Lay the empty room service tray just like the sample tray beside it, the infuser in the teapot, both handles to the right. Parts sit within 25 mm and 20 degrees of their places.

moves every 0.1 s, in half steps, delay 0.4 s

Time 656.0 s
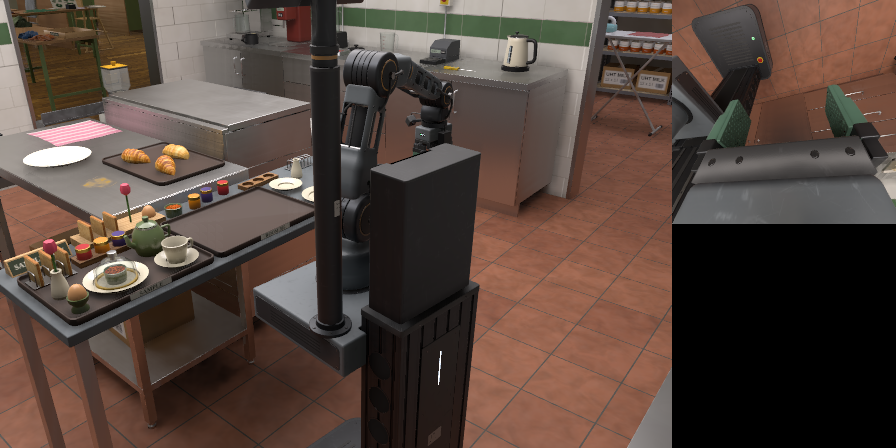C525 R565639642499600499574501567094e517562578

hold
B500500497
B500500489
B500500477
B500500465
B500500455
R502500498 B500500446
B500500437
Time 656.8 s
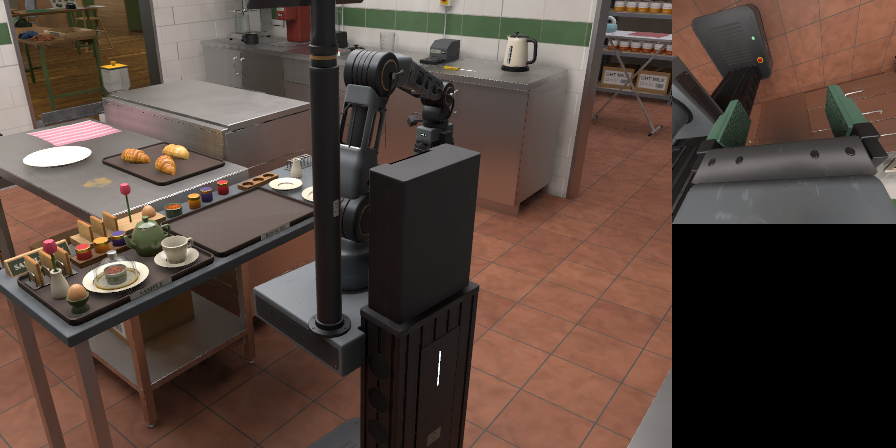C525 R568639640499600499577501564094e518562578

B500500430
B500500425
B500500421
B500500417
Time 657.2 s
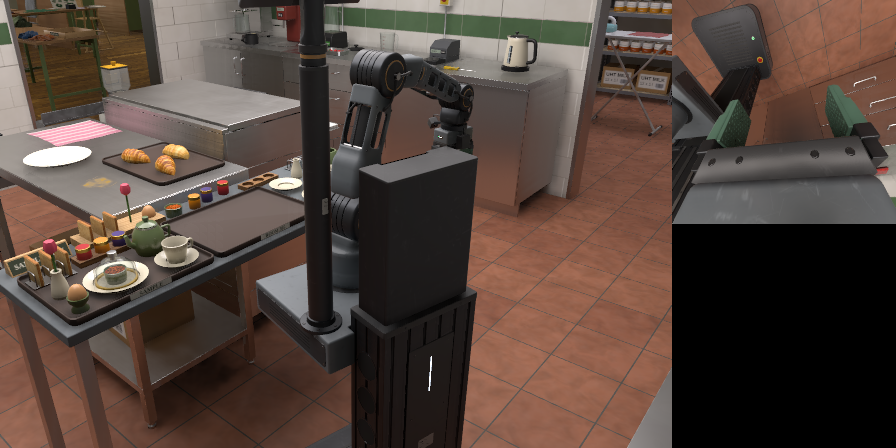C525 R581639632499600499585501553094e522562577

B500500416
B500500416
B500500419
B500500423
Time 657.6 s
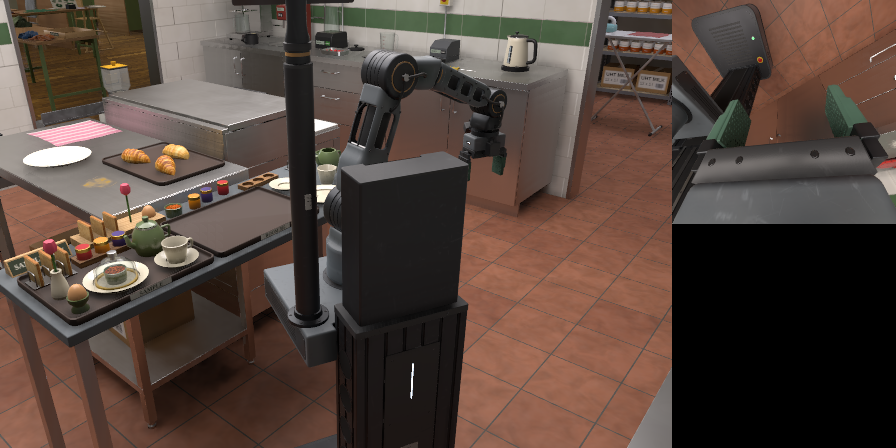C525 R598639615499600500595501532094e528562574

B500500429
B500500435
B500500443
B500500453
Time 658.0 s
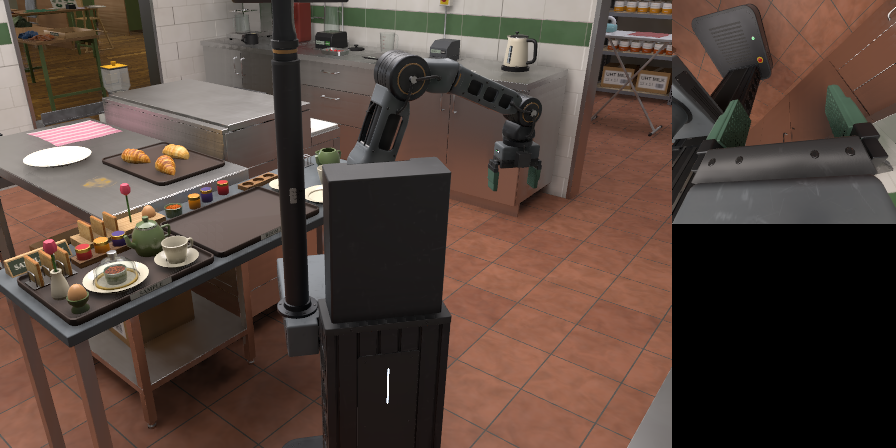C525 R611639593499600500600501509094e534562570

B500500464
R500500502 B500500474
B500500485
R500500502 B502500493
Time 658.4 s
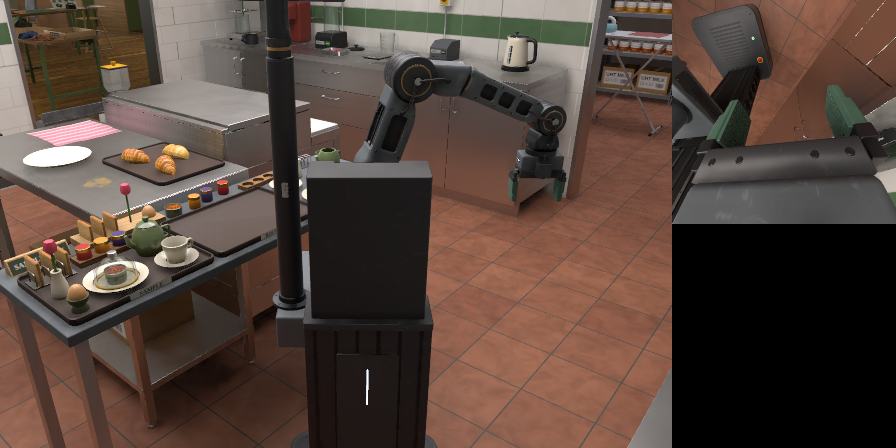C525 R617639576499600500600501493094e537562566

B509500489
B520500475
B531499459
R502500502 B541498446
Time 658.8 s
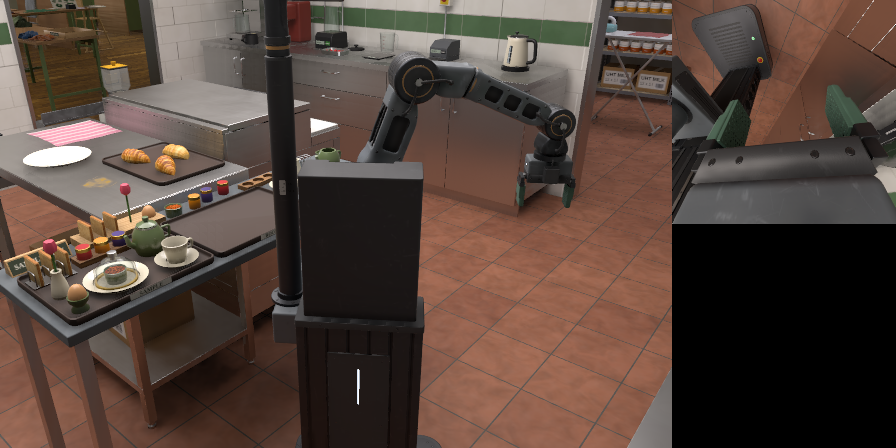C525 R618639571499600500599501487094e538562565

B548497436
R500500500 B554496429
B558496425
B560496424
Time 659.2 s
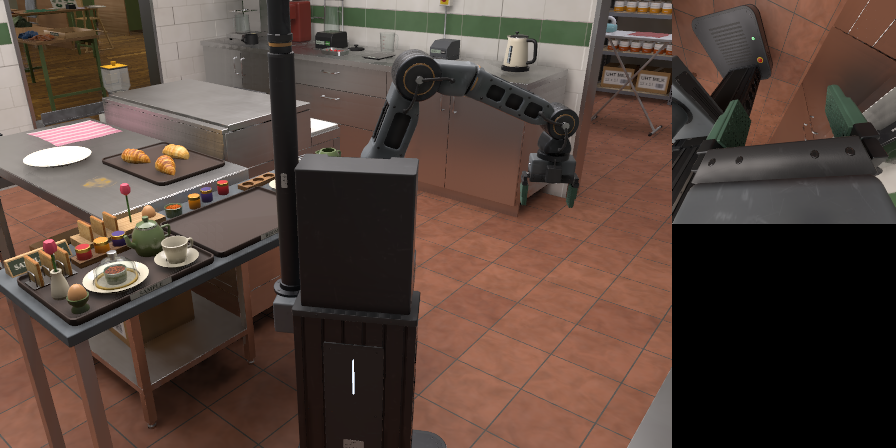C525 R623639571499600500597501475094e542562574

B559496425
B555496428
R500500498 B550497436
B542498447
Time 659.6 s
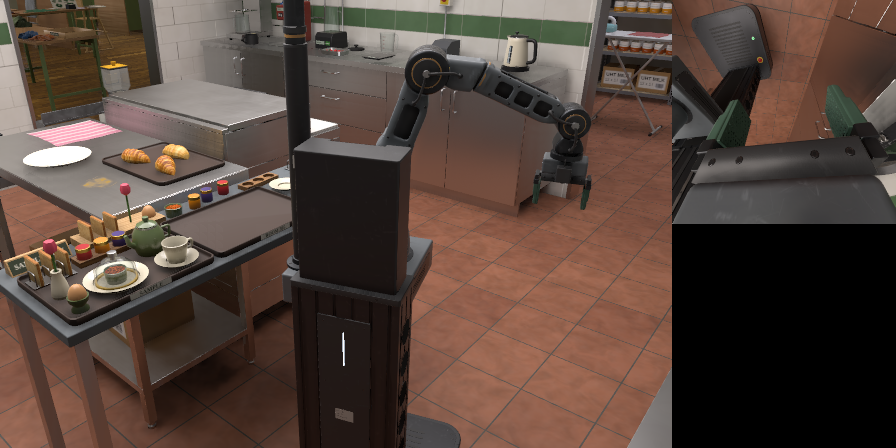C525 R630639571499600500590501457094e552562590

B533498459
B523499471
B512499486
R500500502 B504499500
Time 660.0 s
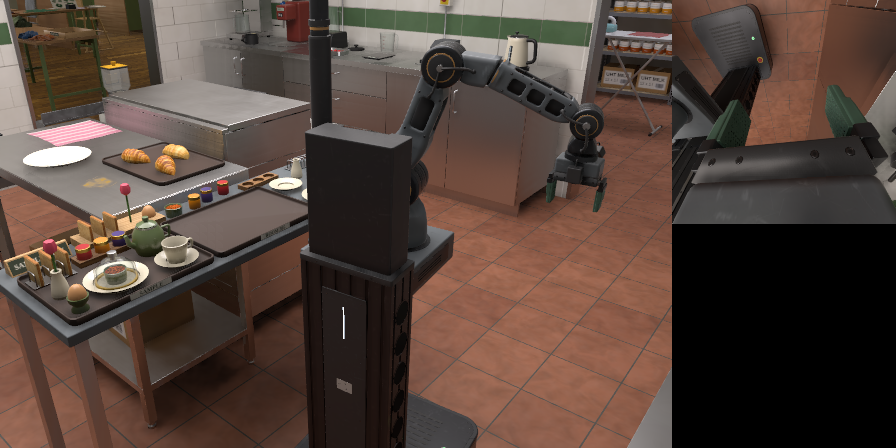C525 R637639569499600500580501441094e564562603

B501499508
B504499515
B507500522
R502500502 B509500530
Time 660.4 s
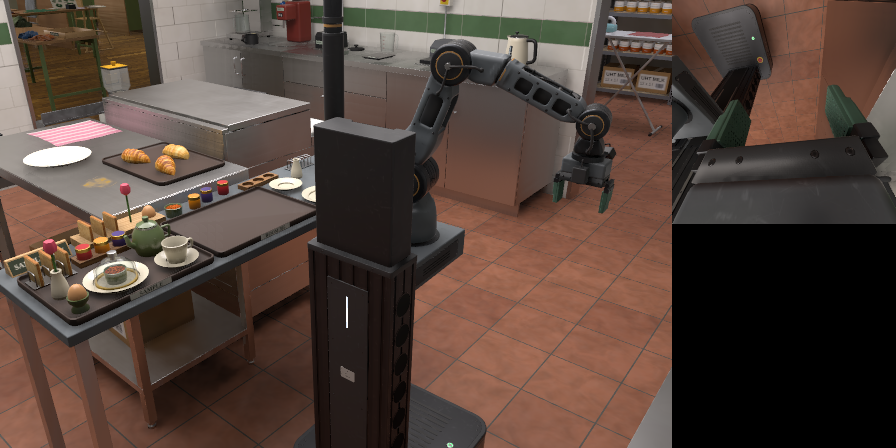C525 R639639569499600501577501437094e568562606

B510500538
B512500544
B515500551
R502500502 B517500557
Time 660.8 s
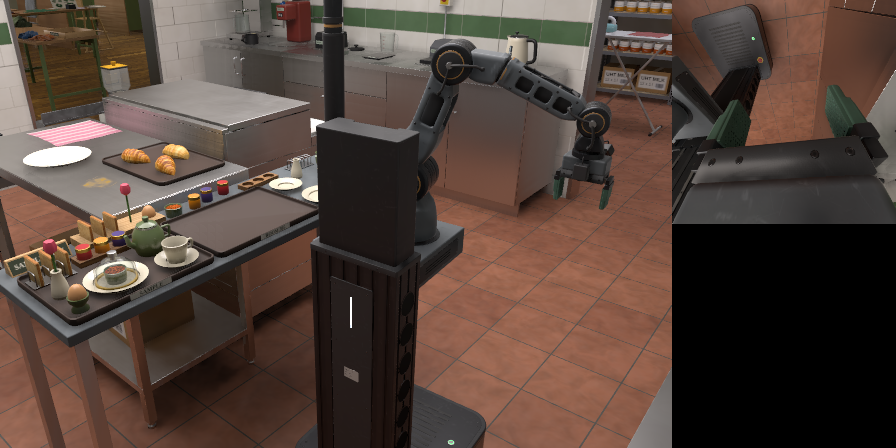C525 R642639577499600501581501441094e569562610

B518501564
B519501570
B521501574
B522501578
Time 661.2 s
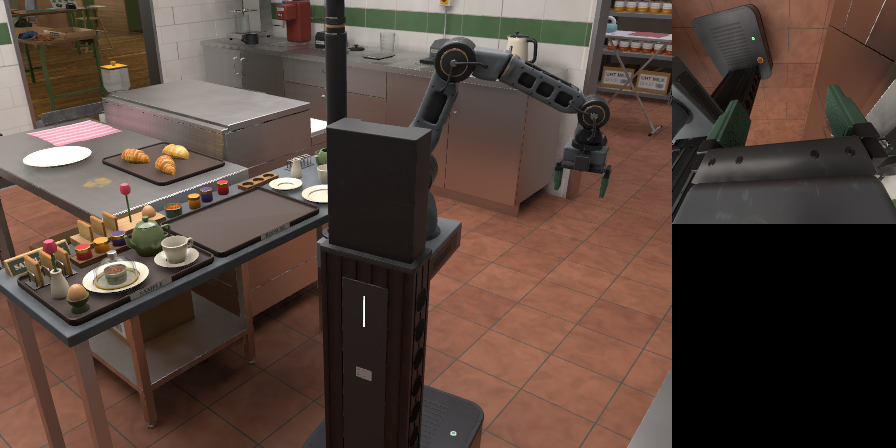C525 R648639596499600500588501452094e572562619

R500500502 B523502583
B524502587
B525502589
B526502590
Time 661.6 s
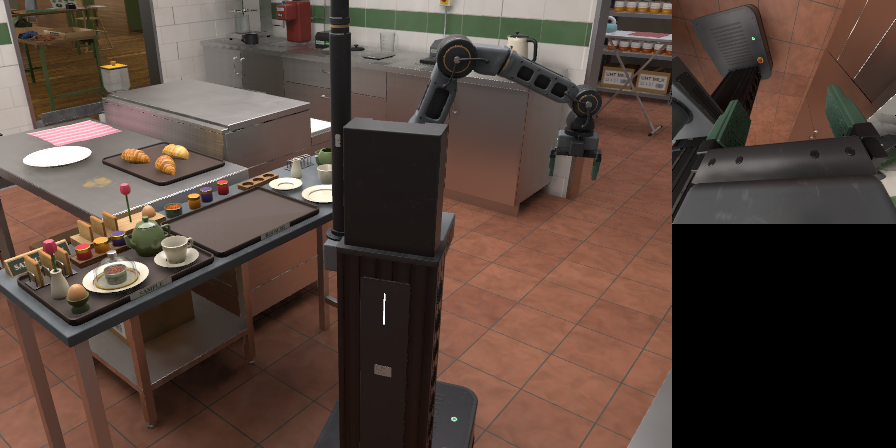C525 R653639625499600500596501471094e573562632

B526502592
B526502592
B526503593
B526503592
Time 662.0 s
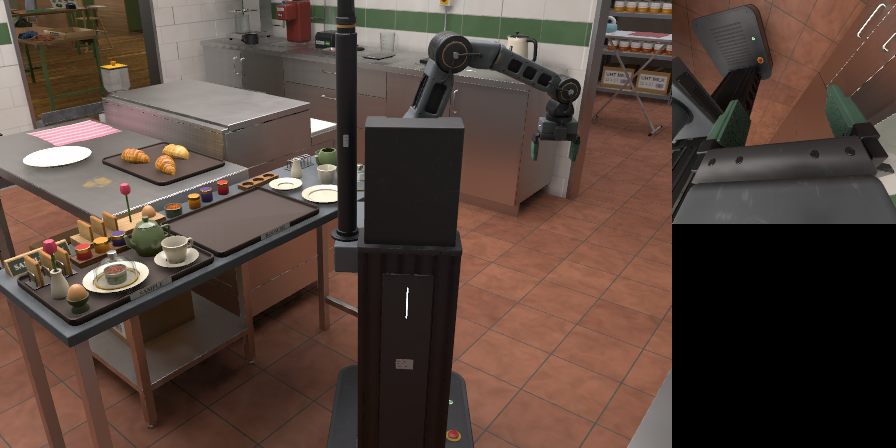C525 R650639661499600500600501495094e571562648

B526503590
B525502585
B525502583
B524502580
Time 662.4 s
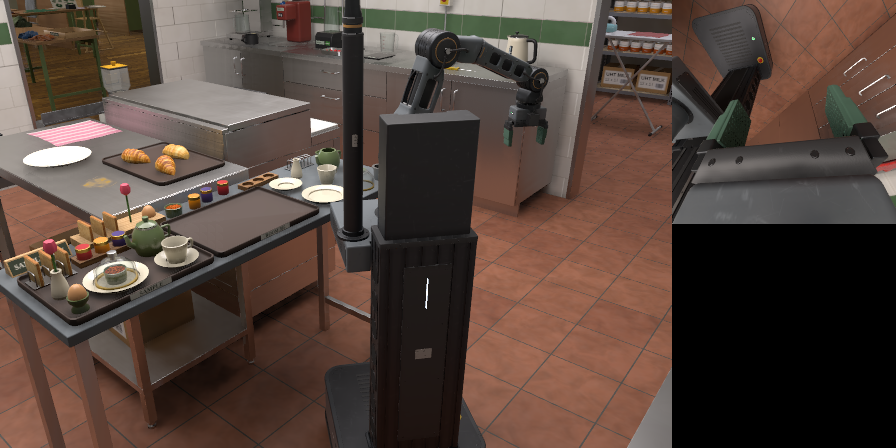C525 R636639701499600500597501524094e565562665

B523502578
B521502573
B520502567
B518502562
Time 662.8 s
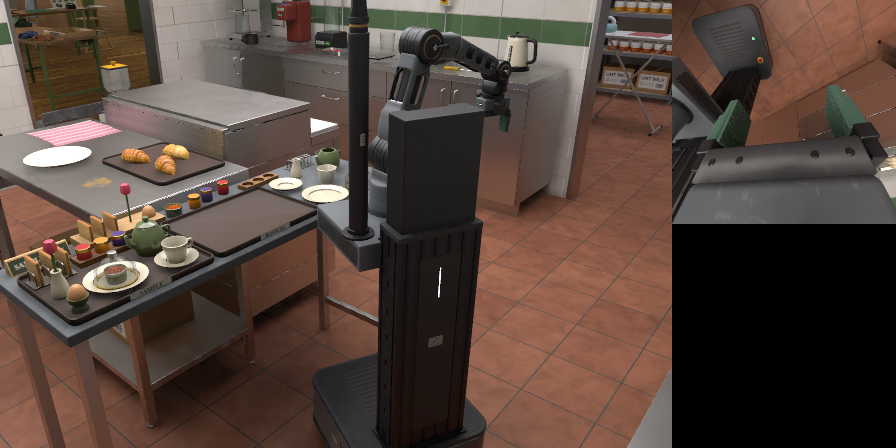C525 R616639730499600499589501546094e555562678

B517502556
B515502550
B513501542
R502500498 B511501536
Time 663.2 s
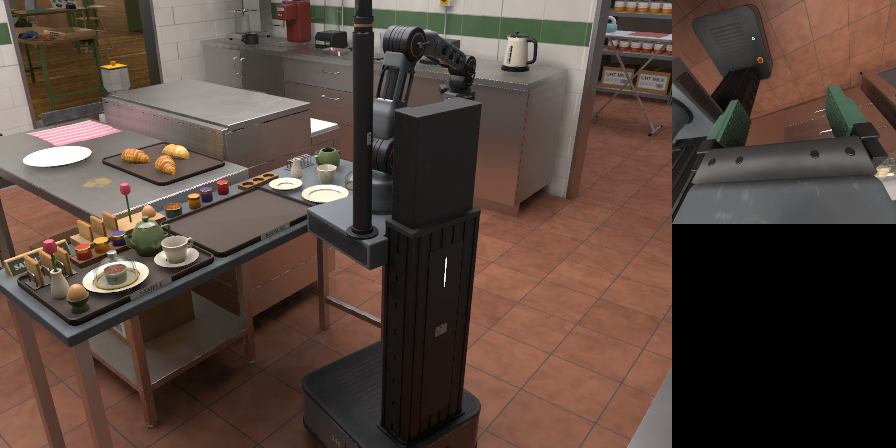C525 R597639748499600499579501561094e545562687

B509501530
B507501524
B505501517
B503501510
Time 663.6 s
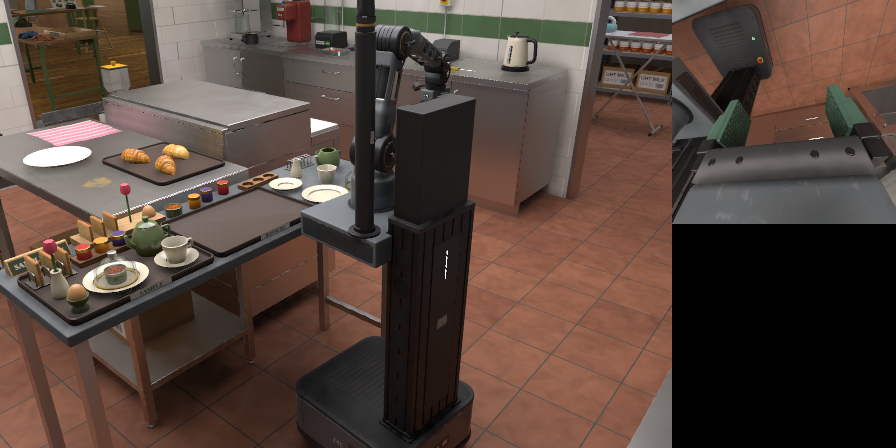C525 R580639759499600499570501571094e537562692

hold
hold
hold
hold
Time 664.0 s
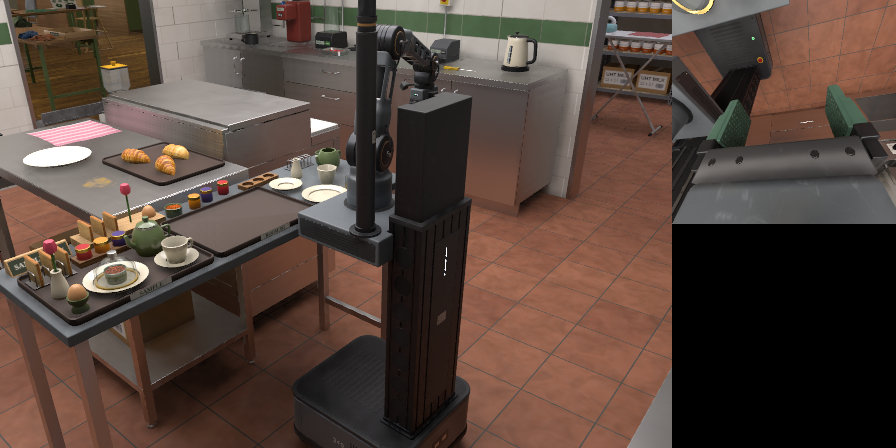C525 R575639762499600499567501574094e534562693

R488496500500500500460 B500500500
R474494499500500500460
R446492496500502498460
R422492495502502498460
R397492495505504497460
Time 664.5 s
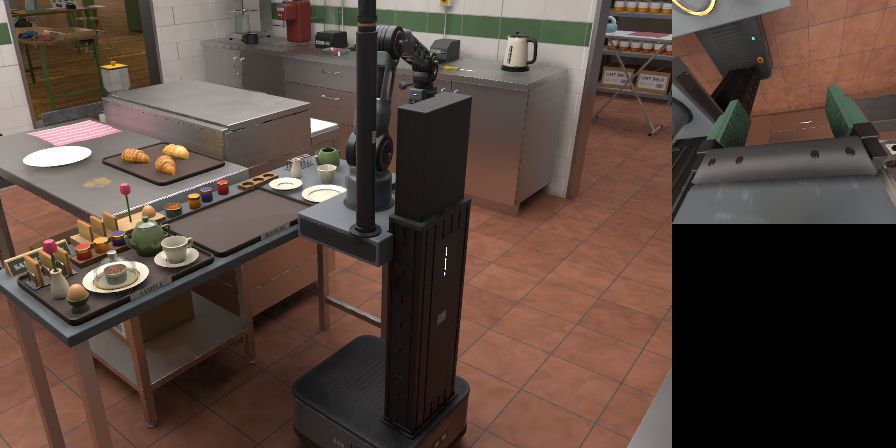C525 R574639762499600499567501574094e534562693

R381496494505508495460
R375498492507512493460
R375498494510516492461
R375496494512518490500
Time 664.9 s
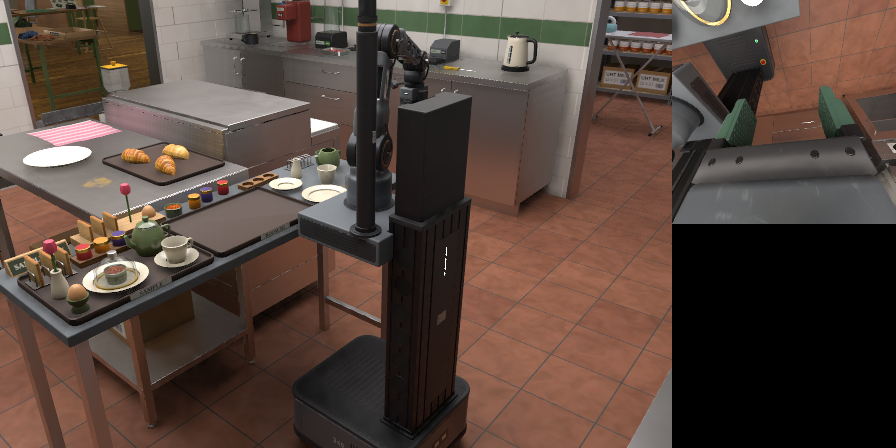C525 R562637762501600500568499574069e528560687

R375498494512520488500
R375498494513522486500
R375500494511522484500
R375500494511522484500
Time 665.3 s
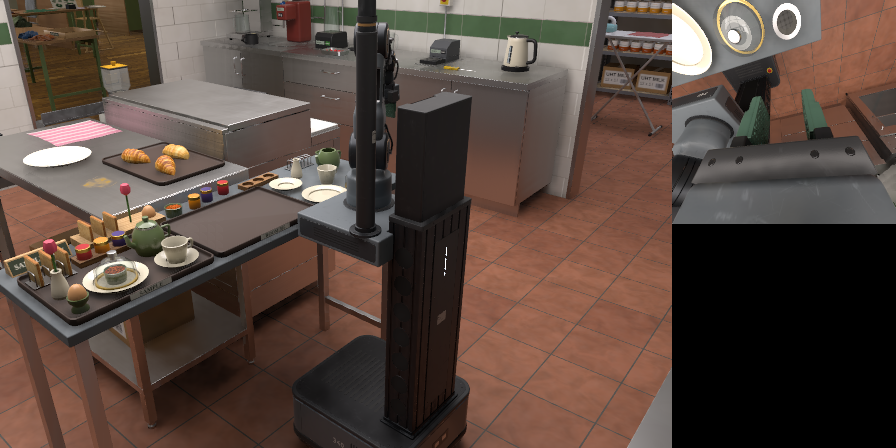C525 R536637761508600506574491566033e523558677

R375500494511522484500
R377502495509522483500
R377506495509522483500
R375512494509522483500
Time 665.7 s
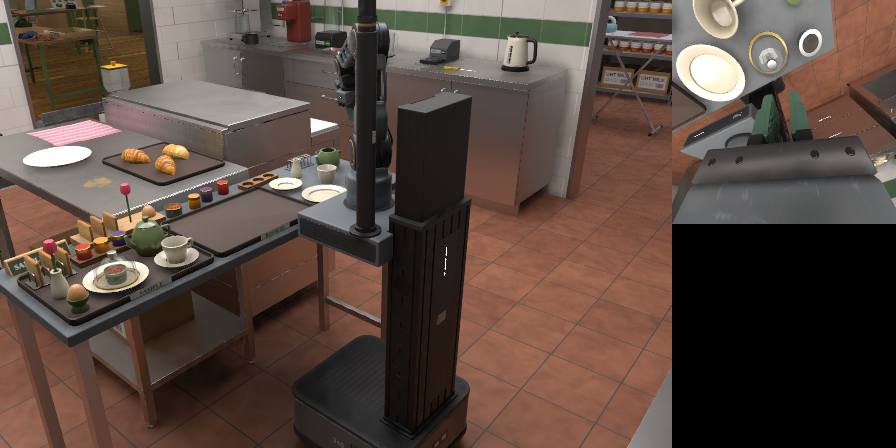C525 R511637759521597512581476553016e521558677

R375518492508522481500
R379526493506522481500
R381534494506522481500
R385546492506522481500
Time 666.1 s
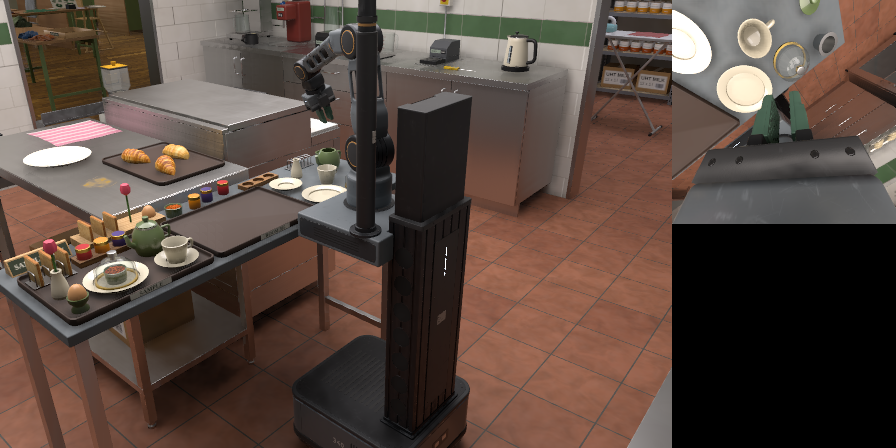C525 R485637758535592515584462538016e512560687

R391560494506522481500
R401576493503520482500
R414588494503518484500
R430602495503516486500
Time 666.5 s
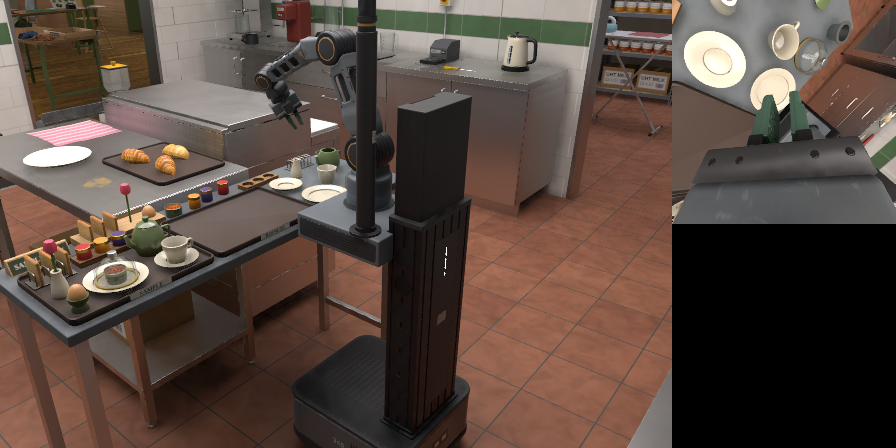C525 R460643757550586513583448523016e492569699

R445612498500514488500
R467618500500510492500
R482614499501506494500
R494594499
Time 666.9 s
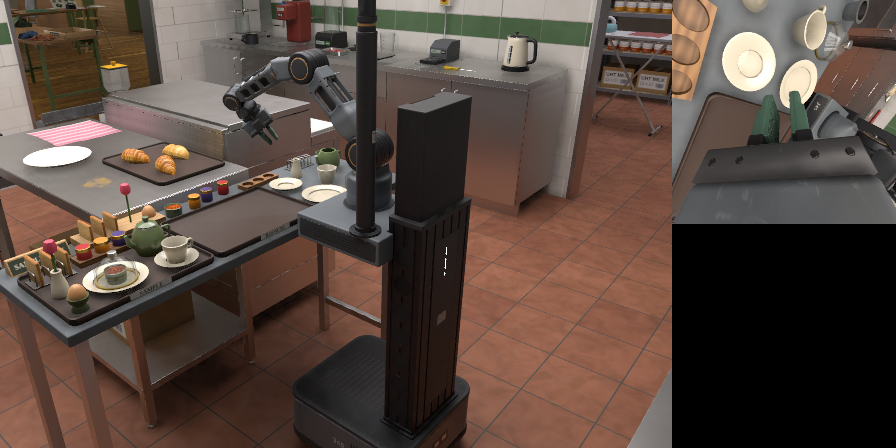C525 R439661755563577507577437509016e472588707

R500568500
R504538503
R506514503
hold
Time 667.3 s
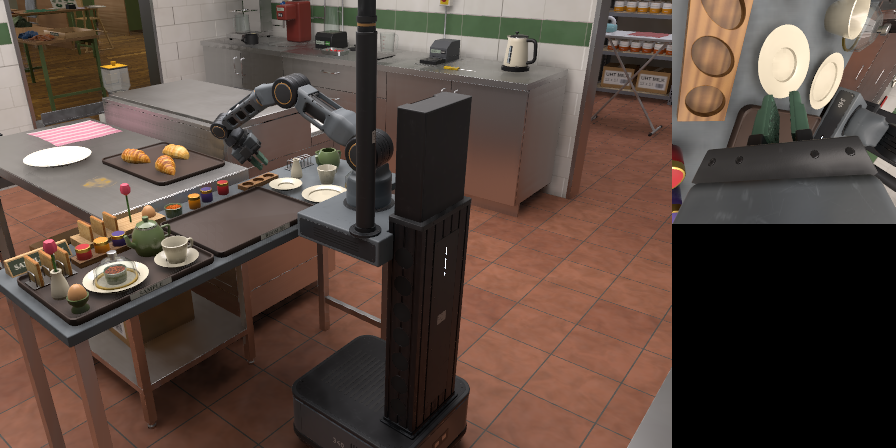C525 R434683754567574504574432504016e462604712

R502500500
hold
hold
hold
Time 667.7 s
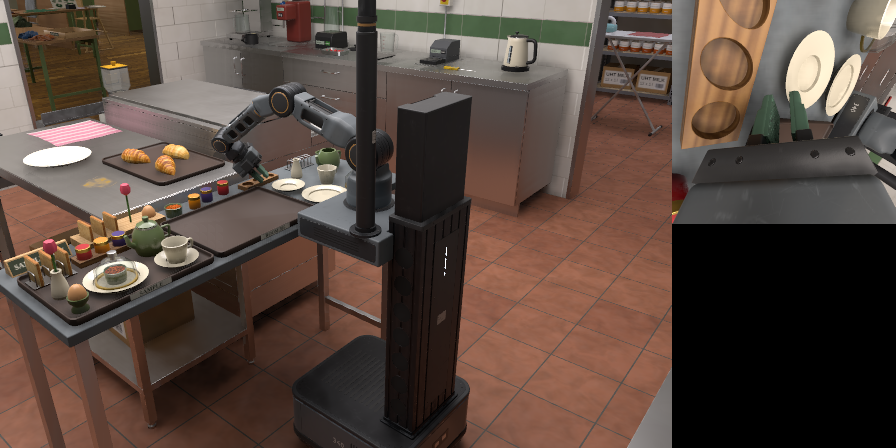C525 R435688755567574504574433504016e462606713

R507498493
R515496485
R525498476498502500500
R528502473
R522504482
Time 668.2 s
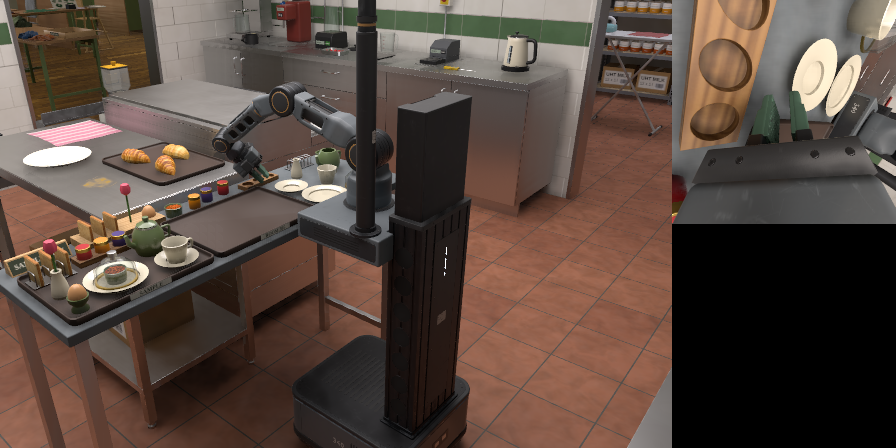C525 R435688755567574504574433505016e462606713

R511502494
hold
hold
hold
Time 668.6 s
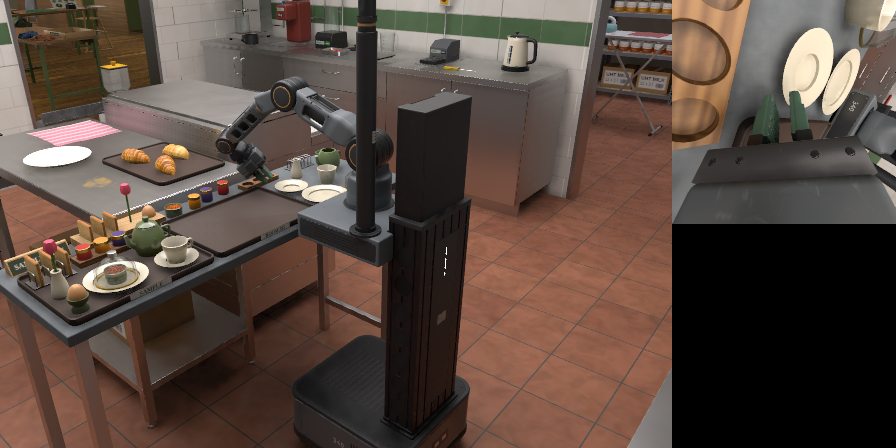C525 R440688750567574503574433505016e464600711

R504506501
R510512502
R518520501
R524526503
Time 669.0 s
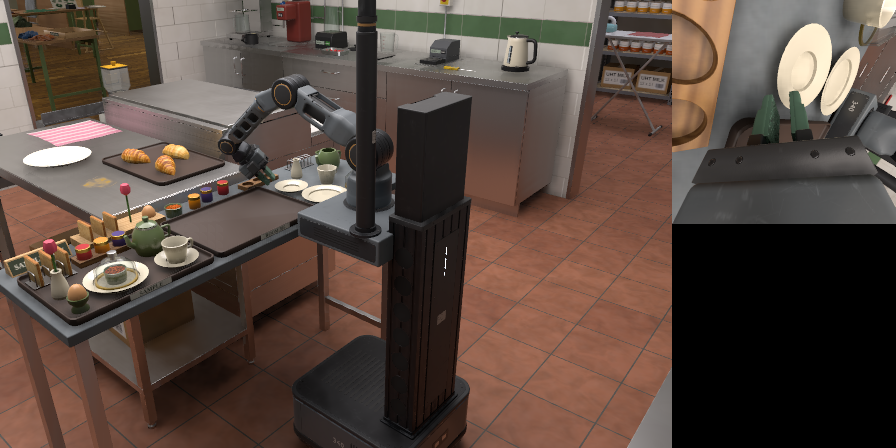C525 R441689750567574503574433504016e464600711

R522524502
R516516503
R512508502
R510504502500498500484
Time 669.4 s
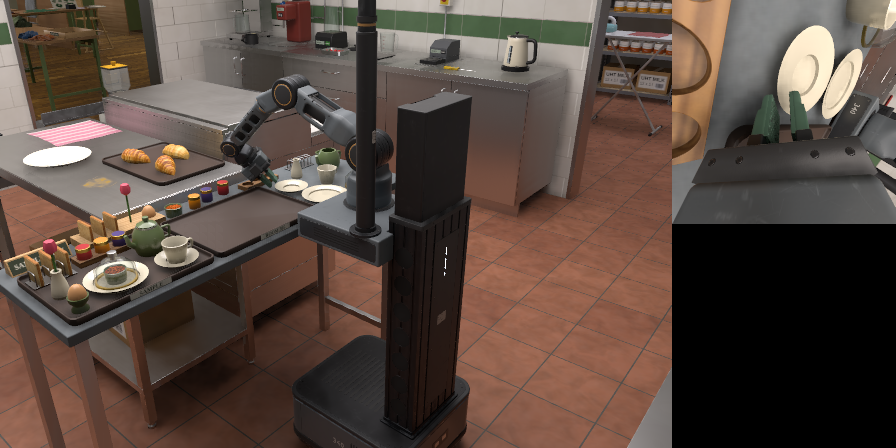C525 R445693750567574503574433504016e465601712

R508502501
R504500501
hold
hold
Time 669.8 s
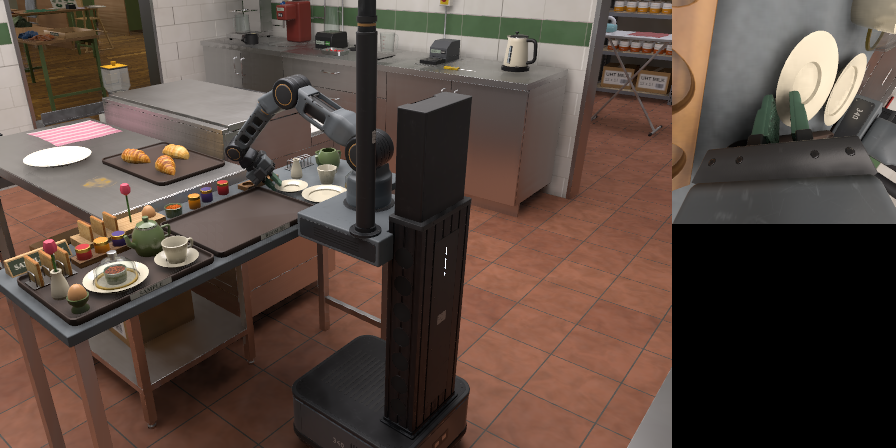C525 R448695750567574503574433505016e465600713

hold
hold
hold
hold
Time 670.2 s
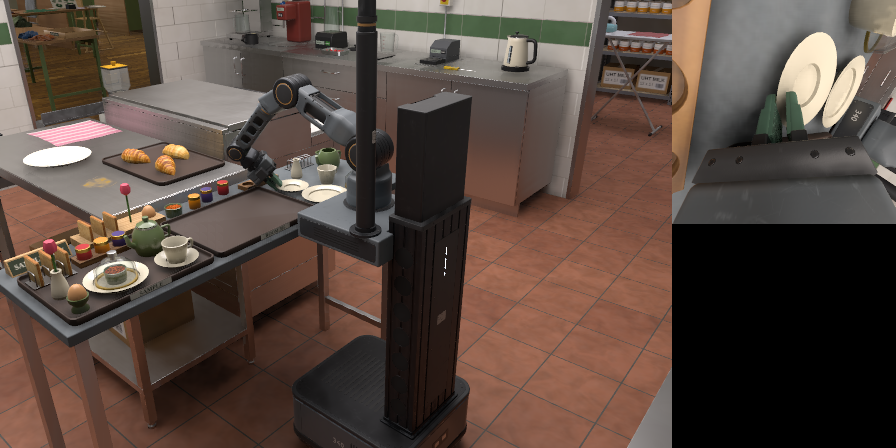C525 R448694750568574503573432505009e465600713

R500496500
R500482500
R500460500
R498442498
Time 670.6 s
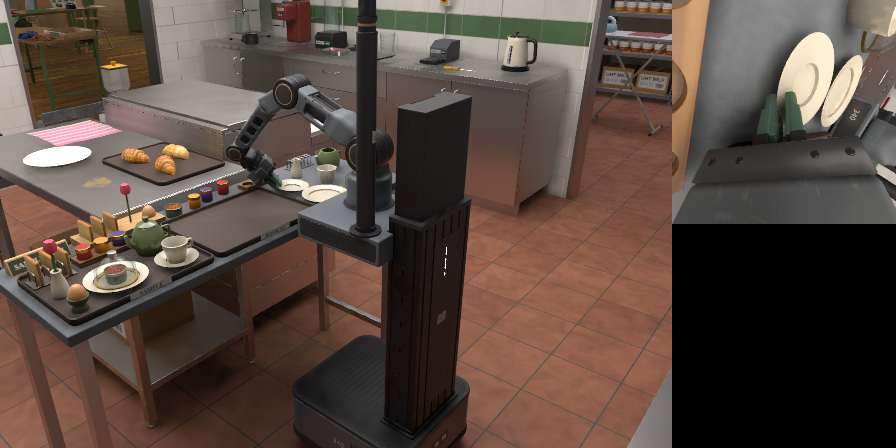C525 R448694750568573503573431505008e465601713

R494432491
R488430477
R479438449500500498500
R472452421501500492500
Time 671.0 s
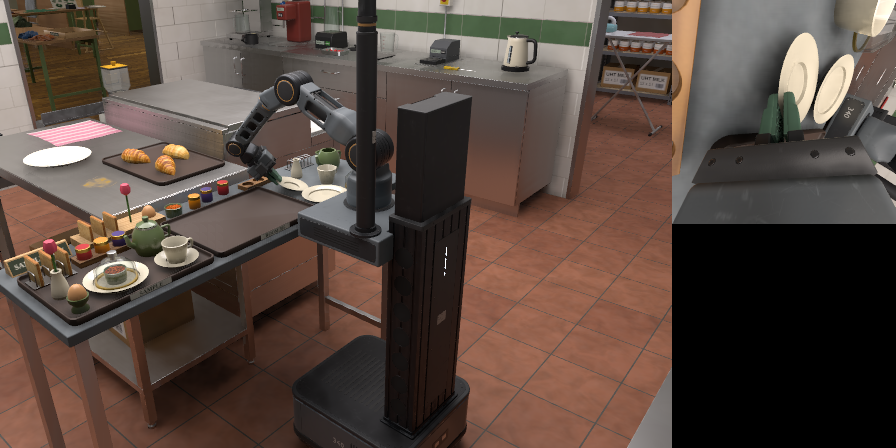C525 R448686750568573503573432505002e468595711

R470470401500502488500
R474482391501502486500
R487492388501500486500
R499498386501500486500
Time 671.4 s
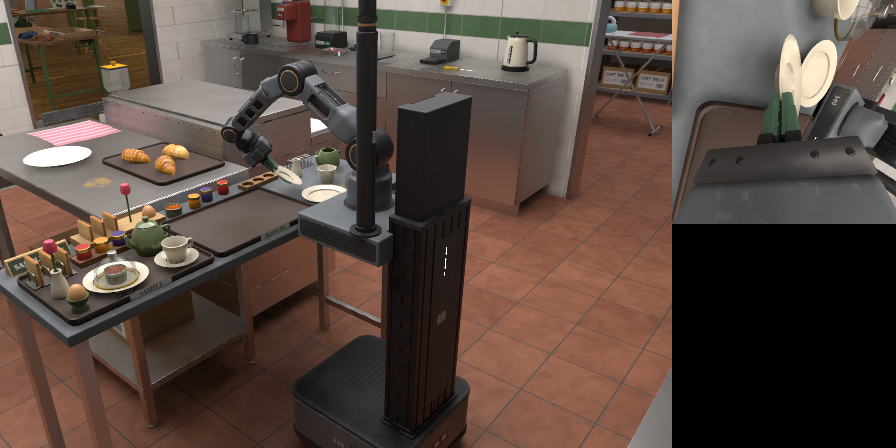C525 R444674741569572504572431505001e469588704

R515504389501500486500
R525512393501502486500
R531524404500502490500
R530534418500500492500
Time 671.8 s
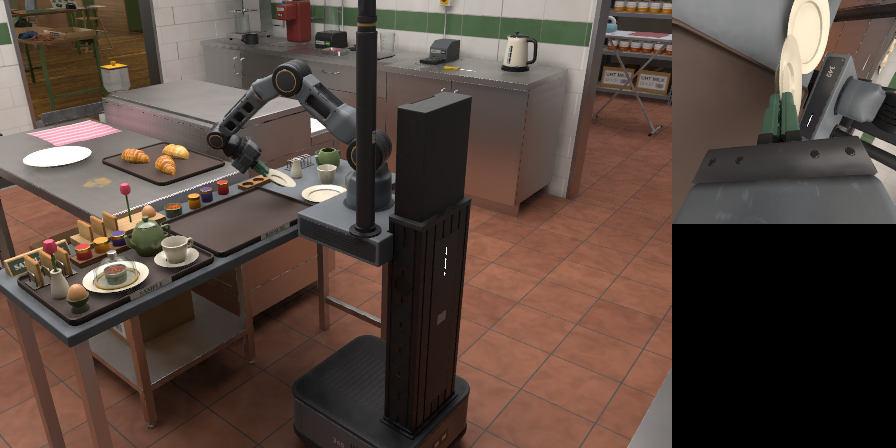C525 R441672718576565504565424504001e466586693

R522540447
R511538474
R503526493
R500512498
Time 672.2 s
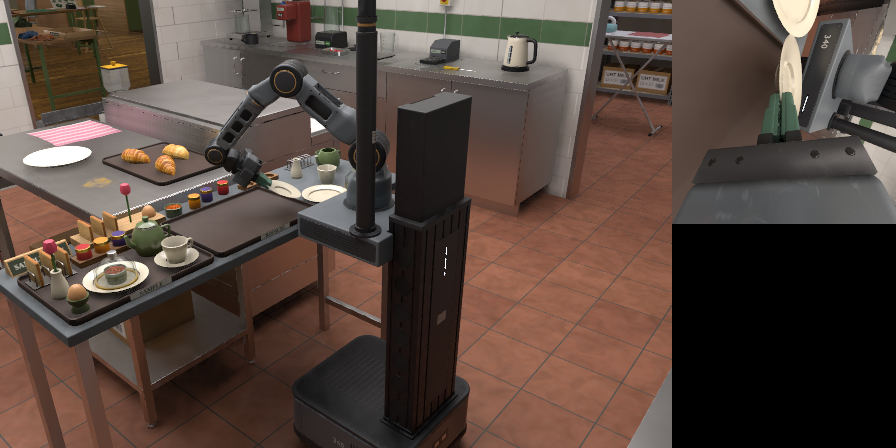C525 R447677696581559505559419504001e464585684

R500504500
hold
hold
hold
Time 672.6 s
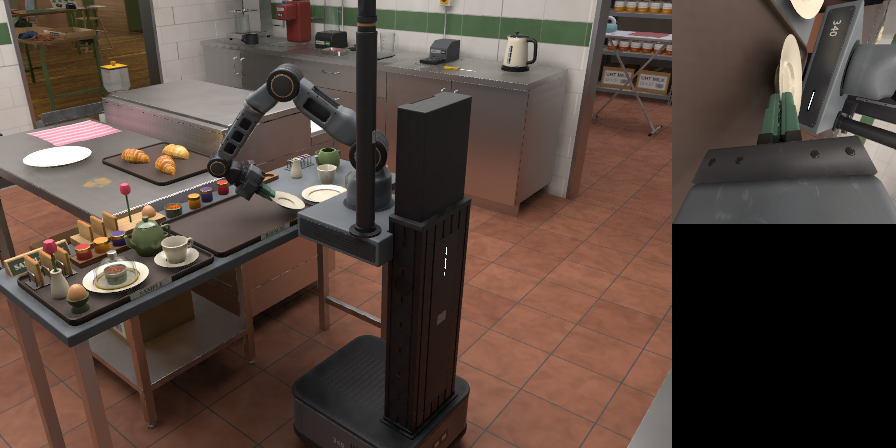C525 R448682694581559504559419504001e462588683

R500506500
R500514500
R500528500
R500536500
R500538500
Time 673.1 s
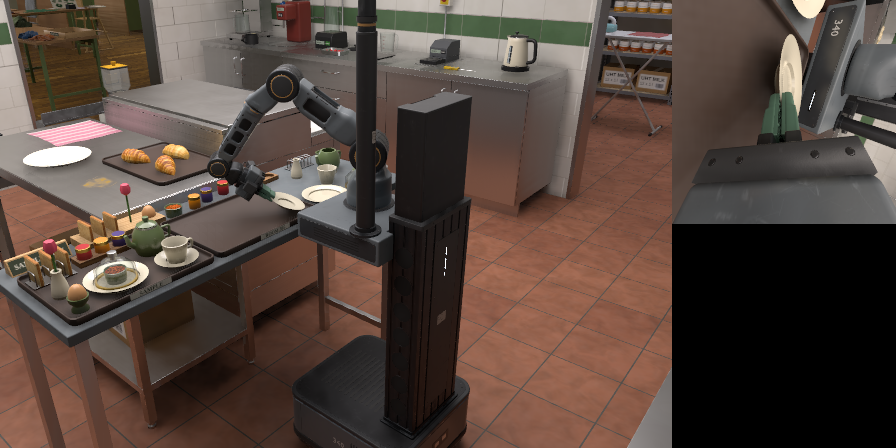C525 R448682694581559504559419504001e462588683

R500534500
R504530501
R506520501499502504510
hold
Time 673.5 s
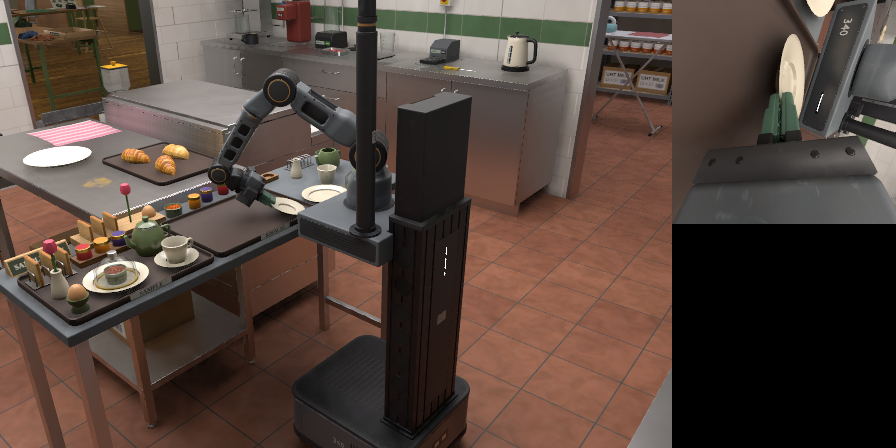C525 R447689694582557505557418504002e459592683

hold
hold
hold
hold
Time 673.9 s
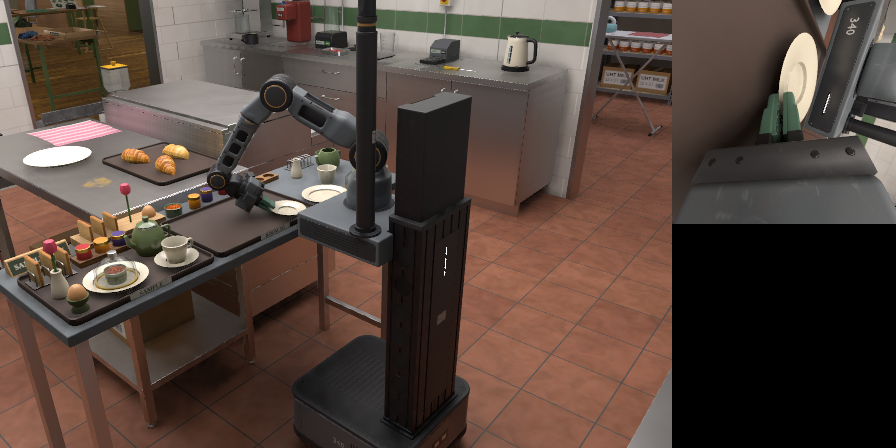C525 R447691694582557504557418503004e457595684

hold
hold
R490494500
R478486500500500500503
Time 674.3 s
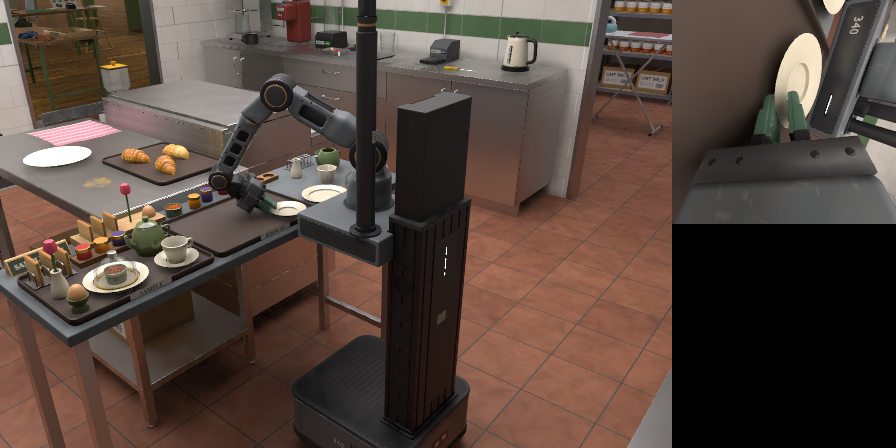C525 R448692694581558504558419503013e457595684

R463476503
R459470513500502500500
R476474538500508500500
R504482566500516500500
R532490588500530500500
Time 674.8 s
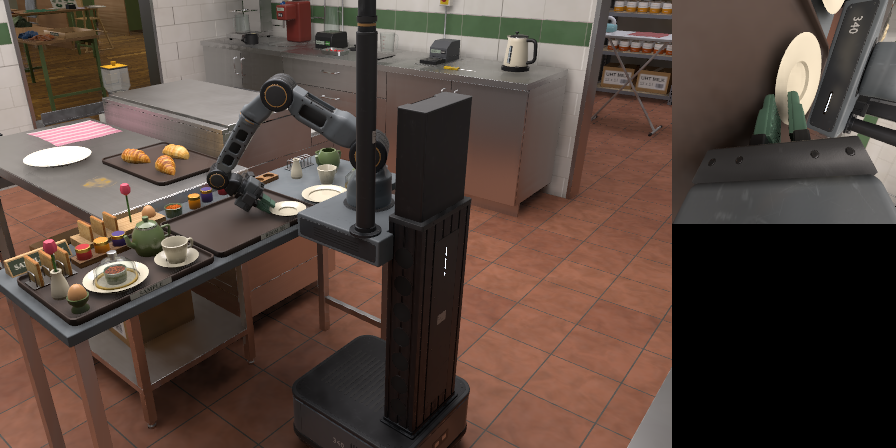C525 R444689695581558504558419503013e457595684

R550494599500544500500
R557498605500552500500
R557500607500554500500
R557500605500554500500
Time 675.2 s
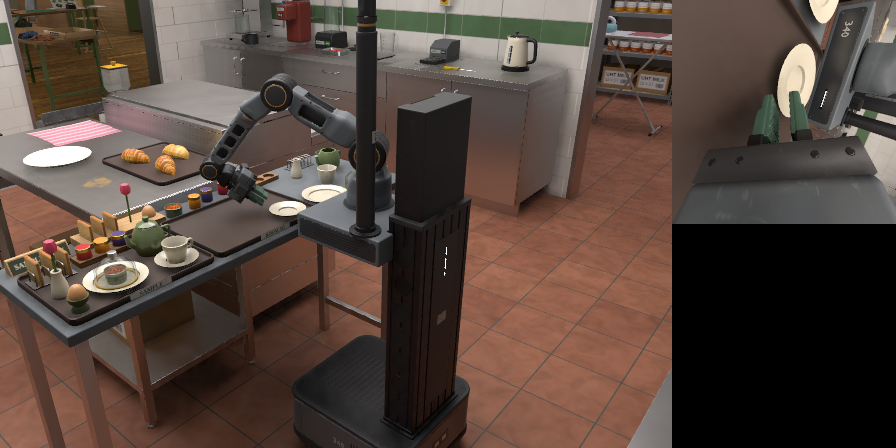C525 R442685704581559497559419498016e459595692

R557500605500554500500
R556502600500546500500
R556506590500534498500
R552512561500520498500
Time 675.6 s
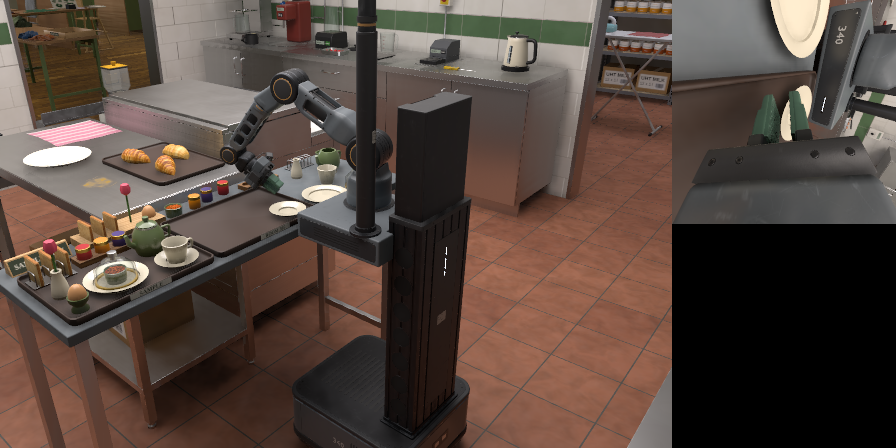C525 R455685728573558464553419475016e468596711

R543516533
R527512509
R510506500
hold
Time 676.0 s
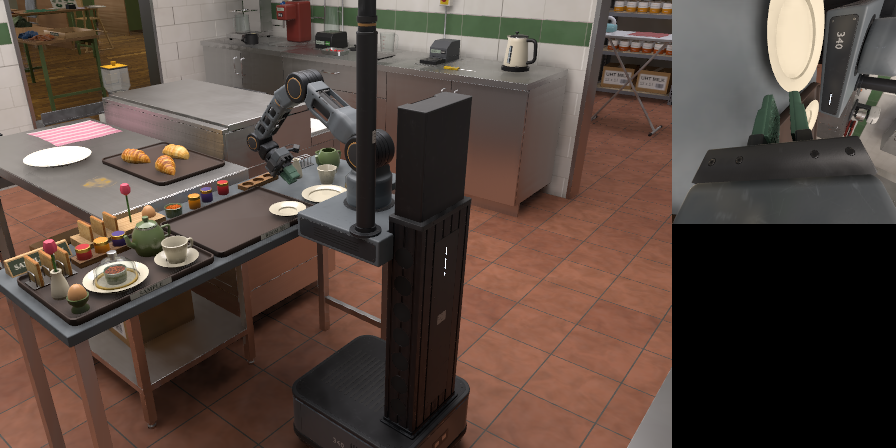C525 R465686745561558446544419462016e477600726

hold
hold
R505506493
R512512488
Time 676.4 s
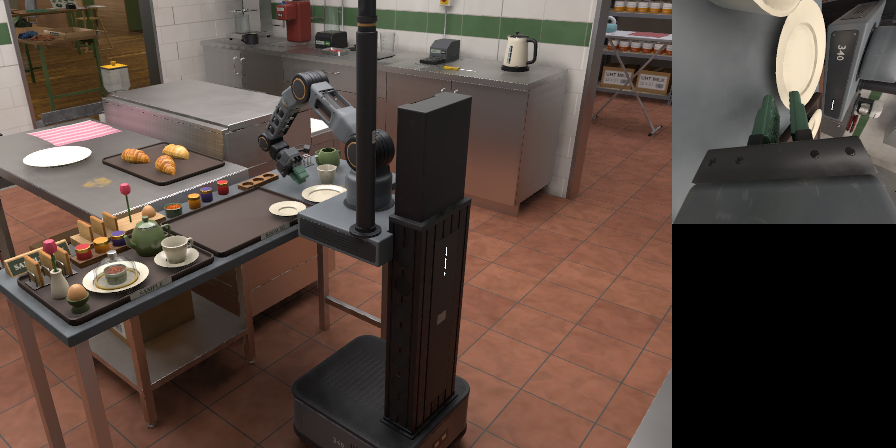C525 R470688747561558445543418462016e478600727

R522520482
R527526477500502502500
R523524478
R517516483
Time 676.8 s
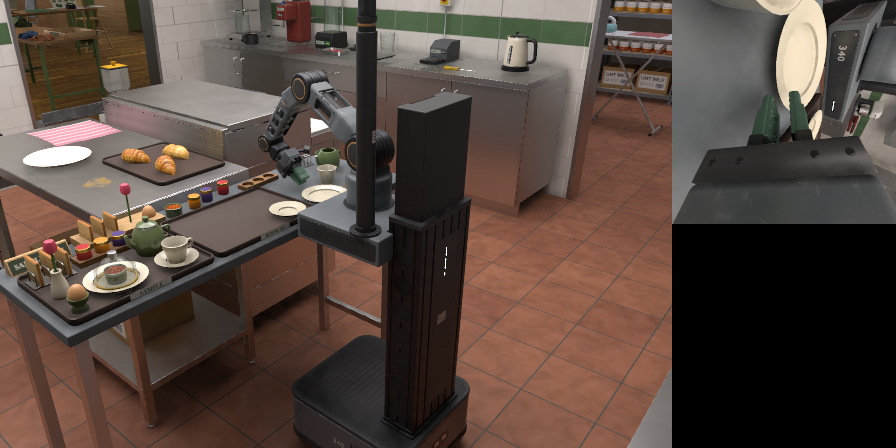C525 R471689746561558446544419462016e478600727

R510510490
R507504493502500500484
R505502495
R505500497
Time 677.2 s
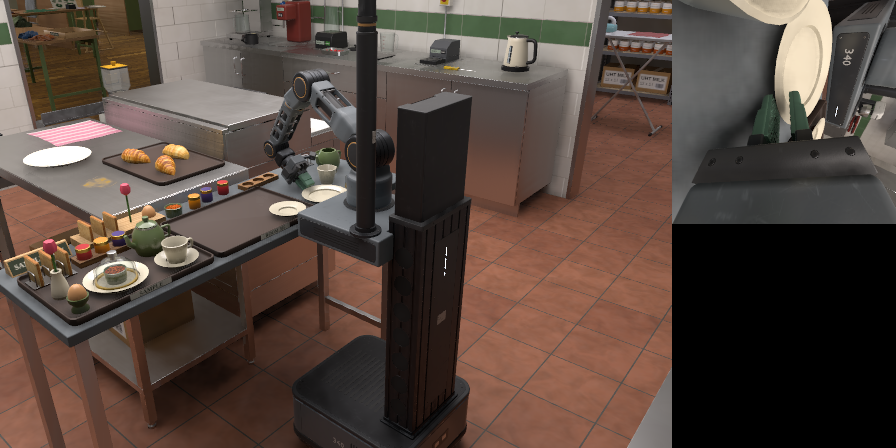C525 R476694741560558445544419461016e479599727

hold
hold
hold
hold
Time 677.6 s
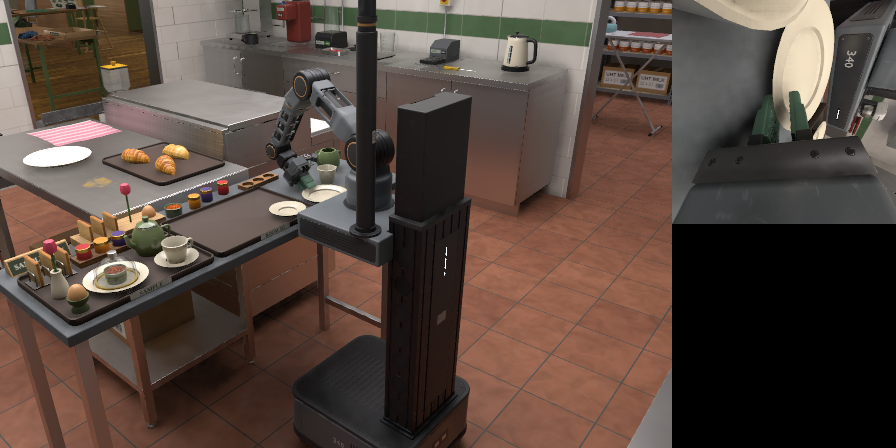C525 R477694741560559446544419461015e480598726

hold
hold
R500492500
R500480500
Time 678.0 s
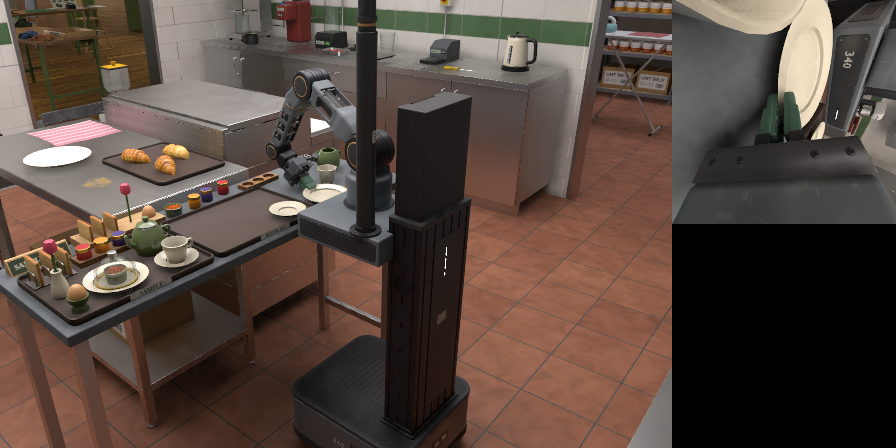C525 R477694741560558445543418462005e480598727

R498460500
R496442499
R490424488500496500500
R481420470498492500500
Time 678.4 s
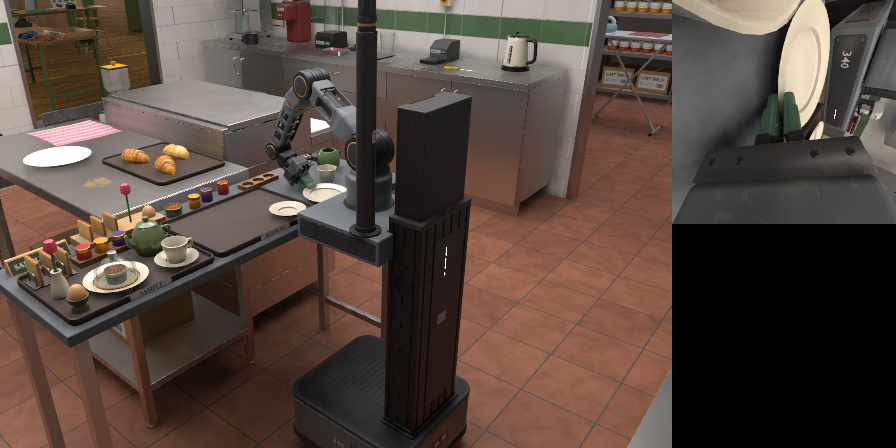C525 R477691740560558445543418462004e480597726

R463434446498484498500
R451450427498474498500
R443464416498462498500
R441474413500454500500
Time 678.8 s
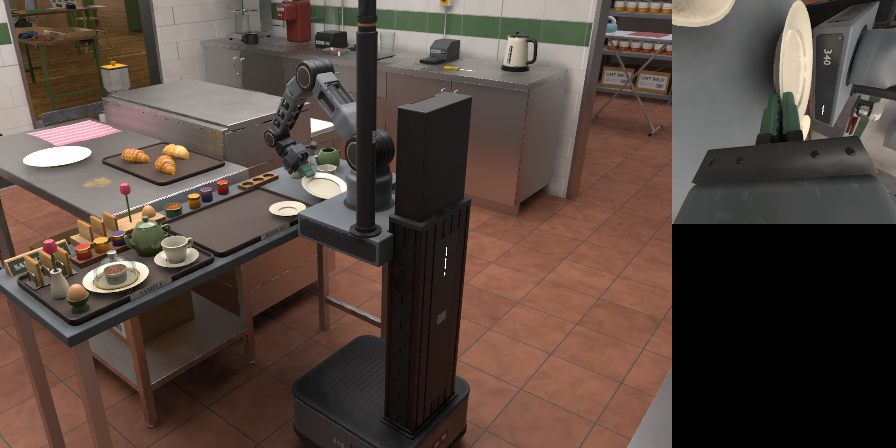C525 R475678738561559447545419462004e483587719

R441482413500448500500
R439488415498444498500
R436492417498442498500
R437496415498442498500
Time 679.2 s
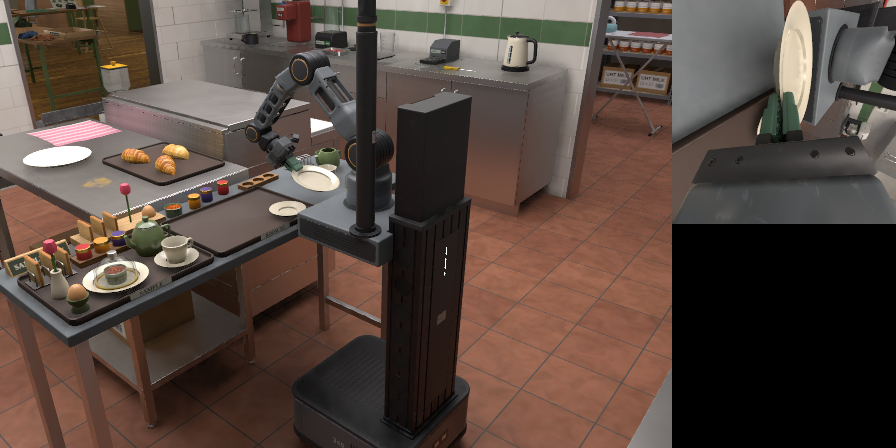C525 R464670722573559465553419474004e477581704

R437498415500444500500
R437498415500444500500
R435500416500444500500
R435502416500442498500
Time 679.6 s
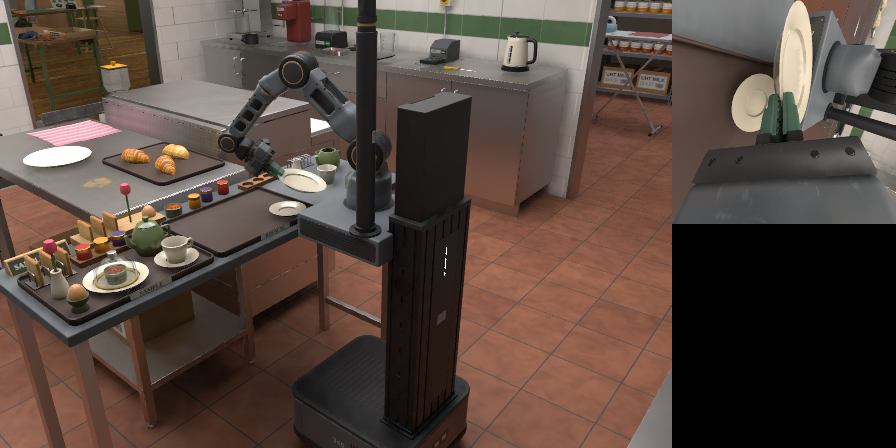C525 R451668704581559497559419498004e470580688

R433504414500442498500
R433508414500444498500
R433512414500452500500
R435516416500460500500
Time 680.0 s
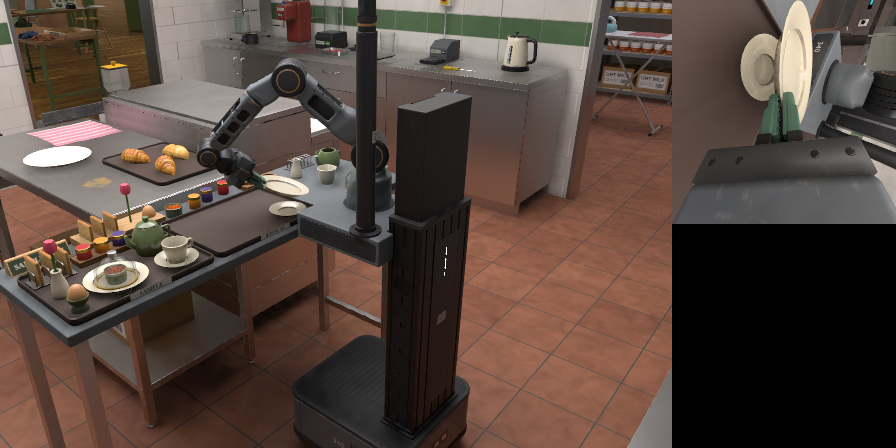C525 R436669684573558535553419525004e465584672

R440522421500472500500
R450530431500482500500
R466534455500490500500
R482534476
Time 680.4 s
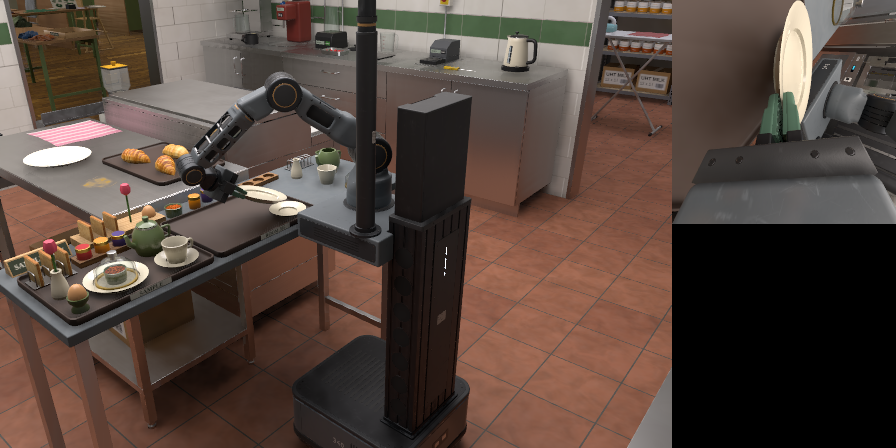C525 R422671666558559557542419541003e460592657

R493524493
R498512500
hold
hold
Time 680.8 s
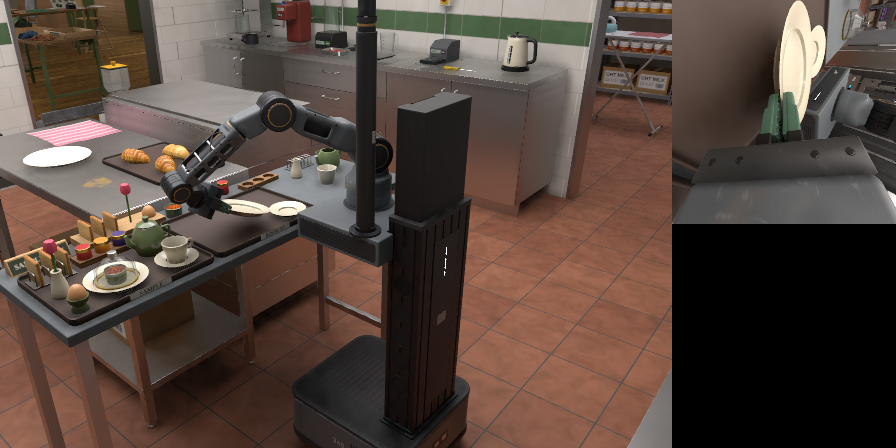C525 R415678658554559560539419544003e456602650

R500500500500500498500
hold
hold
R502498502
hold
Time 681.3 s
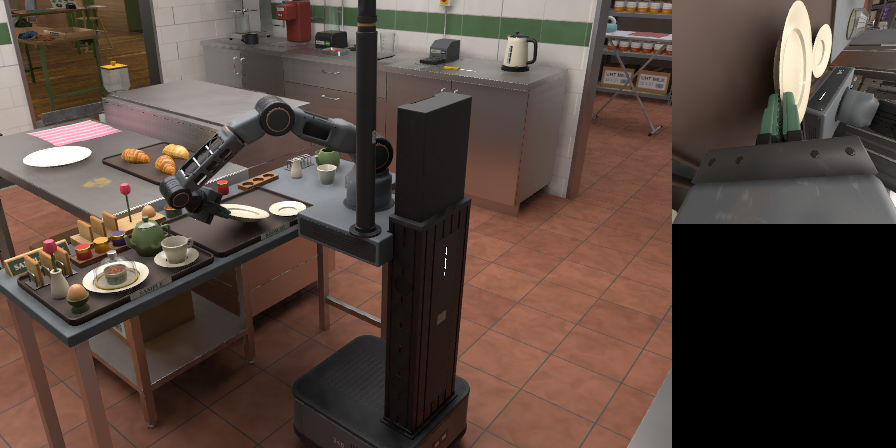C525 R415679658554559560539419544003e456603650

hold
R500506500502500498500
R500518500
R500534500
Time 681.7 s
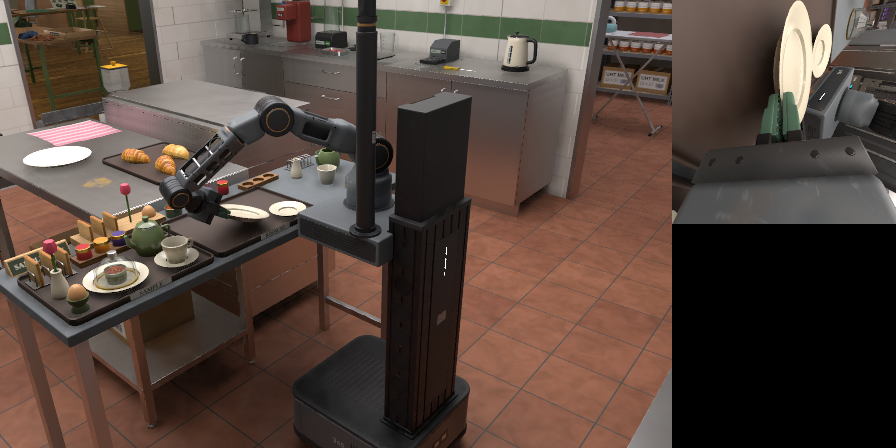C525 R415679658554559560539419544004e456603650

R500544500
R500544500
R500540500
R500528500
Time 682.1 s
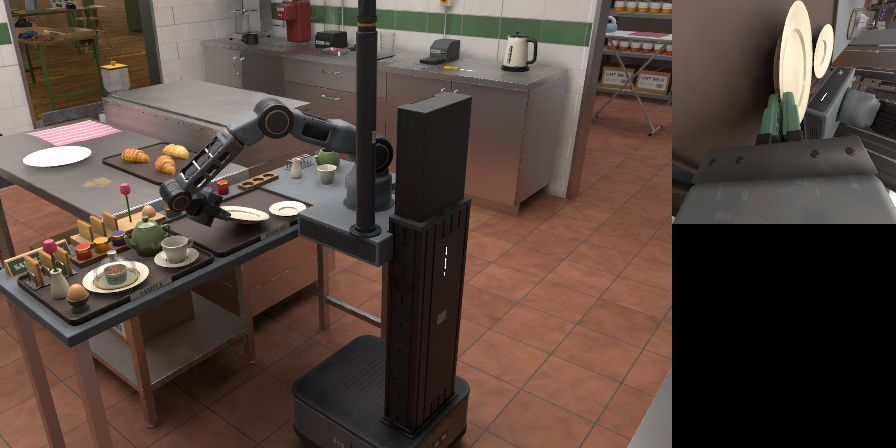C525 R415683658554558560538419544003e454606650

R502522502495500503510
R503512505495500503509
hold
hold
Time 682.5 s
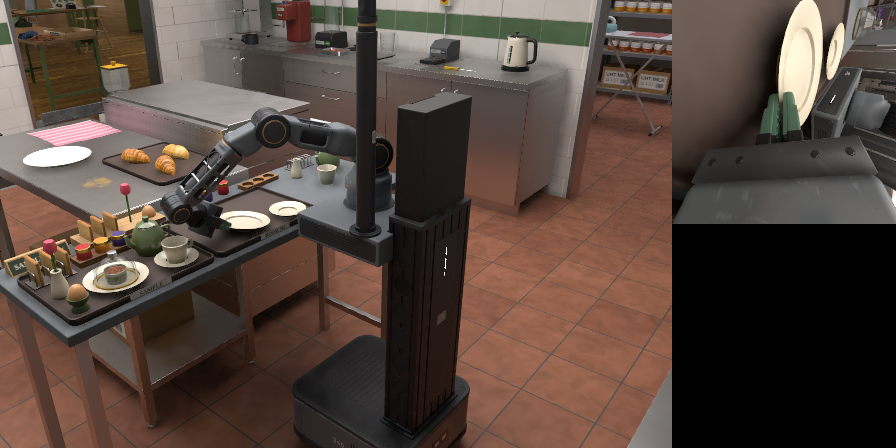C525 R415691657555556562537417542004e452612649

hold
hold
hold
hold
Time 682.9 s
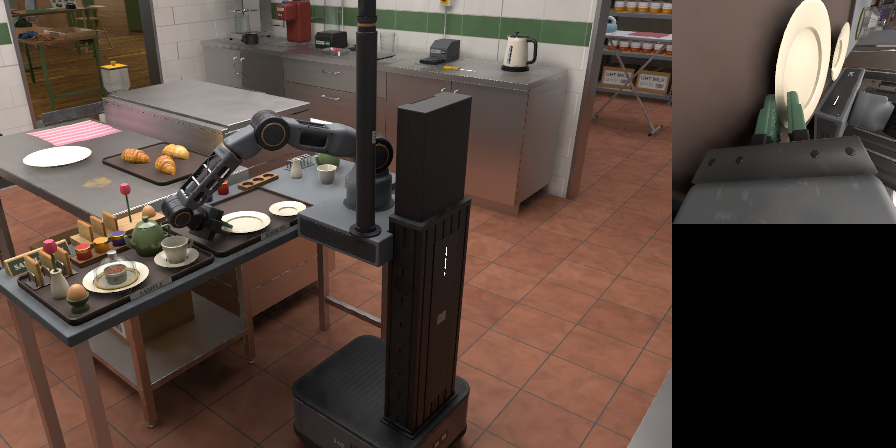C525 R415692658555557561538418543013e452612649

R492492490
R485484483500500500540
R479472480500500502540
R480462490498502502540
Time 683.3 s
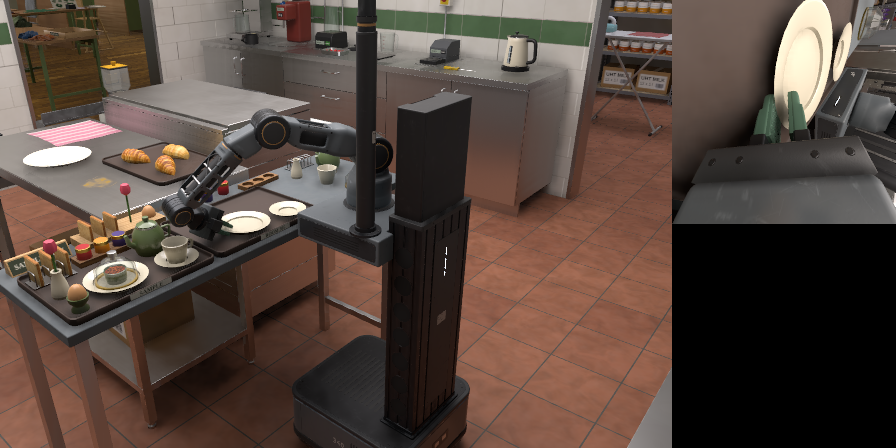C525 R415692658555558560538419544013e452612649

R485456524498506502540
R496460562495512503540
R508468595490522510540
R515478613487532516533
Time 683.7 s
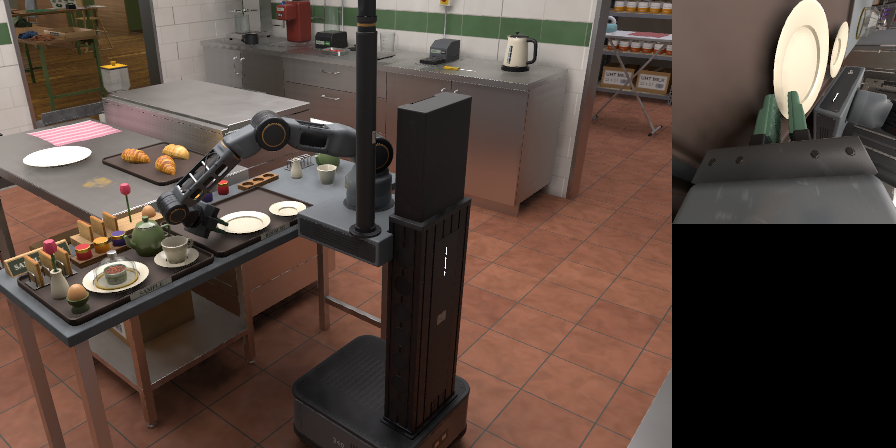C525 R411687655554559560539419544015e452612648

R520486620483544523500
R520492620483554527500
R520496620484558532500
R520500620485560534500
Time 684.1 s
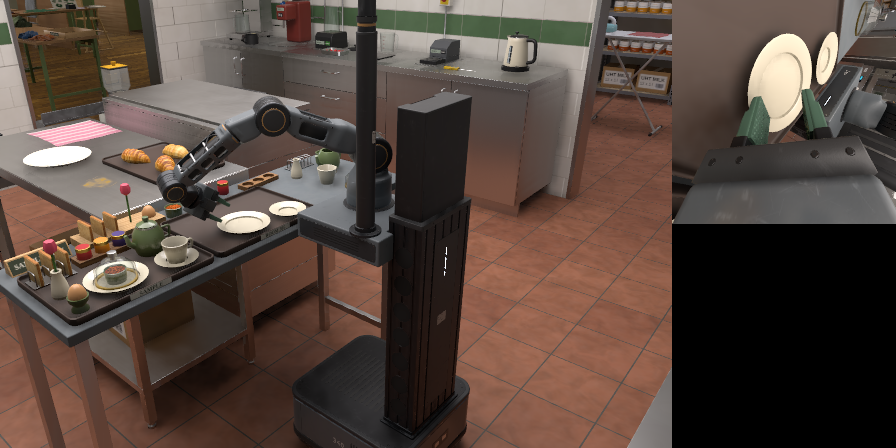C525 R413680675559568544553426541055e454601660

R520502620491560537500
R518502621495558538500
R515502623499558536500
R515504625501558537500
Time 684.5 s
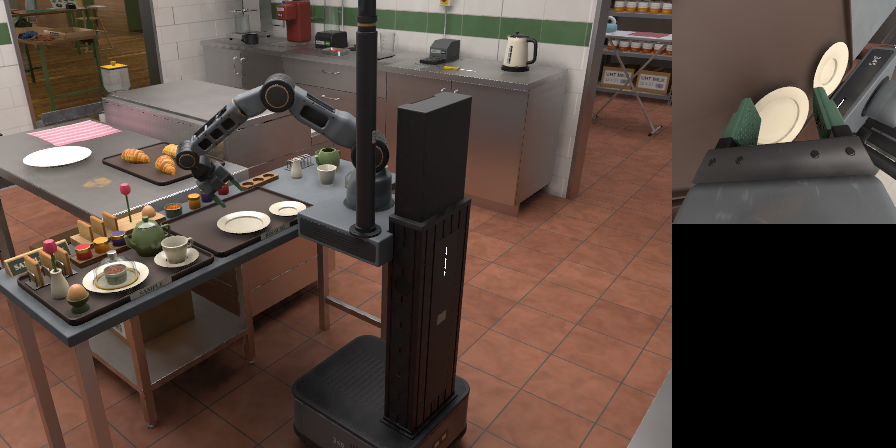C525 R417679700553584511582446519066e459591680

R517506625507558538500
R516508627511558537500
R516510627512554531500
R516514629513548527500
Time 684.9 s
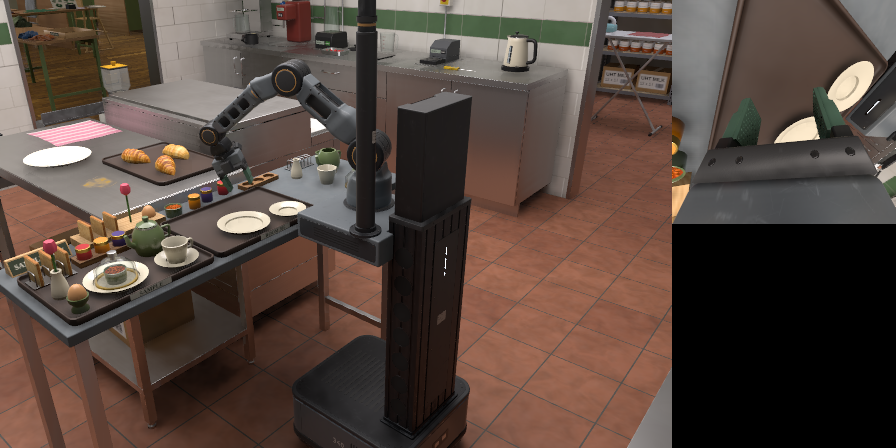C525 R420680722532594495593467486066e468585697

R517522623512536521500
R517528611510526514500
R513536582507514507500
R508538552
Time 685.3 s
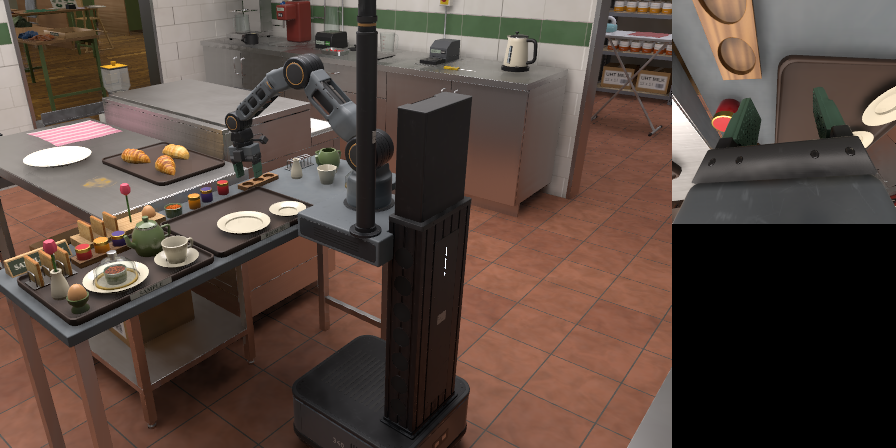C525 R424682749507600495585491449066e476585709

R502528523
R499514506
R498504500
R500502498
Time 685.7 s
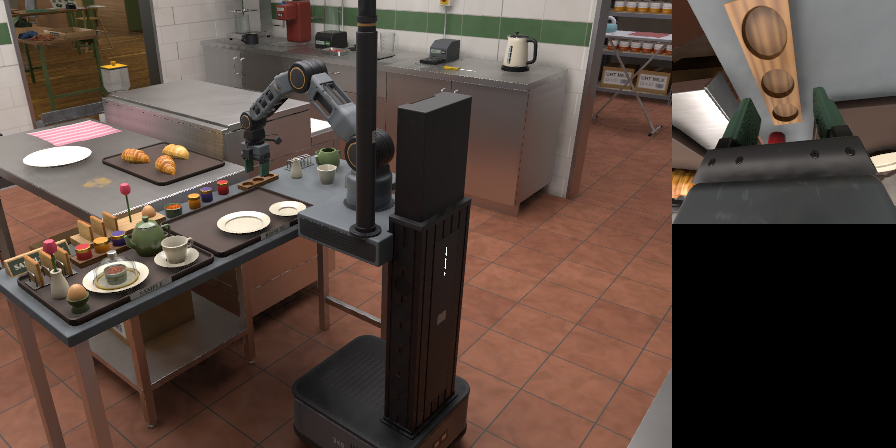C525 R427689767500600499578499438066e477591718

hold
hold
hold
R500510498
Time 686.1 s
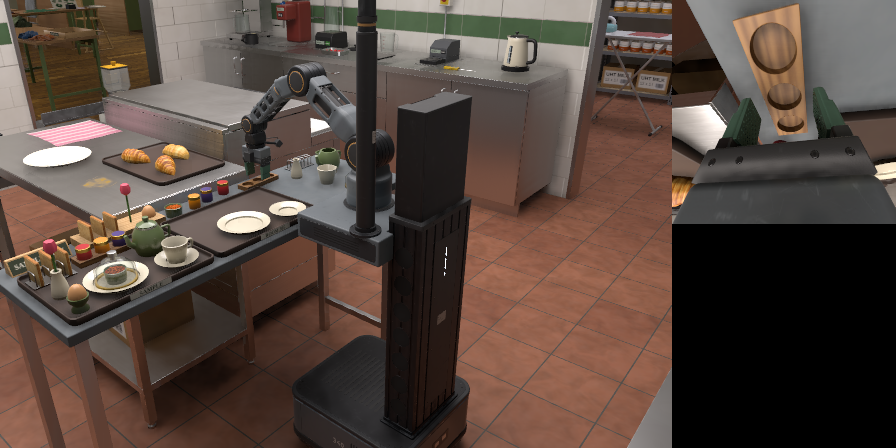C525 R427691768500600499579499438066e476592719

R500522498
R500530498
R500526500500500500460
R500518500500500500460
R500508500500500500460
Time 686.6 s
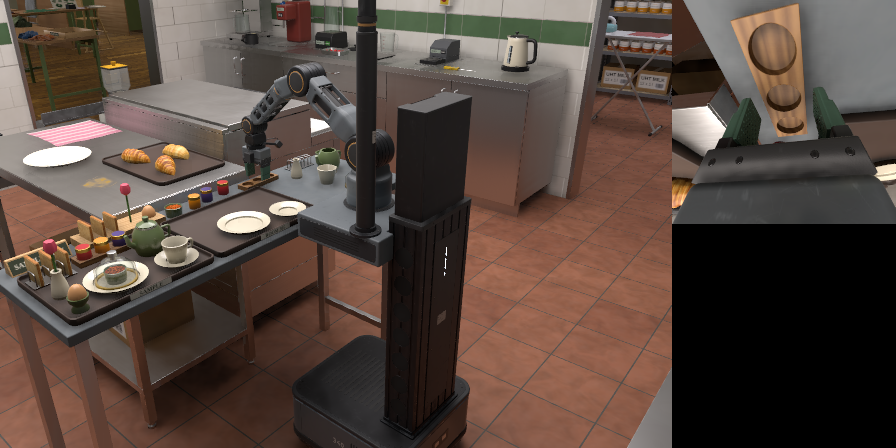C525 R427694767500600499579499438066e476593719

hold
R500500500500500500460
R500500500500500500460
R500500500500500500490
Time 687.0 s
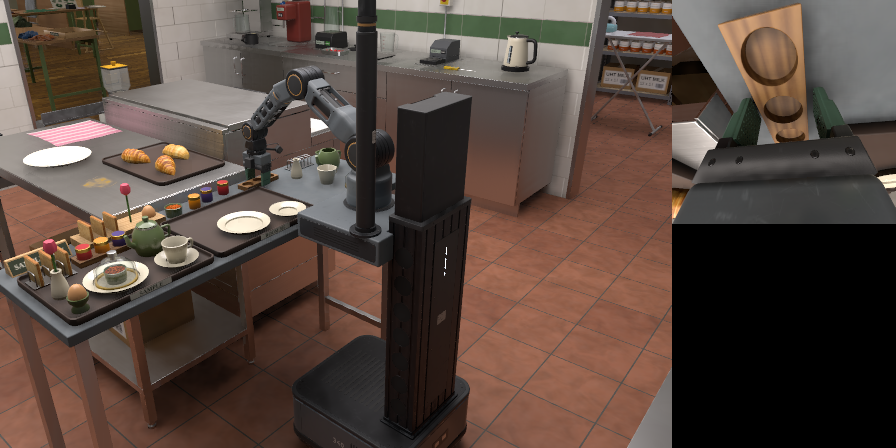C525 R427697767500600499579499438054e475596720

R500500500500500500490
R500500500500500500490
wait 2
R500490500
R498476498
R495454485
R490438468
R479436437500502500500
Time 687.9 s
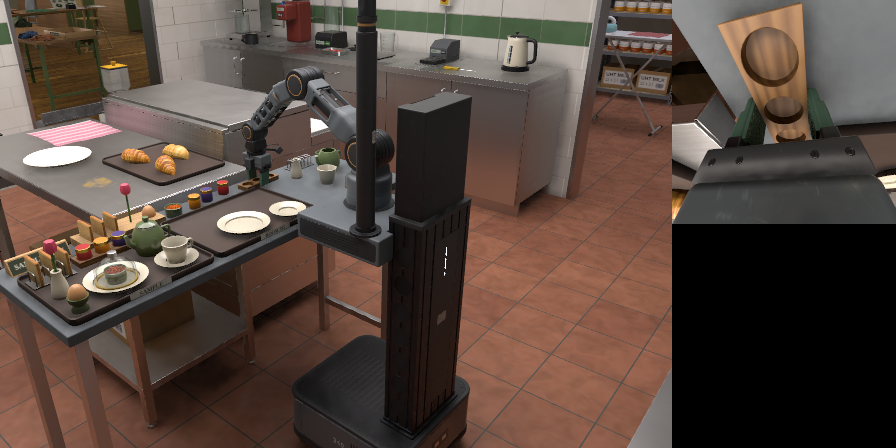C525 R427697767500600499579499438051e475595720

R472448411
R465466394500504500500
R463480387
R461492385500504500500
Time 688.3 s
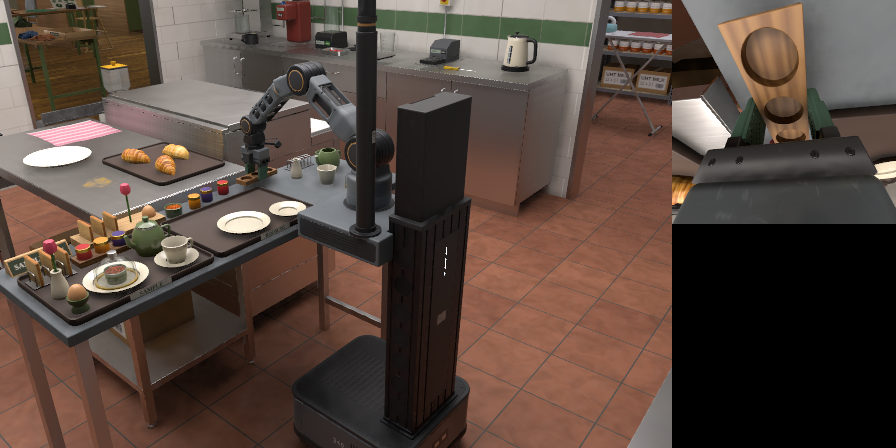C525 R425687763500600499579500438051e477588714

R463498385498504500500
R463504385498504500500
R463512387498504500500
R465524394
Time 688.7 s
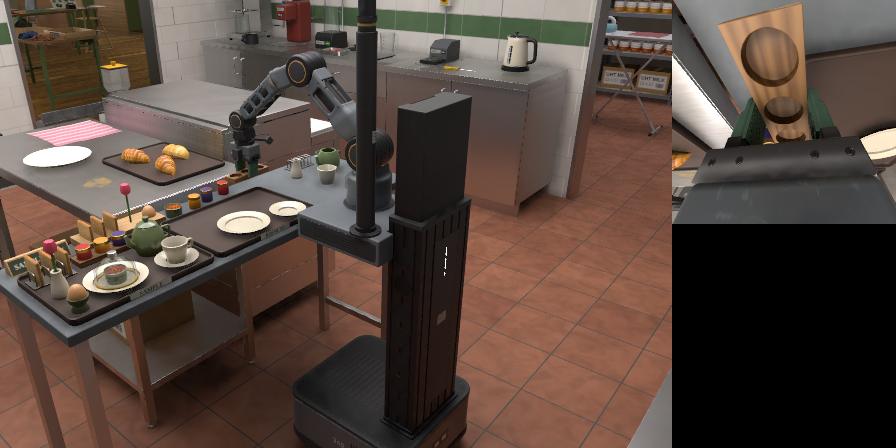C525 R417681738500600500577500436051e476581702

R471534409500502500500
R479542437
R490542468
R496528489
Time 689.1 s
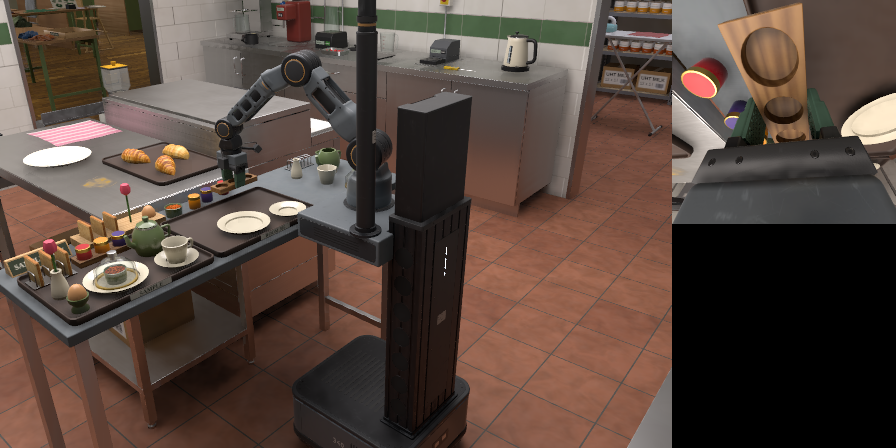C525 R409683714501600500575499434051e471580692

R498512498
hold
hold
hold
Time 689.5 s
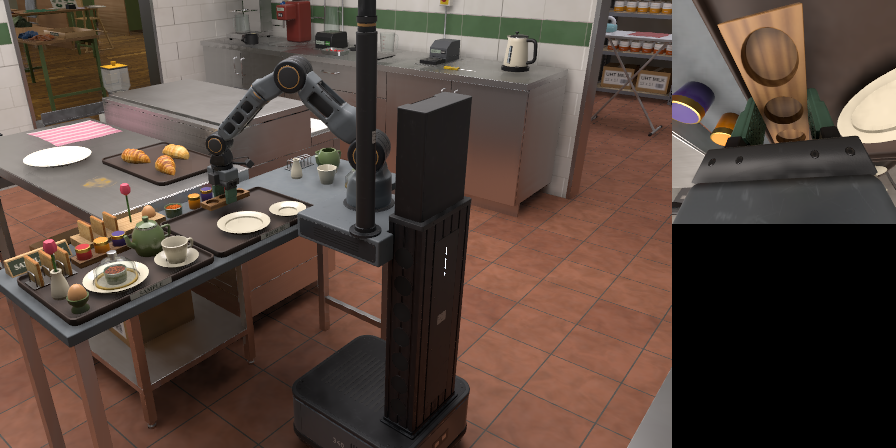C525 R407691706501600500575499433051e467584688

hold
R500510500500500502500
R500520500
R500520500
R500514500500500500510
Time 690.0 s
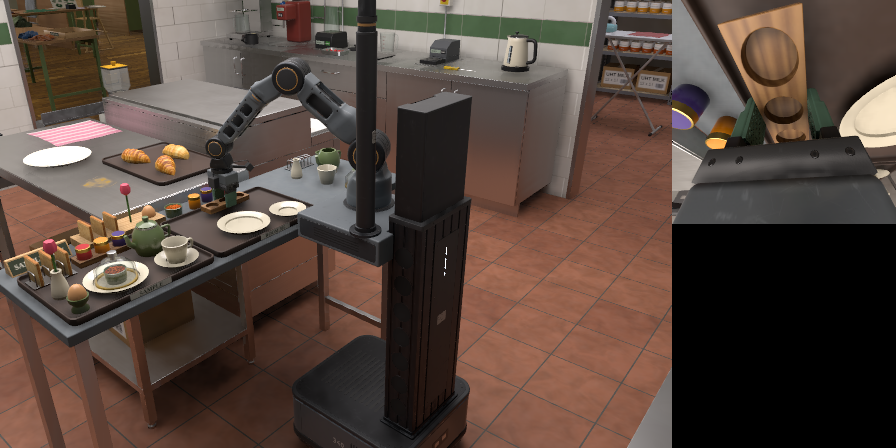C525 R406691706501600500575499433051e467584689

R500506500500500500507
R500502500
hold
hold
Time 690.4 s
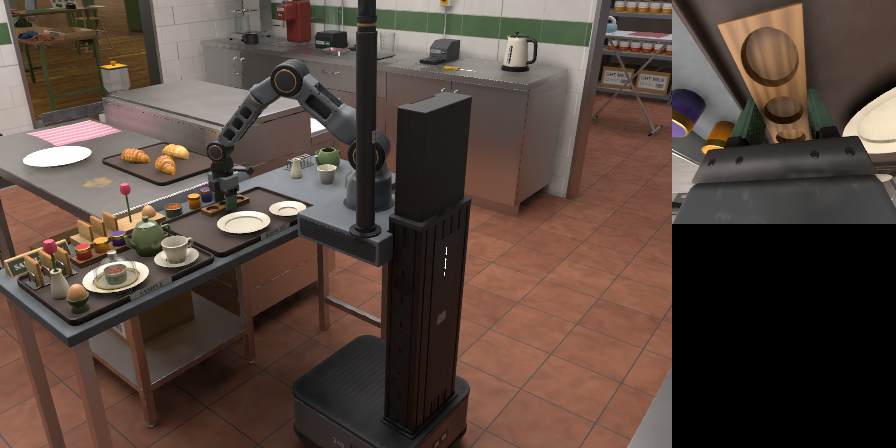C525 R406695706500600500575500433051e465586689

hold
hold
hold
R500488500
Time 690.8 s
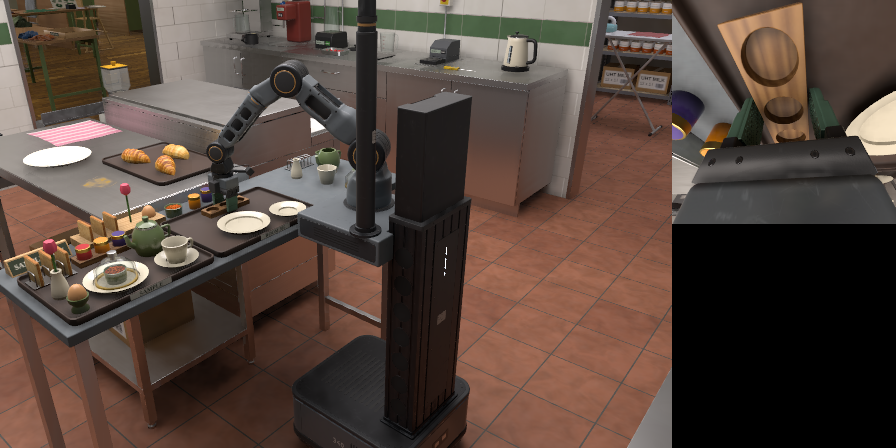C525 R406695706500600500575500433058e465586689

R500474502500498500497
R498456512500488500500
R496446524500474500500
R492450541500448500500
R490466555500424500500
R486482561500410498500
R487490559502406498500
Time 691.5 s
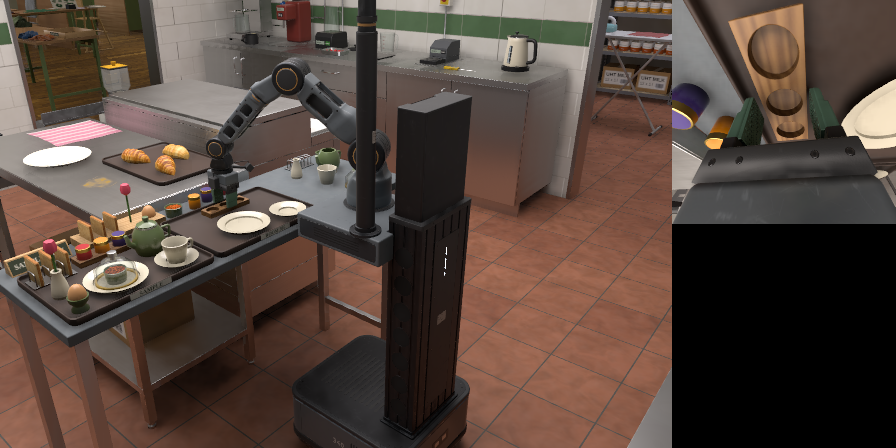C525 R406689707500600500578500438055e468582689

R487494557502406500500
R489498559500406500500
R489500559500406500500
R487502559500406500500
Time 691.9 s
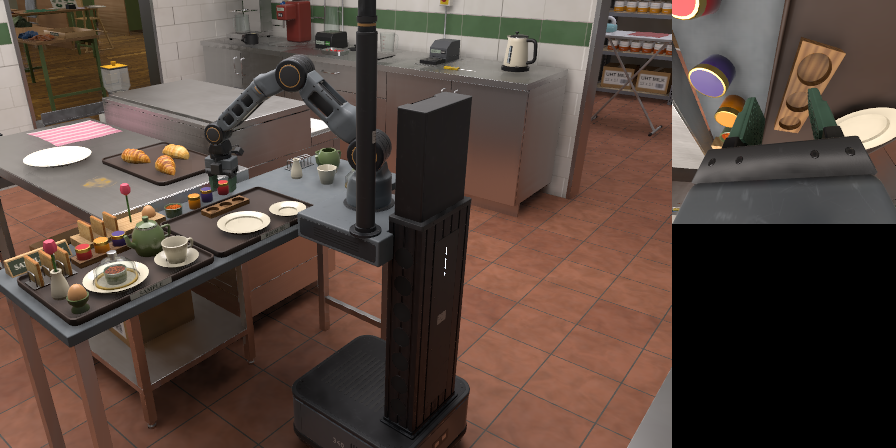C525 R403682719500600500600500496055e468584694

R486502562502408500500
R485504566502414500500
R486508562502438500500
R490510551500466500500
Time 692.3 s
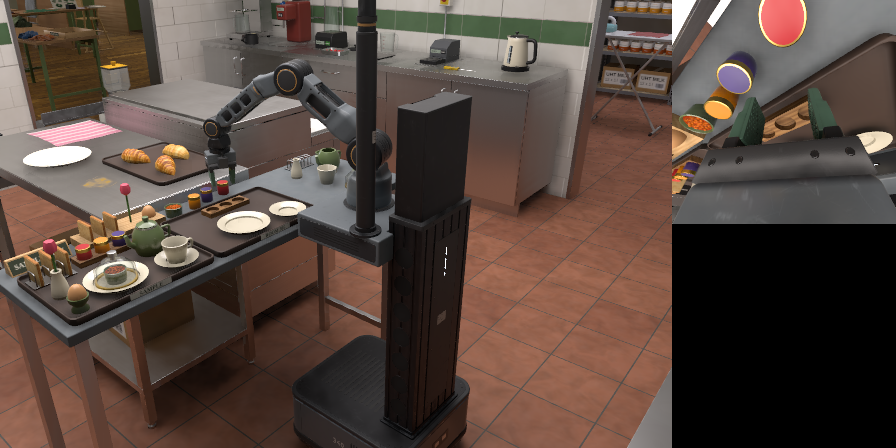C525 R401682731500600499581500559055e467589700

R494510529500486500500
R498506510
hold
hold
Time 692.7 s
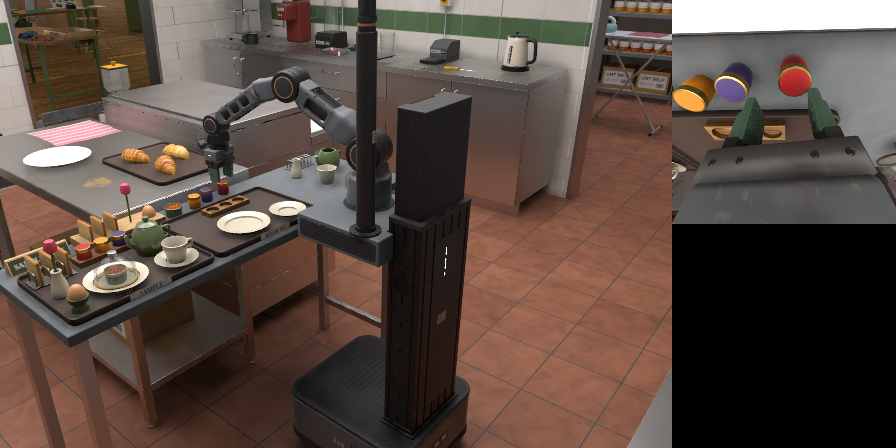C525 R398683743500600500548500588055e464596706

R500502500
hold
hold
hold
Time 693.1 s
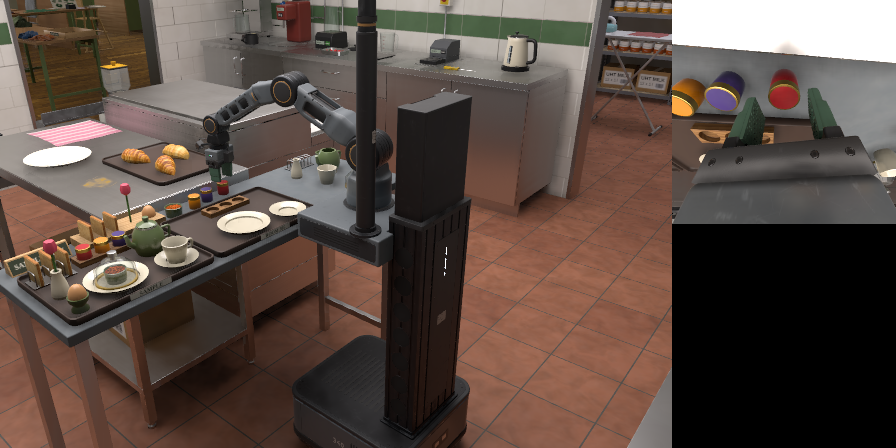C525 R398684745500600499545500589055e464597707

R500506500
R502514500
R502528500
R502534500
R500532500
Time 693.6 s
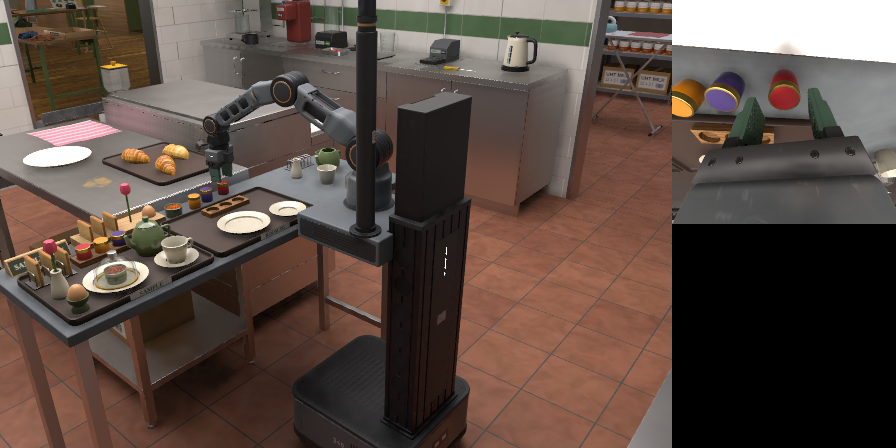C525 R398685745500600500545500589055e464597707

R500522500500500500460
R500512500500500500460
R500506500500500500460
hold
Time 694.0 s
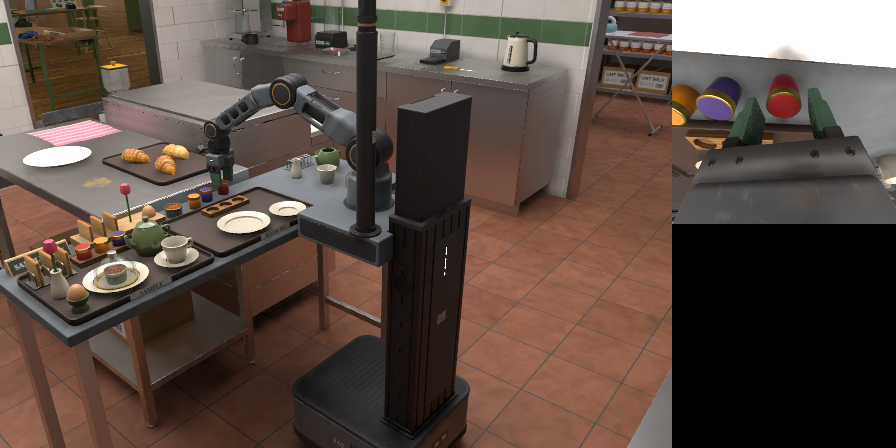C525 R398690745500600499545500589055e462600708

R500500500500500500460
R500500500500500500460
hold
hold
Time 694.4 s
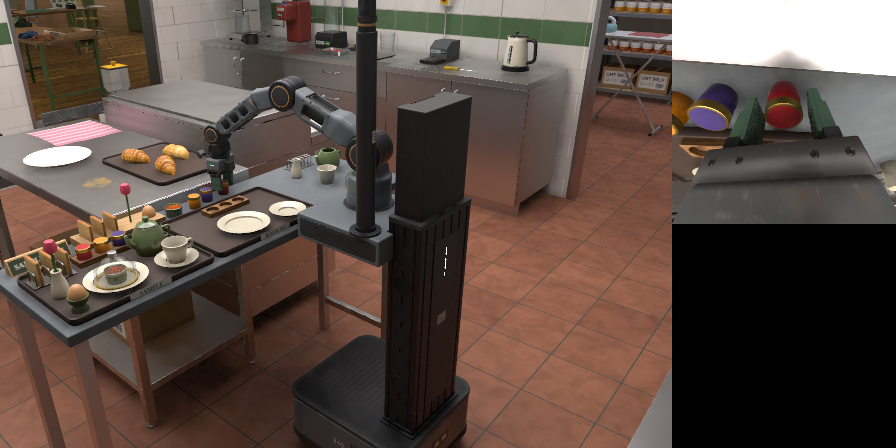C525 R398693745500600499545500589044e462601708

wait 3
R500490498
R503478496
R512462482500498500500
R523456464500494500500
R535460435500490500500
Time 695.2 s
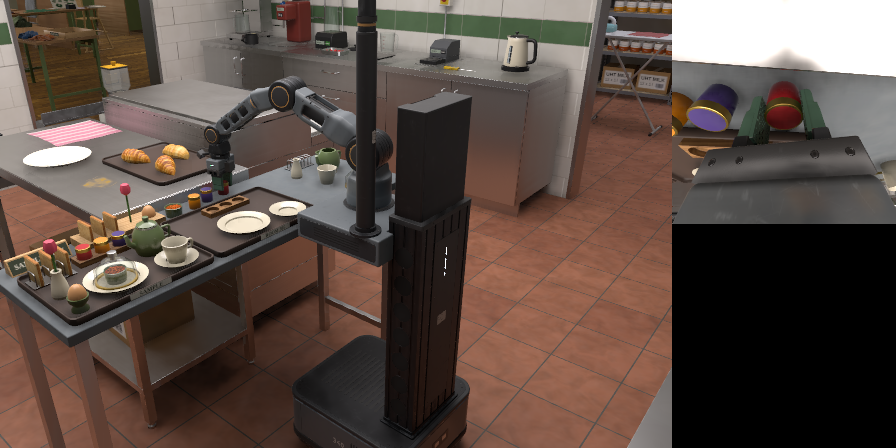C525 R398692745500600499545500589039e462601708

R541470414500486500500
R536480397500482500500
R523490390500480498500
R499498388498480498500
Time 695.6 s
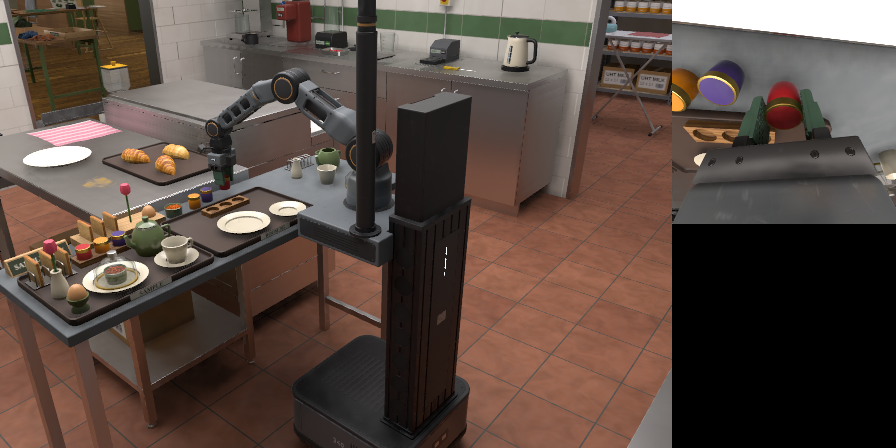C525 R402685738500600500542500591039e466591703

R478500390498482500500
R464502401498486500500
R459504415500488500500
R463510436
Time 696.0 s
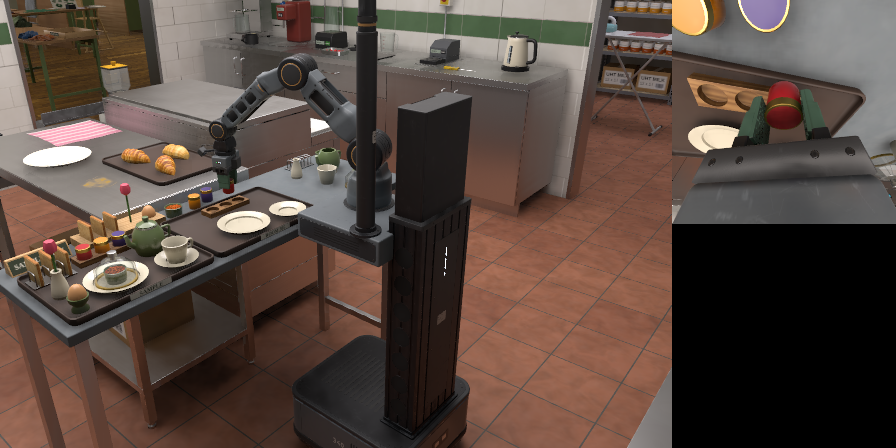C525 R407682716501600500529500596039e471581692

R473514458
R487510481
R497506495
R500502500
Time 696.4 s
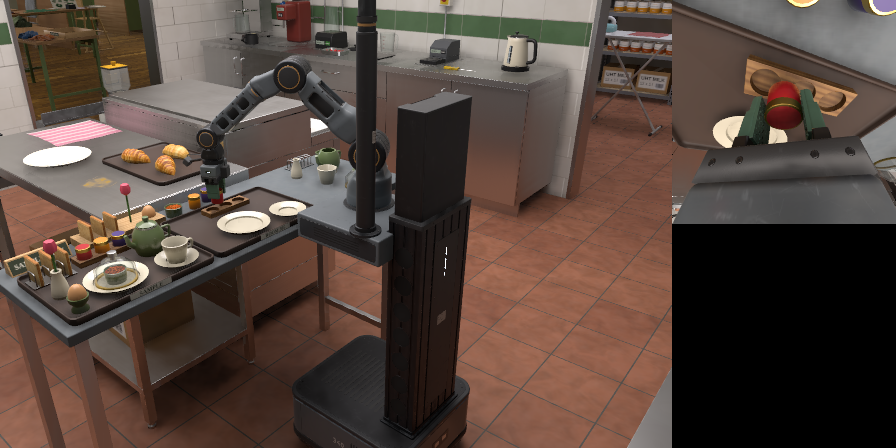C525 R399683697501600500521500598039e466583684

hold
hold
hold
R502500500500498500500
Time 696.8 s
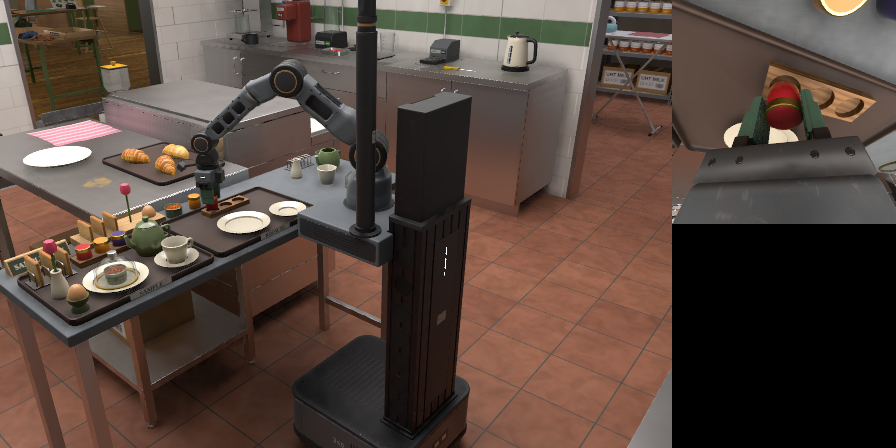C525 R398685695501600500521500598039e465585683

R502502502
R502508502
R502514502
R500518500
R500518500
R500514500
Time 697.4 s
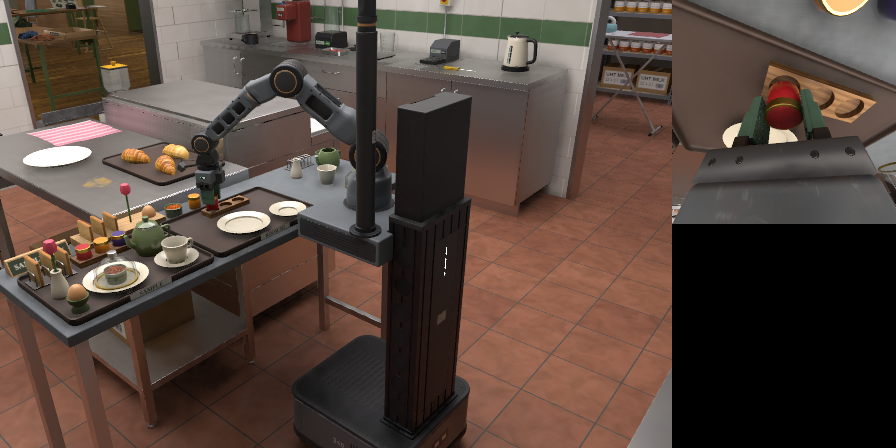C525 R398685696501600500520500598039e465585683

hold
R500502500
hold
hold
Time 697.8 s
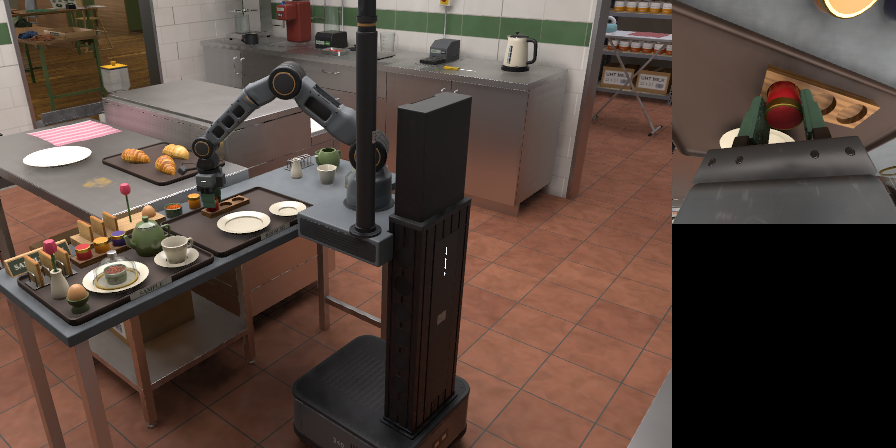C525 R398689696501600500520500598039e463586684

hold
R500500500500500500514
hold
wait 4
R500492500
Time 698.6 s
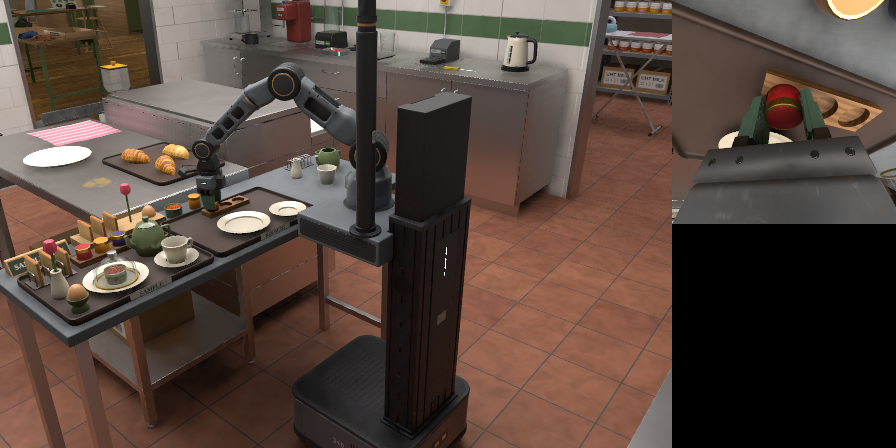C525 R398689696501600500520500598039e463587684

R500478500
R497462504500498500500
R492448511500492500500
R475452526500472500503
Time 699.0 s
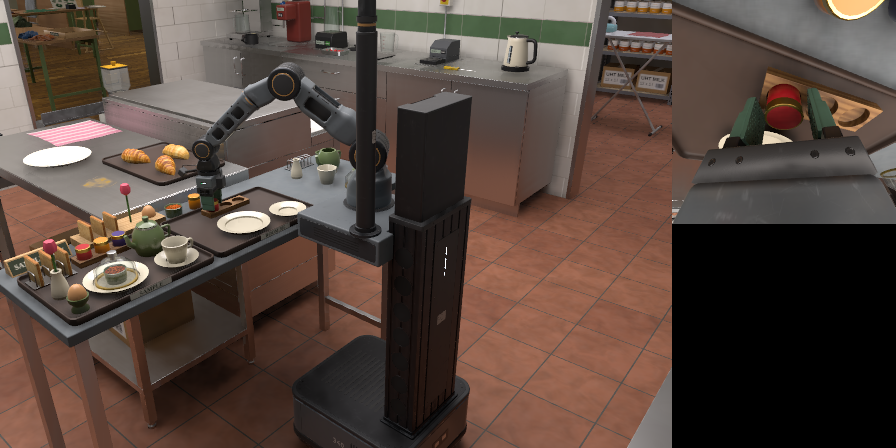C525 R398689696501600500520500598053e463586684

R450470548500440502500
R433492565500418500500
R427502574500408500500
R439512562500422500500
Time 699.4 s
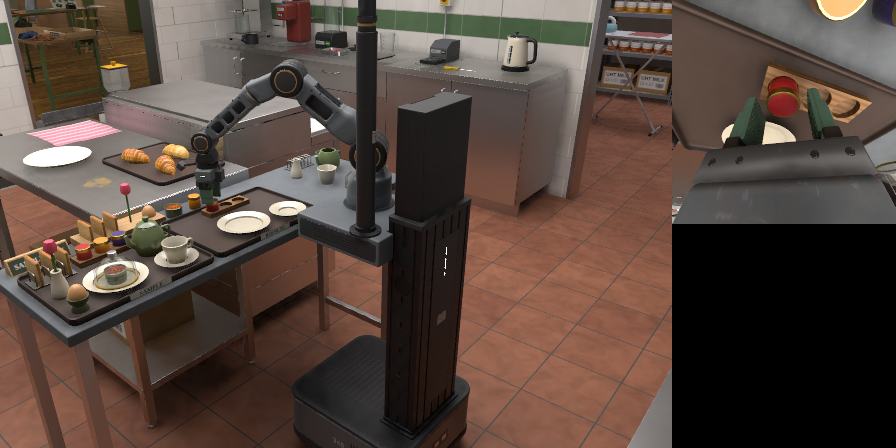C525 R396681697501600500515500599053e465584684

R460528541500450500500
R477534522502476500500
R490524508
hold
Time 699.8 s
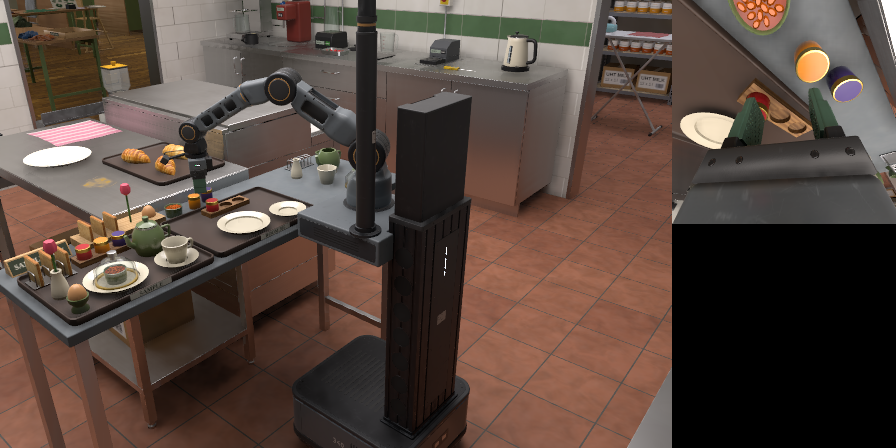C525 R383679710501600499459501591056e457597691

R500500500500500502500
hold
hold
R500506500
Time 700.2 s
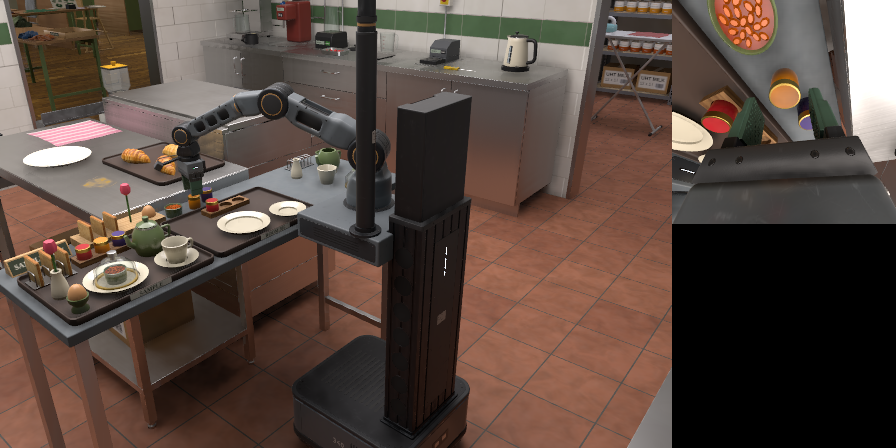C525 R379684714501600500445501584056e454603692

R502516500
R502528500
R502534502
R500530502
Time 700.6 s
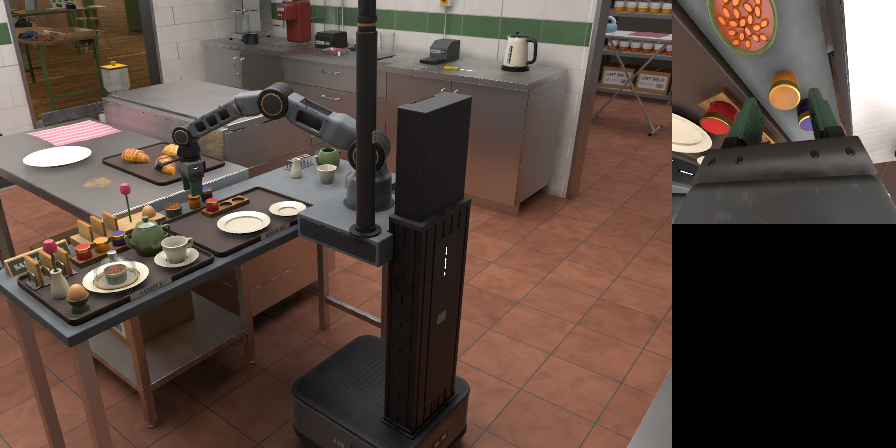C525 R379685714500600499445501583056e454603693

R500520500500500500460
R500512500500500500460
R500508500500500500460
hold
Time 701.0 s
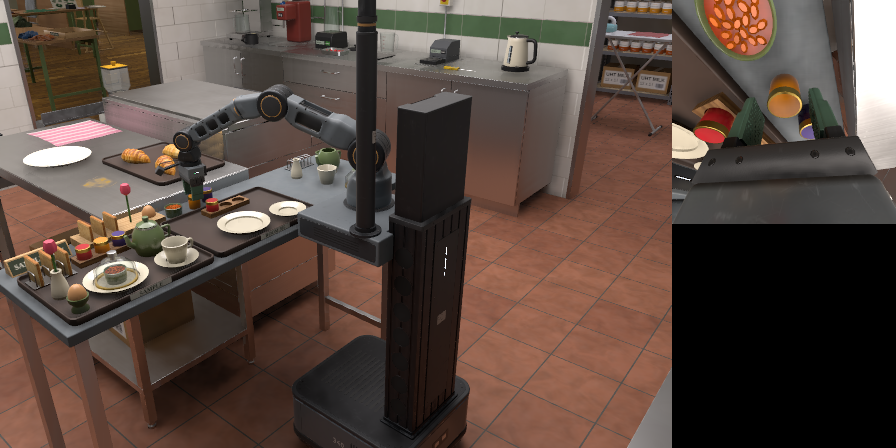C525 R379690715500600499445501583056e453606693

R500500500500500500460
R500498500500500500460
hold
hold
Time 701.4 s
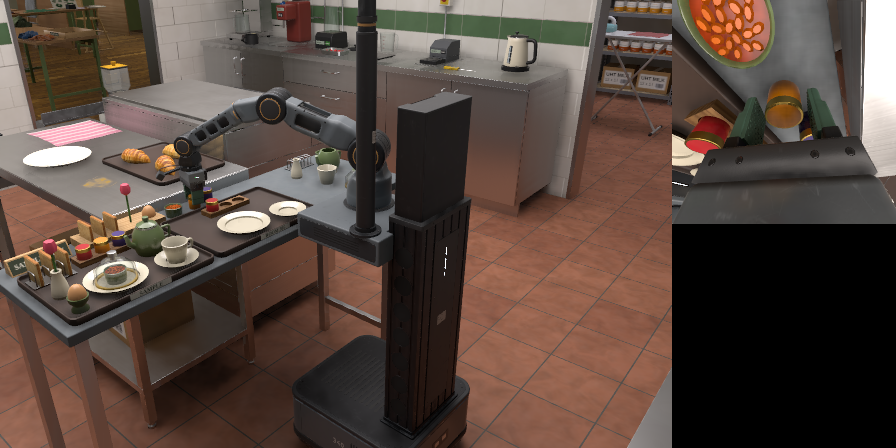C525 R379693715500600499445501583041e453607693

hold
R500490500
R502476500
R508454501
R519438506
R546430515
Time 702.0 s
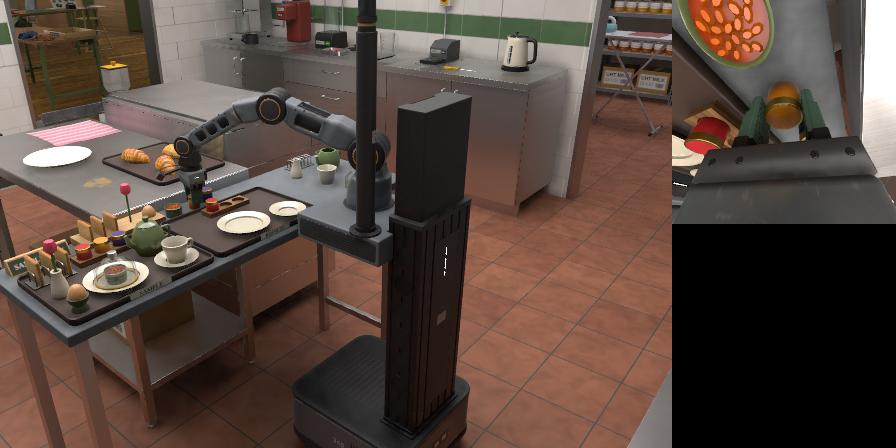C525 R379692715500600499445501583039e453607693

R574436518
R591460501
R594486477
R580514452
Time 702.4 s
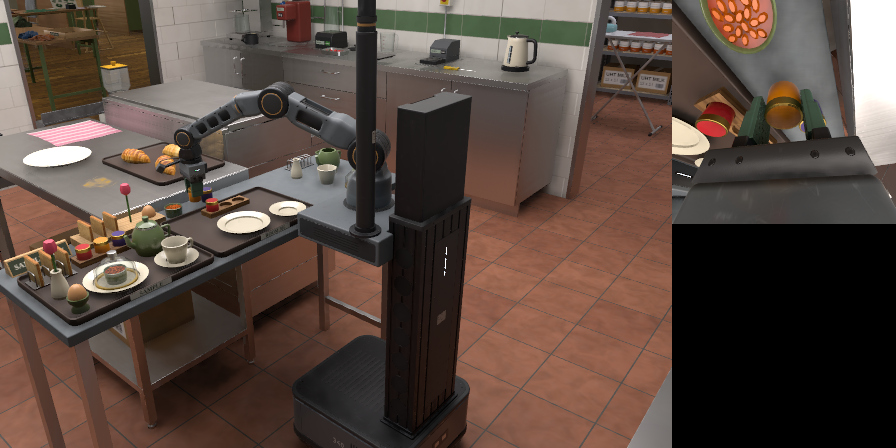C525 R382682715500600500445500583039e458597693

R562530443
R537542454
R517542475
R506530491
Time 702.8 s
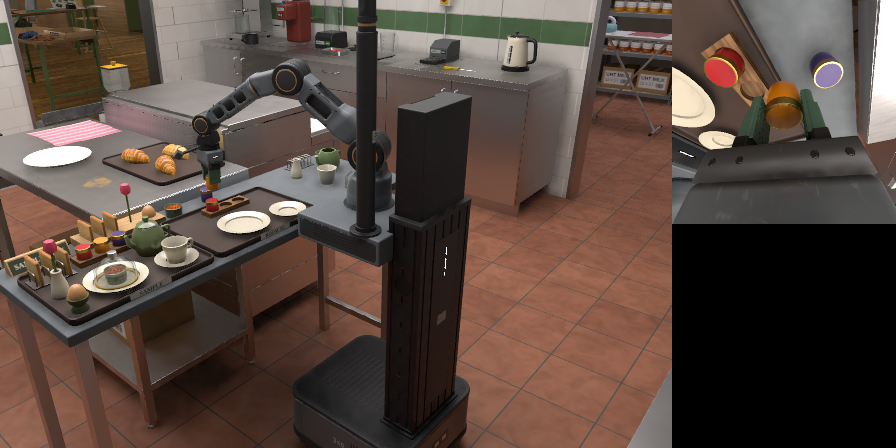C525 R401676712500600500445500584039e470581690

R500514498
R500502500
hold
hold
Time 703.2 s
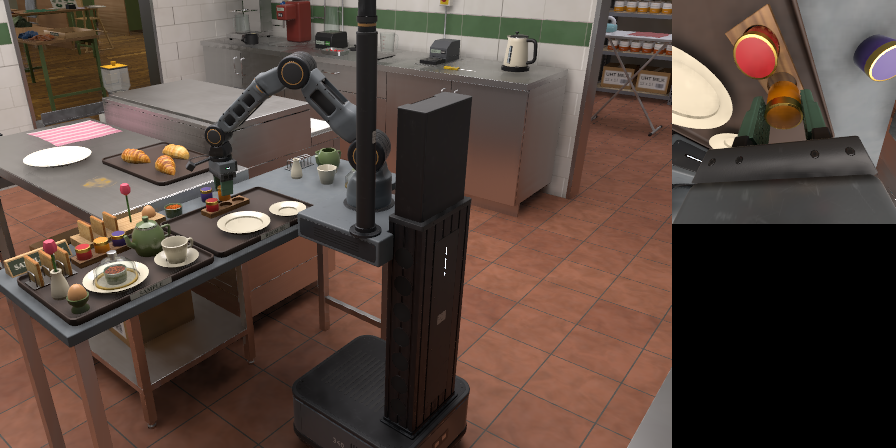C525 R407684706500600500445501583039e470581688

R502500500
R502502500500500498500
R502508500
R500512500
R500518500
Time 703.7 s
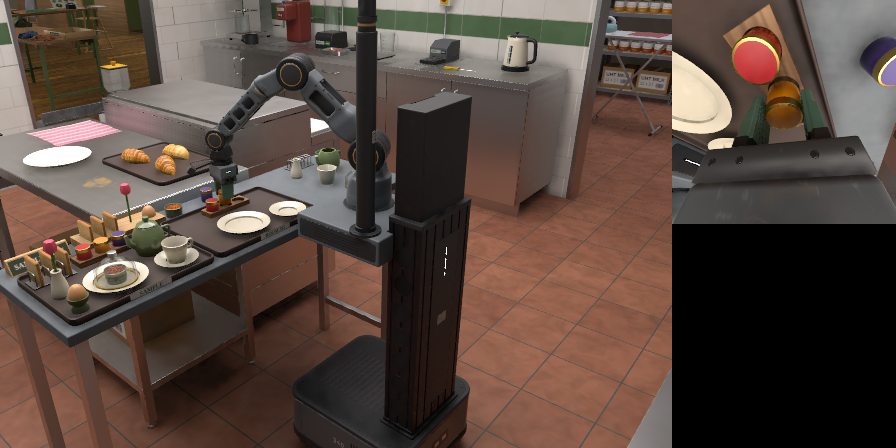C525 R407685706500600499445501583039e470581688

R500518500
R500514500
R500506500
R500502500
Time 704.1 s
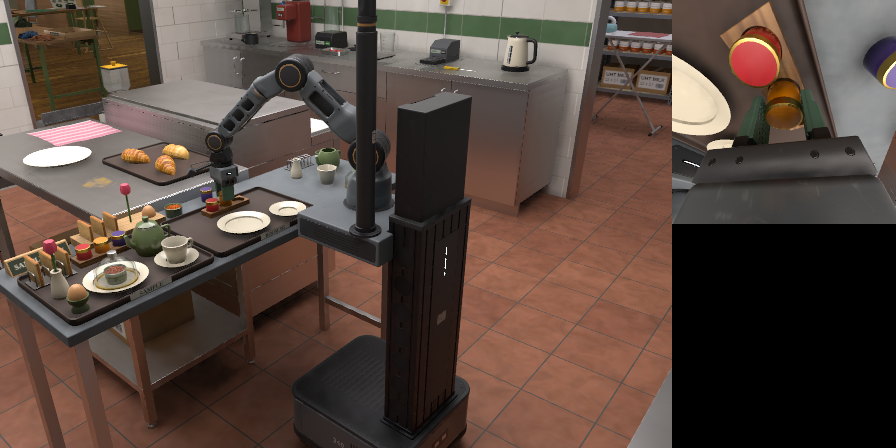C525 R407688706501600500445501583039e468582688

hold
hold
R500500500500500500514
hold
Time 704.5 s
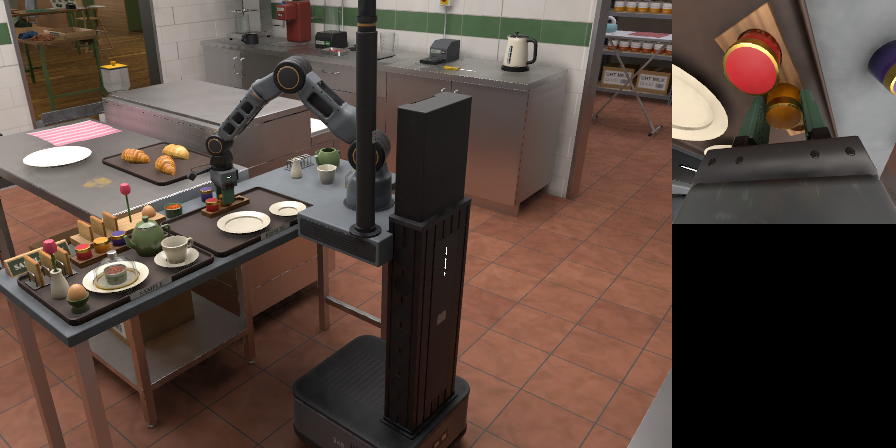C525 R407689706501600500445501583039e468583689

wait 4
R500494500
R500486500
R500468502500502500500
R497448504500504500500
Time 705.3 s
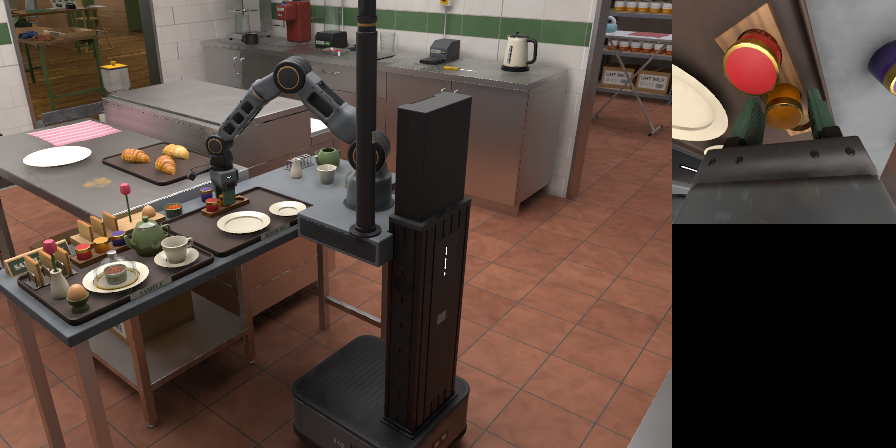C525 R407689706501600500445501583053e468583688

R486440518500516500503
R467446536500534500500
R448464559500556500500
R435484575500574500500
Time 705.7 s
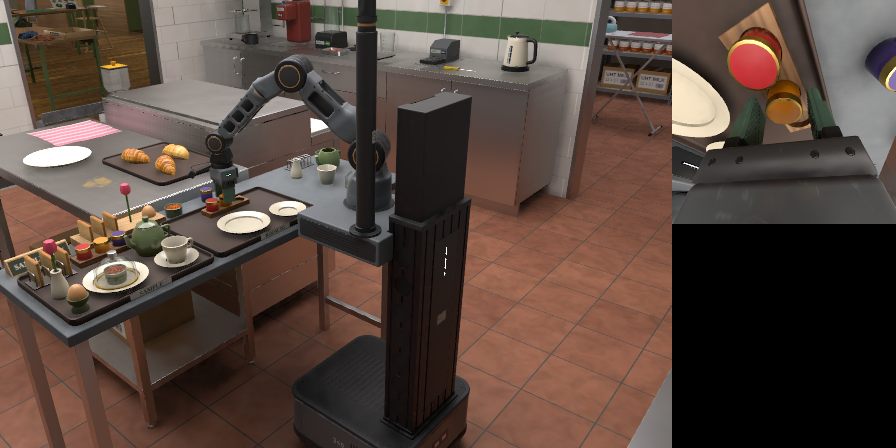C525 R407685706501600500446501584053e470580688

R432504579500578500500
R437524574500572500500
R453538554500554502500
R472546529500530502500
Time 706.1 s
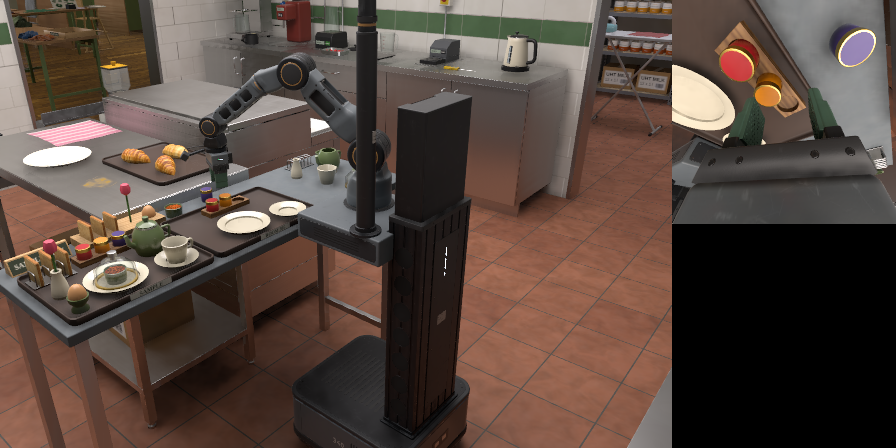C525 R397675717501600500480501598056e467585692

R488538512502512500500
R495522503
R500508500
hold
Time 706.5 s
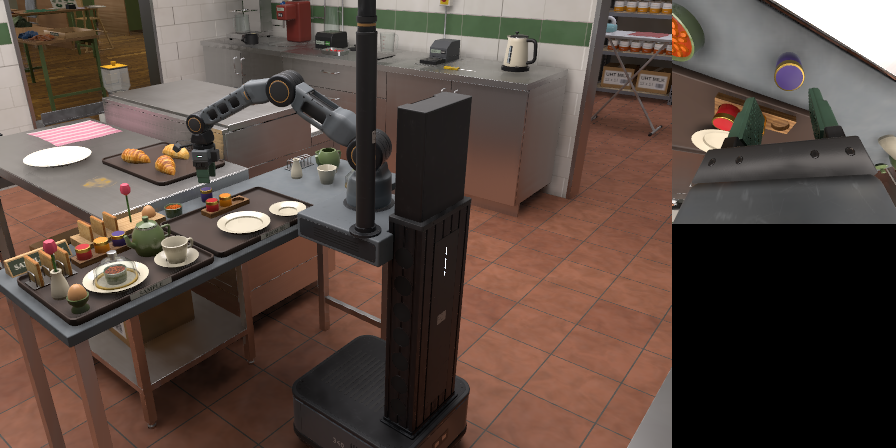C525 R387680728501600499518501598056e459599699

hold
hold
R500506500
R502514500
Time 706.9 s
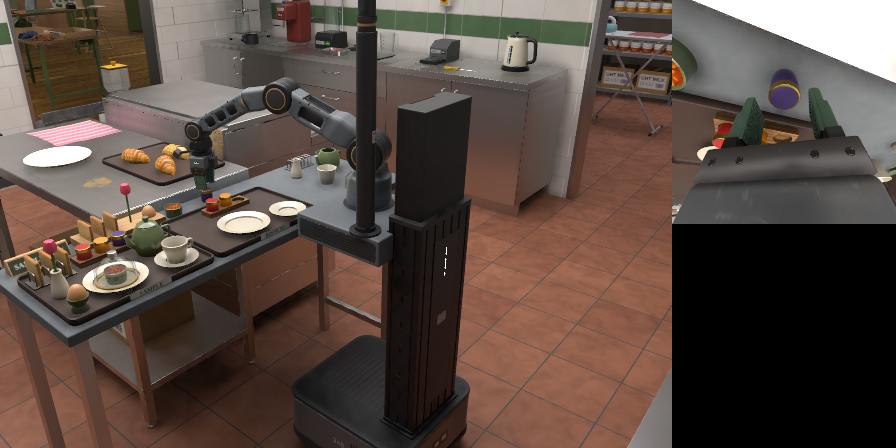C525 R387684729501600500520500598056e458600699

R502528502
R502534502
R500532500
R500522500500498500460
R500512500500498502460
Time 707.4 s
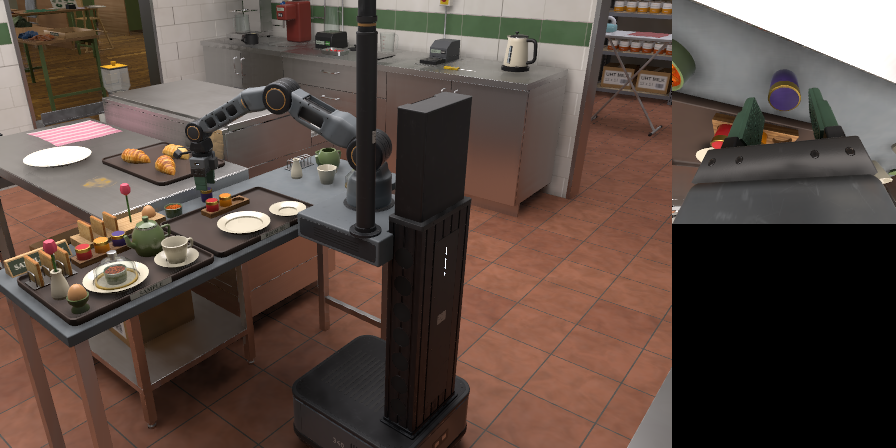C525 R387687729501600500520500598056e458602700

R500506500500500502460
hold
R500500500500500500460
R500500500500500500460
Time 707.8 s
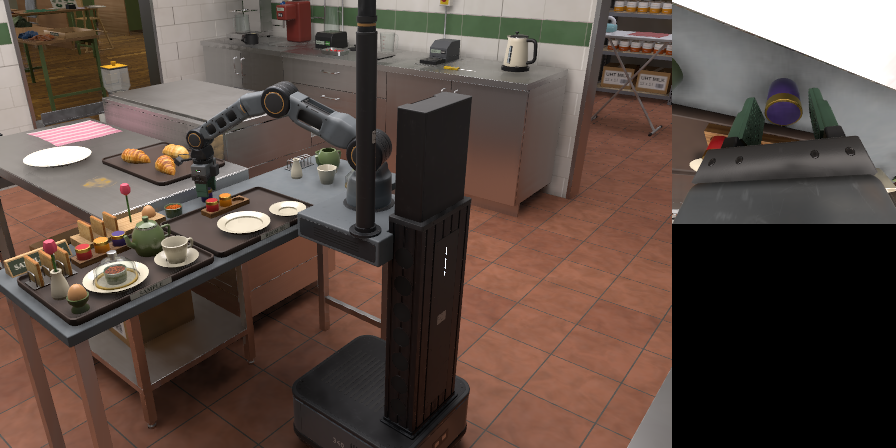C525 R387692729501600500519500598056e456604700

hold
hold
hold
hold
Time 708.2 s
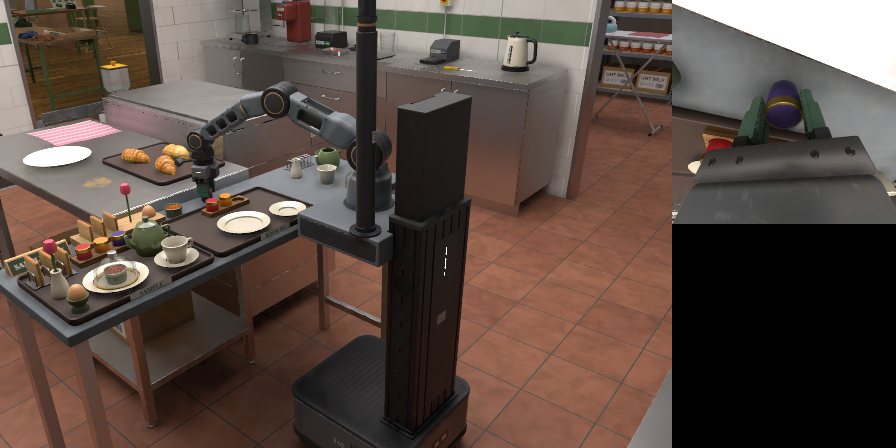C525 R387693729500600500520500598039e457604700

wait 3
R500490500
R504480501500498500500
R517464505500492500500
R536458513500480500500
R564460516500460500500
R585472514500440498500
R591484493500430498500
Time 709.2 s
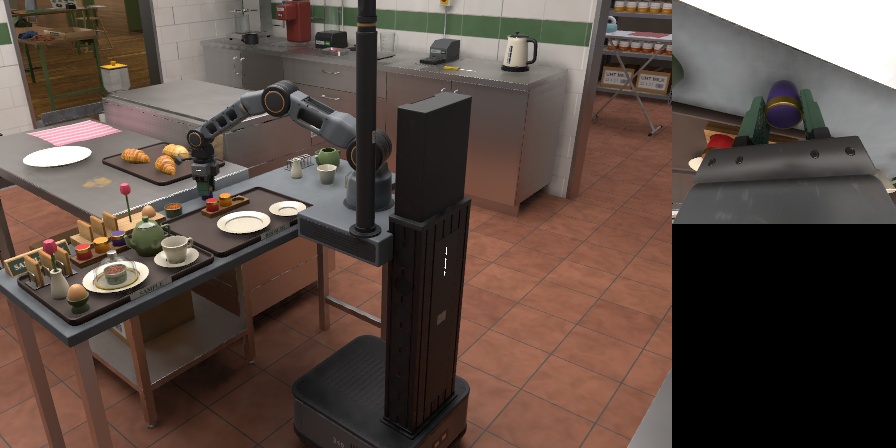C525 R389688730500600500516500599039e458601700

R584494465500430498500
R569500440500438500500
R550502430500450500500
R530506441500468500500
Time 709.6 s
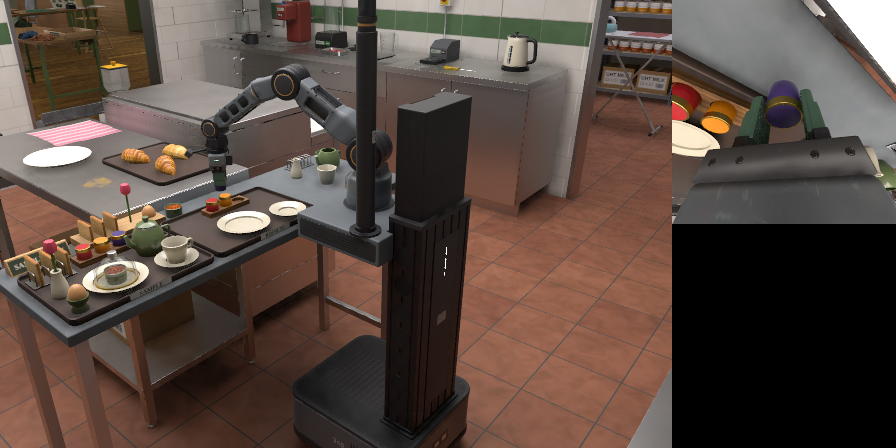C525 R406683730500600499474501596039e468587700

R516510458500486498500
R508510479
R503506493498500500500
hold
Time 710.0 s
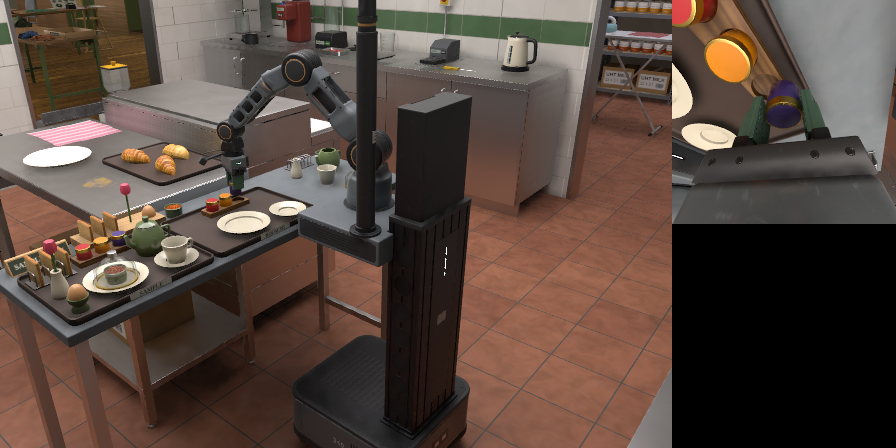C525 R415683719500600500446500584039e474578693

hold
hold
R500502500
R500504502
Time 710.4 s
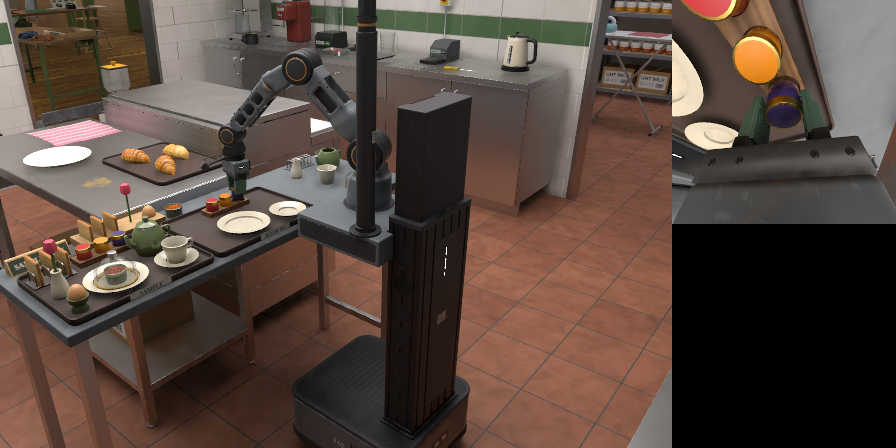C525 R416685716501600499445501584039e474578692

R500508502
R502512502
R502516500
R500518500
R500514500
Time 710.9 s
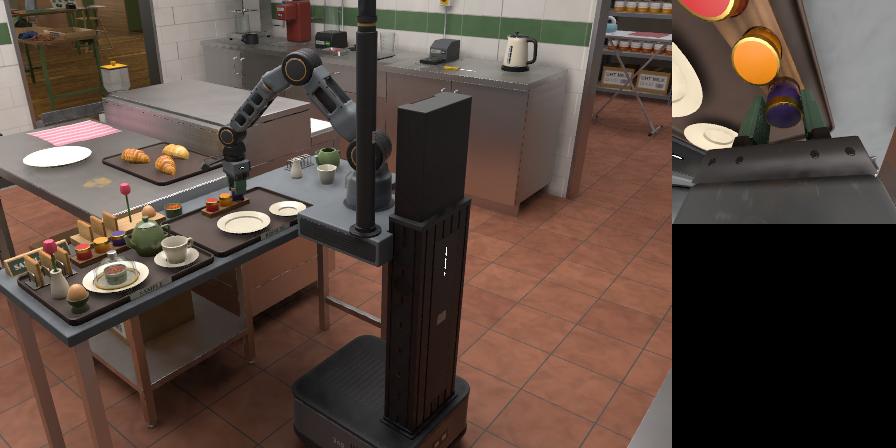C525 R416686716501600499445501584039e474578693

R500508500
hold
hold
R500500500500500500514
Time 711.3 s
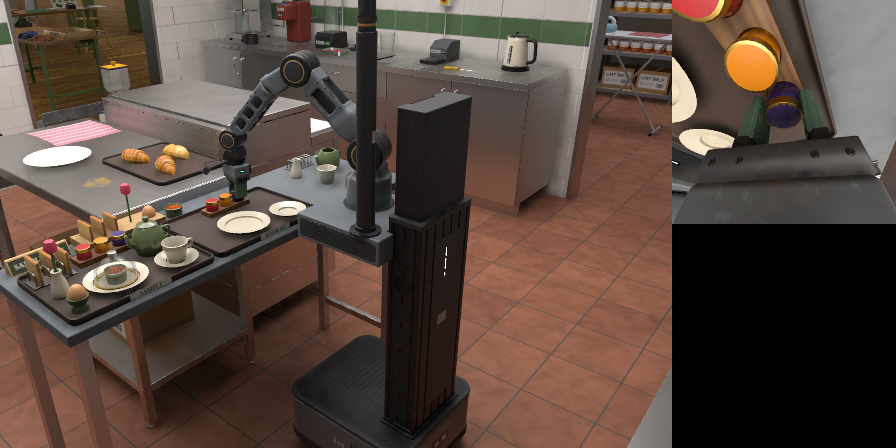C525 R416689716501600499445501584039e472580693

hold
hold
hold
hold
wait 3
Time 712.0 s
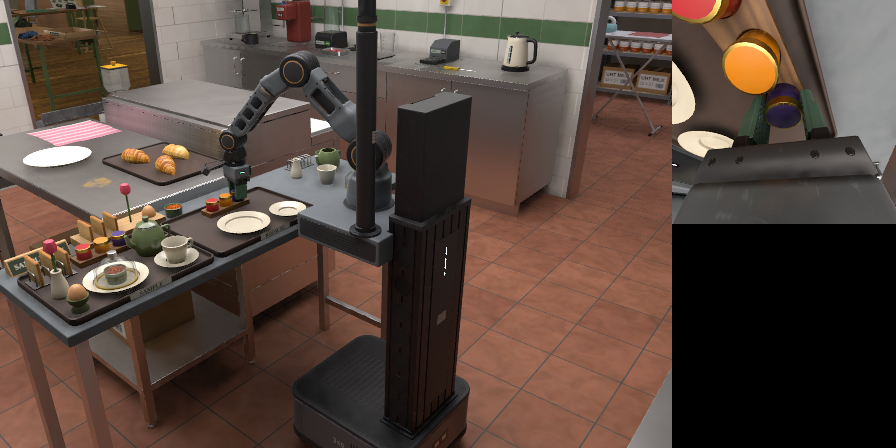C525 R416689716500600499445501584045e472580693

R500494500
R500482500
R503462505500500500507
R506440511
R518434534500498500500
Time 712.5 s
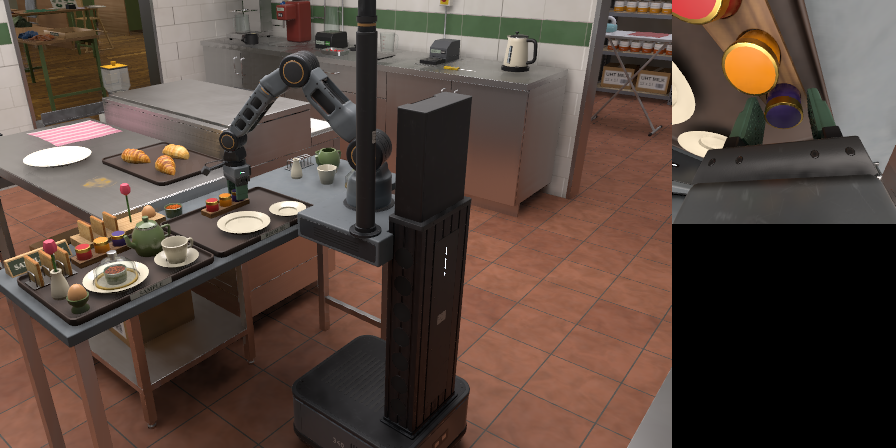C525 R416689716500600499445501584053e472580693

R532440567500496500500
R547454596500496500500
R552466610500494500500
R556480614500490498500
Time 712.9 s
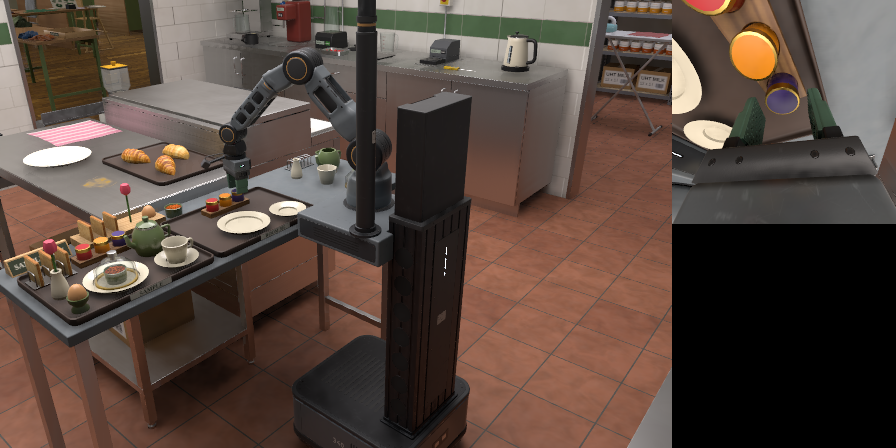C525 R417680718500600499445501584060e478575693

R555486616502488498500
R557492619502490498500
R557496619500490500500
R557500619500490500500
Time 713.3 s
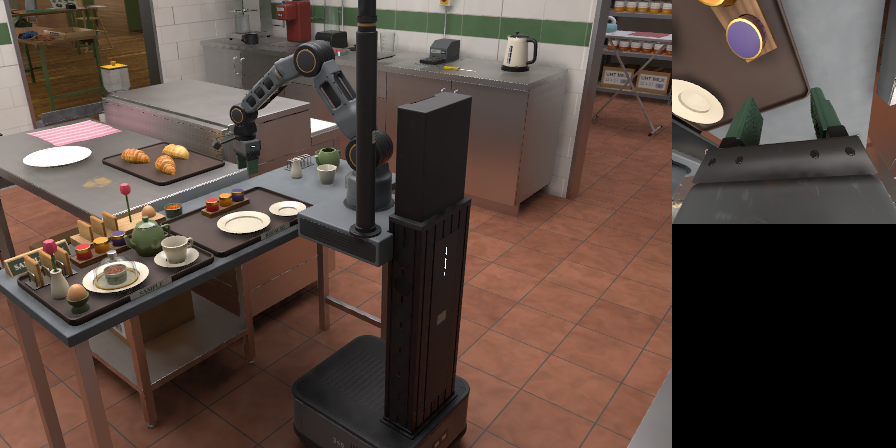C525 R426671737500600499442501581060e485573700

R555502616502488500500
R555504616502488500500
R555508616500490500500
R557514619500490498500
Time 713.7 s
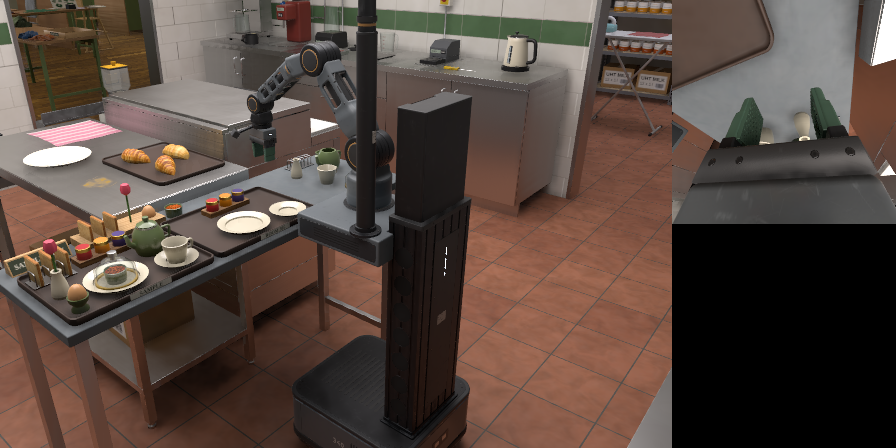C525 R438670762500600499435501576060e489577711

R555520616502490498500
R552530612502492500500
R550542603502494500500
R538552580
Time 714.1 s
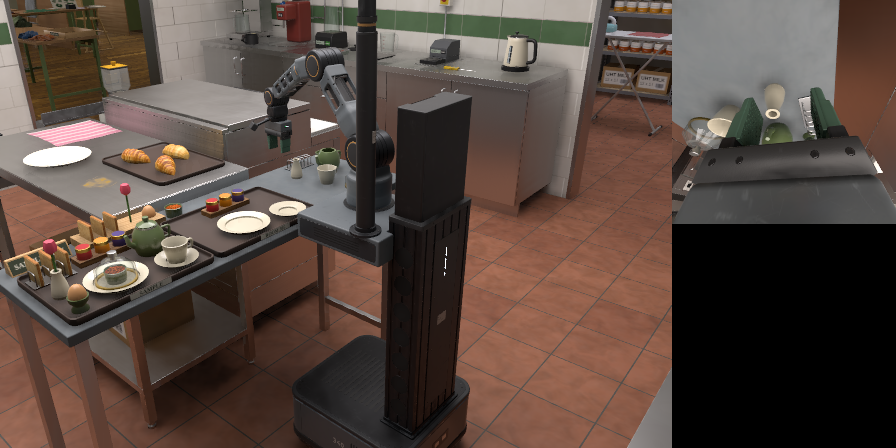C525 R450671786500600498430501571060e491585724

R521556549500498500500
R508546522
R501526506502500500500
R500508502
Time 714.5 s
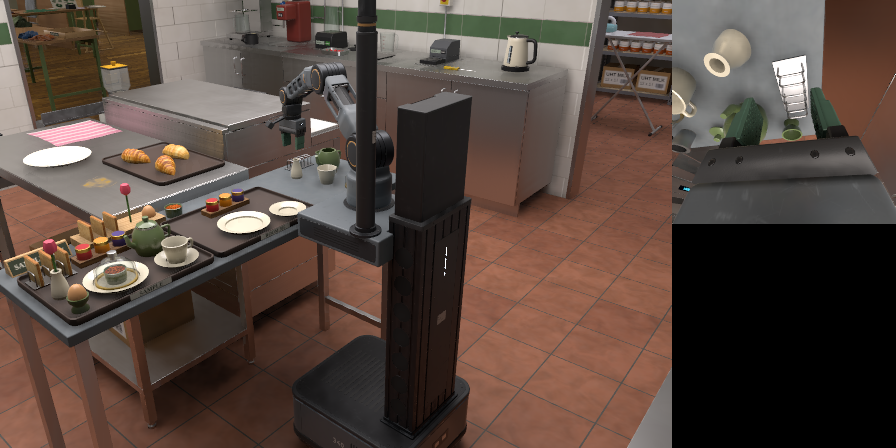C525 R461678808500600499426501567060e494601737

hold
hold
hold
hold
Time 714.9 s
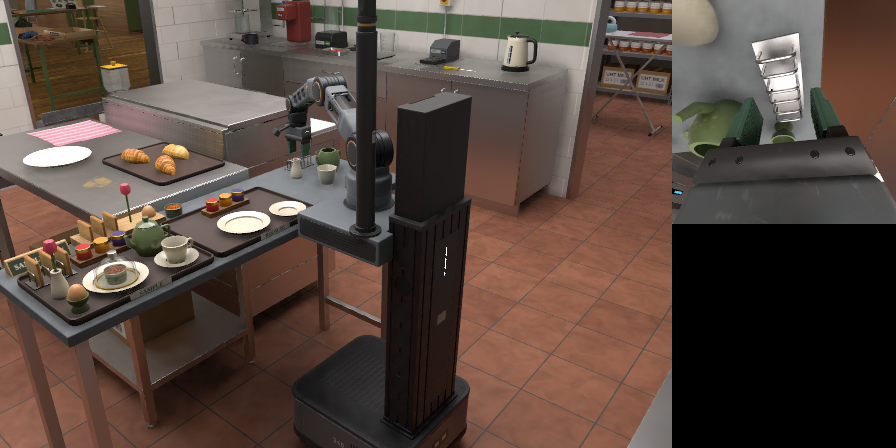C525 R463685813500600499425501567060e494606740

R500508498
R500518498
R502530500500498500500
R502536500
R500532500
R500524500500500500460
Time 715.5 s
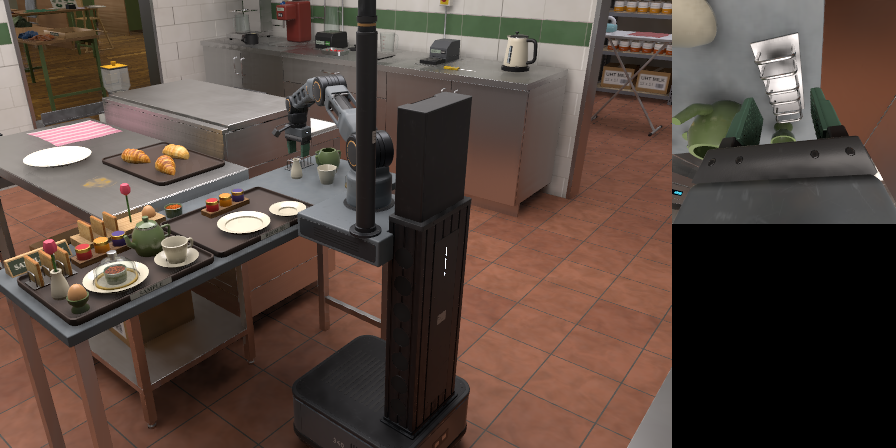C525 R463687812500600499425500567060e494606740

R500514500500500500460
R500506500500500500460
R500502500500500500460
R500500500500500500460
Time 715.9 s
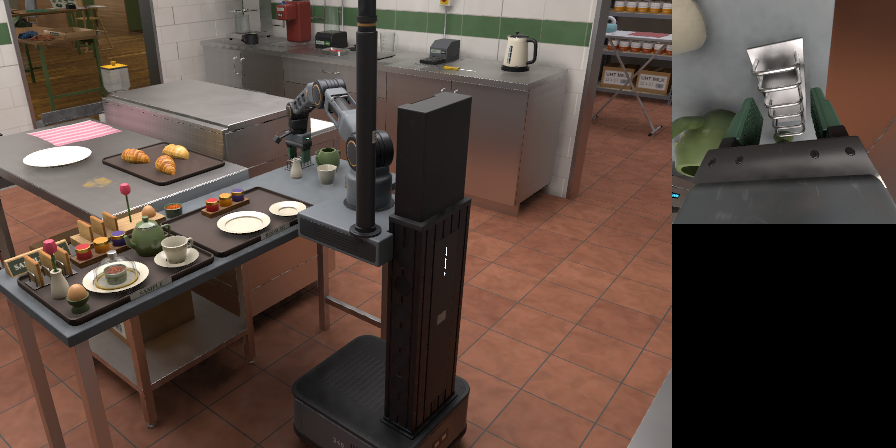C525 R463693812500600499425500566060e493610741

R500500500500500500490
R500500500500500500490
R500500500500500500490
hold
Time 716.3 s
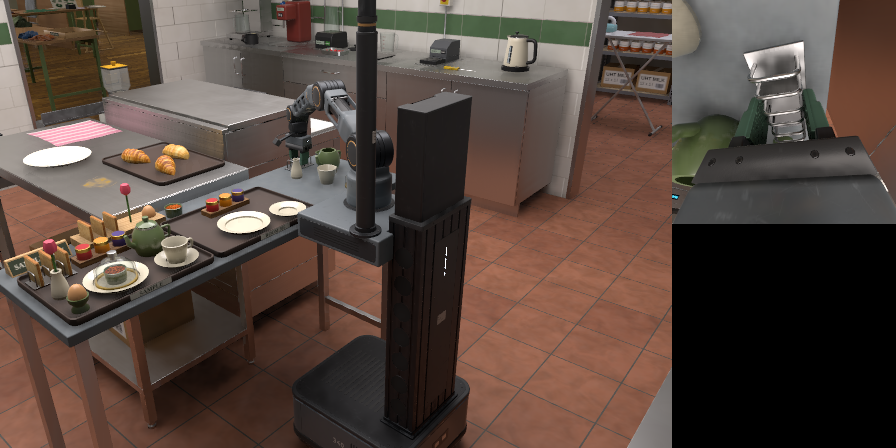C525 R463694812500600499425500566044e493610741

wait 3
R500490500
R498476498
R497450493
R491430484
R480414468
R467412447
R457420427
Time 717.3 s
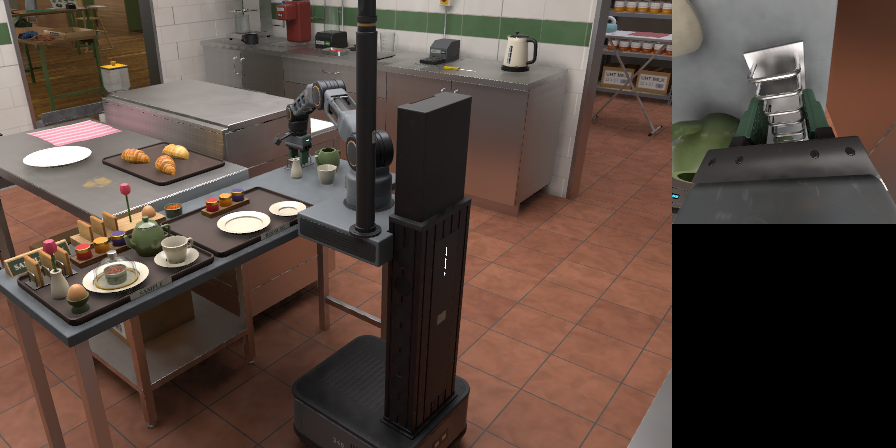C525 R463691812500600499425501566044e493607740

R449434415
R444448408
R443458404498502500500
R442468399
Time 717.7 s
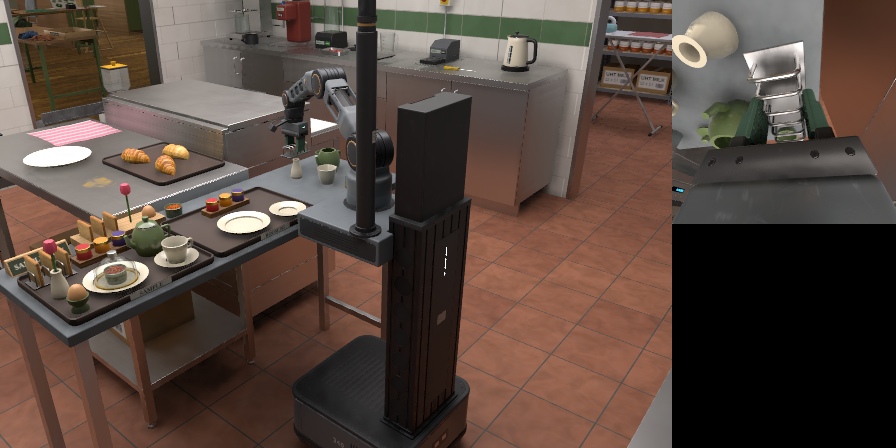C525 R458675804500600500425500566044e493593731

R440474399
R438480399
R438484397
R438490397
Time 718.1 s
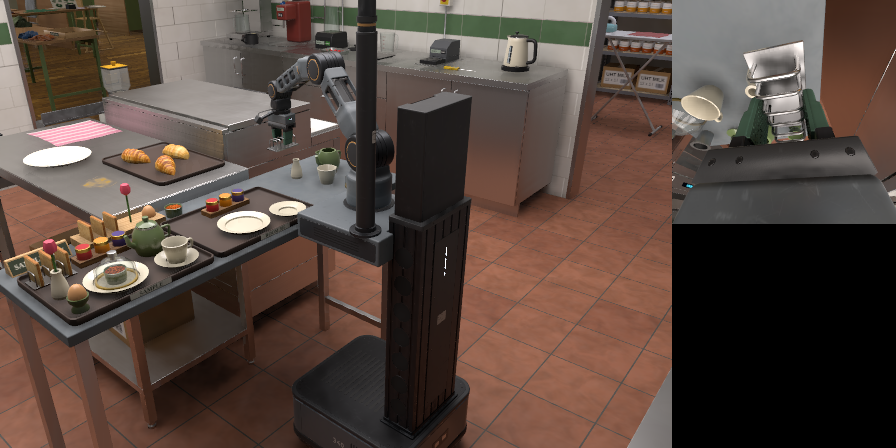C525 R445664782500600499425501567044e490581718

R438492397
R438494399500502500500
R438496397
R440498397
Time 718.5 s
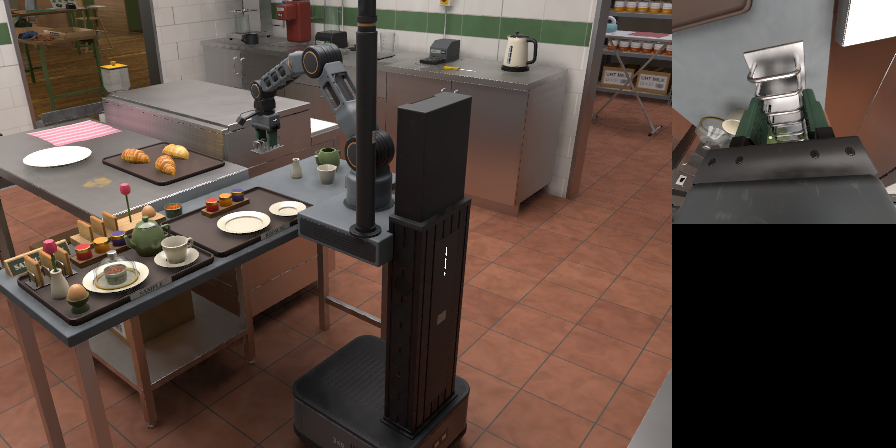C525 R432660761501600499425501567044e487575707

R440500397
R440502399
R438506399
R438508399
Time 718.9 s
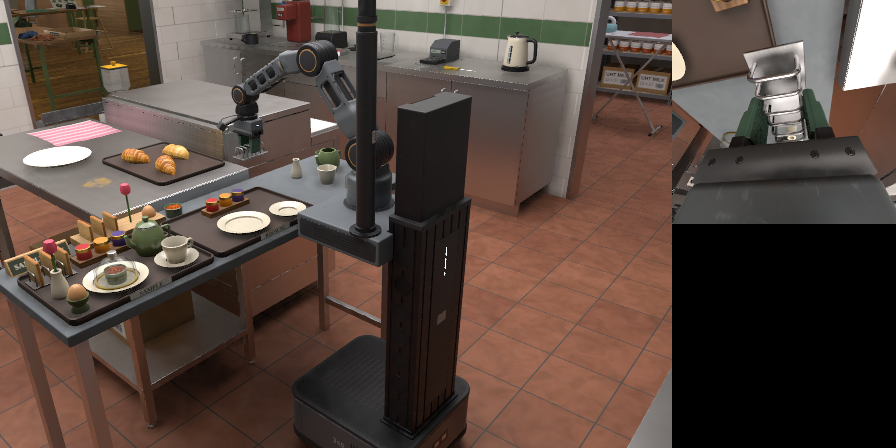C525 R421660743501600500426501567044e484573698

R440510399
R440514399500502502500
R440518399
R439524401
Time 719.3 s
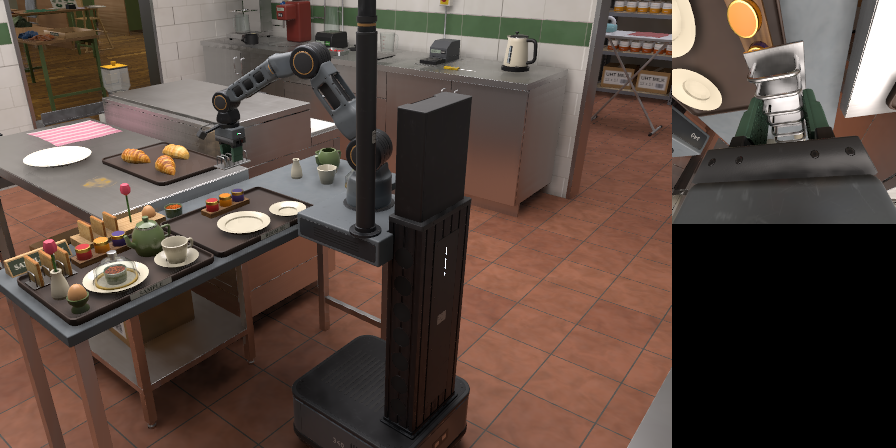C525 R407661719501600500426501567044e478575691

R441532401
R445544406
R447554413
R456566431
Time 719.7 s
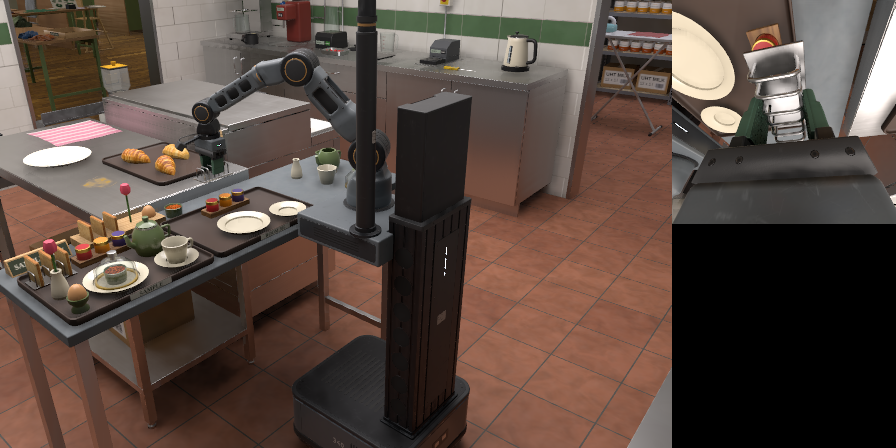C525 R396664700501600500427500568044e470580683

R469574449
R483568472
R492554488
R498530498
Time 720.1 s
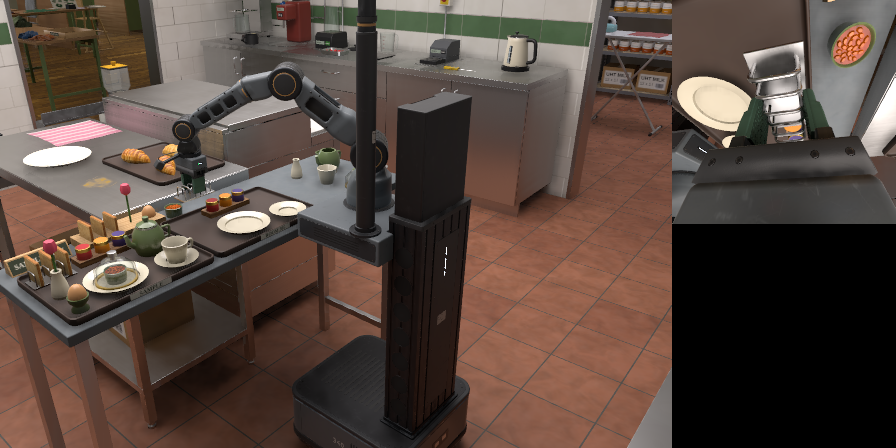C525 R384674681501600500427500568044e460590676

R500512500
hold
R500500502
hold
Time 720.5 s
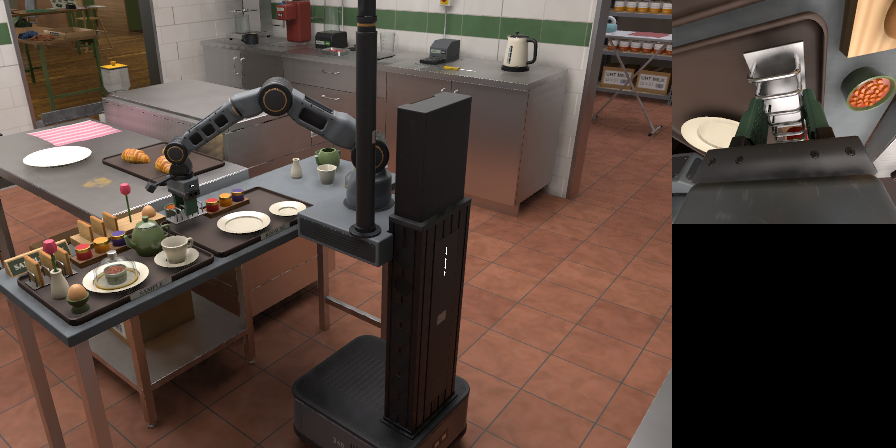C525 R381688676501600500427500568044e455597674

hold
hold
R502508500
R502516500
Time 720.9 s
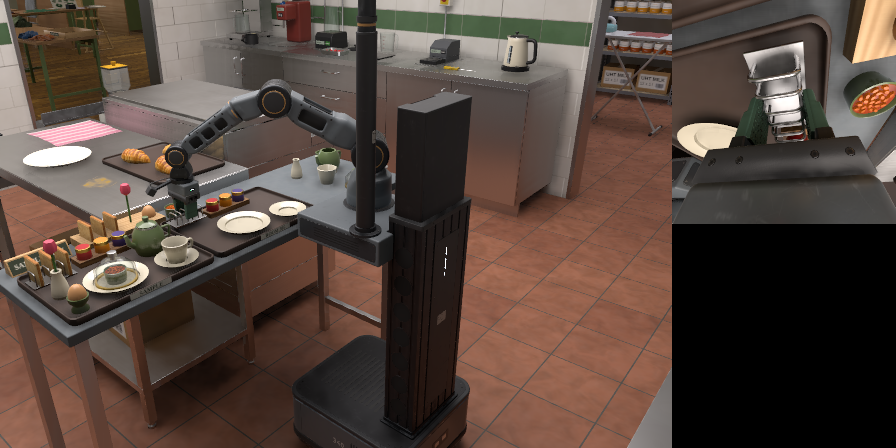C525 R381688676500600500427500568044e455597674

R502518500498500500500
R500512500498500500513
R500506502
hold
hold
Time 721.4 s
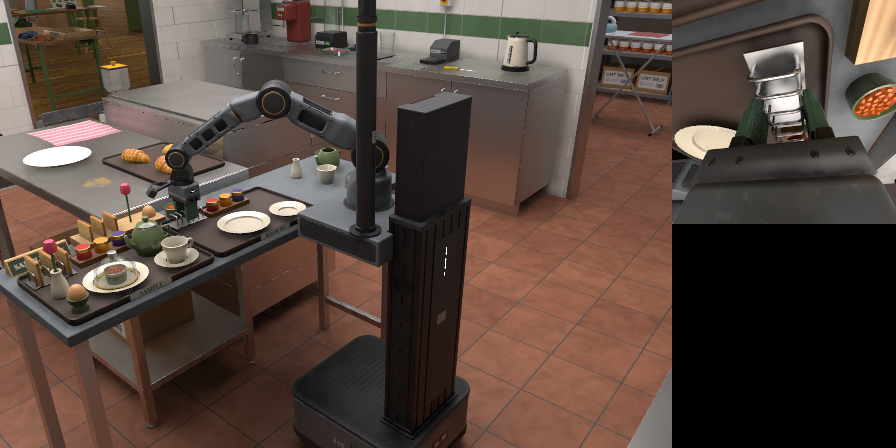C525 R381691676501600500427501568044e454598674

hold
hold
hold
hold
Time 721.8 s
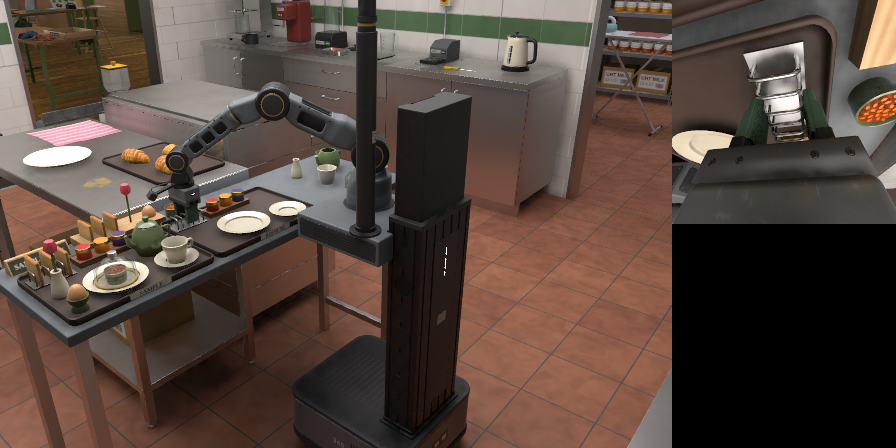C525 R381692676501600499427501568052e454599675

R500486500
R502470500500500500472
R507452507
R517442519500502500500
R540444546500510500500
R564452571500518500500
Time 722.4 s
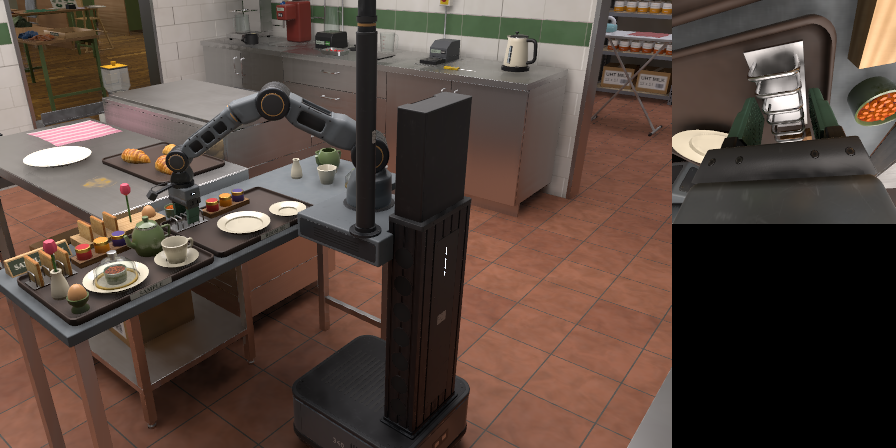C525 R381690676501600499427501568057e455597675

R578466590500528500500
R583474597500538500500
R587482600500552498500
R588486602500564498500
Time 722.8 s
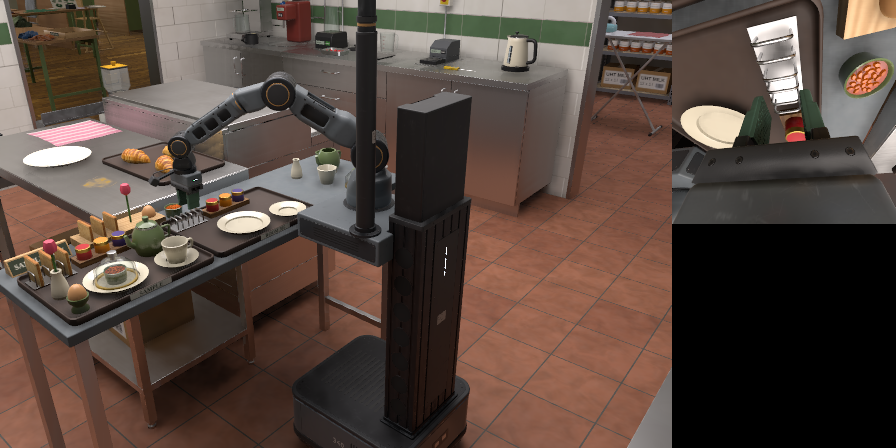C525 R389678685500600499431501573029e463587678

R588490602500576498500
R588492602500582498500
R586494602500584498500
R586496602500584500500
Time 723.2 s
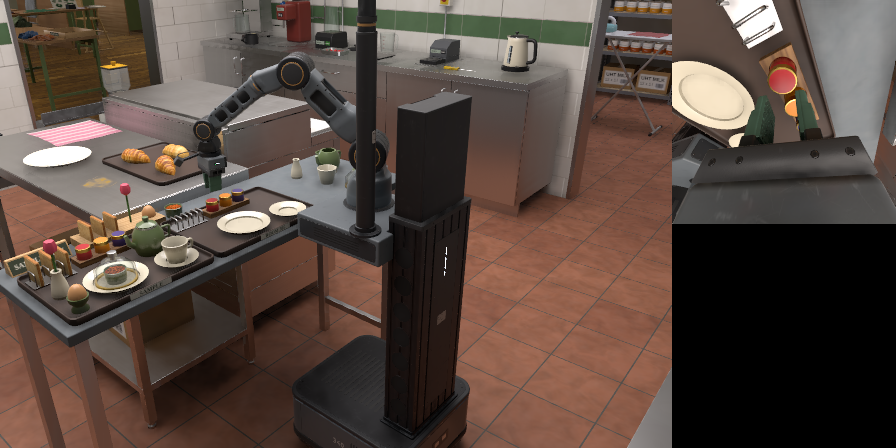C525 R404674702500600499455501589029e474576686

R588498602500586500500
R588498602500586498500
R588500602500586498500
R588500602502586498500
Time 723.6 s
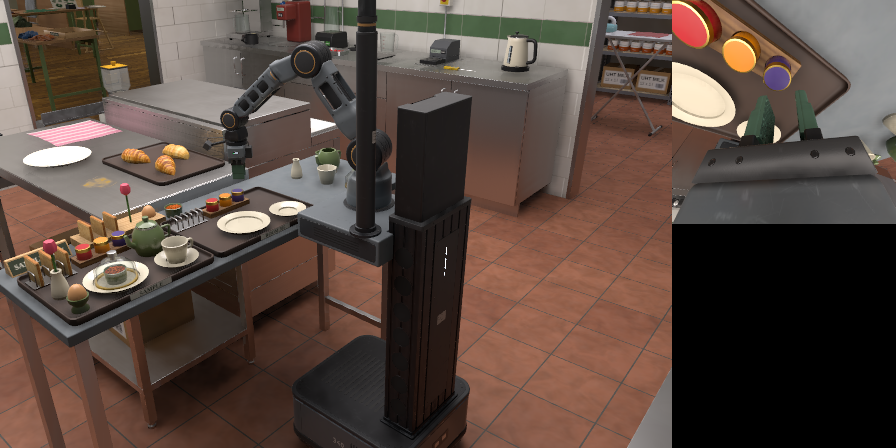C525 R422672723500600499511501599029e484571694

R588500602500586498500
R588500602500584498500
R586502604500584500500
R588502604502586500500
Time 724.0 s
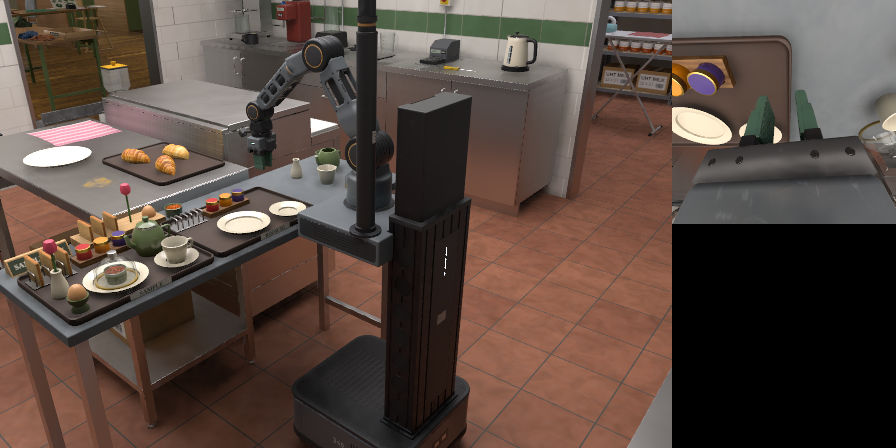C525 R440672744500600499566501575029e492570701

R588502604500586498500
R588502604500584498500
R588502604500580498500
R588502602500574500500
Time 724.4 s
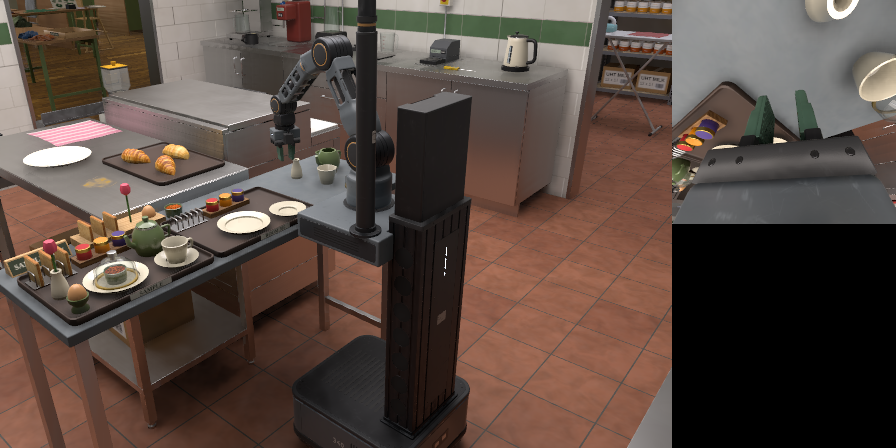C525 R461672767499600499599501517029e498572710

R586504604502562500500
R586504602502552498500
R585506600500538498500
R580506595500526500500
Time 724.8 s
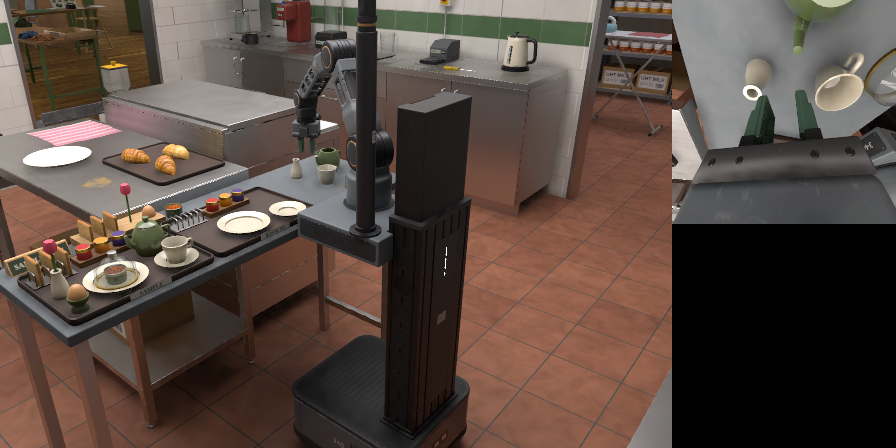C525 R479672788500600499592500461029e504577721

R565510577500514500500
R547510554502506500500
R523510529
R508508512
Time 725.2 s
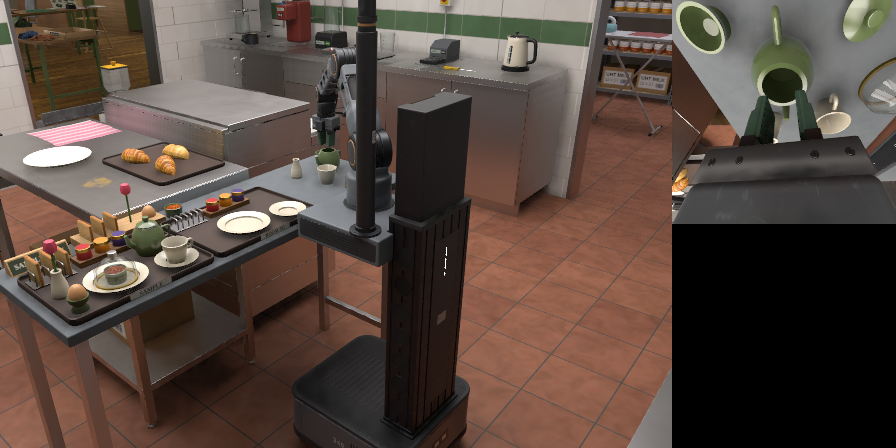C525 R497673808500600499577499436029e511587733

R500504502500500498500
hold
hold
hold
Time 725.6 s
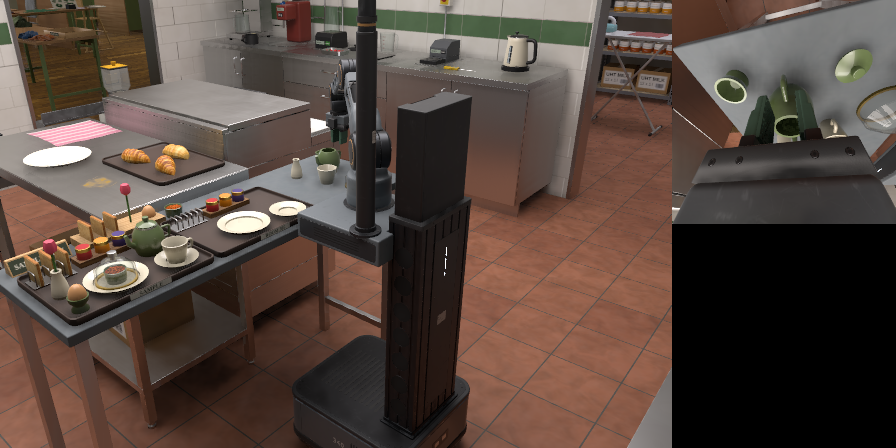C525 R503675816499600499575500434029e514593738

R498508500
R498518498500498500500
R498534498
R498544500
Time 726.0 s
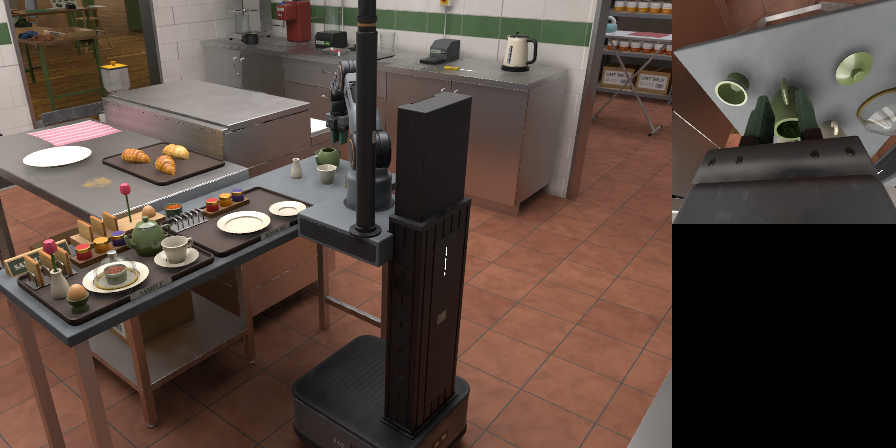C525 R503675816500600499575499434029e513593738

R500550500
R500550500
R500538500
R500524500500500500471
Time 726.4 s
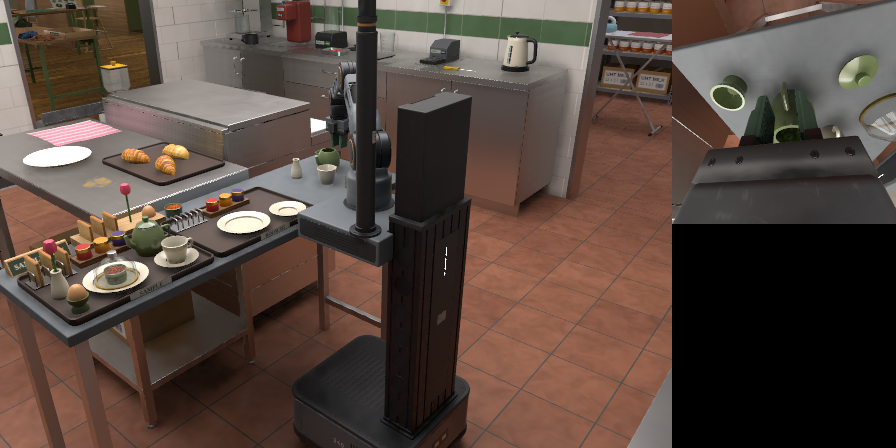C525 R503683815500600499575499434029e513596740

R500512500
R500506500
hold
R500500500
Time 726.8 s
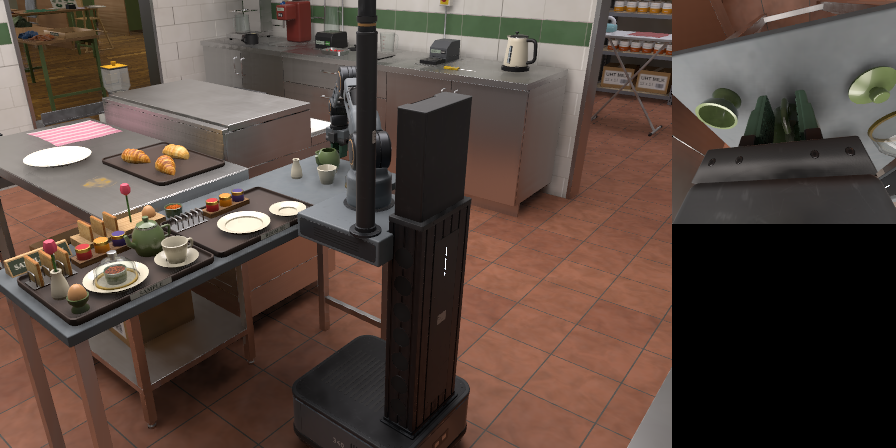C525 R503690815500600499575499434029e513599742

hold
hold
hold
hold
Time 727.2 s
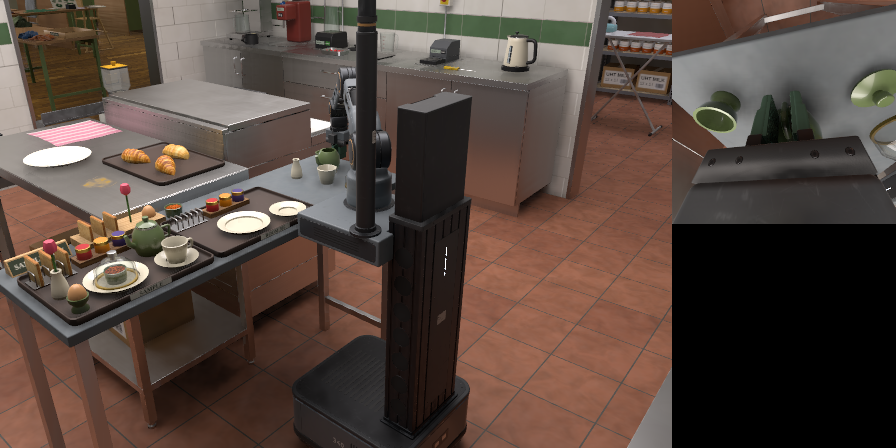C525 R503690815500600499575499434009e513600742

R500490500
R498476498
R494452491
R488434479
R474422456
R460424431
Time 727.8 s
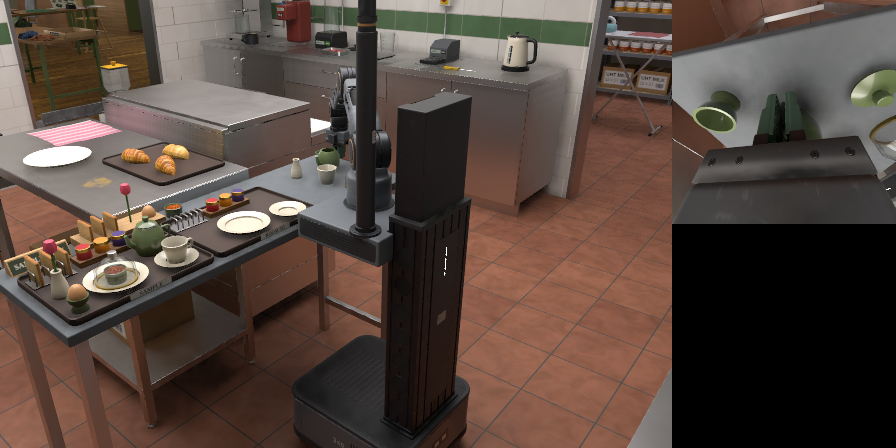C525 R503690815501600499575499434008e513598741

R449438413
R443454406
R439470403
R438478399498502502500
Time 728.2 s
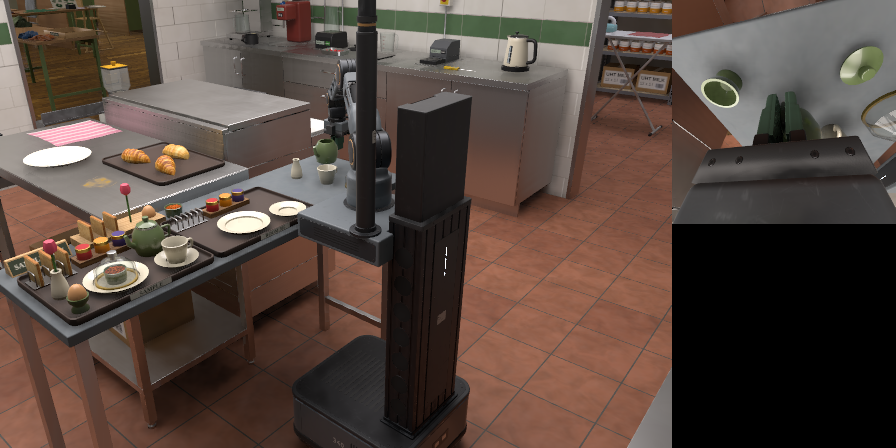C525 R498674807501600500575500434008e511586732

R438486397
R438490397
R438496397
R438498397
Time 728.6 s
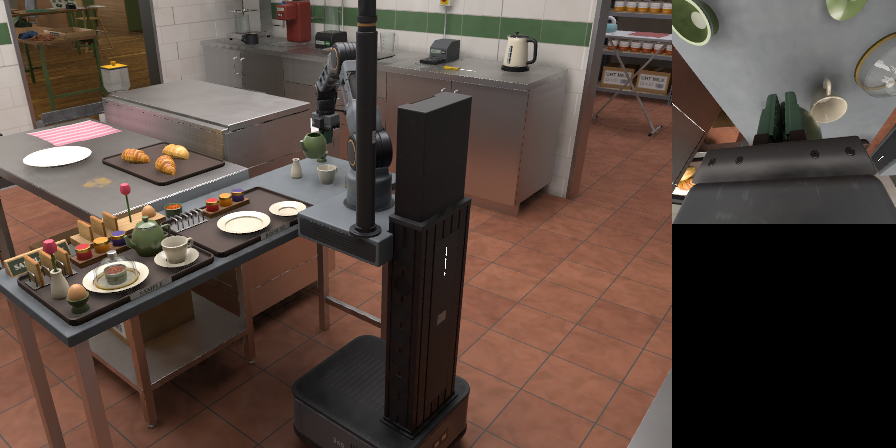C525 R487668790501600500575499434008e508574718

R438502397
R436504396
R436510396498502502500
R438514397
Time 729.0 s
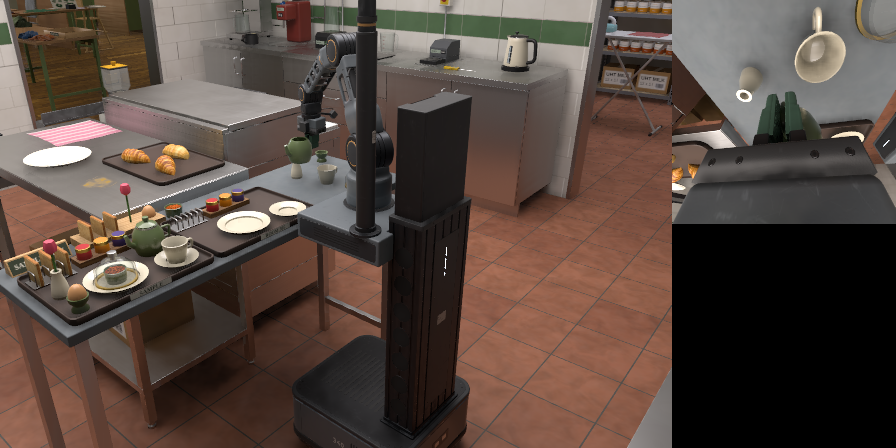C525 R473666766501600500575499433008e505567705

R440522399
R441532403
R447546415
R456558431
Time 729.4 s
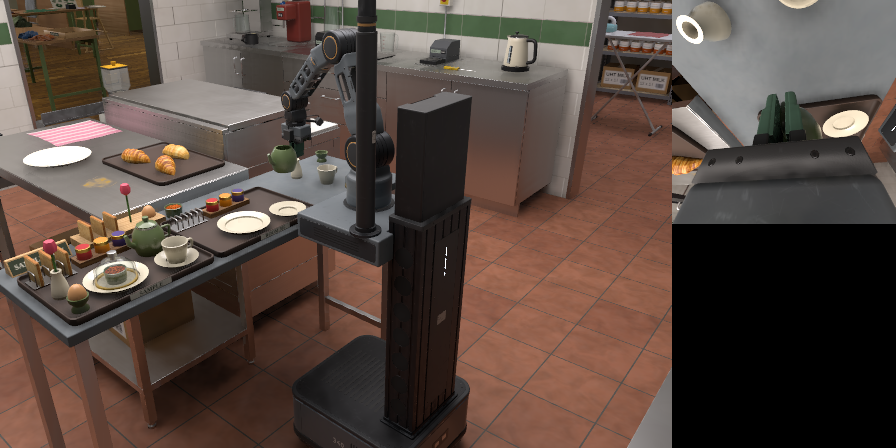C525 R460668745501600500574499433008e503564695

R472558456
R486550479
R495530493
R498512498
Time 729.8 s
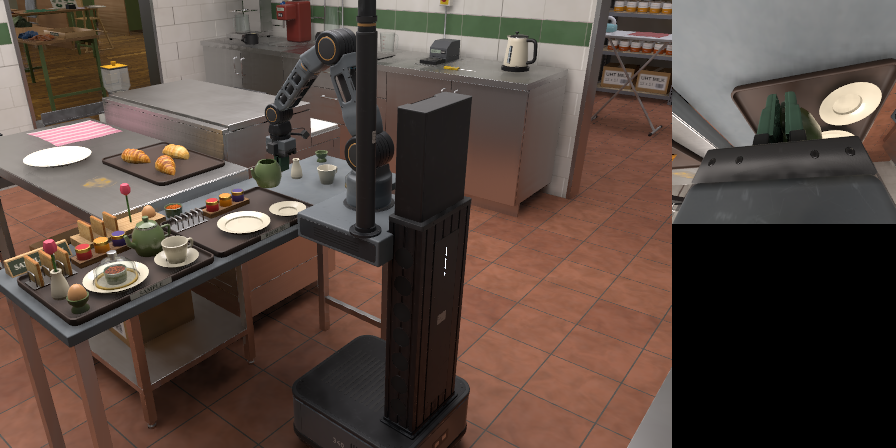C525 R450675729501600500574499433008e496565693

R500502500
hold
hold
hold
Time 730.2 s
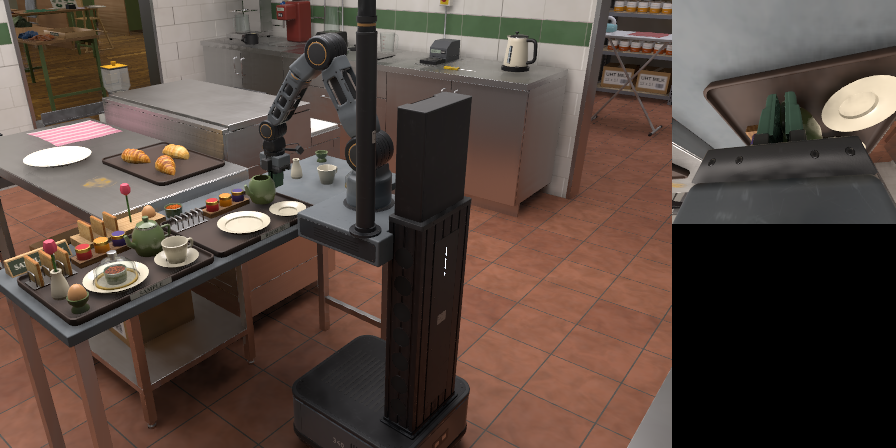C525 R448684725501600500574499433008e491568694

R500508500
R500518500
R500518500
R500512500500502500513
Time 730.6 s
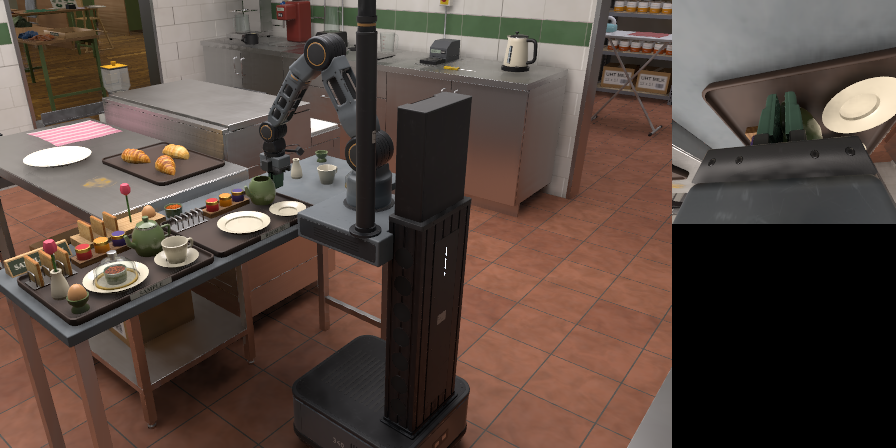C525 R448685725501600500574499433008e491568695

R500506498
hold
hold
hold
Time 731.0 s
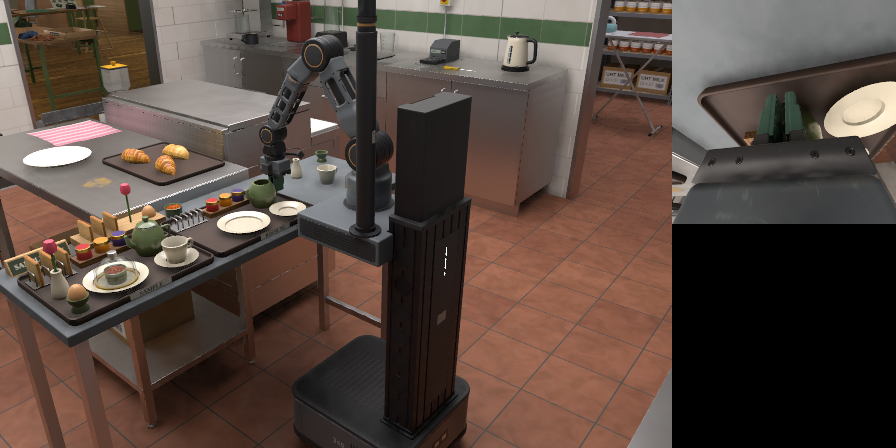C525 R448688725501600500573499432008e489570696

R500500500
hold
hold
R500488500
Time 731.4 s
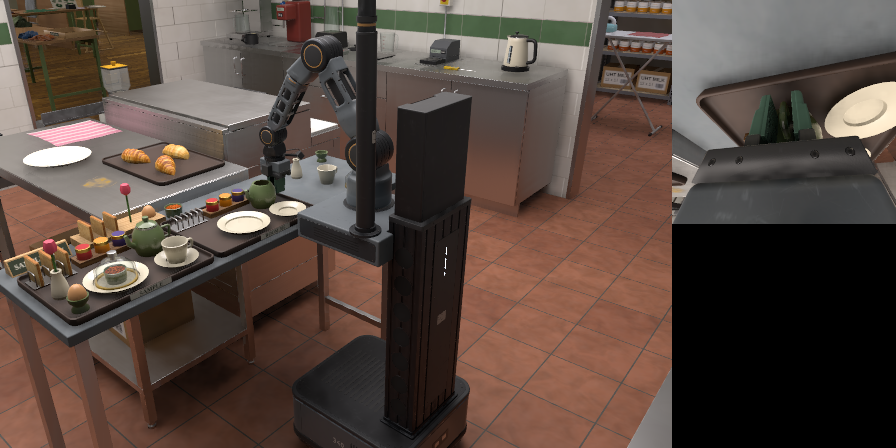C525 R448688725501600500573499432021e489570696

R500472500
R500448500
R504430503500498500540
R515428509500498500540
R532440516500498500540
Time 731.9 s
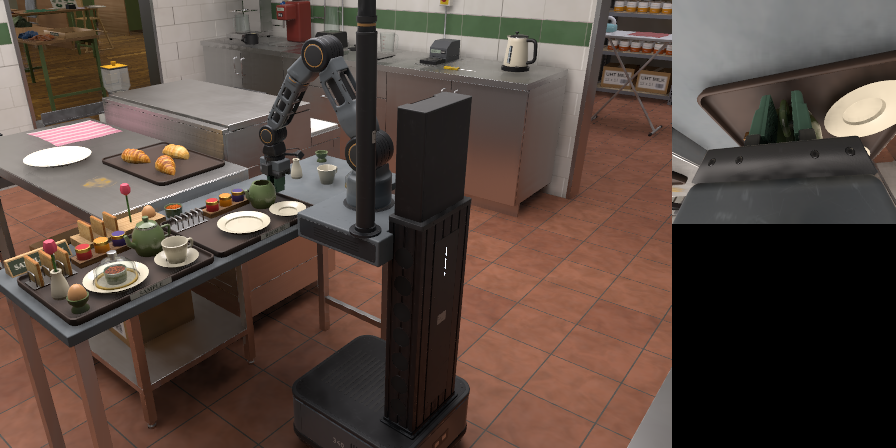C525 R448686725501600500573499432021e490569695

R561456534500496500540
R586466549500492500540
R603476556500488500540
R609484559500482500533
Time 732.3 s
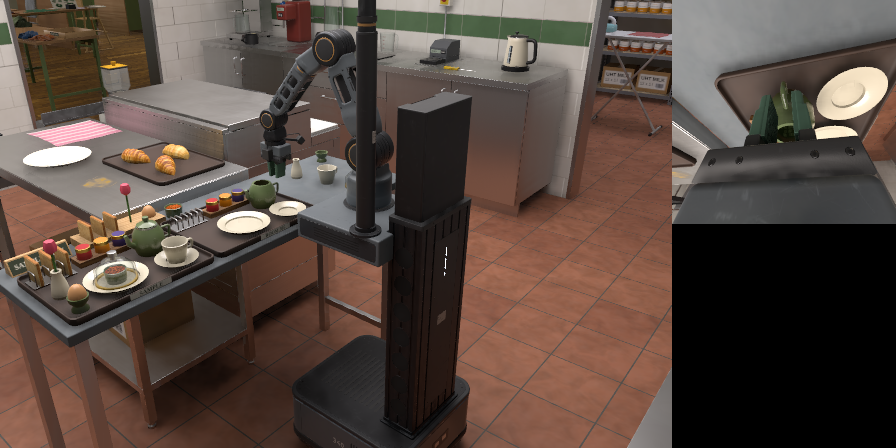C525 R451672726501600500574499433024e500563690

R610490562500480498500
R610494562500478498500
R610498562500476498500
R612500562500476498500
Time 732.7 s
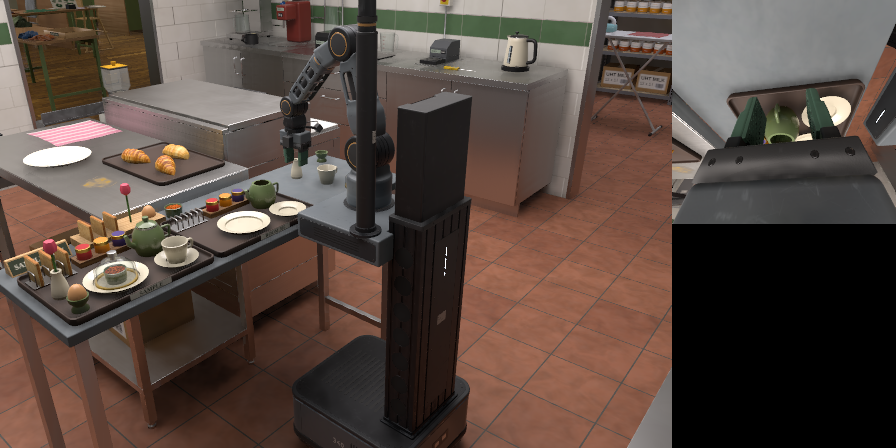C525 R470666737500600500580500440060e511560688

R612502562500478498500
R612504562500478498500
R610510562500476498500
R610514564500476498500
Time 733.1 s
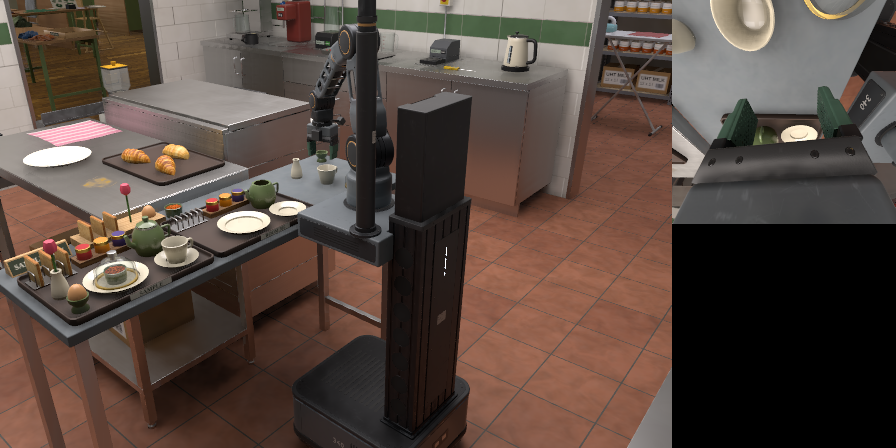C525 R496665751500600499589500455075e516560689

R610520562500478498500
R608528561502482498500
R597544555502486498500
R583556546500490498500
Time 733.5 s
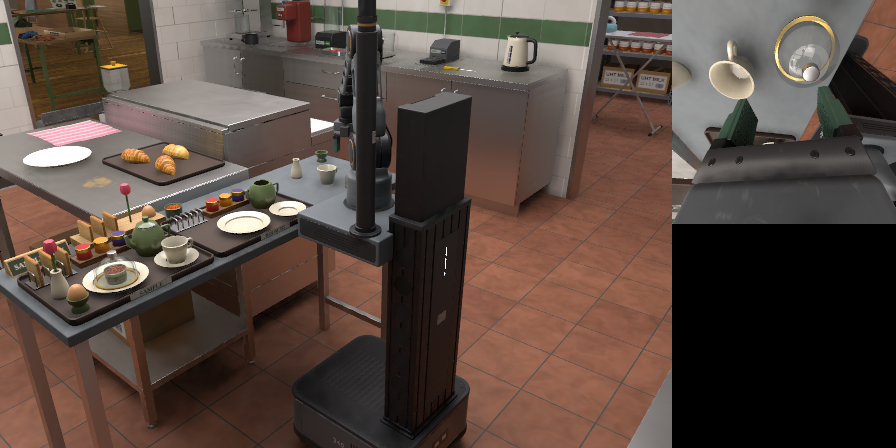C525 R519667763499600499595500470075e521562698

R555558531500494498500
R529554518
R509536508
R504518503
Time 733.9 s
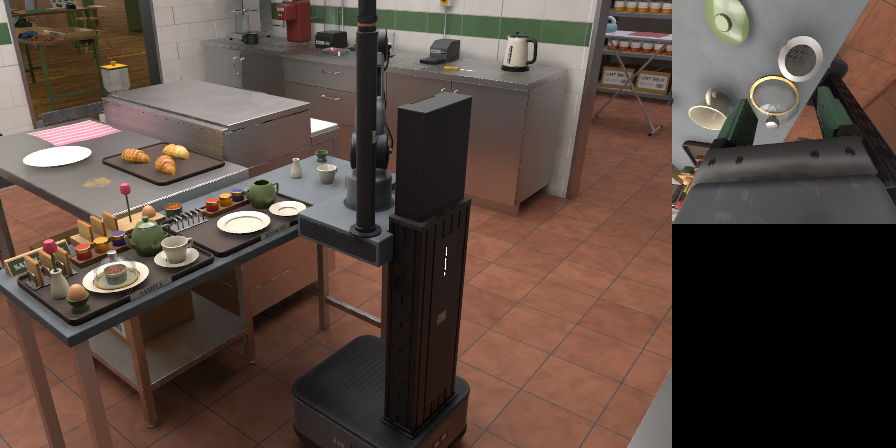C525 R537677773500600499598500479075e527568711

hold
hold
hold
R498508500
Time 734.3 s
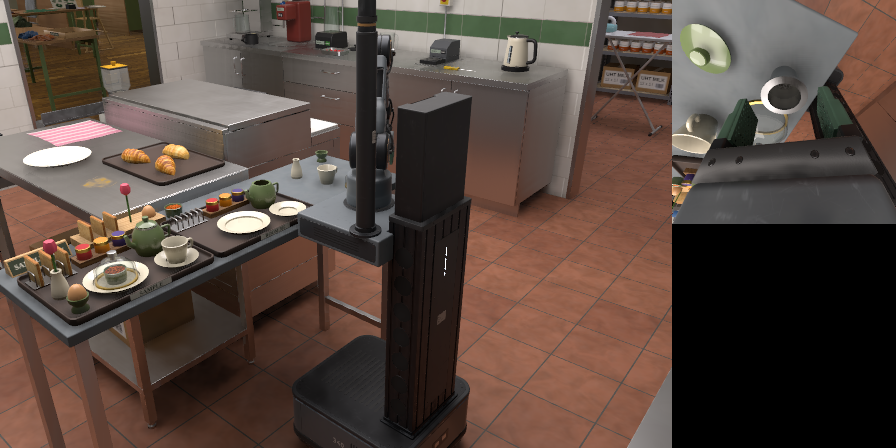C525 R540683775500600499598500480075e530572717

R498514498
R500518498
R500518500500500502460
R500514500500500502460
R500506500500500500460
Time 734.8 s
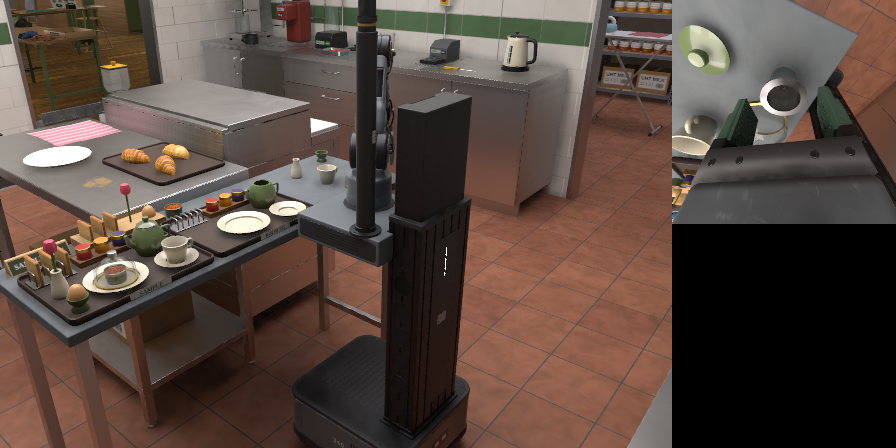C525 R540684775500600500598500480075e530572717

R500502500
hold
R500500500500500500460
R500500500500500500460
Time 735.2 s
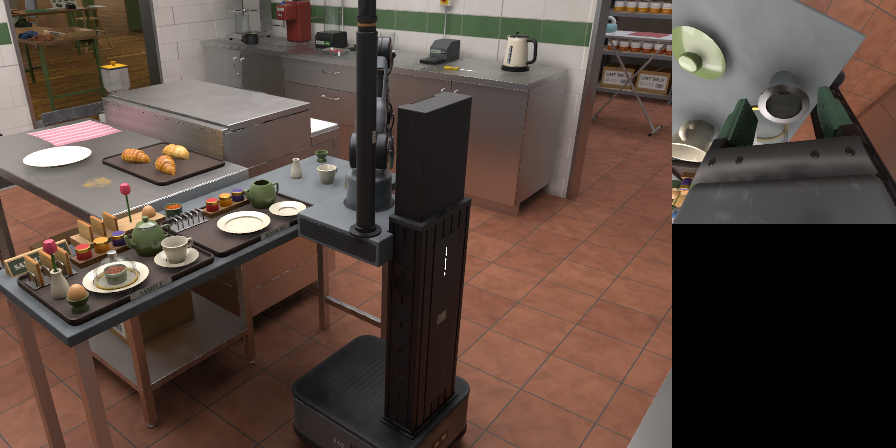C525 R540687774500600499598500480075e530573719

R500500500500500500490
R500500500500500500490
R500500500500500500490
hold
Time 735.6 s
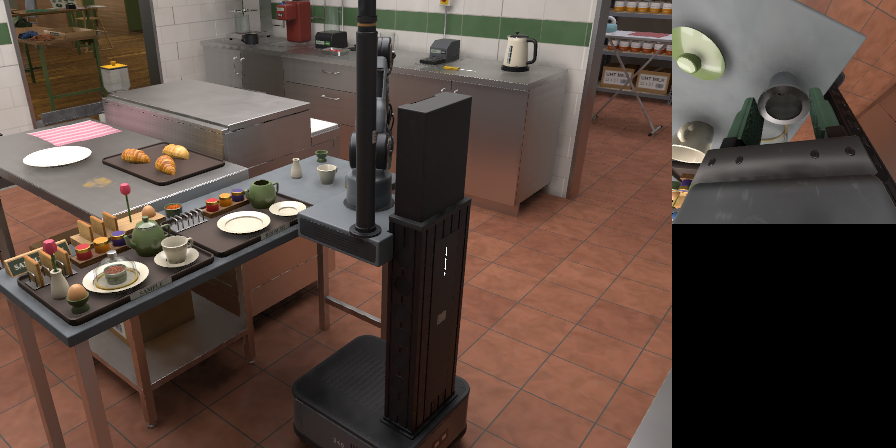C525 R540687775500600499598500480058e530573719

hold
R500490500
R498476500
R495452495500498500500
R485432491500494500500
R465418479500488500500
R445414467500482500500
R427424456500474500500
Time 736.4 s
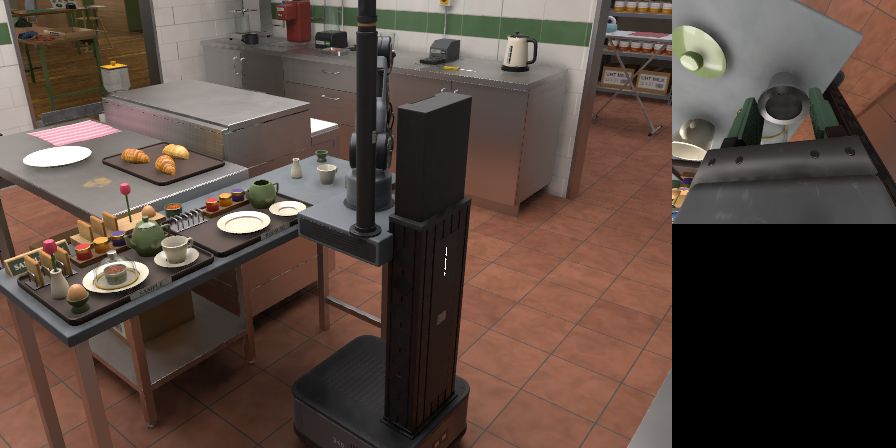C525 R539682774500600499598500480057e529571716

R414438447498468500500
R407456444498462500500
R401466440500458502500
R400476438500456502500
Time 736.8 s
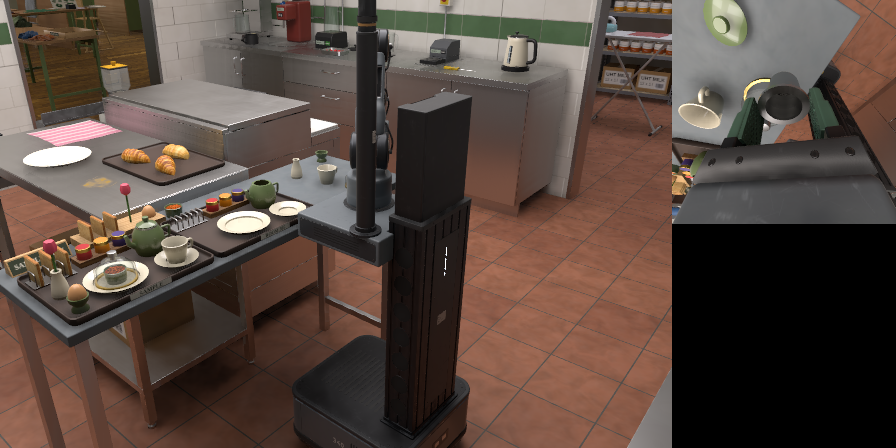C525 R531667770500600500599500490057e524563701

R398484438498454502500
R396490437498454500500
R396494437500456502500
R396498435500456502500
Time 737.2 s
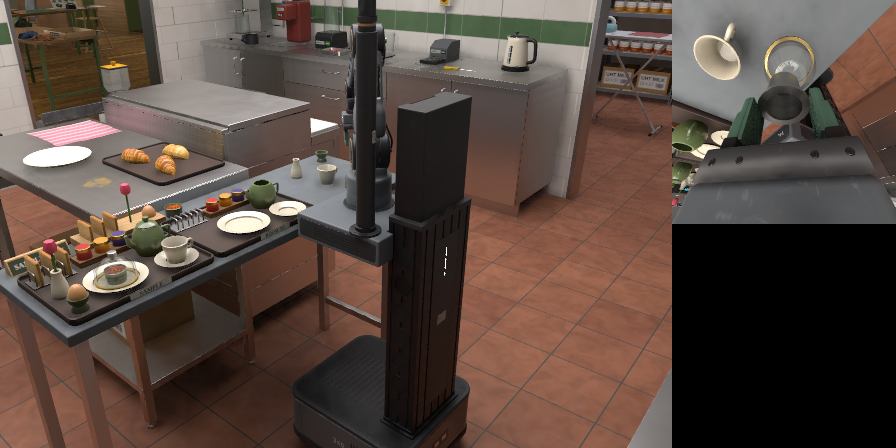C525 R509657756500600500598500521057e520560687

R398500438498456502500
R396502437498456500500
R396502437500456502500
R396504437500456502500
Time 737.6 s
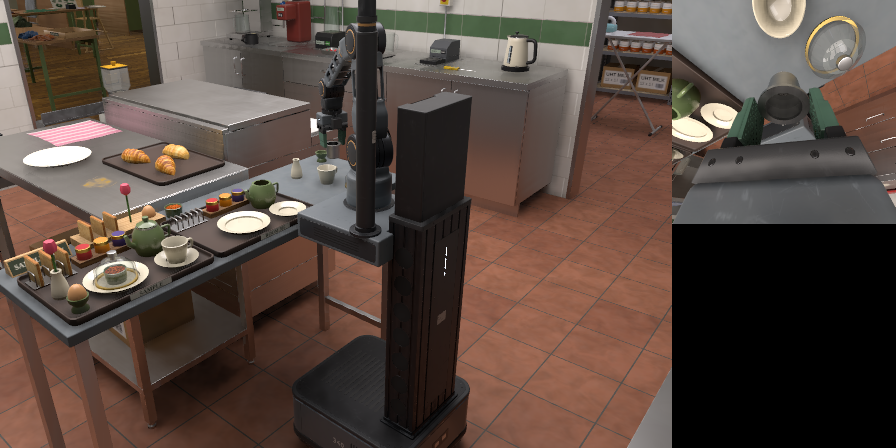C525 R488656743500600500586500551057e519559680

R396506437498458502500
R394508437498462502500
R396510437500468502500
R401514440500478502500
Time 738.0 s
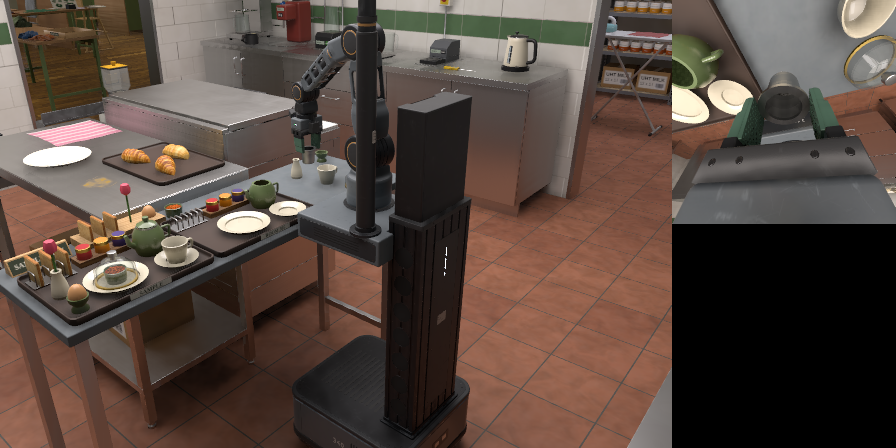C525 R470656732501600500569500572057e516559680

R412518447500486500500
R434524461500492500500
R458528476
R480522488
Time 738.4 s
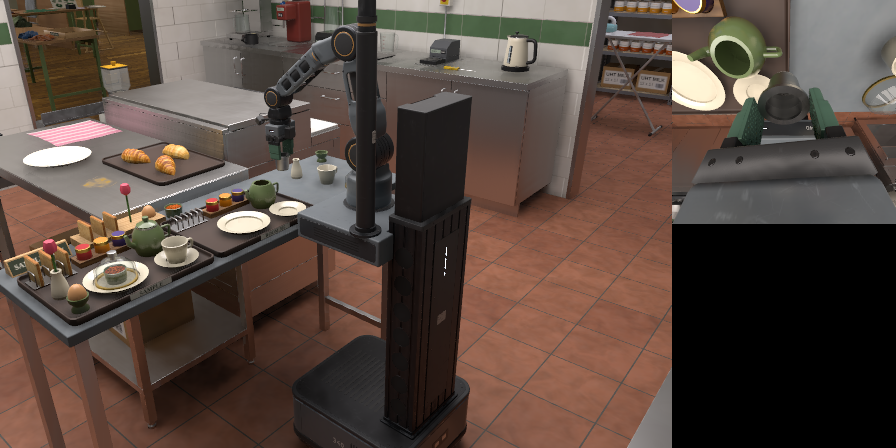C525 R449657720501600500549500587057e507560683

R493512497
hold
hold
R500500500
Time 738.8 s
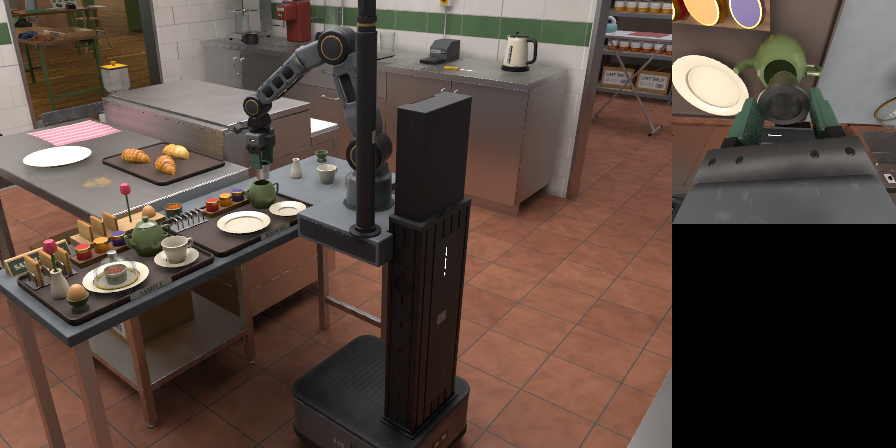C525 R437663712501600500545500589057e499563684

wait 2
R502500500498500500500
R502504502
R502512502498500502500
R500522500
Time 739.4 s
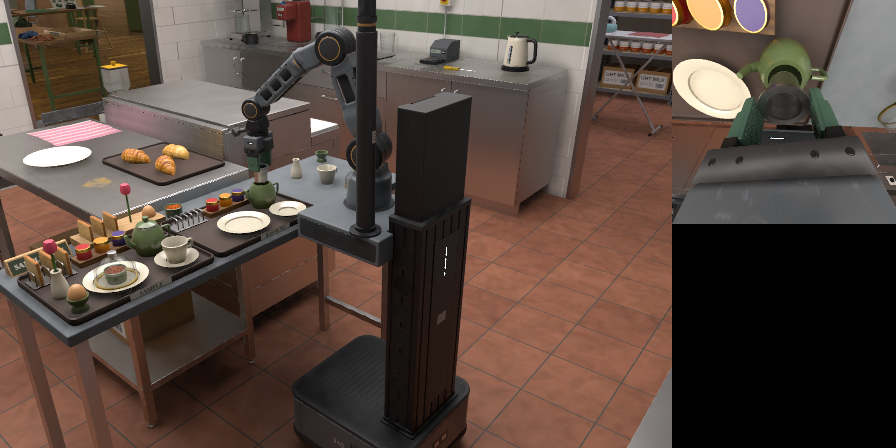C525 R436663712501600500545500589057e499563684

R500538500
R500548500
R500548500
R500538500
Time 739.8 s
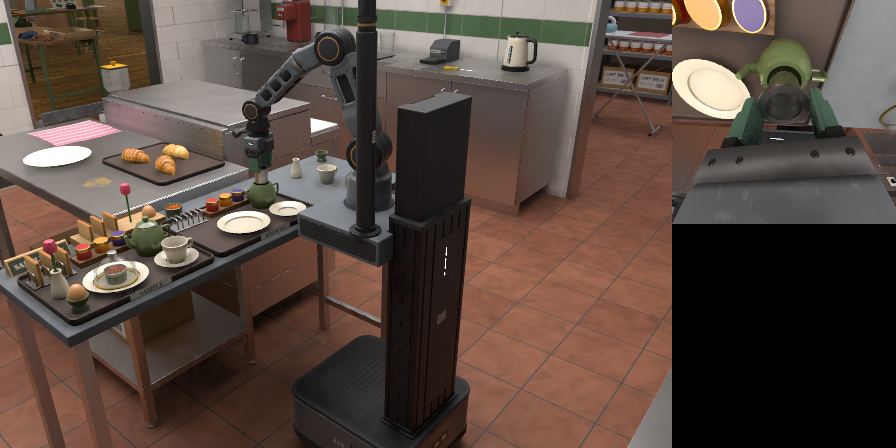C525 R437665712500600498545501589057e498563685

R500524500
R500510500
hold
R502500500
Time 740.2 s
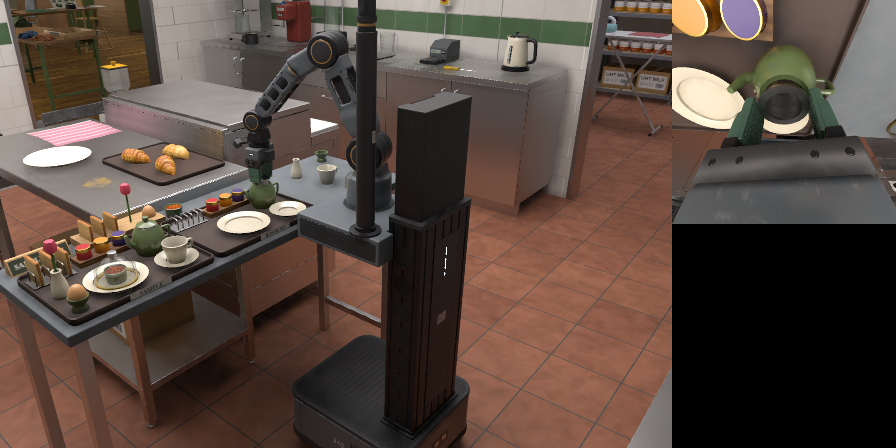C525 R437675712500600498545501589057e492566687

hold
hold
R500500500500500500513
hold
hold
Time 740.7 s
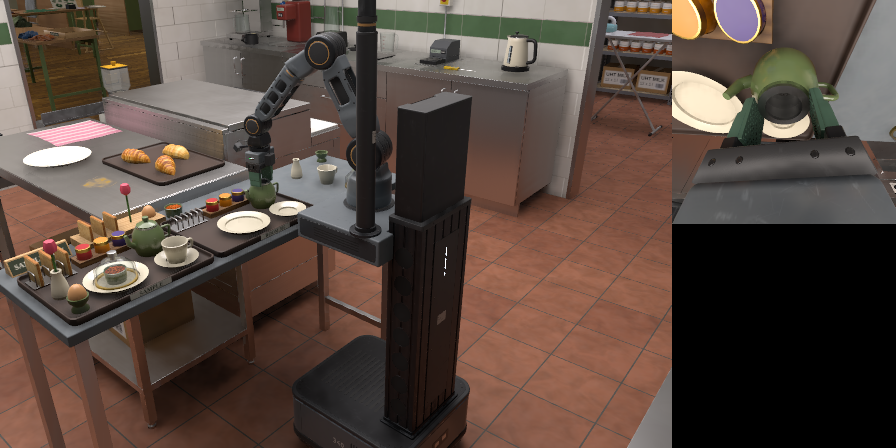C525 R437676713500600499545501589057e491566688

hold
hold
hold
R500498500
R502488502
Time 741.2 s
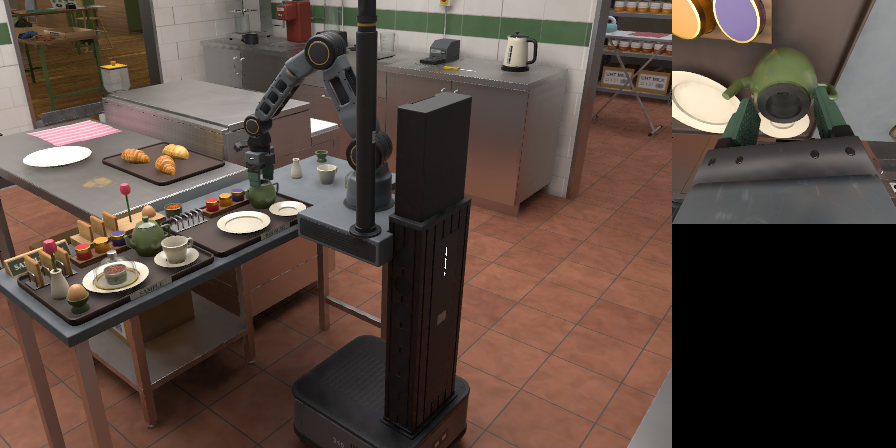C525 R437676712500600499545501589070e491566688

R507478507500500500467
R528472526500502500500
R550474548500506500500
R572478571500512498500
R588484584500520498500
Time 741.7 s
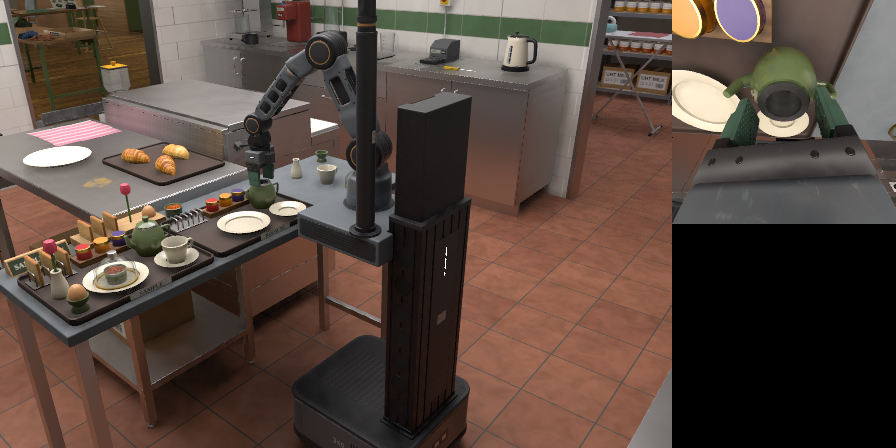C525 R437674713500600499545501589070e493565687

R595490591502528500500
R597494592502536500500
R596496594500540498500
R596498594500542498500
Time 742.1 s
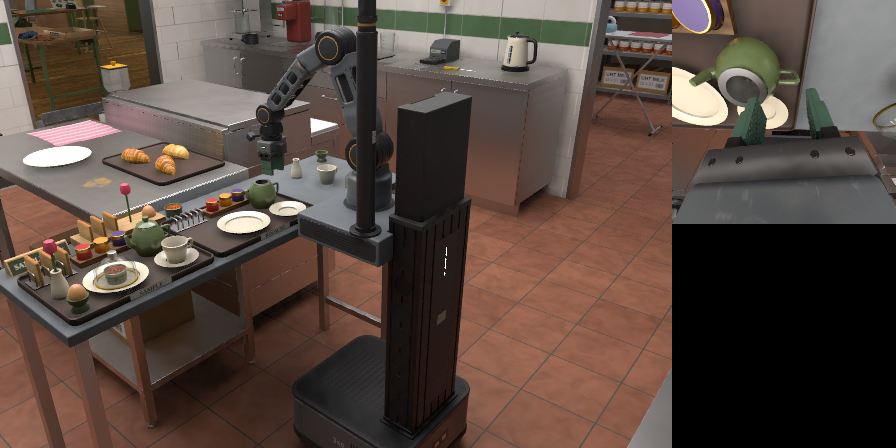C525 R451669726500600498552501585042e502563689

R596500594500544498500
R596500594502544498500
R596504594502542498500
R598506594500542498500
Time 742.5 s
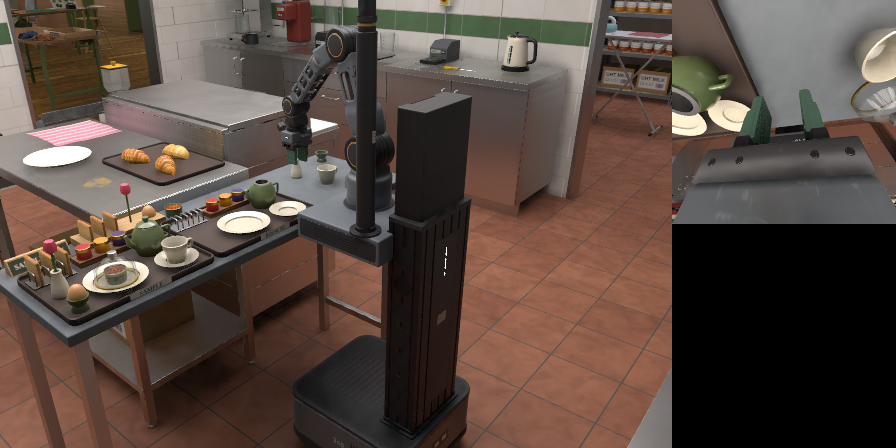C525 R473668747499600498576501565037e508562693

R596510594500544498500
R596514594500544498500
R594520593502540498500
R593530591502536498500
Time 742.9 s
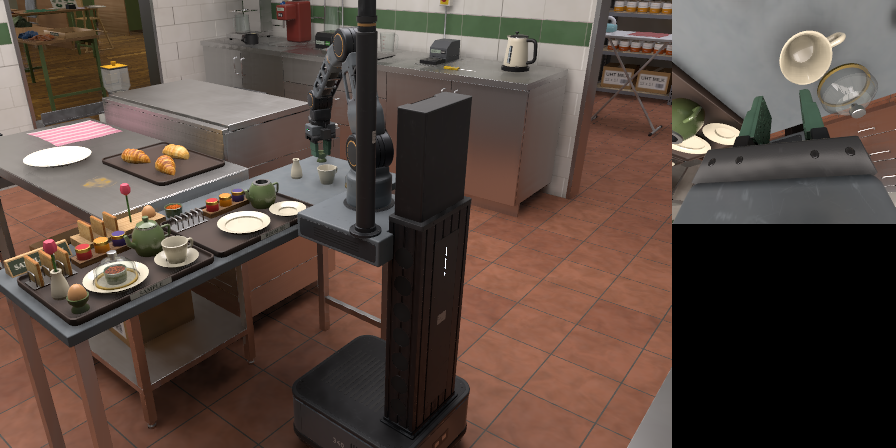C525 R491669764500600499590501543037e512565702

R586546584502528500500
R574560571500520500500
R550564548
R525558527500504498500
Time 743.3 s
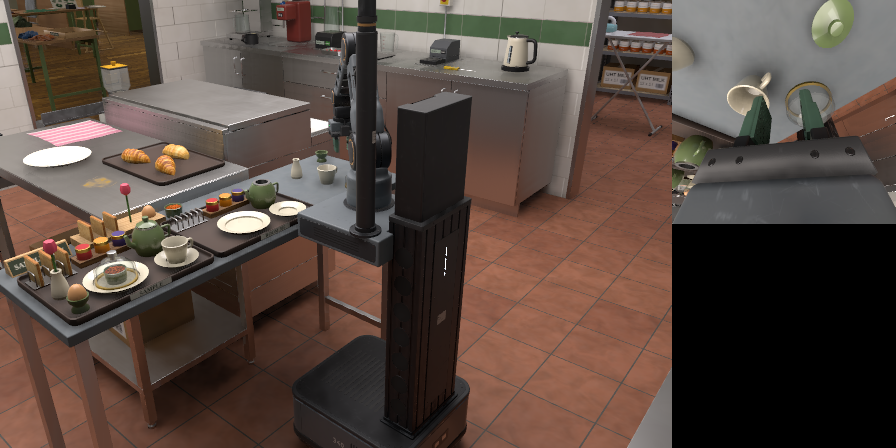C525 R510673782500600499599500516037e518571716

R508538510502502498500
R501518504
hold
hold
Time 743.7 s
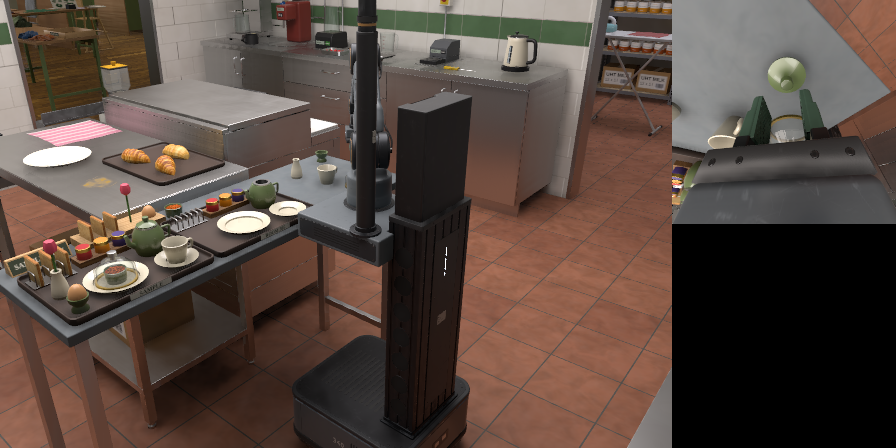C525 R521685793500600498600501506037e522580728

hold
hold
R500512498
R498522498
R498528498
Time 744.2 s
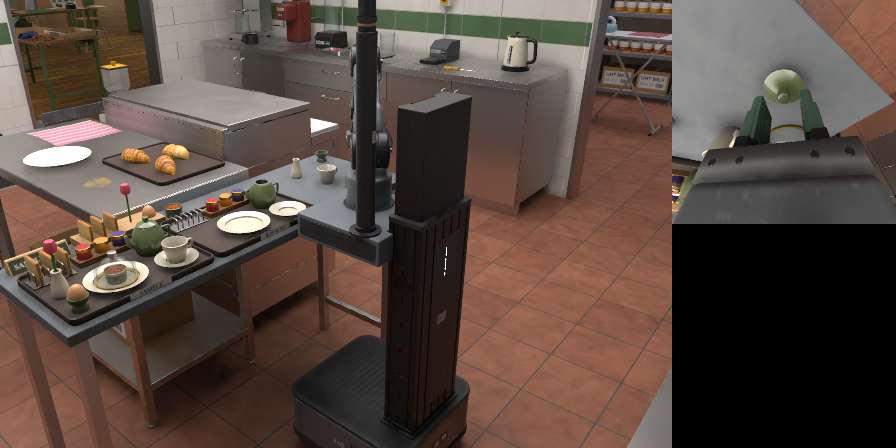C525 R521687793500600499600500506037e522582729

R500526500500500500462
R500518500
R500510500
hold
R500500500
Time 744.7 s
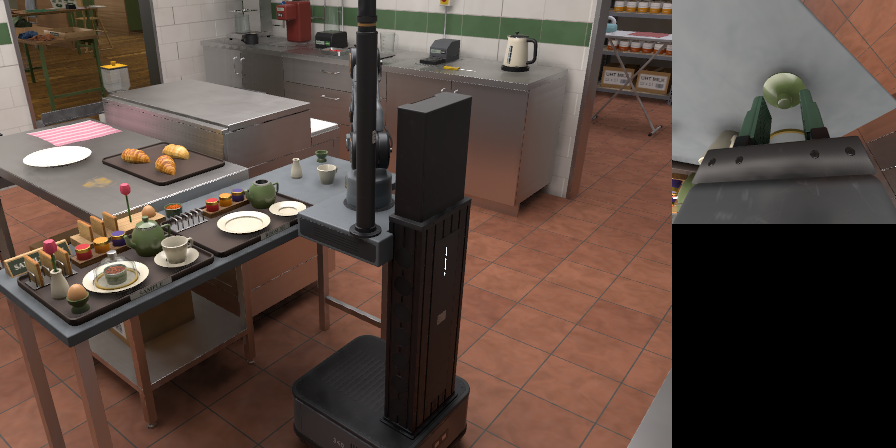C525 R521691793500600499600500506037e522584731

hold
hold
hold
hold
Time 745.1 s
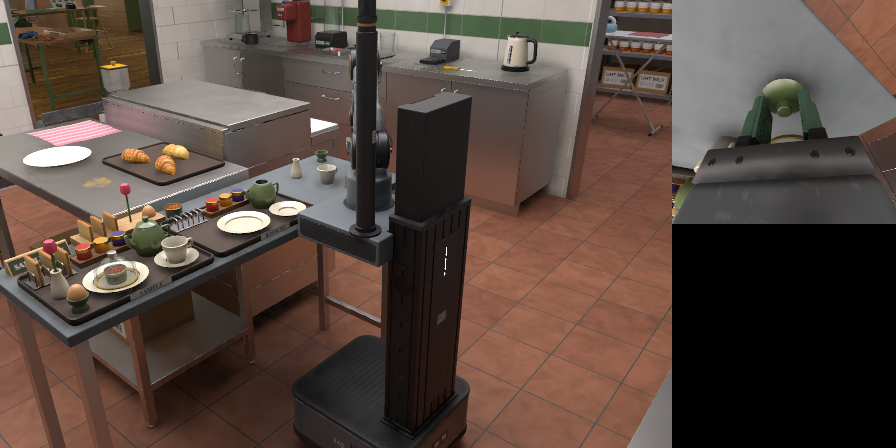C525 R521693793500600499600500506021e522584732

R500490500
R500476500
R497454495
R490434490500496500500
R476418477500492500500
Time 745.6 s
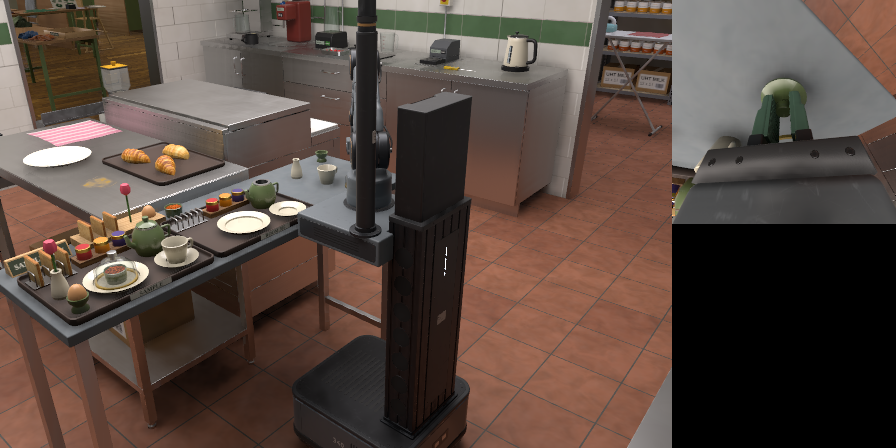C525 R521693793500600499600500506016e522584732

R460412462500486500500
R445420447500480500500
R433432436498474500500
R424448429498468500500
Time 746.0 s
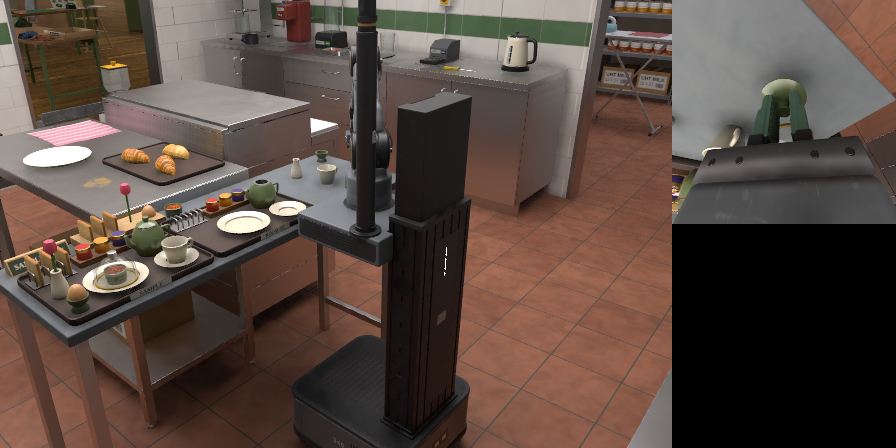C525 R519680791500600500600500509016e521577725

R421460424498466502500
R419474421500464502500
R417482421500464500500
R414488418498464500500
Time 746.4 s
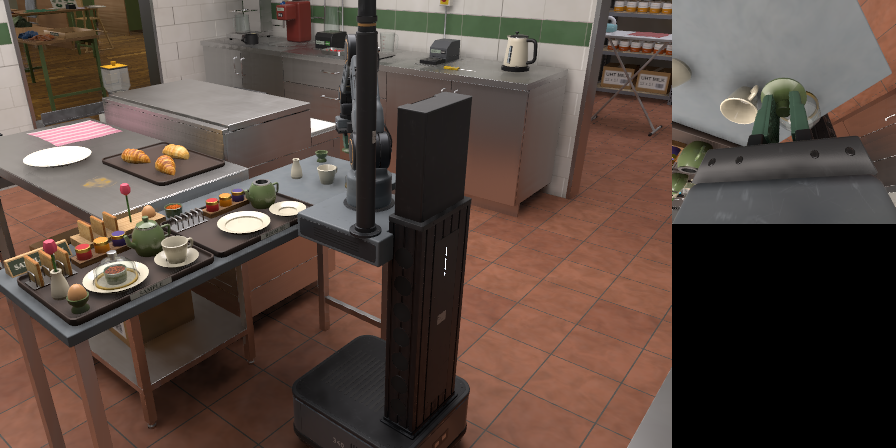C525 R506666779501600500597500526016e517567710

R414492418498464500500
R414496418500464502500
R414500418500464502500
R414500418498464502500
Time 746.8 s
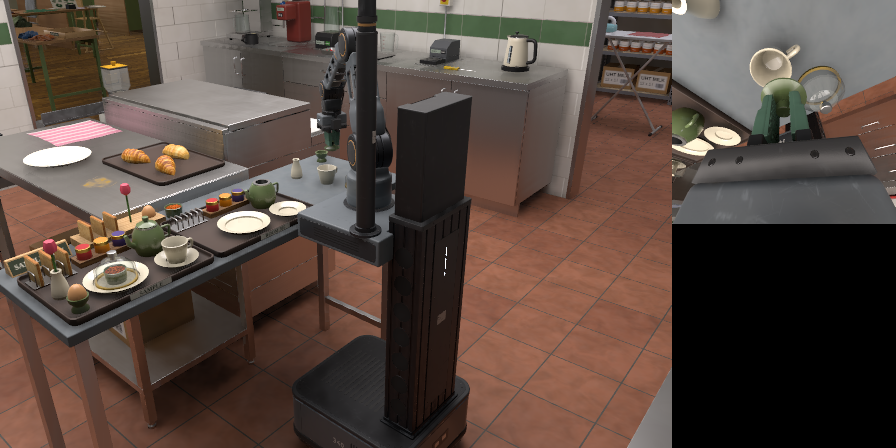C525 R491661764501600500588499547016e513563697

R414502418498464500500
R414502418500466500500
R414502418500466502500
R414502418498470502500
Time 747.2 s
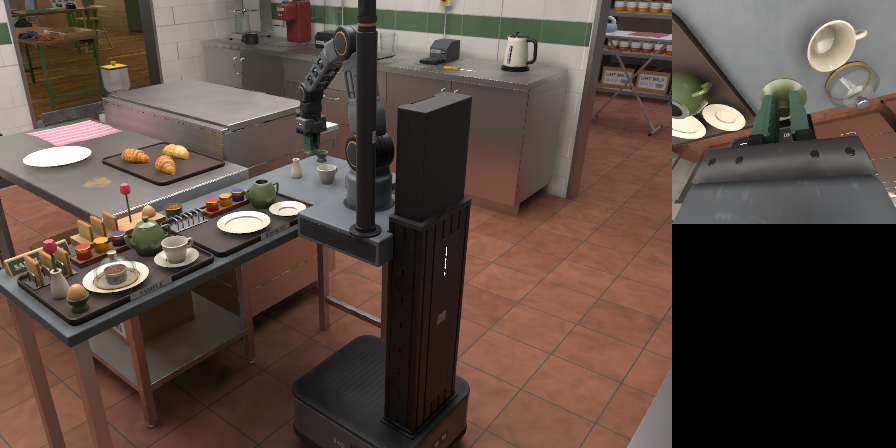C525 R471660746501600500571500570016e511561689

R415504421498476502500
R419506425500484500500
R428508431500488500500
R443512446
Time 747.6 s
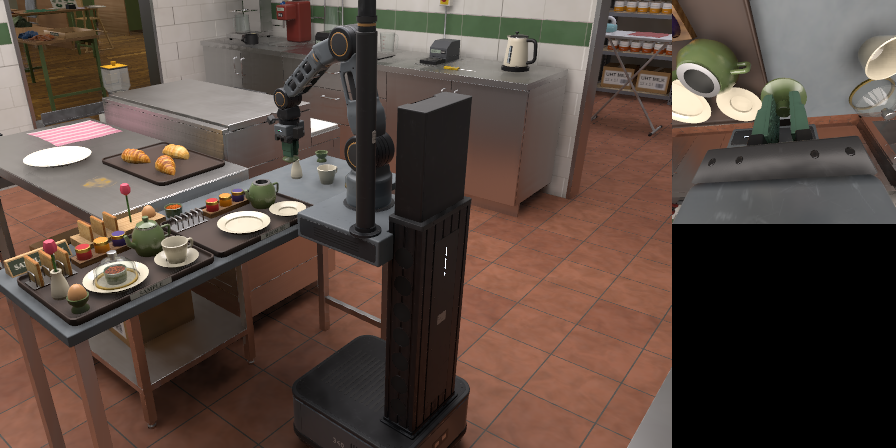C525 R456660731501600500555500584016e507561686

R462514464498498502500
R479512484
R493508495
R498504500
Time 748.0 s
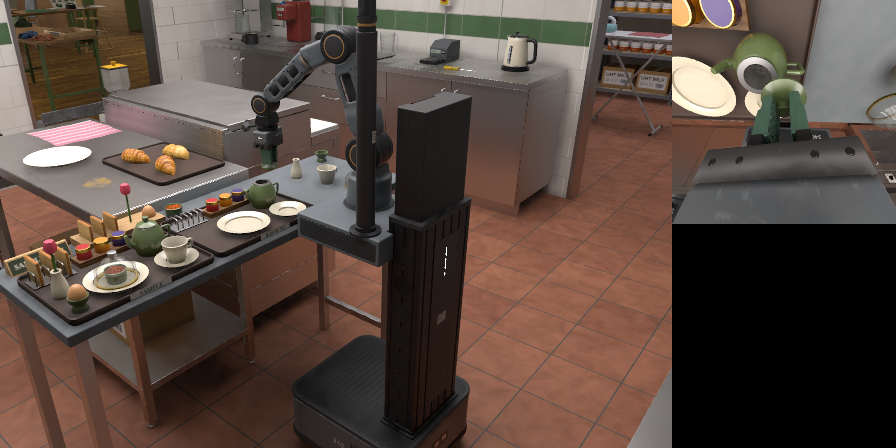C525 R440662716501600500545499589016e501562684

hold
hold
hold
R502502498
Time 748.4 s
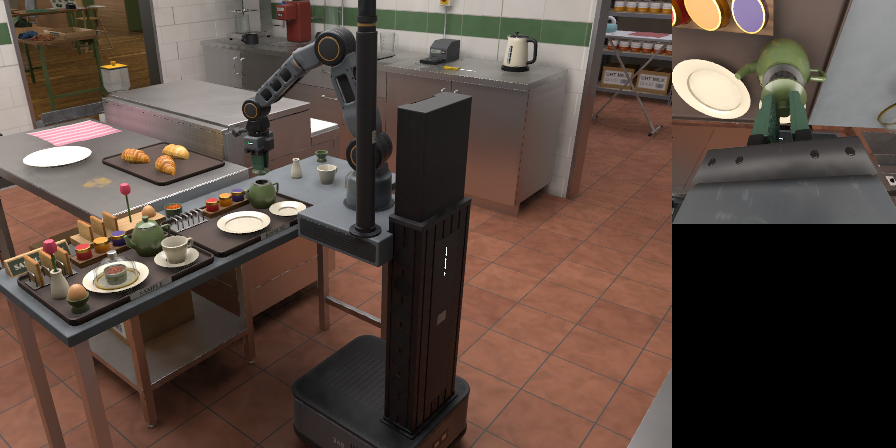C525 R437664713501600499545500589016e498563684

R503504496
R500512498
R500524500
R500534500
R500534500
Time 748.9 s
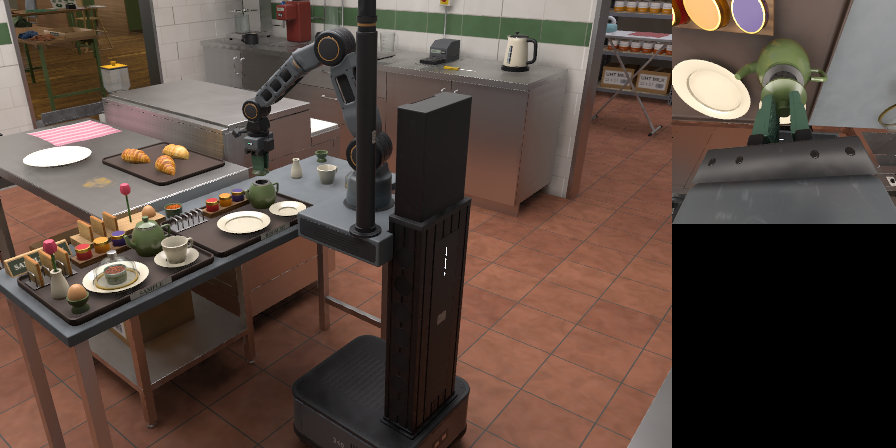C525 R437664713501600499545500589016e498563684

R500526500
R500514500
hold
hold
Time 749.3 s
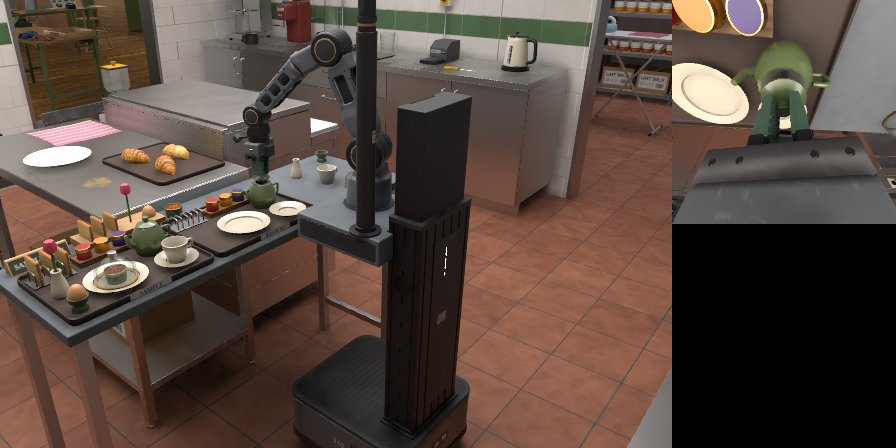C525 R437670712501600499545500589016e495564686

hold
R500500500500500500514
hold
hold
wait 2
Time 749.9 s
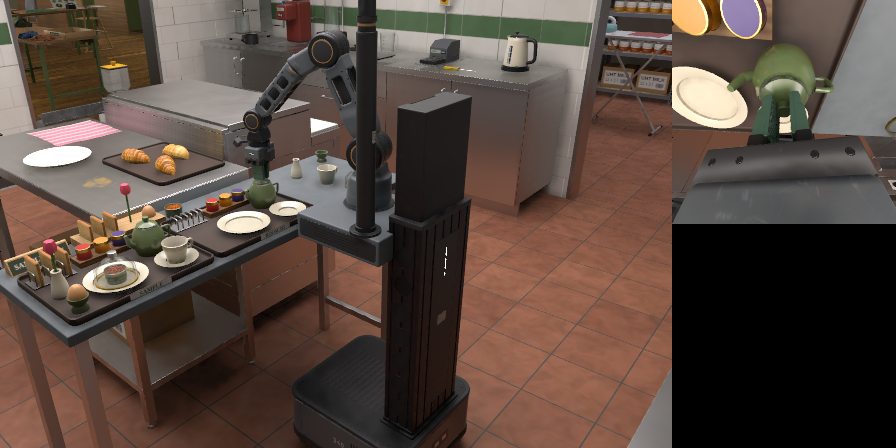C525 R437672712501600499545500589016e494565686

hold
R500494500
R500482500
R507466507500500500540
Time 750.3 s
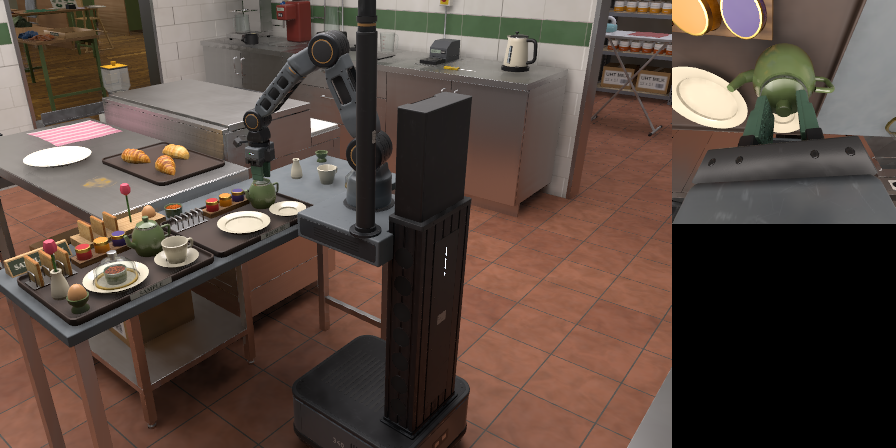C525 R437672712501600499545500589030e494565686

R519450518500504500540
R537448540500514500540
R561458565500526500540
R578472582500542500540
R587482590500558500540
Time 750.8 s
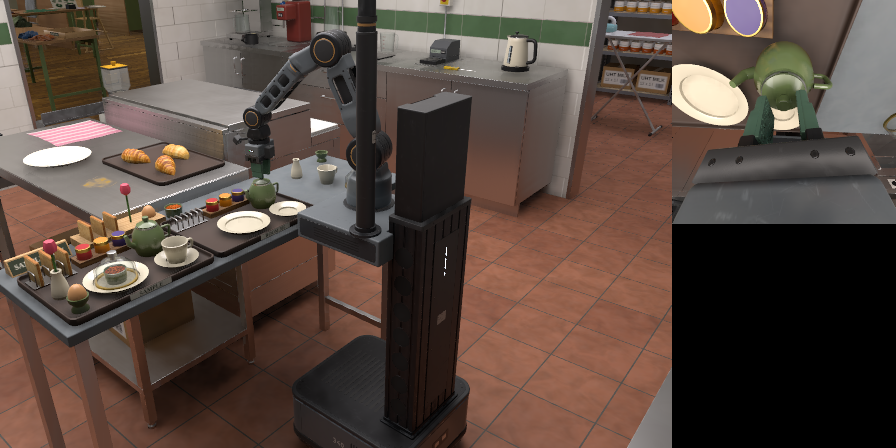C525 R438666714500600499546500589030e498563685

R588490592500568498540
R590496593500570498534
R590502595500572498500
R590510593500572498500
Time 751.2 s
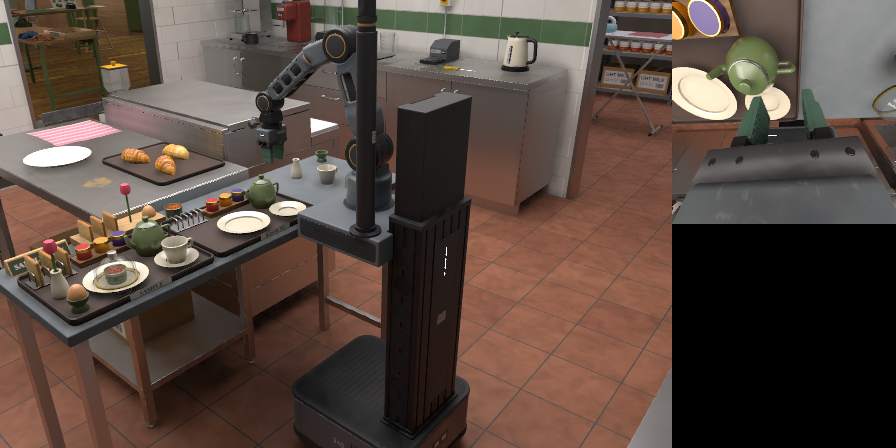C525 R451659727500600499564501577051e508561685

R588522592500570498500
R585534589502570498500
R576554580502562498500
R563574567502548498500
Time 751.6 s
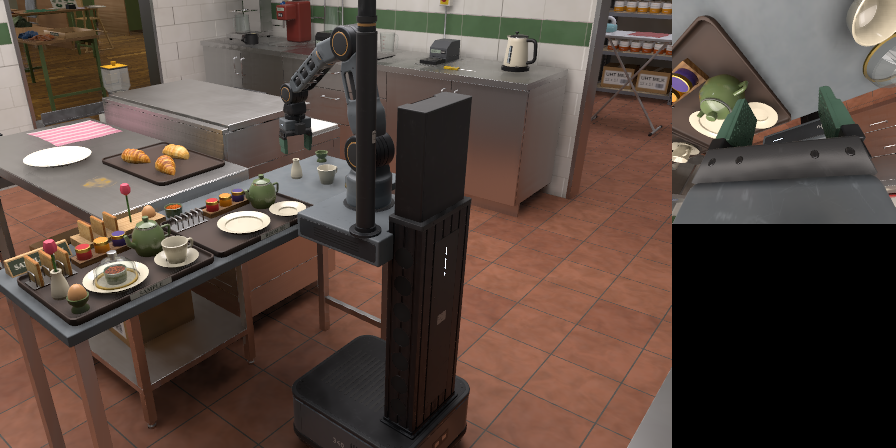C525 R472659748500600498595501530089e511561691

R542580547500530500500
R522572525500516500500
R507552507
R502528502502502498500
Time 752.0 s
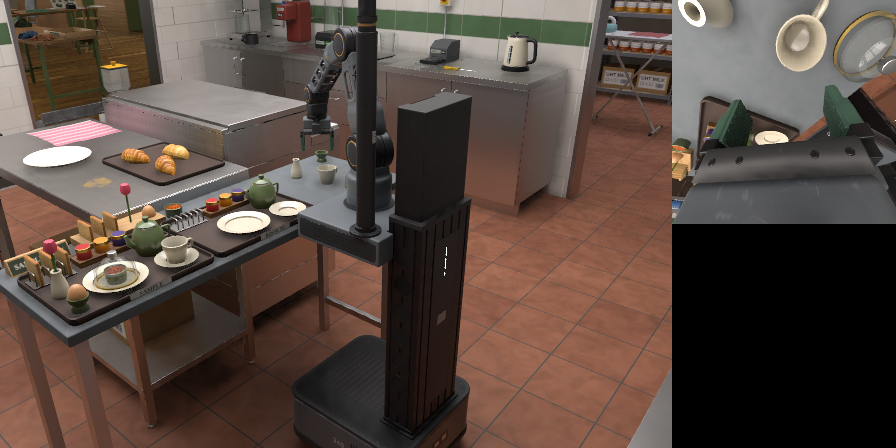C525 R486667763500600499600500490089e511565703

R500510500
hold
hold
hold
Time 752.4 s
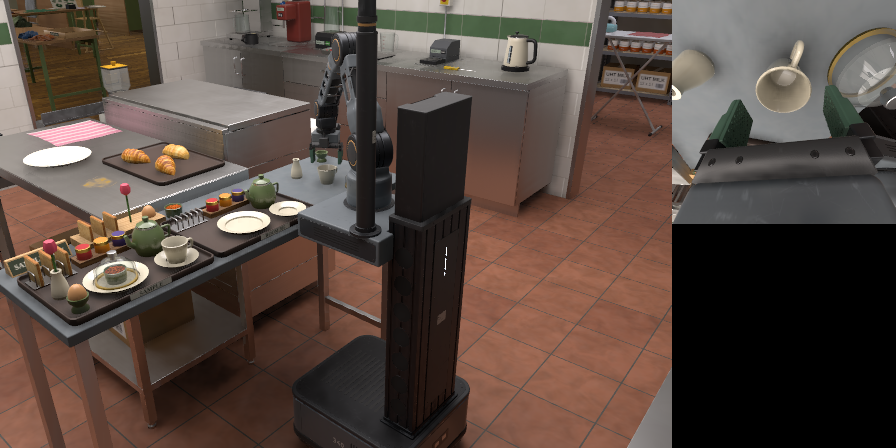C525 R490680767500600499598500480089e509569711

R500506500
R500516500
R500528500
R500536500500498500500
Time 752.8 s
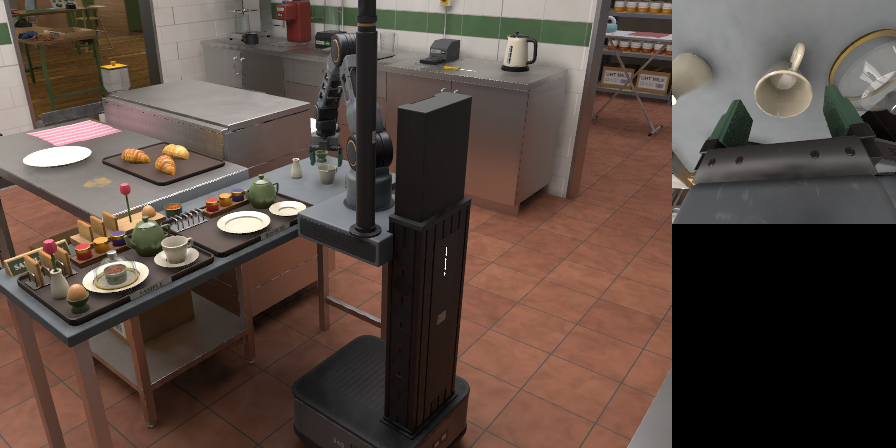C525 R490681767500600499598500480089e509569711

R500532500
R500522500500500500460
R500512500500500500460
R500506500500500500460
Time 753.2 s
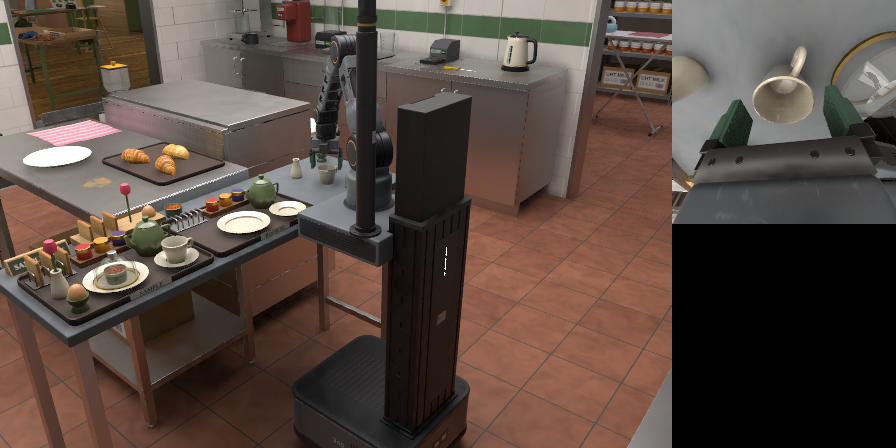C525 R490686767500600499598500480089e508572715

hold
R500500500500500500460
R500500500500500500460
R500500500500500500460
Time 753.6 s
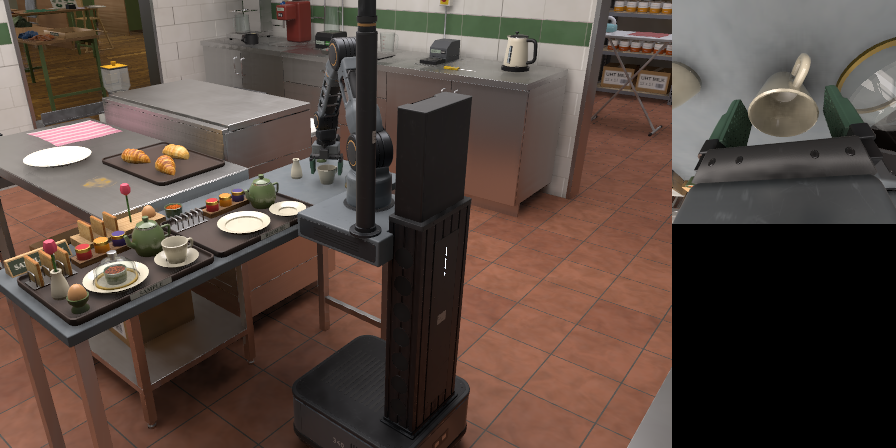C525 R490689767500600499598500481088e507573717

R500500500500500500490
R500500500500500500490
R500500500500500500490
hold
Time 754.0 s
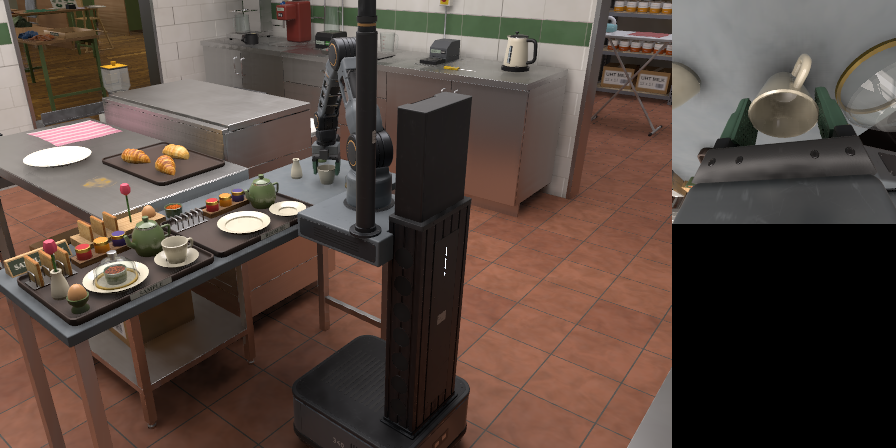C525 R490689767500600499598499480069e507573717

hold
R498490500
R497480495
R490466478
R482460456
R470462431
R462472411
R456482398
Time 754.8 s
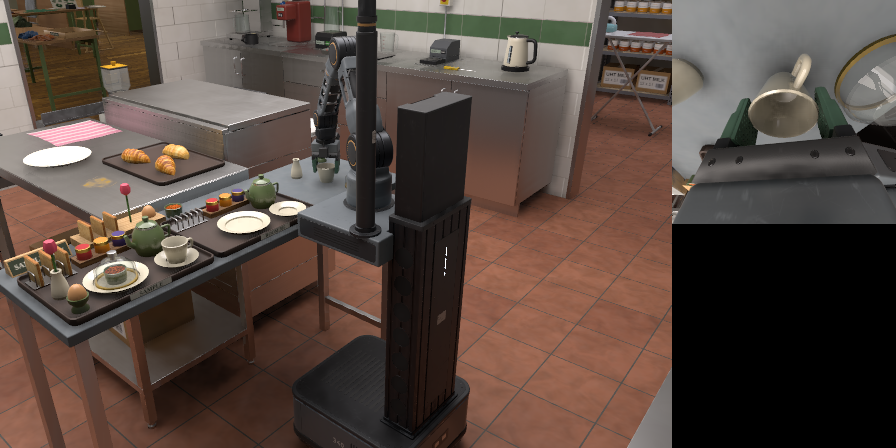C525 R489686765500600499598499480069e508571713

R455488394
R455492394
R455496394
R453498393500502502500
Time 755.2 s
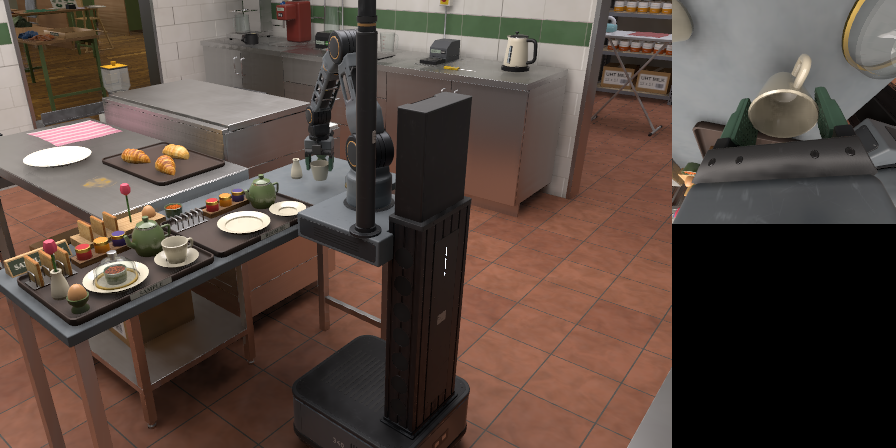C525 R482679749501600500598499480069e508564700

R453500393
R453502393
R455504396
R456504402
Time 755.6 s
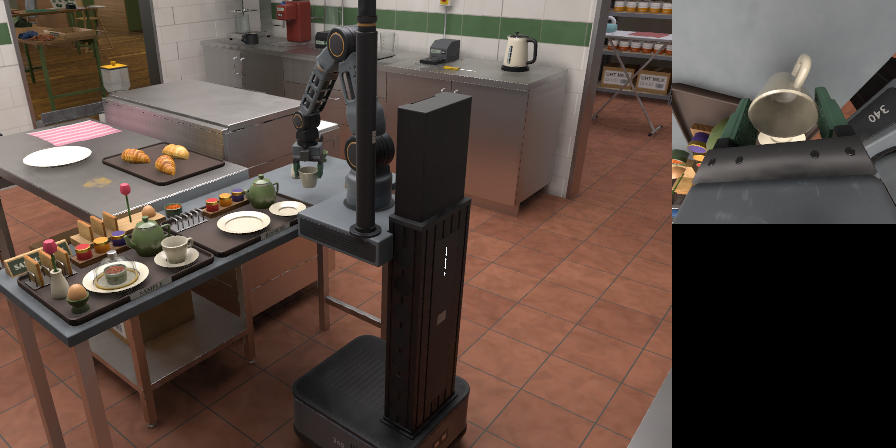C525 R473678727501600500598499480069e508561688

R462506411
R470510431
R480514453
R488512477
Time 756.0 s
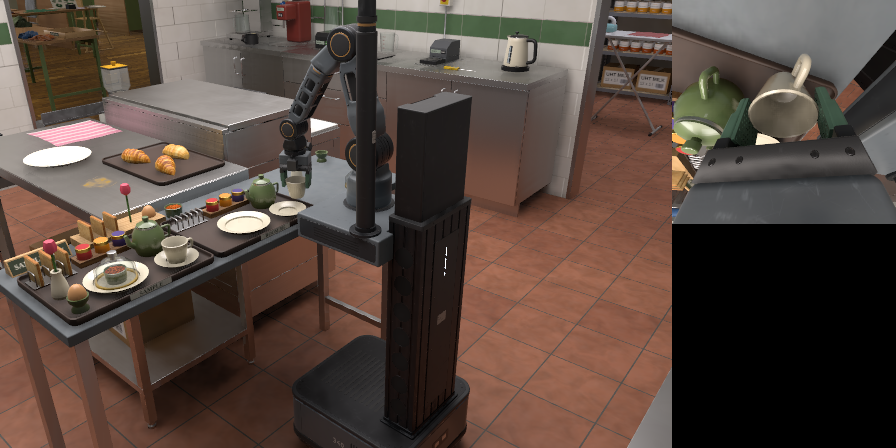C525 R464679705501600501598499480069e507560681

R495508493498500500500
hold
hold
hold
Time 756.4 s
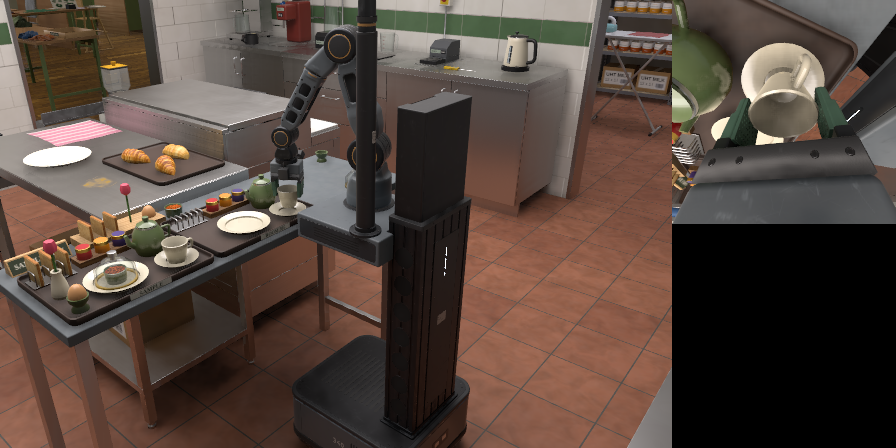C525 R459681695501600500598499480069e504561680

R498510500
R496518497
R496518497
R498514498500500502511
hold
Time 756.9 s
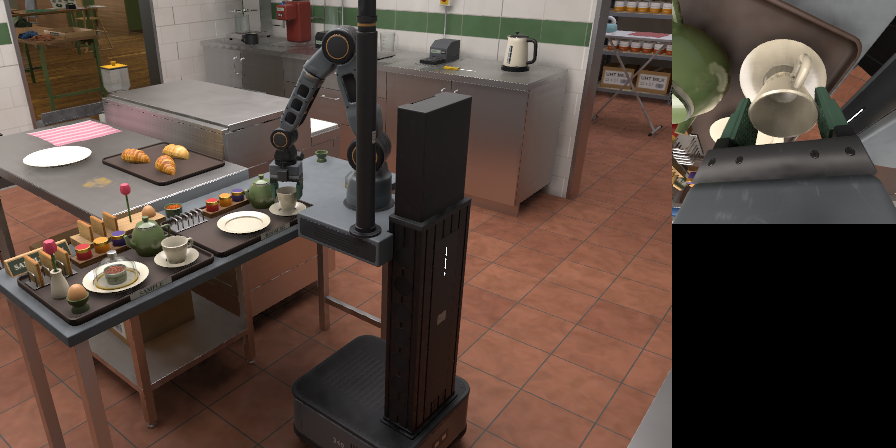C525 R459682695501600500598499479069e502561680

R502502500
hold
hold
hold
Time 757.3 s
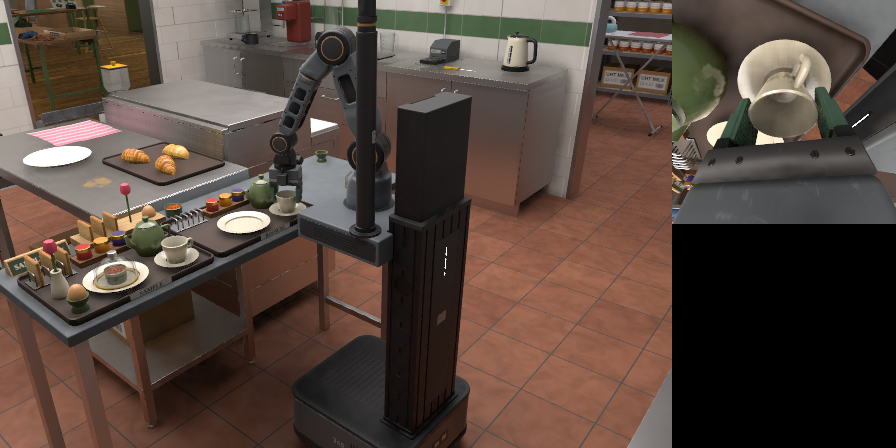C525 R458685694500600499598500479071e499562681

R500488500
R498472500500500500494
R492452500
R477442502500496498500
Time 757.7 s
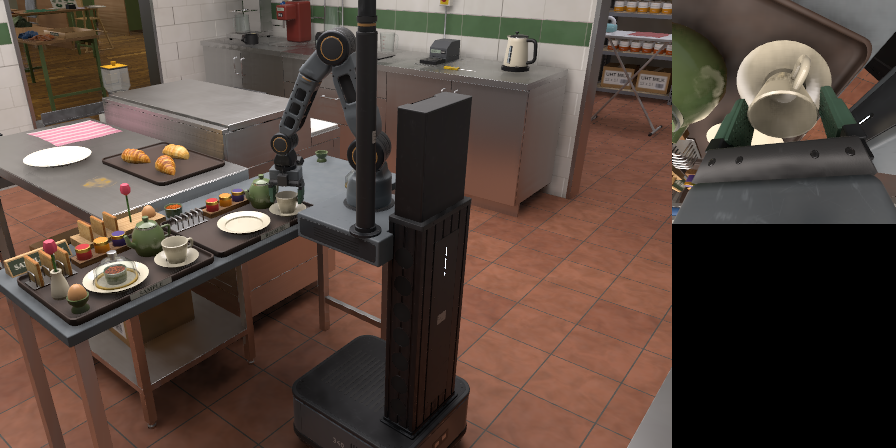C525 R459685695500600499598500479080e499562681

R442446503500484498500
R407458505502470500500
R383472506502450500500
R375482507504432501500
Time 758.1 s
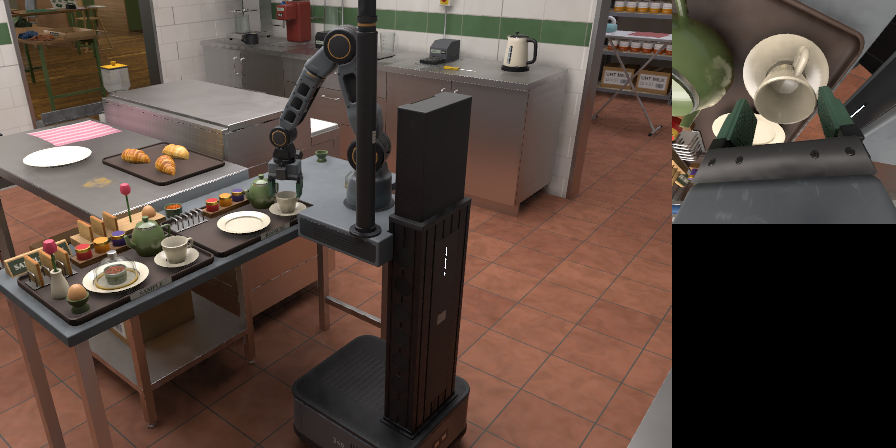C525 R455675695501600500598499482074e506560679

R371490506504418501500
R371494506504412501500
R368496507504412503500
R368500507503410505500
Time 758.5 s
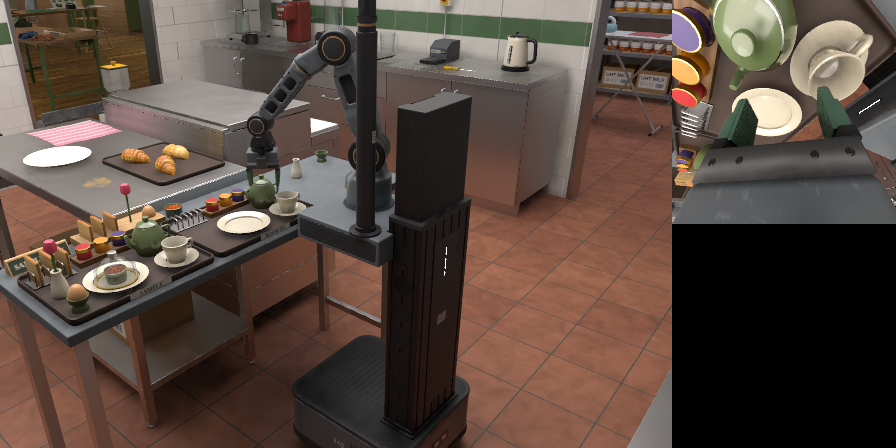C525 R434670696500600501599500514074e496563680

R369504505503410505500
R369510505503410505500
R367518505501414506500
R371528506501418506500
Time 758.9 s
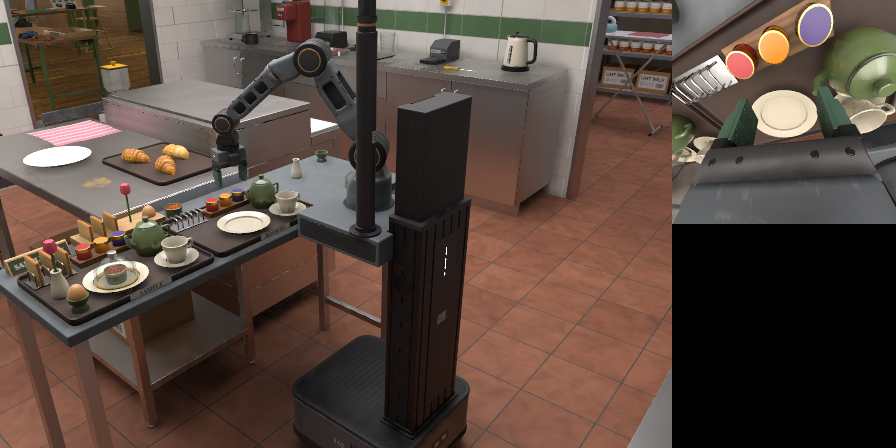C525 R407669697498600503572500570074e478573682

R381542504501434504500
R400556503501452504500
R432564503499474504500
R465558503500488502500
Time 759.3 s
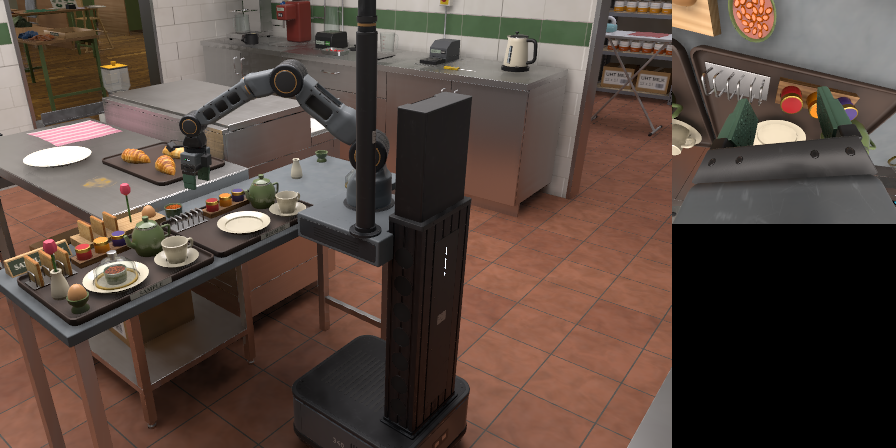C525 R377674699494600500511500599074e460590684

R487538502
R496518501
hold
hold
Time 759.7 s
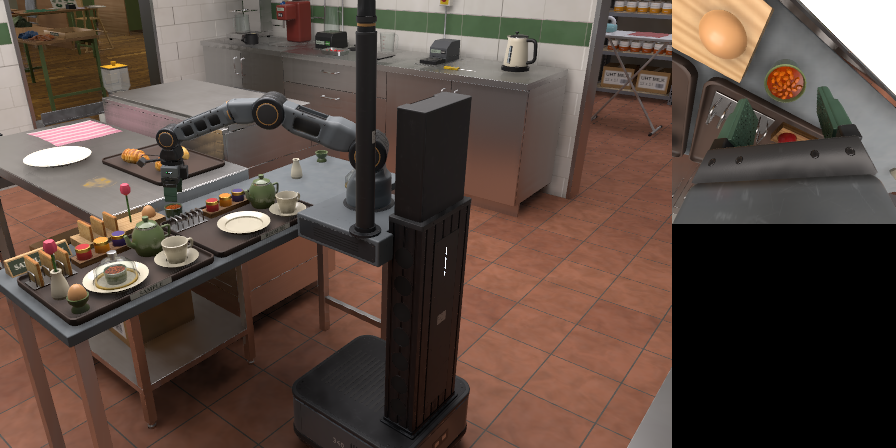C525 R365684699493600499494501600074e449611685

hold
R502508500
R504516503
R504530503
R502538502
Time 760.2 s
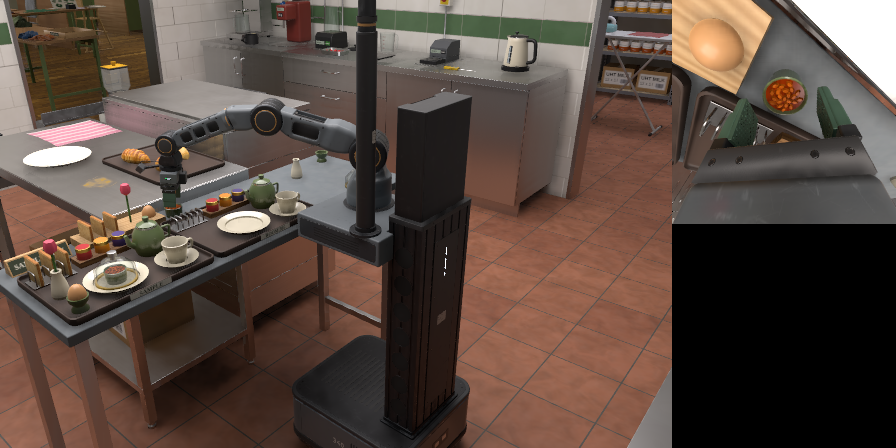C525 R365687699492600499494501600074e449613686

R500534500
R500522500500500500460
R500512500500500502460
R500506500500500502460
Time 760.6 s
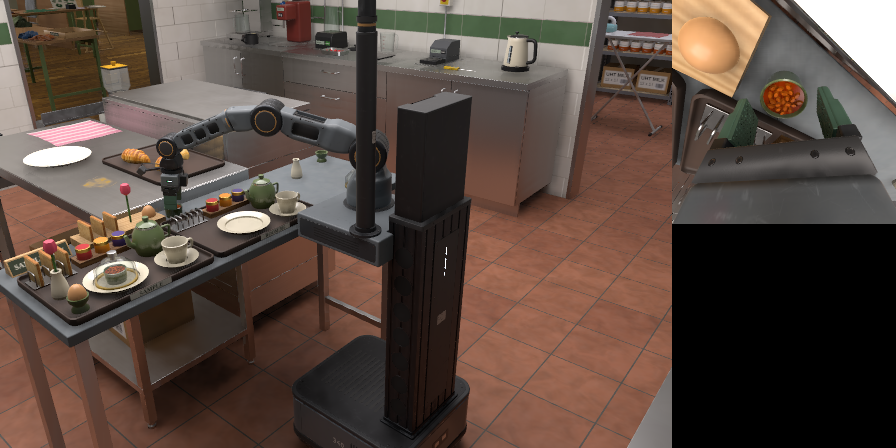C525 R365692700492600499494501600074e448615686

R500502500
hold
R500500500500500500460
R500500500500500500460
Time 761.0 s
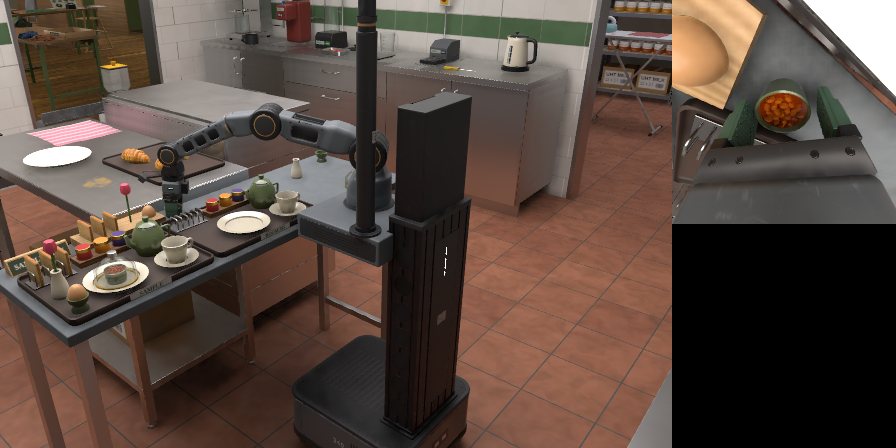C525 R365696700492600499494501600074e448617686

R500500500500500500490
R500500500500500500490
R500500500500500500490
hold
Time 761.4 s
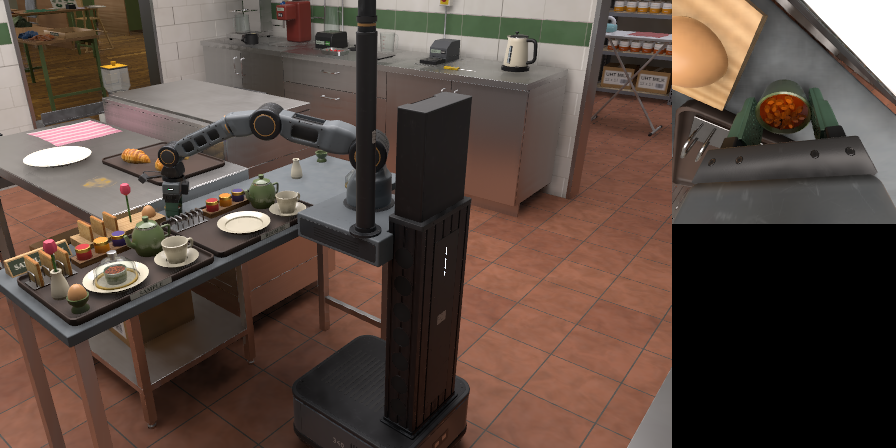C525 R365696700492600499494501600056e448617686

hold
R500490500
R502478500
R509458496
R520444490
R545436478
R569440468
R587452460
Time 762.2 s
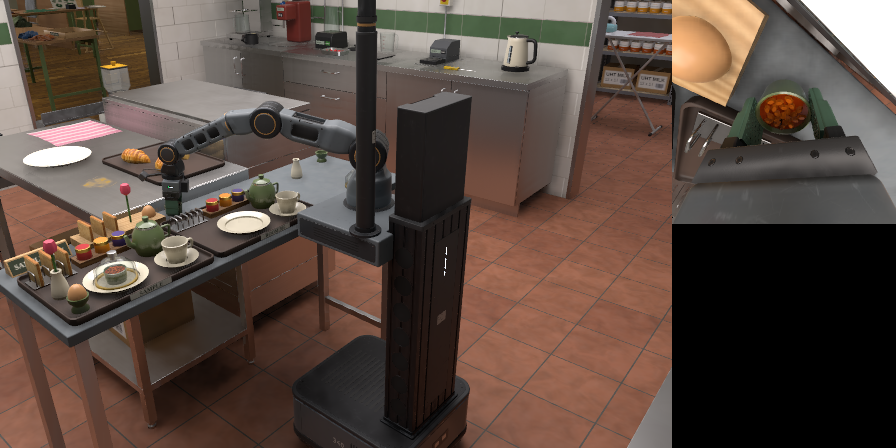C525 R366692699492600499494501600056e449613686

R596468455500500498500
R601484452
R603492450
R603498450
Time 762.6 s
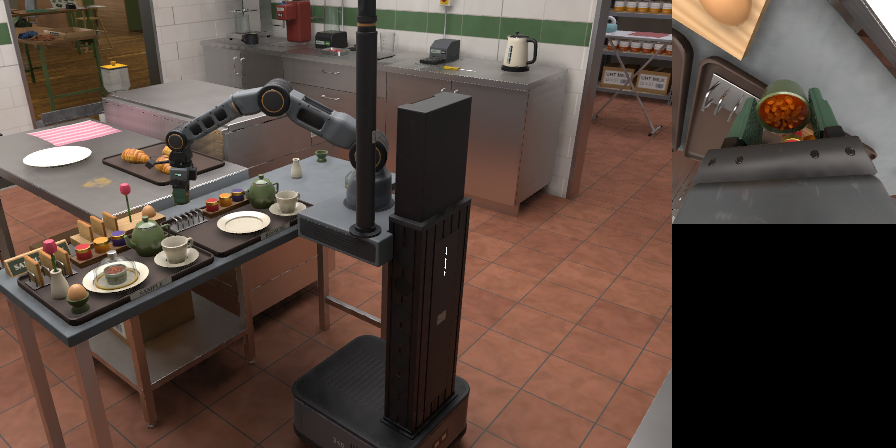C525 R378680693491600499494500600056e458593682

R603502452
R603508452
R601516452
R590526456
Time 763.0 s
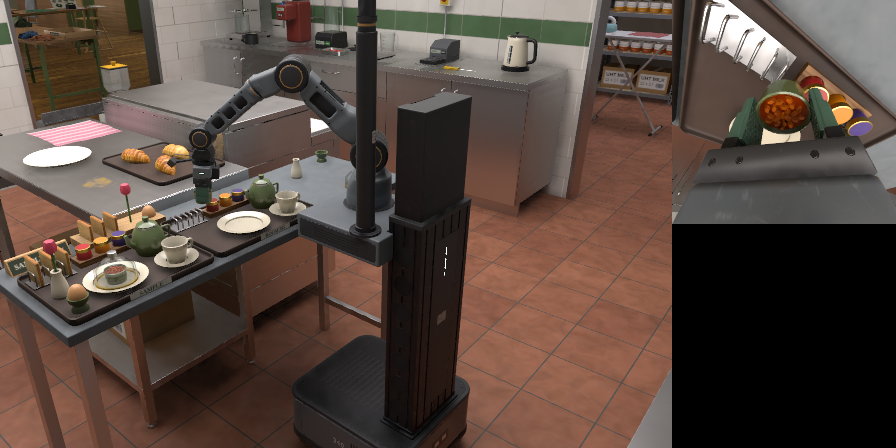C525 R402677682491600499494500600056e472577677

R574536465
R549540479
R525538488
R509524496
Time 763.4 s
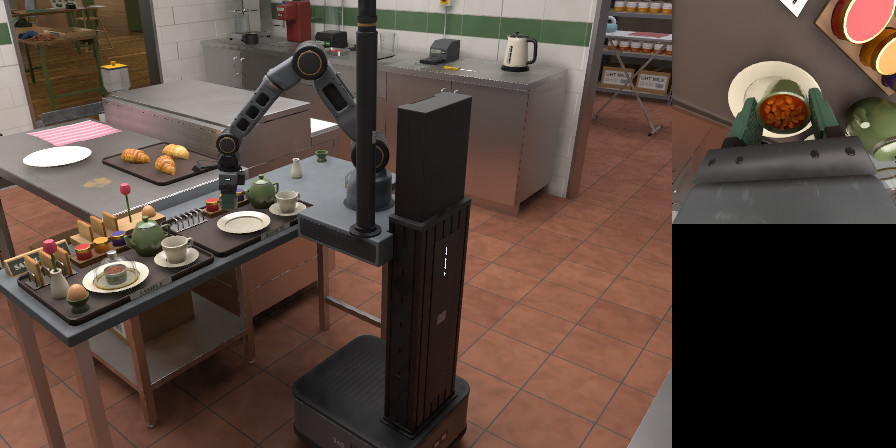C525 R421681672492600500494500600056e483569673

R502512498
R500502500
hold
hold
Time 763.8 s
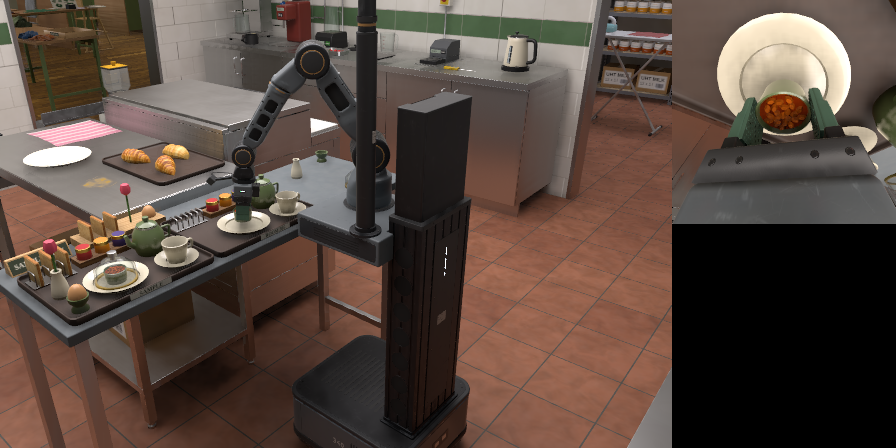C525 R426688670492600499494500600056e482570672

hold
R500508500
R498518500
R498518500
R500512500500500500514
R500506500
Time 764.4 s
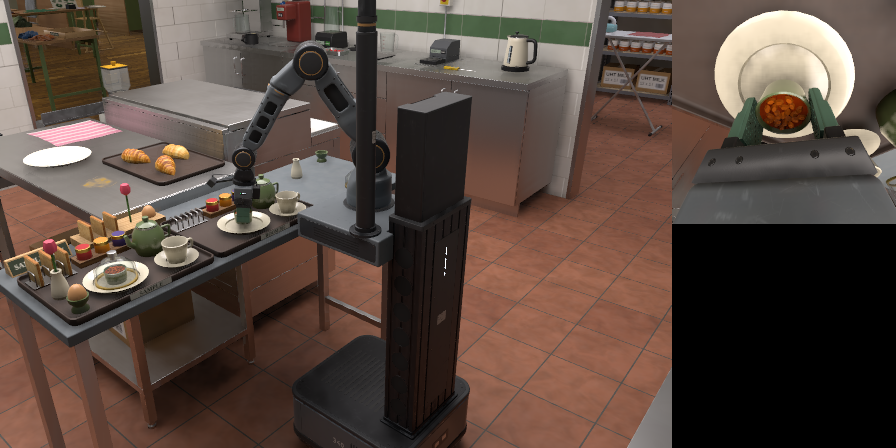C525 R426689670492600499494500600056e481570672

hold
hold
hold
hold
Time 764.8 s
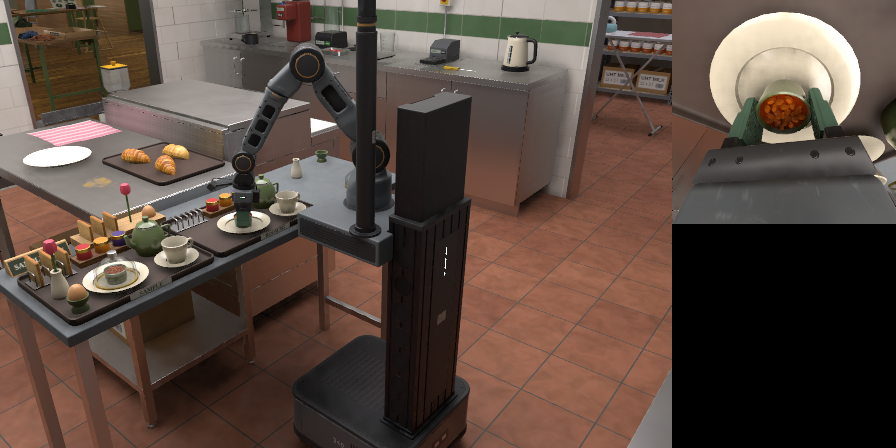C525 R426692670492600499494500600056e479572672

hold
hold
R500486502
R502470502500500500475
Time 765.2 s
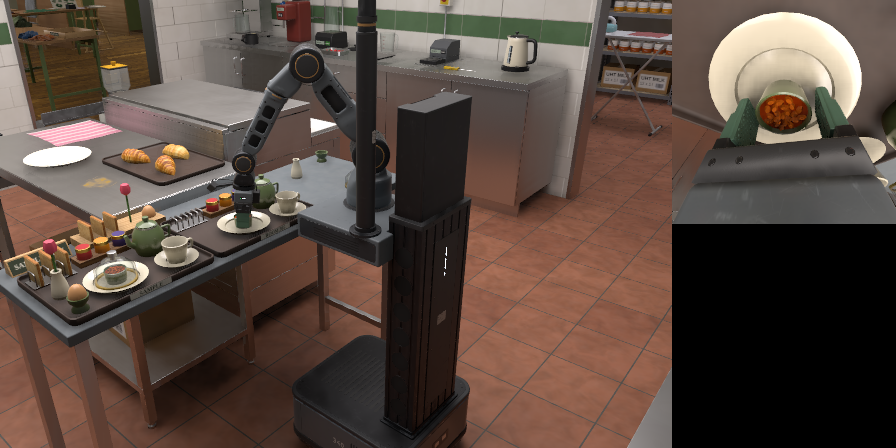C525 R426692670492600499494500600070e478572672

R507444505
R517428516500504500500
R542424538500510500500
R567434564500520498500
R585450579500532498500
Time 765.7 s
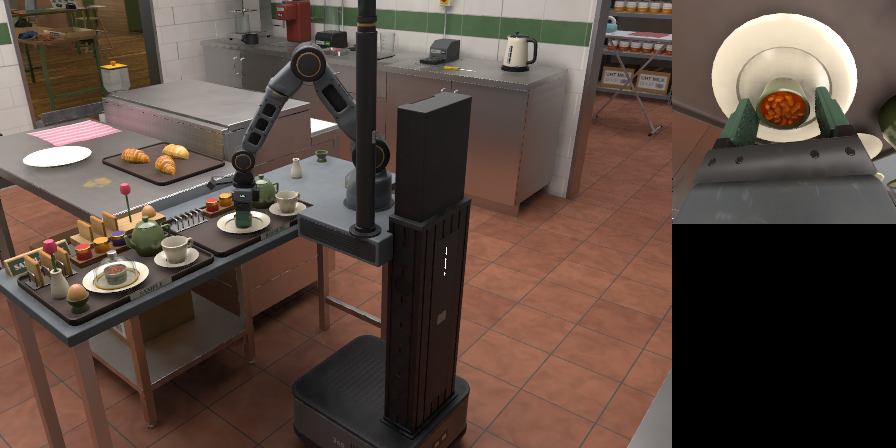C525 R426688670492600499494500600070e483569672

R593464587501542496500
R599478590501550496500
R600486592499556496500
R598490592499560496500
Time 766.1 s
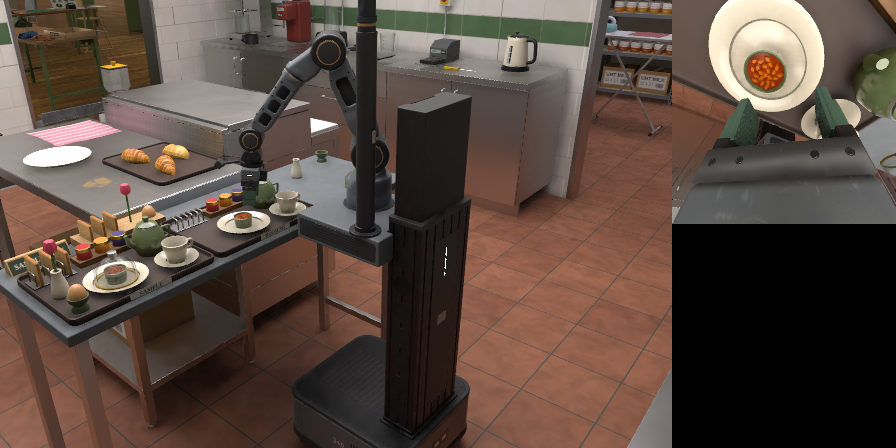C525 R438672682492600500508501600070e502561675

R598494592499560494500
R600498592499560494500
R600500594499560496500
R598500594499560496500
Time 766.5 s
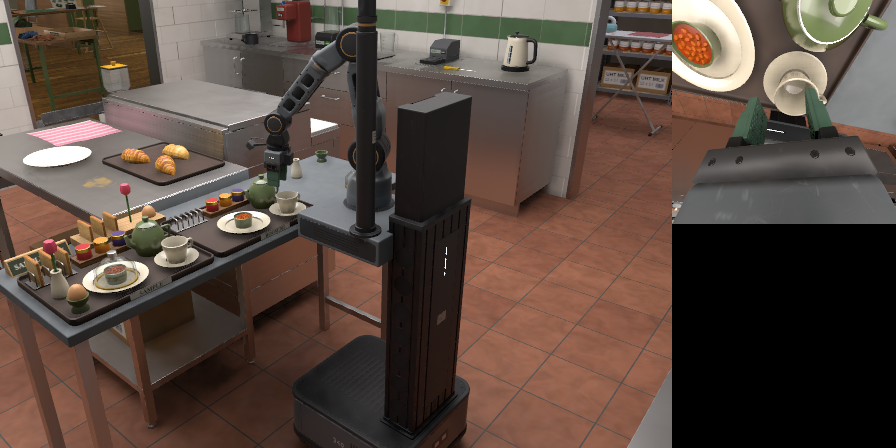C525 R456668698494600501540501592045e517559676

R598502592499560496500
R598504592499560496500
R600506592499560496500
R600506594498554498500
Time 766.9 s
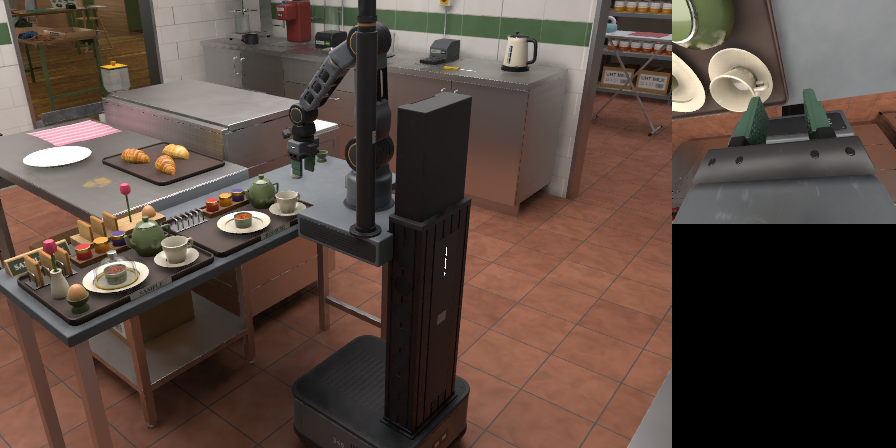C525 R477667717497600501574501567045e522558674

R598508594498548498500
R595512589498538498500
R590518584500526498500
R571524566500514498500
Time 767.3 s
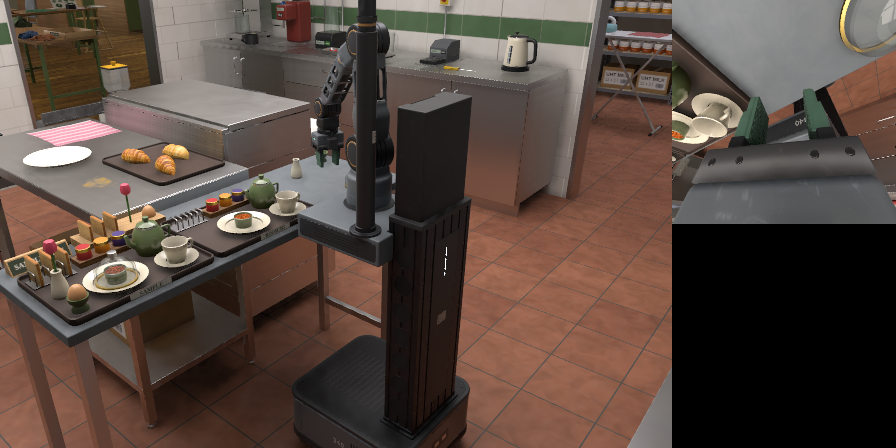C525 R499668737499600500596501527045e520559680

R548528546
R524522523500502498500
R508512510
hold
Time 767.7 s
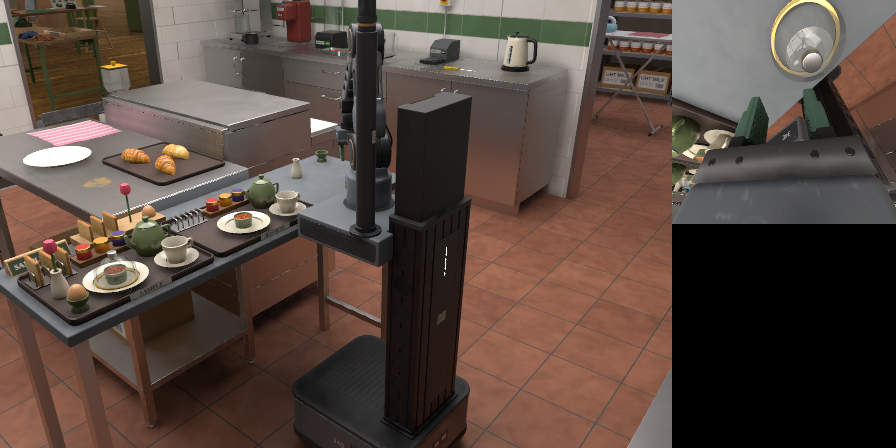C525 R517671754499600499600501507045e521561694

R500502500
hold
hold
hold
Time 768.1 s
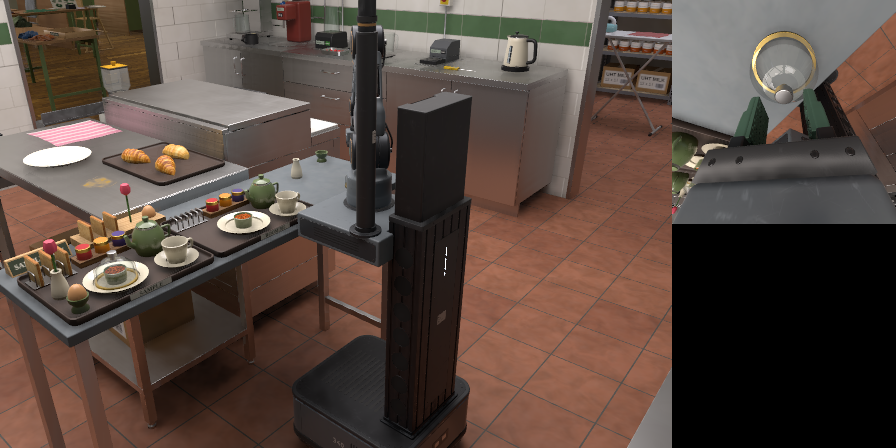C525 R520674757500600499600500506045e522563699

R500512500
R500522500502500500500
R500528500
R500526500500500500460
R500518500500500500460
R500508502500500500460
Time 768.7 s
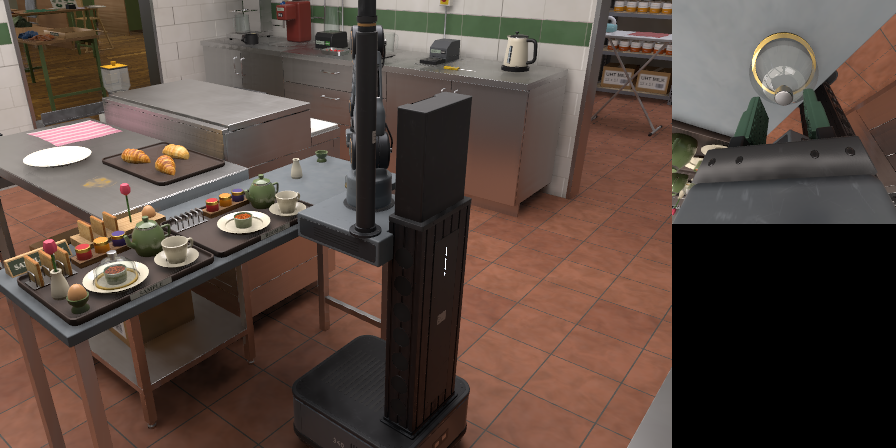C525 R520676757500600499600500506045e522563701

R500502500500500500460
R500500500500500500467
hold
hold
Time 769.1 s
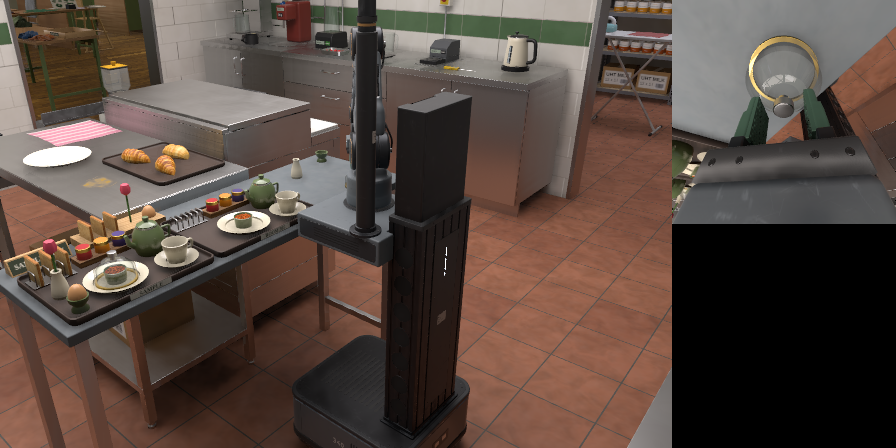C525 R520681757500600499600500506038e522564704

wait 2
R500490500
R498478500
R495458495500498500500
R486440487500496500500
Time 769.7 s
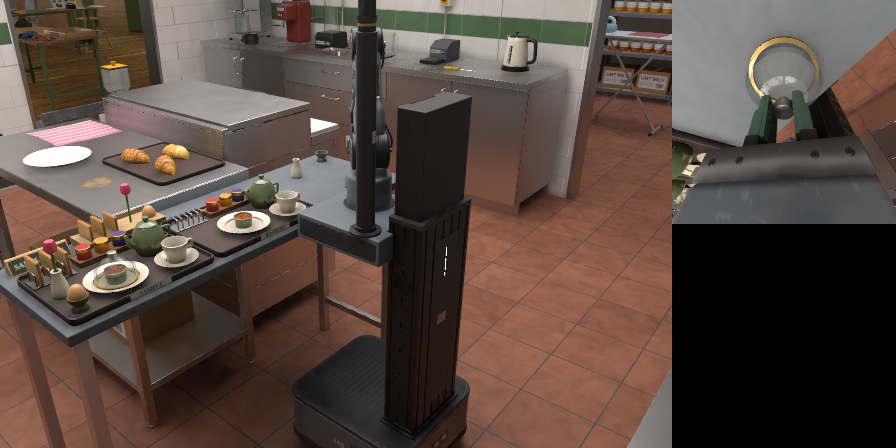C525 R520681757500600499600500506022e522564704

R471428472500490500500
R453424456500484500500
R438434441500476500500
R428448431498468500500
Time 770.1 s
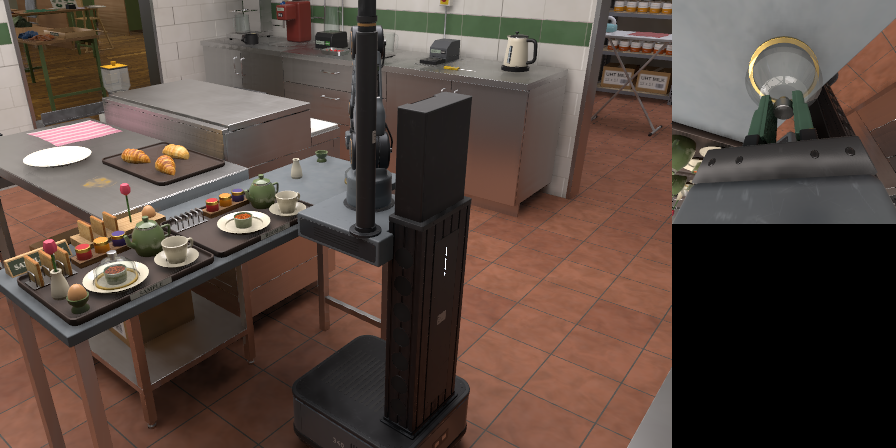C525 R519673756500600500600500507022e521562697

R422462426498462500500
R419472425498456502500
R419480423498454502500
R417484421498452502500
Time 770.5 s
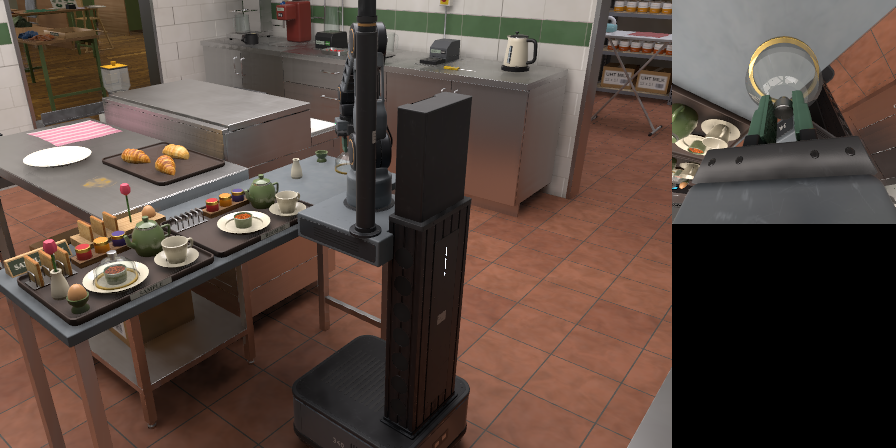C525 R505658743501600500596499527022e522558678

R417490421500452500500
R415492421500452502500
R415496423498452502500
R415498423498452502500
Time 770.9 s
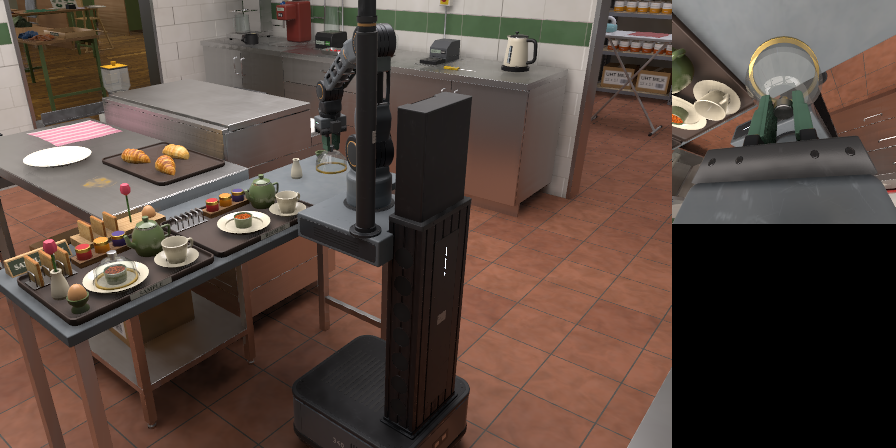C525 R490654729501600499585500553022e526559667

R415502421498452500500
R415502421500452500500
R415504423500452502500
R413506422498452502500
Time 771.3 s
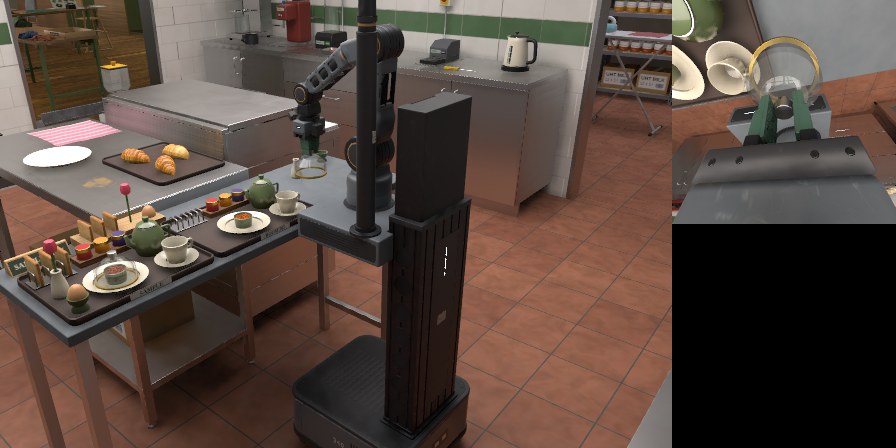C525 R473653713501600500562500578022e529559668

R415510421498452502500
R415512421498454500500
R415514421498460500500
R415520423498466502500
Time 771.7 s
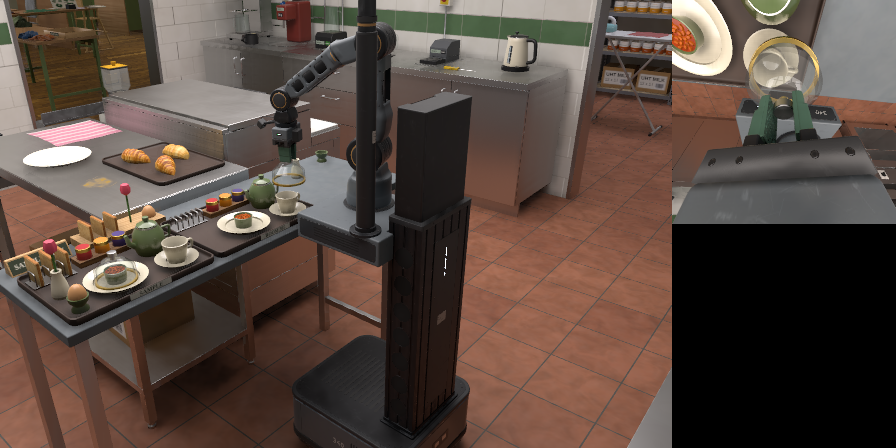C525 R454654695501600500528500596022e523558673

R419530425500474502500
R426540431500482502500
R445554449500488500500
R465564469
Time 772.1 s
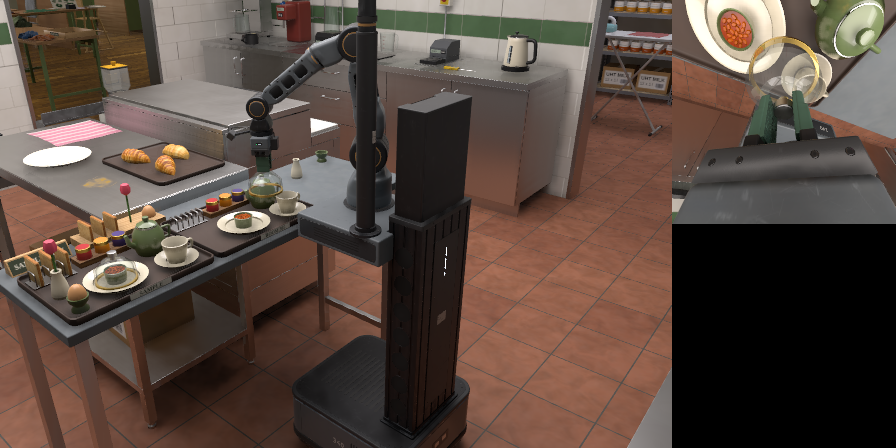C525 R436657680501600500501500600022e509560675

R484562487
R495550495
R500530500
R500514500
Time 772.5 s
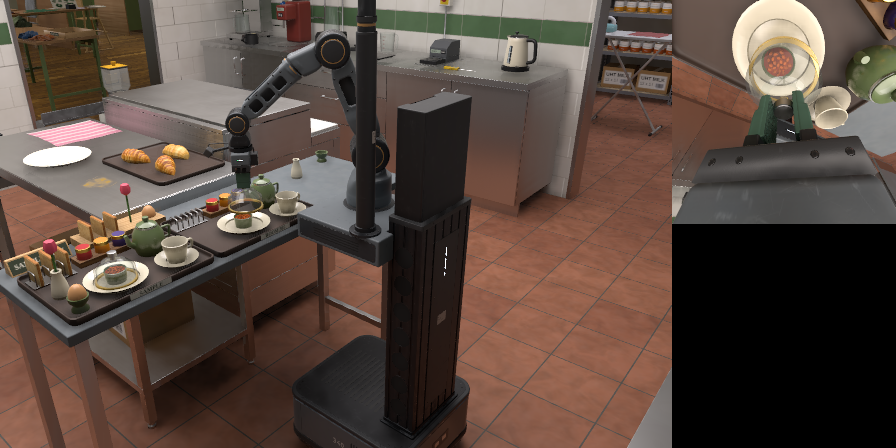C525 R427666671501600500494500600022e493564672

hold
hold
hold
R500508500
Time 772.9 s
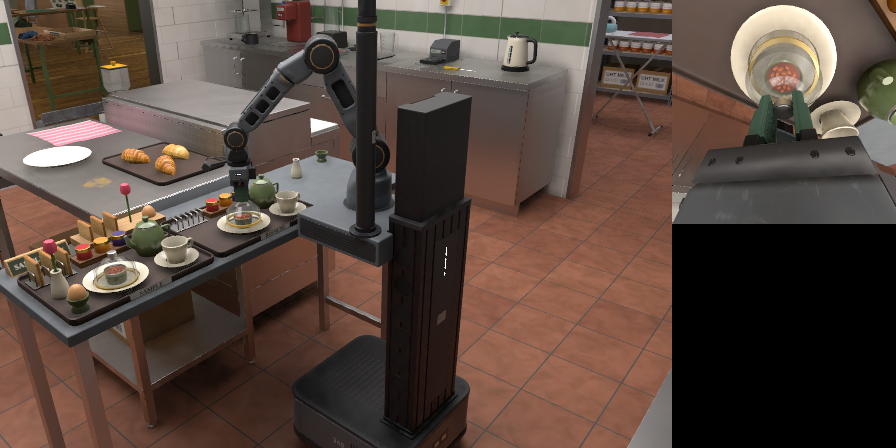C525 R426674670501600500494500600022e489566672

R500518500
R500520500498500500500
R500512500498500500512
R500506500
hold
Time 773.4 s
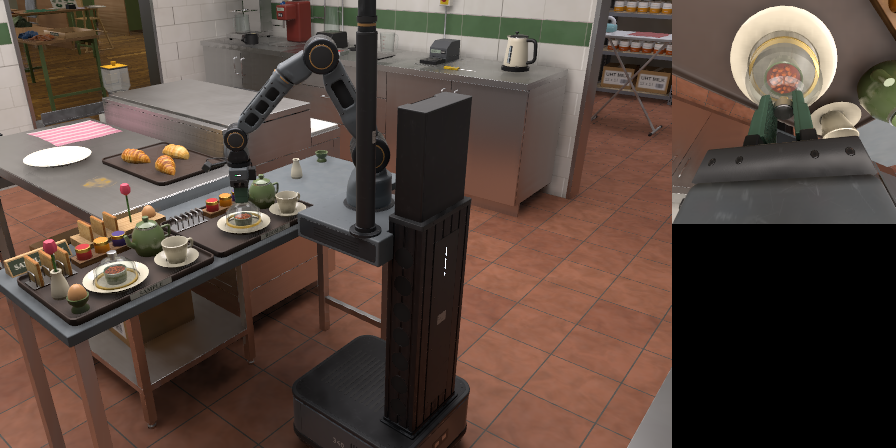C525 R426675670501600500494500600022e487567672

hold
hold
hold
hold
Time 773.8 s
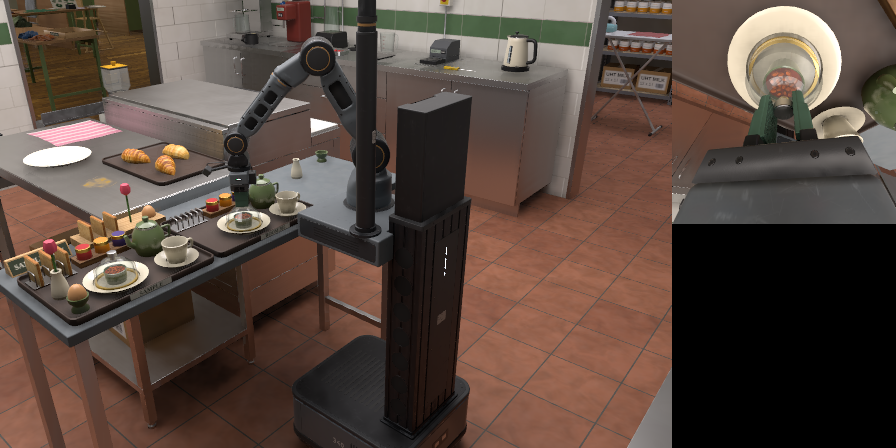C525 R426677670501600499494501600026e486567672

hold
R500486500
R501470504500500500533
R508452520
R516446544500502500500
R528450577500506502500
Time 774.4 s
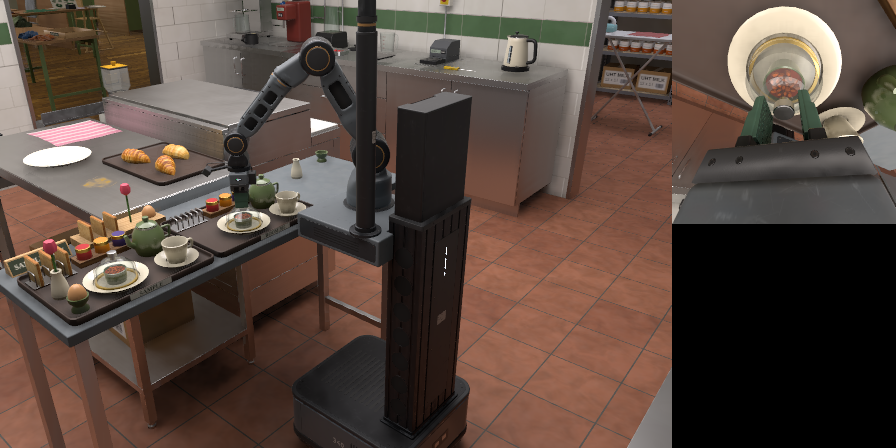C525 R426677670501600499494501600034e487567672

R539458605502510502500
R546470621502516500500
R545478627502522500500
R545486627500528500500
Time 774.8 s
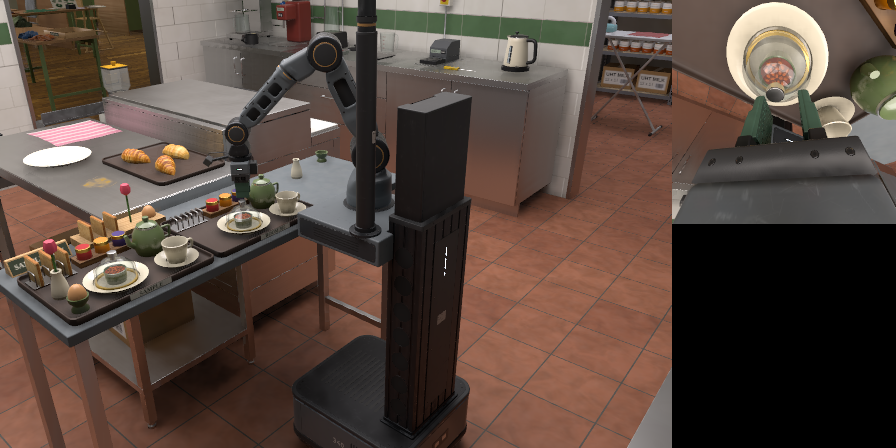C525 R428668676501600499495501600034e495563675

R547490629502534500500
R547492629502536502500
R547494629502538502500
R547496629502538502500
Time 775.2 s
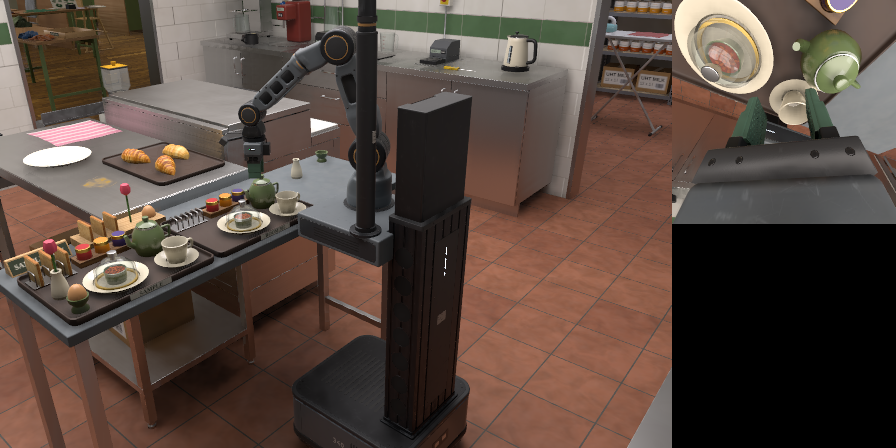C525 R439661704499600499511501599063e503561680

R546498631504538501500
R547500629504538501500
R547500629502538500500
R546502631502538502500
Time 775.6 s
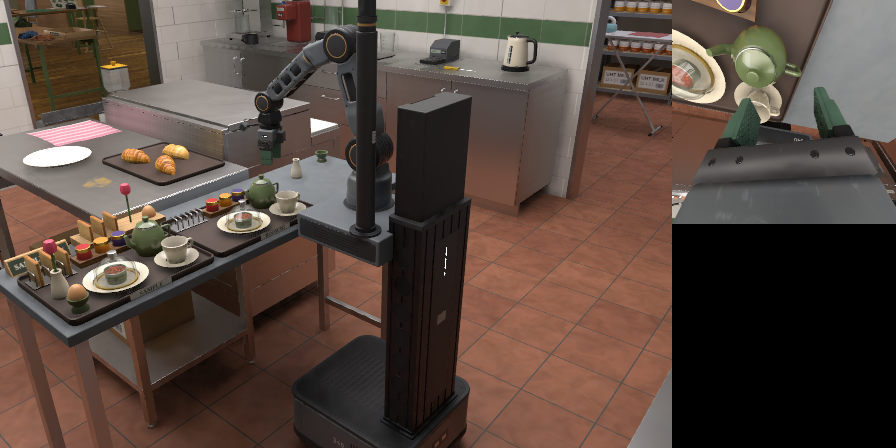C525 R447660727498600499533501594067e505562687

R546504631504538503500
R546506631504538501500
R546508631504538501500
R546512631504538501500
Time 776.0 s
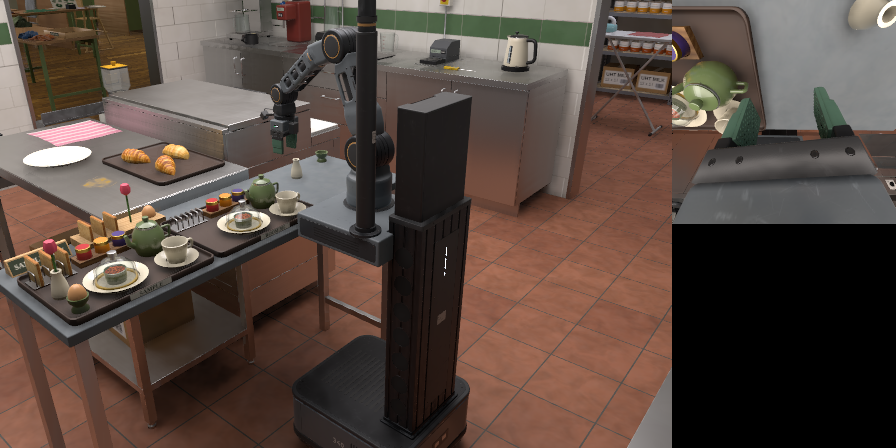C525 R457659753497600501557501582067e504565698

R547516629504538501500
R545520629502536500500
R545526629502534500500
R545536627504530501500
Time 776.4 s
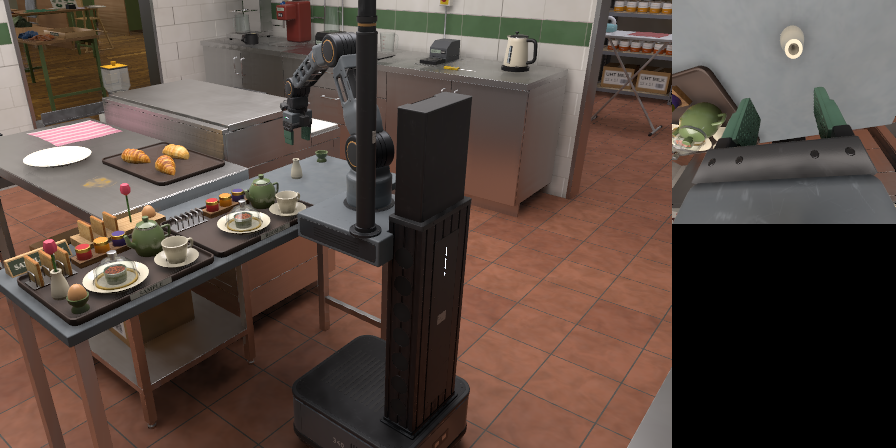C525 R468661783496600504579501561067e503572713

R544546622504524501500
R538562611502518500500
R533576594502512500500
R521578561502508500500
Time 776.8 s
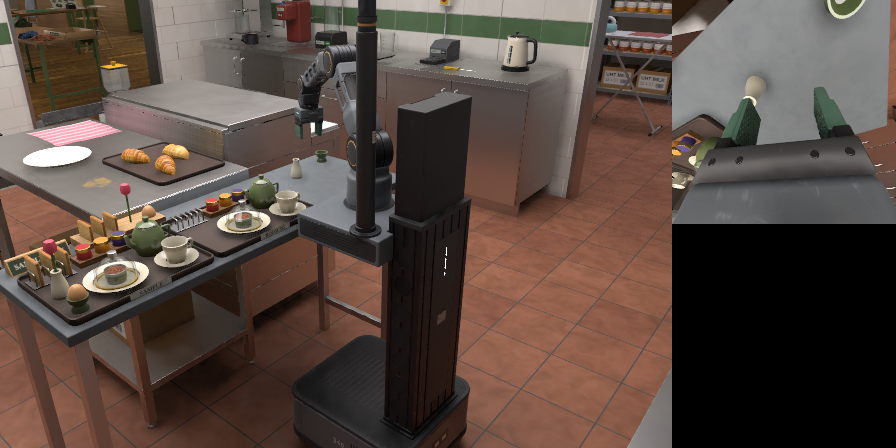C525 R476665806497600505590501543067e504586730

R510566531
R502542513
R499522504
hold
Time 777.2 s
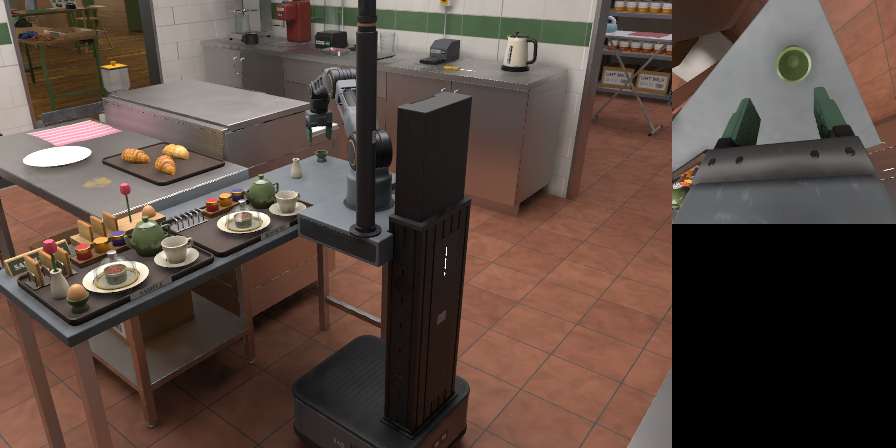C525 R484678827497600507595501532067e505608744

hold
hold
R498508500
R498516500
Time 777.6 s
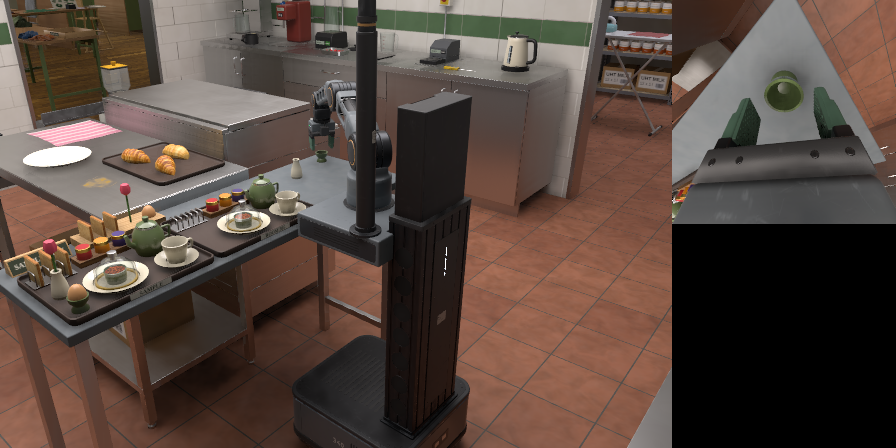C525 R485685829497600507595500531067e505612746

R500530498
R500538500
R500534500
R500522500500500500460
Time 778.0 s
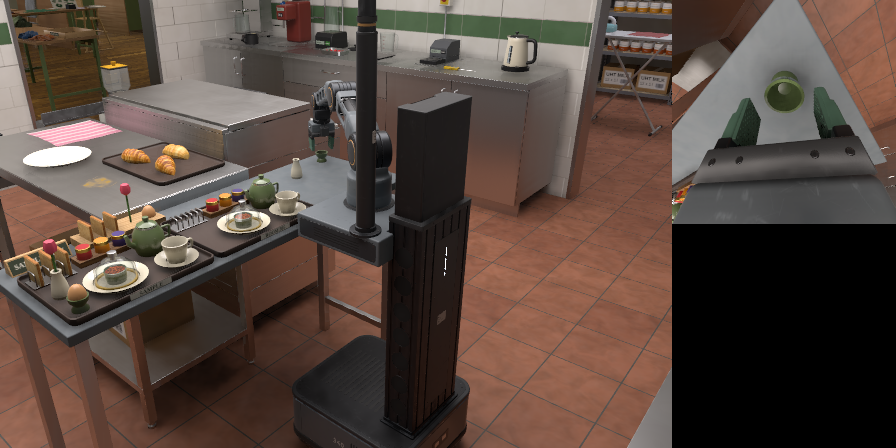C525 R485686829497600507595500532067e505613746

R500512498500500500460
R500508500500500500460
R500502500500500500460
R500500500500500500460
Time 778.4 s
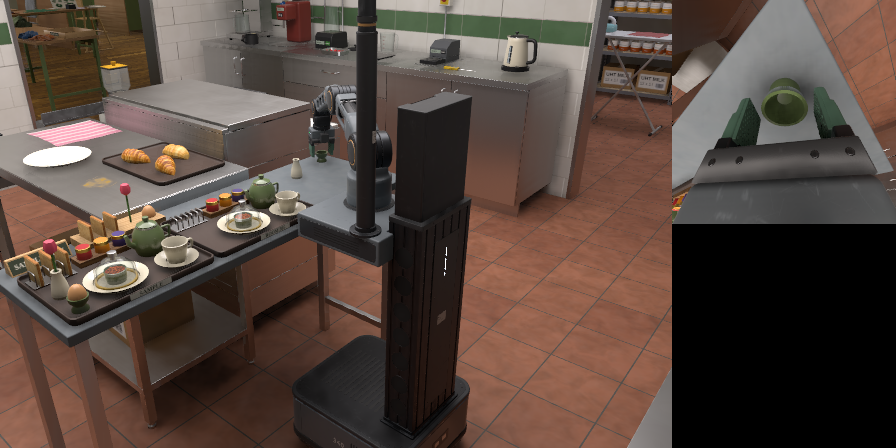C525 R485693829497600507595500532067e505616747

R500498500500500500490
R500500500500500500490
R500500500500500500490
hold
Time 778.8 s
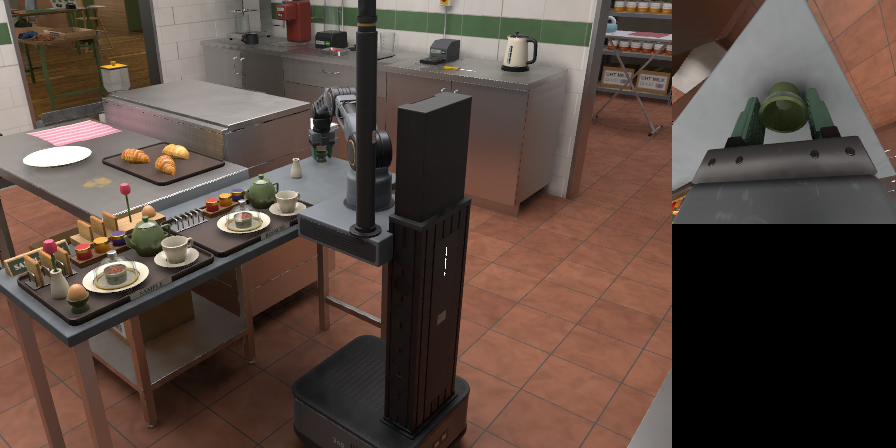C525 R485694829497600507595500532049e505617747

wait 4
R500490500
R500476498
R495454493
R489436484500498500500
R476424465500494500500
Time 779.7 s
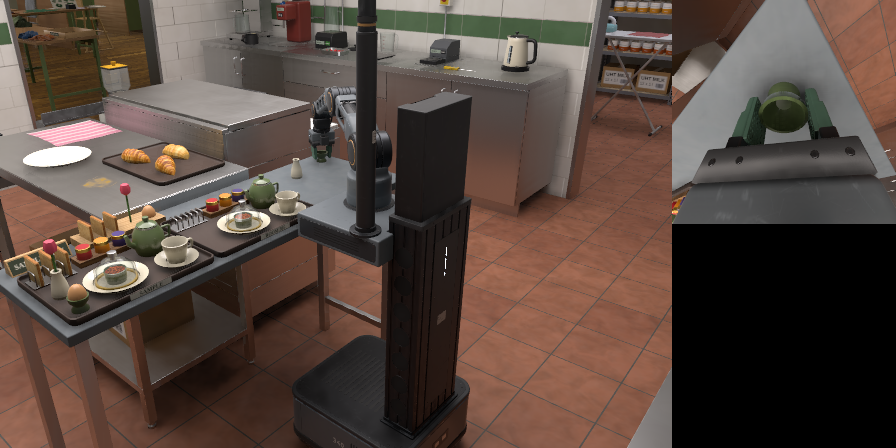C525 R485694829497600507595500532049e505616747

R464420444500490500500
R453428426500486500500
R447440417500482500500
R442454410498478500500
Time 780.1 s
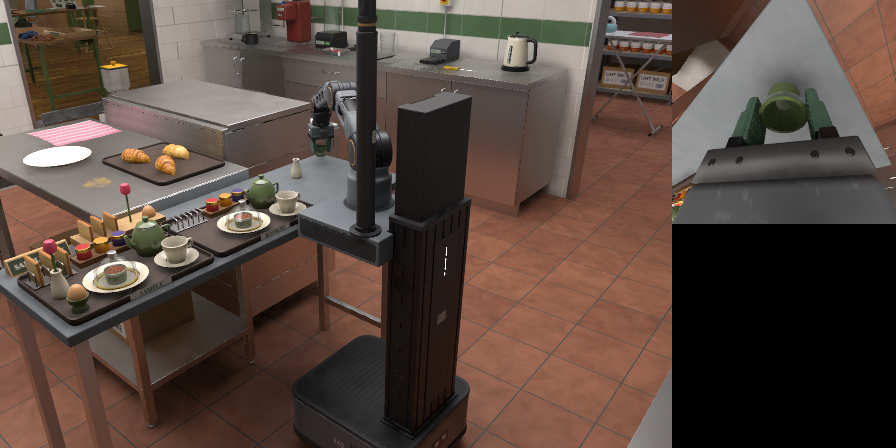C525 R483682825497600507594500533049e504606743

R441462405498474500500
R439470403498468500500
R439474403500464500500
R441478401500462500500
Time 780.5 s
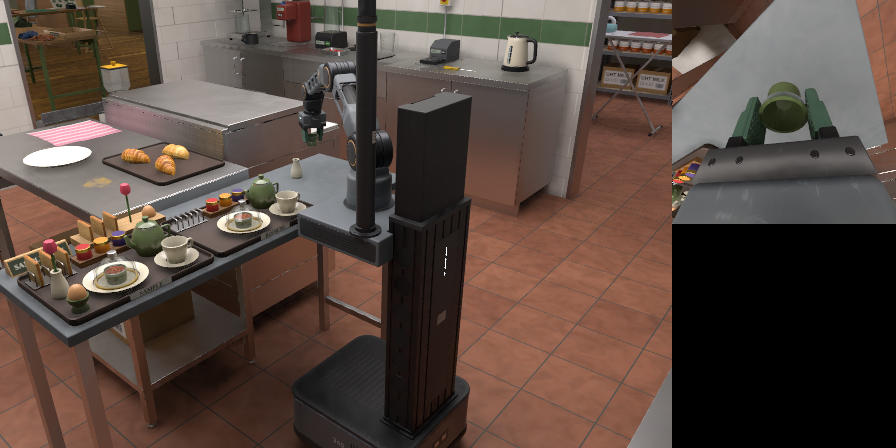C525 R472669809496600507590500545049e501588731

R442482399500460500500
R442486397498458500500
R444490398498458500500
R447492396498460500500
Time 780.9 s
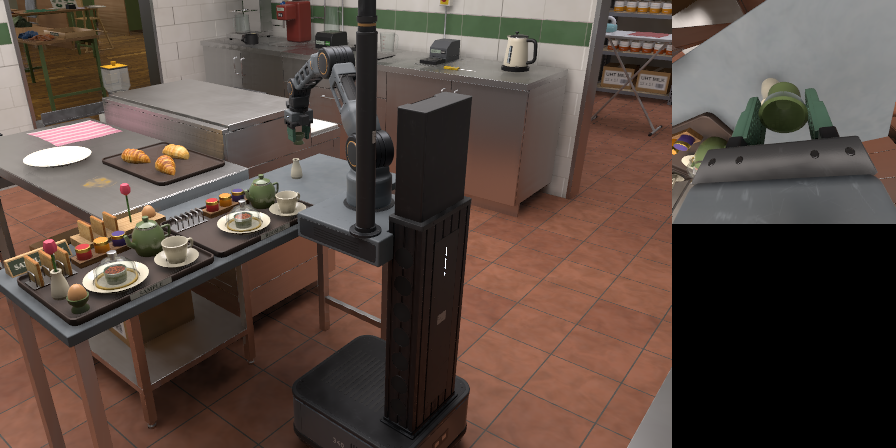C525 R461664792495600507578500562049e498577718

R449492395498460500500
R449494393500458502500
R451496393500458502500
R455498392498460500500
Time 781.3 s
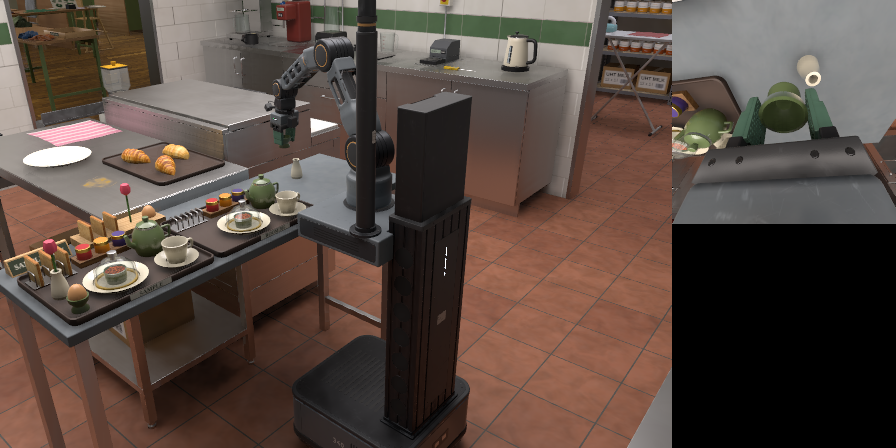C525 R448661768493600504554500584049e497570706

R457498392498460500500
R460500391498458500500
R460500389500458500500
R463502387500460500500
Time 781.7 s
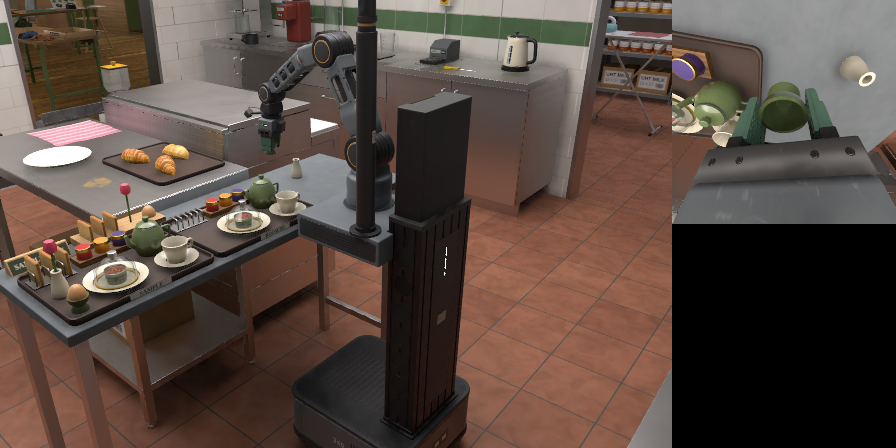C525 R439660748492600503530500595049e497566696

R466504388498460500500
R468504388498460500500
R471506387498458502500
R473508385500458502500
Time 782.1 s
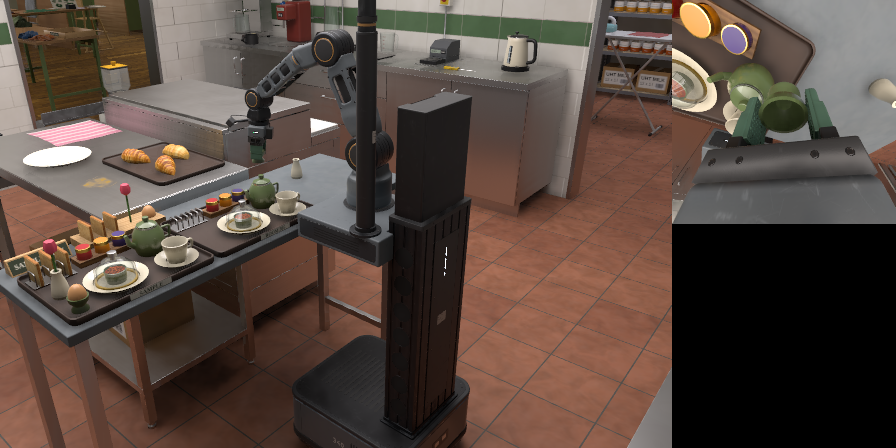C525 R431660725492600500501500600049e497564688

R475510385500460500500
R475512385498460500500
R477514386498460500500
R479518386498464500500
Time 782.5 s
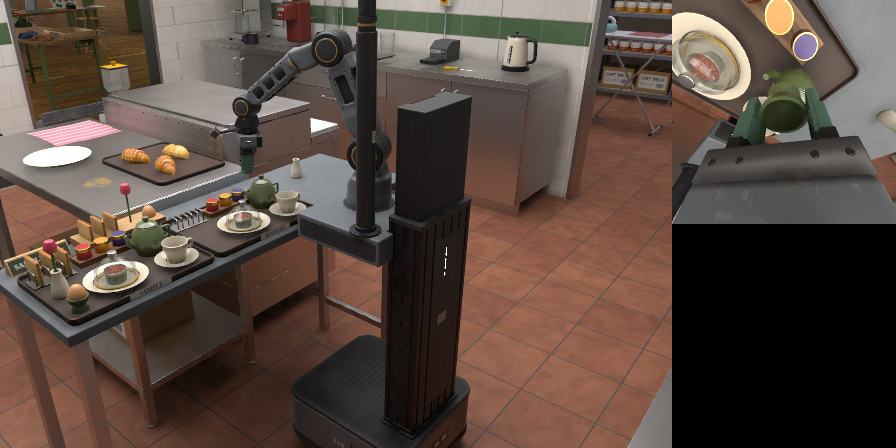C525 R425661702492600497472500596049e496563681

R481520386500468500500
R481526386498472502500
R483532389498474502500
R484542393498480500500
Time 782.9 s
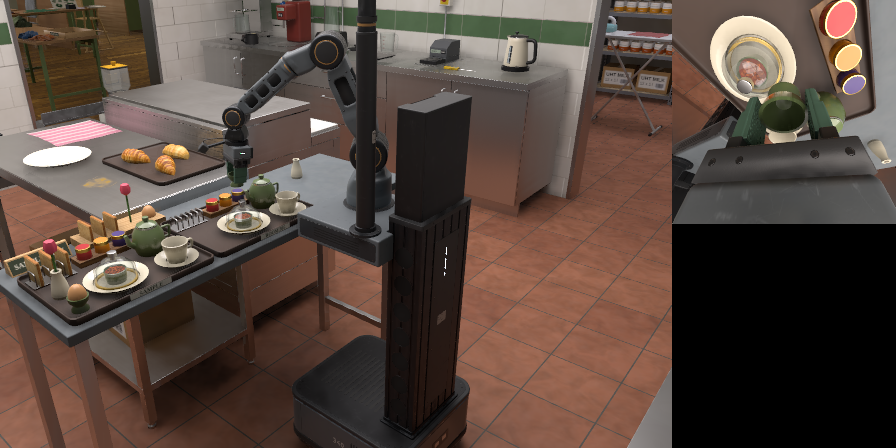C525 R420663678494600496446500584049e492565675

R483552397500484500500
R486564414500490500500
R490570435498494500500
R493564462498496502500
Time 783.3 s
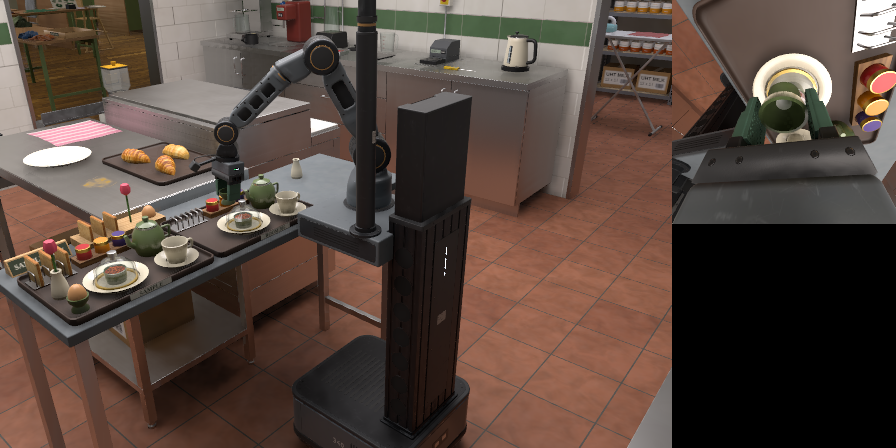C525 R417669655494600494430500572049e485568667

R495552483
R497530495
R498512500
R500502500
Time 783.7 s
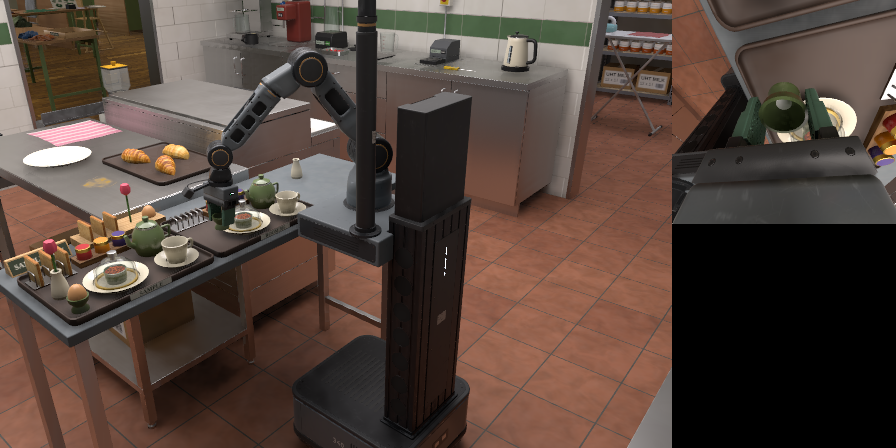C525 R414684639495600494425501566049e476575659

hold
hold
R500500500
hold
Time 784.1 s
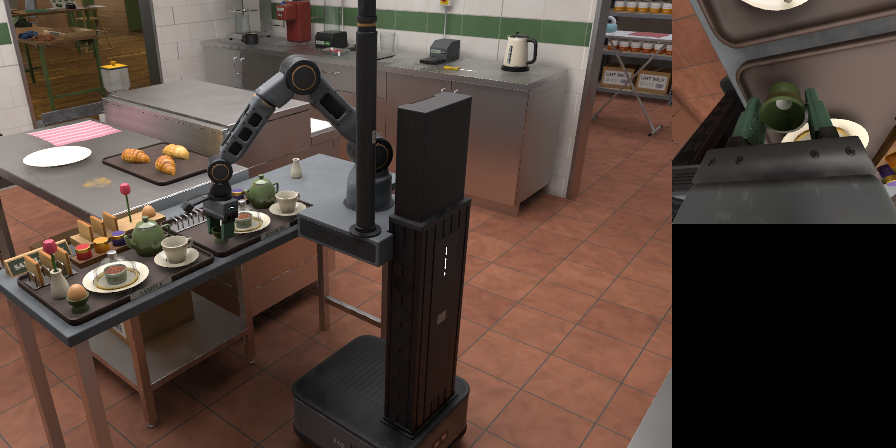C525 R414688638495600493425500566049e474577658

hold
R500510502
R500518502
R500520500
R500514500500500500514
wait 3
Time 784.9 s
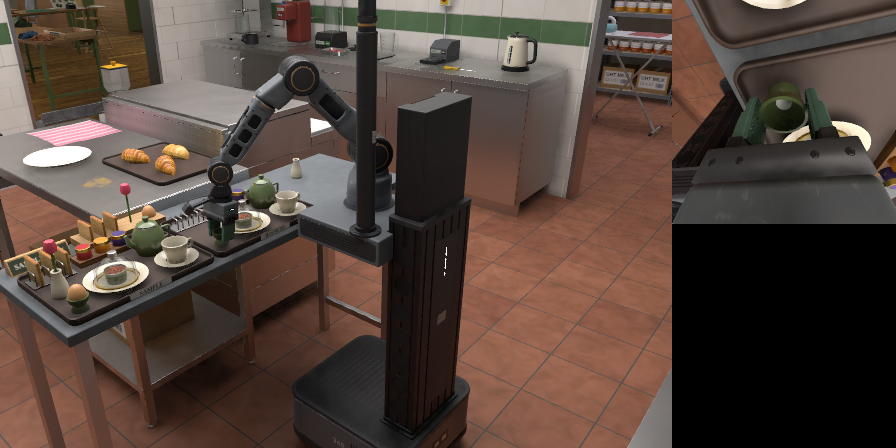C525 R414690638495600493425501566049e472579658

hold
R500500500
hold
hold
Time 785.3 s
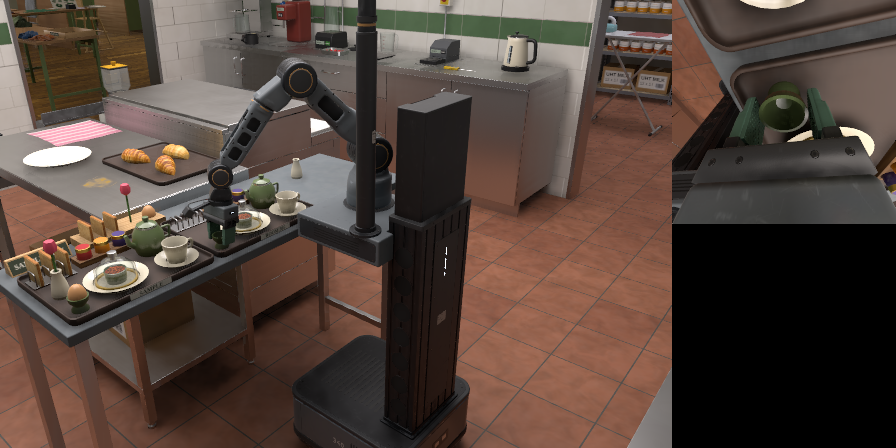C525 R414692638495600493425500566062e472579658

R500486500
R500470502500500500483
R502442509500502500500
R508422522500504498500
R519414552500510500500
R529422585500516500500
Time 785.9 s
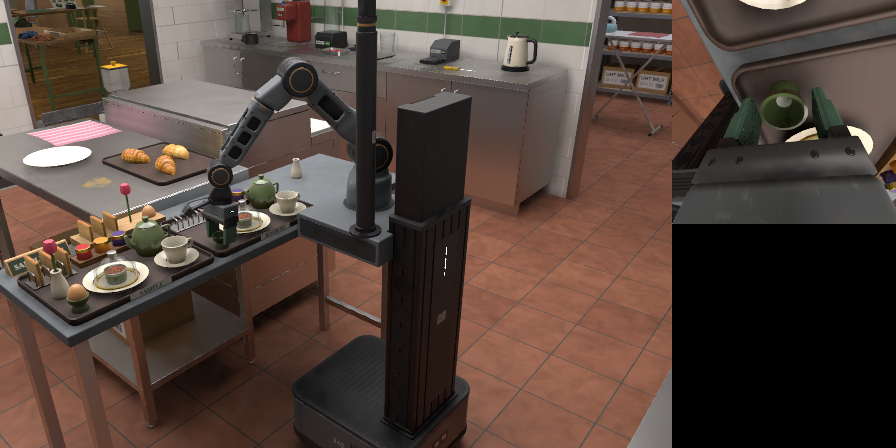C525 R414689638495600493425500566063e473578658

R534440608502526498500
R536456619503534496500
R540470624503544496500
R541478628500552498500
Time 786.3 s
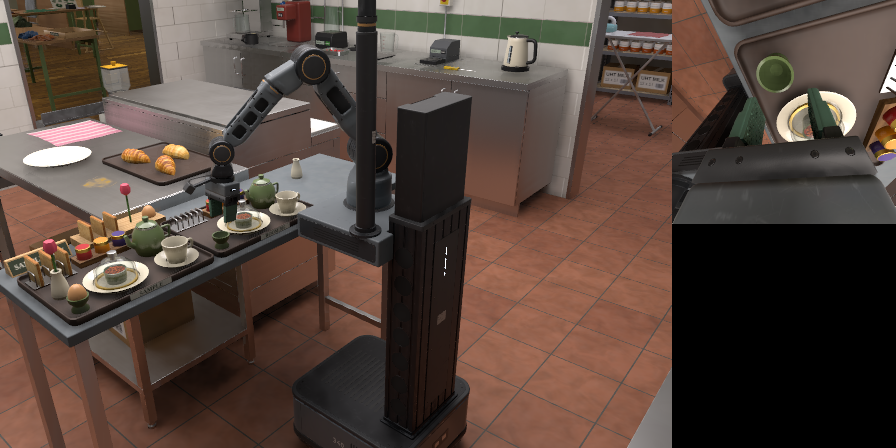C525 R417672648494600493430501571046e485569665

R542484630503556496500
R542488630503558496500
R542494630503558496500
R542496630501558496500
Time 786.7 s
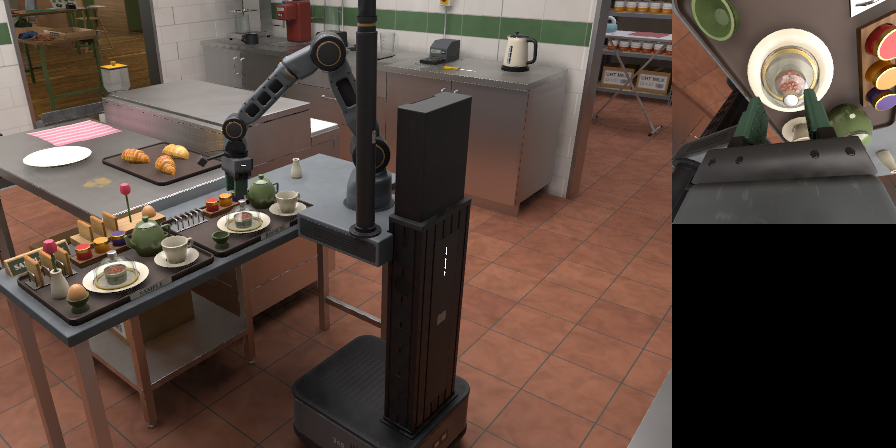C525 R426664676494600496458501591046e496563674

R542498630501558496500
R540500630501558496500
R542504630501558496500
R542504630501558496500
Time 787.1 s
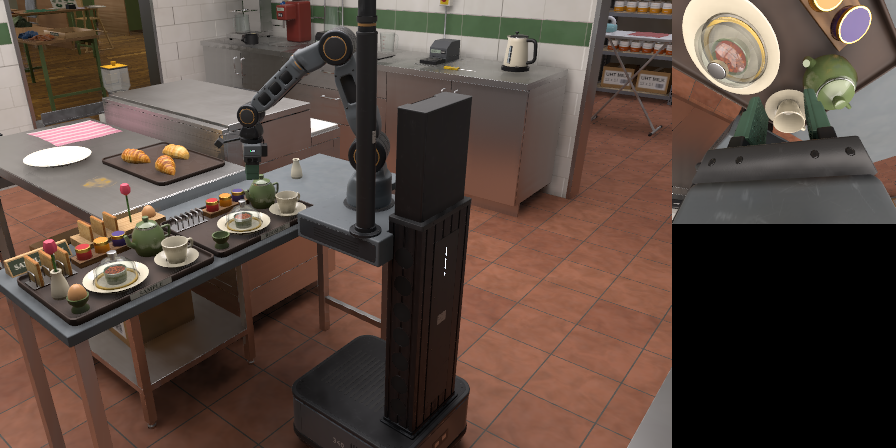C525 R434663699495600499493501600046e501562680

R542506630501558496500
R540506630500558498500
R540510632500556498500
R542512630500554498500
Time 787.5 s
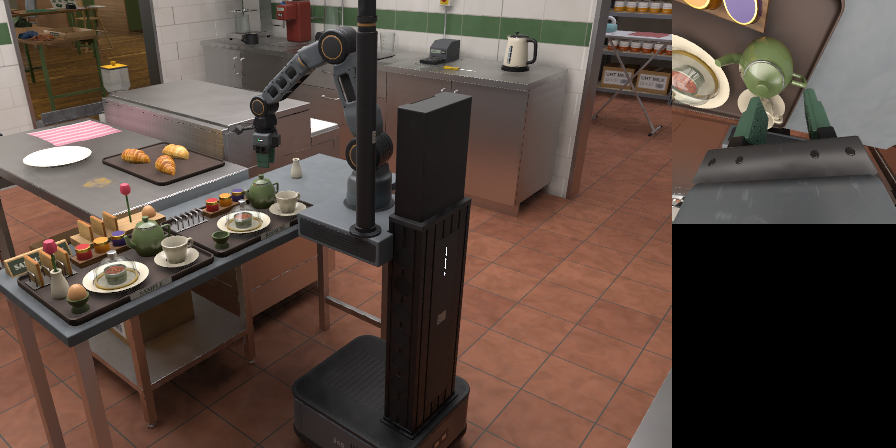C525 R443663726497600500533501594046e501563688

R542518630499548496500
R541522628500540498500
R538532623500530498500
R536540613500520500500
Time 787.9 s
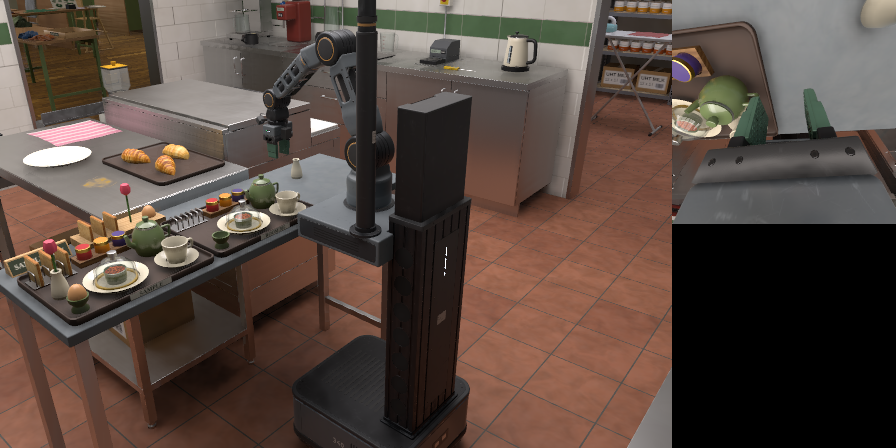C525 R451664752499600500567501574046e499567700

R525548582500512500500
R515550550
R506536522
R502518509
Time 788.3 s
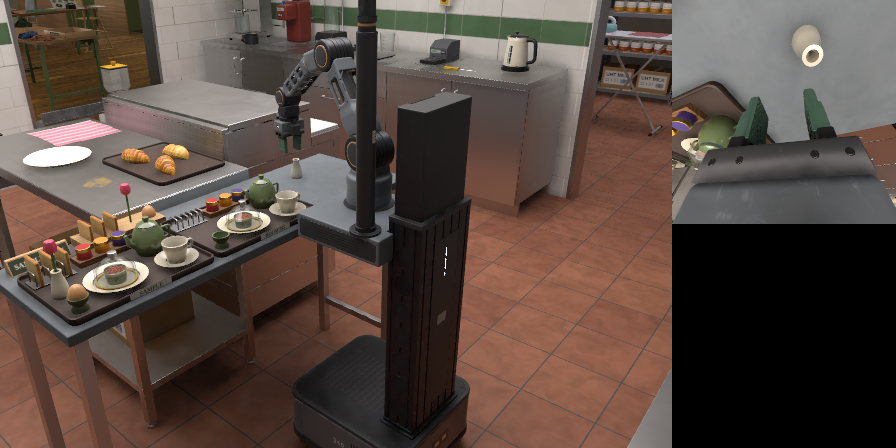C525 R459670777500600499582501557046e497576715

hold
hold
hold
R500512498
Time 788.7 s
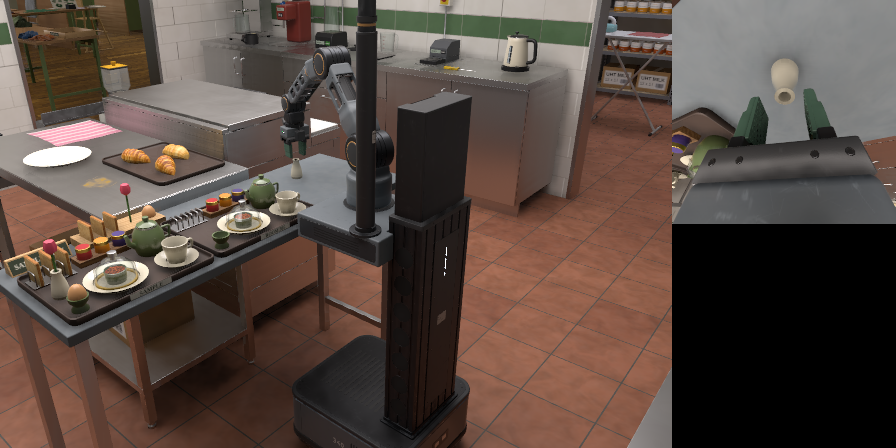C525 R462677783500600499583501555046e496581721

R502522498
R502528498
R500526500500500500460
R500518500500500500460
R500508500500500500460
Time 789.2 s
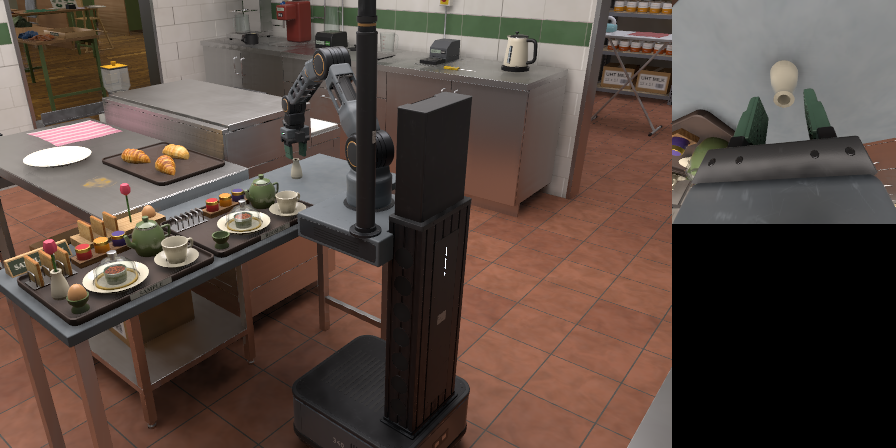C525 R462680783500600499583501555046e495581722

R500502500
R500502500500500500461
hold
hold
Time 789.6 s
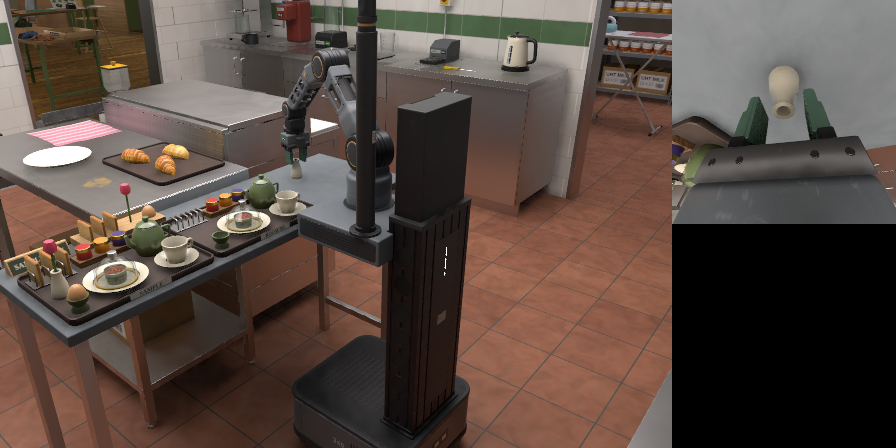C525 R462683783500600499583501555039e495583723

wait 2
R500490500
R498476498
R492454488
R482438476500498500500
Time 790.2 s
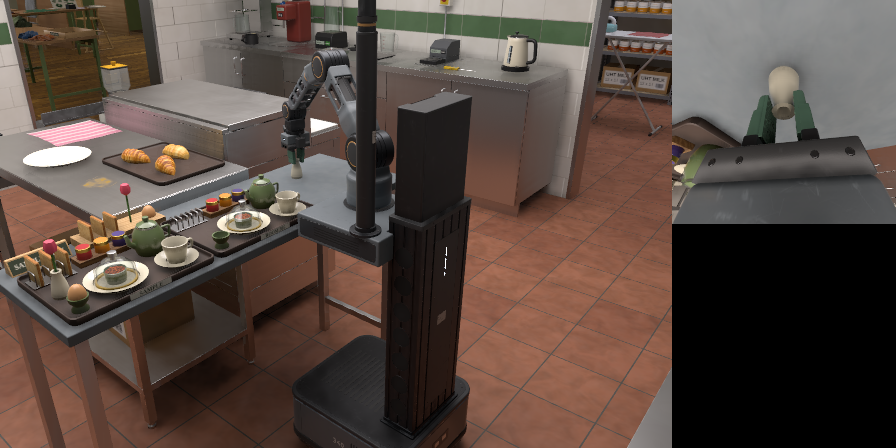C525 R462683783500600499583501555025e495583723

R466432453500494500500
R452434432500490500500
R441446415500484500500
R436458408500480500500
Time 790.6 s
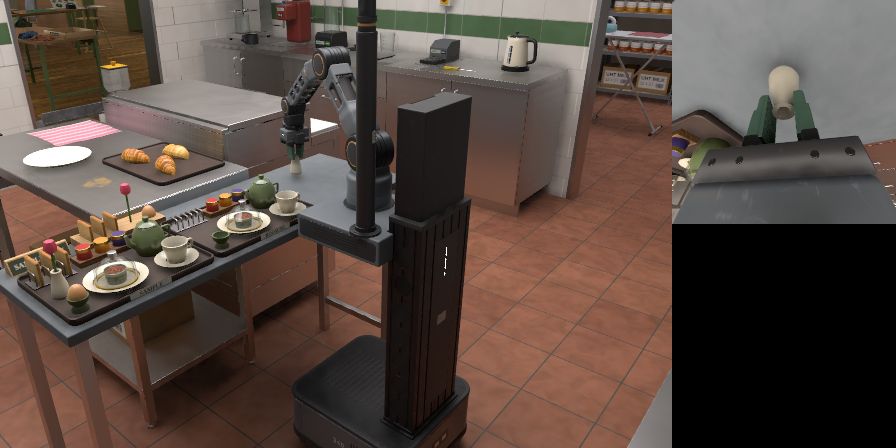C525 R460675781500600499583501555025e496579719

R435472404498476500500
R435478402498474500500
R435484402500472500500
R436486400500470500500
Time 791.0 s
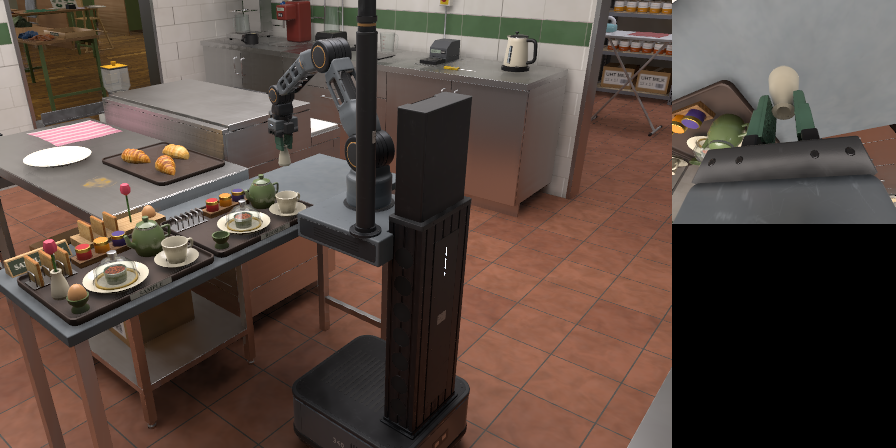C525 R447663762500600500576500565025e495572707

R438490397500470500500
R438492397500470502500
R443496395498470502500
R445498396498470500500
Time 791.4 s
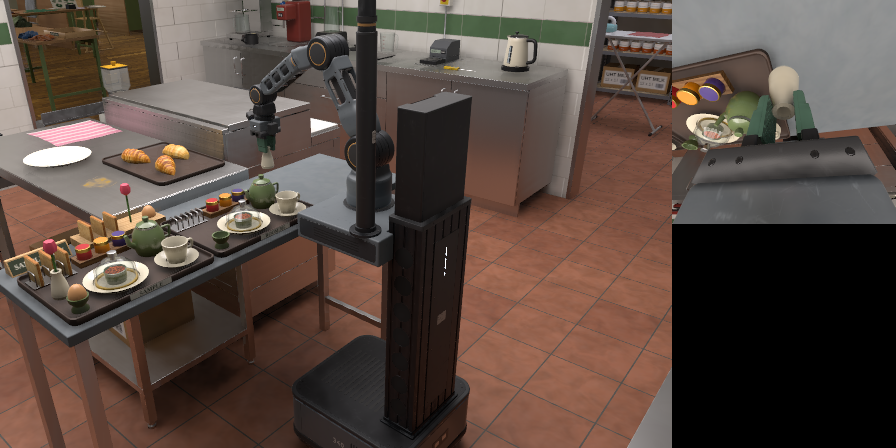C525 R435660744501600500563500578025e492568698

R447500394500470500500
R447502392500470500500
R450502391498470502500
R454504391498470502500
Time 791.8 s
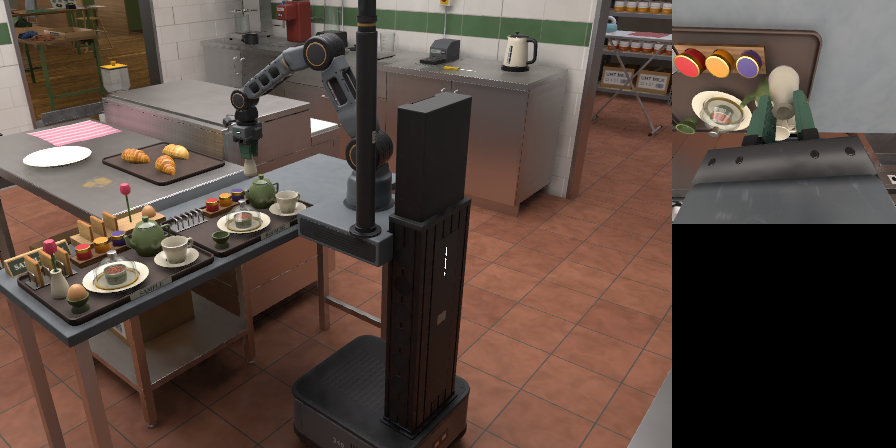C525 R422659720501600500542500591025e489568690

R456506390500470500500
R456510388500470500500
R458514388498472500500
R462516389498474500500
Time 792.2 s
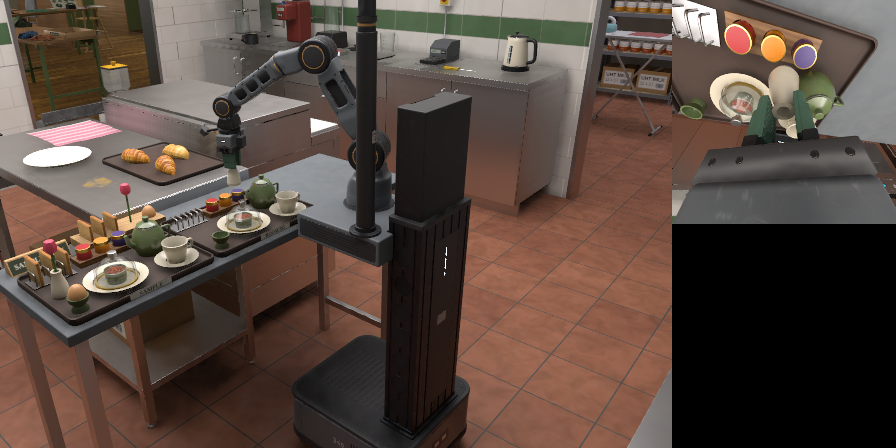C525 R412660698501600500522500598025e485569682

R462522391500480502500
R464530391500484502500
R467542404500488500500
R475552420498492500500
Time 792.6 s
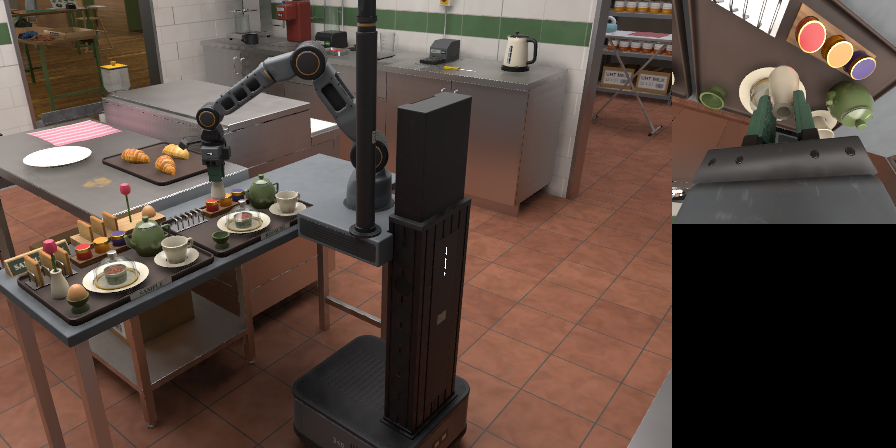C525 R403663674501600500502500600025e479572675

R483554450
R492546476
R497530493500500502500
hold
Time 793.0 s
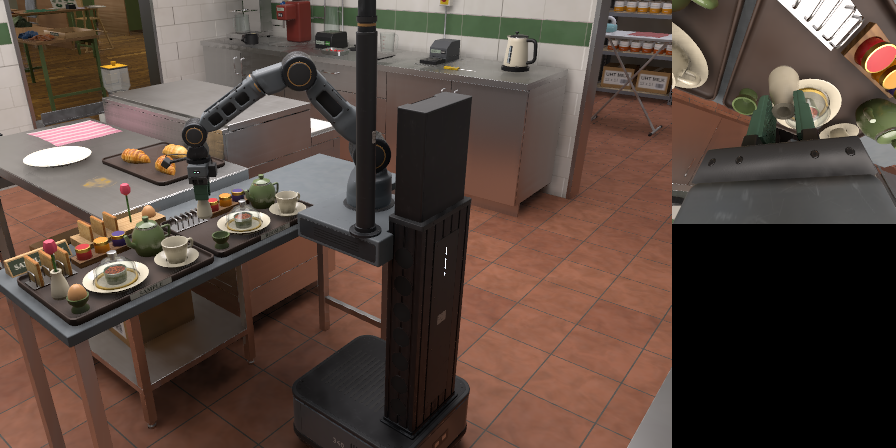C525 R398670657501600500495500600025e471579666

R500504502
R500500502
hold
hold
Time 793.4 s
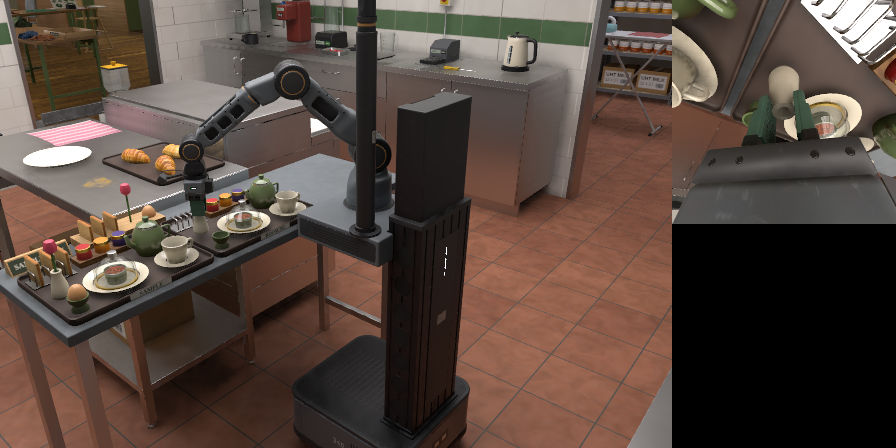C525 R397677654500600500494500600025e467582664

R502508500
R502518500500498498500
R500520500
R498514500500500500513
hold
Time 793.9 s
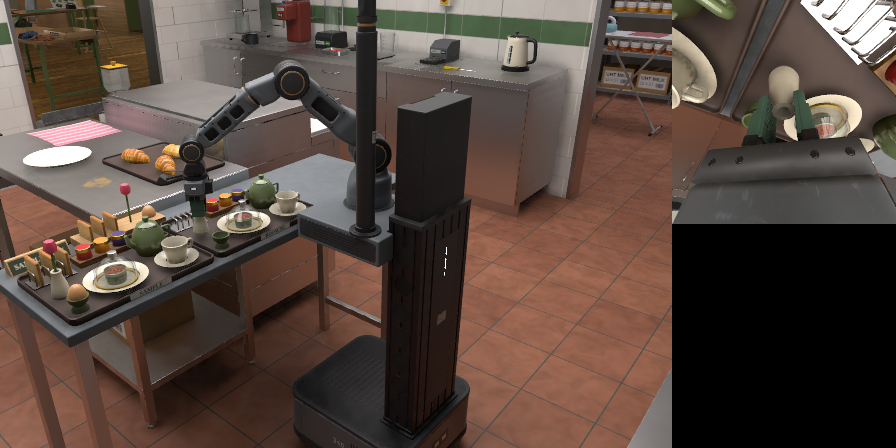C525 R396678654500600500494500600025e467582664

hold
hold
hold
hold
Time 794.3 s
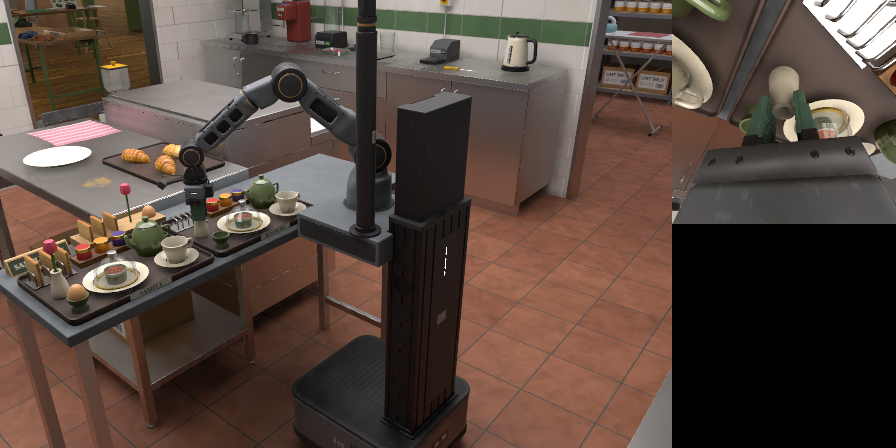C525 R396681654501600500494500600025e466584664

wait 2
R502488502
R502472502
R504446503
R509426508500502500500
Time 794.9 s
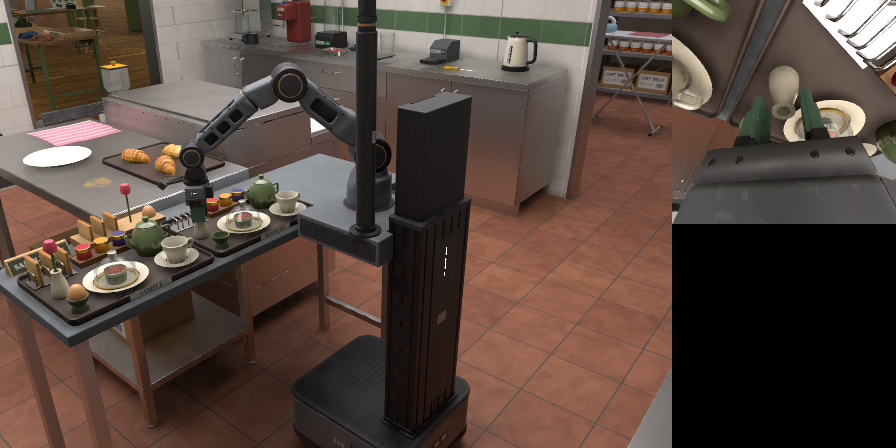C525 R397681654501600500494500600038e466583664

R524410525500508500500
R543406543500514500500
R562420561500518500500
R576444573500522500500
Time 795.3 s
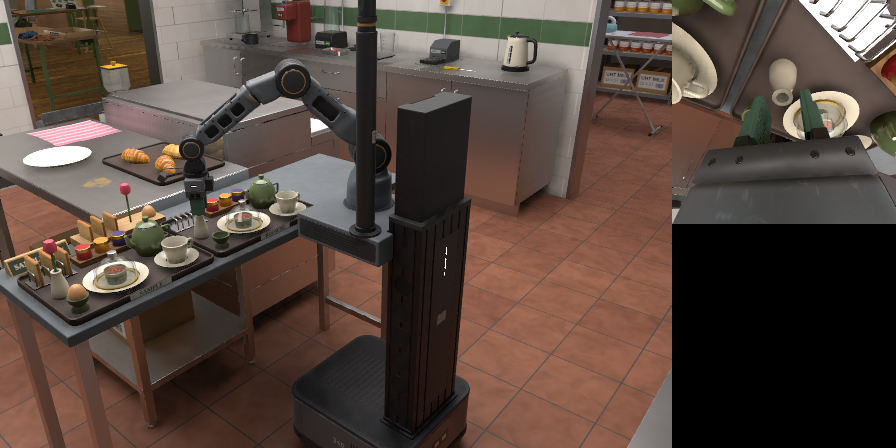C525 R398669655501600500495500600038e470579665

R584468583500522500500
R587484588500522498500
R589496588500522498500
R589502588500522498500
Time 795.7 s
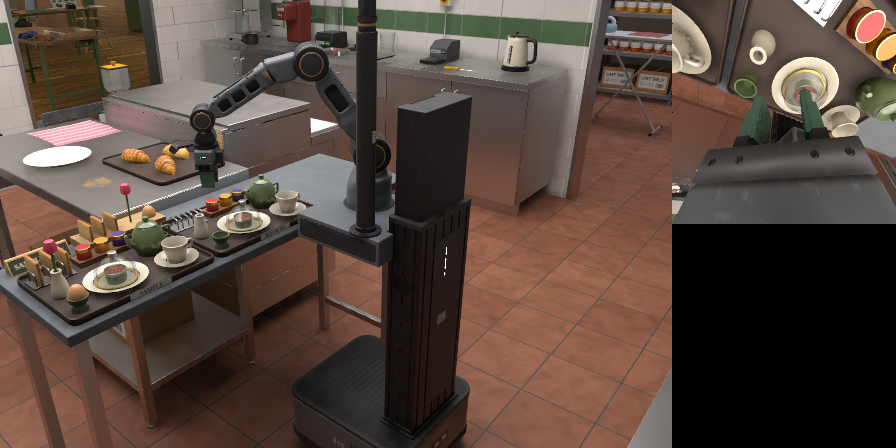C525 R409655666500600500507500600038e485568671

R585504586500518498500
R579506578502514498500
R563510563502508500500
R546512545
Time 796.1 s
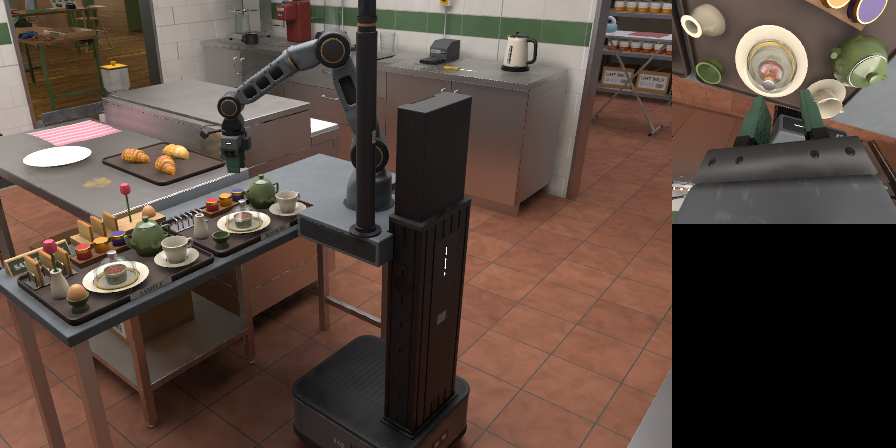C525 R427653684500600499522501598038e501561676

R526512525
R510508510500500498500
hold
hold
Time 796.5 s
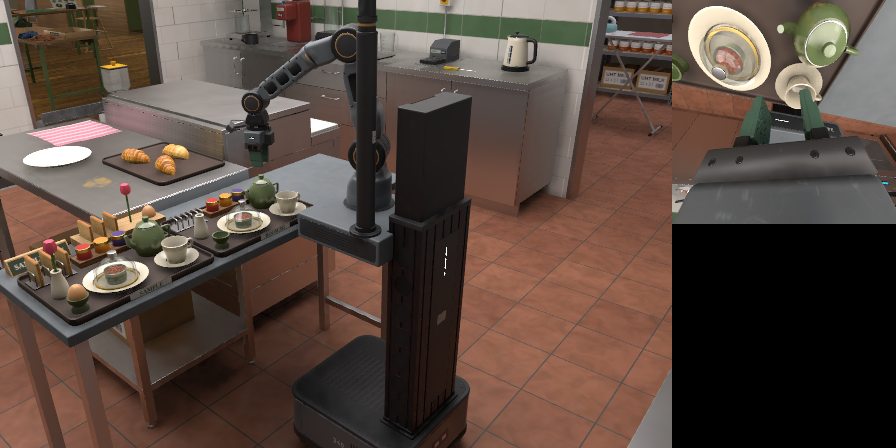C525 R440654697500600499529501596038e510559677

hold
B499500503
B496500510
B491500522
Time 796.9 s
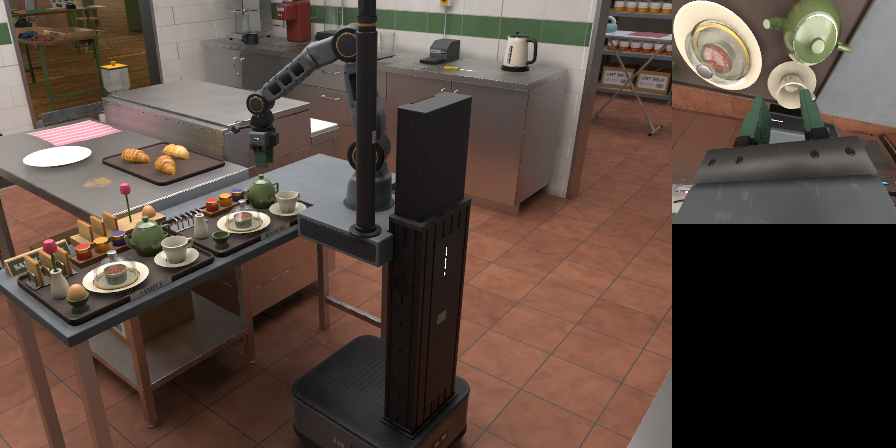C525 R442655698501600499529500596038e510559677

B485500535
B480499547
R500500498 B476499556
B473498564
B469498570
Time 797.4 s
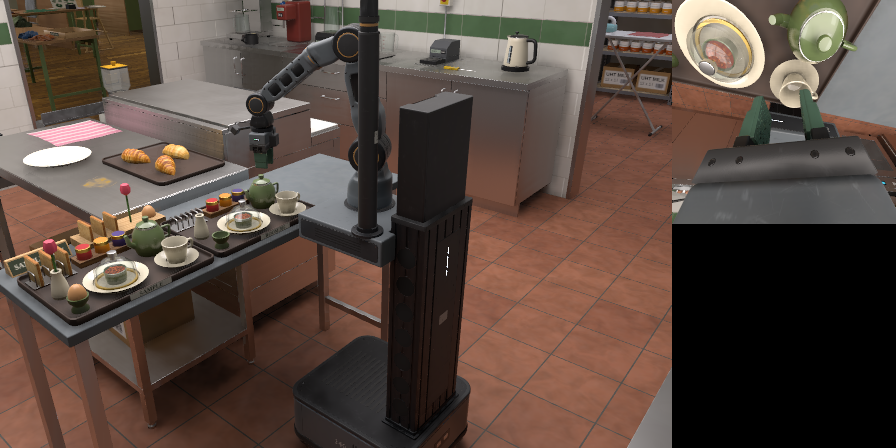C525 R442655693501600499525500597038e512559674

B467498576
R502498498 B465497579
B465497582
B464497582
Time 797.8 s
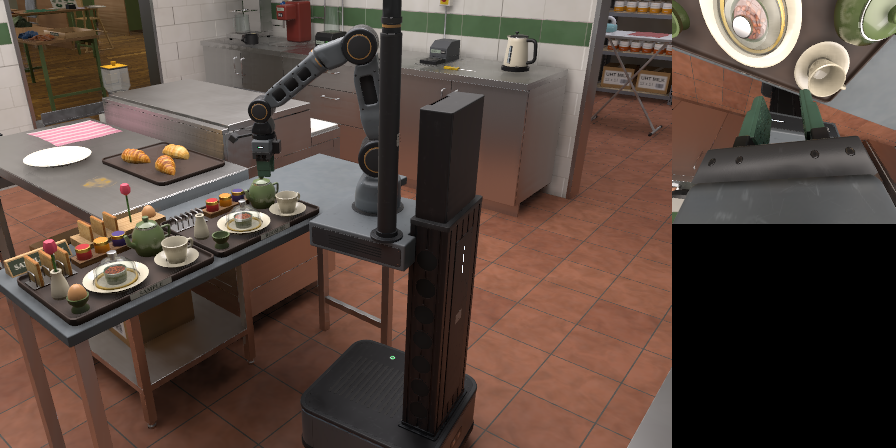C525 R448655667501600500506500600038e519559663

B465497578
B467497576
B469498570
B472498563
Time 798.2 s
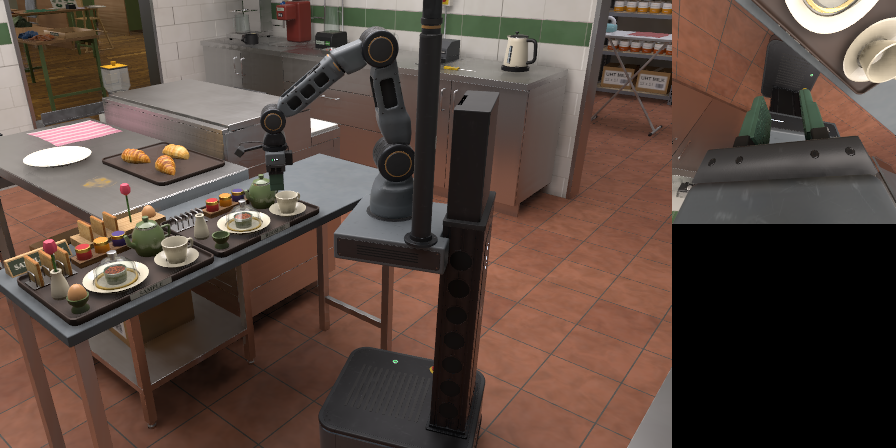C525 R459655642501600500485500599038e532559651

B475498555
B480499547
R498500502 B484499535
B489499524
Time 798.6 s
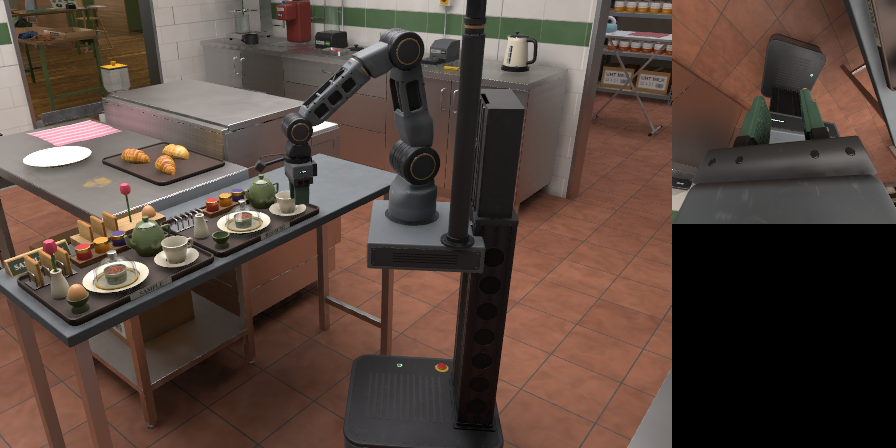C525 R479655616501600500462500593038e545559643

B494499514
R498500502 B501499506
B508499507
B517500515
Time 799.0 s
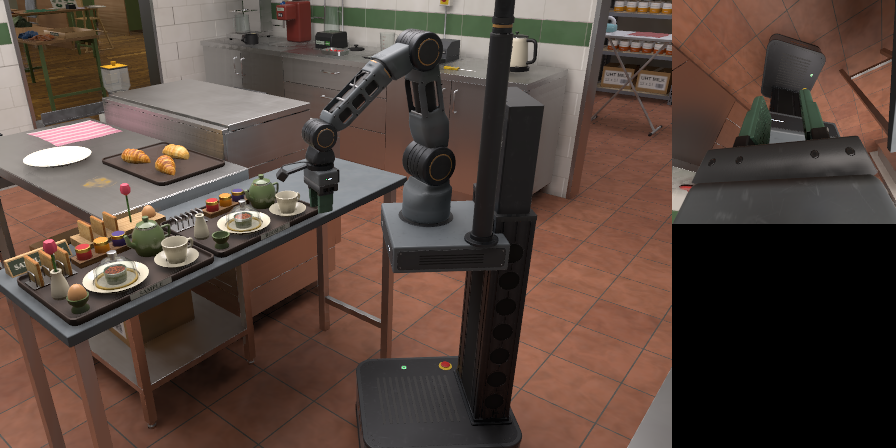C525 R490655606501600500452500588038e553559640

B525500525
R500502498 B533501533
B539501538
B546502544
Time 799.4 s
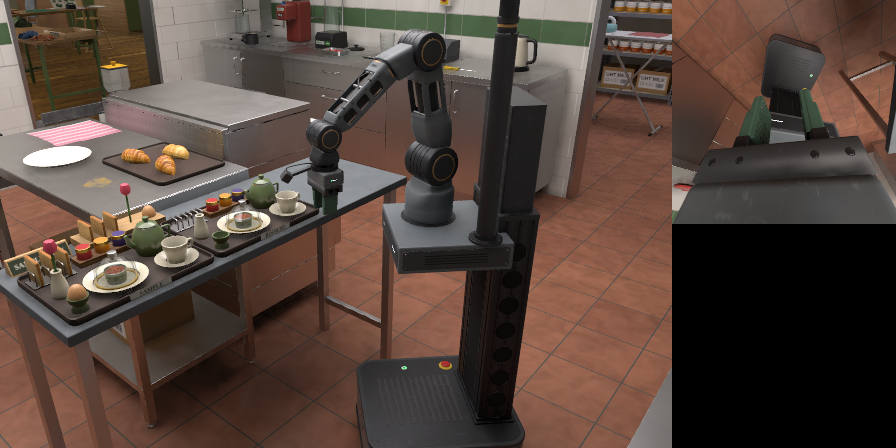C525 R489655605501600500451500587038e550559640

R498500500 B553502549
B559503554
B564504557
B568504561
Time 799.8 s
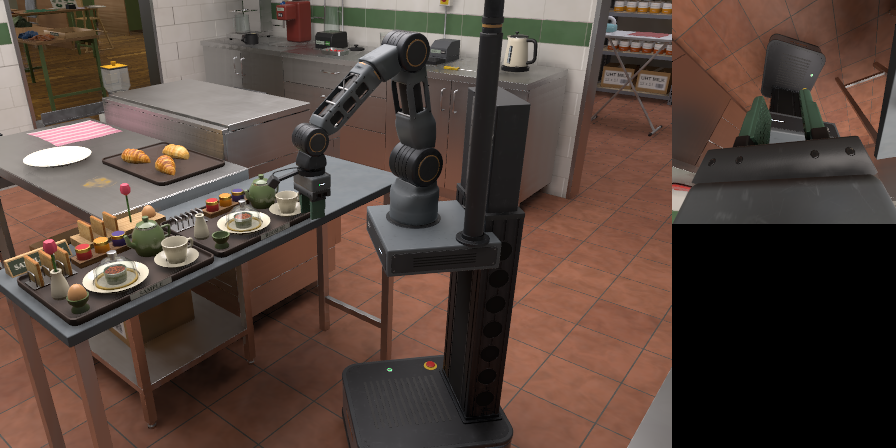C525 R479655596501600500444500583038e535559635

R500500498 B571505562
B573505563
B574505564
B574505563
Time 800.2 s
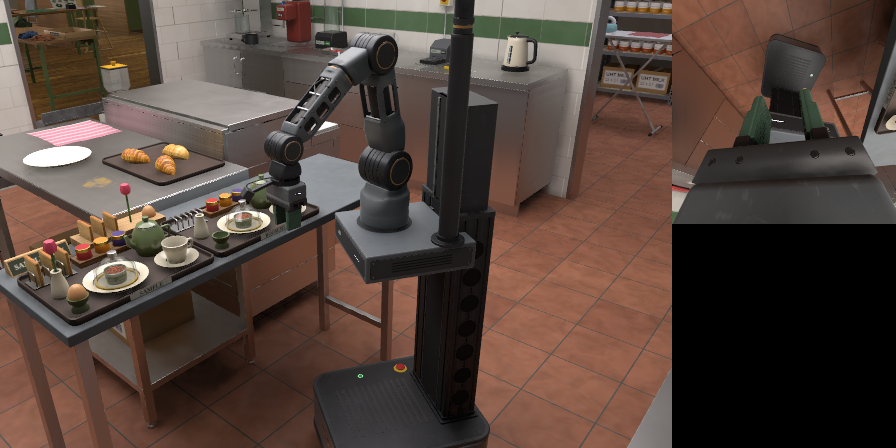C525 R463655578501600500432500573038e512559625

B574505563
B573505561
B571505558
B567504555
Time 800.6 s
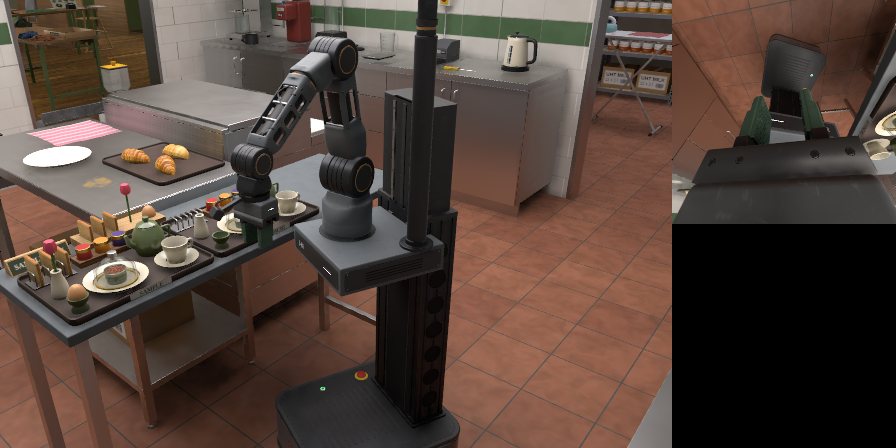C525 R446655550501600500418500558038e487559608

B562504551
B557503547
B552503543
B545503536
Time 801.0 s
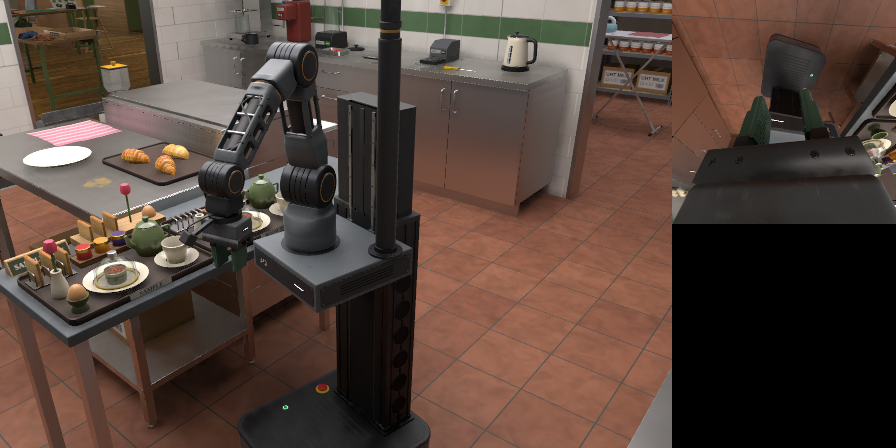C525 R437655527501600500410500544038e466559588

B538502531
B531502523
R500500502 B523501517
R498500502 B514501511
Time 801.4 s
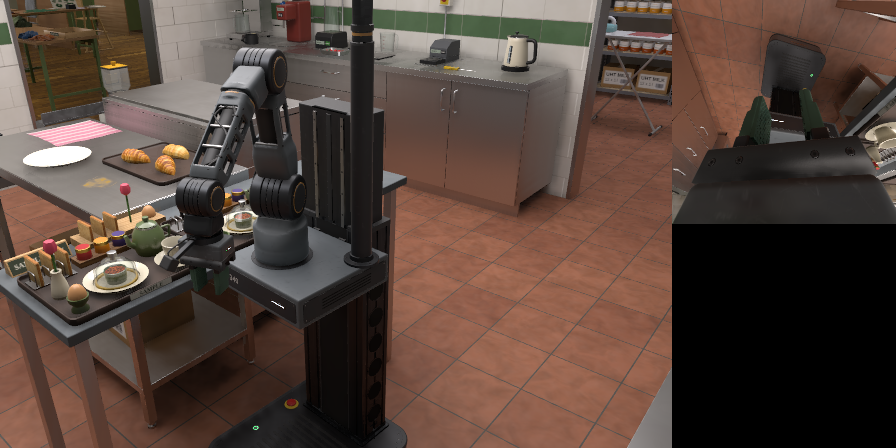C525 R432655503501600501405500530038e453559571

B506501504
hold
hold
hold
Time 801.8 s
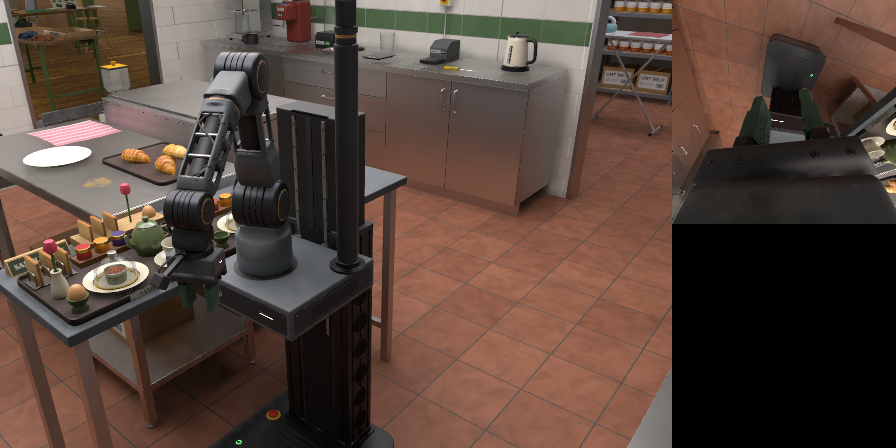C525 R430656494501600501403500525038e448559562

hold
R492496511500500500486 B500500500
R481494523
R464492548500504500500
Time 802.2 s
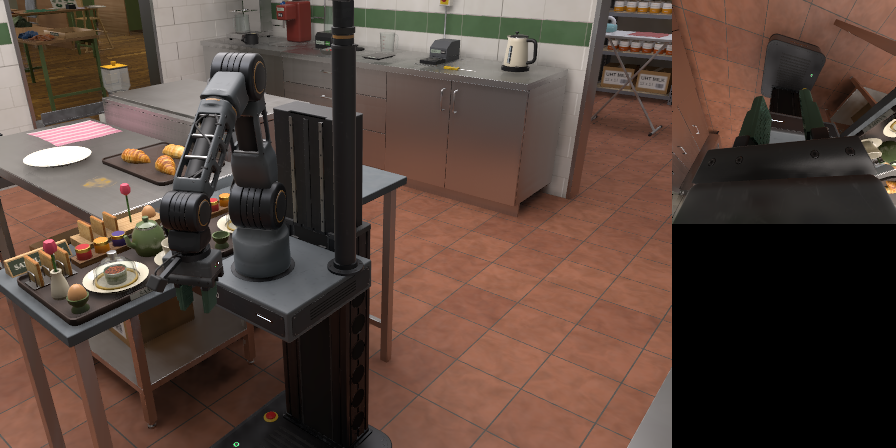C525 R429655493501600501403500525038e447559562

R448494569500506500500
R432494589500512500500
R422496601502520500500
R419496607502528500500
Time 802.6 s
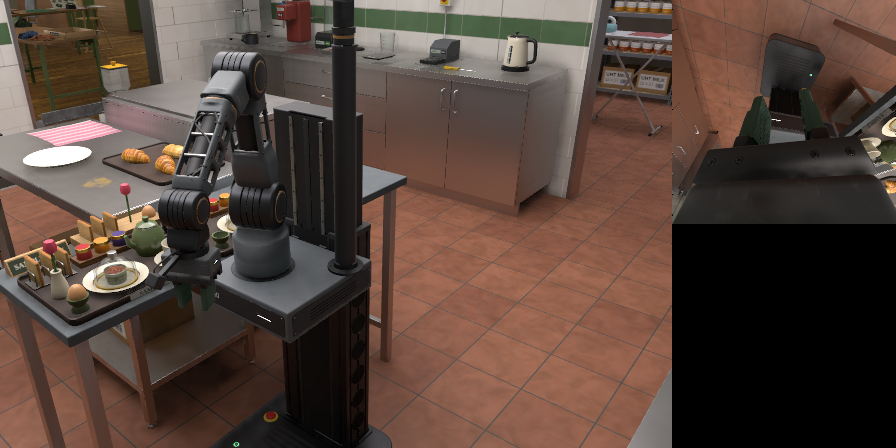C525 R426654498501600500403501525033e448559566

R418498609502534502500
R418498609502542502500
R419498607502548500500
R419500607502550500500
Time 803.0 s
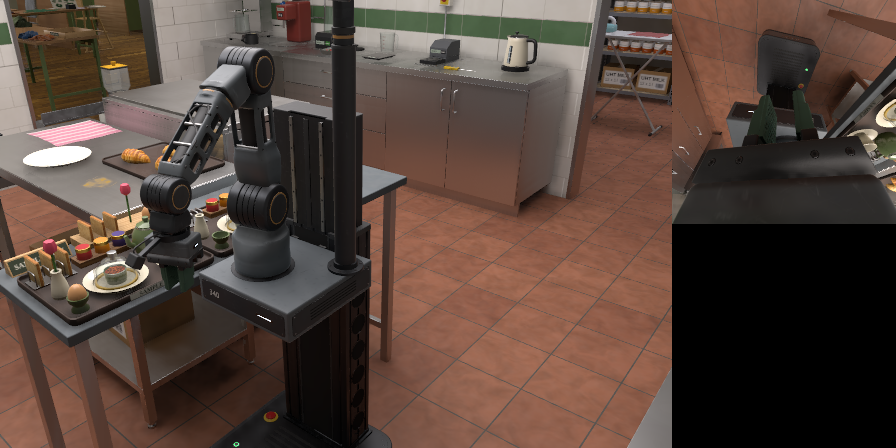C525 R413653515501600500406501535024e452558577

R416500608502552502500
R416500608502554502500
R416498608502554500500
R416500608502554500500
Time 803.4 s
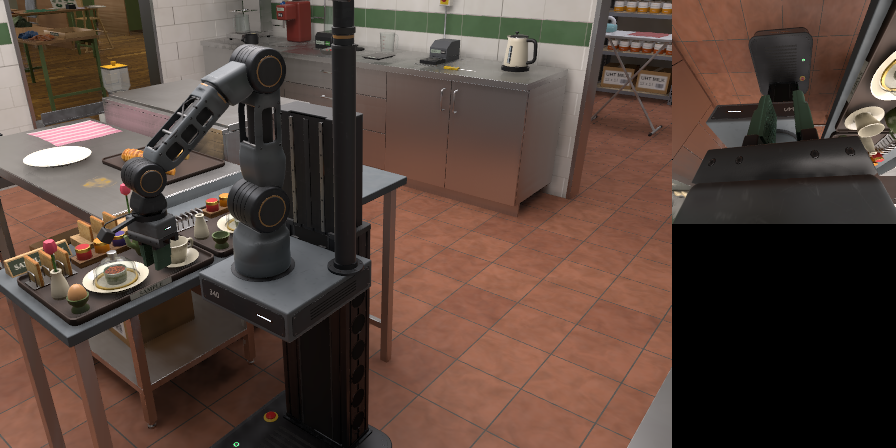C525 R395653540502600499424502565024e455558578

R416500608502554500500
R416500608502554500500
R416500608502554500500
R418502609502554500500
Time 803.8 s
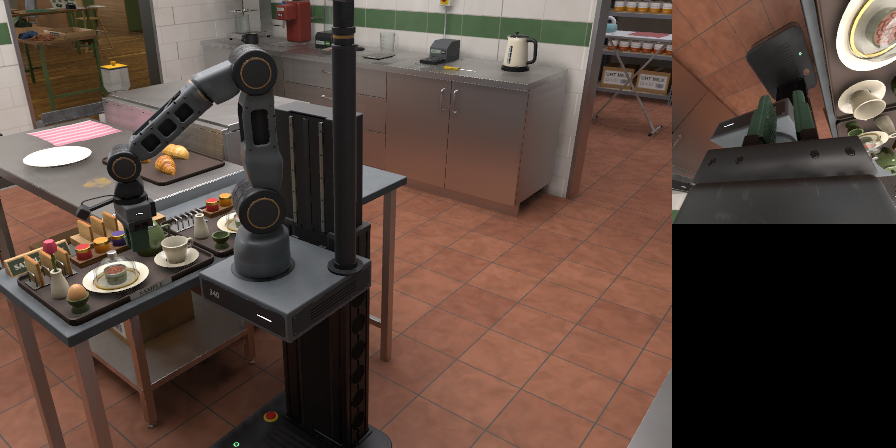C525 R380653559501600499450502586024e448558575

R418504609502554500500
R416508608504552501500
R416510608502552500500
R416512608502554502500
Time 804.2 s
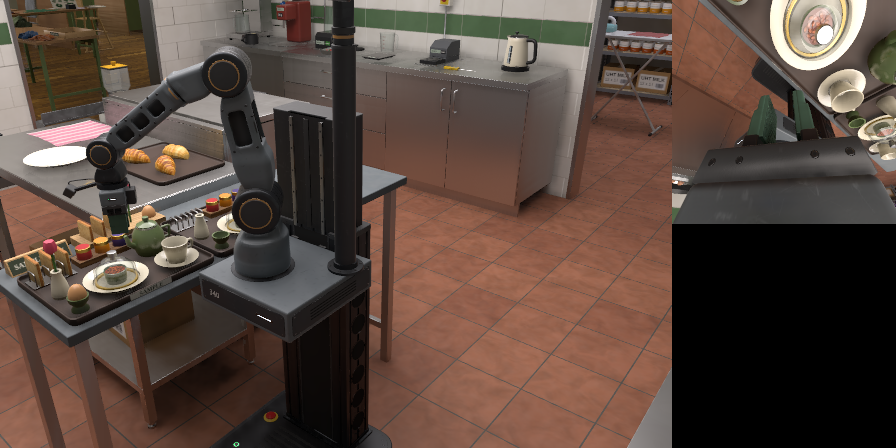C525 R363653581501600499486502599024e433560577

R416514608502554502500
R417518606502550500500
R417522606502544500500
R419530605502538500500
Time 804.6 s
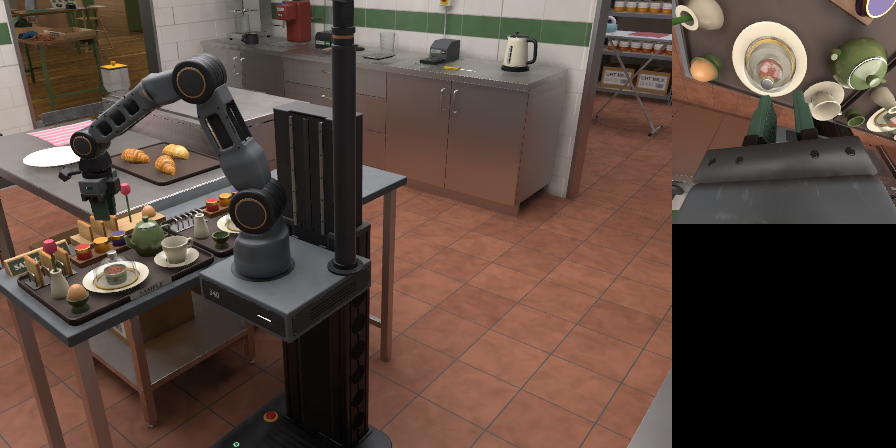C525 R346654603501600499523501597024e417567585

R421540603502532502500
R427554594500522502500
R438566580500516500500
R457568553
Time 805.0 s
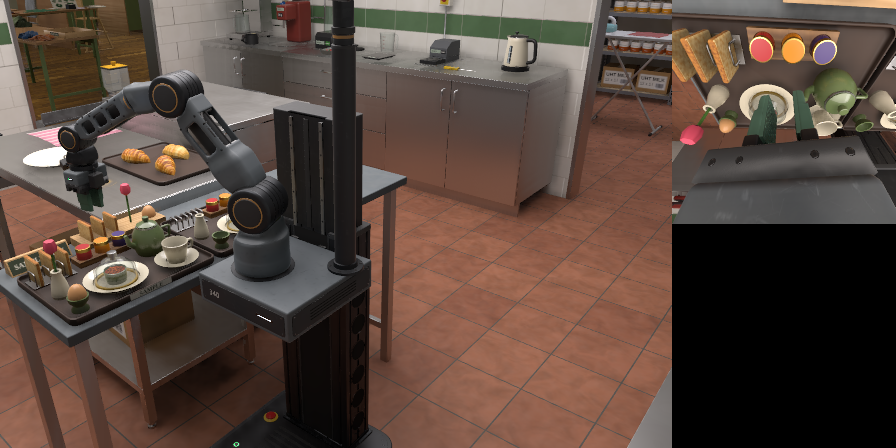C525 R330658625501600499554500584024e400580596

R476562528502504502500
R490540510
R497520504
hold
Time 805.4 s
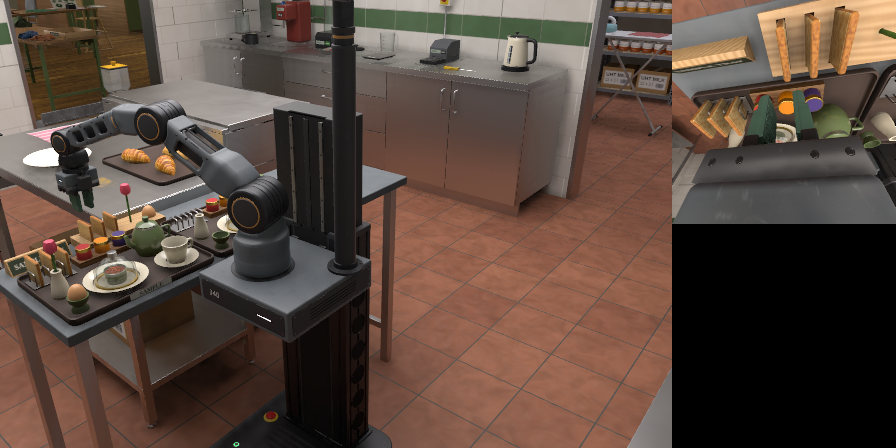C525 R316670643501600499566500575024e388601607

hold
hold
R496508501500500500497
R496516501
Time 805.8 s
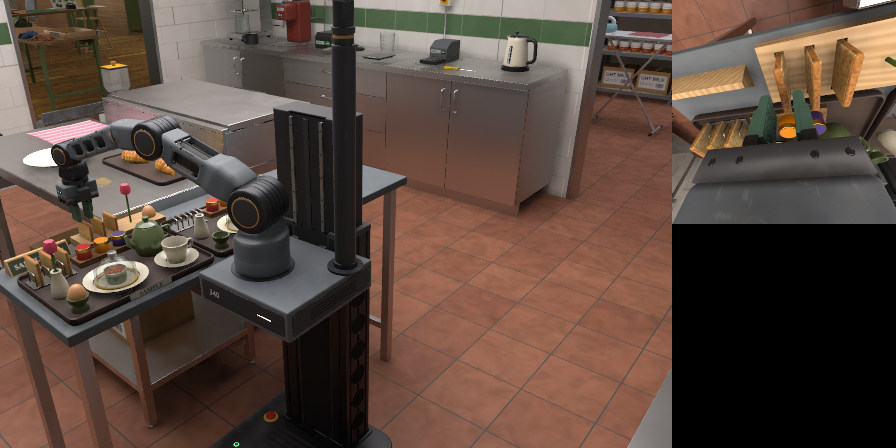C525 R314677646500600499567500575024e387605608

R496532501
R498540502
R498536500
R500524500500500500497
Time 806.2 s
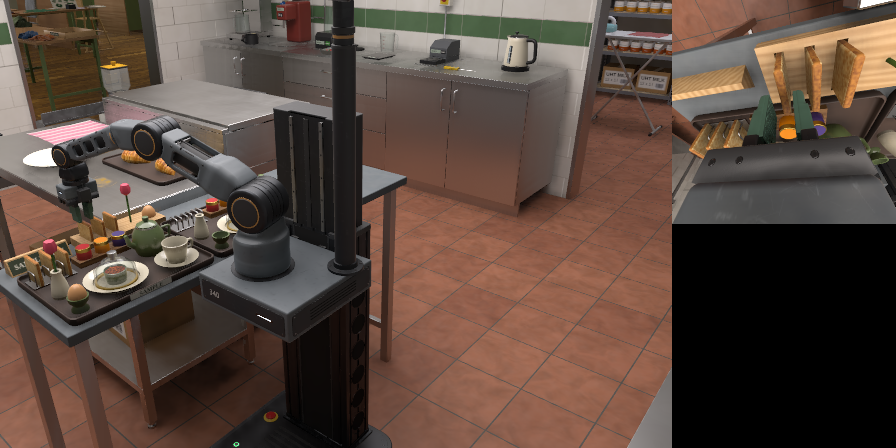C525 R314678646500600499567500575024e386606608

R500512500
hold
hold
R500498500500500500497
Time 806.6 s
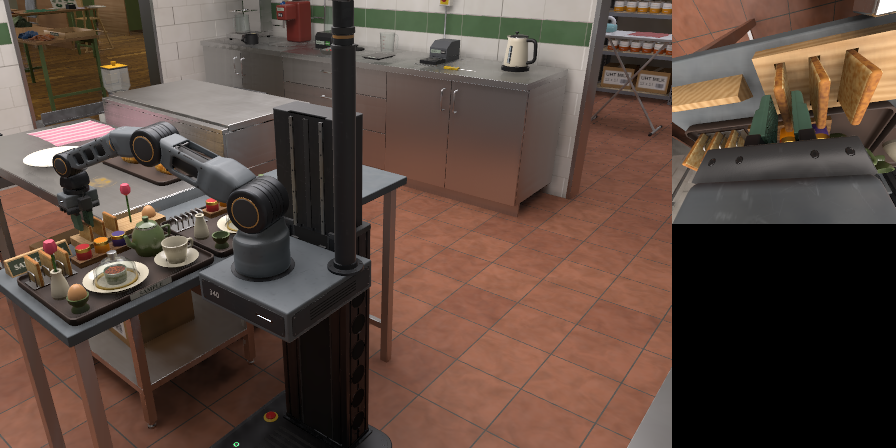C525 R313685646500600499567500575018e385610609

R500498500500500500496
R500500500500500500497
hold
R500500500500500500497
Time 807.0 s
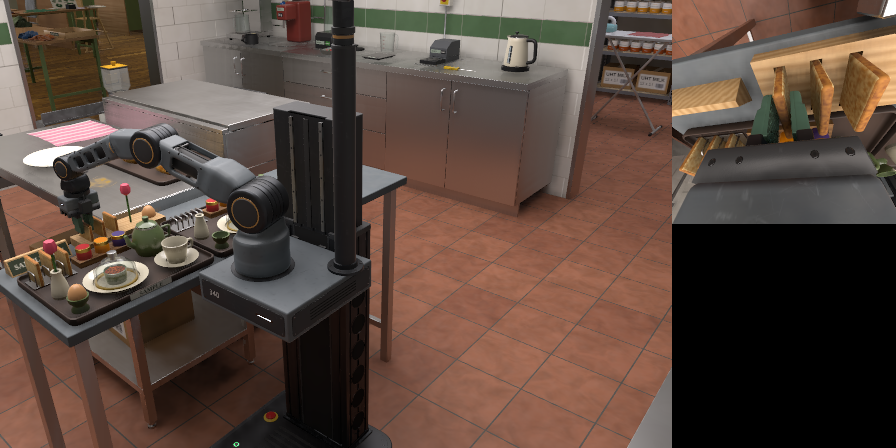C525 R314686646500600499567500575015e385610609

hold
hold
hold
R500490498
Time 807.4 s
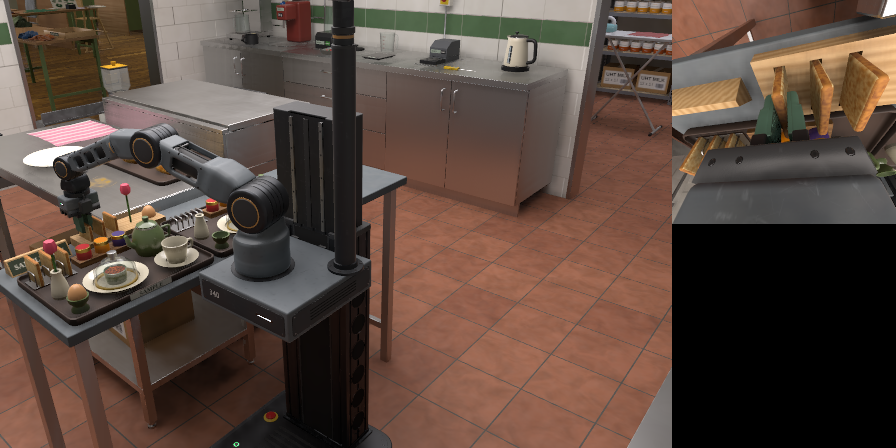C525 R313686646500600499567500575011e385610609

R502476498
R502450500
R506430503
R523414508
R546412515
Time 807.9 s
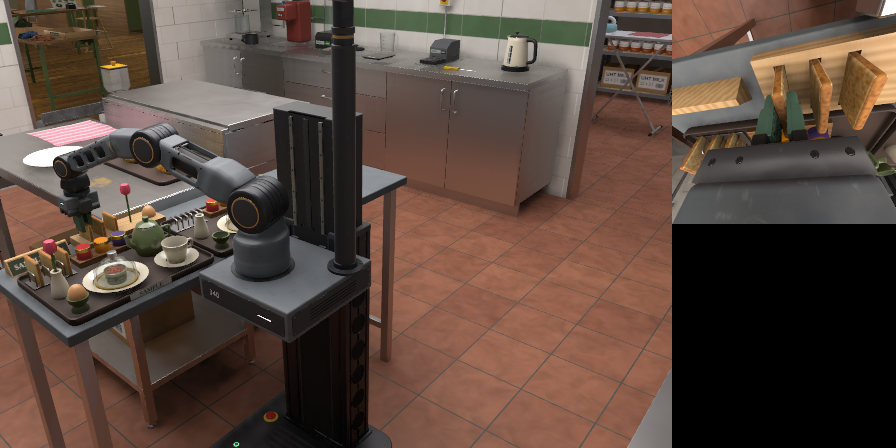C525 R314684646500600499567500575011e385609608

R574432526
R595460536
R606484541500502498500
R610494541
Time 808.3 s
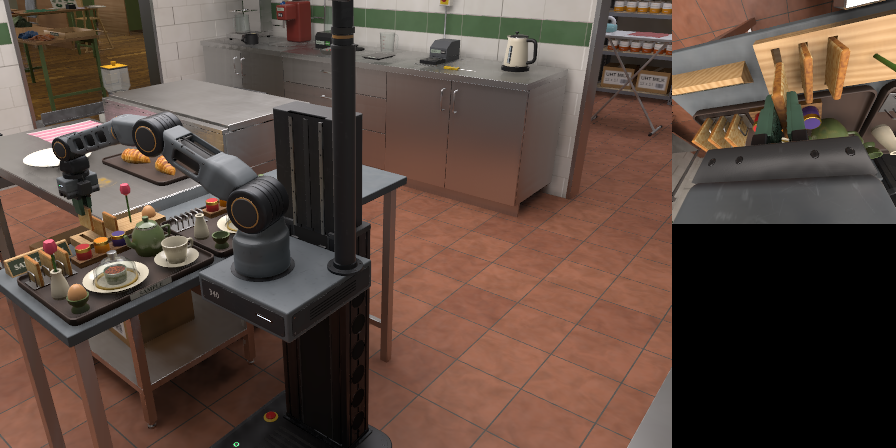C525 R318667648500600499567500575011e391598608

R612500542
R612500542
R612502542500502500500
R611506539
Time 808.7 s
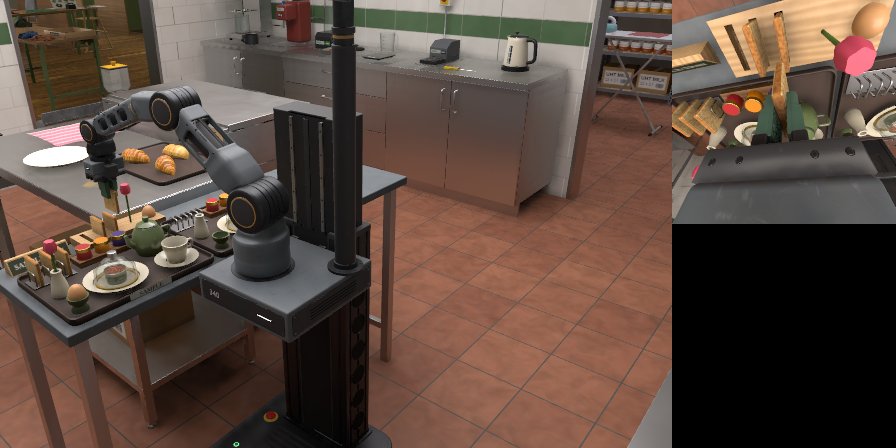C525 R339662655500600500567500574011e404583609

R599522537
R581538532
R551548520
R525546509
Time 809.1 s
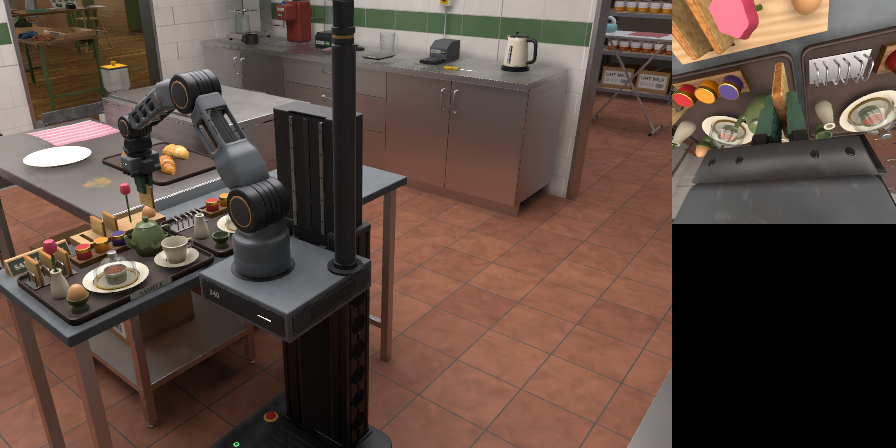C525 R365663665500600499568501573011e416575610

R508530501
R500514500
hold
hold
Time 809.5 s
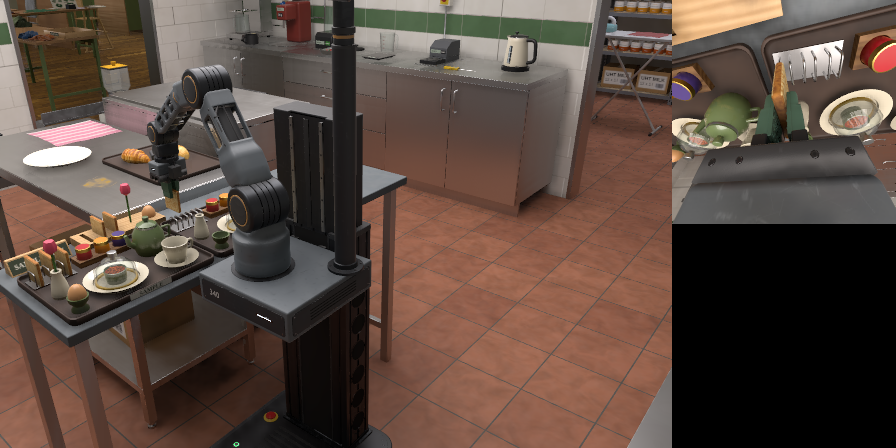C525 R375672668500600499568501573011e420575613

R500500500
hold
hold
R500508500
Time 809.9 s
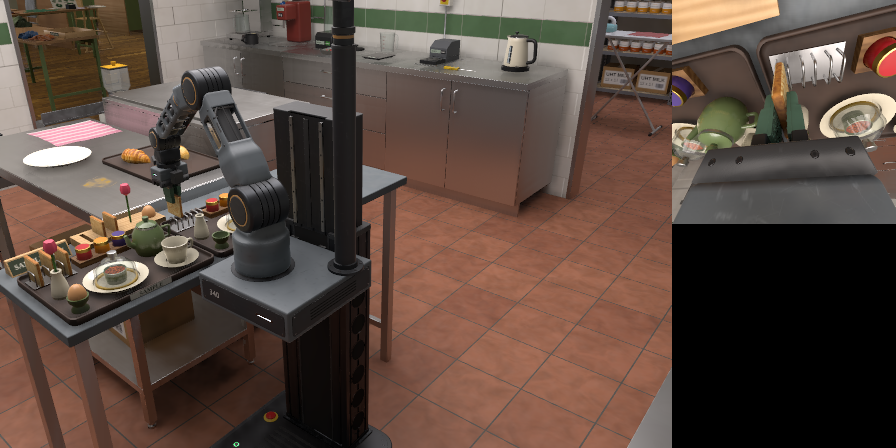C525 R375673668500600499568500573011e419576613

R500520500
R500534500
R500542500
R500538500
R500528500
R500516500
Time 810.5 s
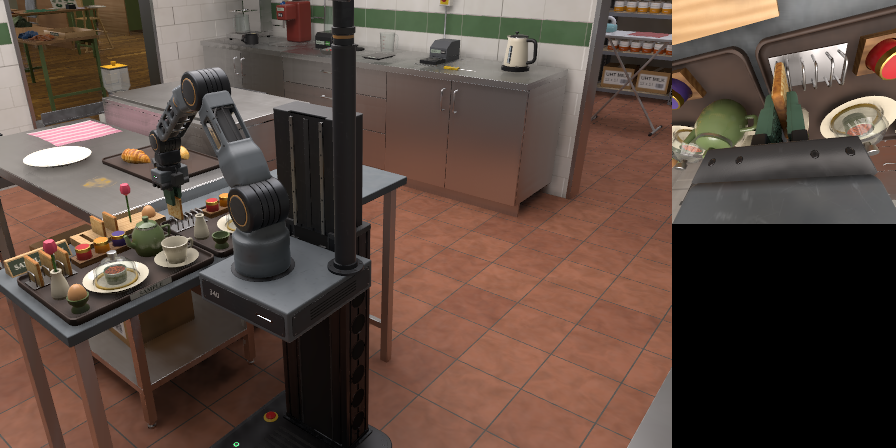C525 R375678668500600499568500573011e418577615

R500508500
R500504500
hold
hold
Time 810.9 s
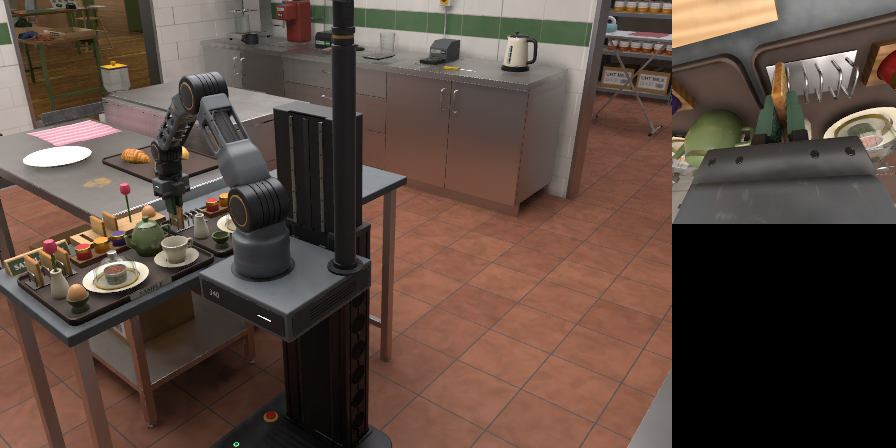C525 R375683668500600499568500573011e416580617

R500500498500500500509
hold
R500500500
hold
R500498500
R500486500
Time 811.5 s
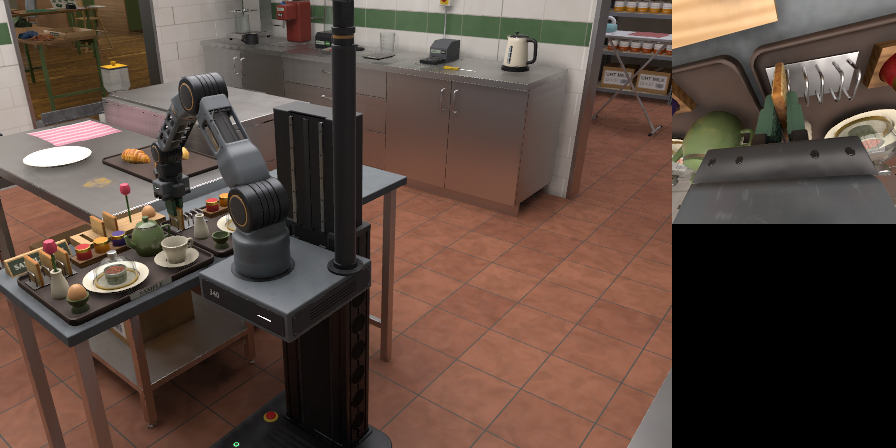C525 R375684668500600499568500573011e416580617

R500470500500500500504
R496448497
R492434490
R474444475
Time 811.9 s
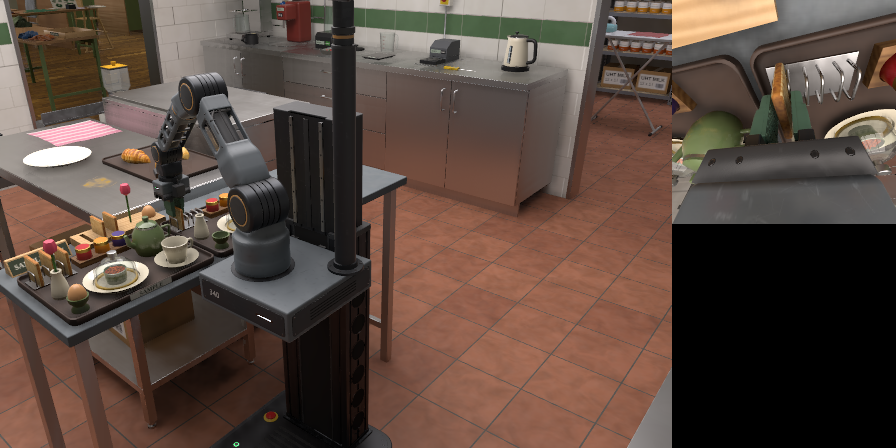C525 R375683668500600499568500573020e416580617

R455468457
R430488440
R409496432
R392500439500498500500
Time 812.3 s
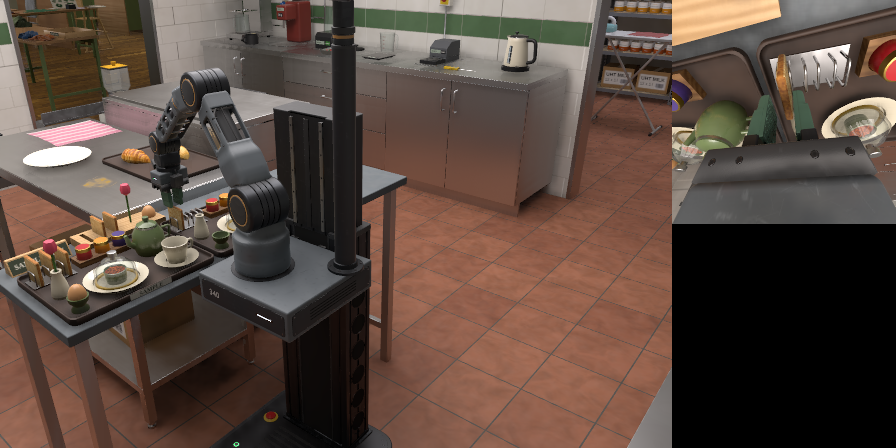C525 R373671666500600499568500573024e419575612

R381502453
R374502476
R374502496
R388504511500498502500
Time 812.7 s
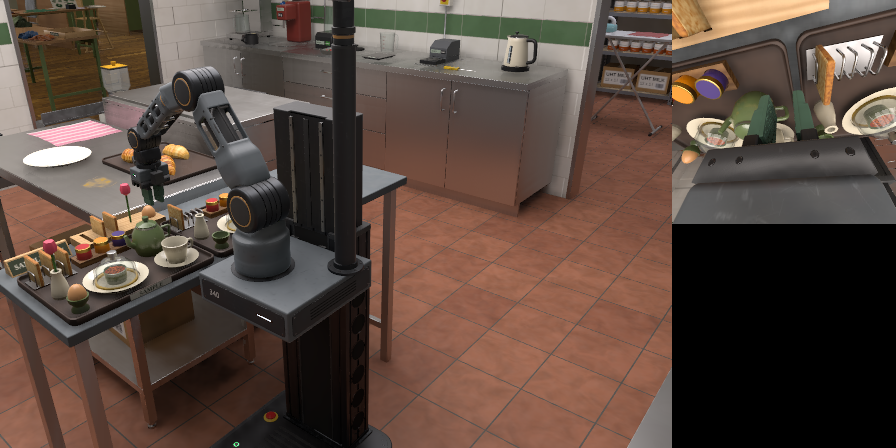C525 R358670655501600500568500573024e411577607

R407510517
R440526515
R468540510
R489532506500500500500
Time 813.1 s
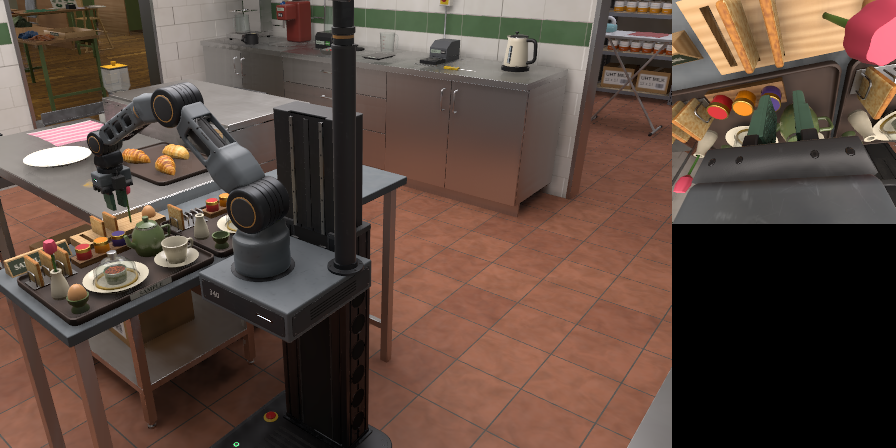C525 R332670651501600500567500574024e397591609

R498516502
R500504500
hold
hold
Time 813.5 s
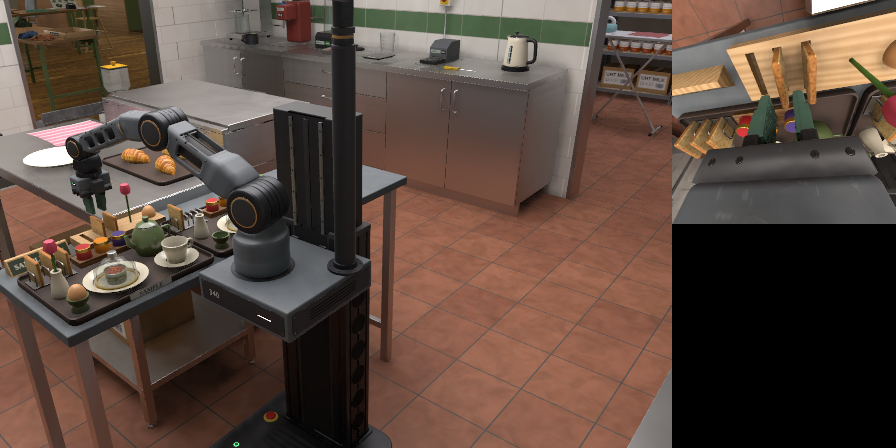C525 R321676653501600500567500575024e390602611

R498506502500500500497
R498516500500502500496
R498532500
R498540500500500500497
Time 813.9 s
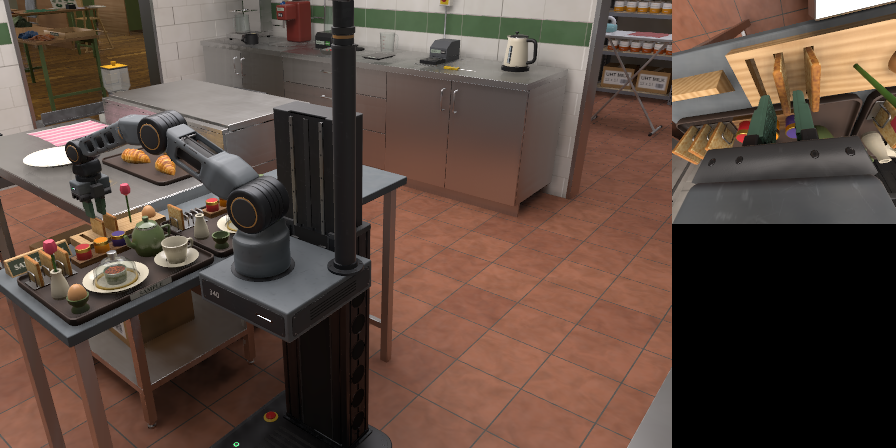C525 R321677653501600500567500575024e390602611

R498536500
R498524500
R500512500
hold
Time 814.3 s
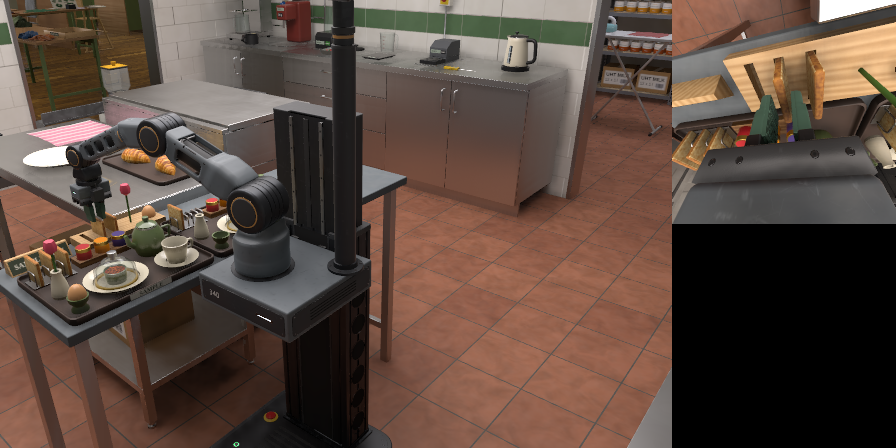C525 R320682653501600500567500574017e389605612

hold
R500500500500500500497
R500500500500500500496
hold
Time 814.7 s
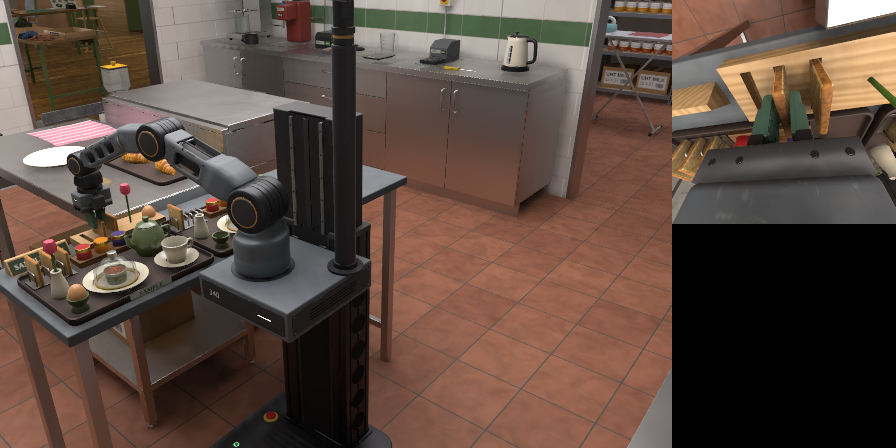C525 R320686653501600500567500574017e388607612

hold
hold
R500500498500500500497
hold
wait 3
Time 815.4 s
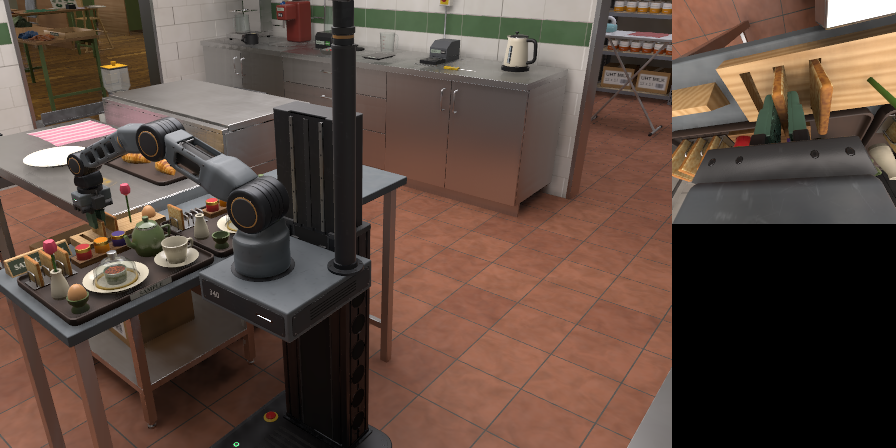C525 R320686653501600500567500574011e388607612

R500490500
R500476500
R502454500
R506434501
R518414499
R537406497
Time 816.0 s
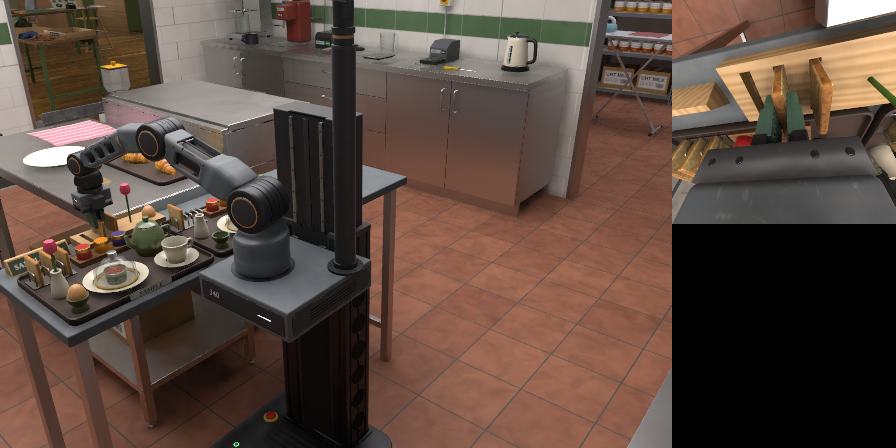C525 R320685653501600500567500574011e389606612

R564412494
R585428494500502500500
R602448499
R609466506
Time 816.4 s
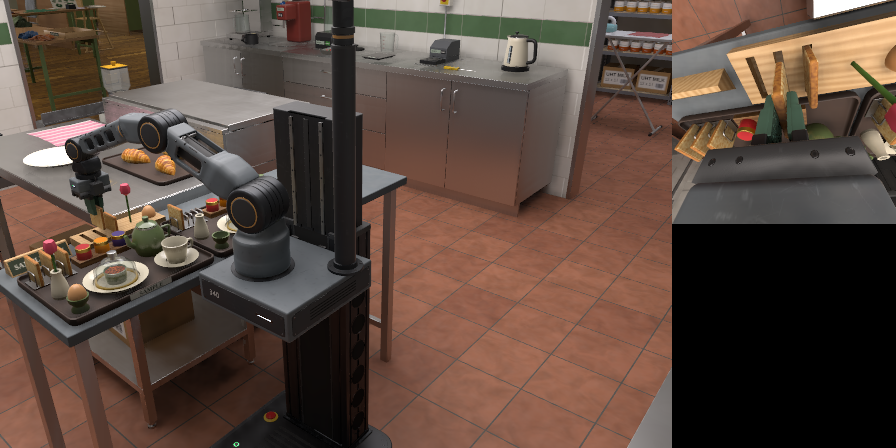C525 R323670653501600500567500574011e394596610

R612482519
R610494531
R607504547
R601512558
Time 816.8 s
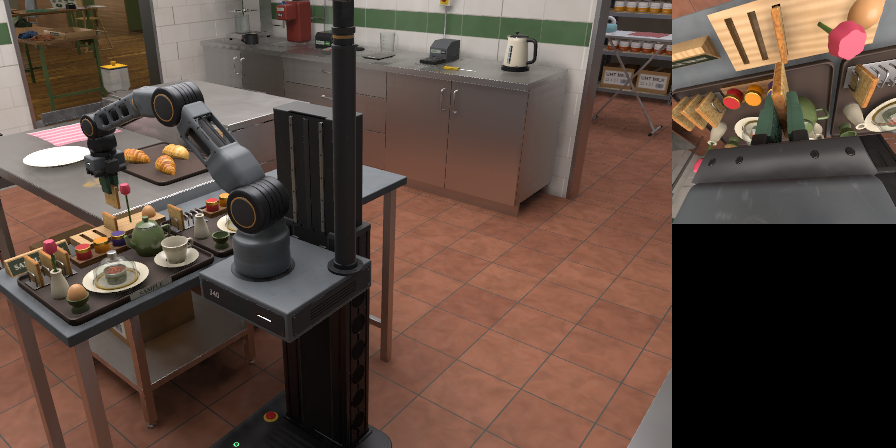C525 R341656652500600500568500574011e409578605

R591524566
R581536568
R564554561
R548566548
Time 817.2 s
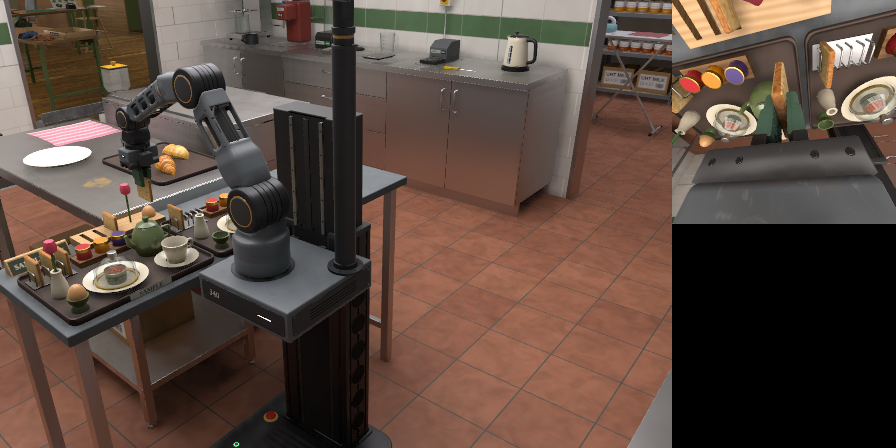C525 R363655660500600500568500574011e420571606

R527562528
R512550512
R504530503
R500514500
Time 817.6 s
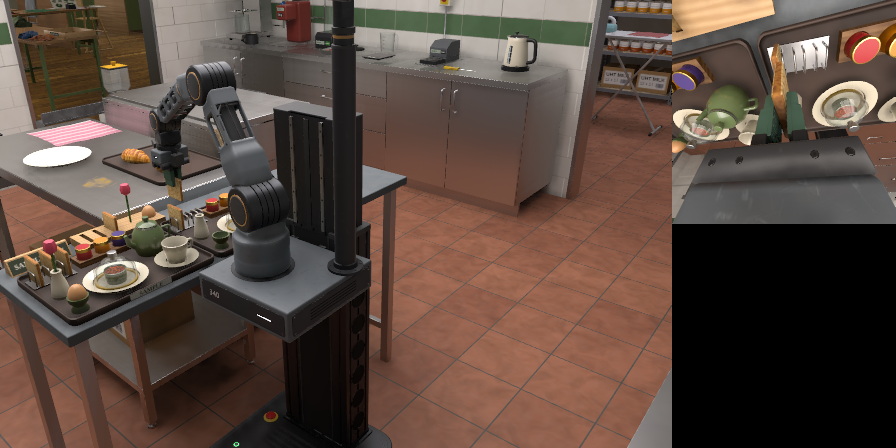C525 R379664673500600499568501574011e423574613

R500502500
hold
hold
R500500500500502500500
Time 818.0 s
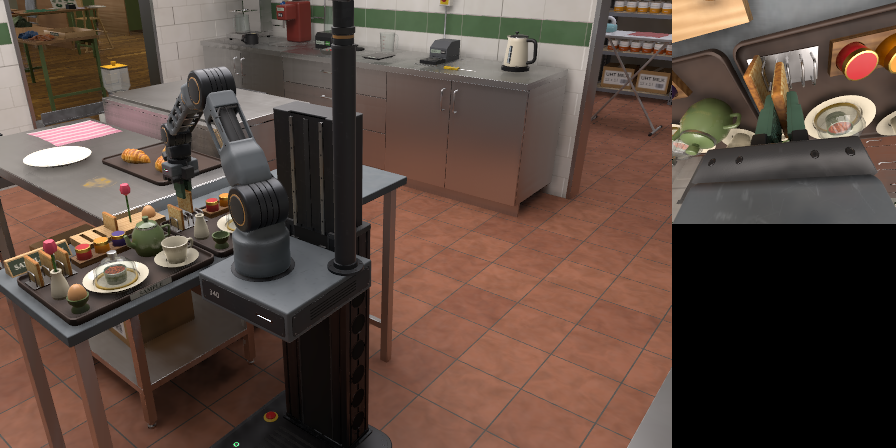C525 R381673675500600499568500574011e422577617

R500504500
R500510500
R500518498
R500530498
R498540500
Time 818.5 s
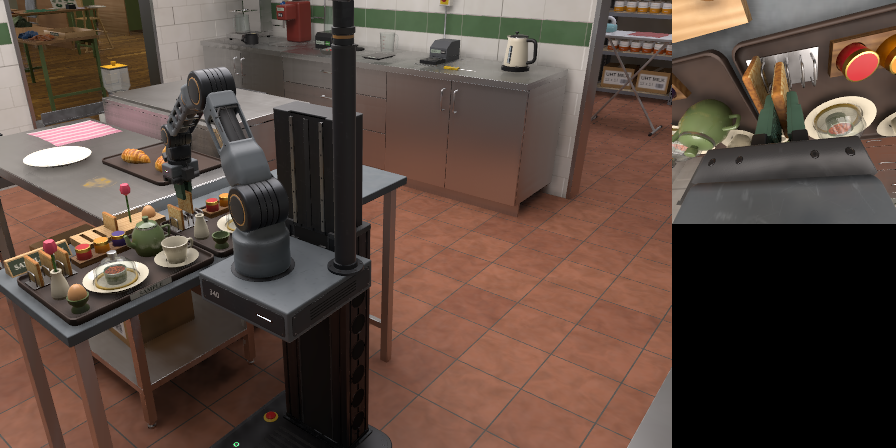C525 R381673675500600499568500573011e422577617

R498540500
R500530500
R502518500
R500508500
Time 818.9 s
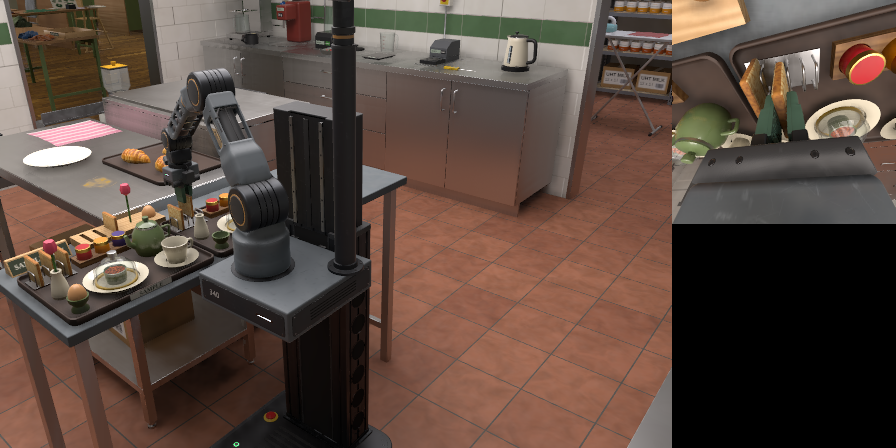C525 R381678675500600499568500573011e420579619

R500502500
hold
hold
R500500500500500500509
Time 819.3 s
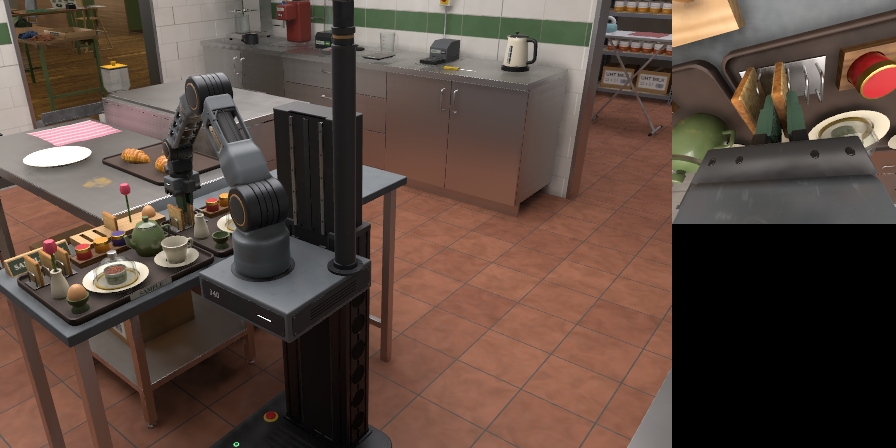C525 R381684675500600499568500573011e419581620

hold
hold
hold
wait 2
R500494500
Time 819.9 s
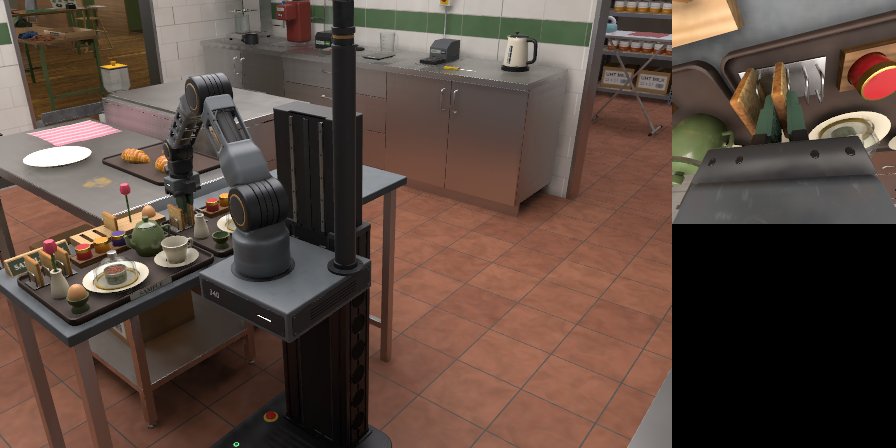C525 R381684675500600499568500573011e419581620

R500484500
R500464500500500500528
R498440500
R488418498
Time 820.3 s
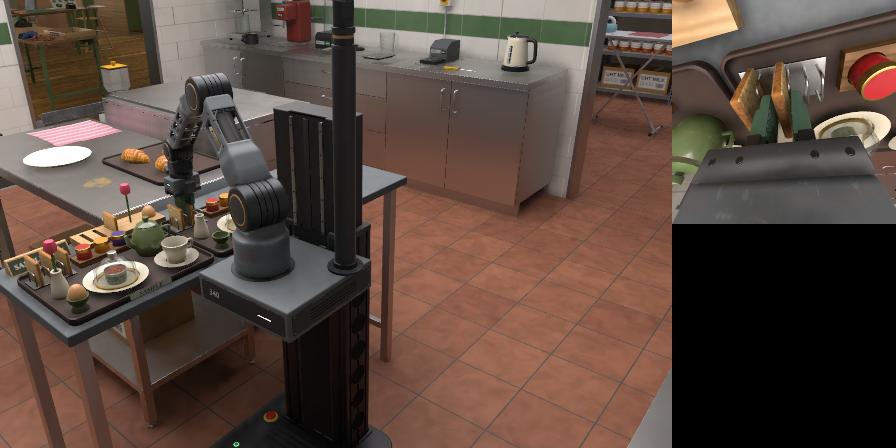C525 R381683675500600499568500573020e419581620

R474404497
R448408496500498500500
R422424495
R400452493
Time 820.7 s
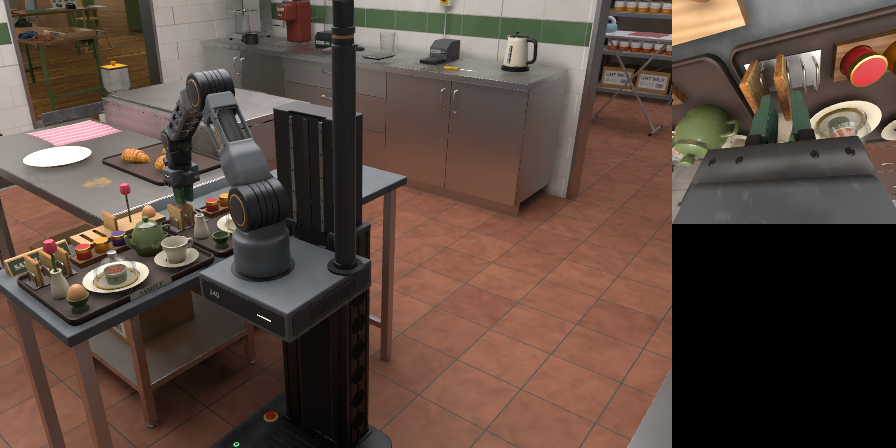C525 R380672675500600499568500573020e421577616

R387478493500498500500
R385494492
R389502493500498500500
R407508495
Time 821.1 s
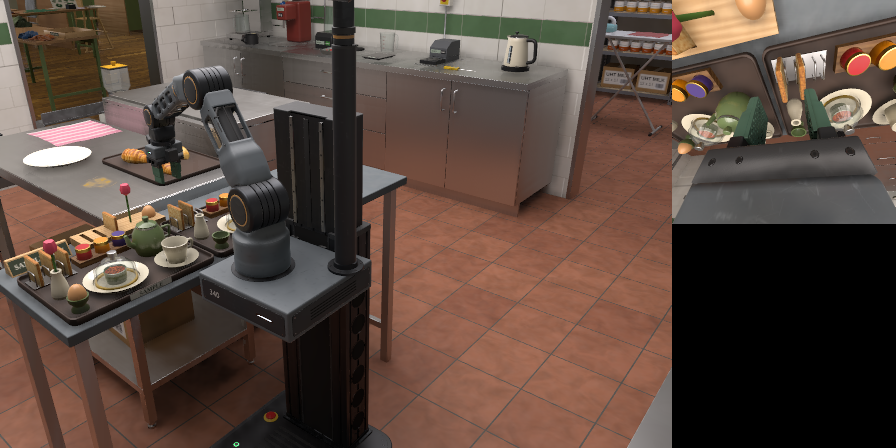C525 R363656674501600500568500574048e417577614

R432512495500498502500
R460512498
R482508499
R496506501
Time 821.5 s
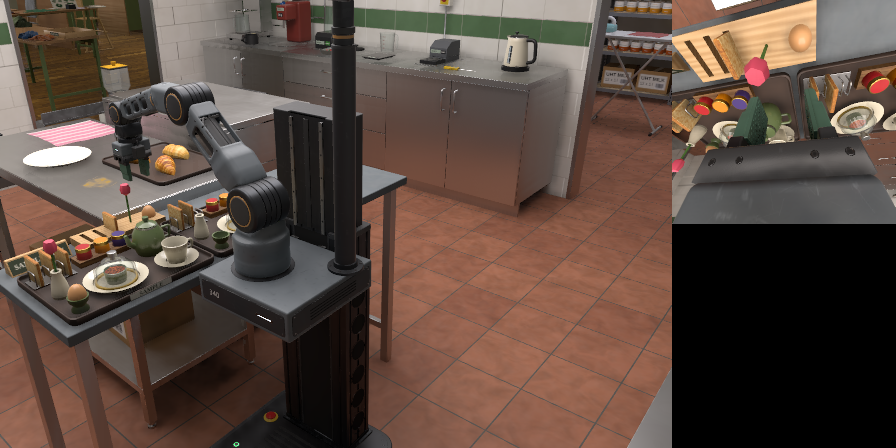C525 R342656673501600500567500574048e404589617

hold
hold
hold
R502506500500500500497
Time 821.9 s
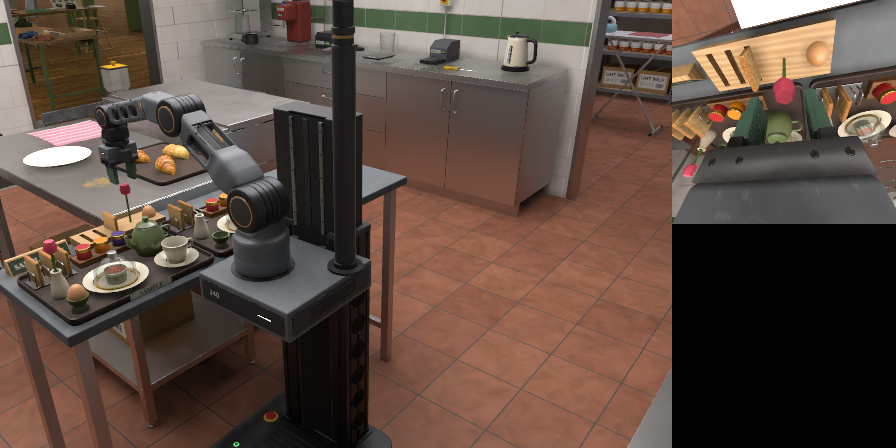C525 R338658673500600499566500575048e401593618

R502516498500500500496
R502532498
R502540500
R500536500500500500497
R500524500
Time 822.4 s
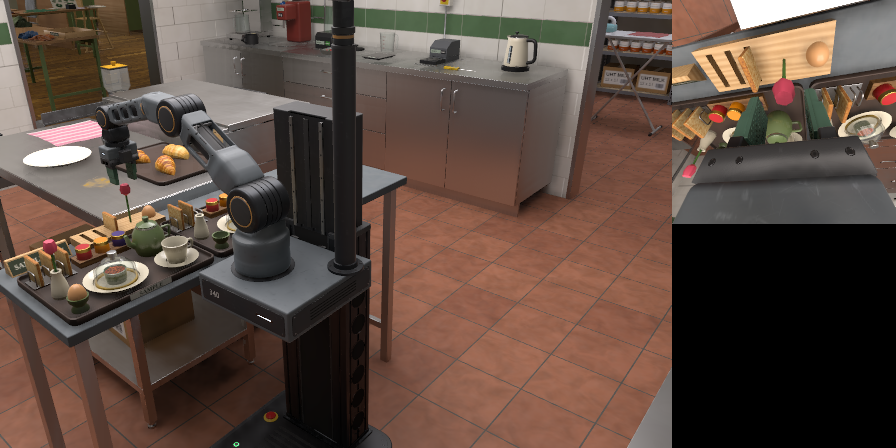C525 R338659673500600499566500575048e401594618

R500512500500500500497
R500504500
R500500500500500500497
hold
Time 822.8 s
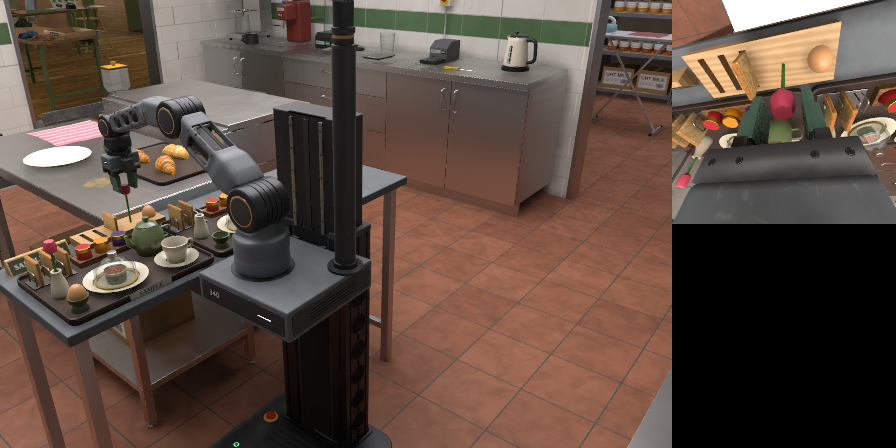C525 R338666673500600499566500575041e400595618

R500498500500500500497
hold
R500500500500500500497
hold
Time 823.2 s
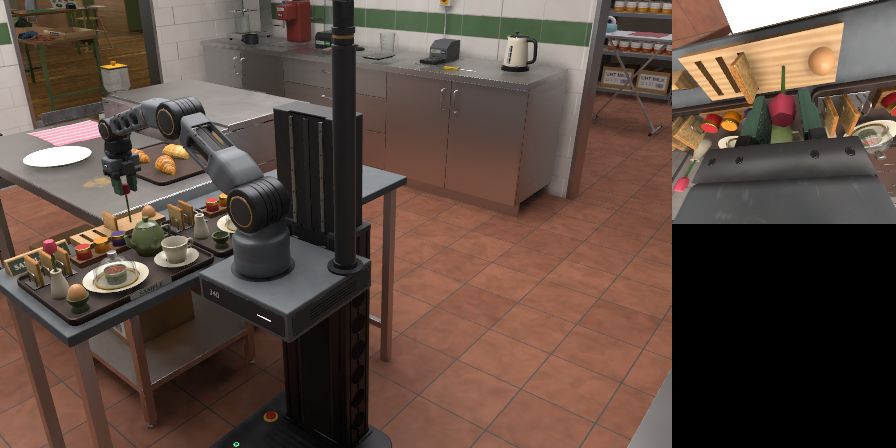C525 R338667673500600499566500575035e400595619

R500500500500500500497
hold
hold
R500500498500500500497
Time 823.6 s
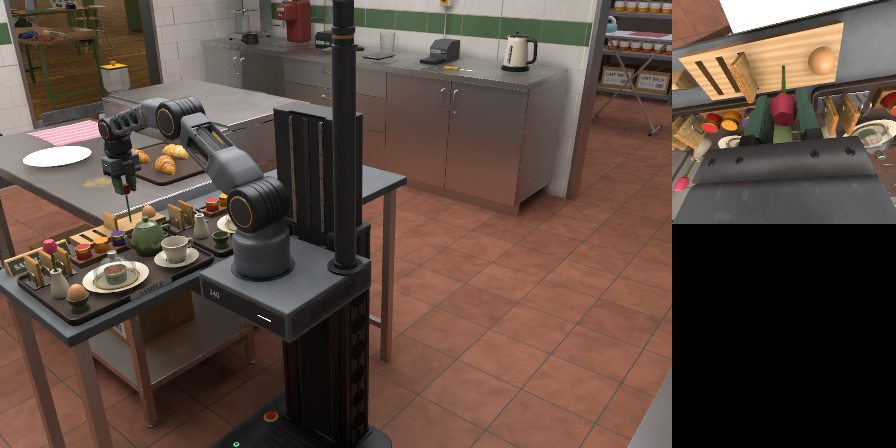C525 R338667673500600499566500575029e400595619

hold
R500500500
hold
hold
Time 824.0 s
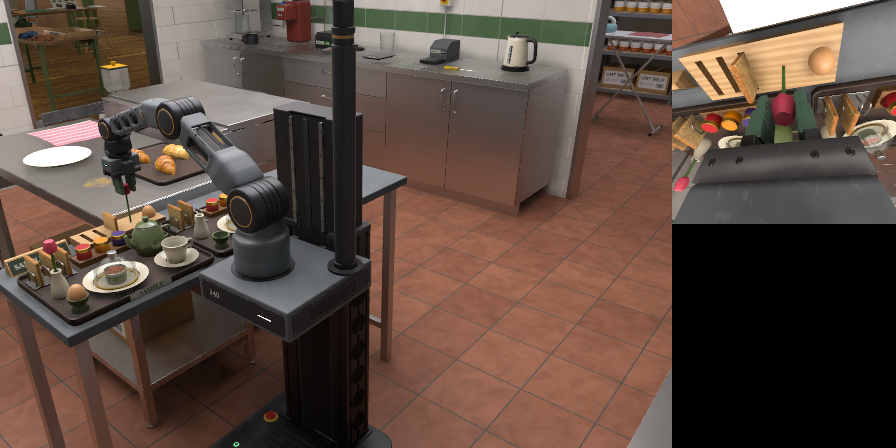C525 R338667673500600499566500575026e400595619

R500490500
R500476500
R502450498
R511430496500502500500
R535414488500506500500
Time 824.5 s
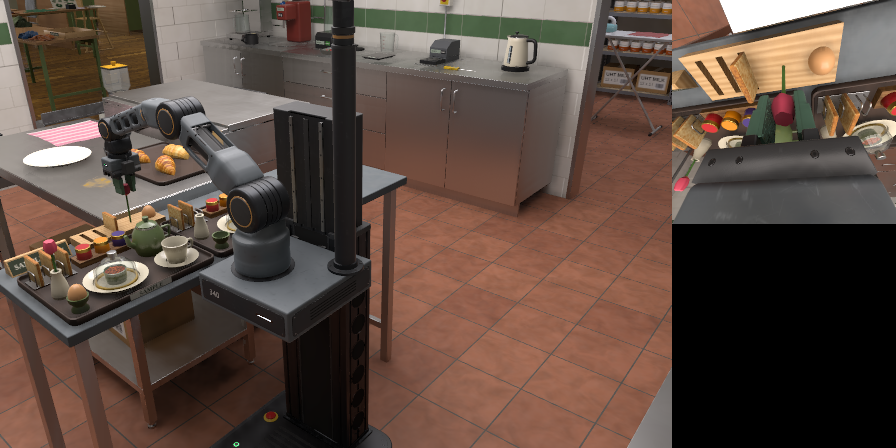C525 R338666673500600499566500575026e400595619

R561416479500510500500
R587432472500512500500
R602456465500514500500
R613478463500518500500
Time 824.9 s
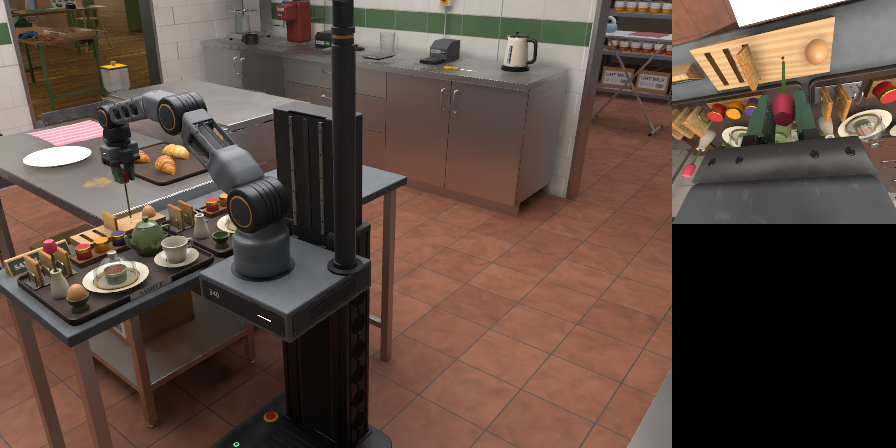C525 R343651671500600499568500573026e404589616

R617490461498518498500
R617498461498518498500
R615502461500516498500
R611506462500514500500
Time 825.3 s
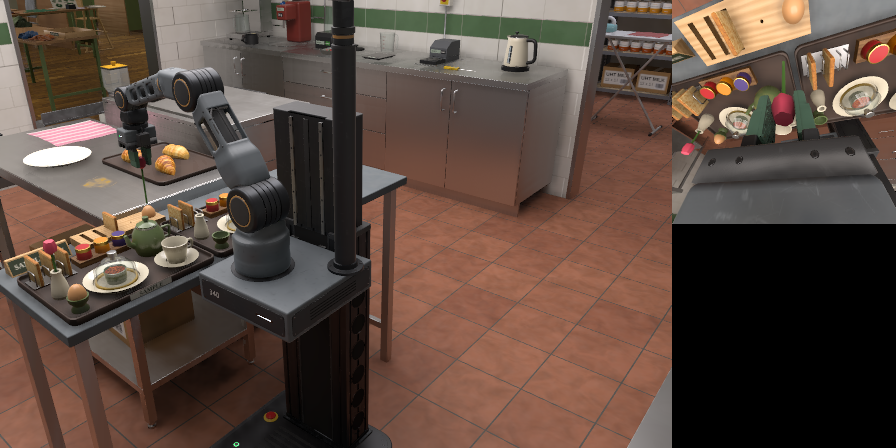C525 R361643665499600500575501566026e419572606

R600508466498510500500
R576514474
R552516483500502498500
R526514491
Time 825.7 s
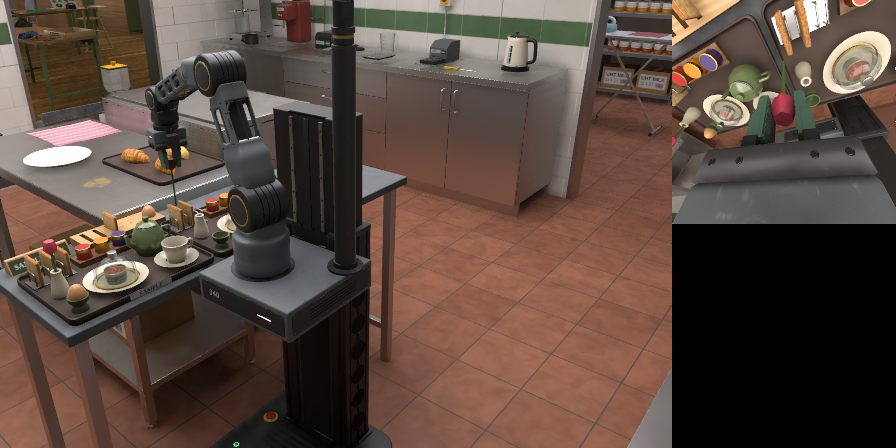C525 R387643656499600500583501556026e435563595

R509508498
hold
hold
hold
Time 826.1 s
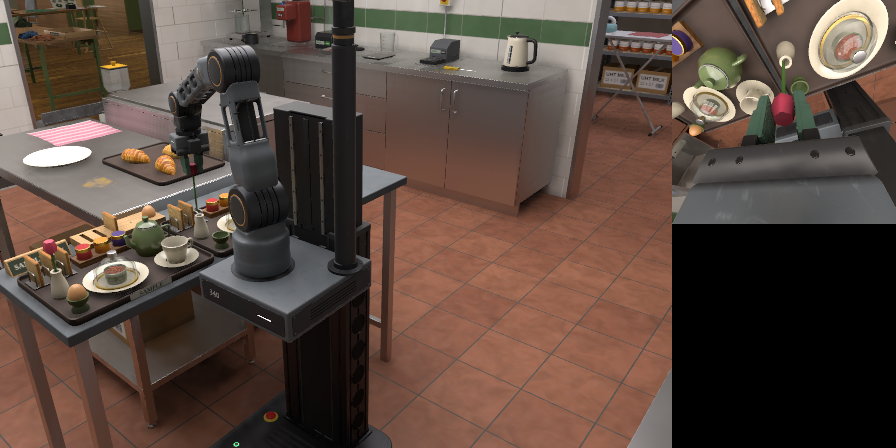C525 R397645653500600500584500555026e441560589

R500502500498500500500
R500504500
R500512500
R500522498
R500536498
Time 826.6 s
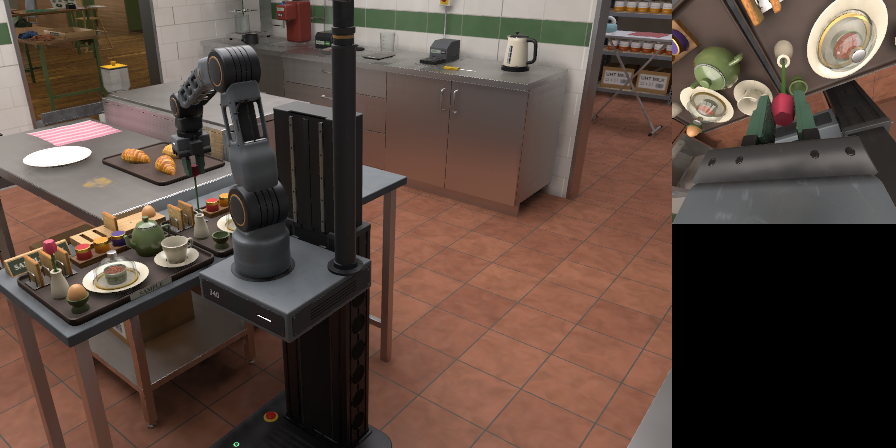C525 R397646653500600500583500555026e441560590

R500548500
R500554500
R500554500
R500546500
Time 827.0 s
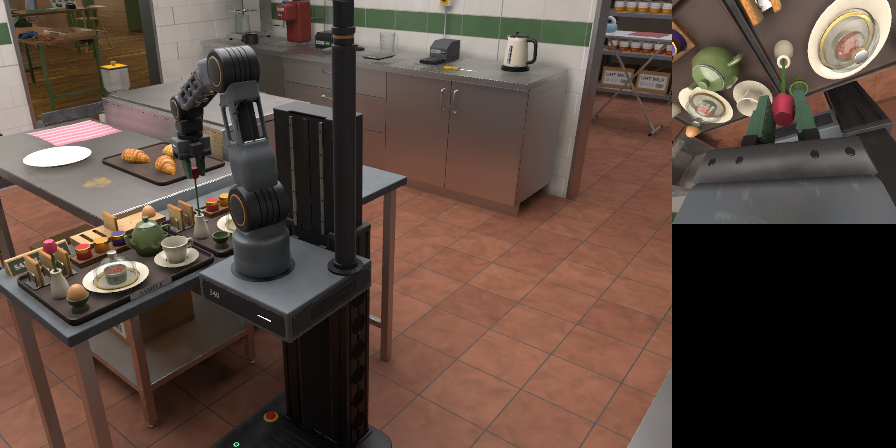C525 R397649653500600499583500555026e440561591

R500534500
R500520500
R500510500
R500504500
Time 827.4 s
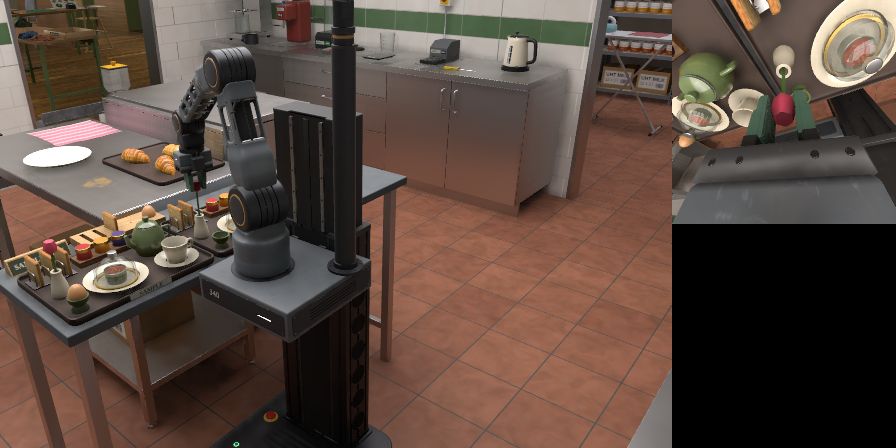C525 R397660653500600499584500555026e436562596

hold
hold
R500502500500500500512
hold
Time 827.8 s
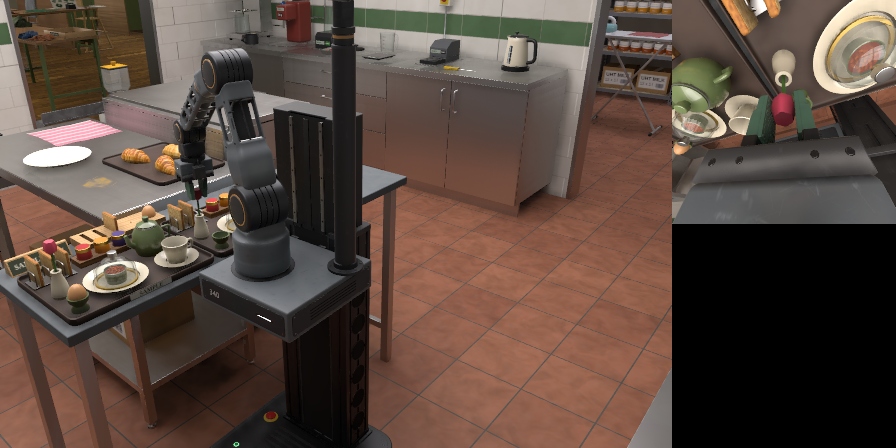C525 R397664653500600499583500555026e435563597

hold
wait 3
R500494500
R500480500
R496462499500500500497
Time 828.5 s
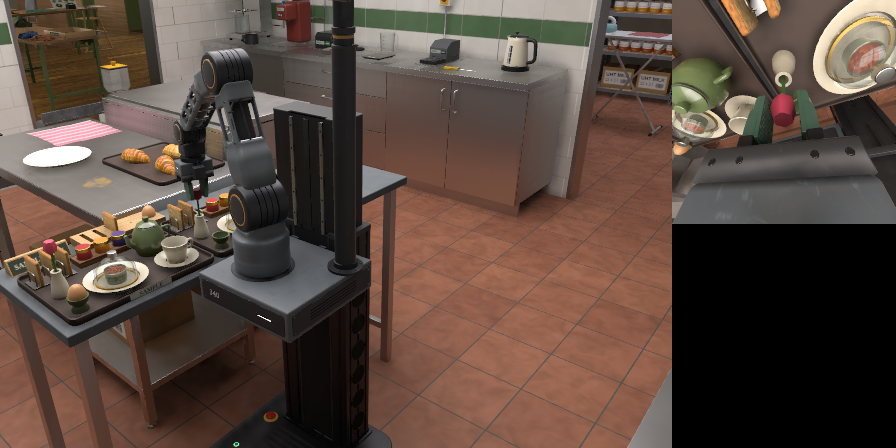C525 R397664653500600499583500555038e435563597

R490442500
R465438503500498500500
R427446508500496500500
R394462512500492500497
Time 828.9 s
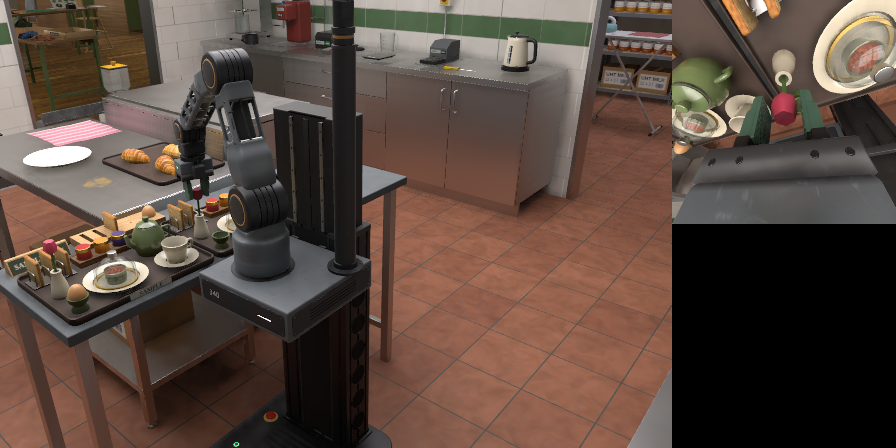C525 R397661653500600499583500555038e437562595

R377476513500488500500
R373488512500486500497
R369496514500486500500
R369506516500486500497
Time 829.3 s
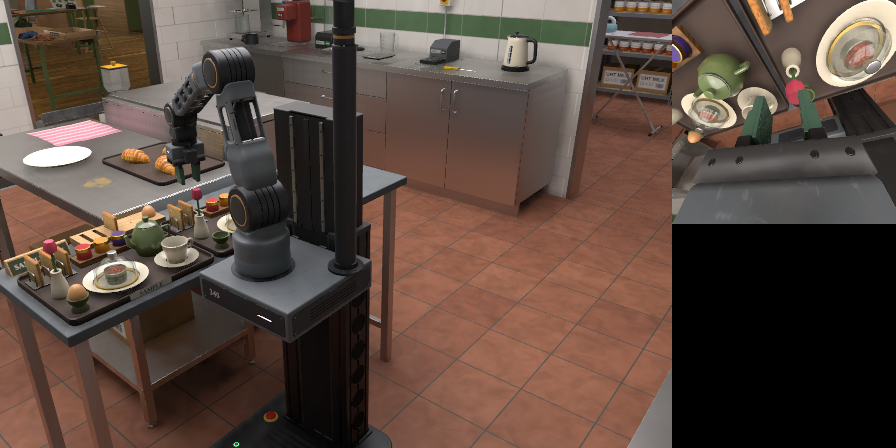C525 R386650654500600499582500557032e433563596

R369518516500486502500
R377536513500486502500
R386558513502486502500
R406582511502488502500
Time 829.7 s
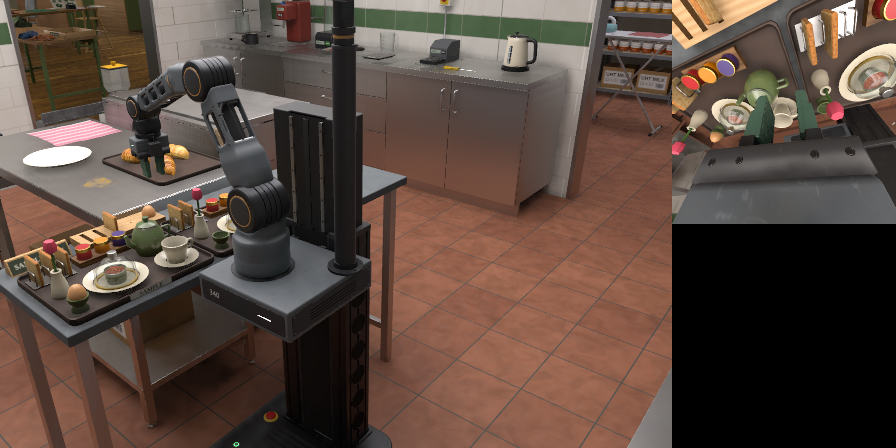C525 R357648657501600499576500565026e417572604

R431600509500490502500
R458600506500494502497
R481584504
R494556501502498500500
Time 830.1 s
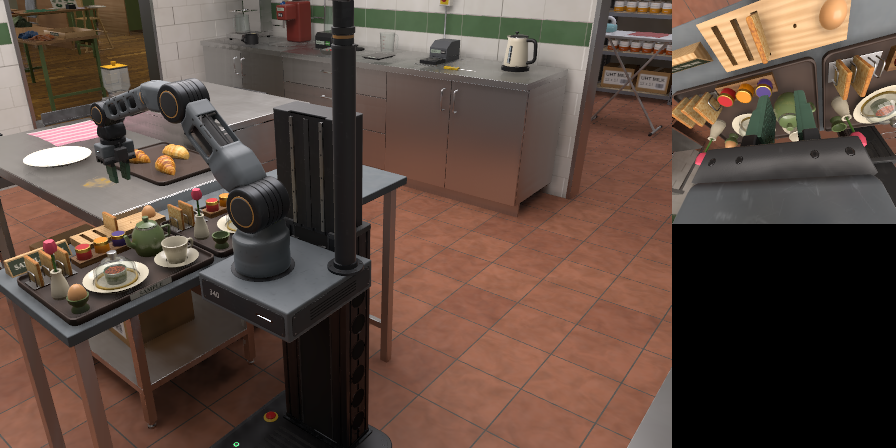C525 R333658660501600499569500572026e400589611

R500528500
R500510500
hold
hold
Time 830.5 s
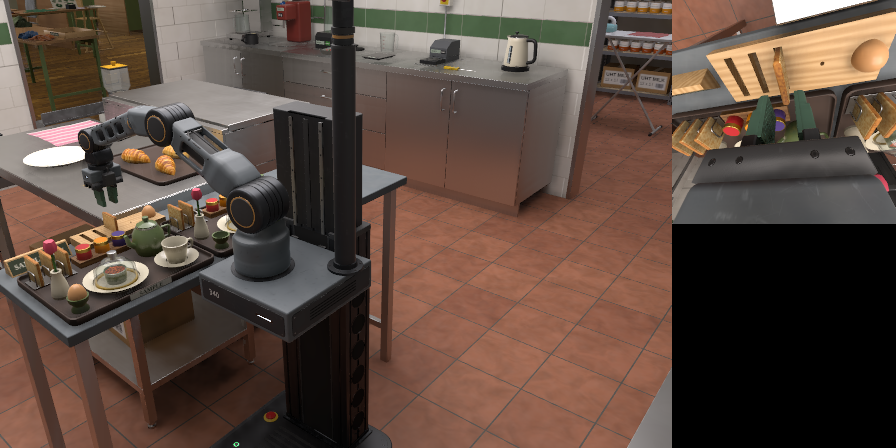C525 R328674661501600499567500574026e394600614

hold
R498508500500500502497
R498518500500502502500
R498532500500502500497
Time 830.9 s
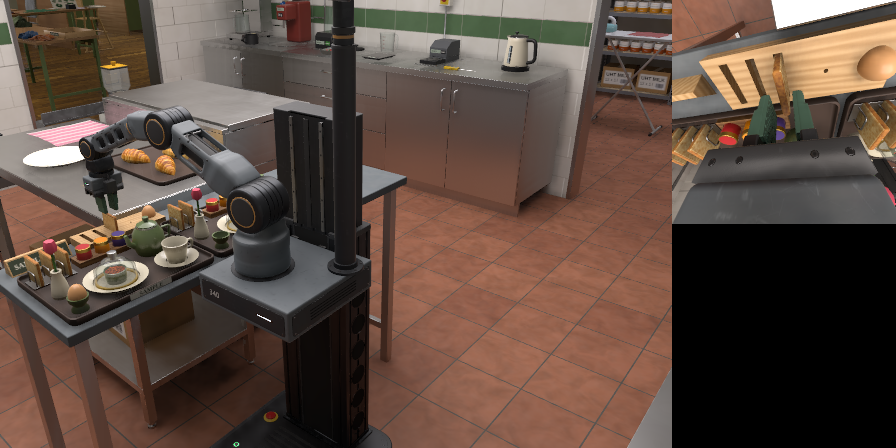C525 R328677661501600500567500574023e393600614

R498540500
R498536500
R500524500
R500512500
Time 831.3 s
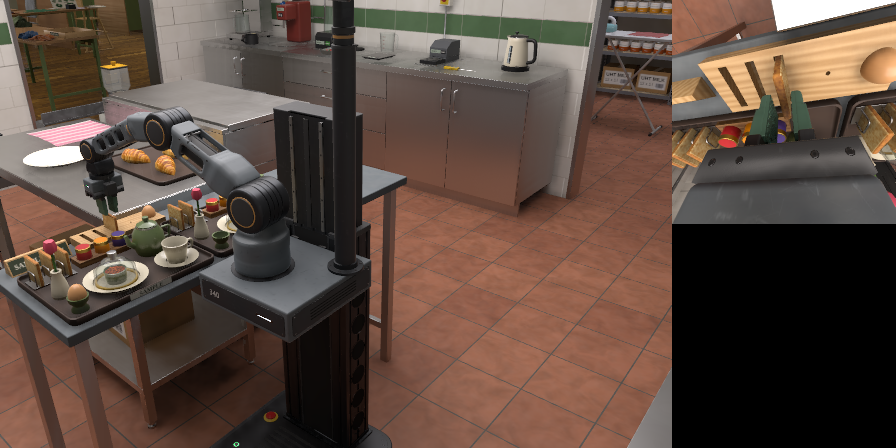C525 R327681661500600500567500574017e393602615

hold
hold
R500498500500500500497
hold
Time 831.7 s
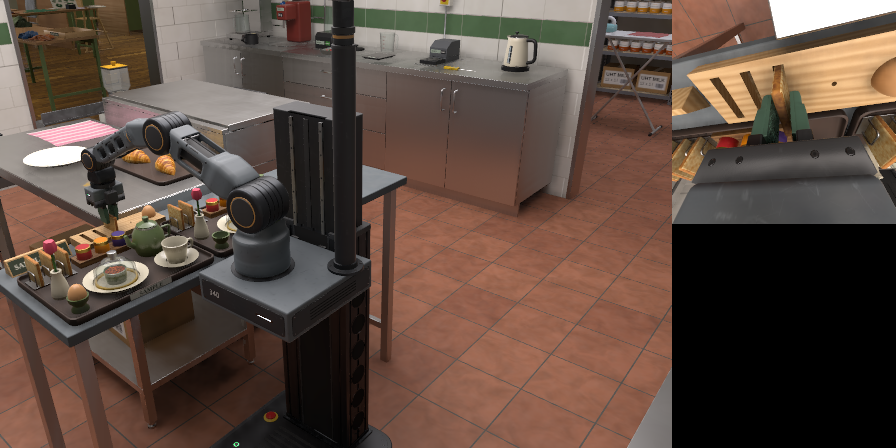C525 R327686661500600500567500574017e392604616

hold
R500500500500500500496
hold
R500500500500500500497
hold
R500500500500500500497
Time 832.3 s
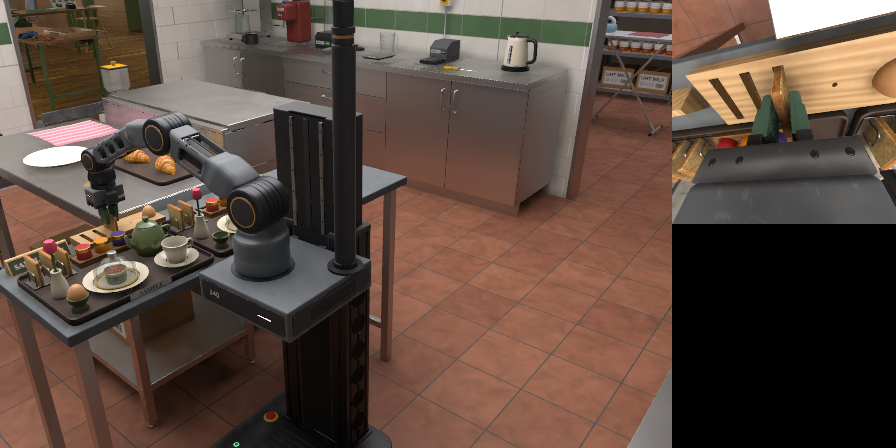C525 R327686661500600500567500574013e392604616

hold
hold
hold
hold
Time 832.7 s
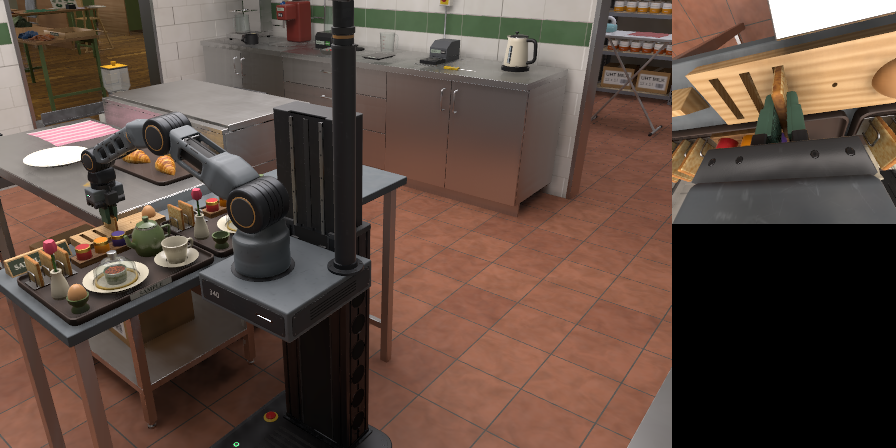C525 R327686661500600500567500574010e392604616

R500488500
R500474500
R502450500
R507430503
R523412519
R544410535
R568424552
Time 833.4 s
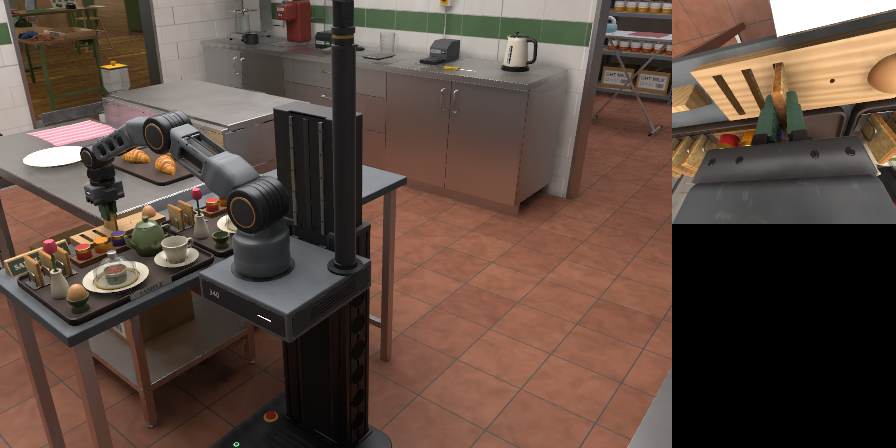C525 R327679661500600500567500574010e393602615

R584446561
R596468561
R603482556500502500500
R609492545
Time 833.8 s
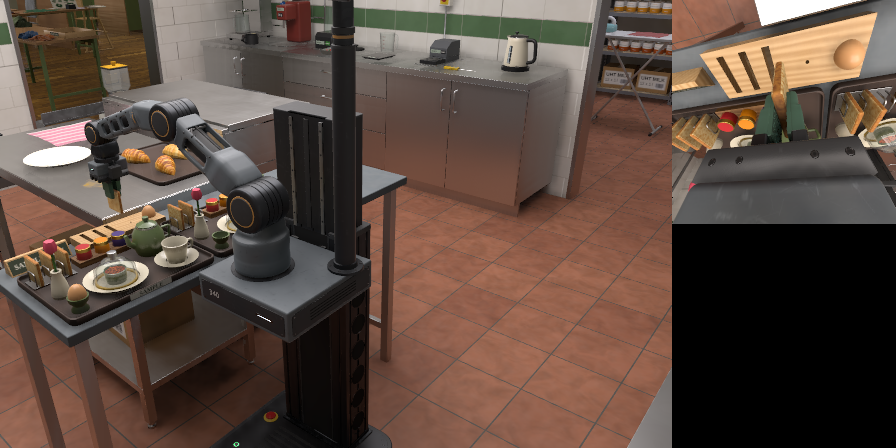C525 R335663667500600500567500574010e400593616

R616502534
R618512522
R615522514
R602536507
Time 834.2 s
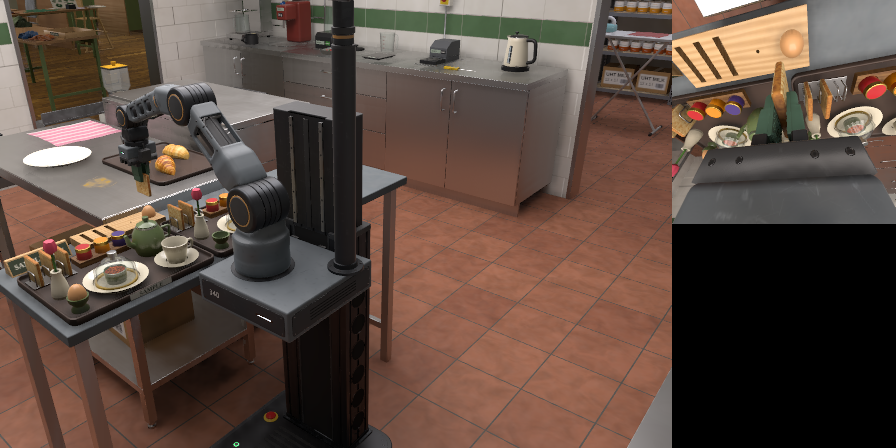C525 R357658679499600500568501573010e411584618

R585550502
R555554500
R527548499
R508532500
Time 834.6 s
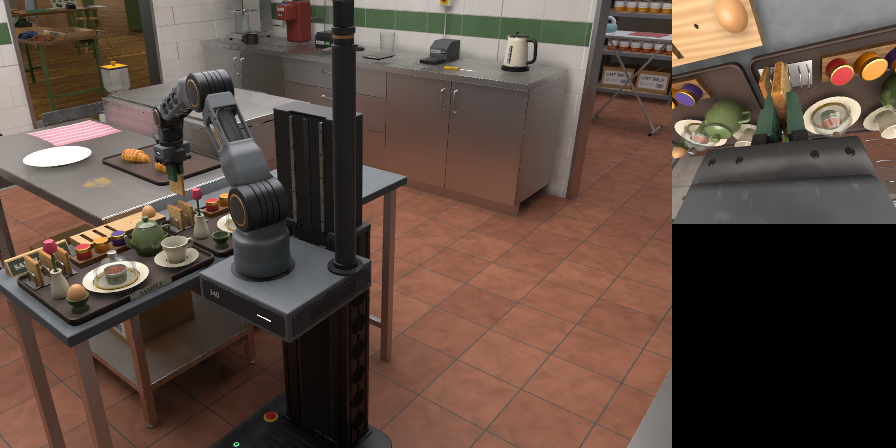C525 R380663682499600500568501573010e422577618

R502514500
R500502500
hold
hold
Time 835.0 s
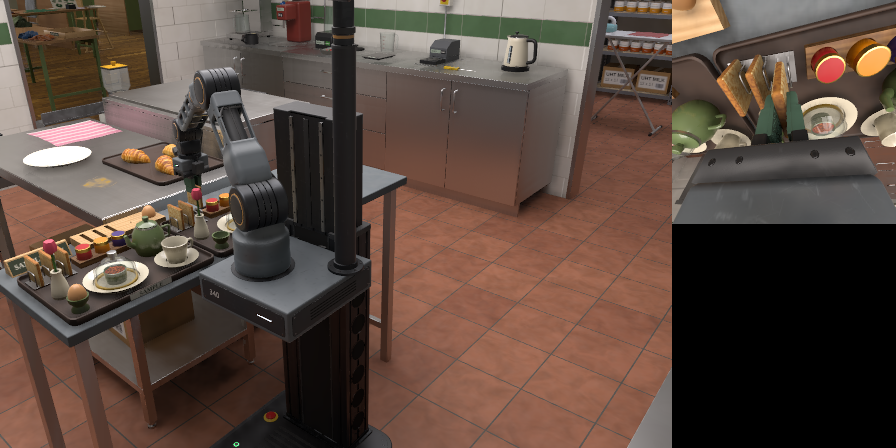C525 R388673682500600499568501573010e424578620

R500502500
R500504498
R500510498
R500518500
R500530500
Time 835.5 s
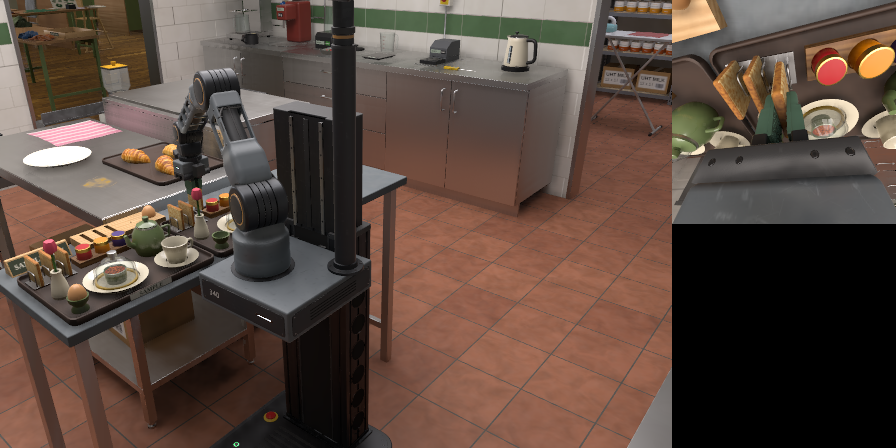C525 R388673682500600500568501573010e424578620

R500540500
R500538500
R500530500
R500518500
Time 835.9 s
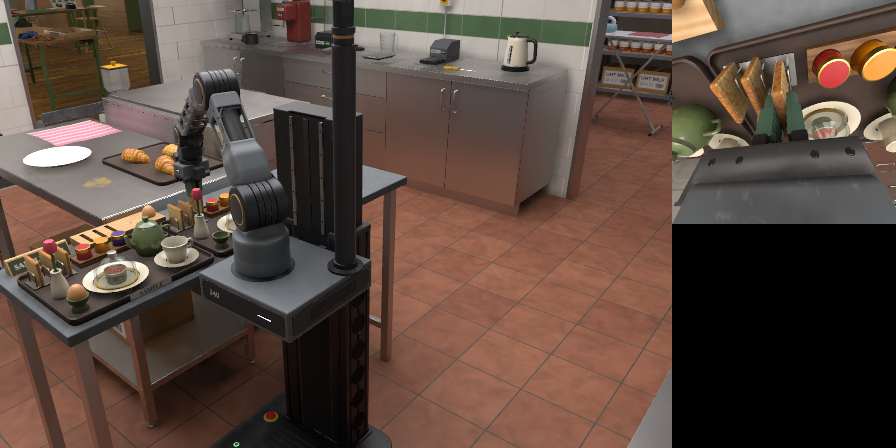C525 R388677682500600500568501573010e423579621

R500510500
hold
hold
hold
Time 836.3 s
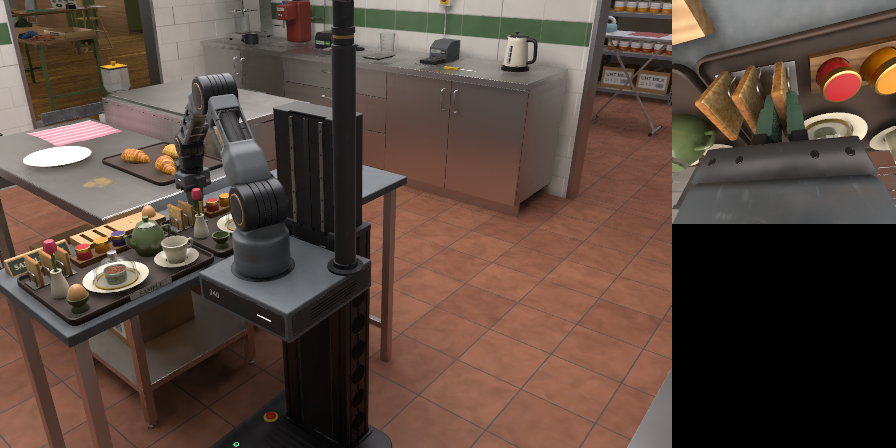C525 R388684682500600500568501573010e422582623

R500502500500500500510
hold
hold
hold
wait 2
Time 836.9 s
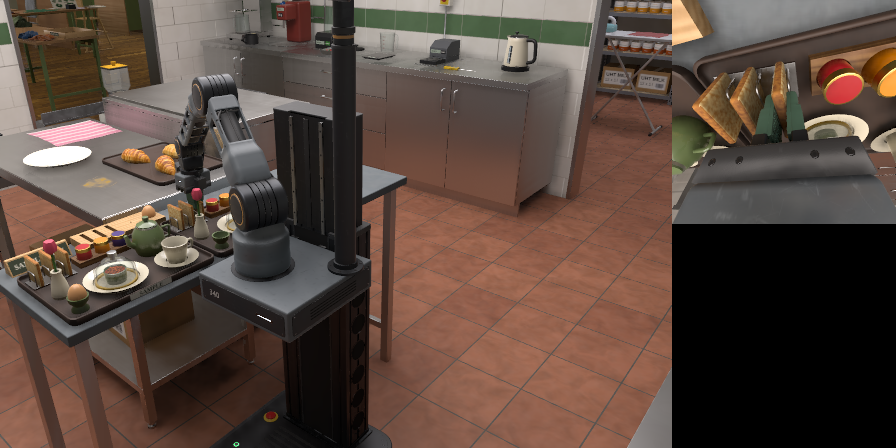C525 R388684682500600499568501573012e422582624

R500494500
R500482500
R498466500500500500539
R490448500
R471444501
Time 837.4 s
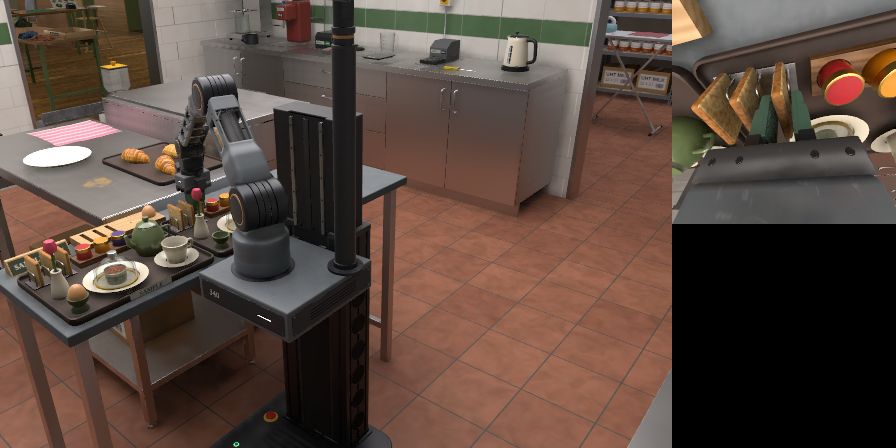C525 R388684682500600499568501573020e422582624

R438460504
R405480506
R380494508500498500500
R375502507500496500500
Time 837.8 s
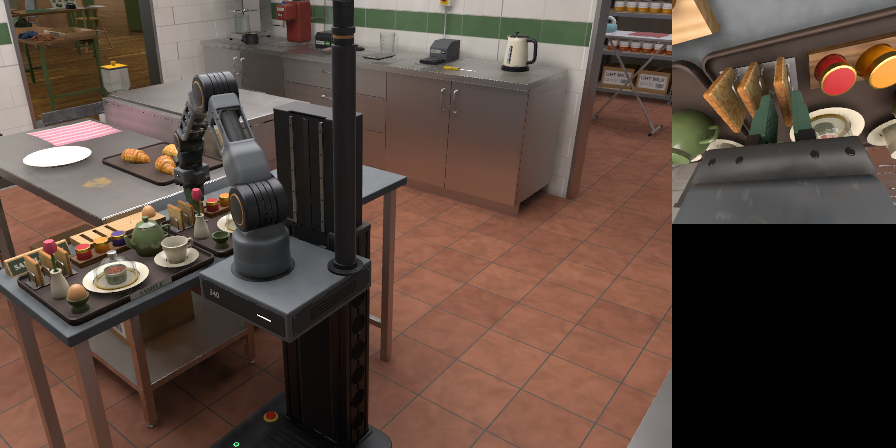C525 R385674682500600500568501573022e423579620

R385512507
R407526507500498500500
R442540505
R471544503
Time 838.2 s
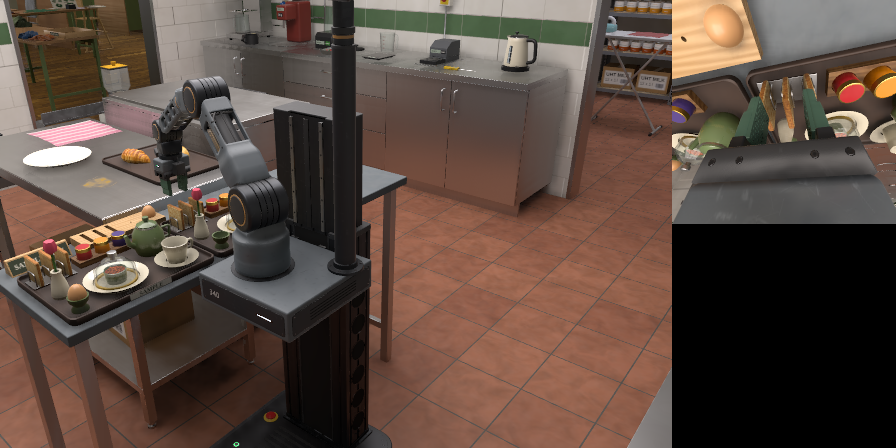C525 R366672683500600500567500574054e412588623

R490530500
R498514500
hold
hold
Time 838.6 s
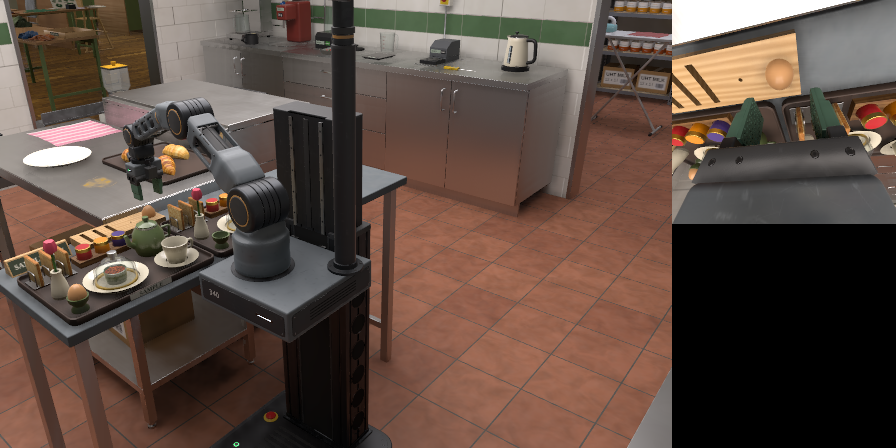C525 R350678685501600499567500575059e403600626

hold
R500510500500500500497
R502522500500500500496
R502538500
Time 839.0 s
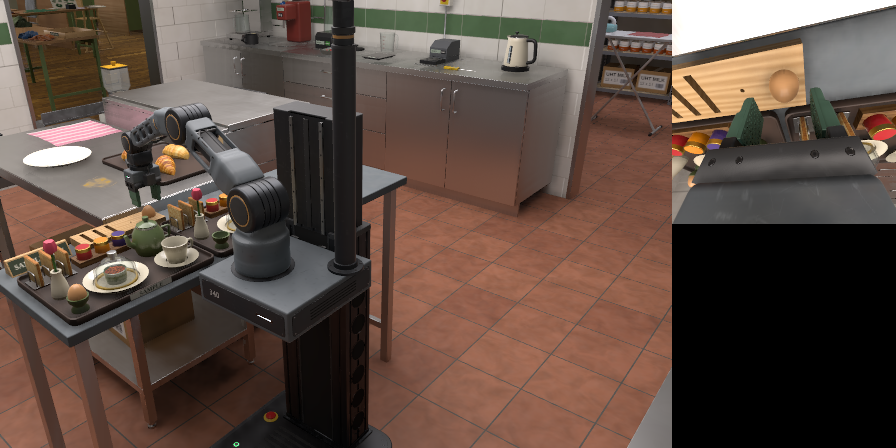C525 R349681685500600499566500575059e403601626

R500548500
R500544500
R500530500500500500497
R500514500
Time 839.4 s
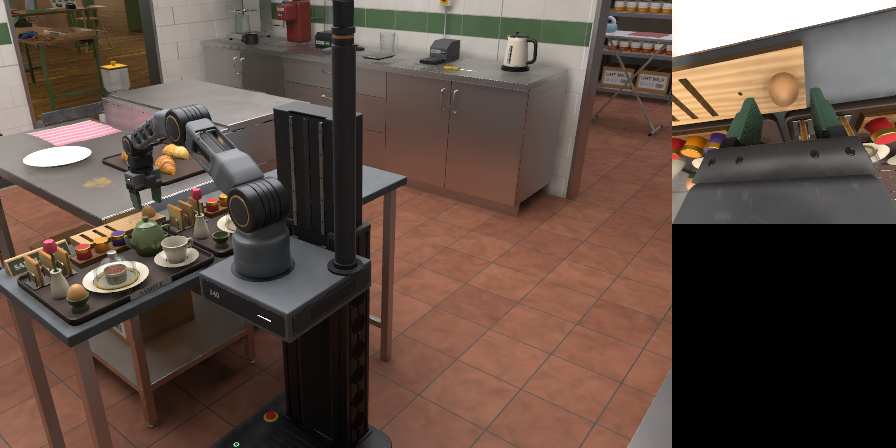C525 R349685685500600499566500575059e402603627

hold
hold
R500498500500500500497
R500498500500500500496
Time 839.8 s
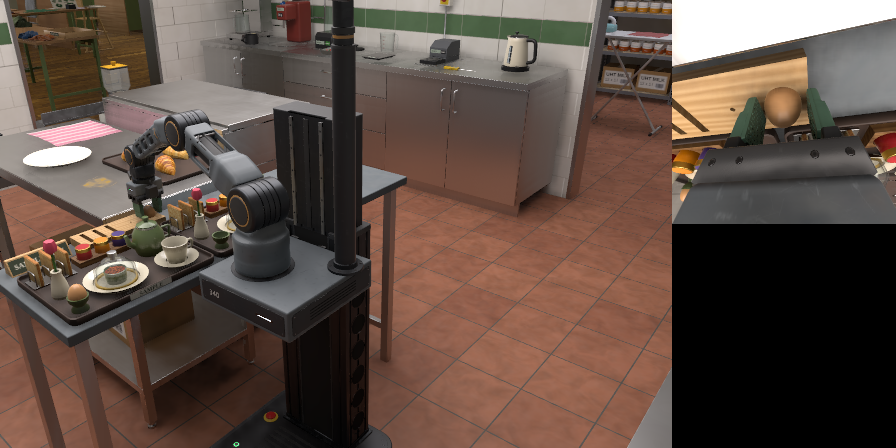C525 R349692685501600499567500575052e401606628

R500500500500500500497
hold
R500500500500500500497
hold
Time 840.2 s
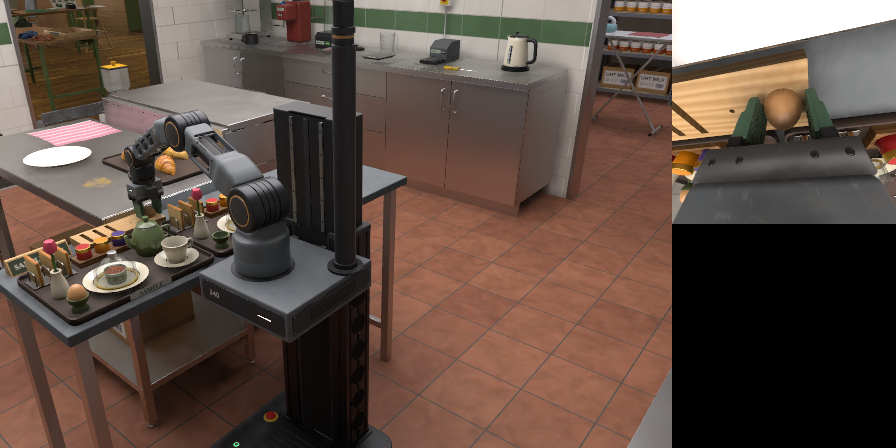C525 R349692685501600499567500575048e401606628

R500500500500500500497
hold
hold
hold
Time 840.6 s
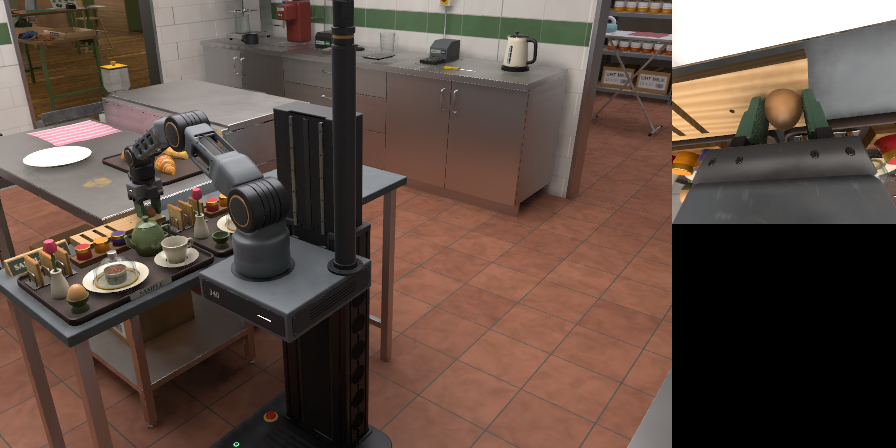C525 R349692685501600499567500575042e401606628

R500490498
R500478498
R500454498
R501434496
R504412489
R509402475500502500500
R512400458500504500500
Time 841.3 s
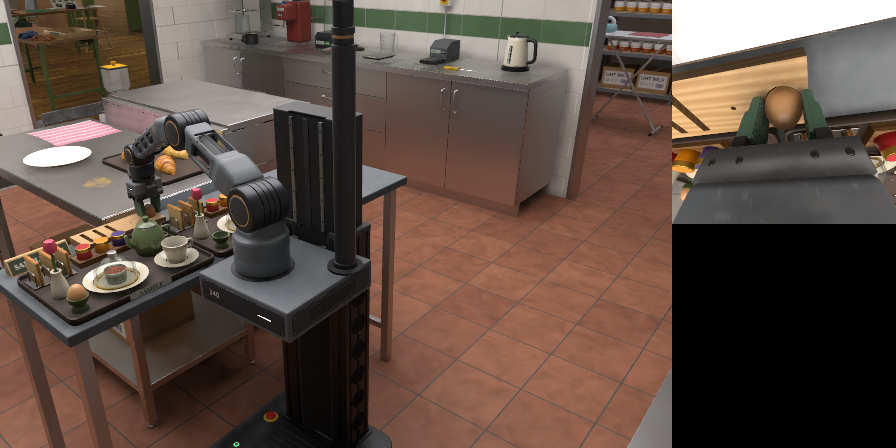C525 R349687684501600499567500575042e402604627

R518408438500506500500
R525424423500508500500
R533438411500510500500
R540452406498510500500
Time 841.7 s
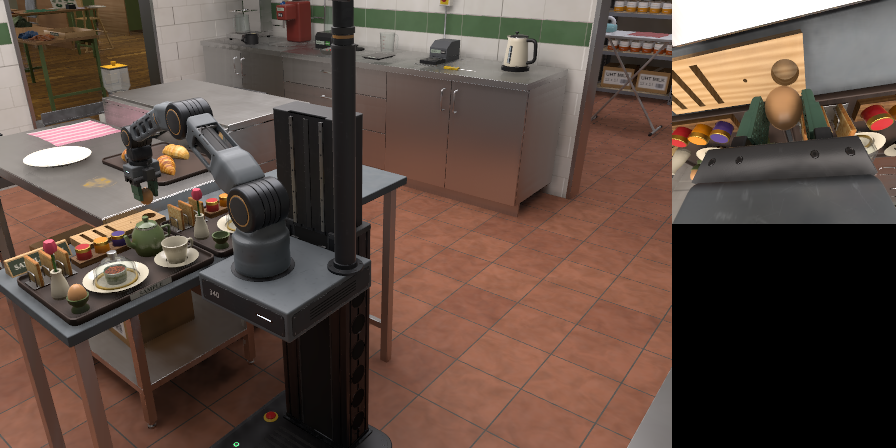C525 R350671681500600500567500574042e406591621

R549464403498510500500
R561476406498510500500
R572486412500508500500
R586496425500508498500
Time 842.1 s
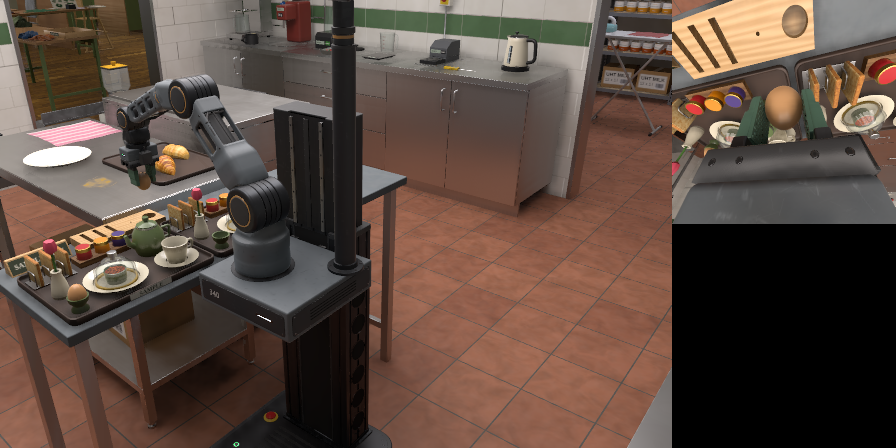C525 R356655665500600500571500570042e415575608

R595504441498510498500
R604512457498510500500
R610518470498510500500
R611528483498510500500
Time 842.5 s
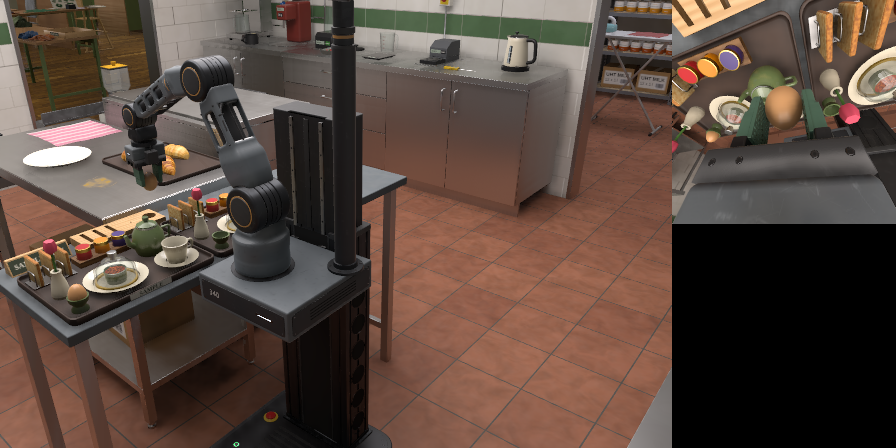C525 R369651646500600500575500566042e429564594

R607538492500508498500
R598554498500508498500
R587568500500506498500
R567580503
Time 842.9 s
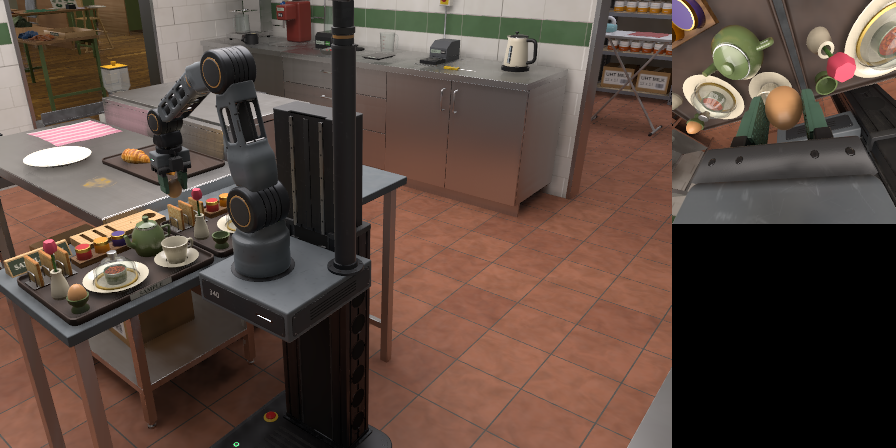C525 R390653637500600499580501560042e442559584

R546582503500502498500
R524570501
R510552500500502500500
R502528500
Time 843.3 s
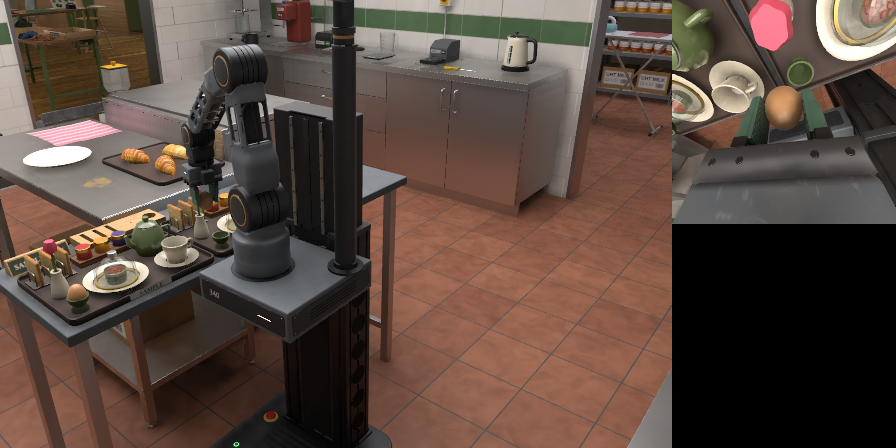C525 R410665637500600499583500556042e444559585

R500512500
hold
R500500500
hold
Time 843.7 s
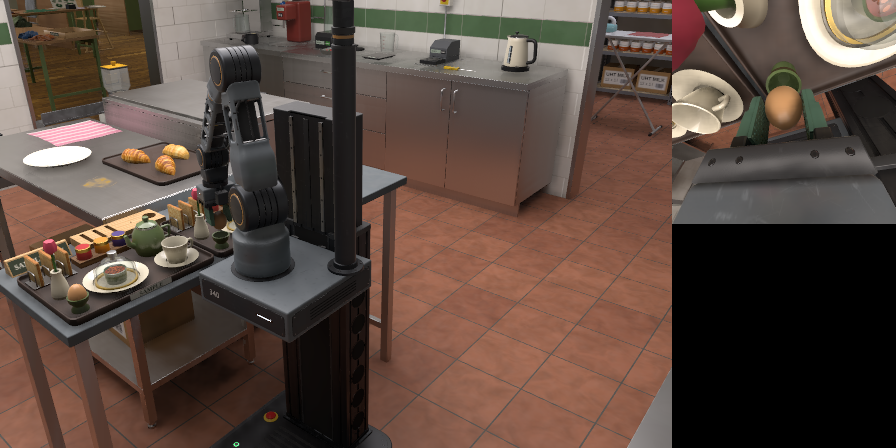C525 R414678637500600499584500555042e440561593

hold
R500508500
R500520500
R500530500
R500534500
R500526498
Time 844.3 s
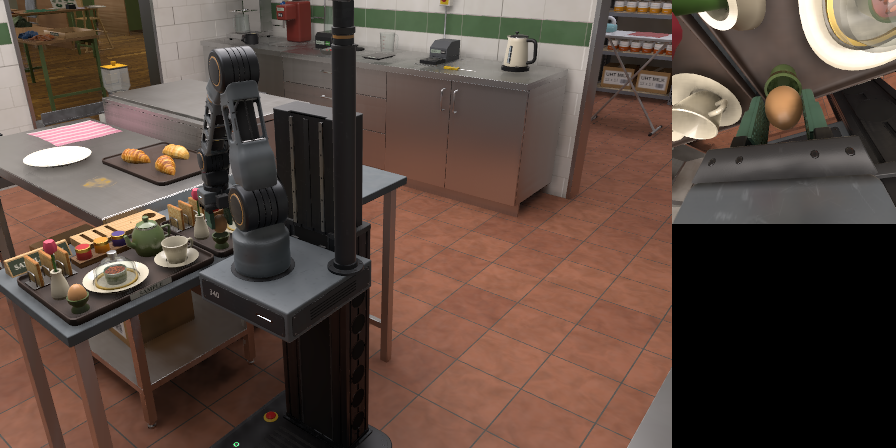C525 R414680637500600499584500555042e440561594

R500514498500500500513
hold
R500502500
hold
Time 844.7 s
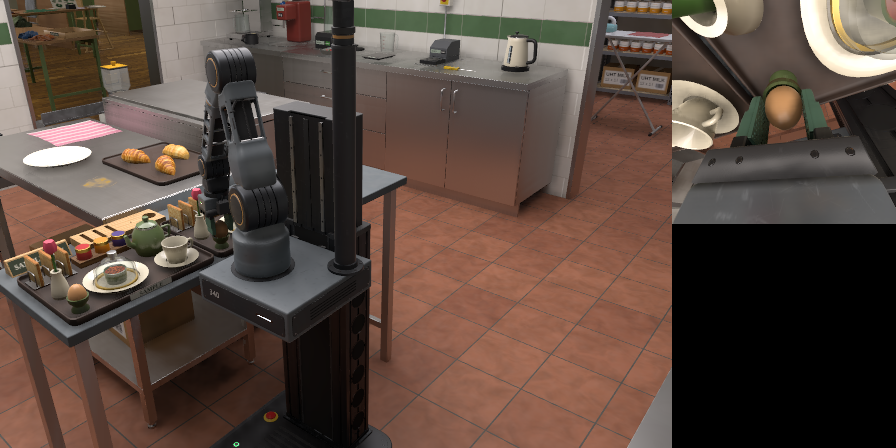C525 R414685637500600499584500555042e437563599

hold
hold
hold
hold
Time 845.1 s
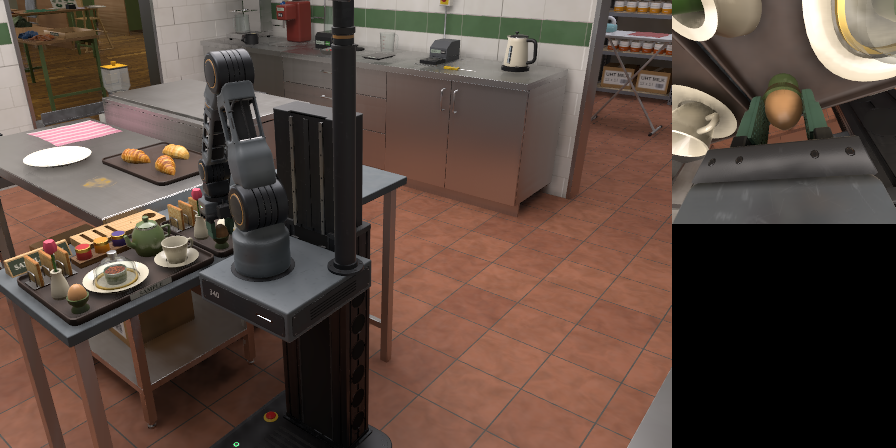C525 R414687637500600499584500555042e436564599

hold
hold
hold
R500486500
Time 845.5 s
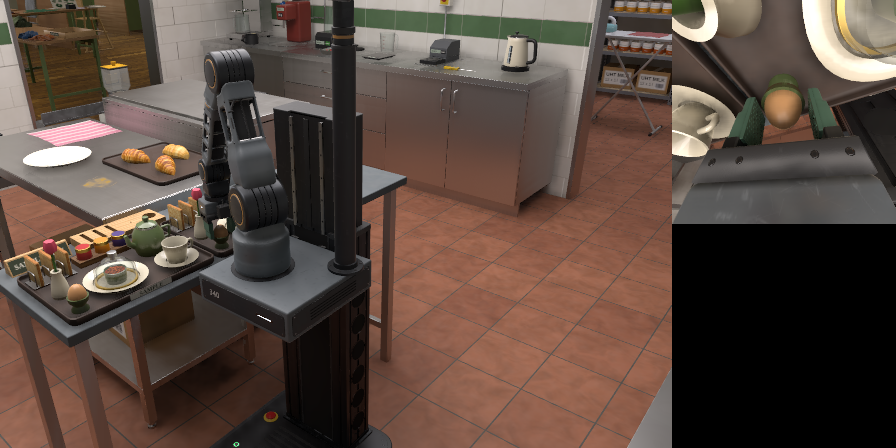C525 R414687637500600499584500555055e436564599

R500468500500500500539
R500438500
R500412500
R500388498
R501376496
R503370494
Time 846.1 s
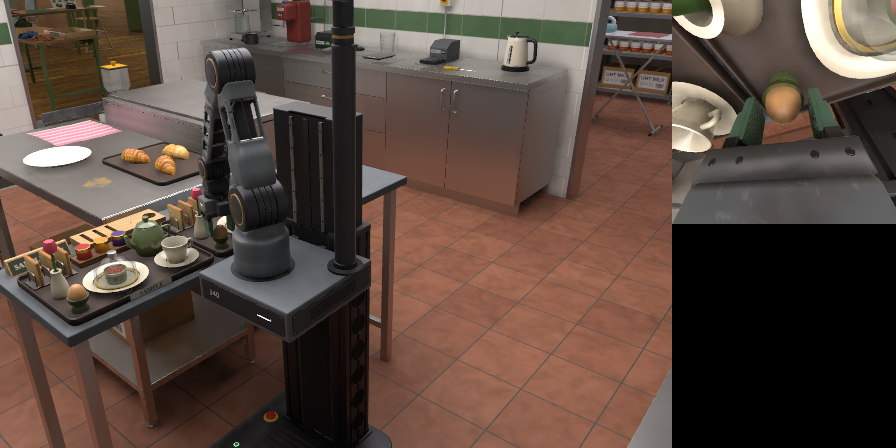C525 R414682637500600499584500555055e440561594

R506370491
R509386485
R512412480
R518450471
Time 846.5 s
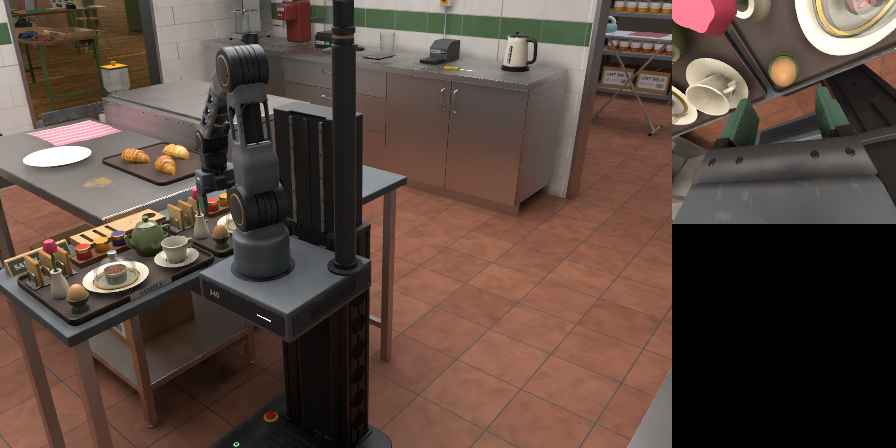C525 R414659636500600500584500555080e451558575

R521480465
R515498472
R507502485
R503502496
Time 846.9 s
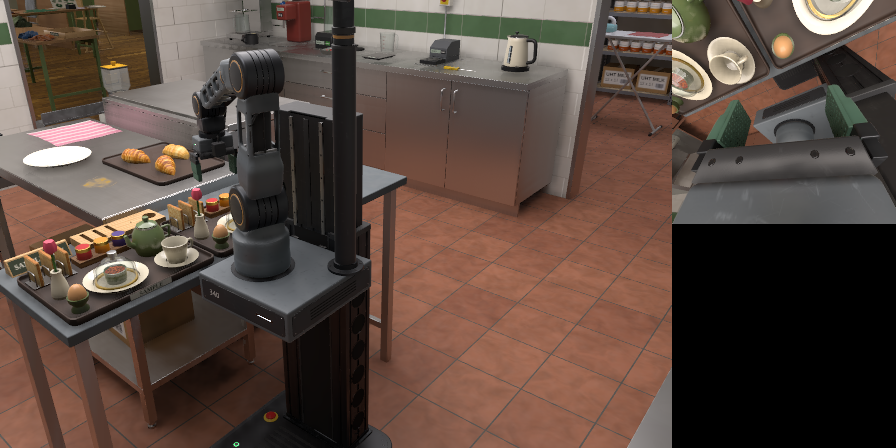C525 R416637633500600500583500555094e458560563

hold
hold
hold
hold
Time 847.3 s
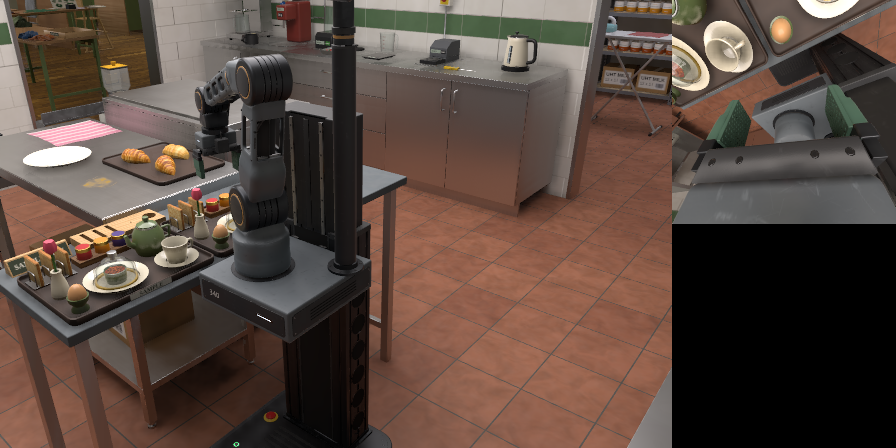C525 R419637628500600499583500555094e461561559

hold
hold
hold
hold
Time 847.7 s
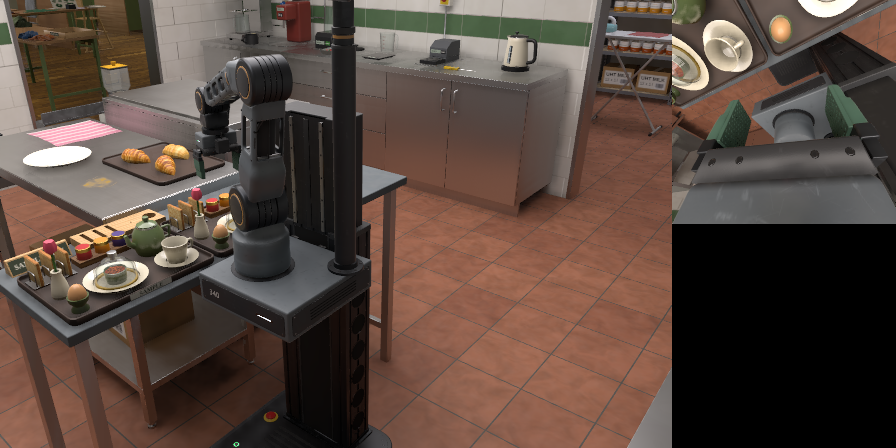C525 R419637628500600499583500555094e460561559

hold
hold
hold
hold
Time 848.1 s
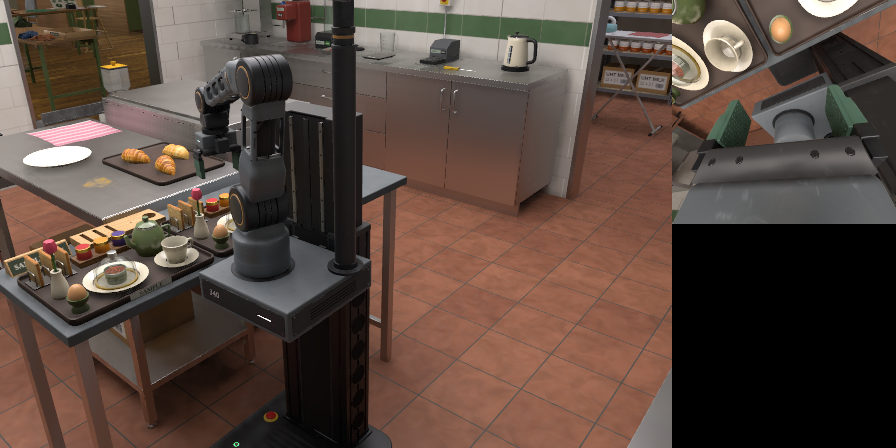C525 R419637628500600499583500555094e460561559

done
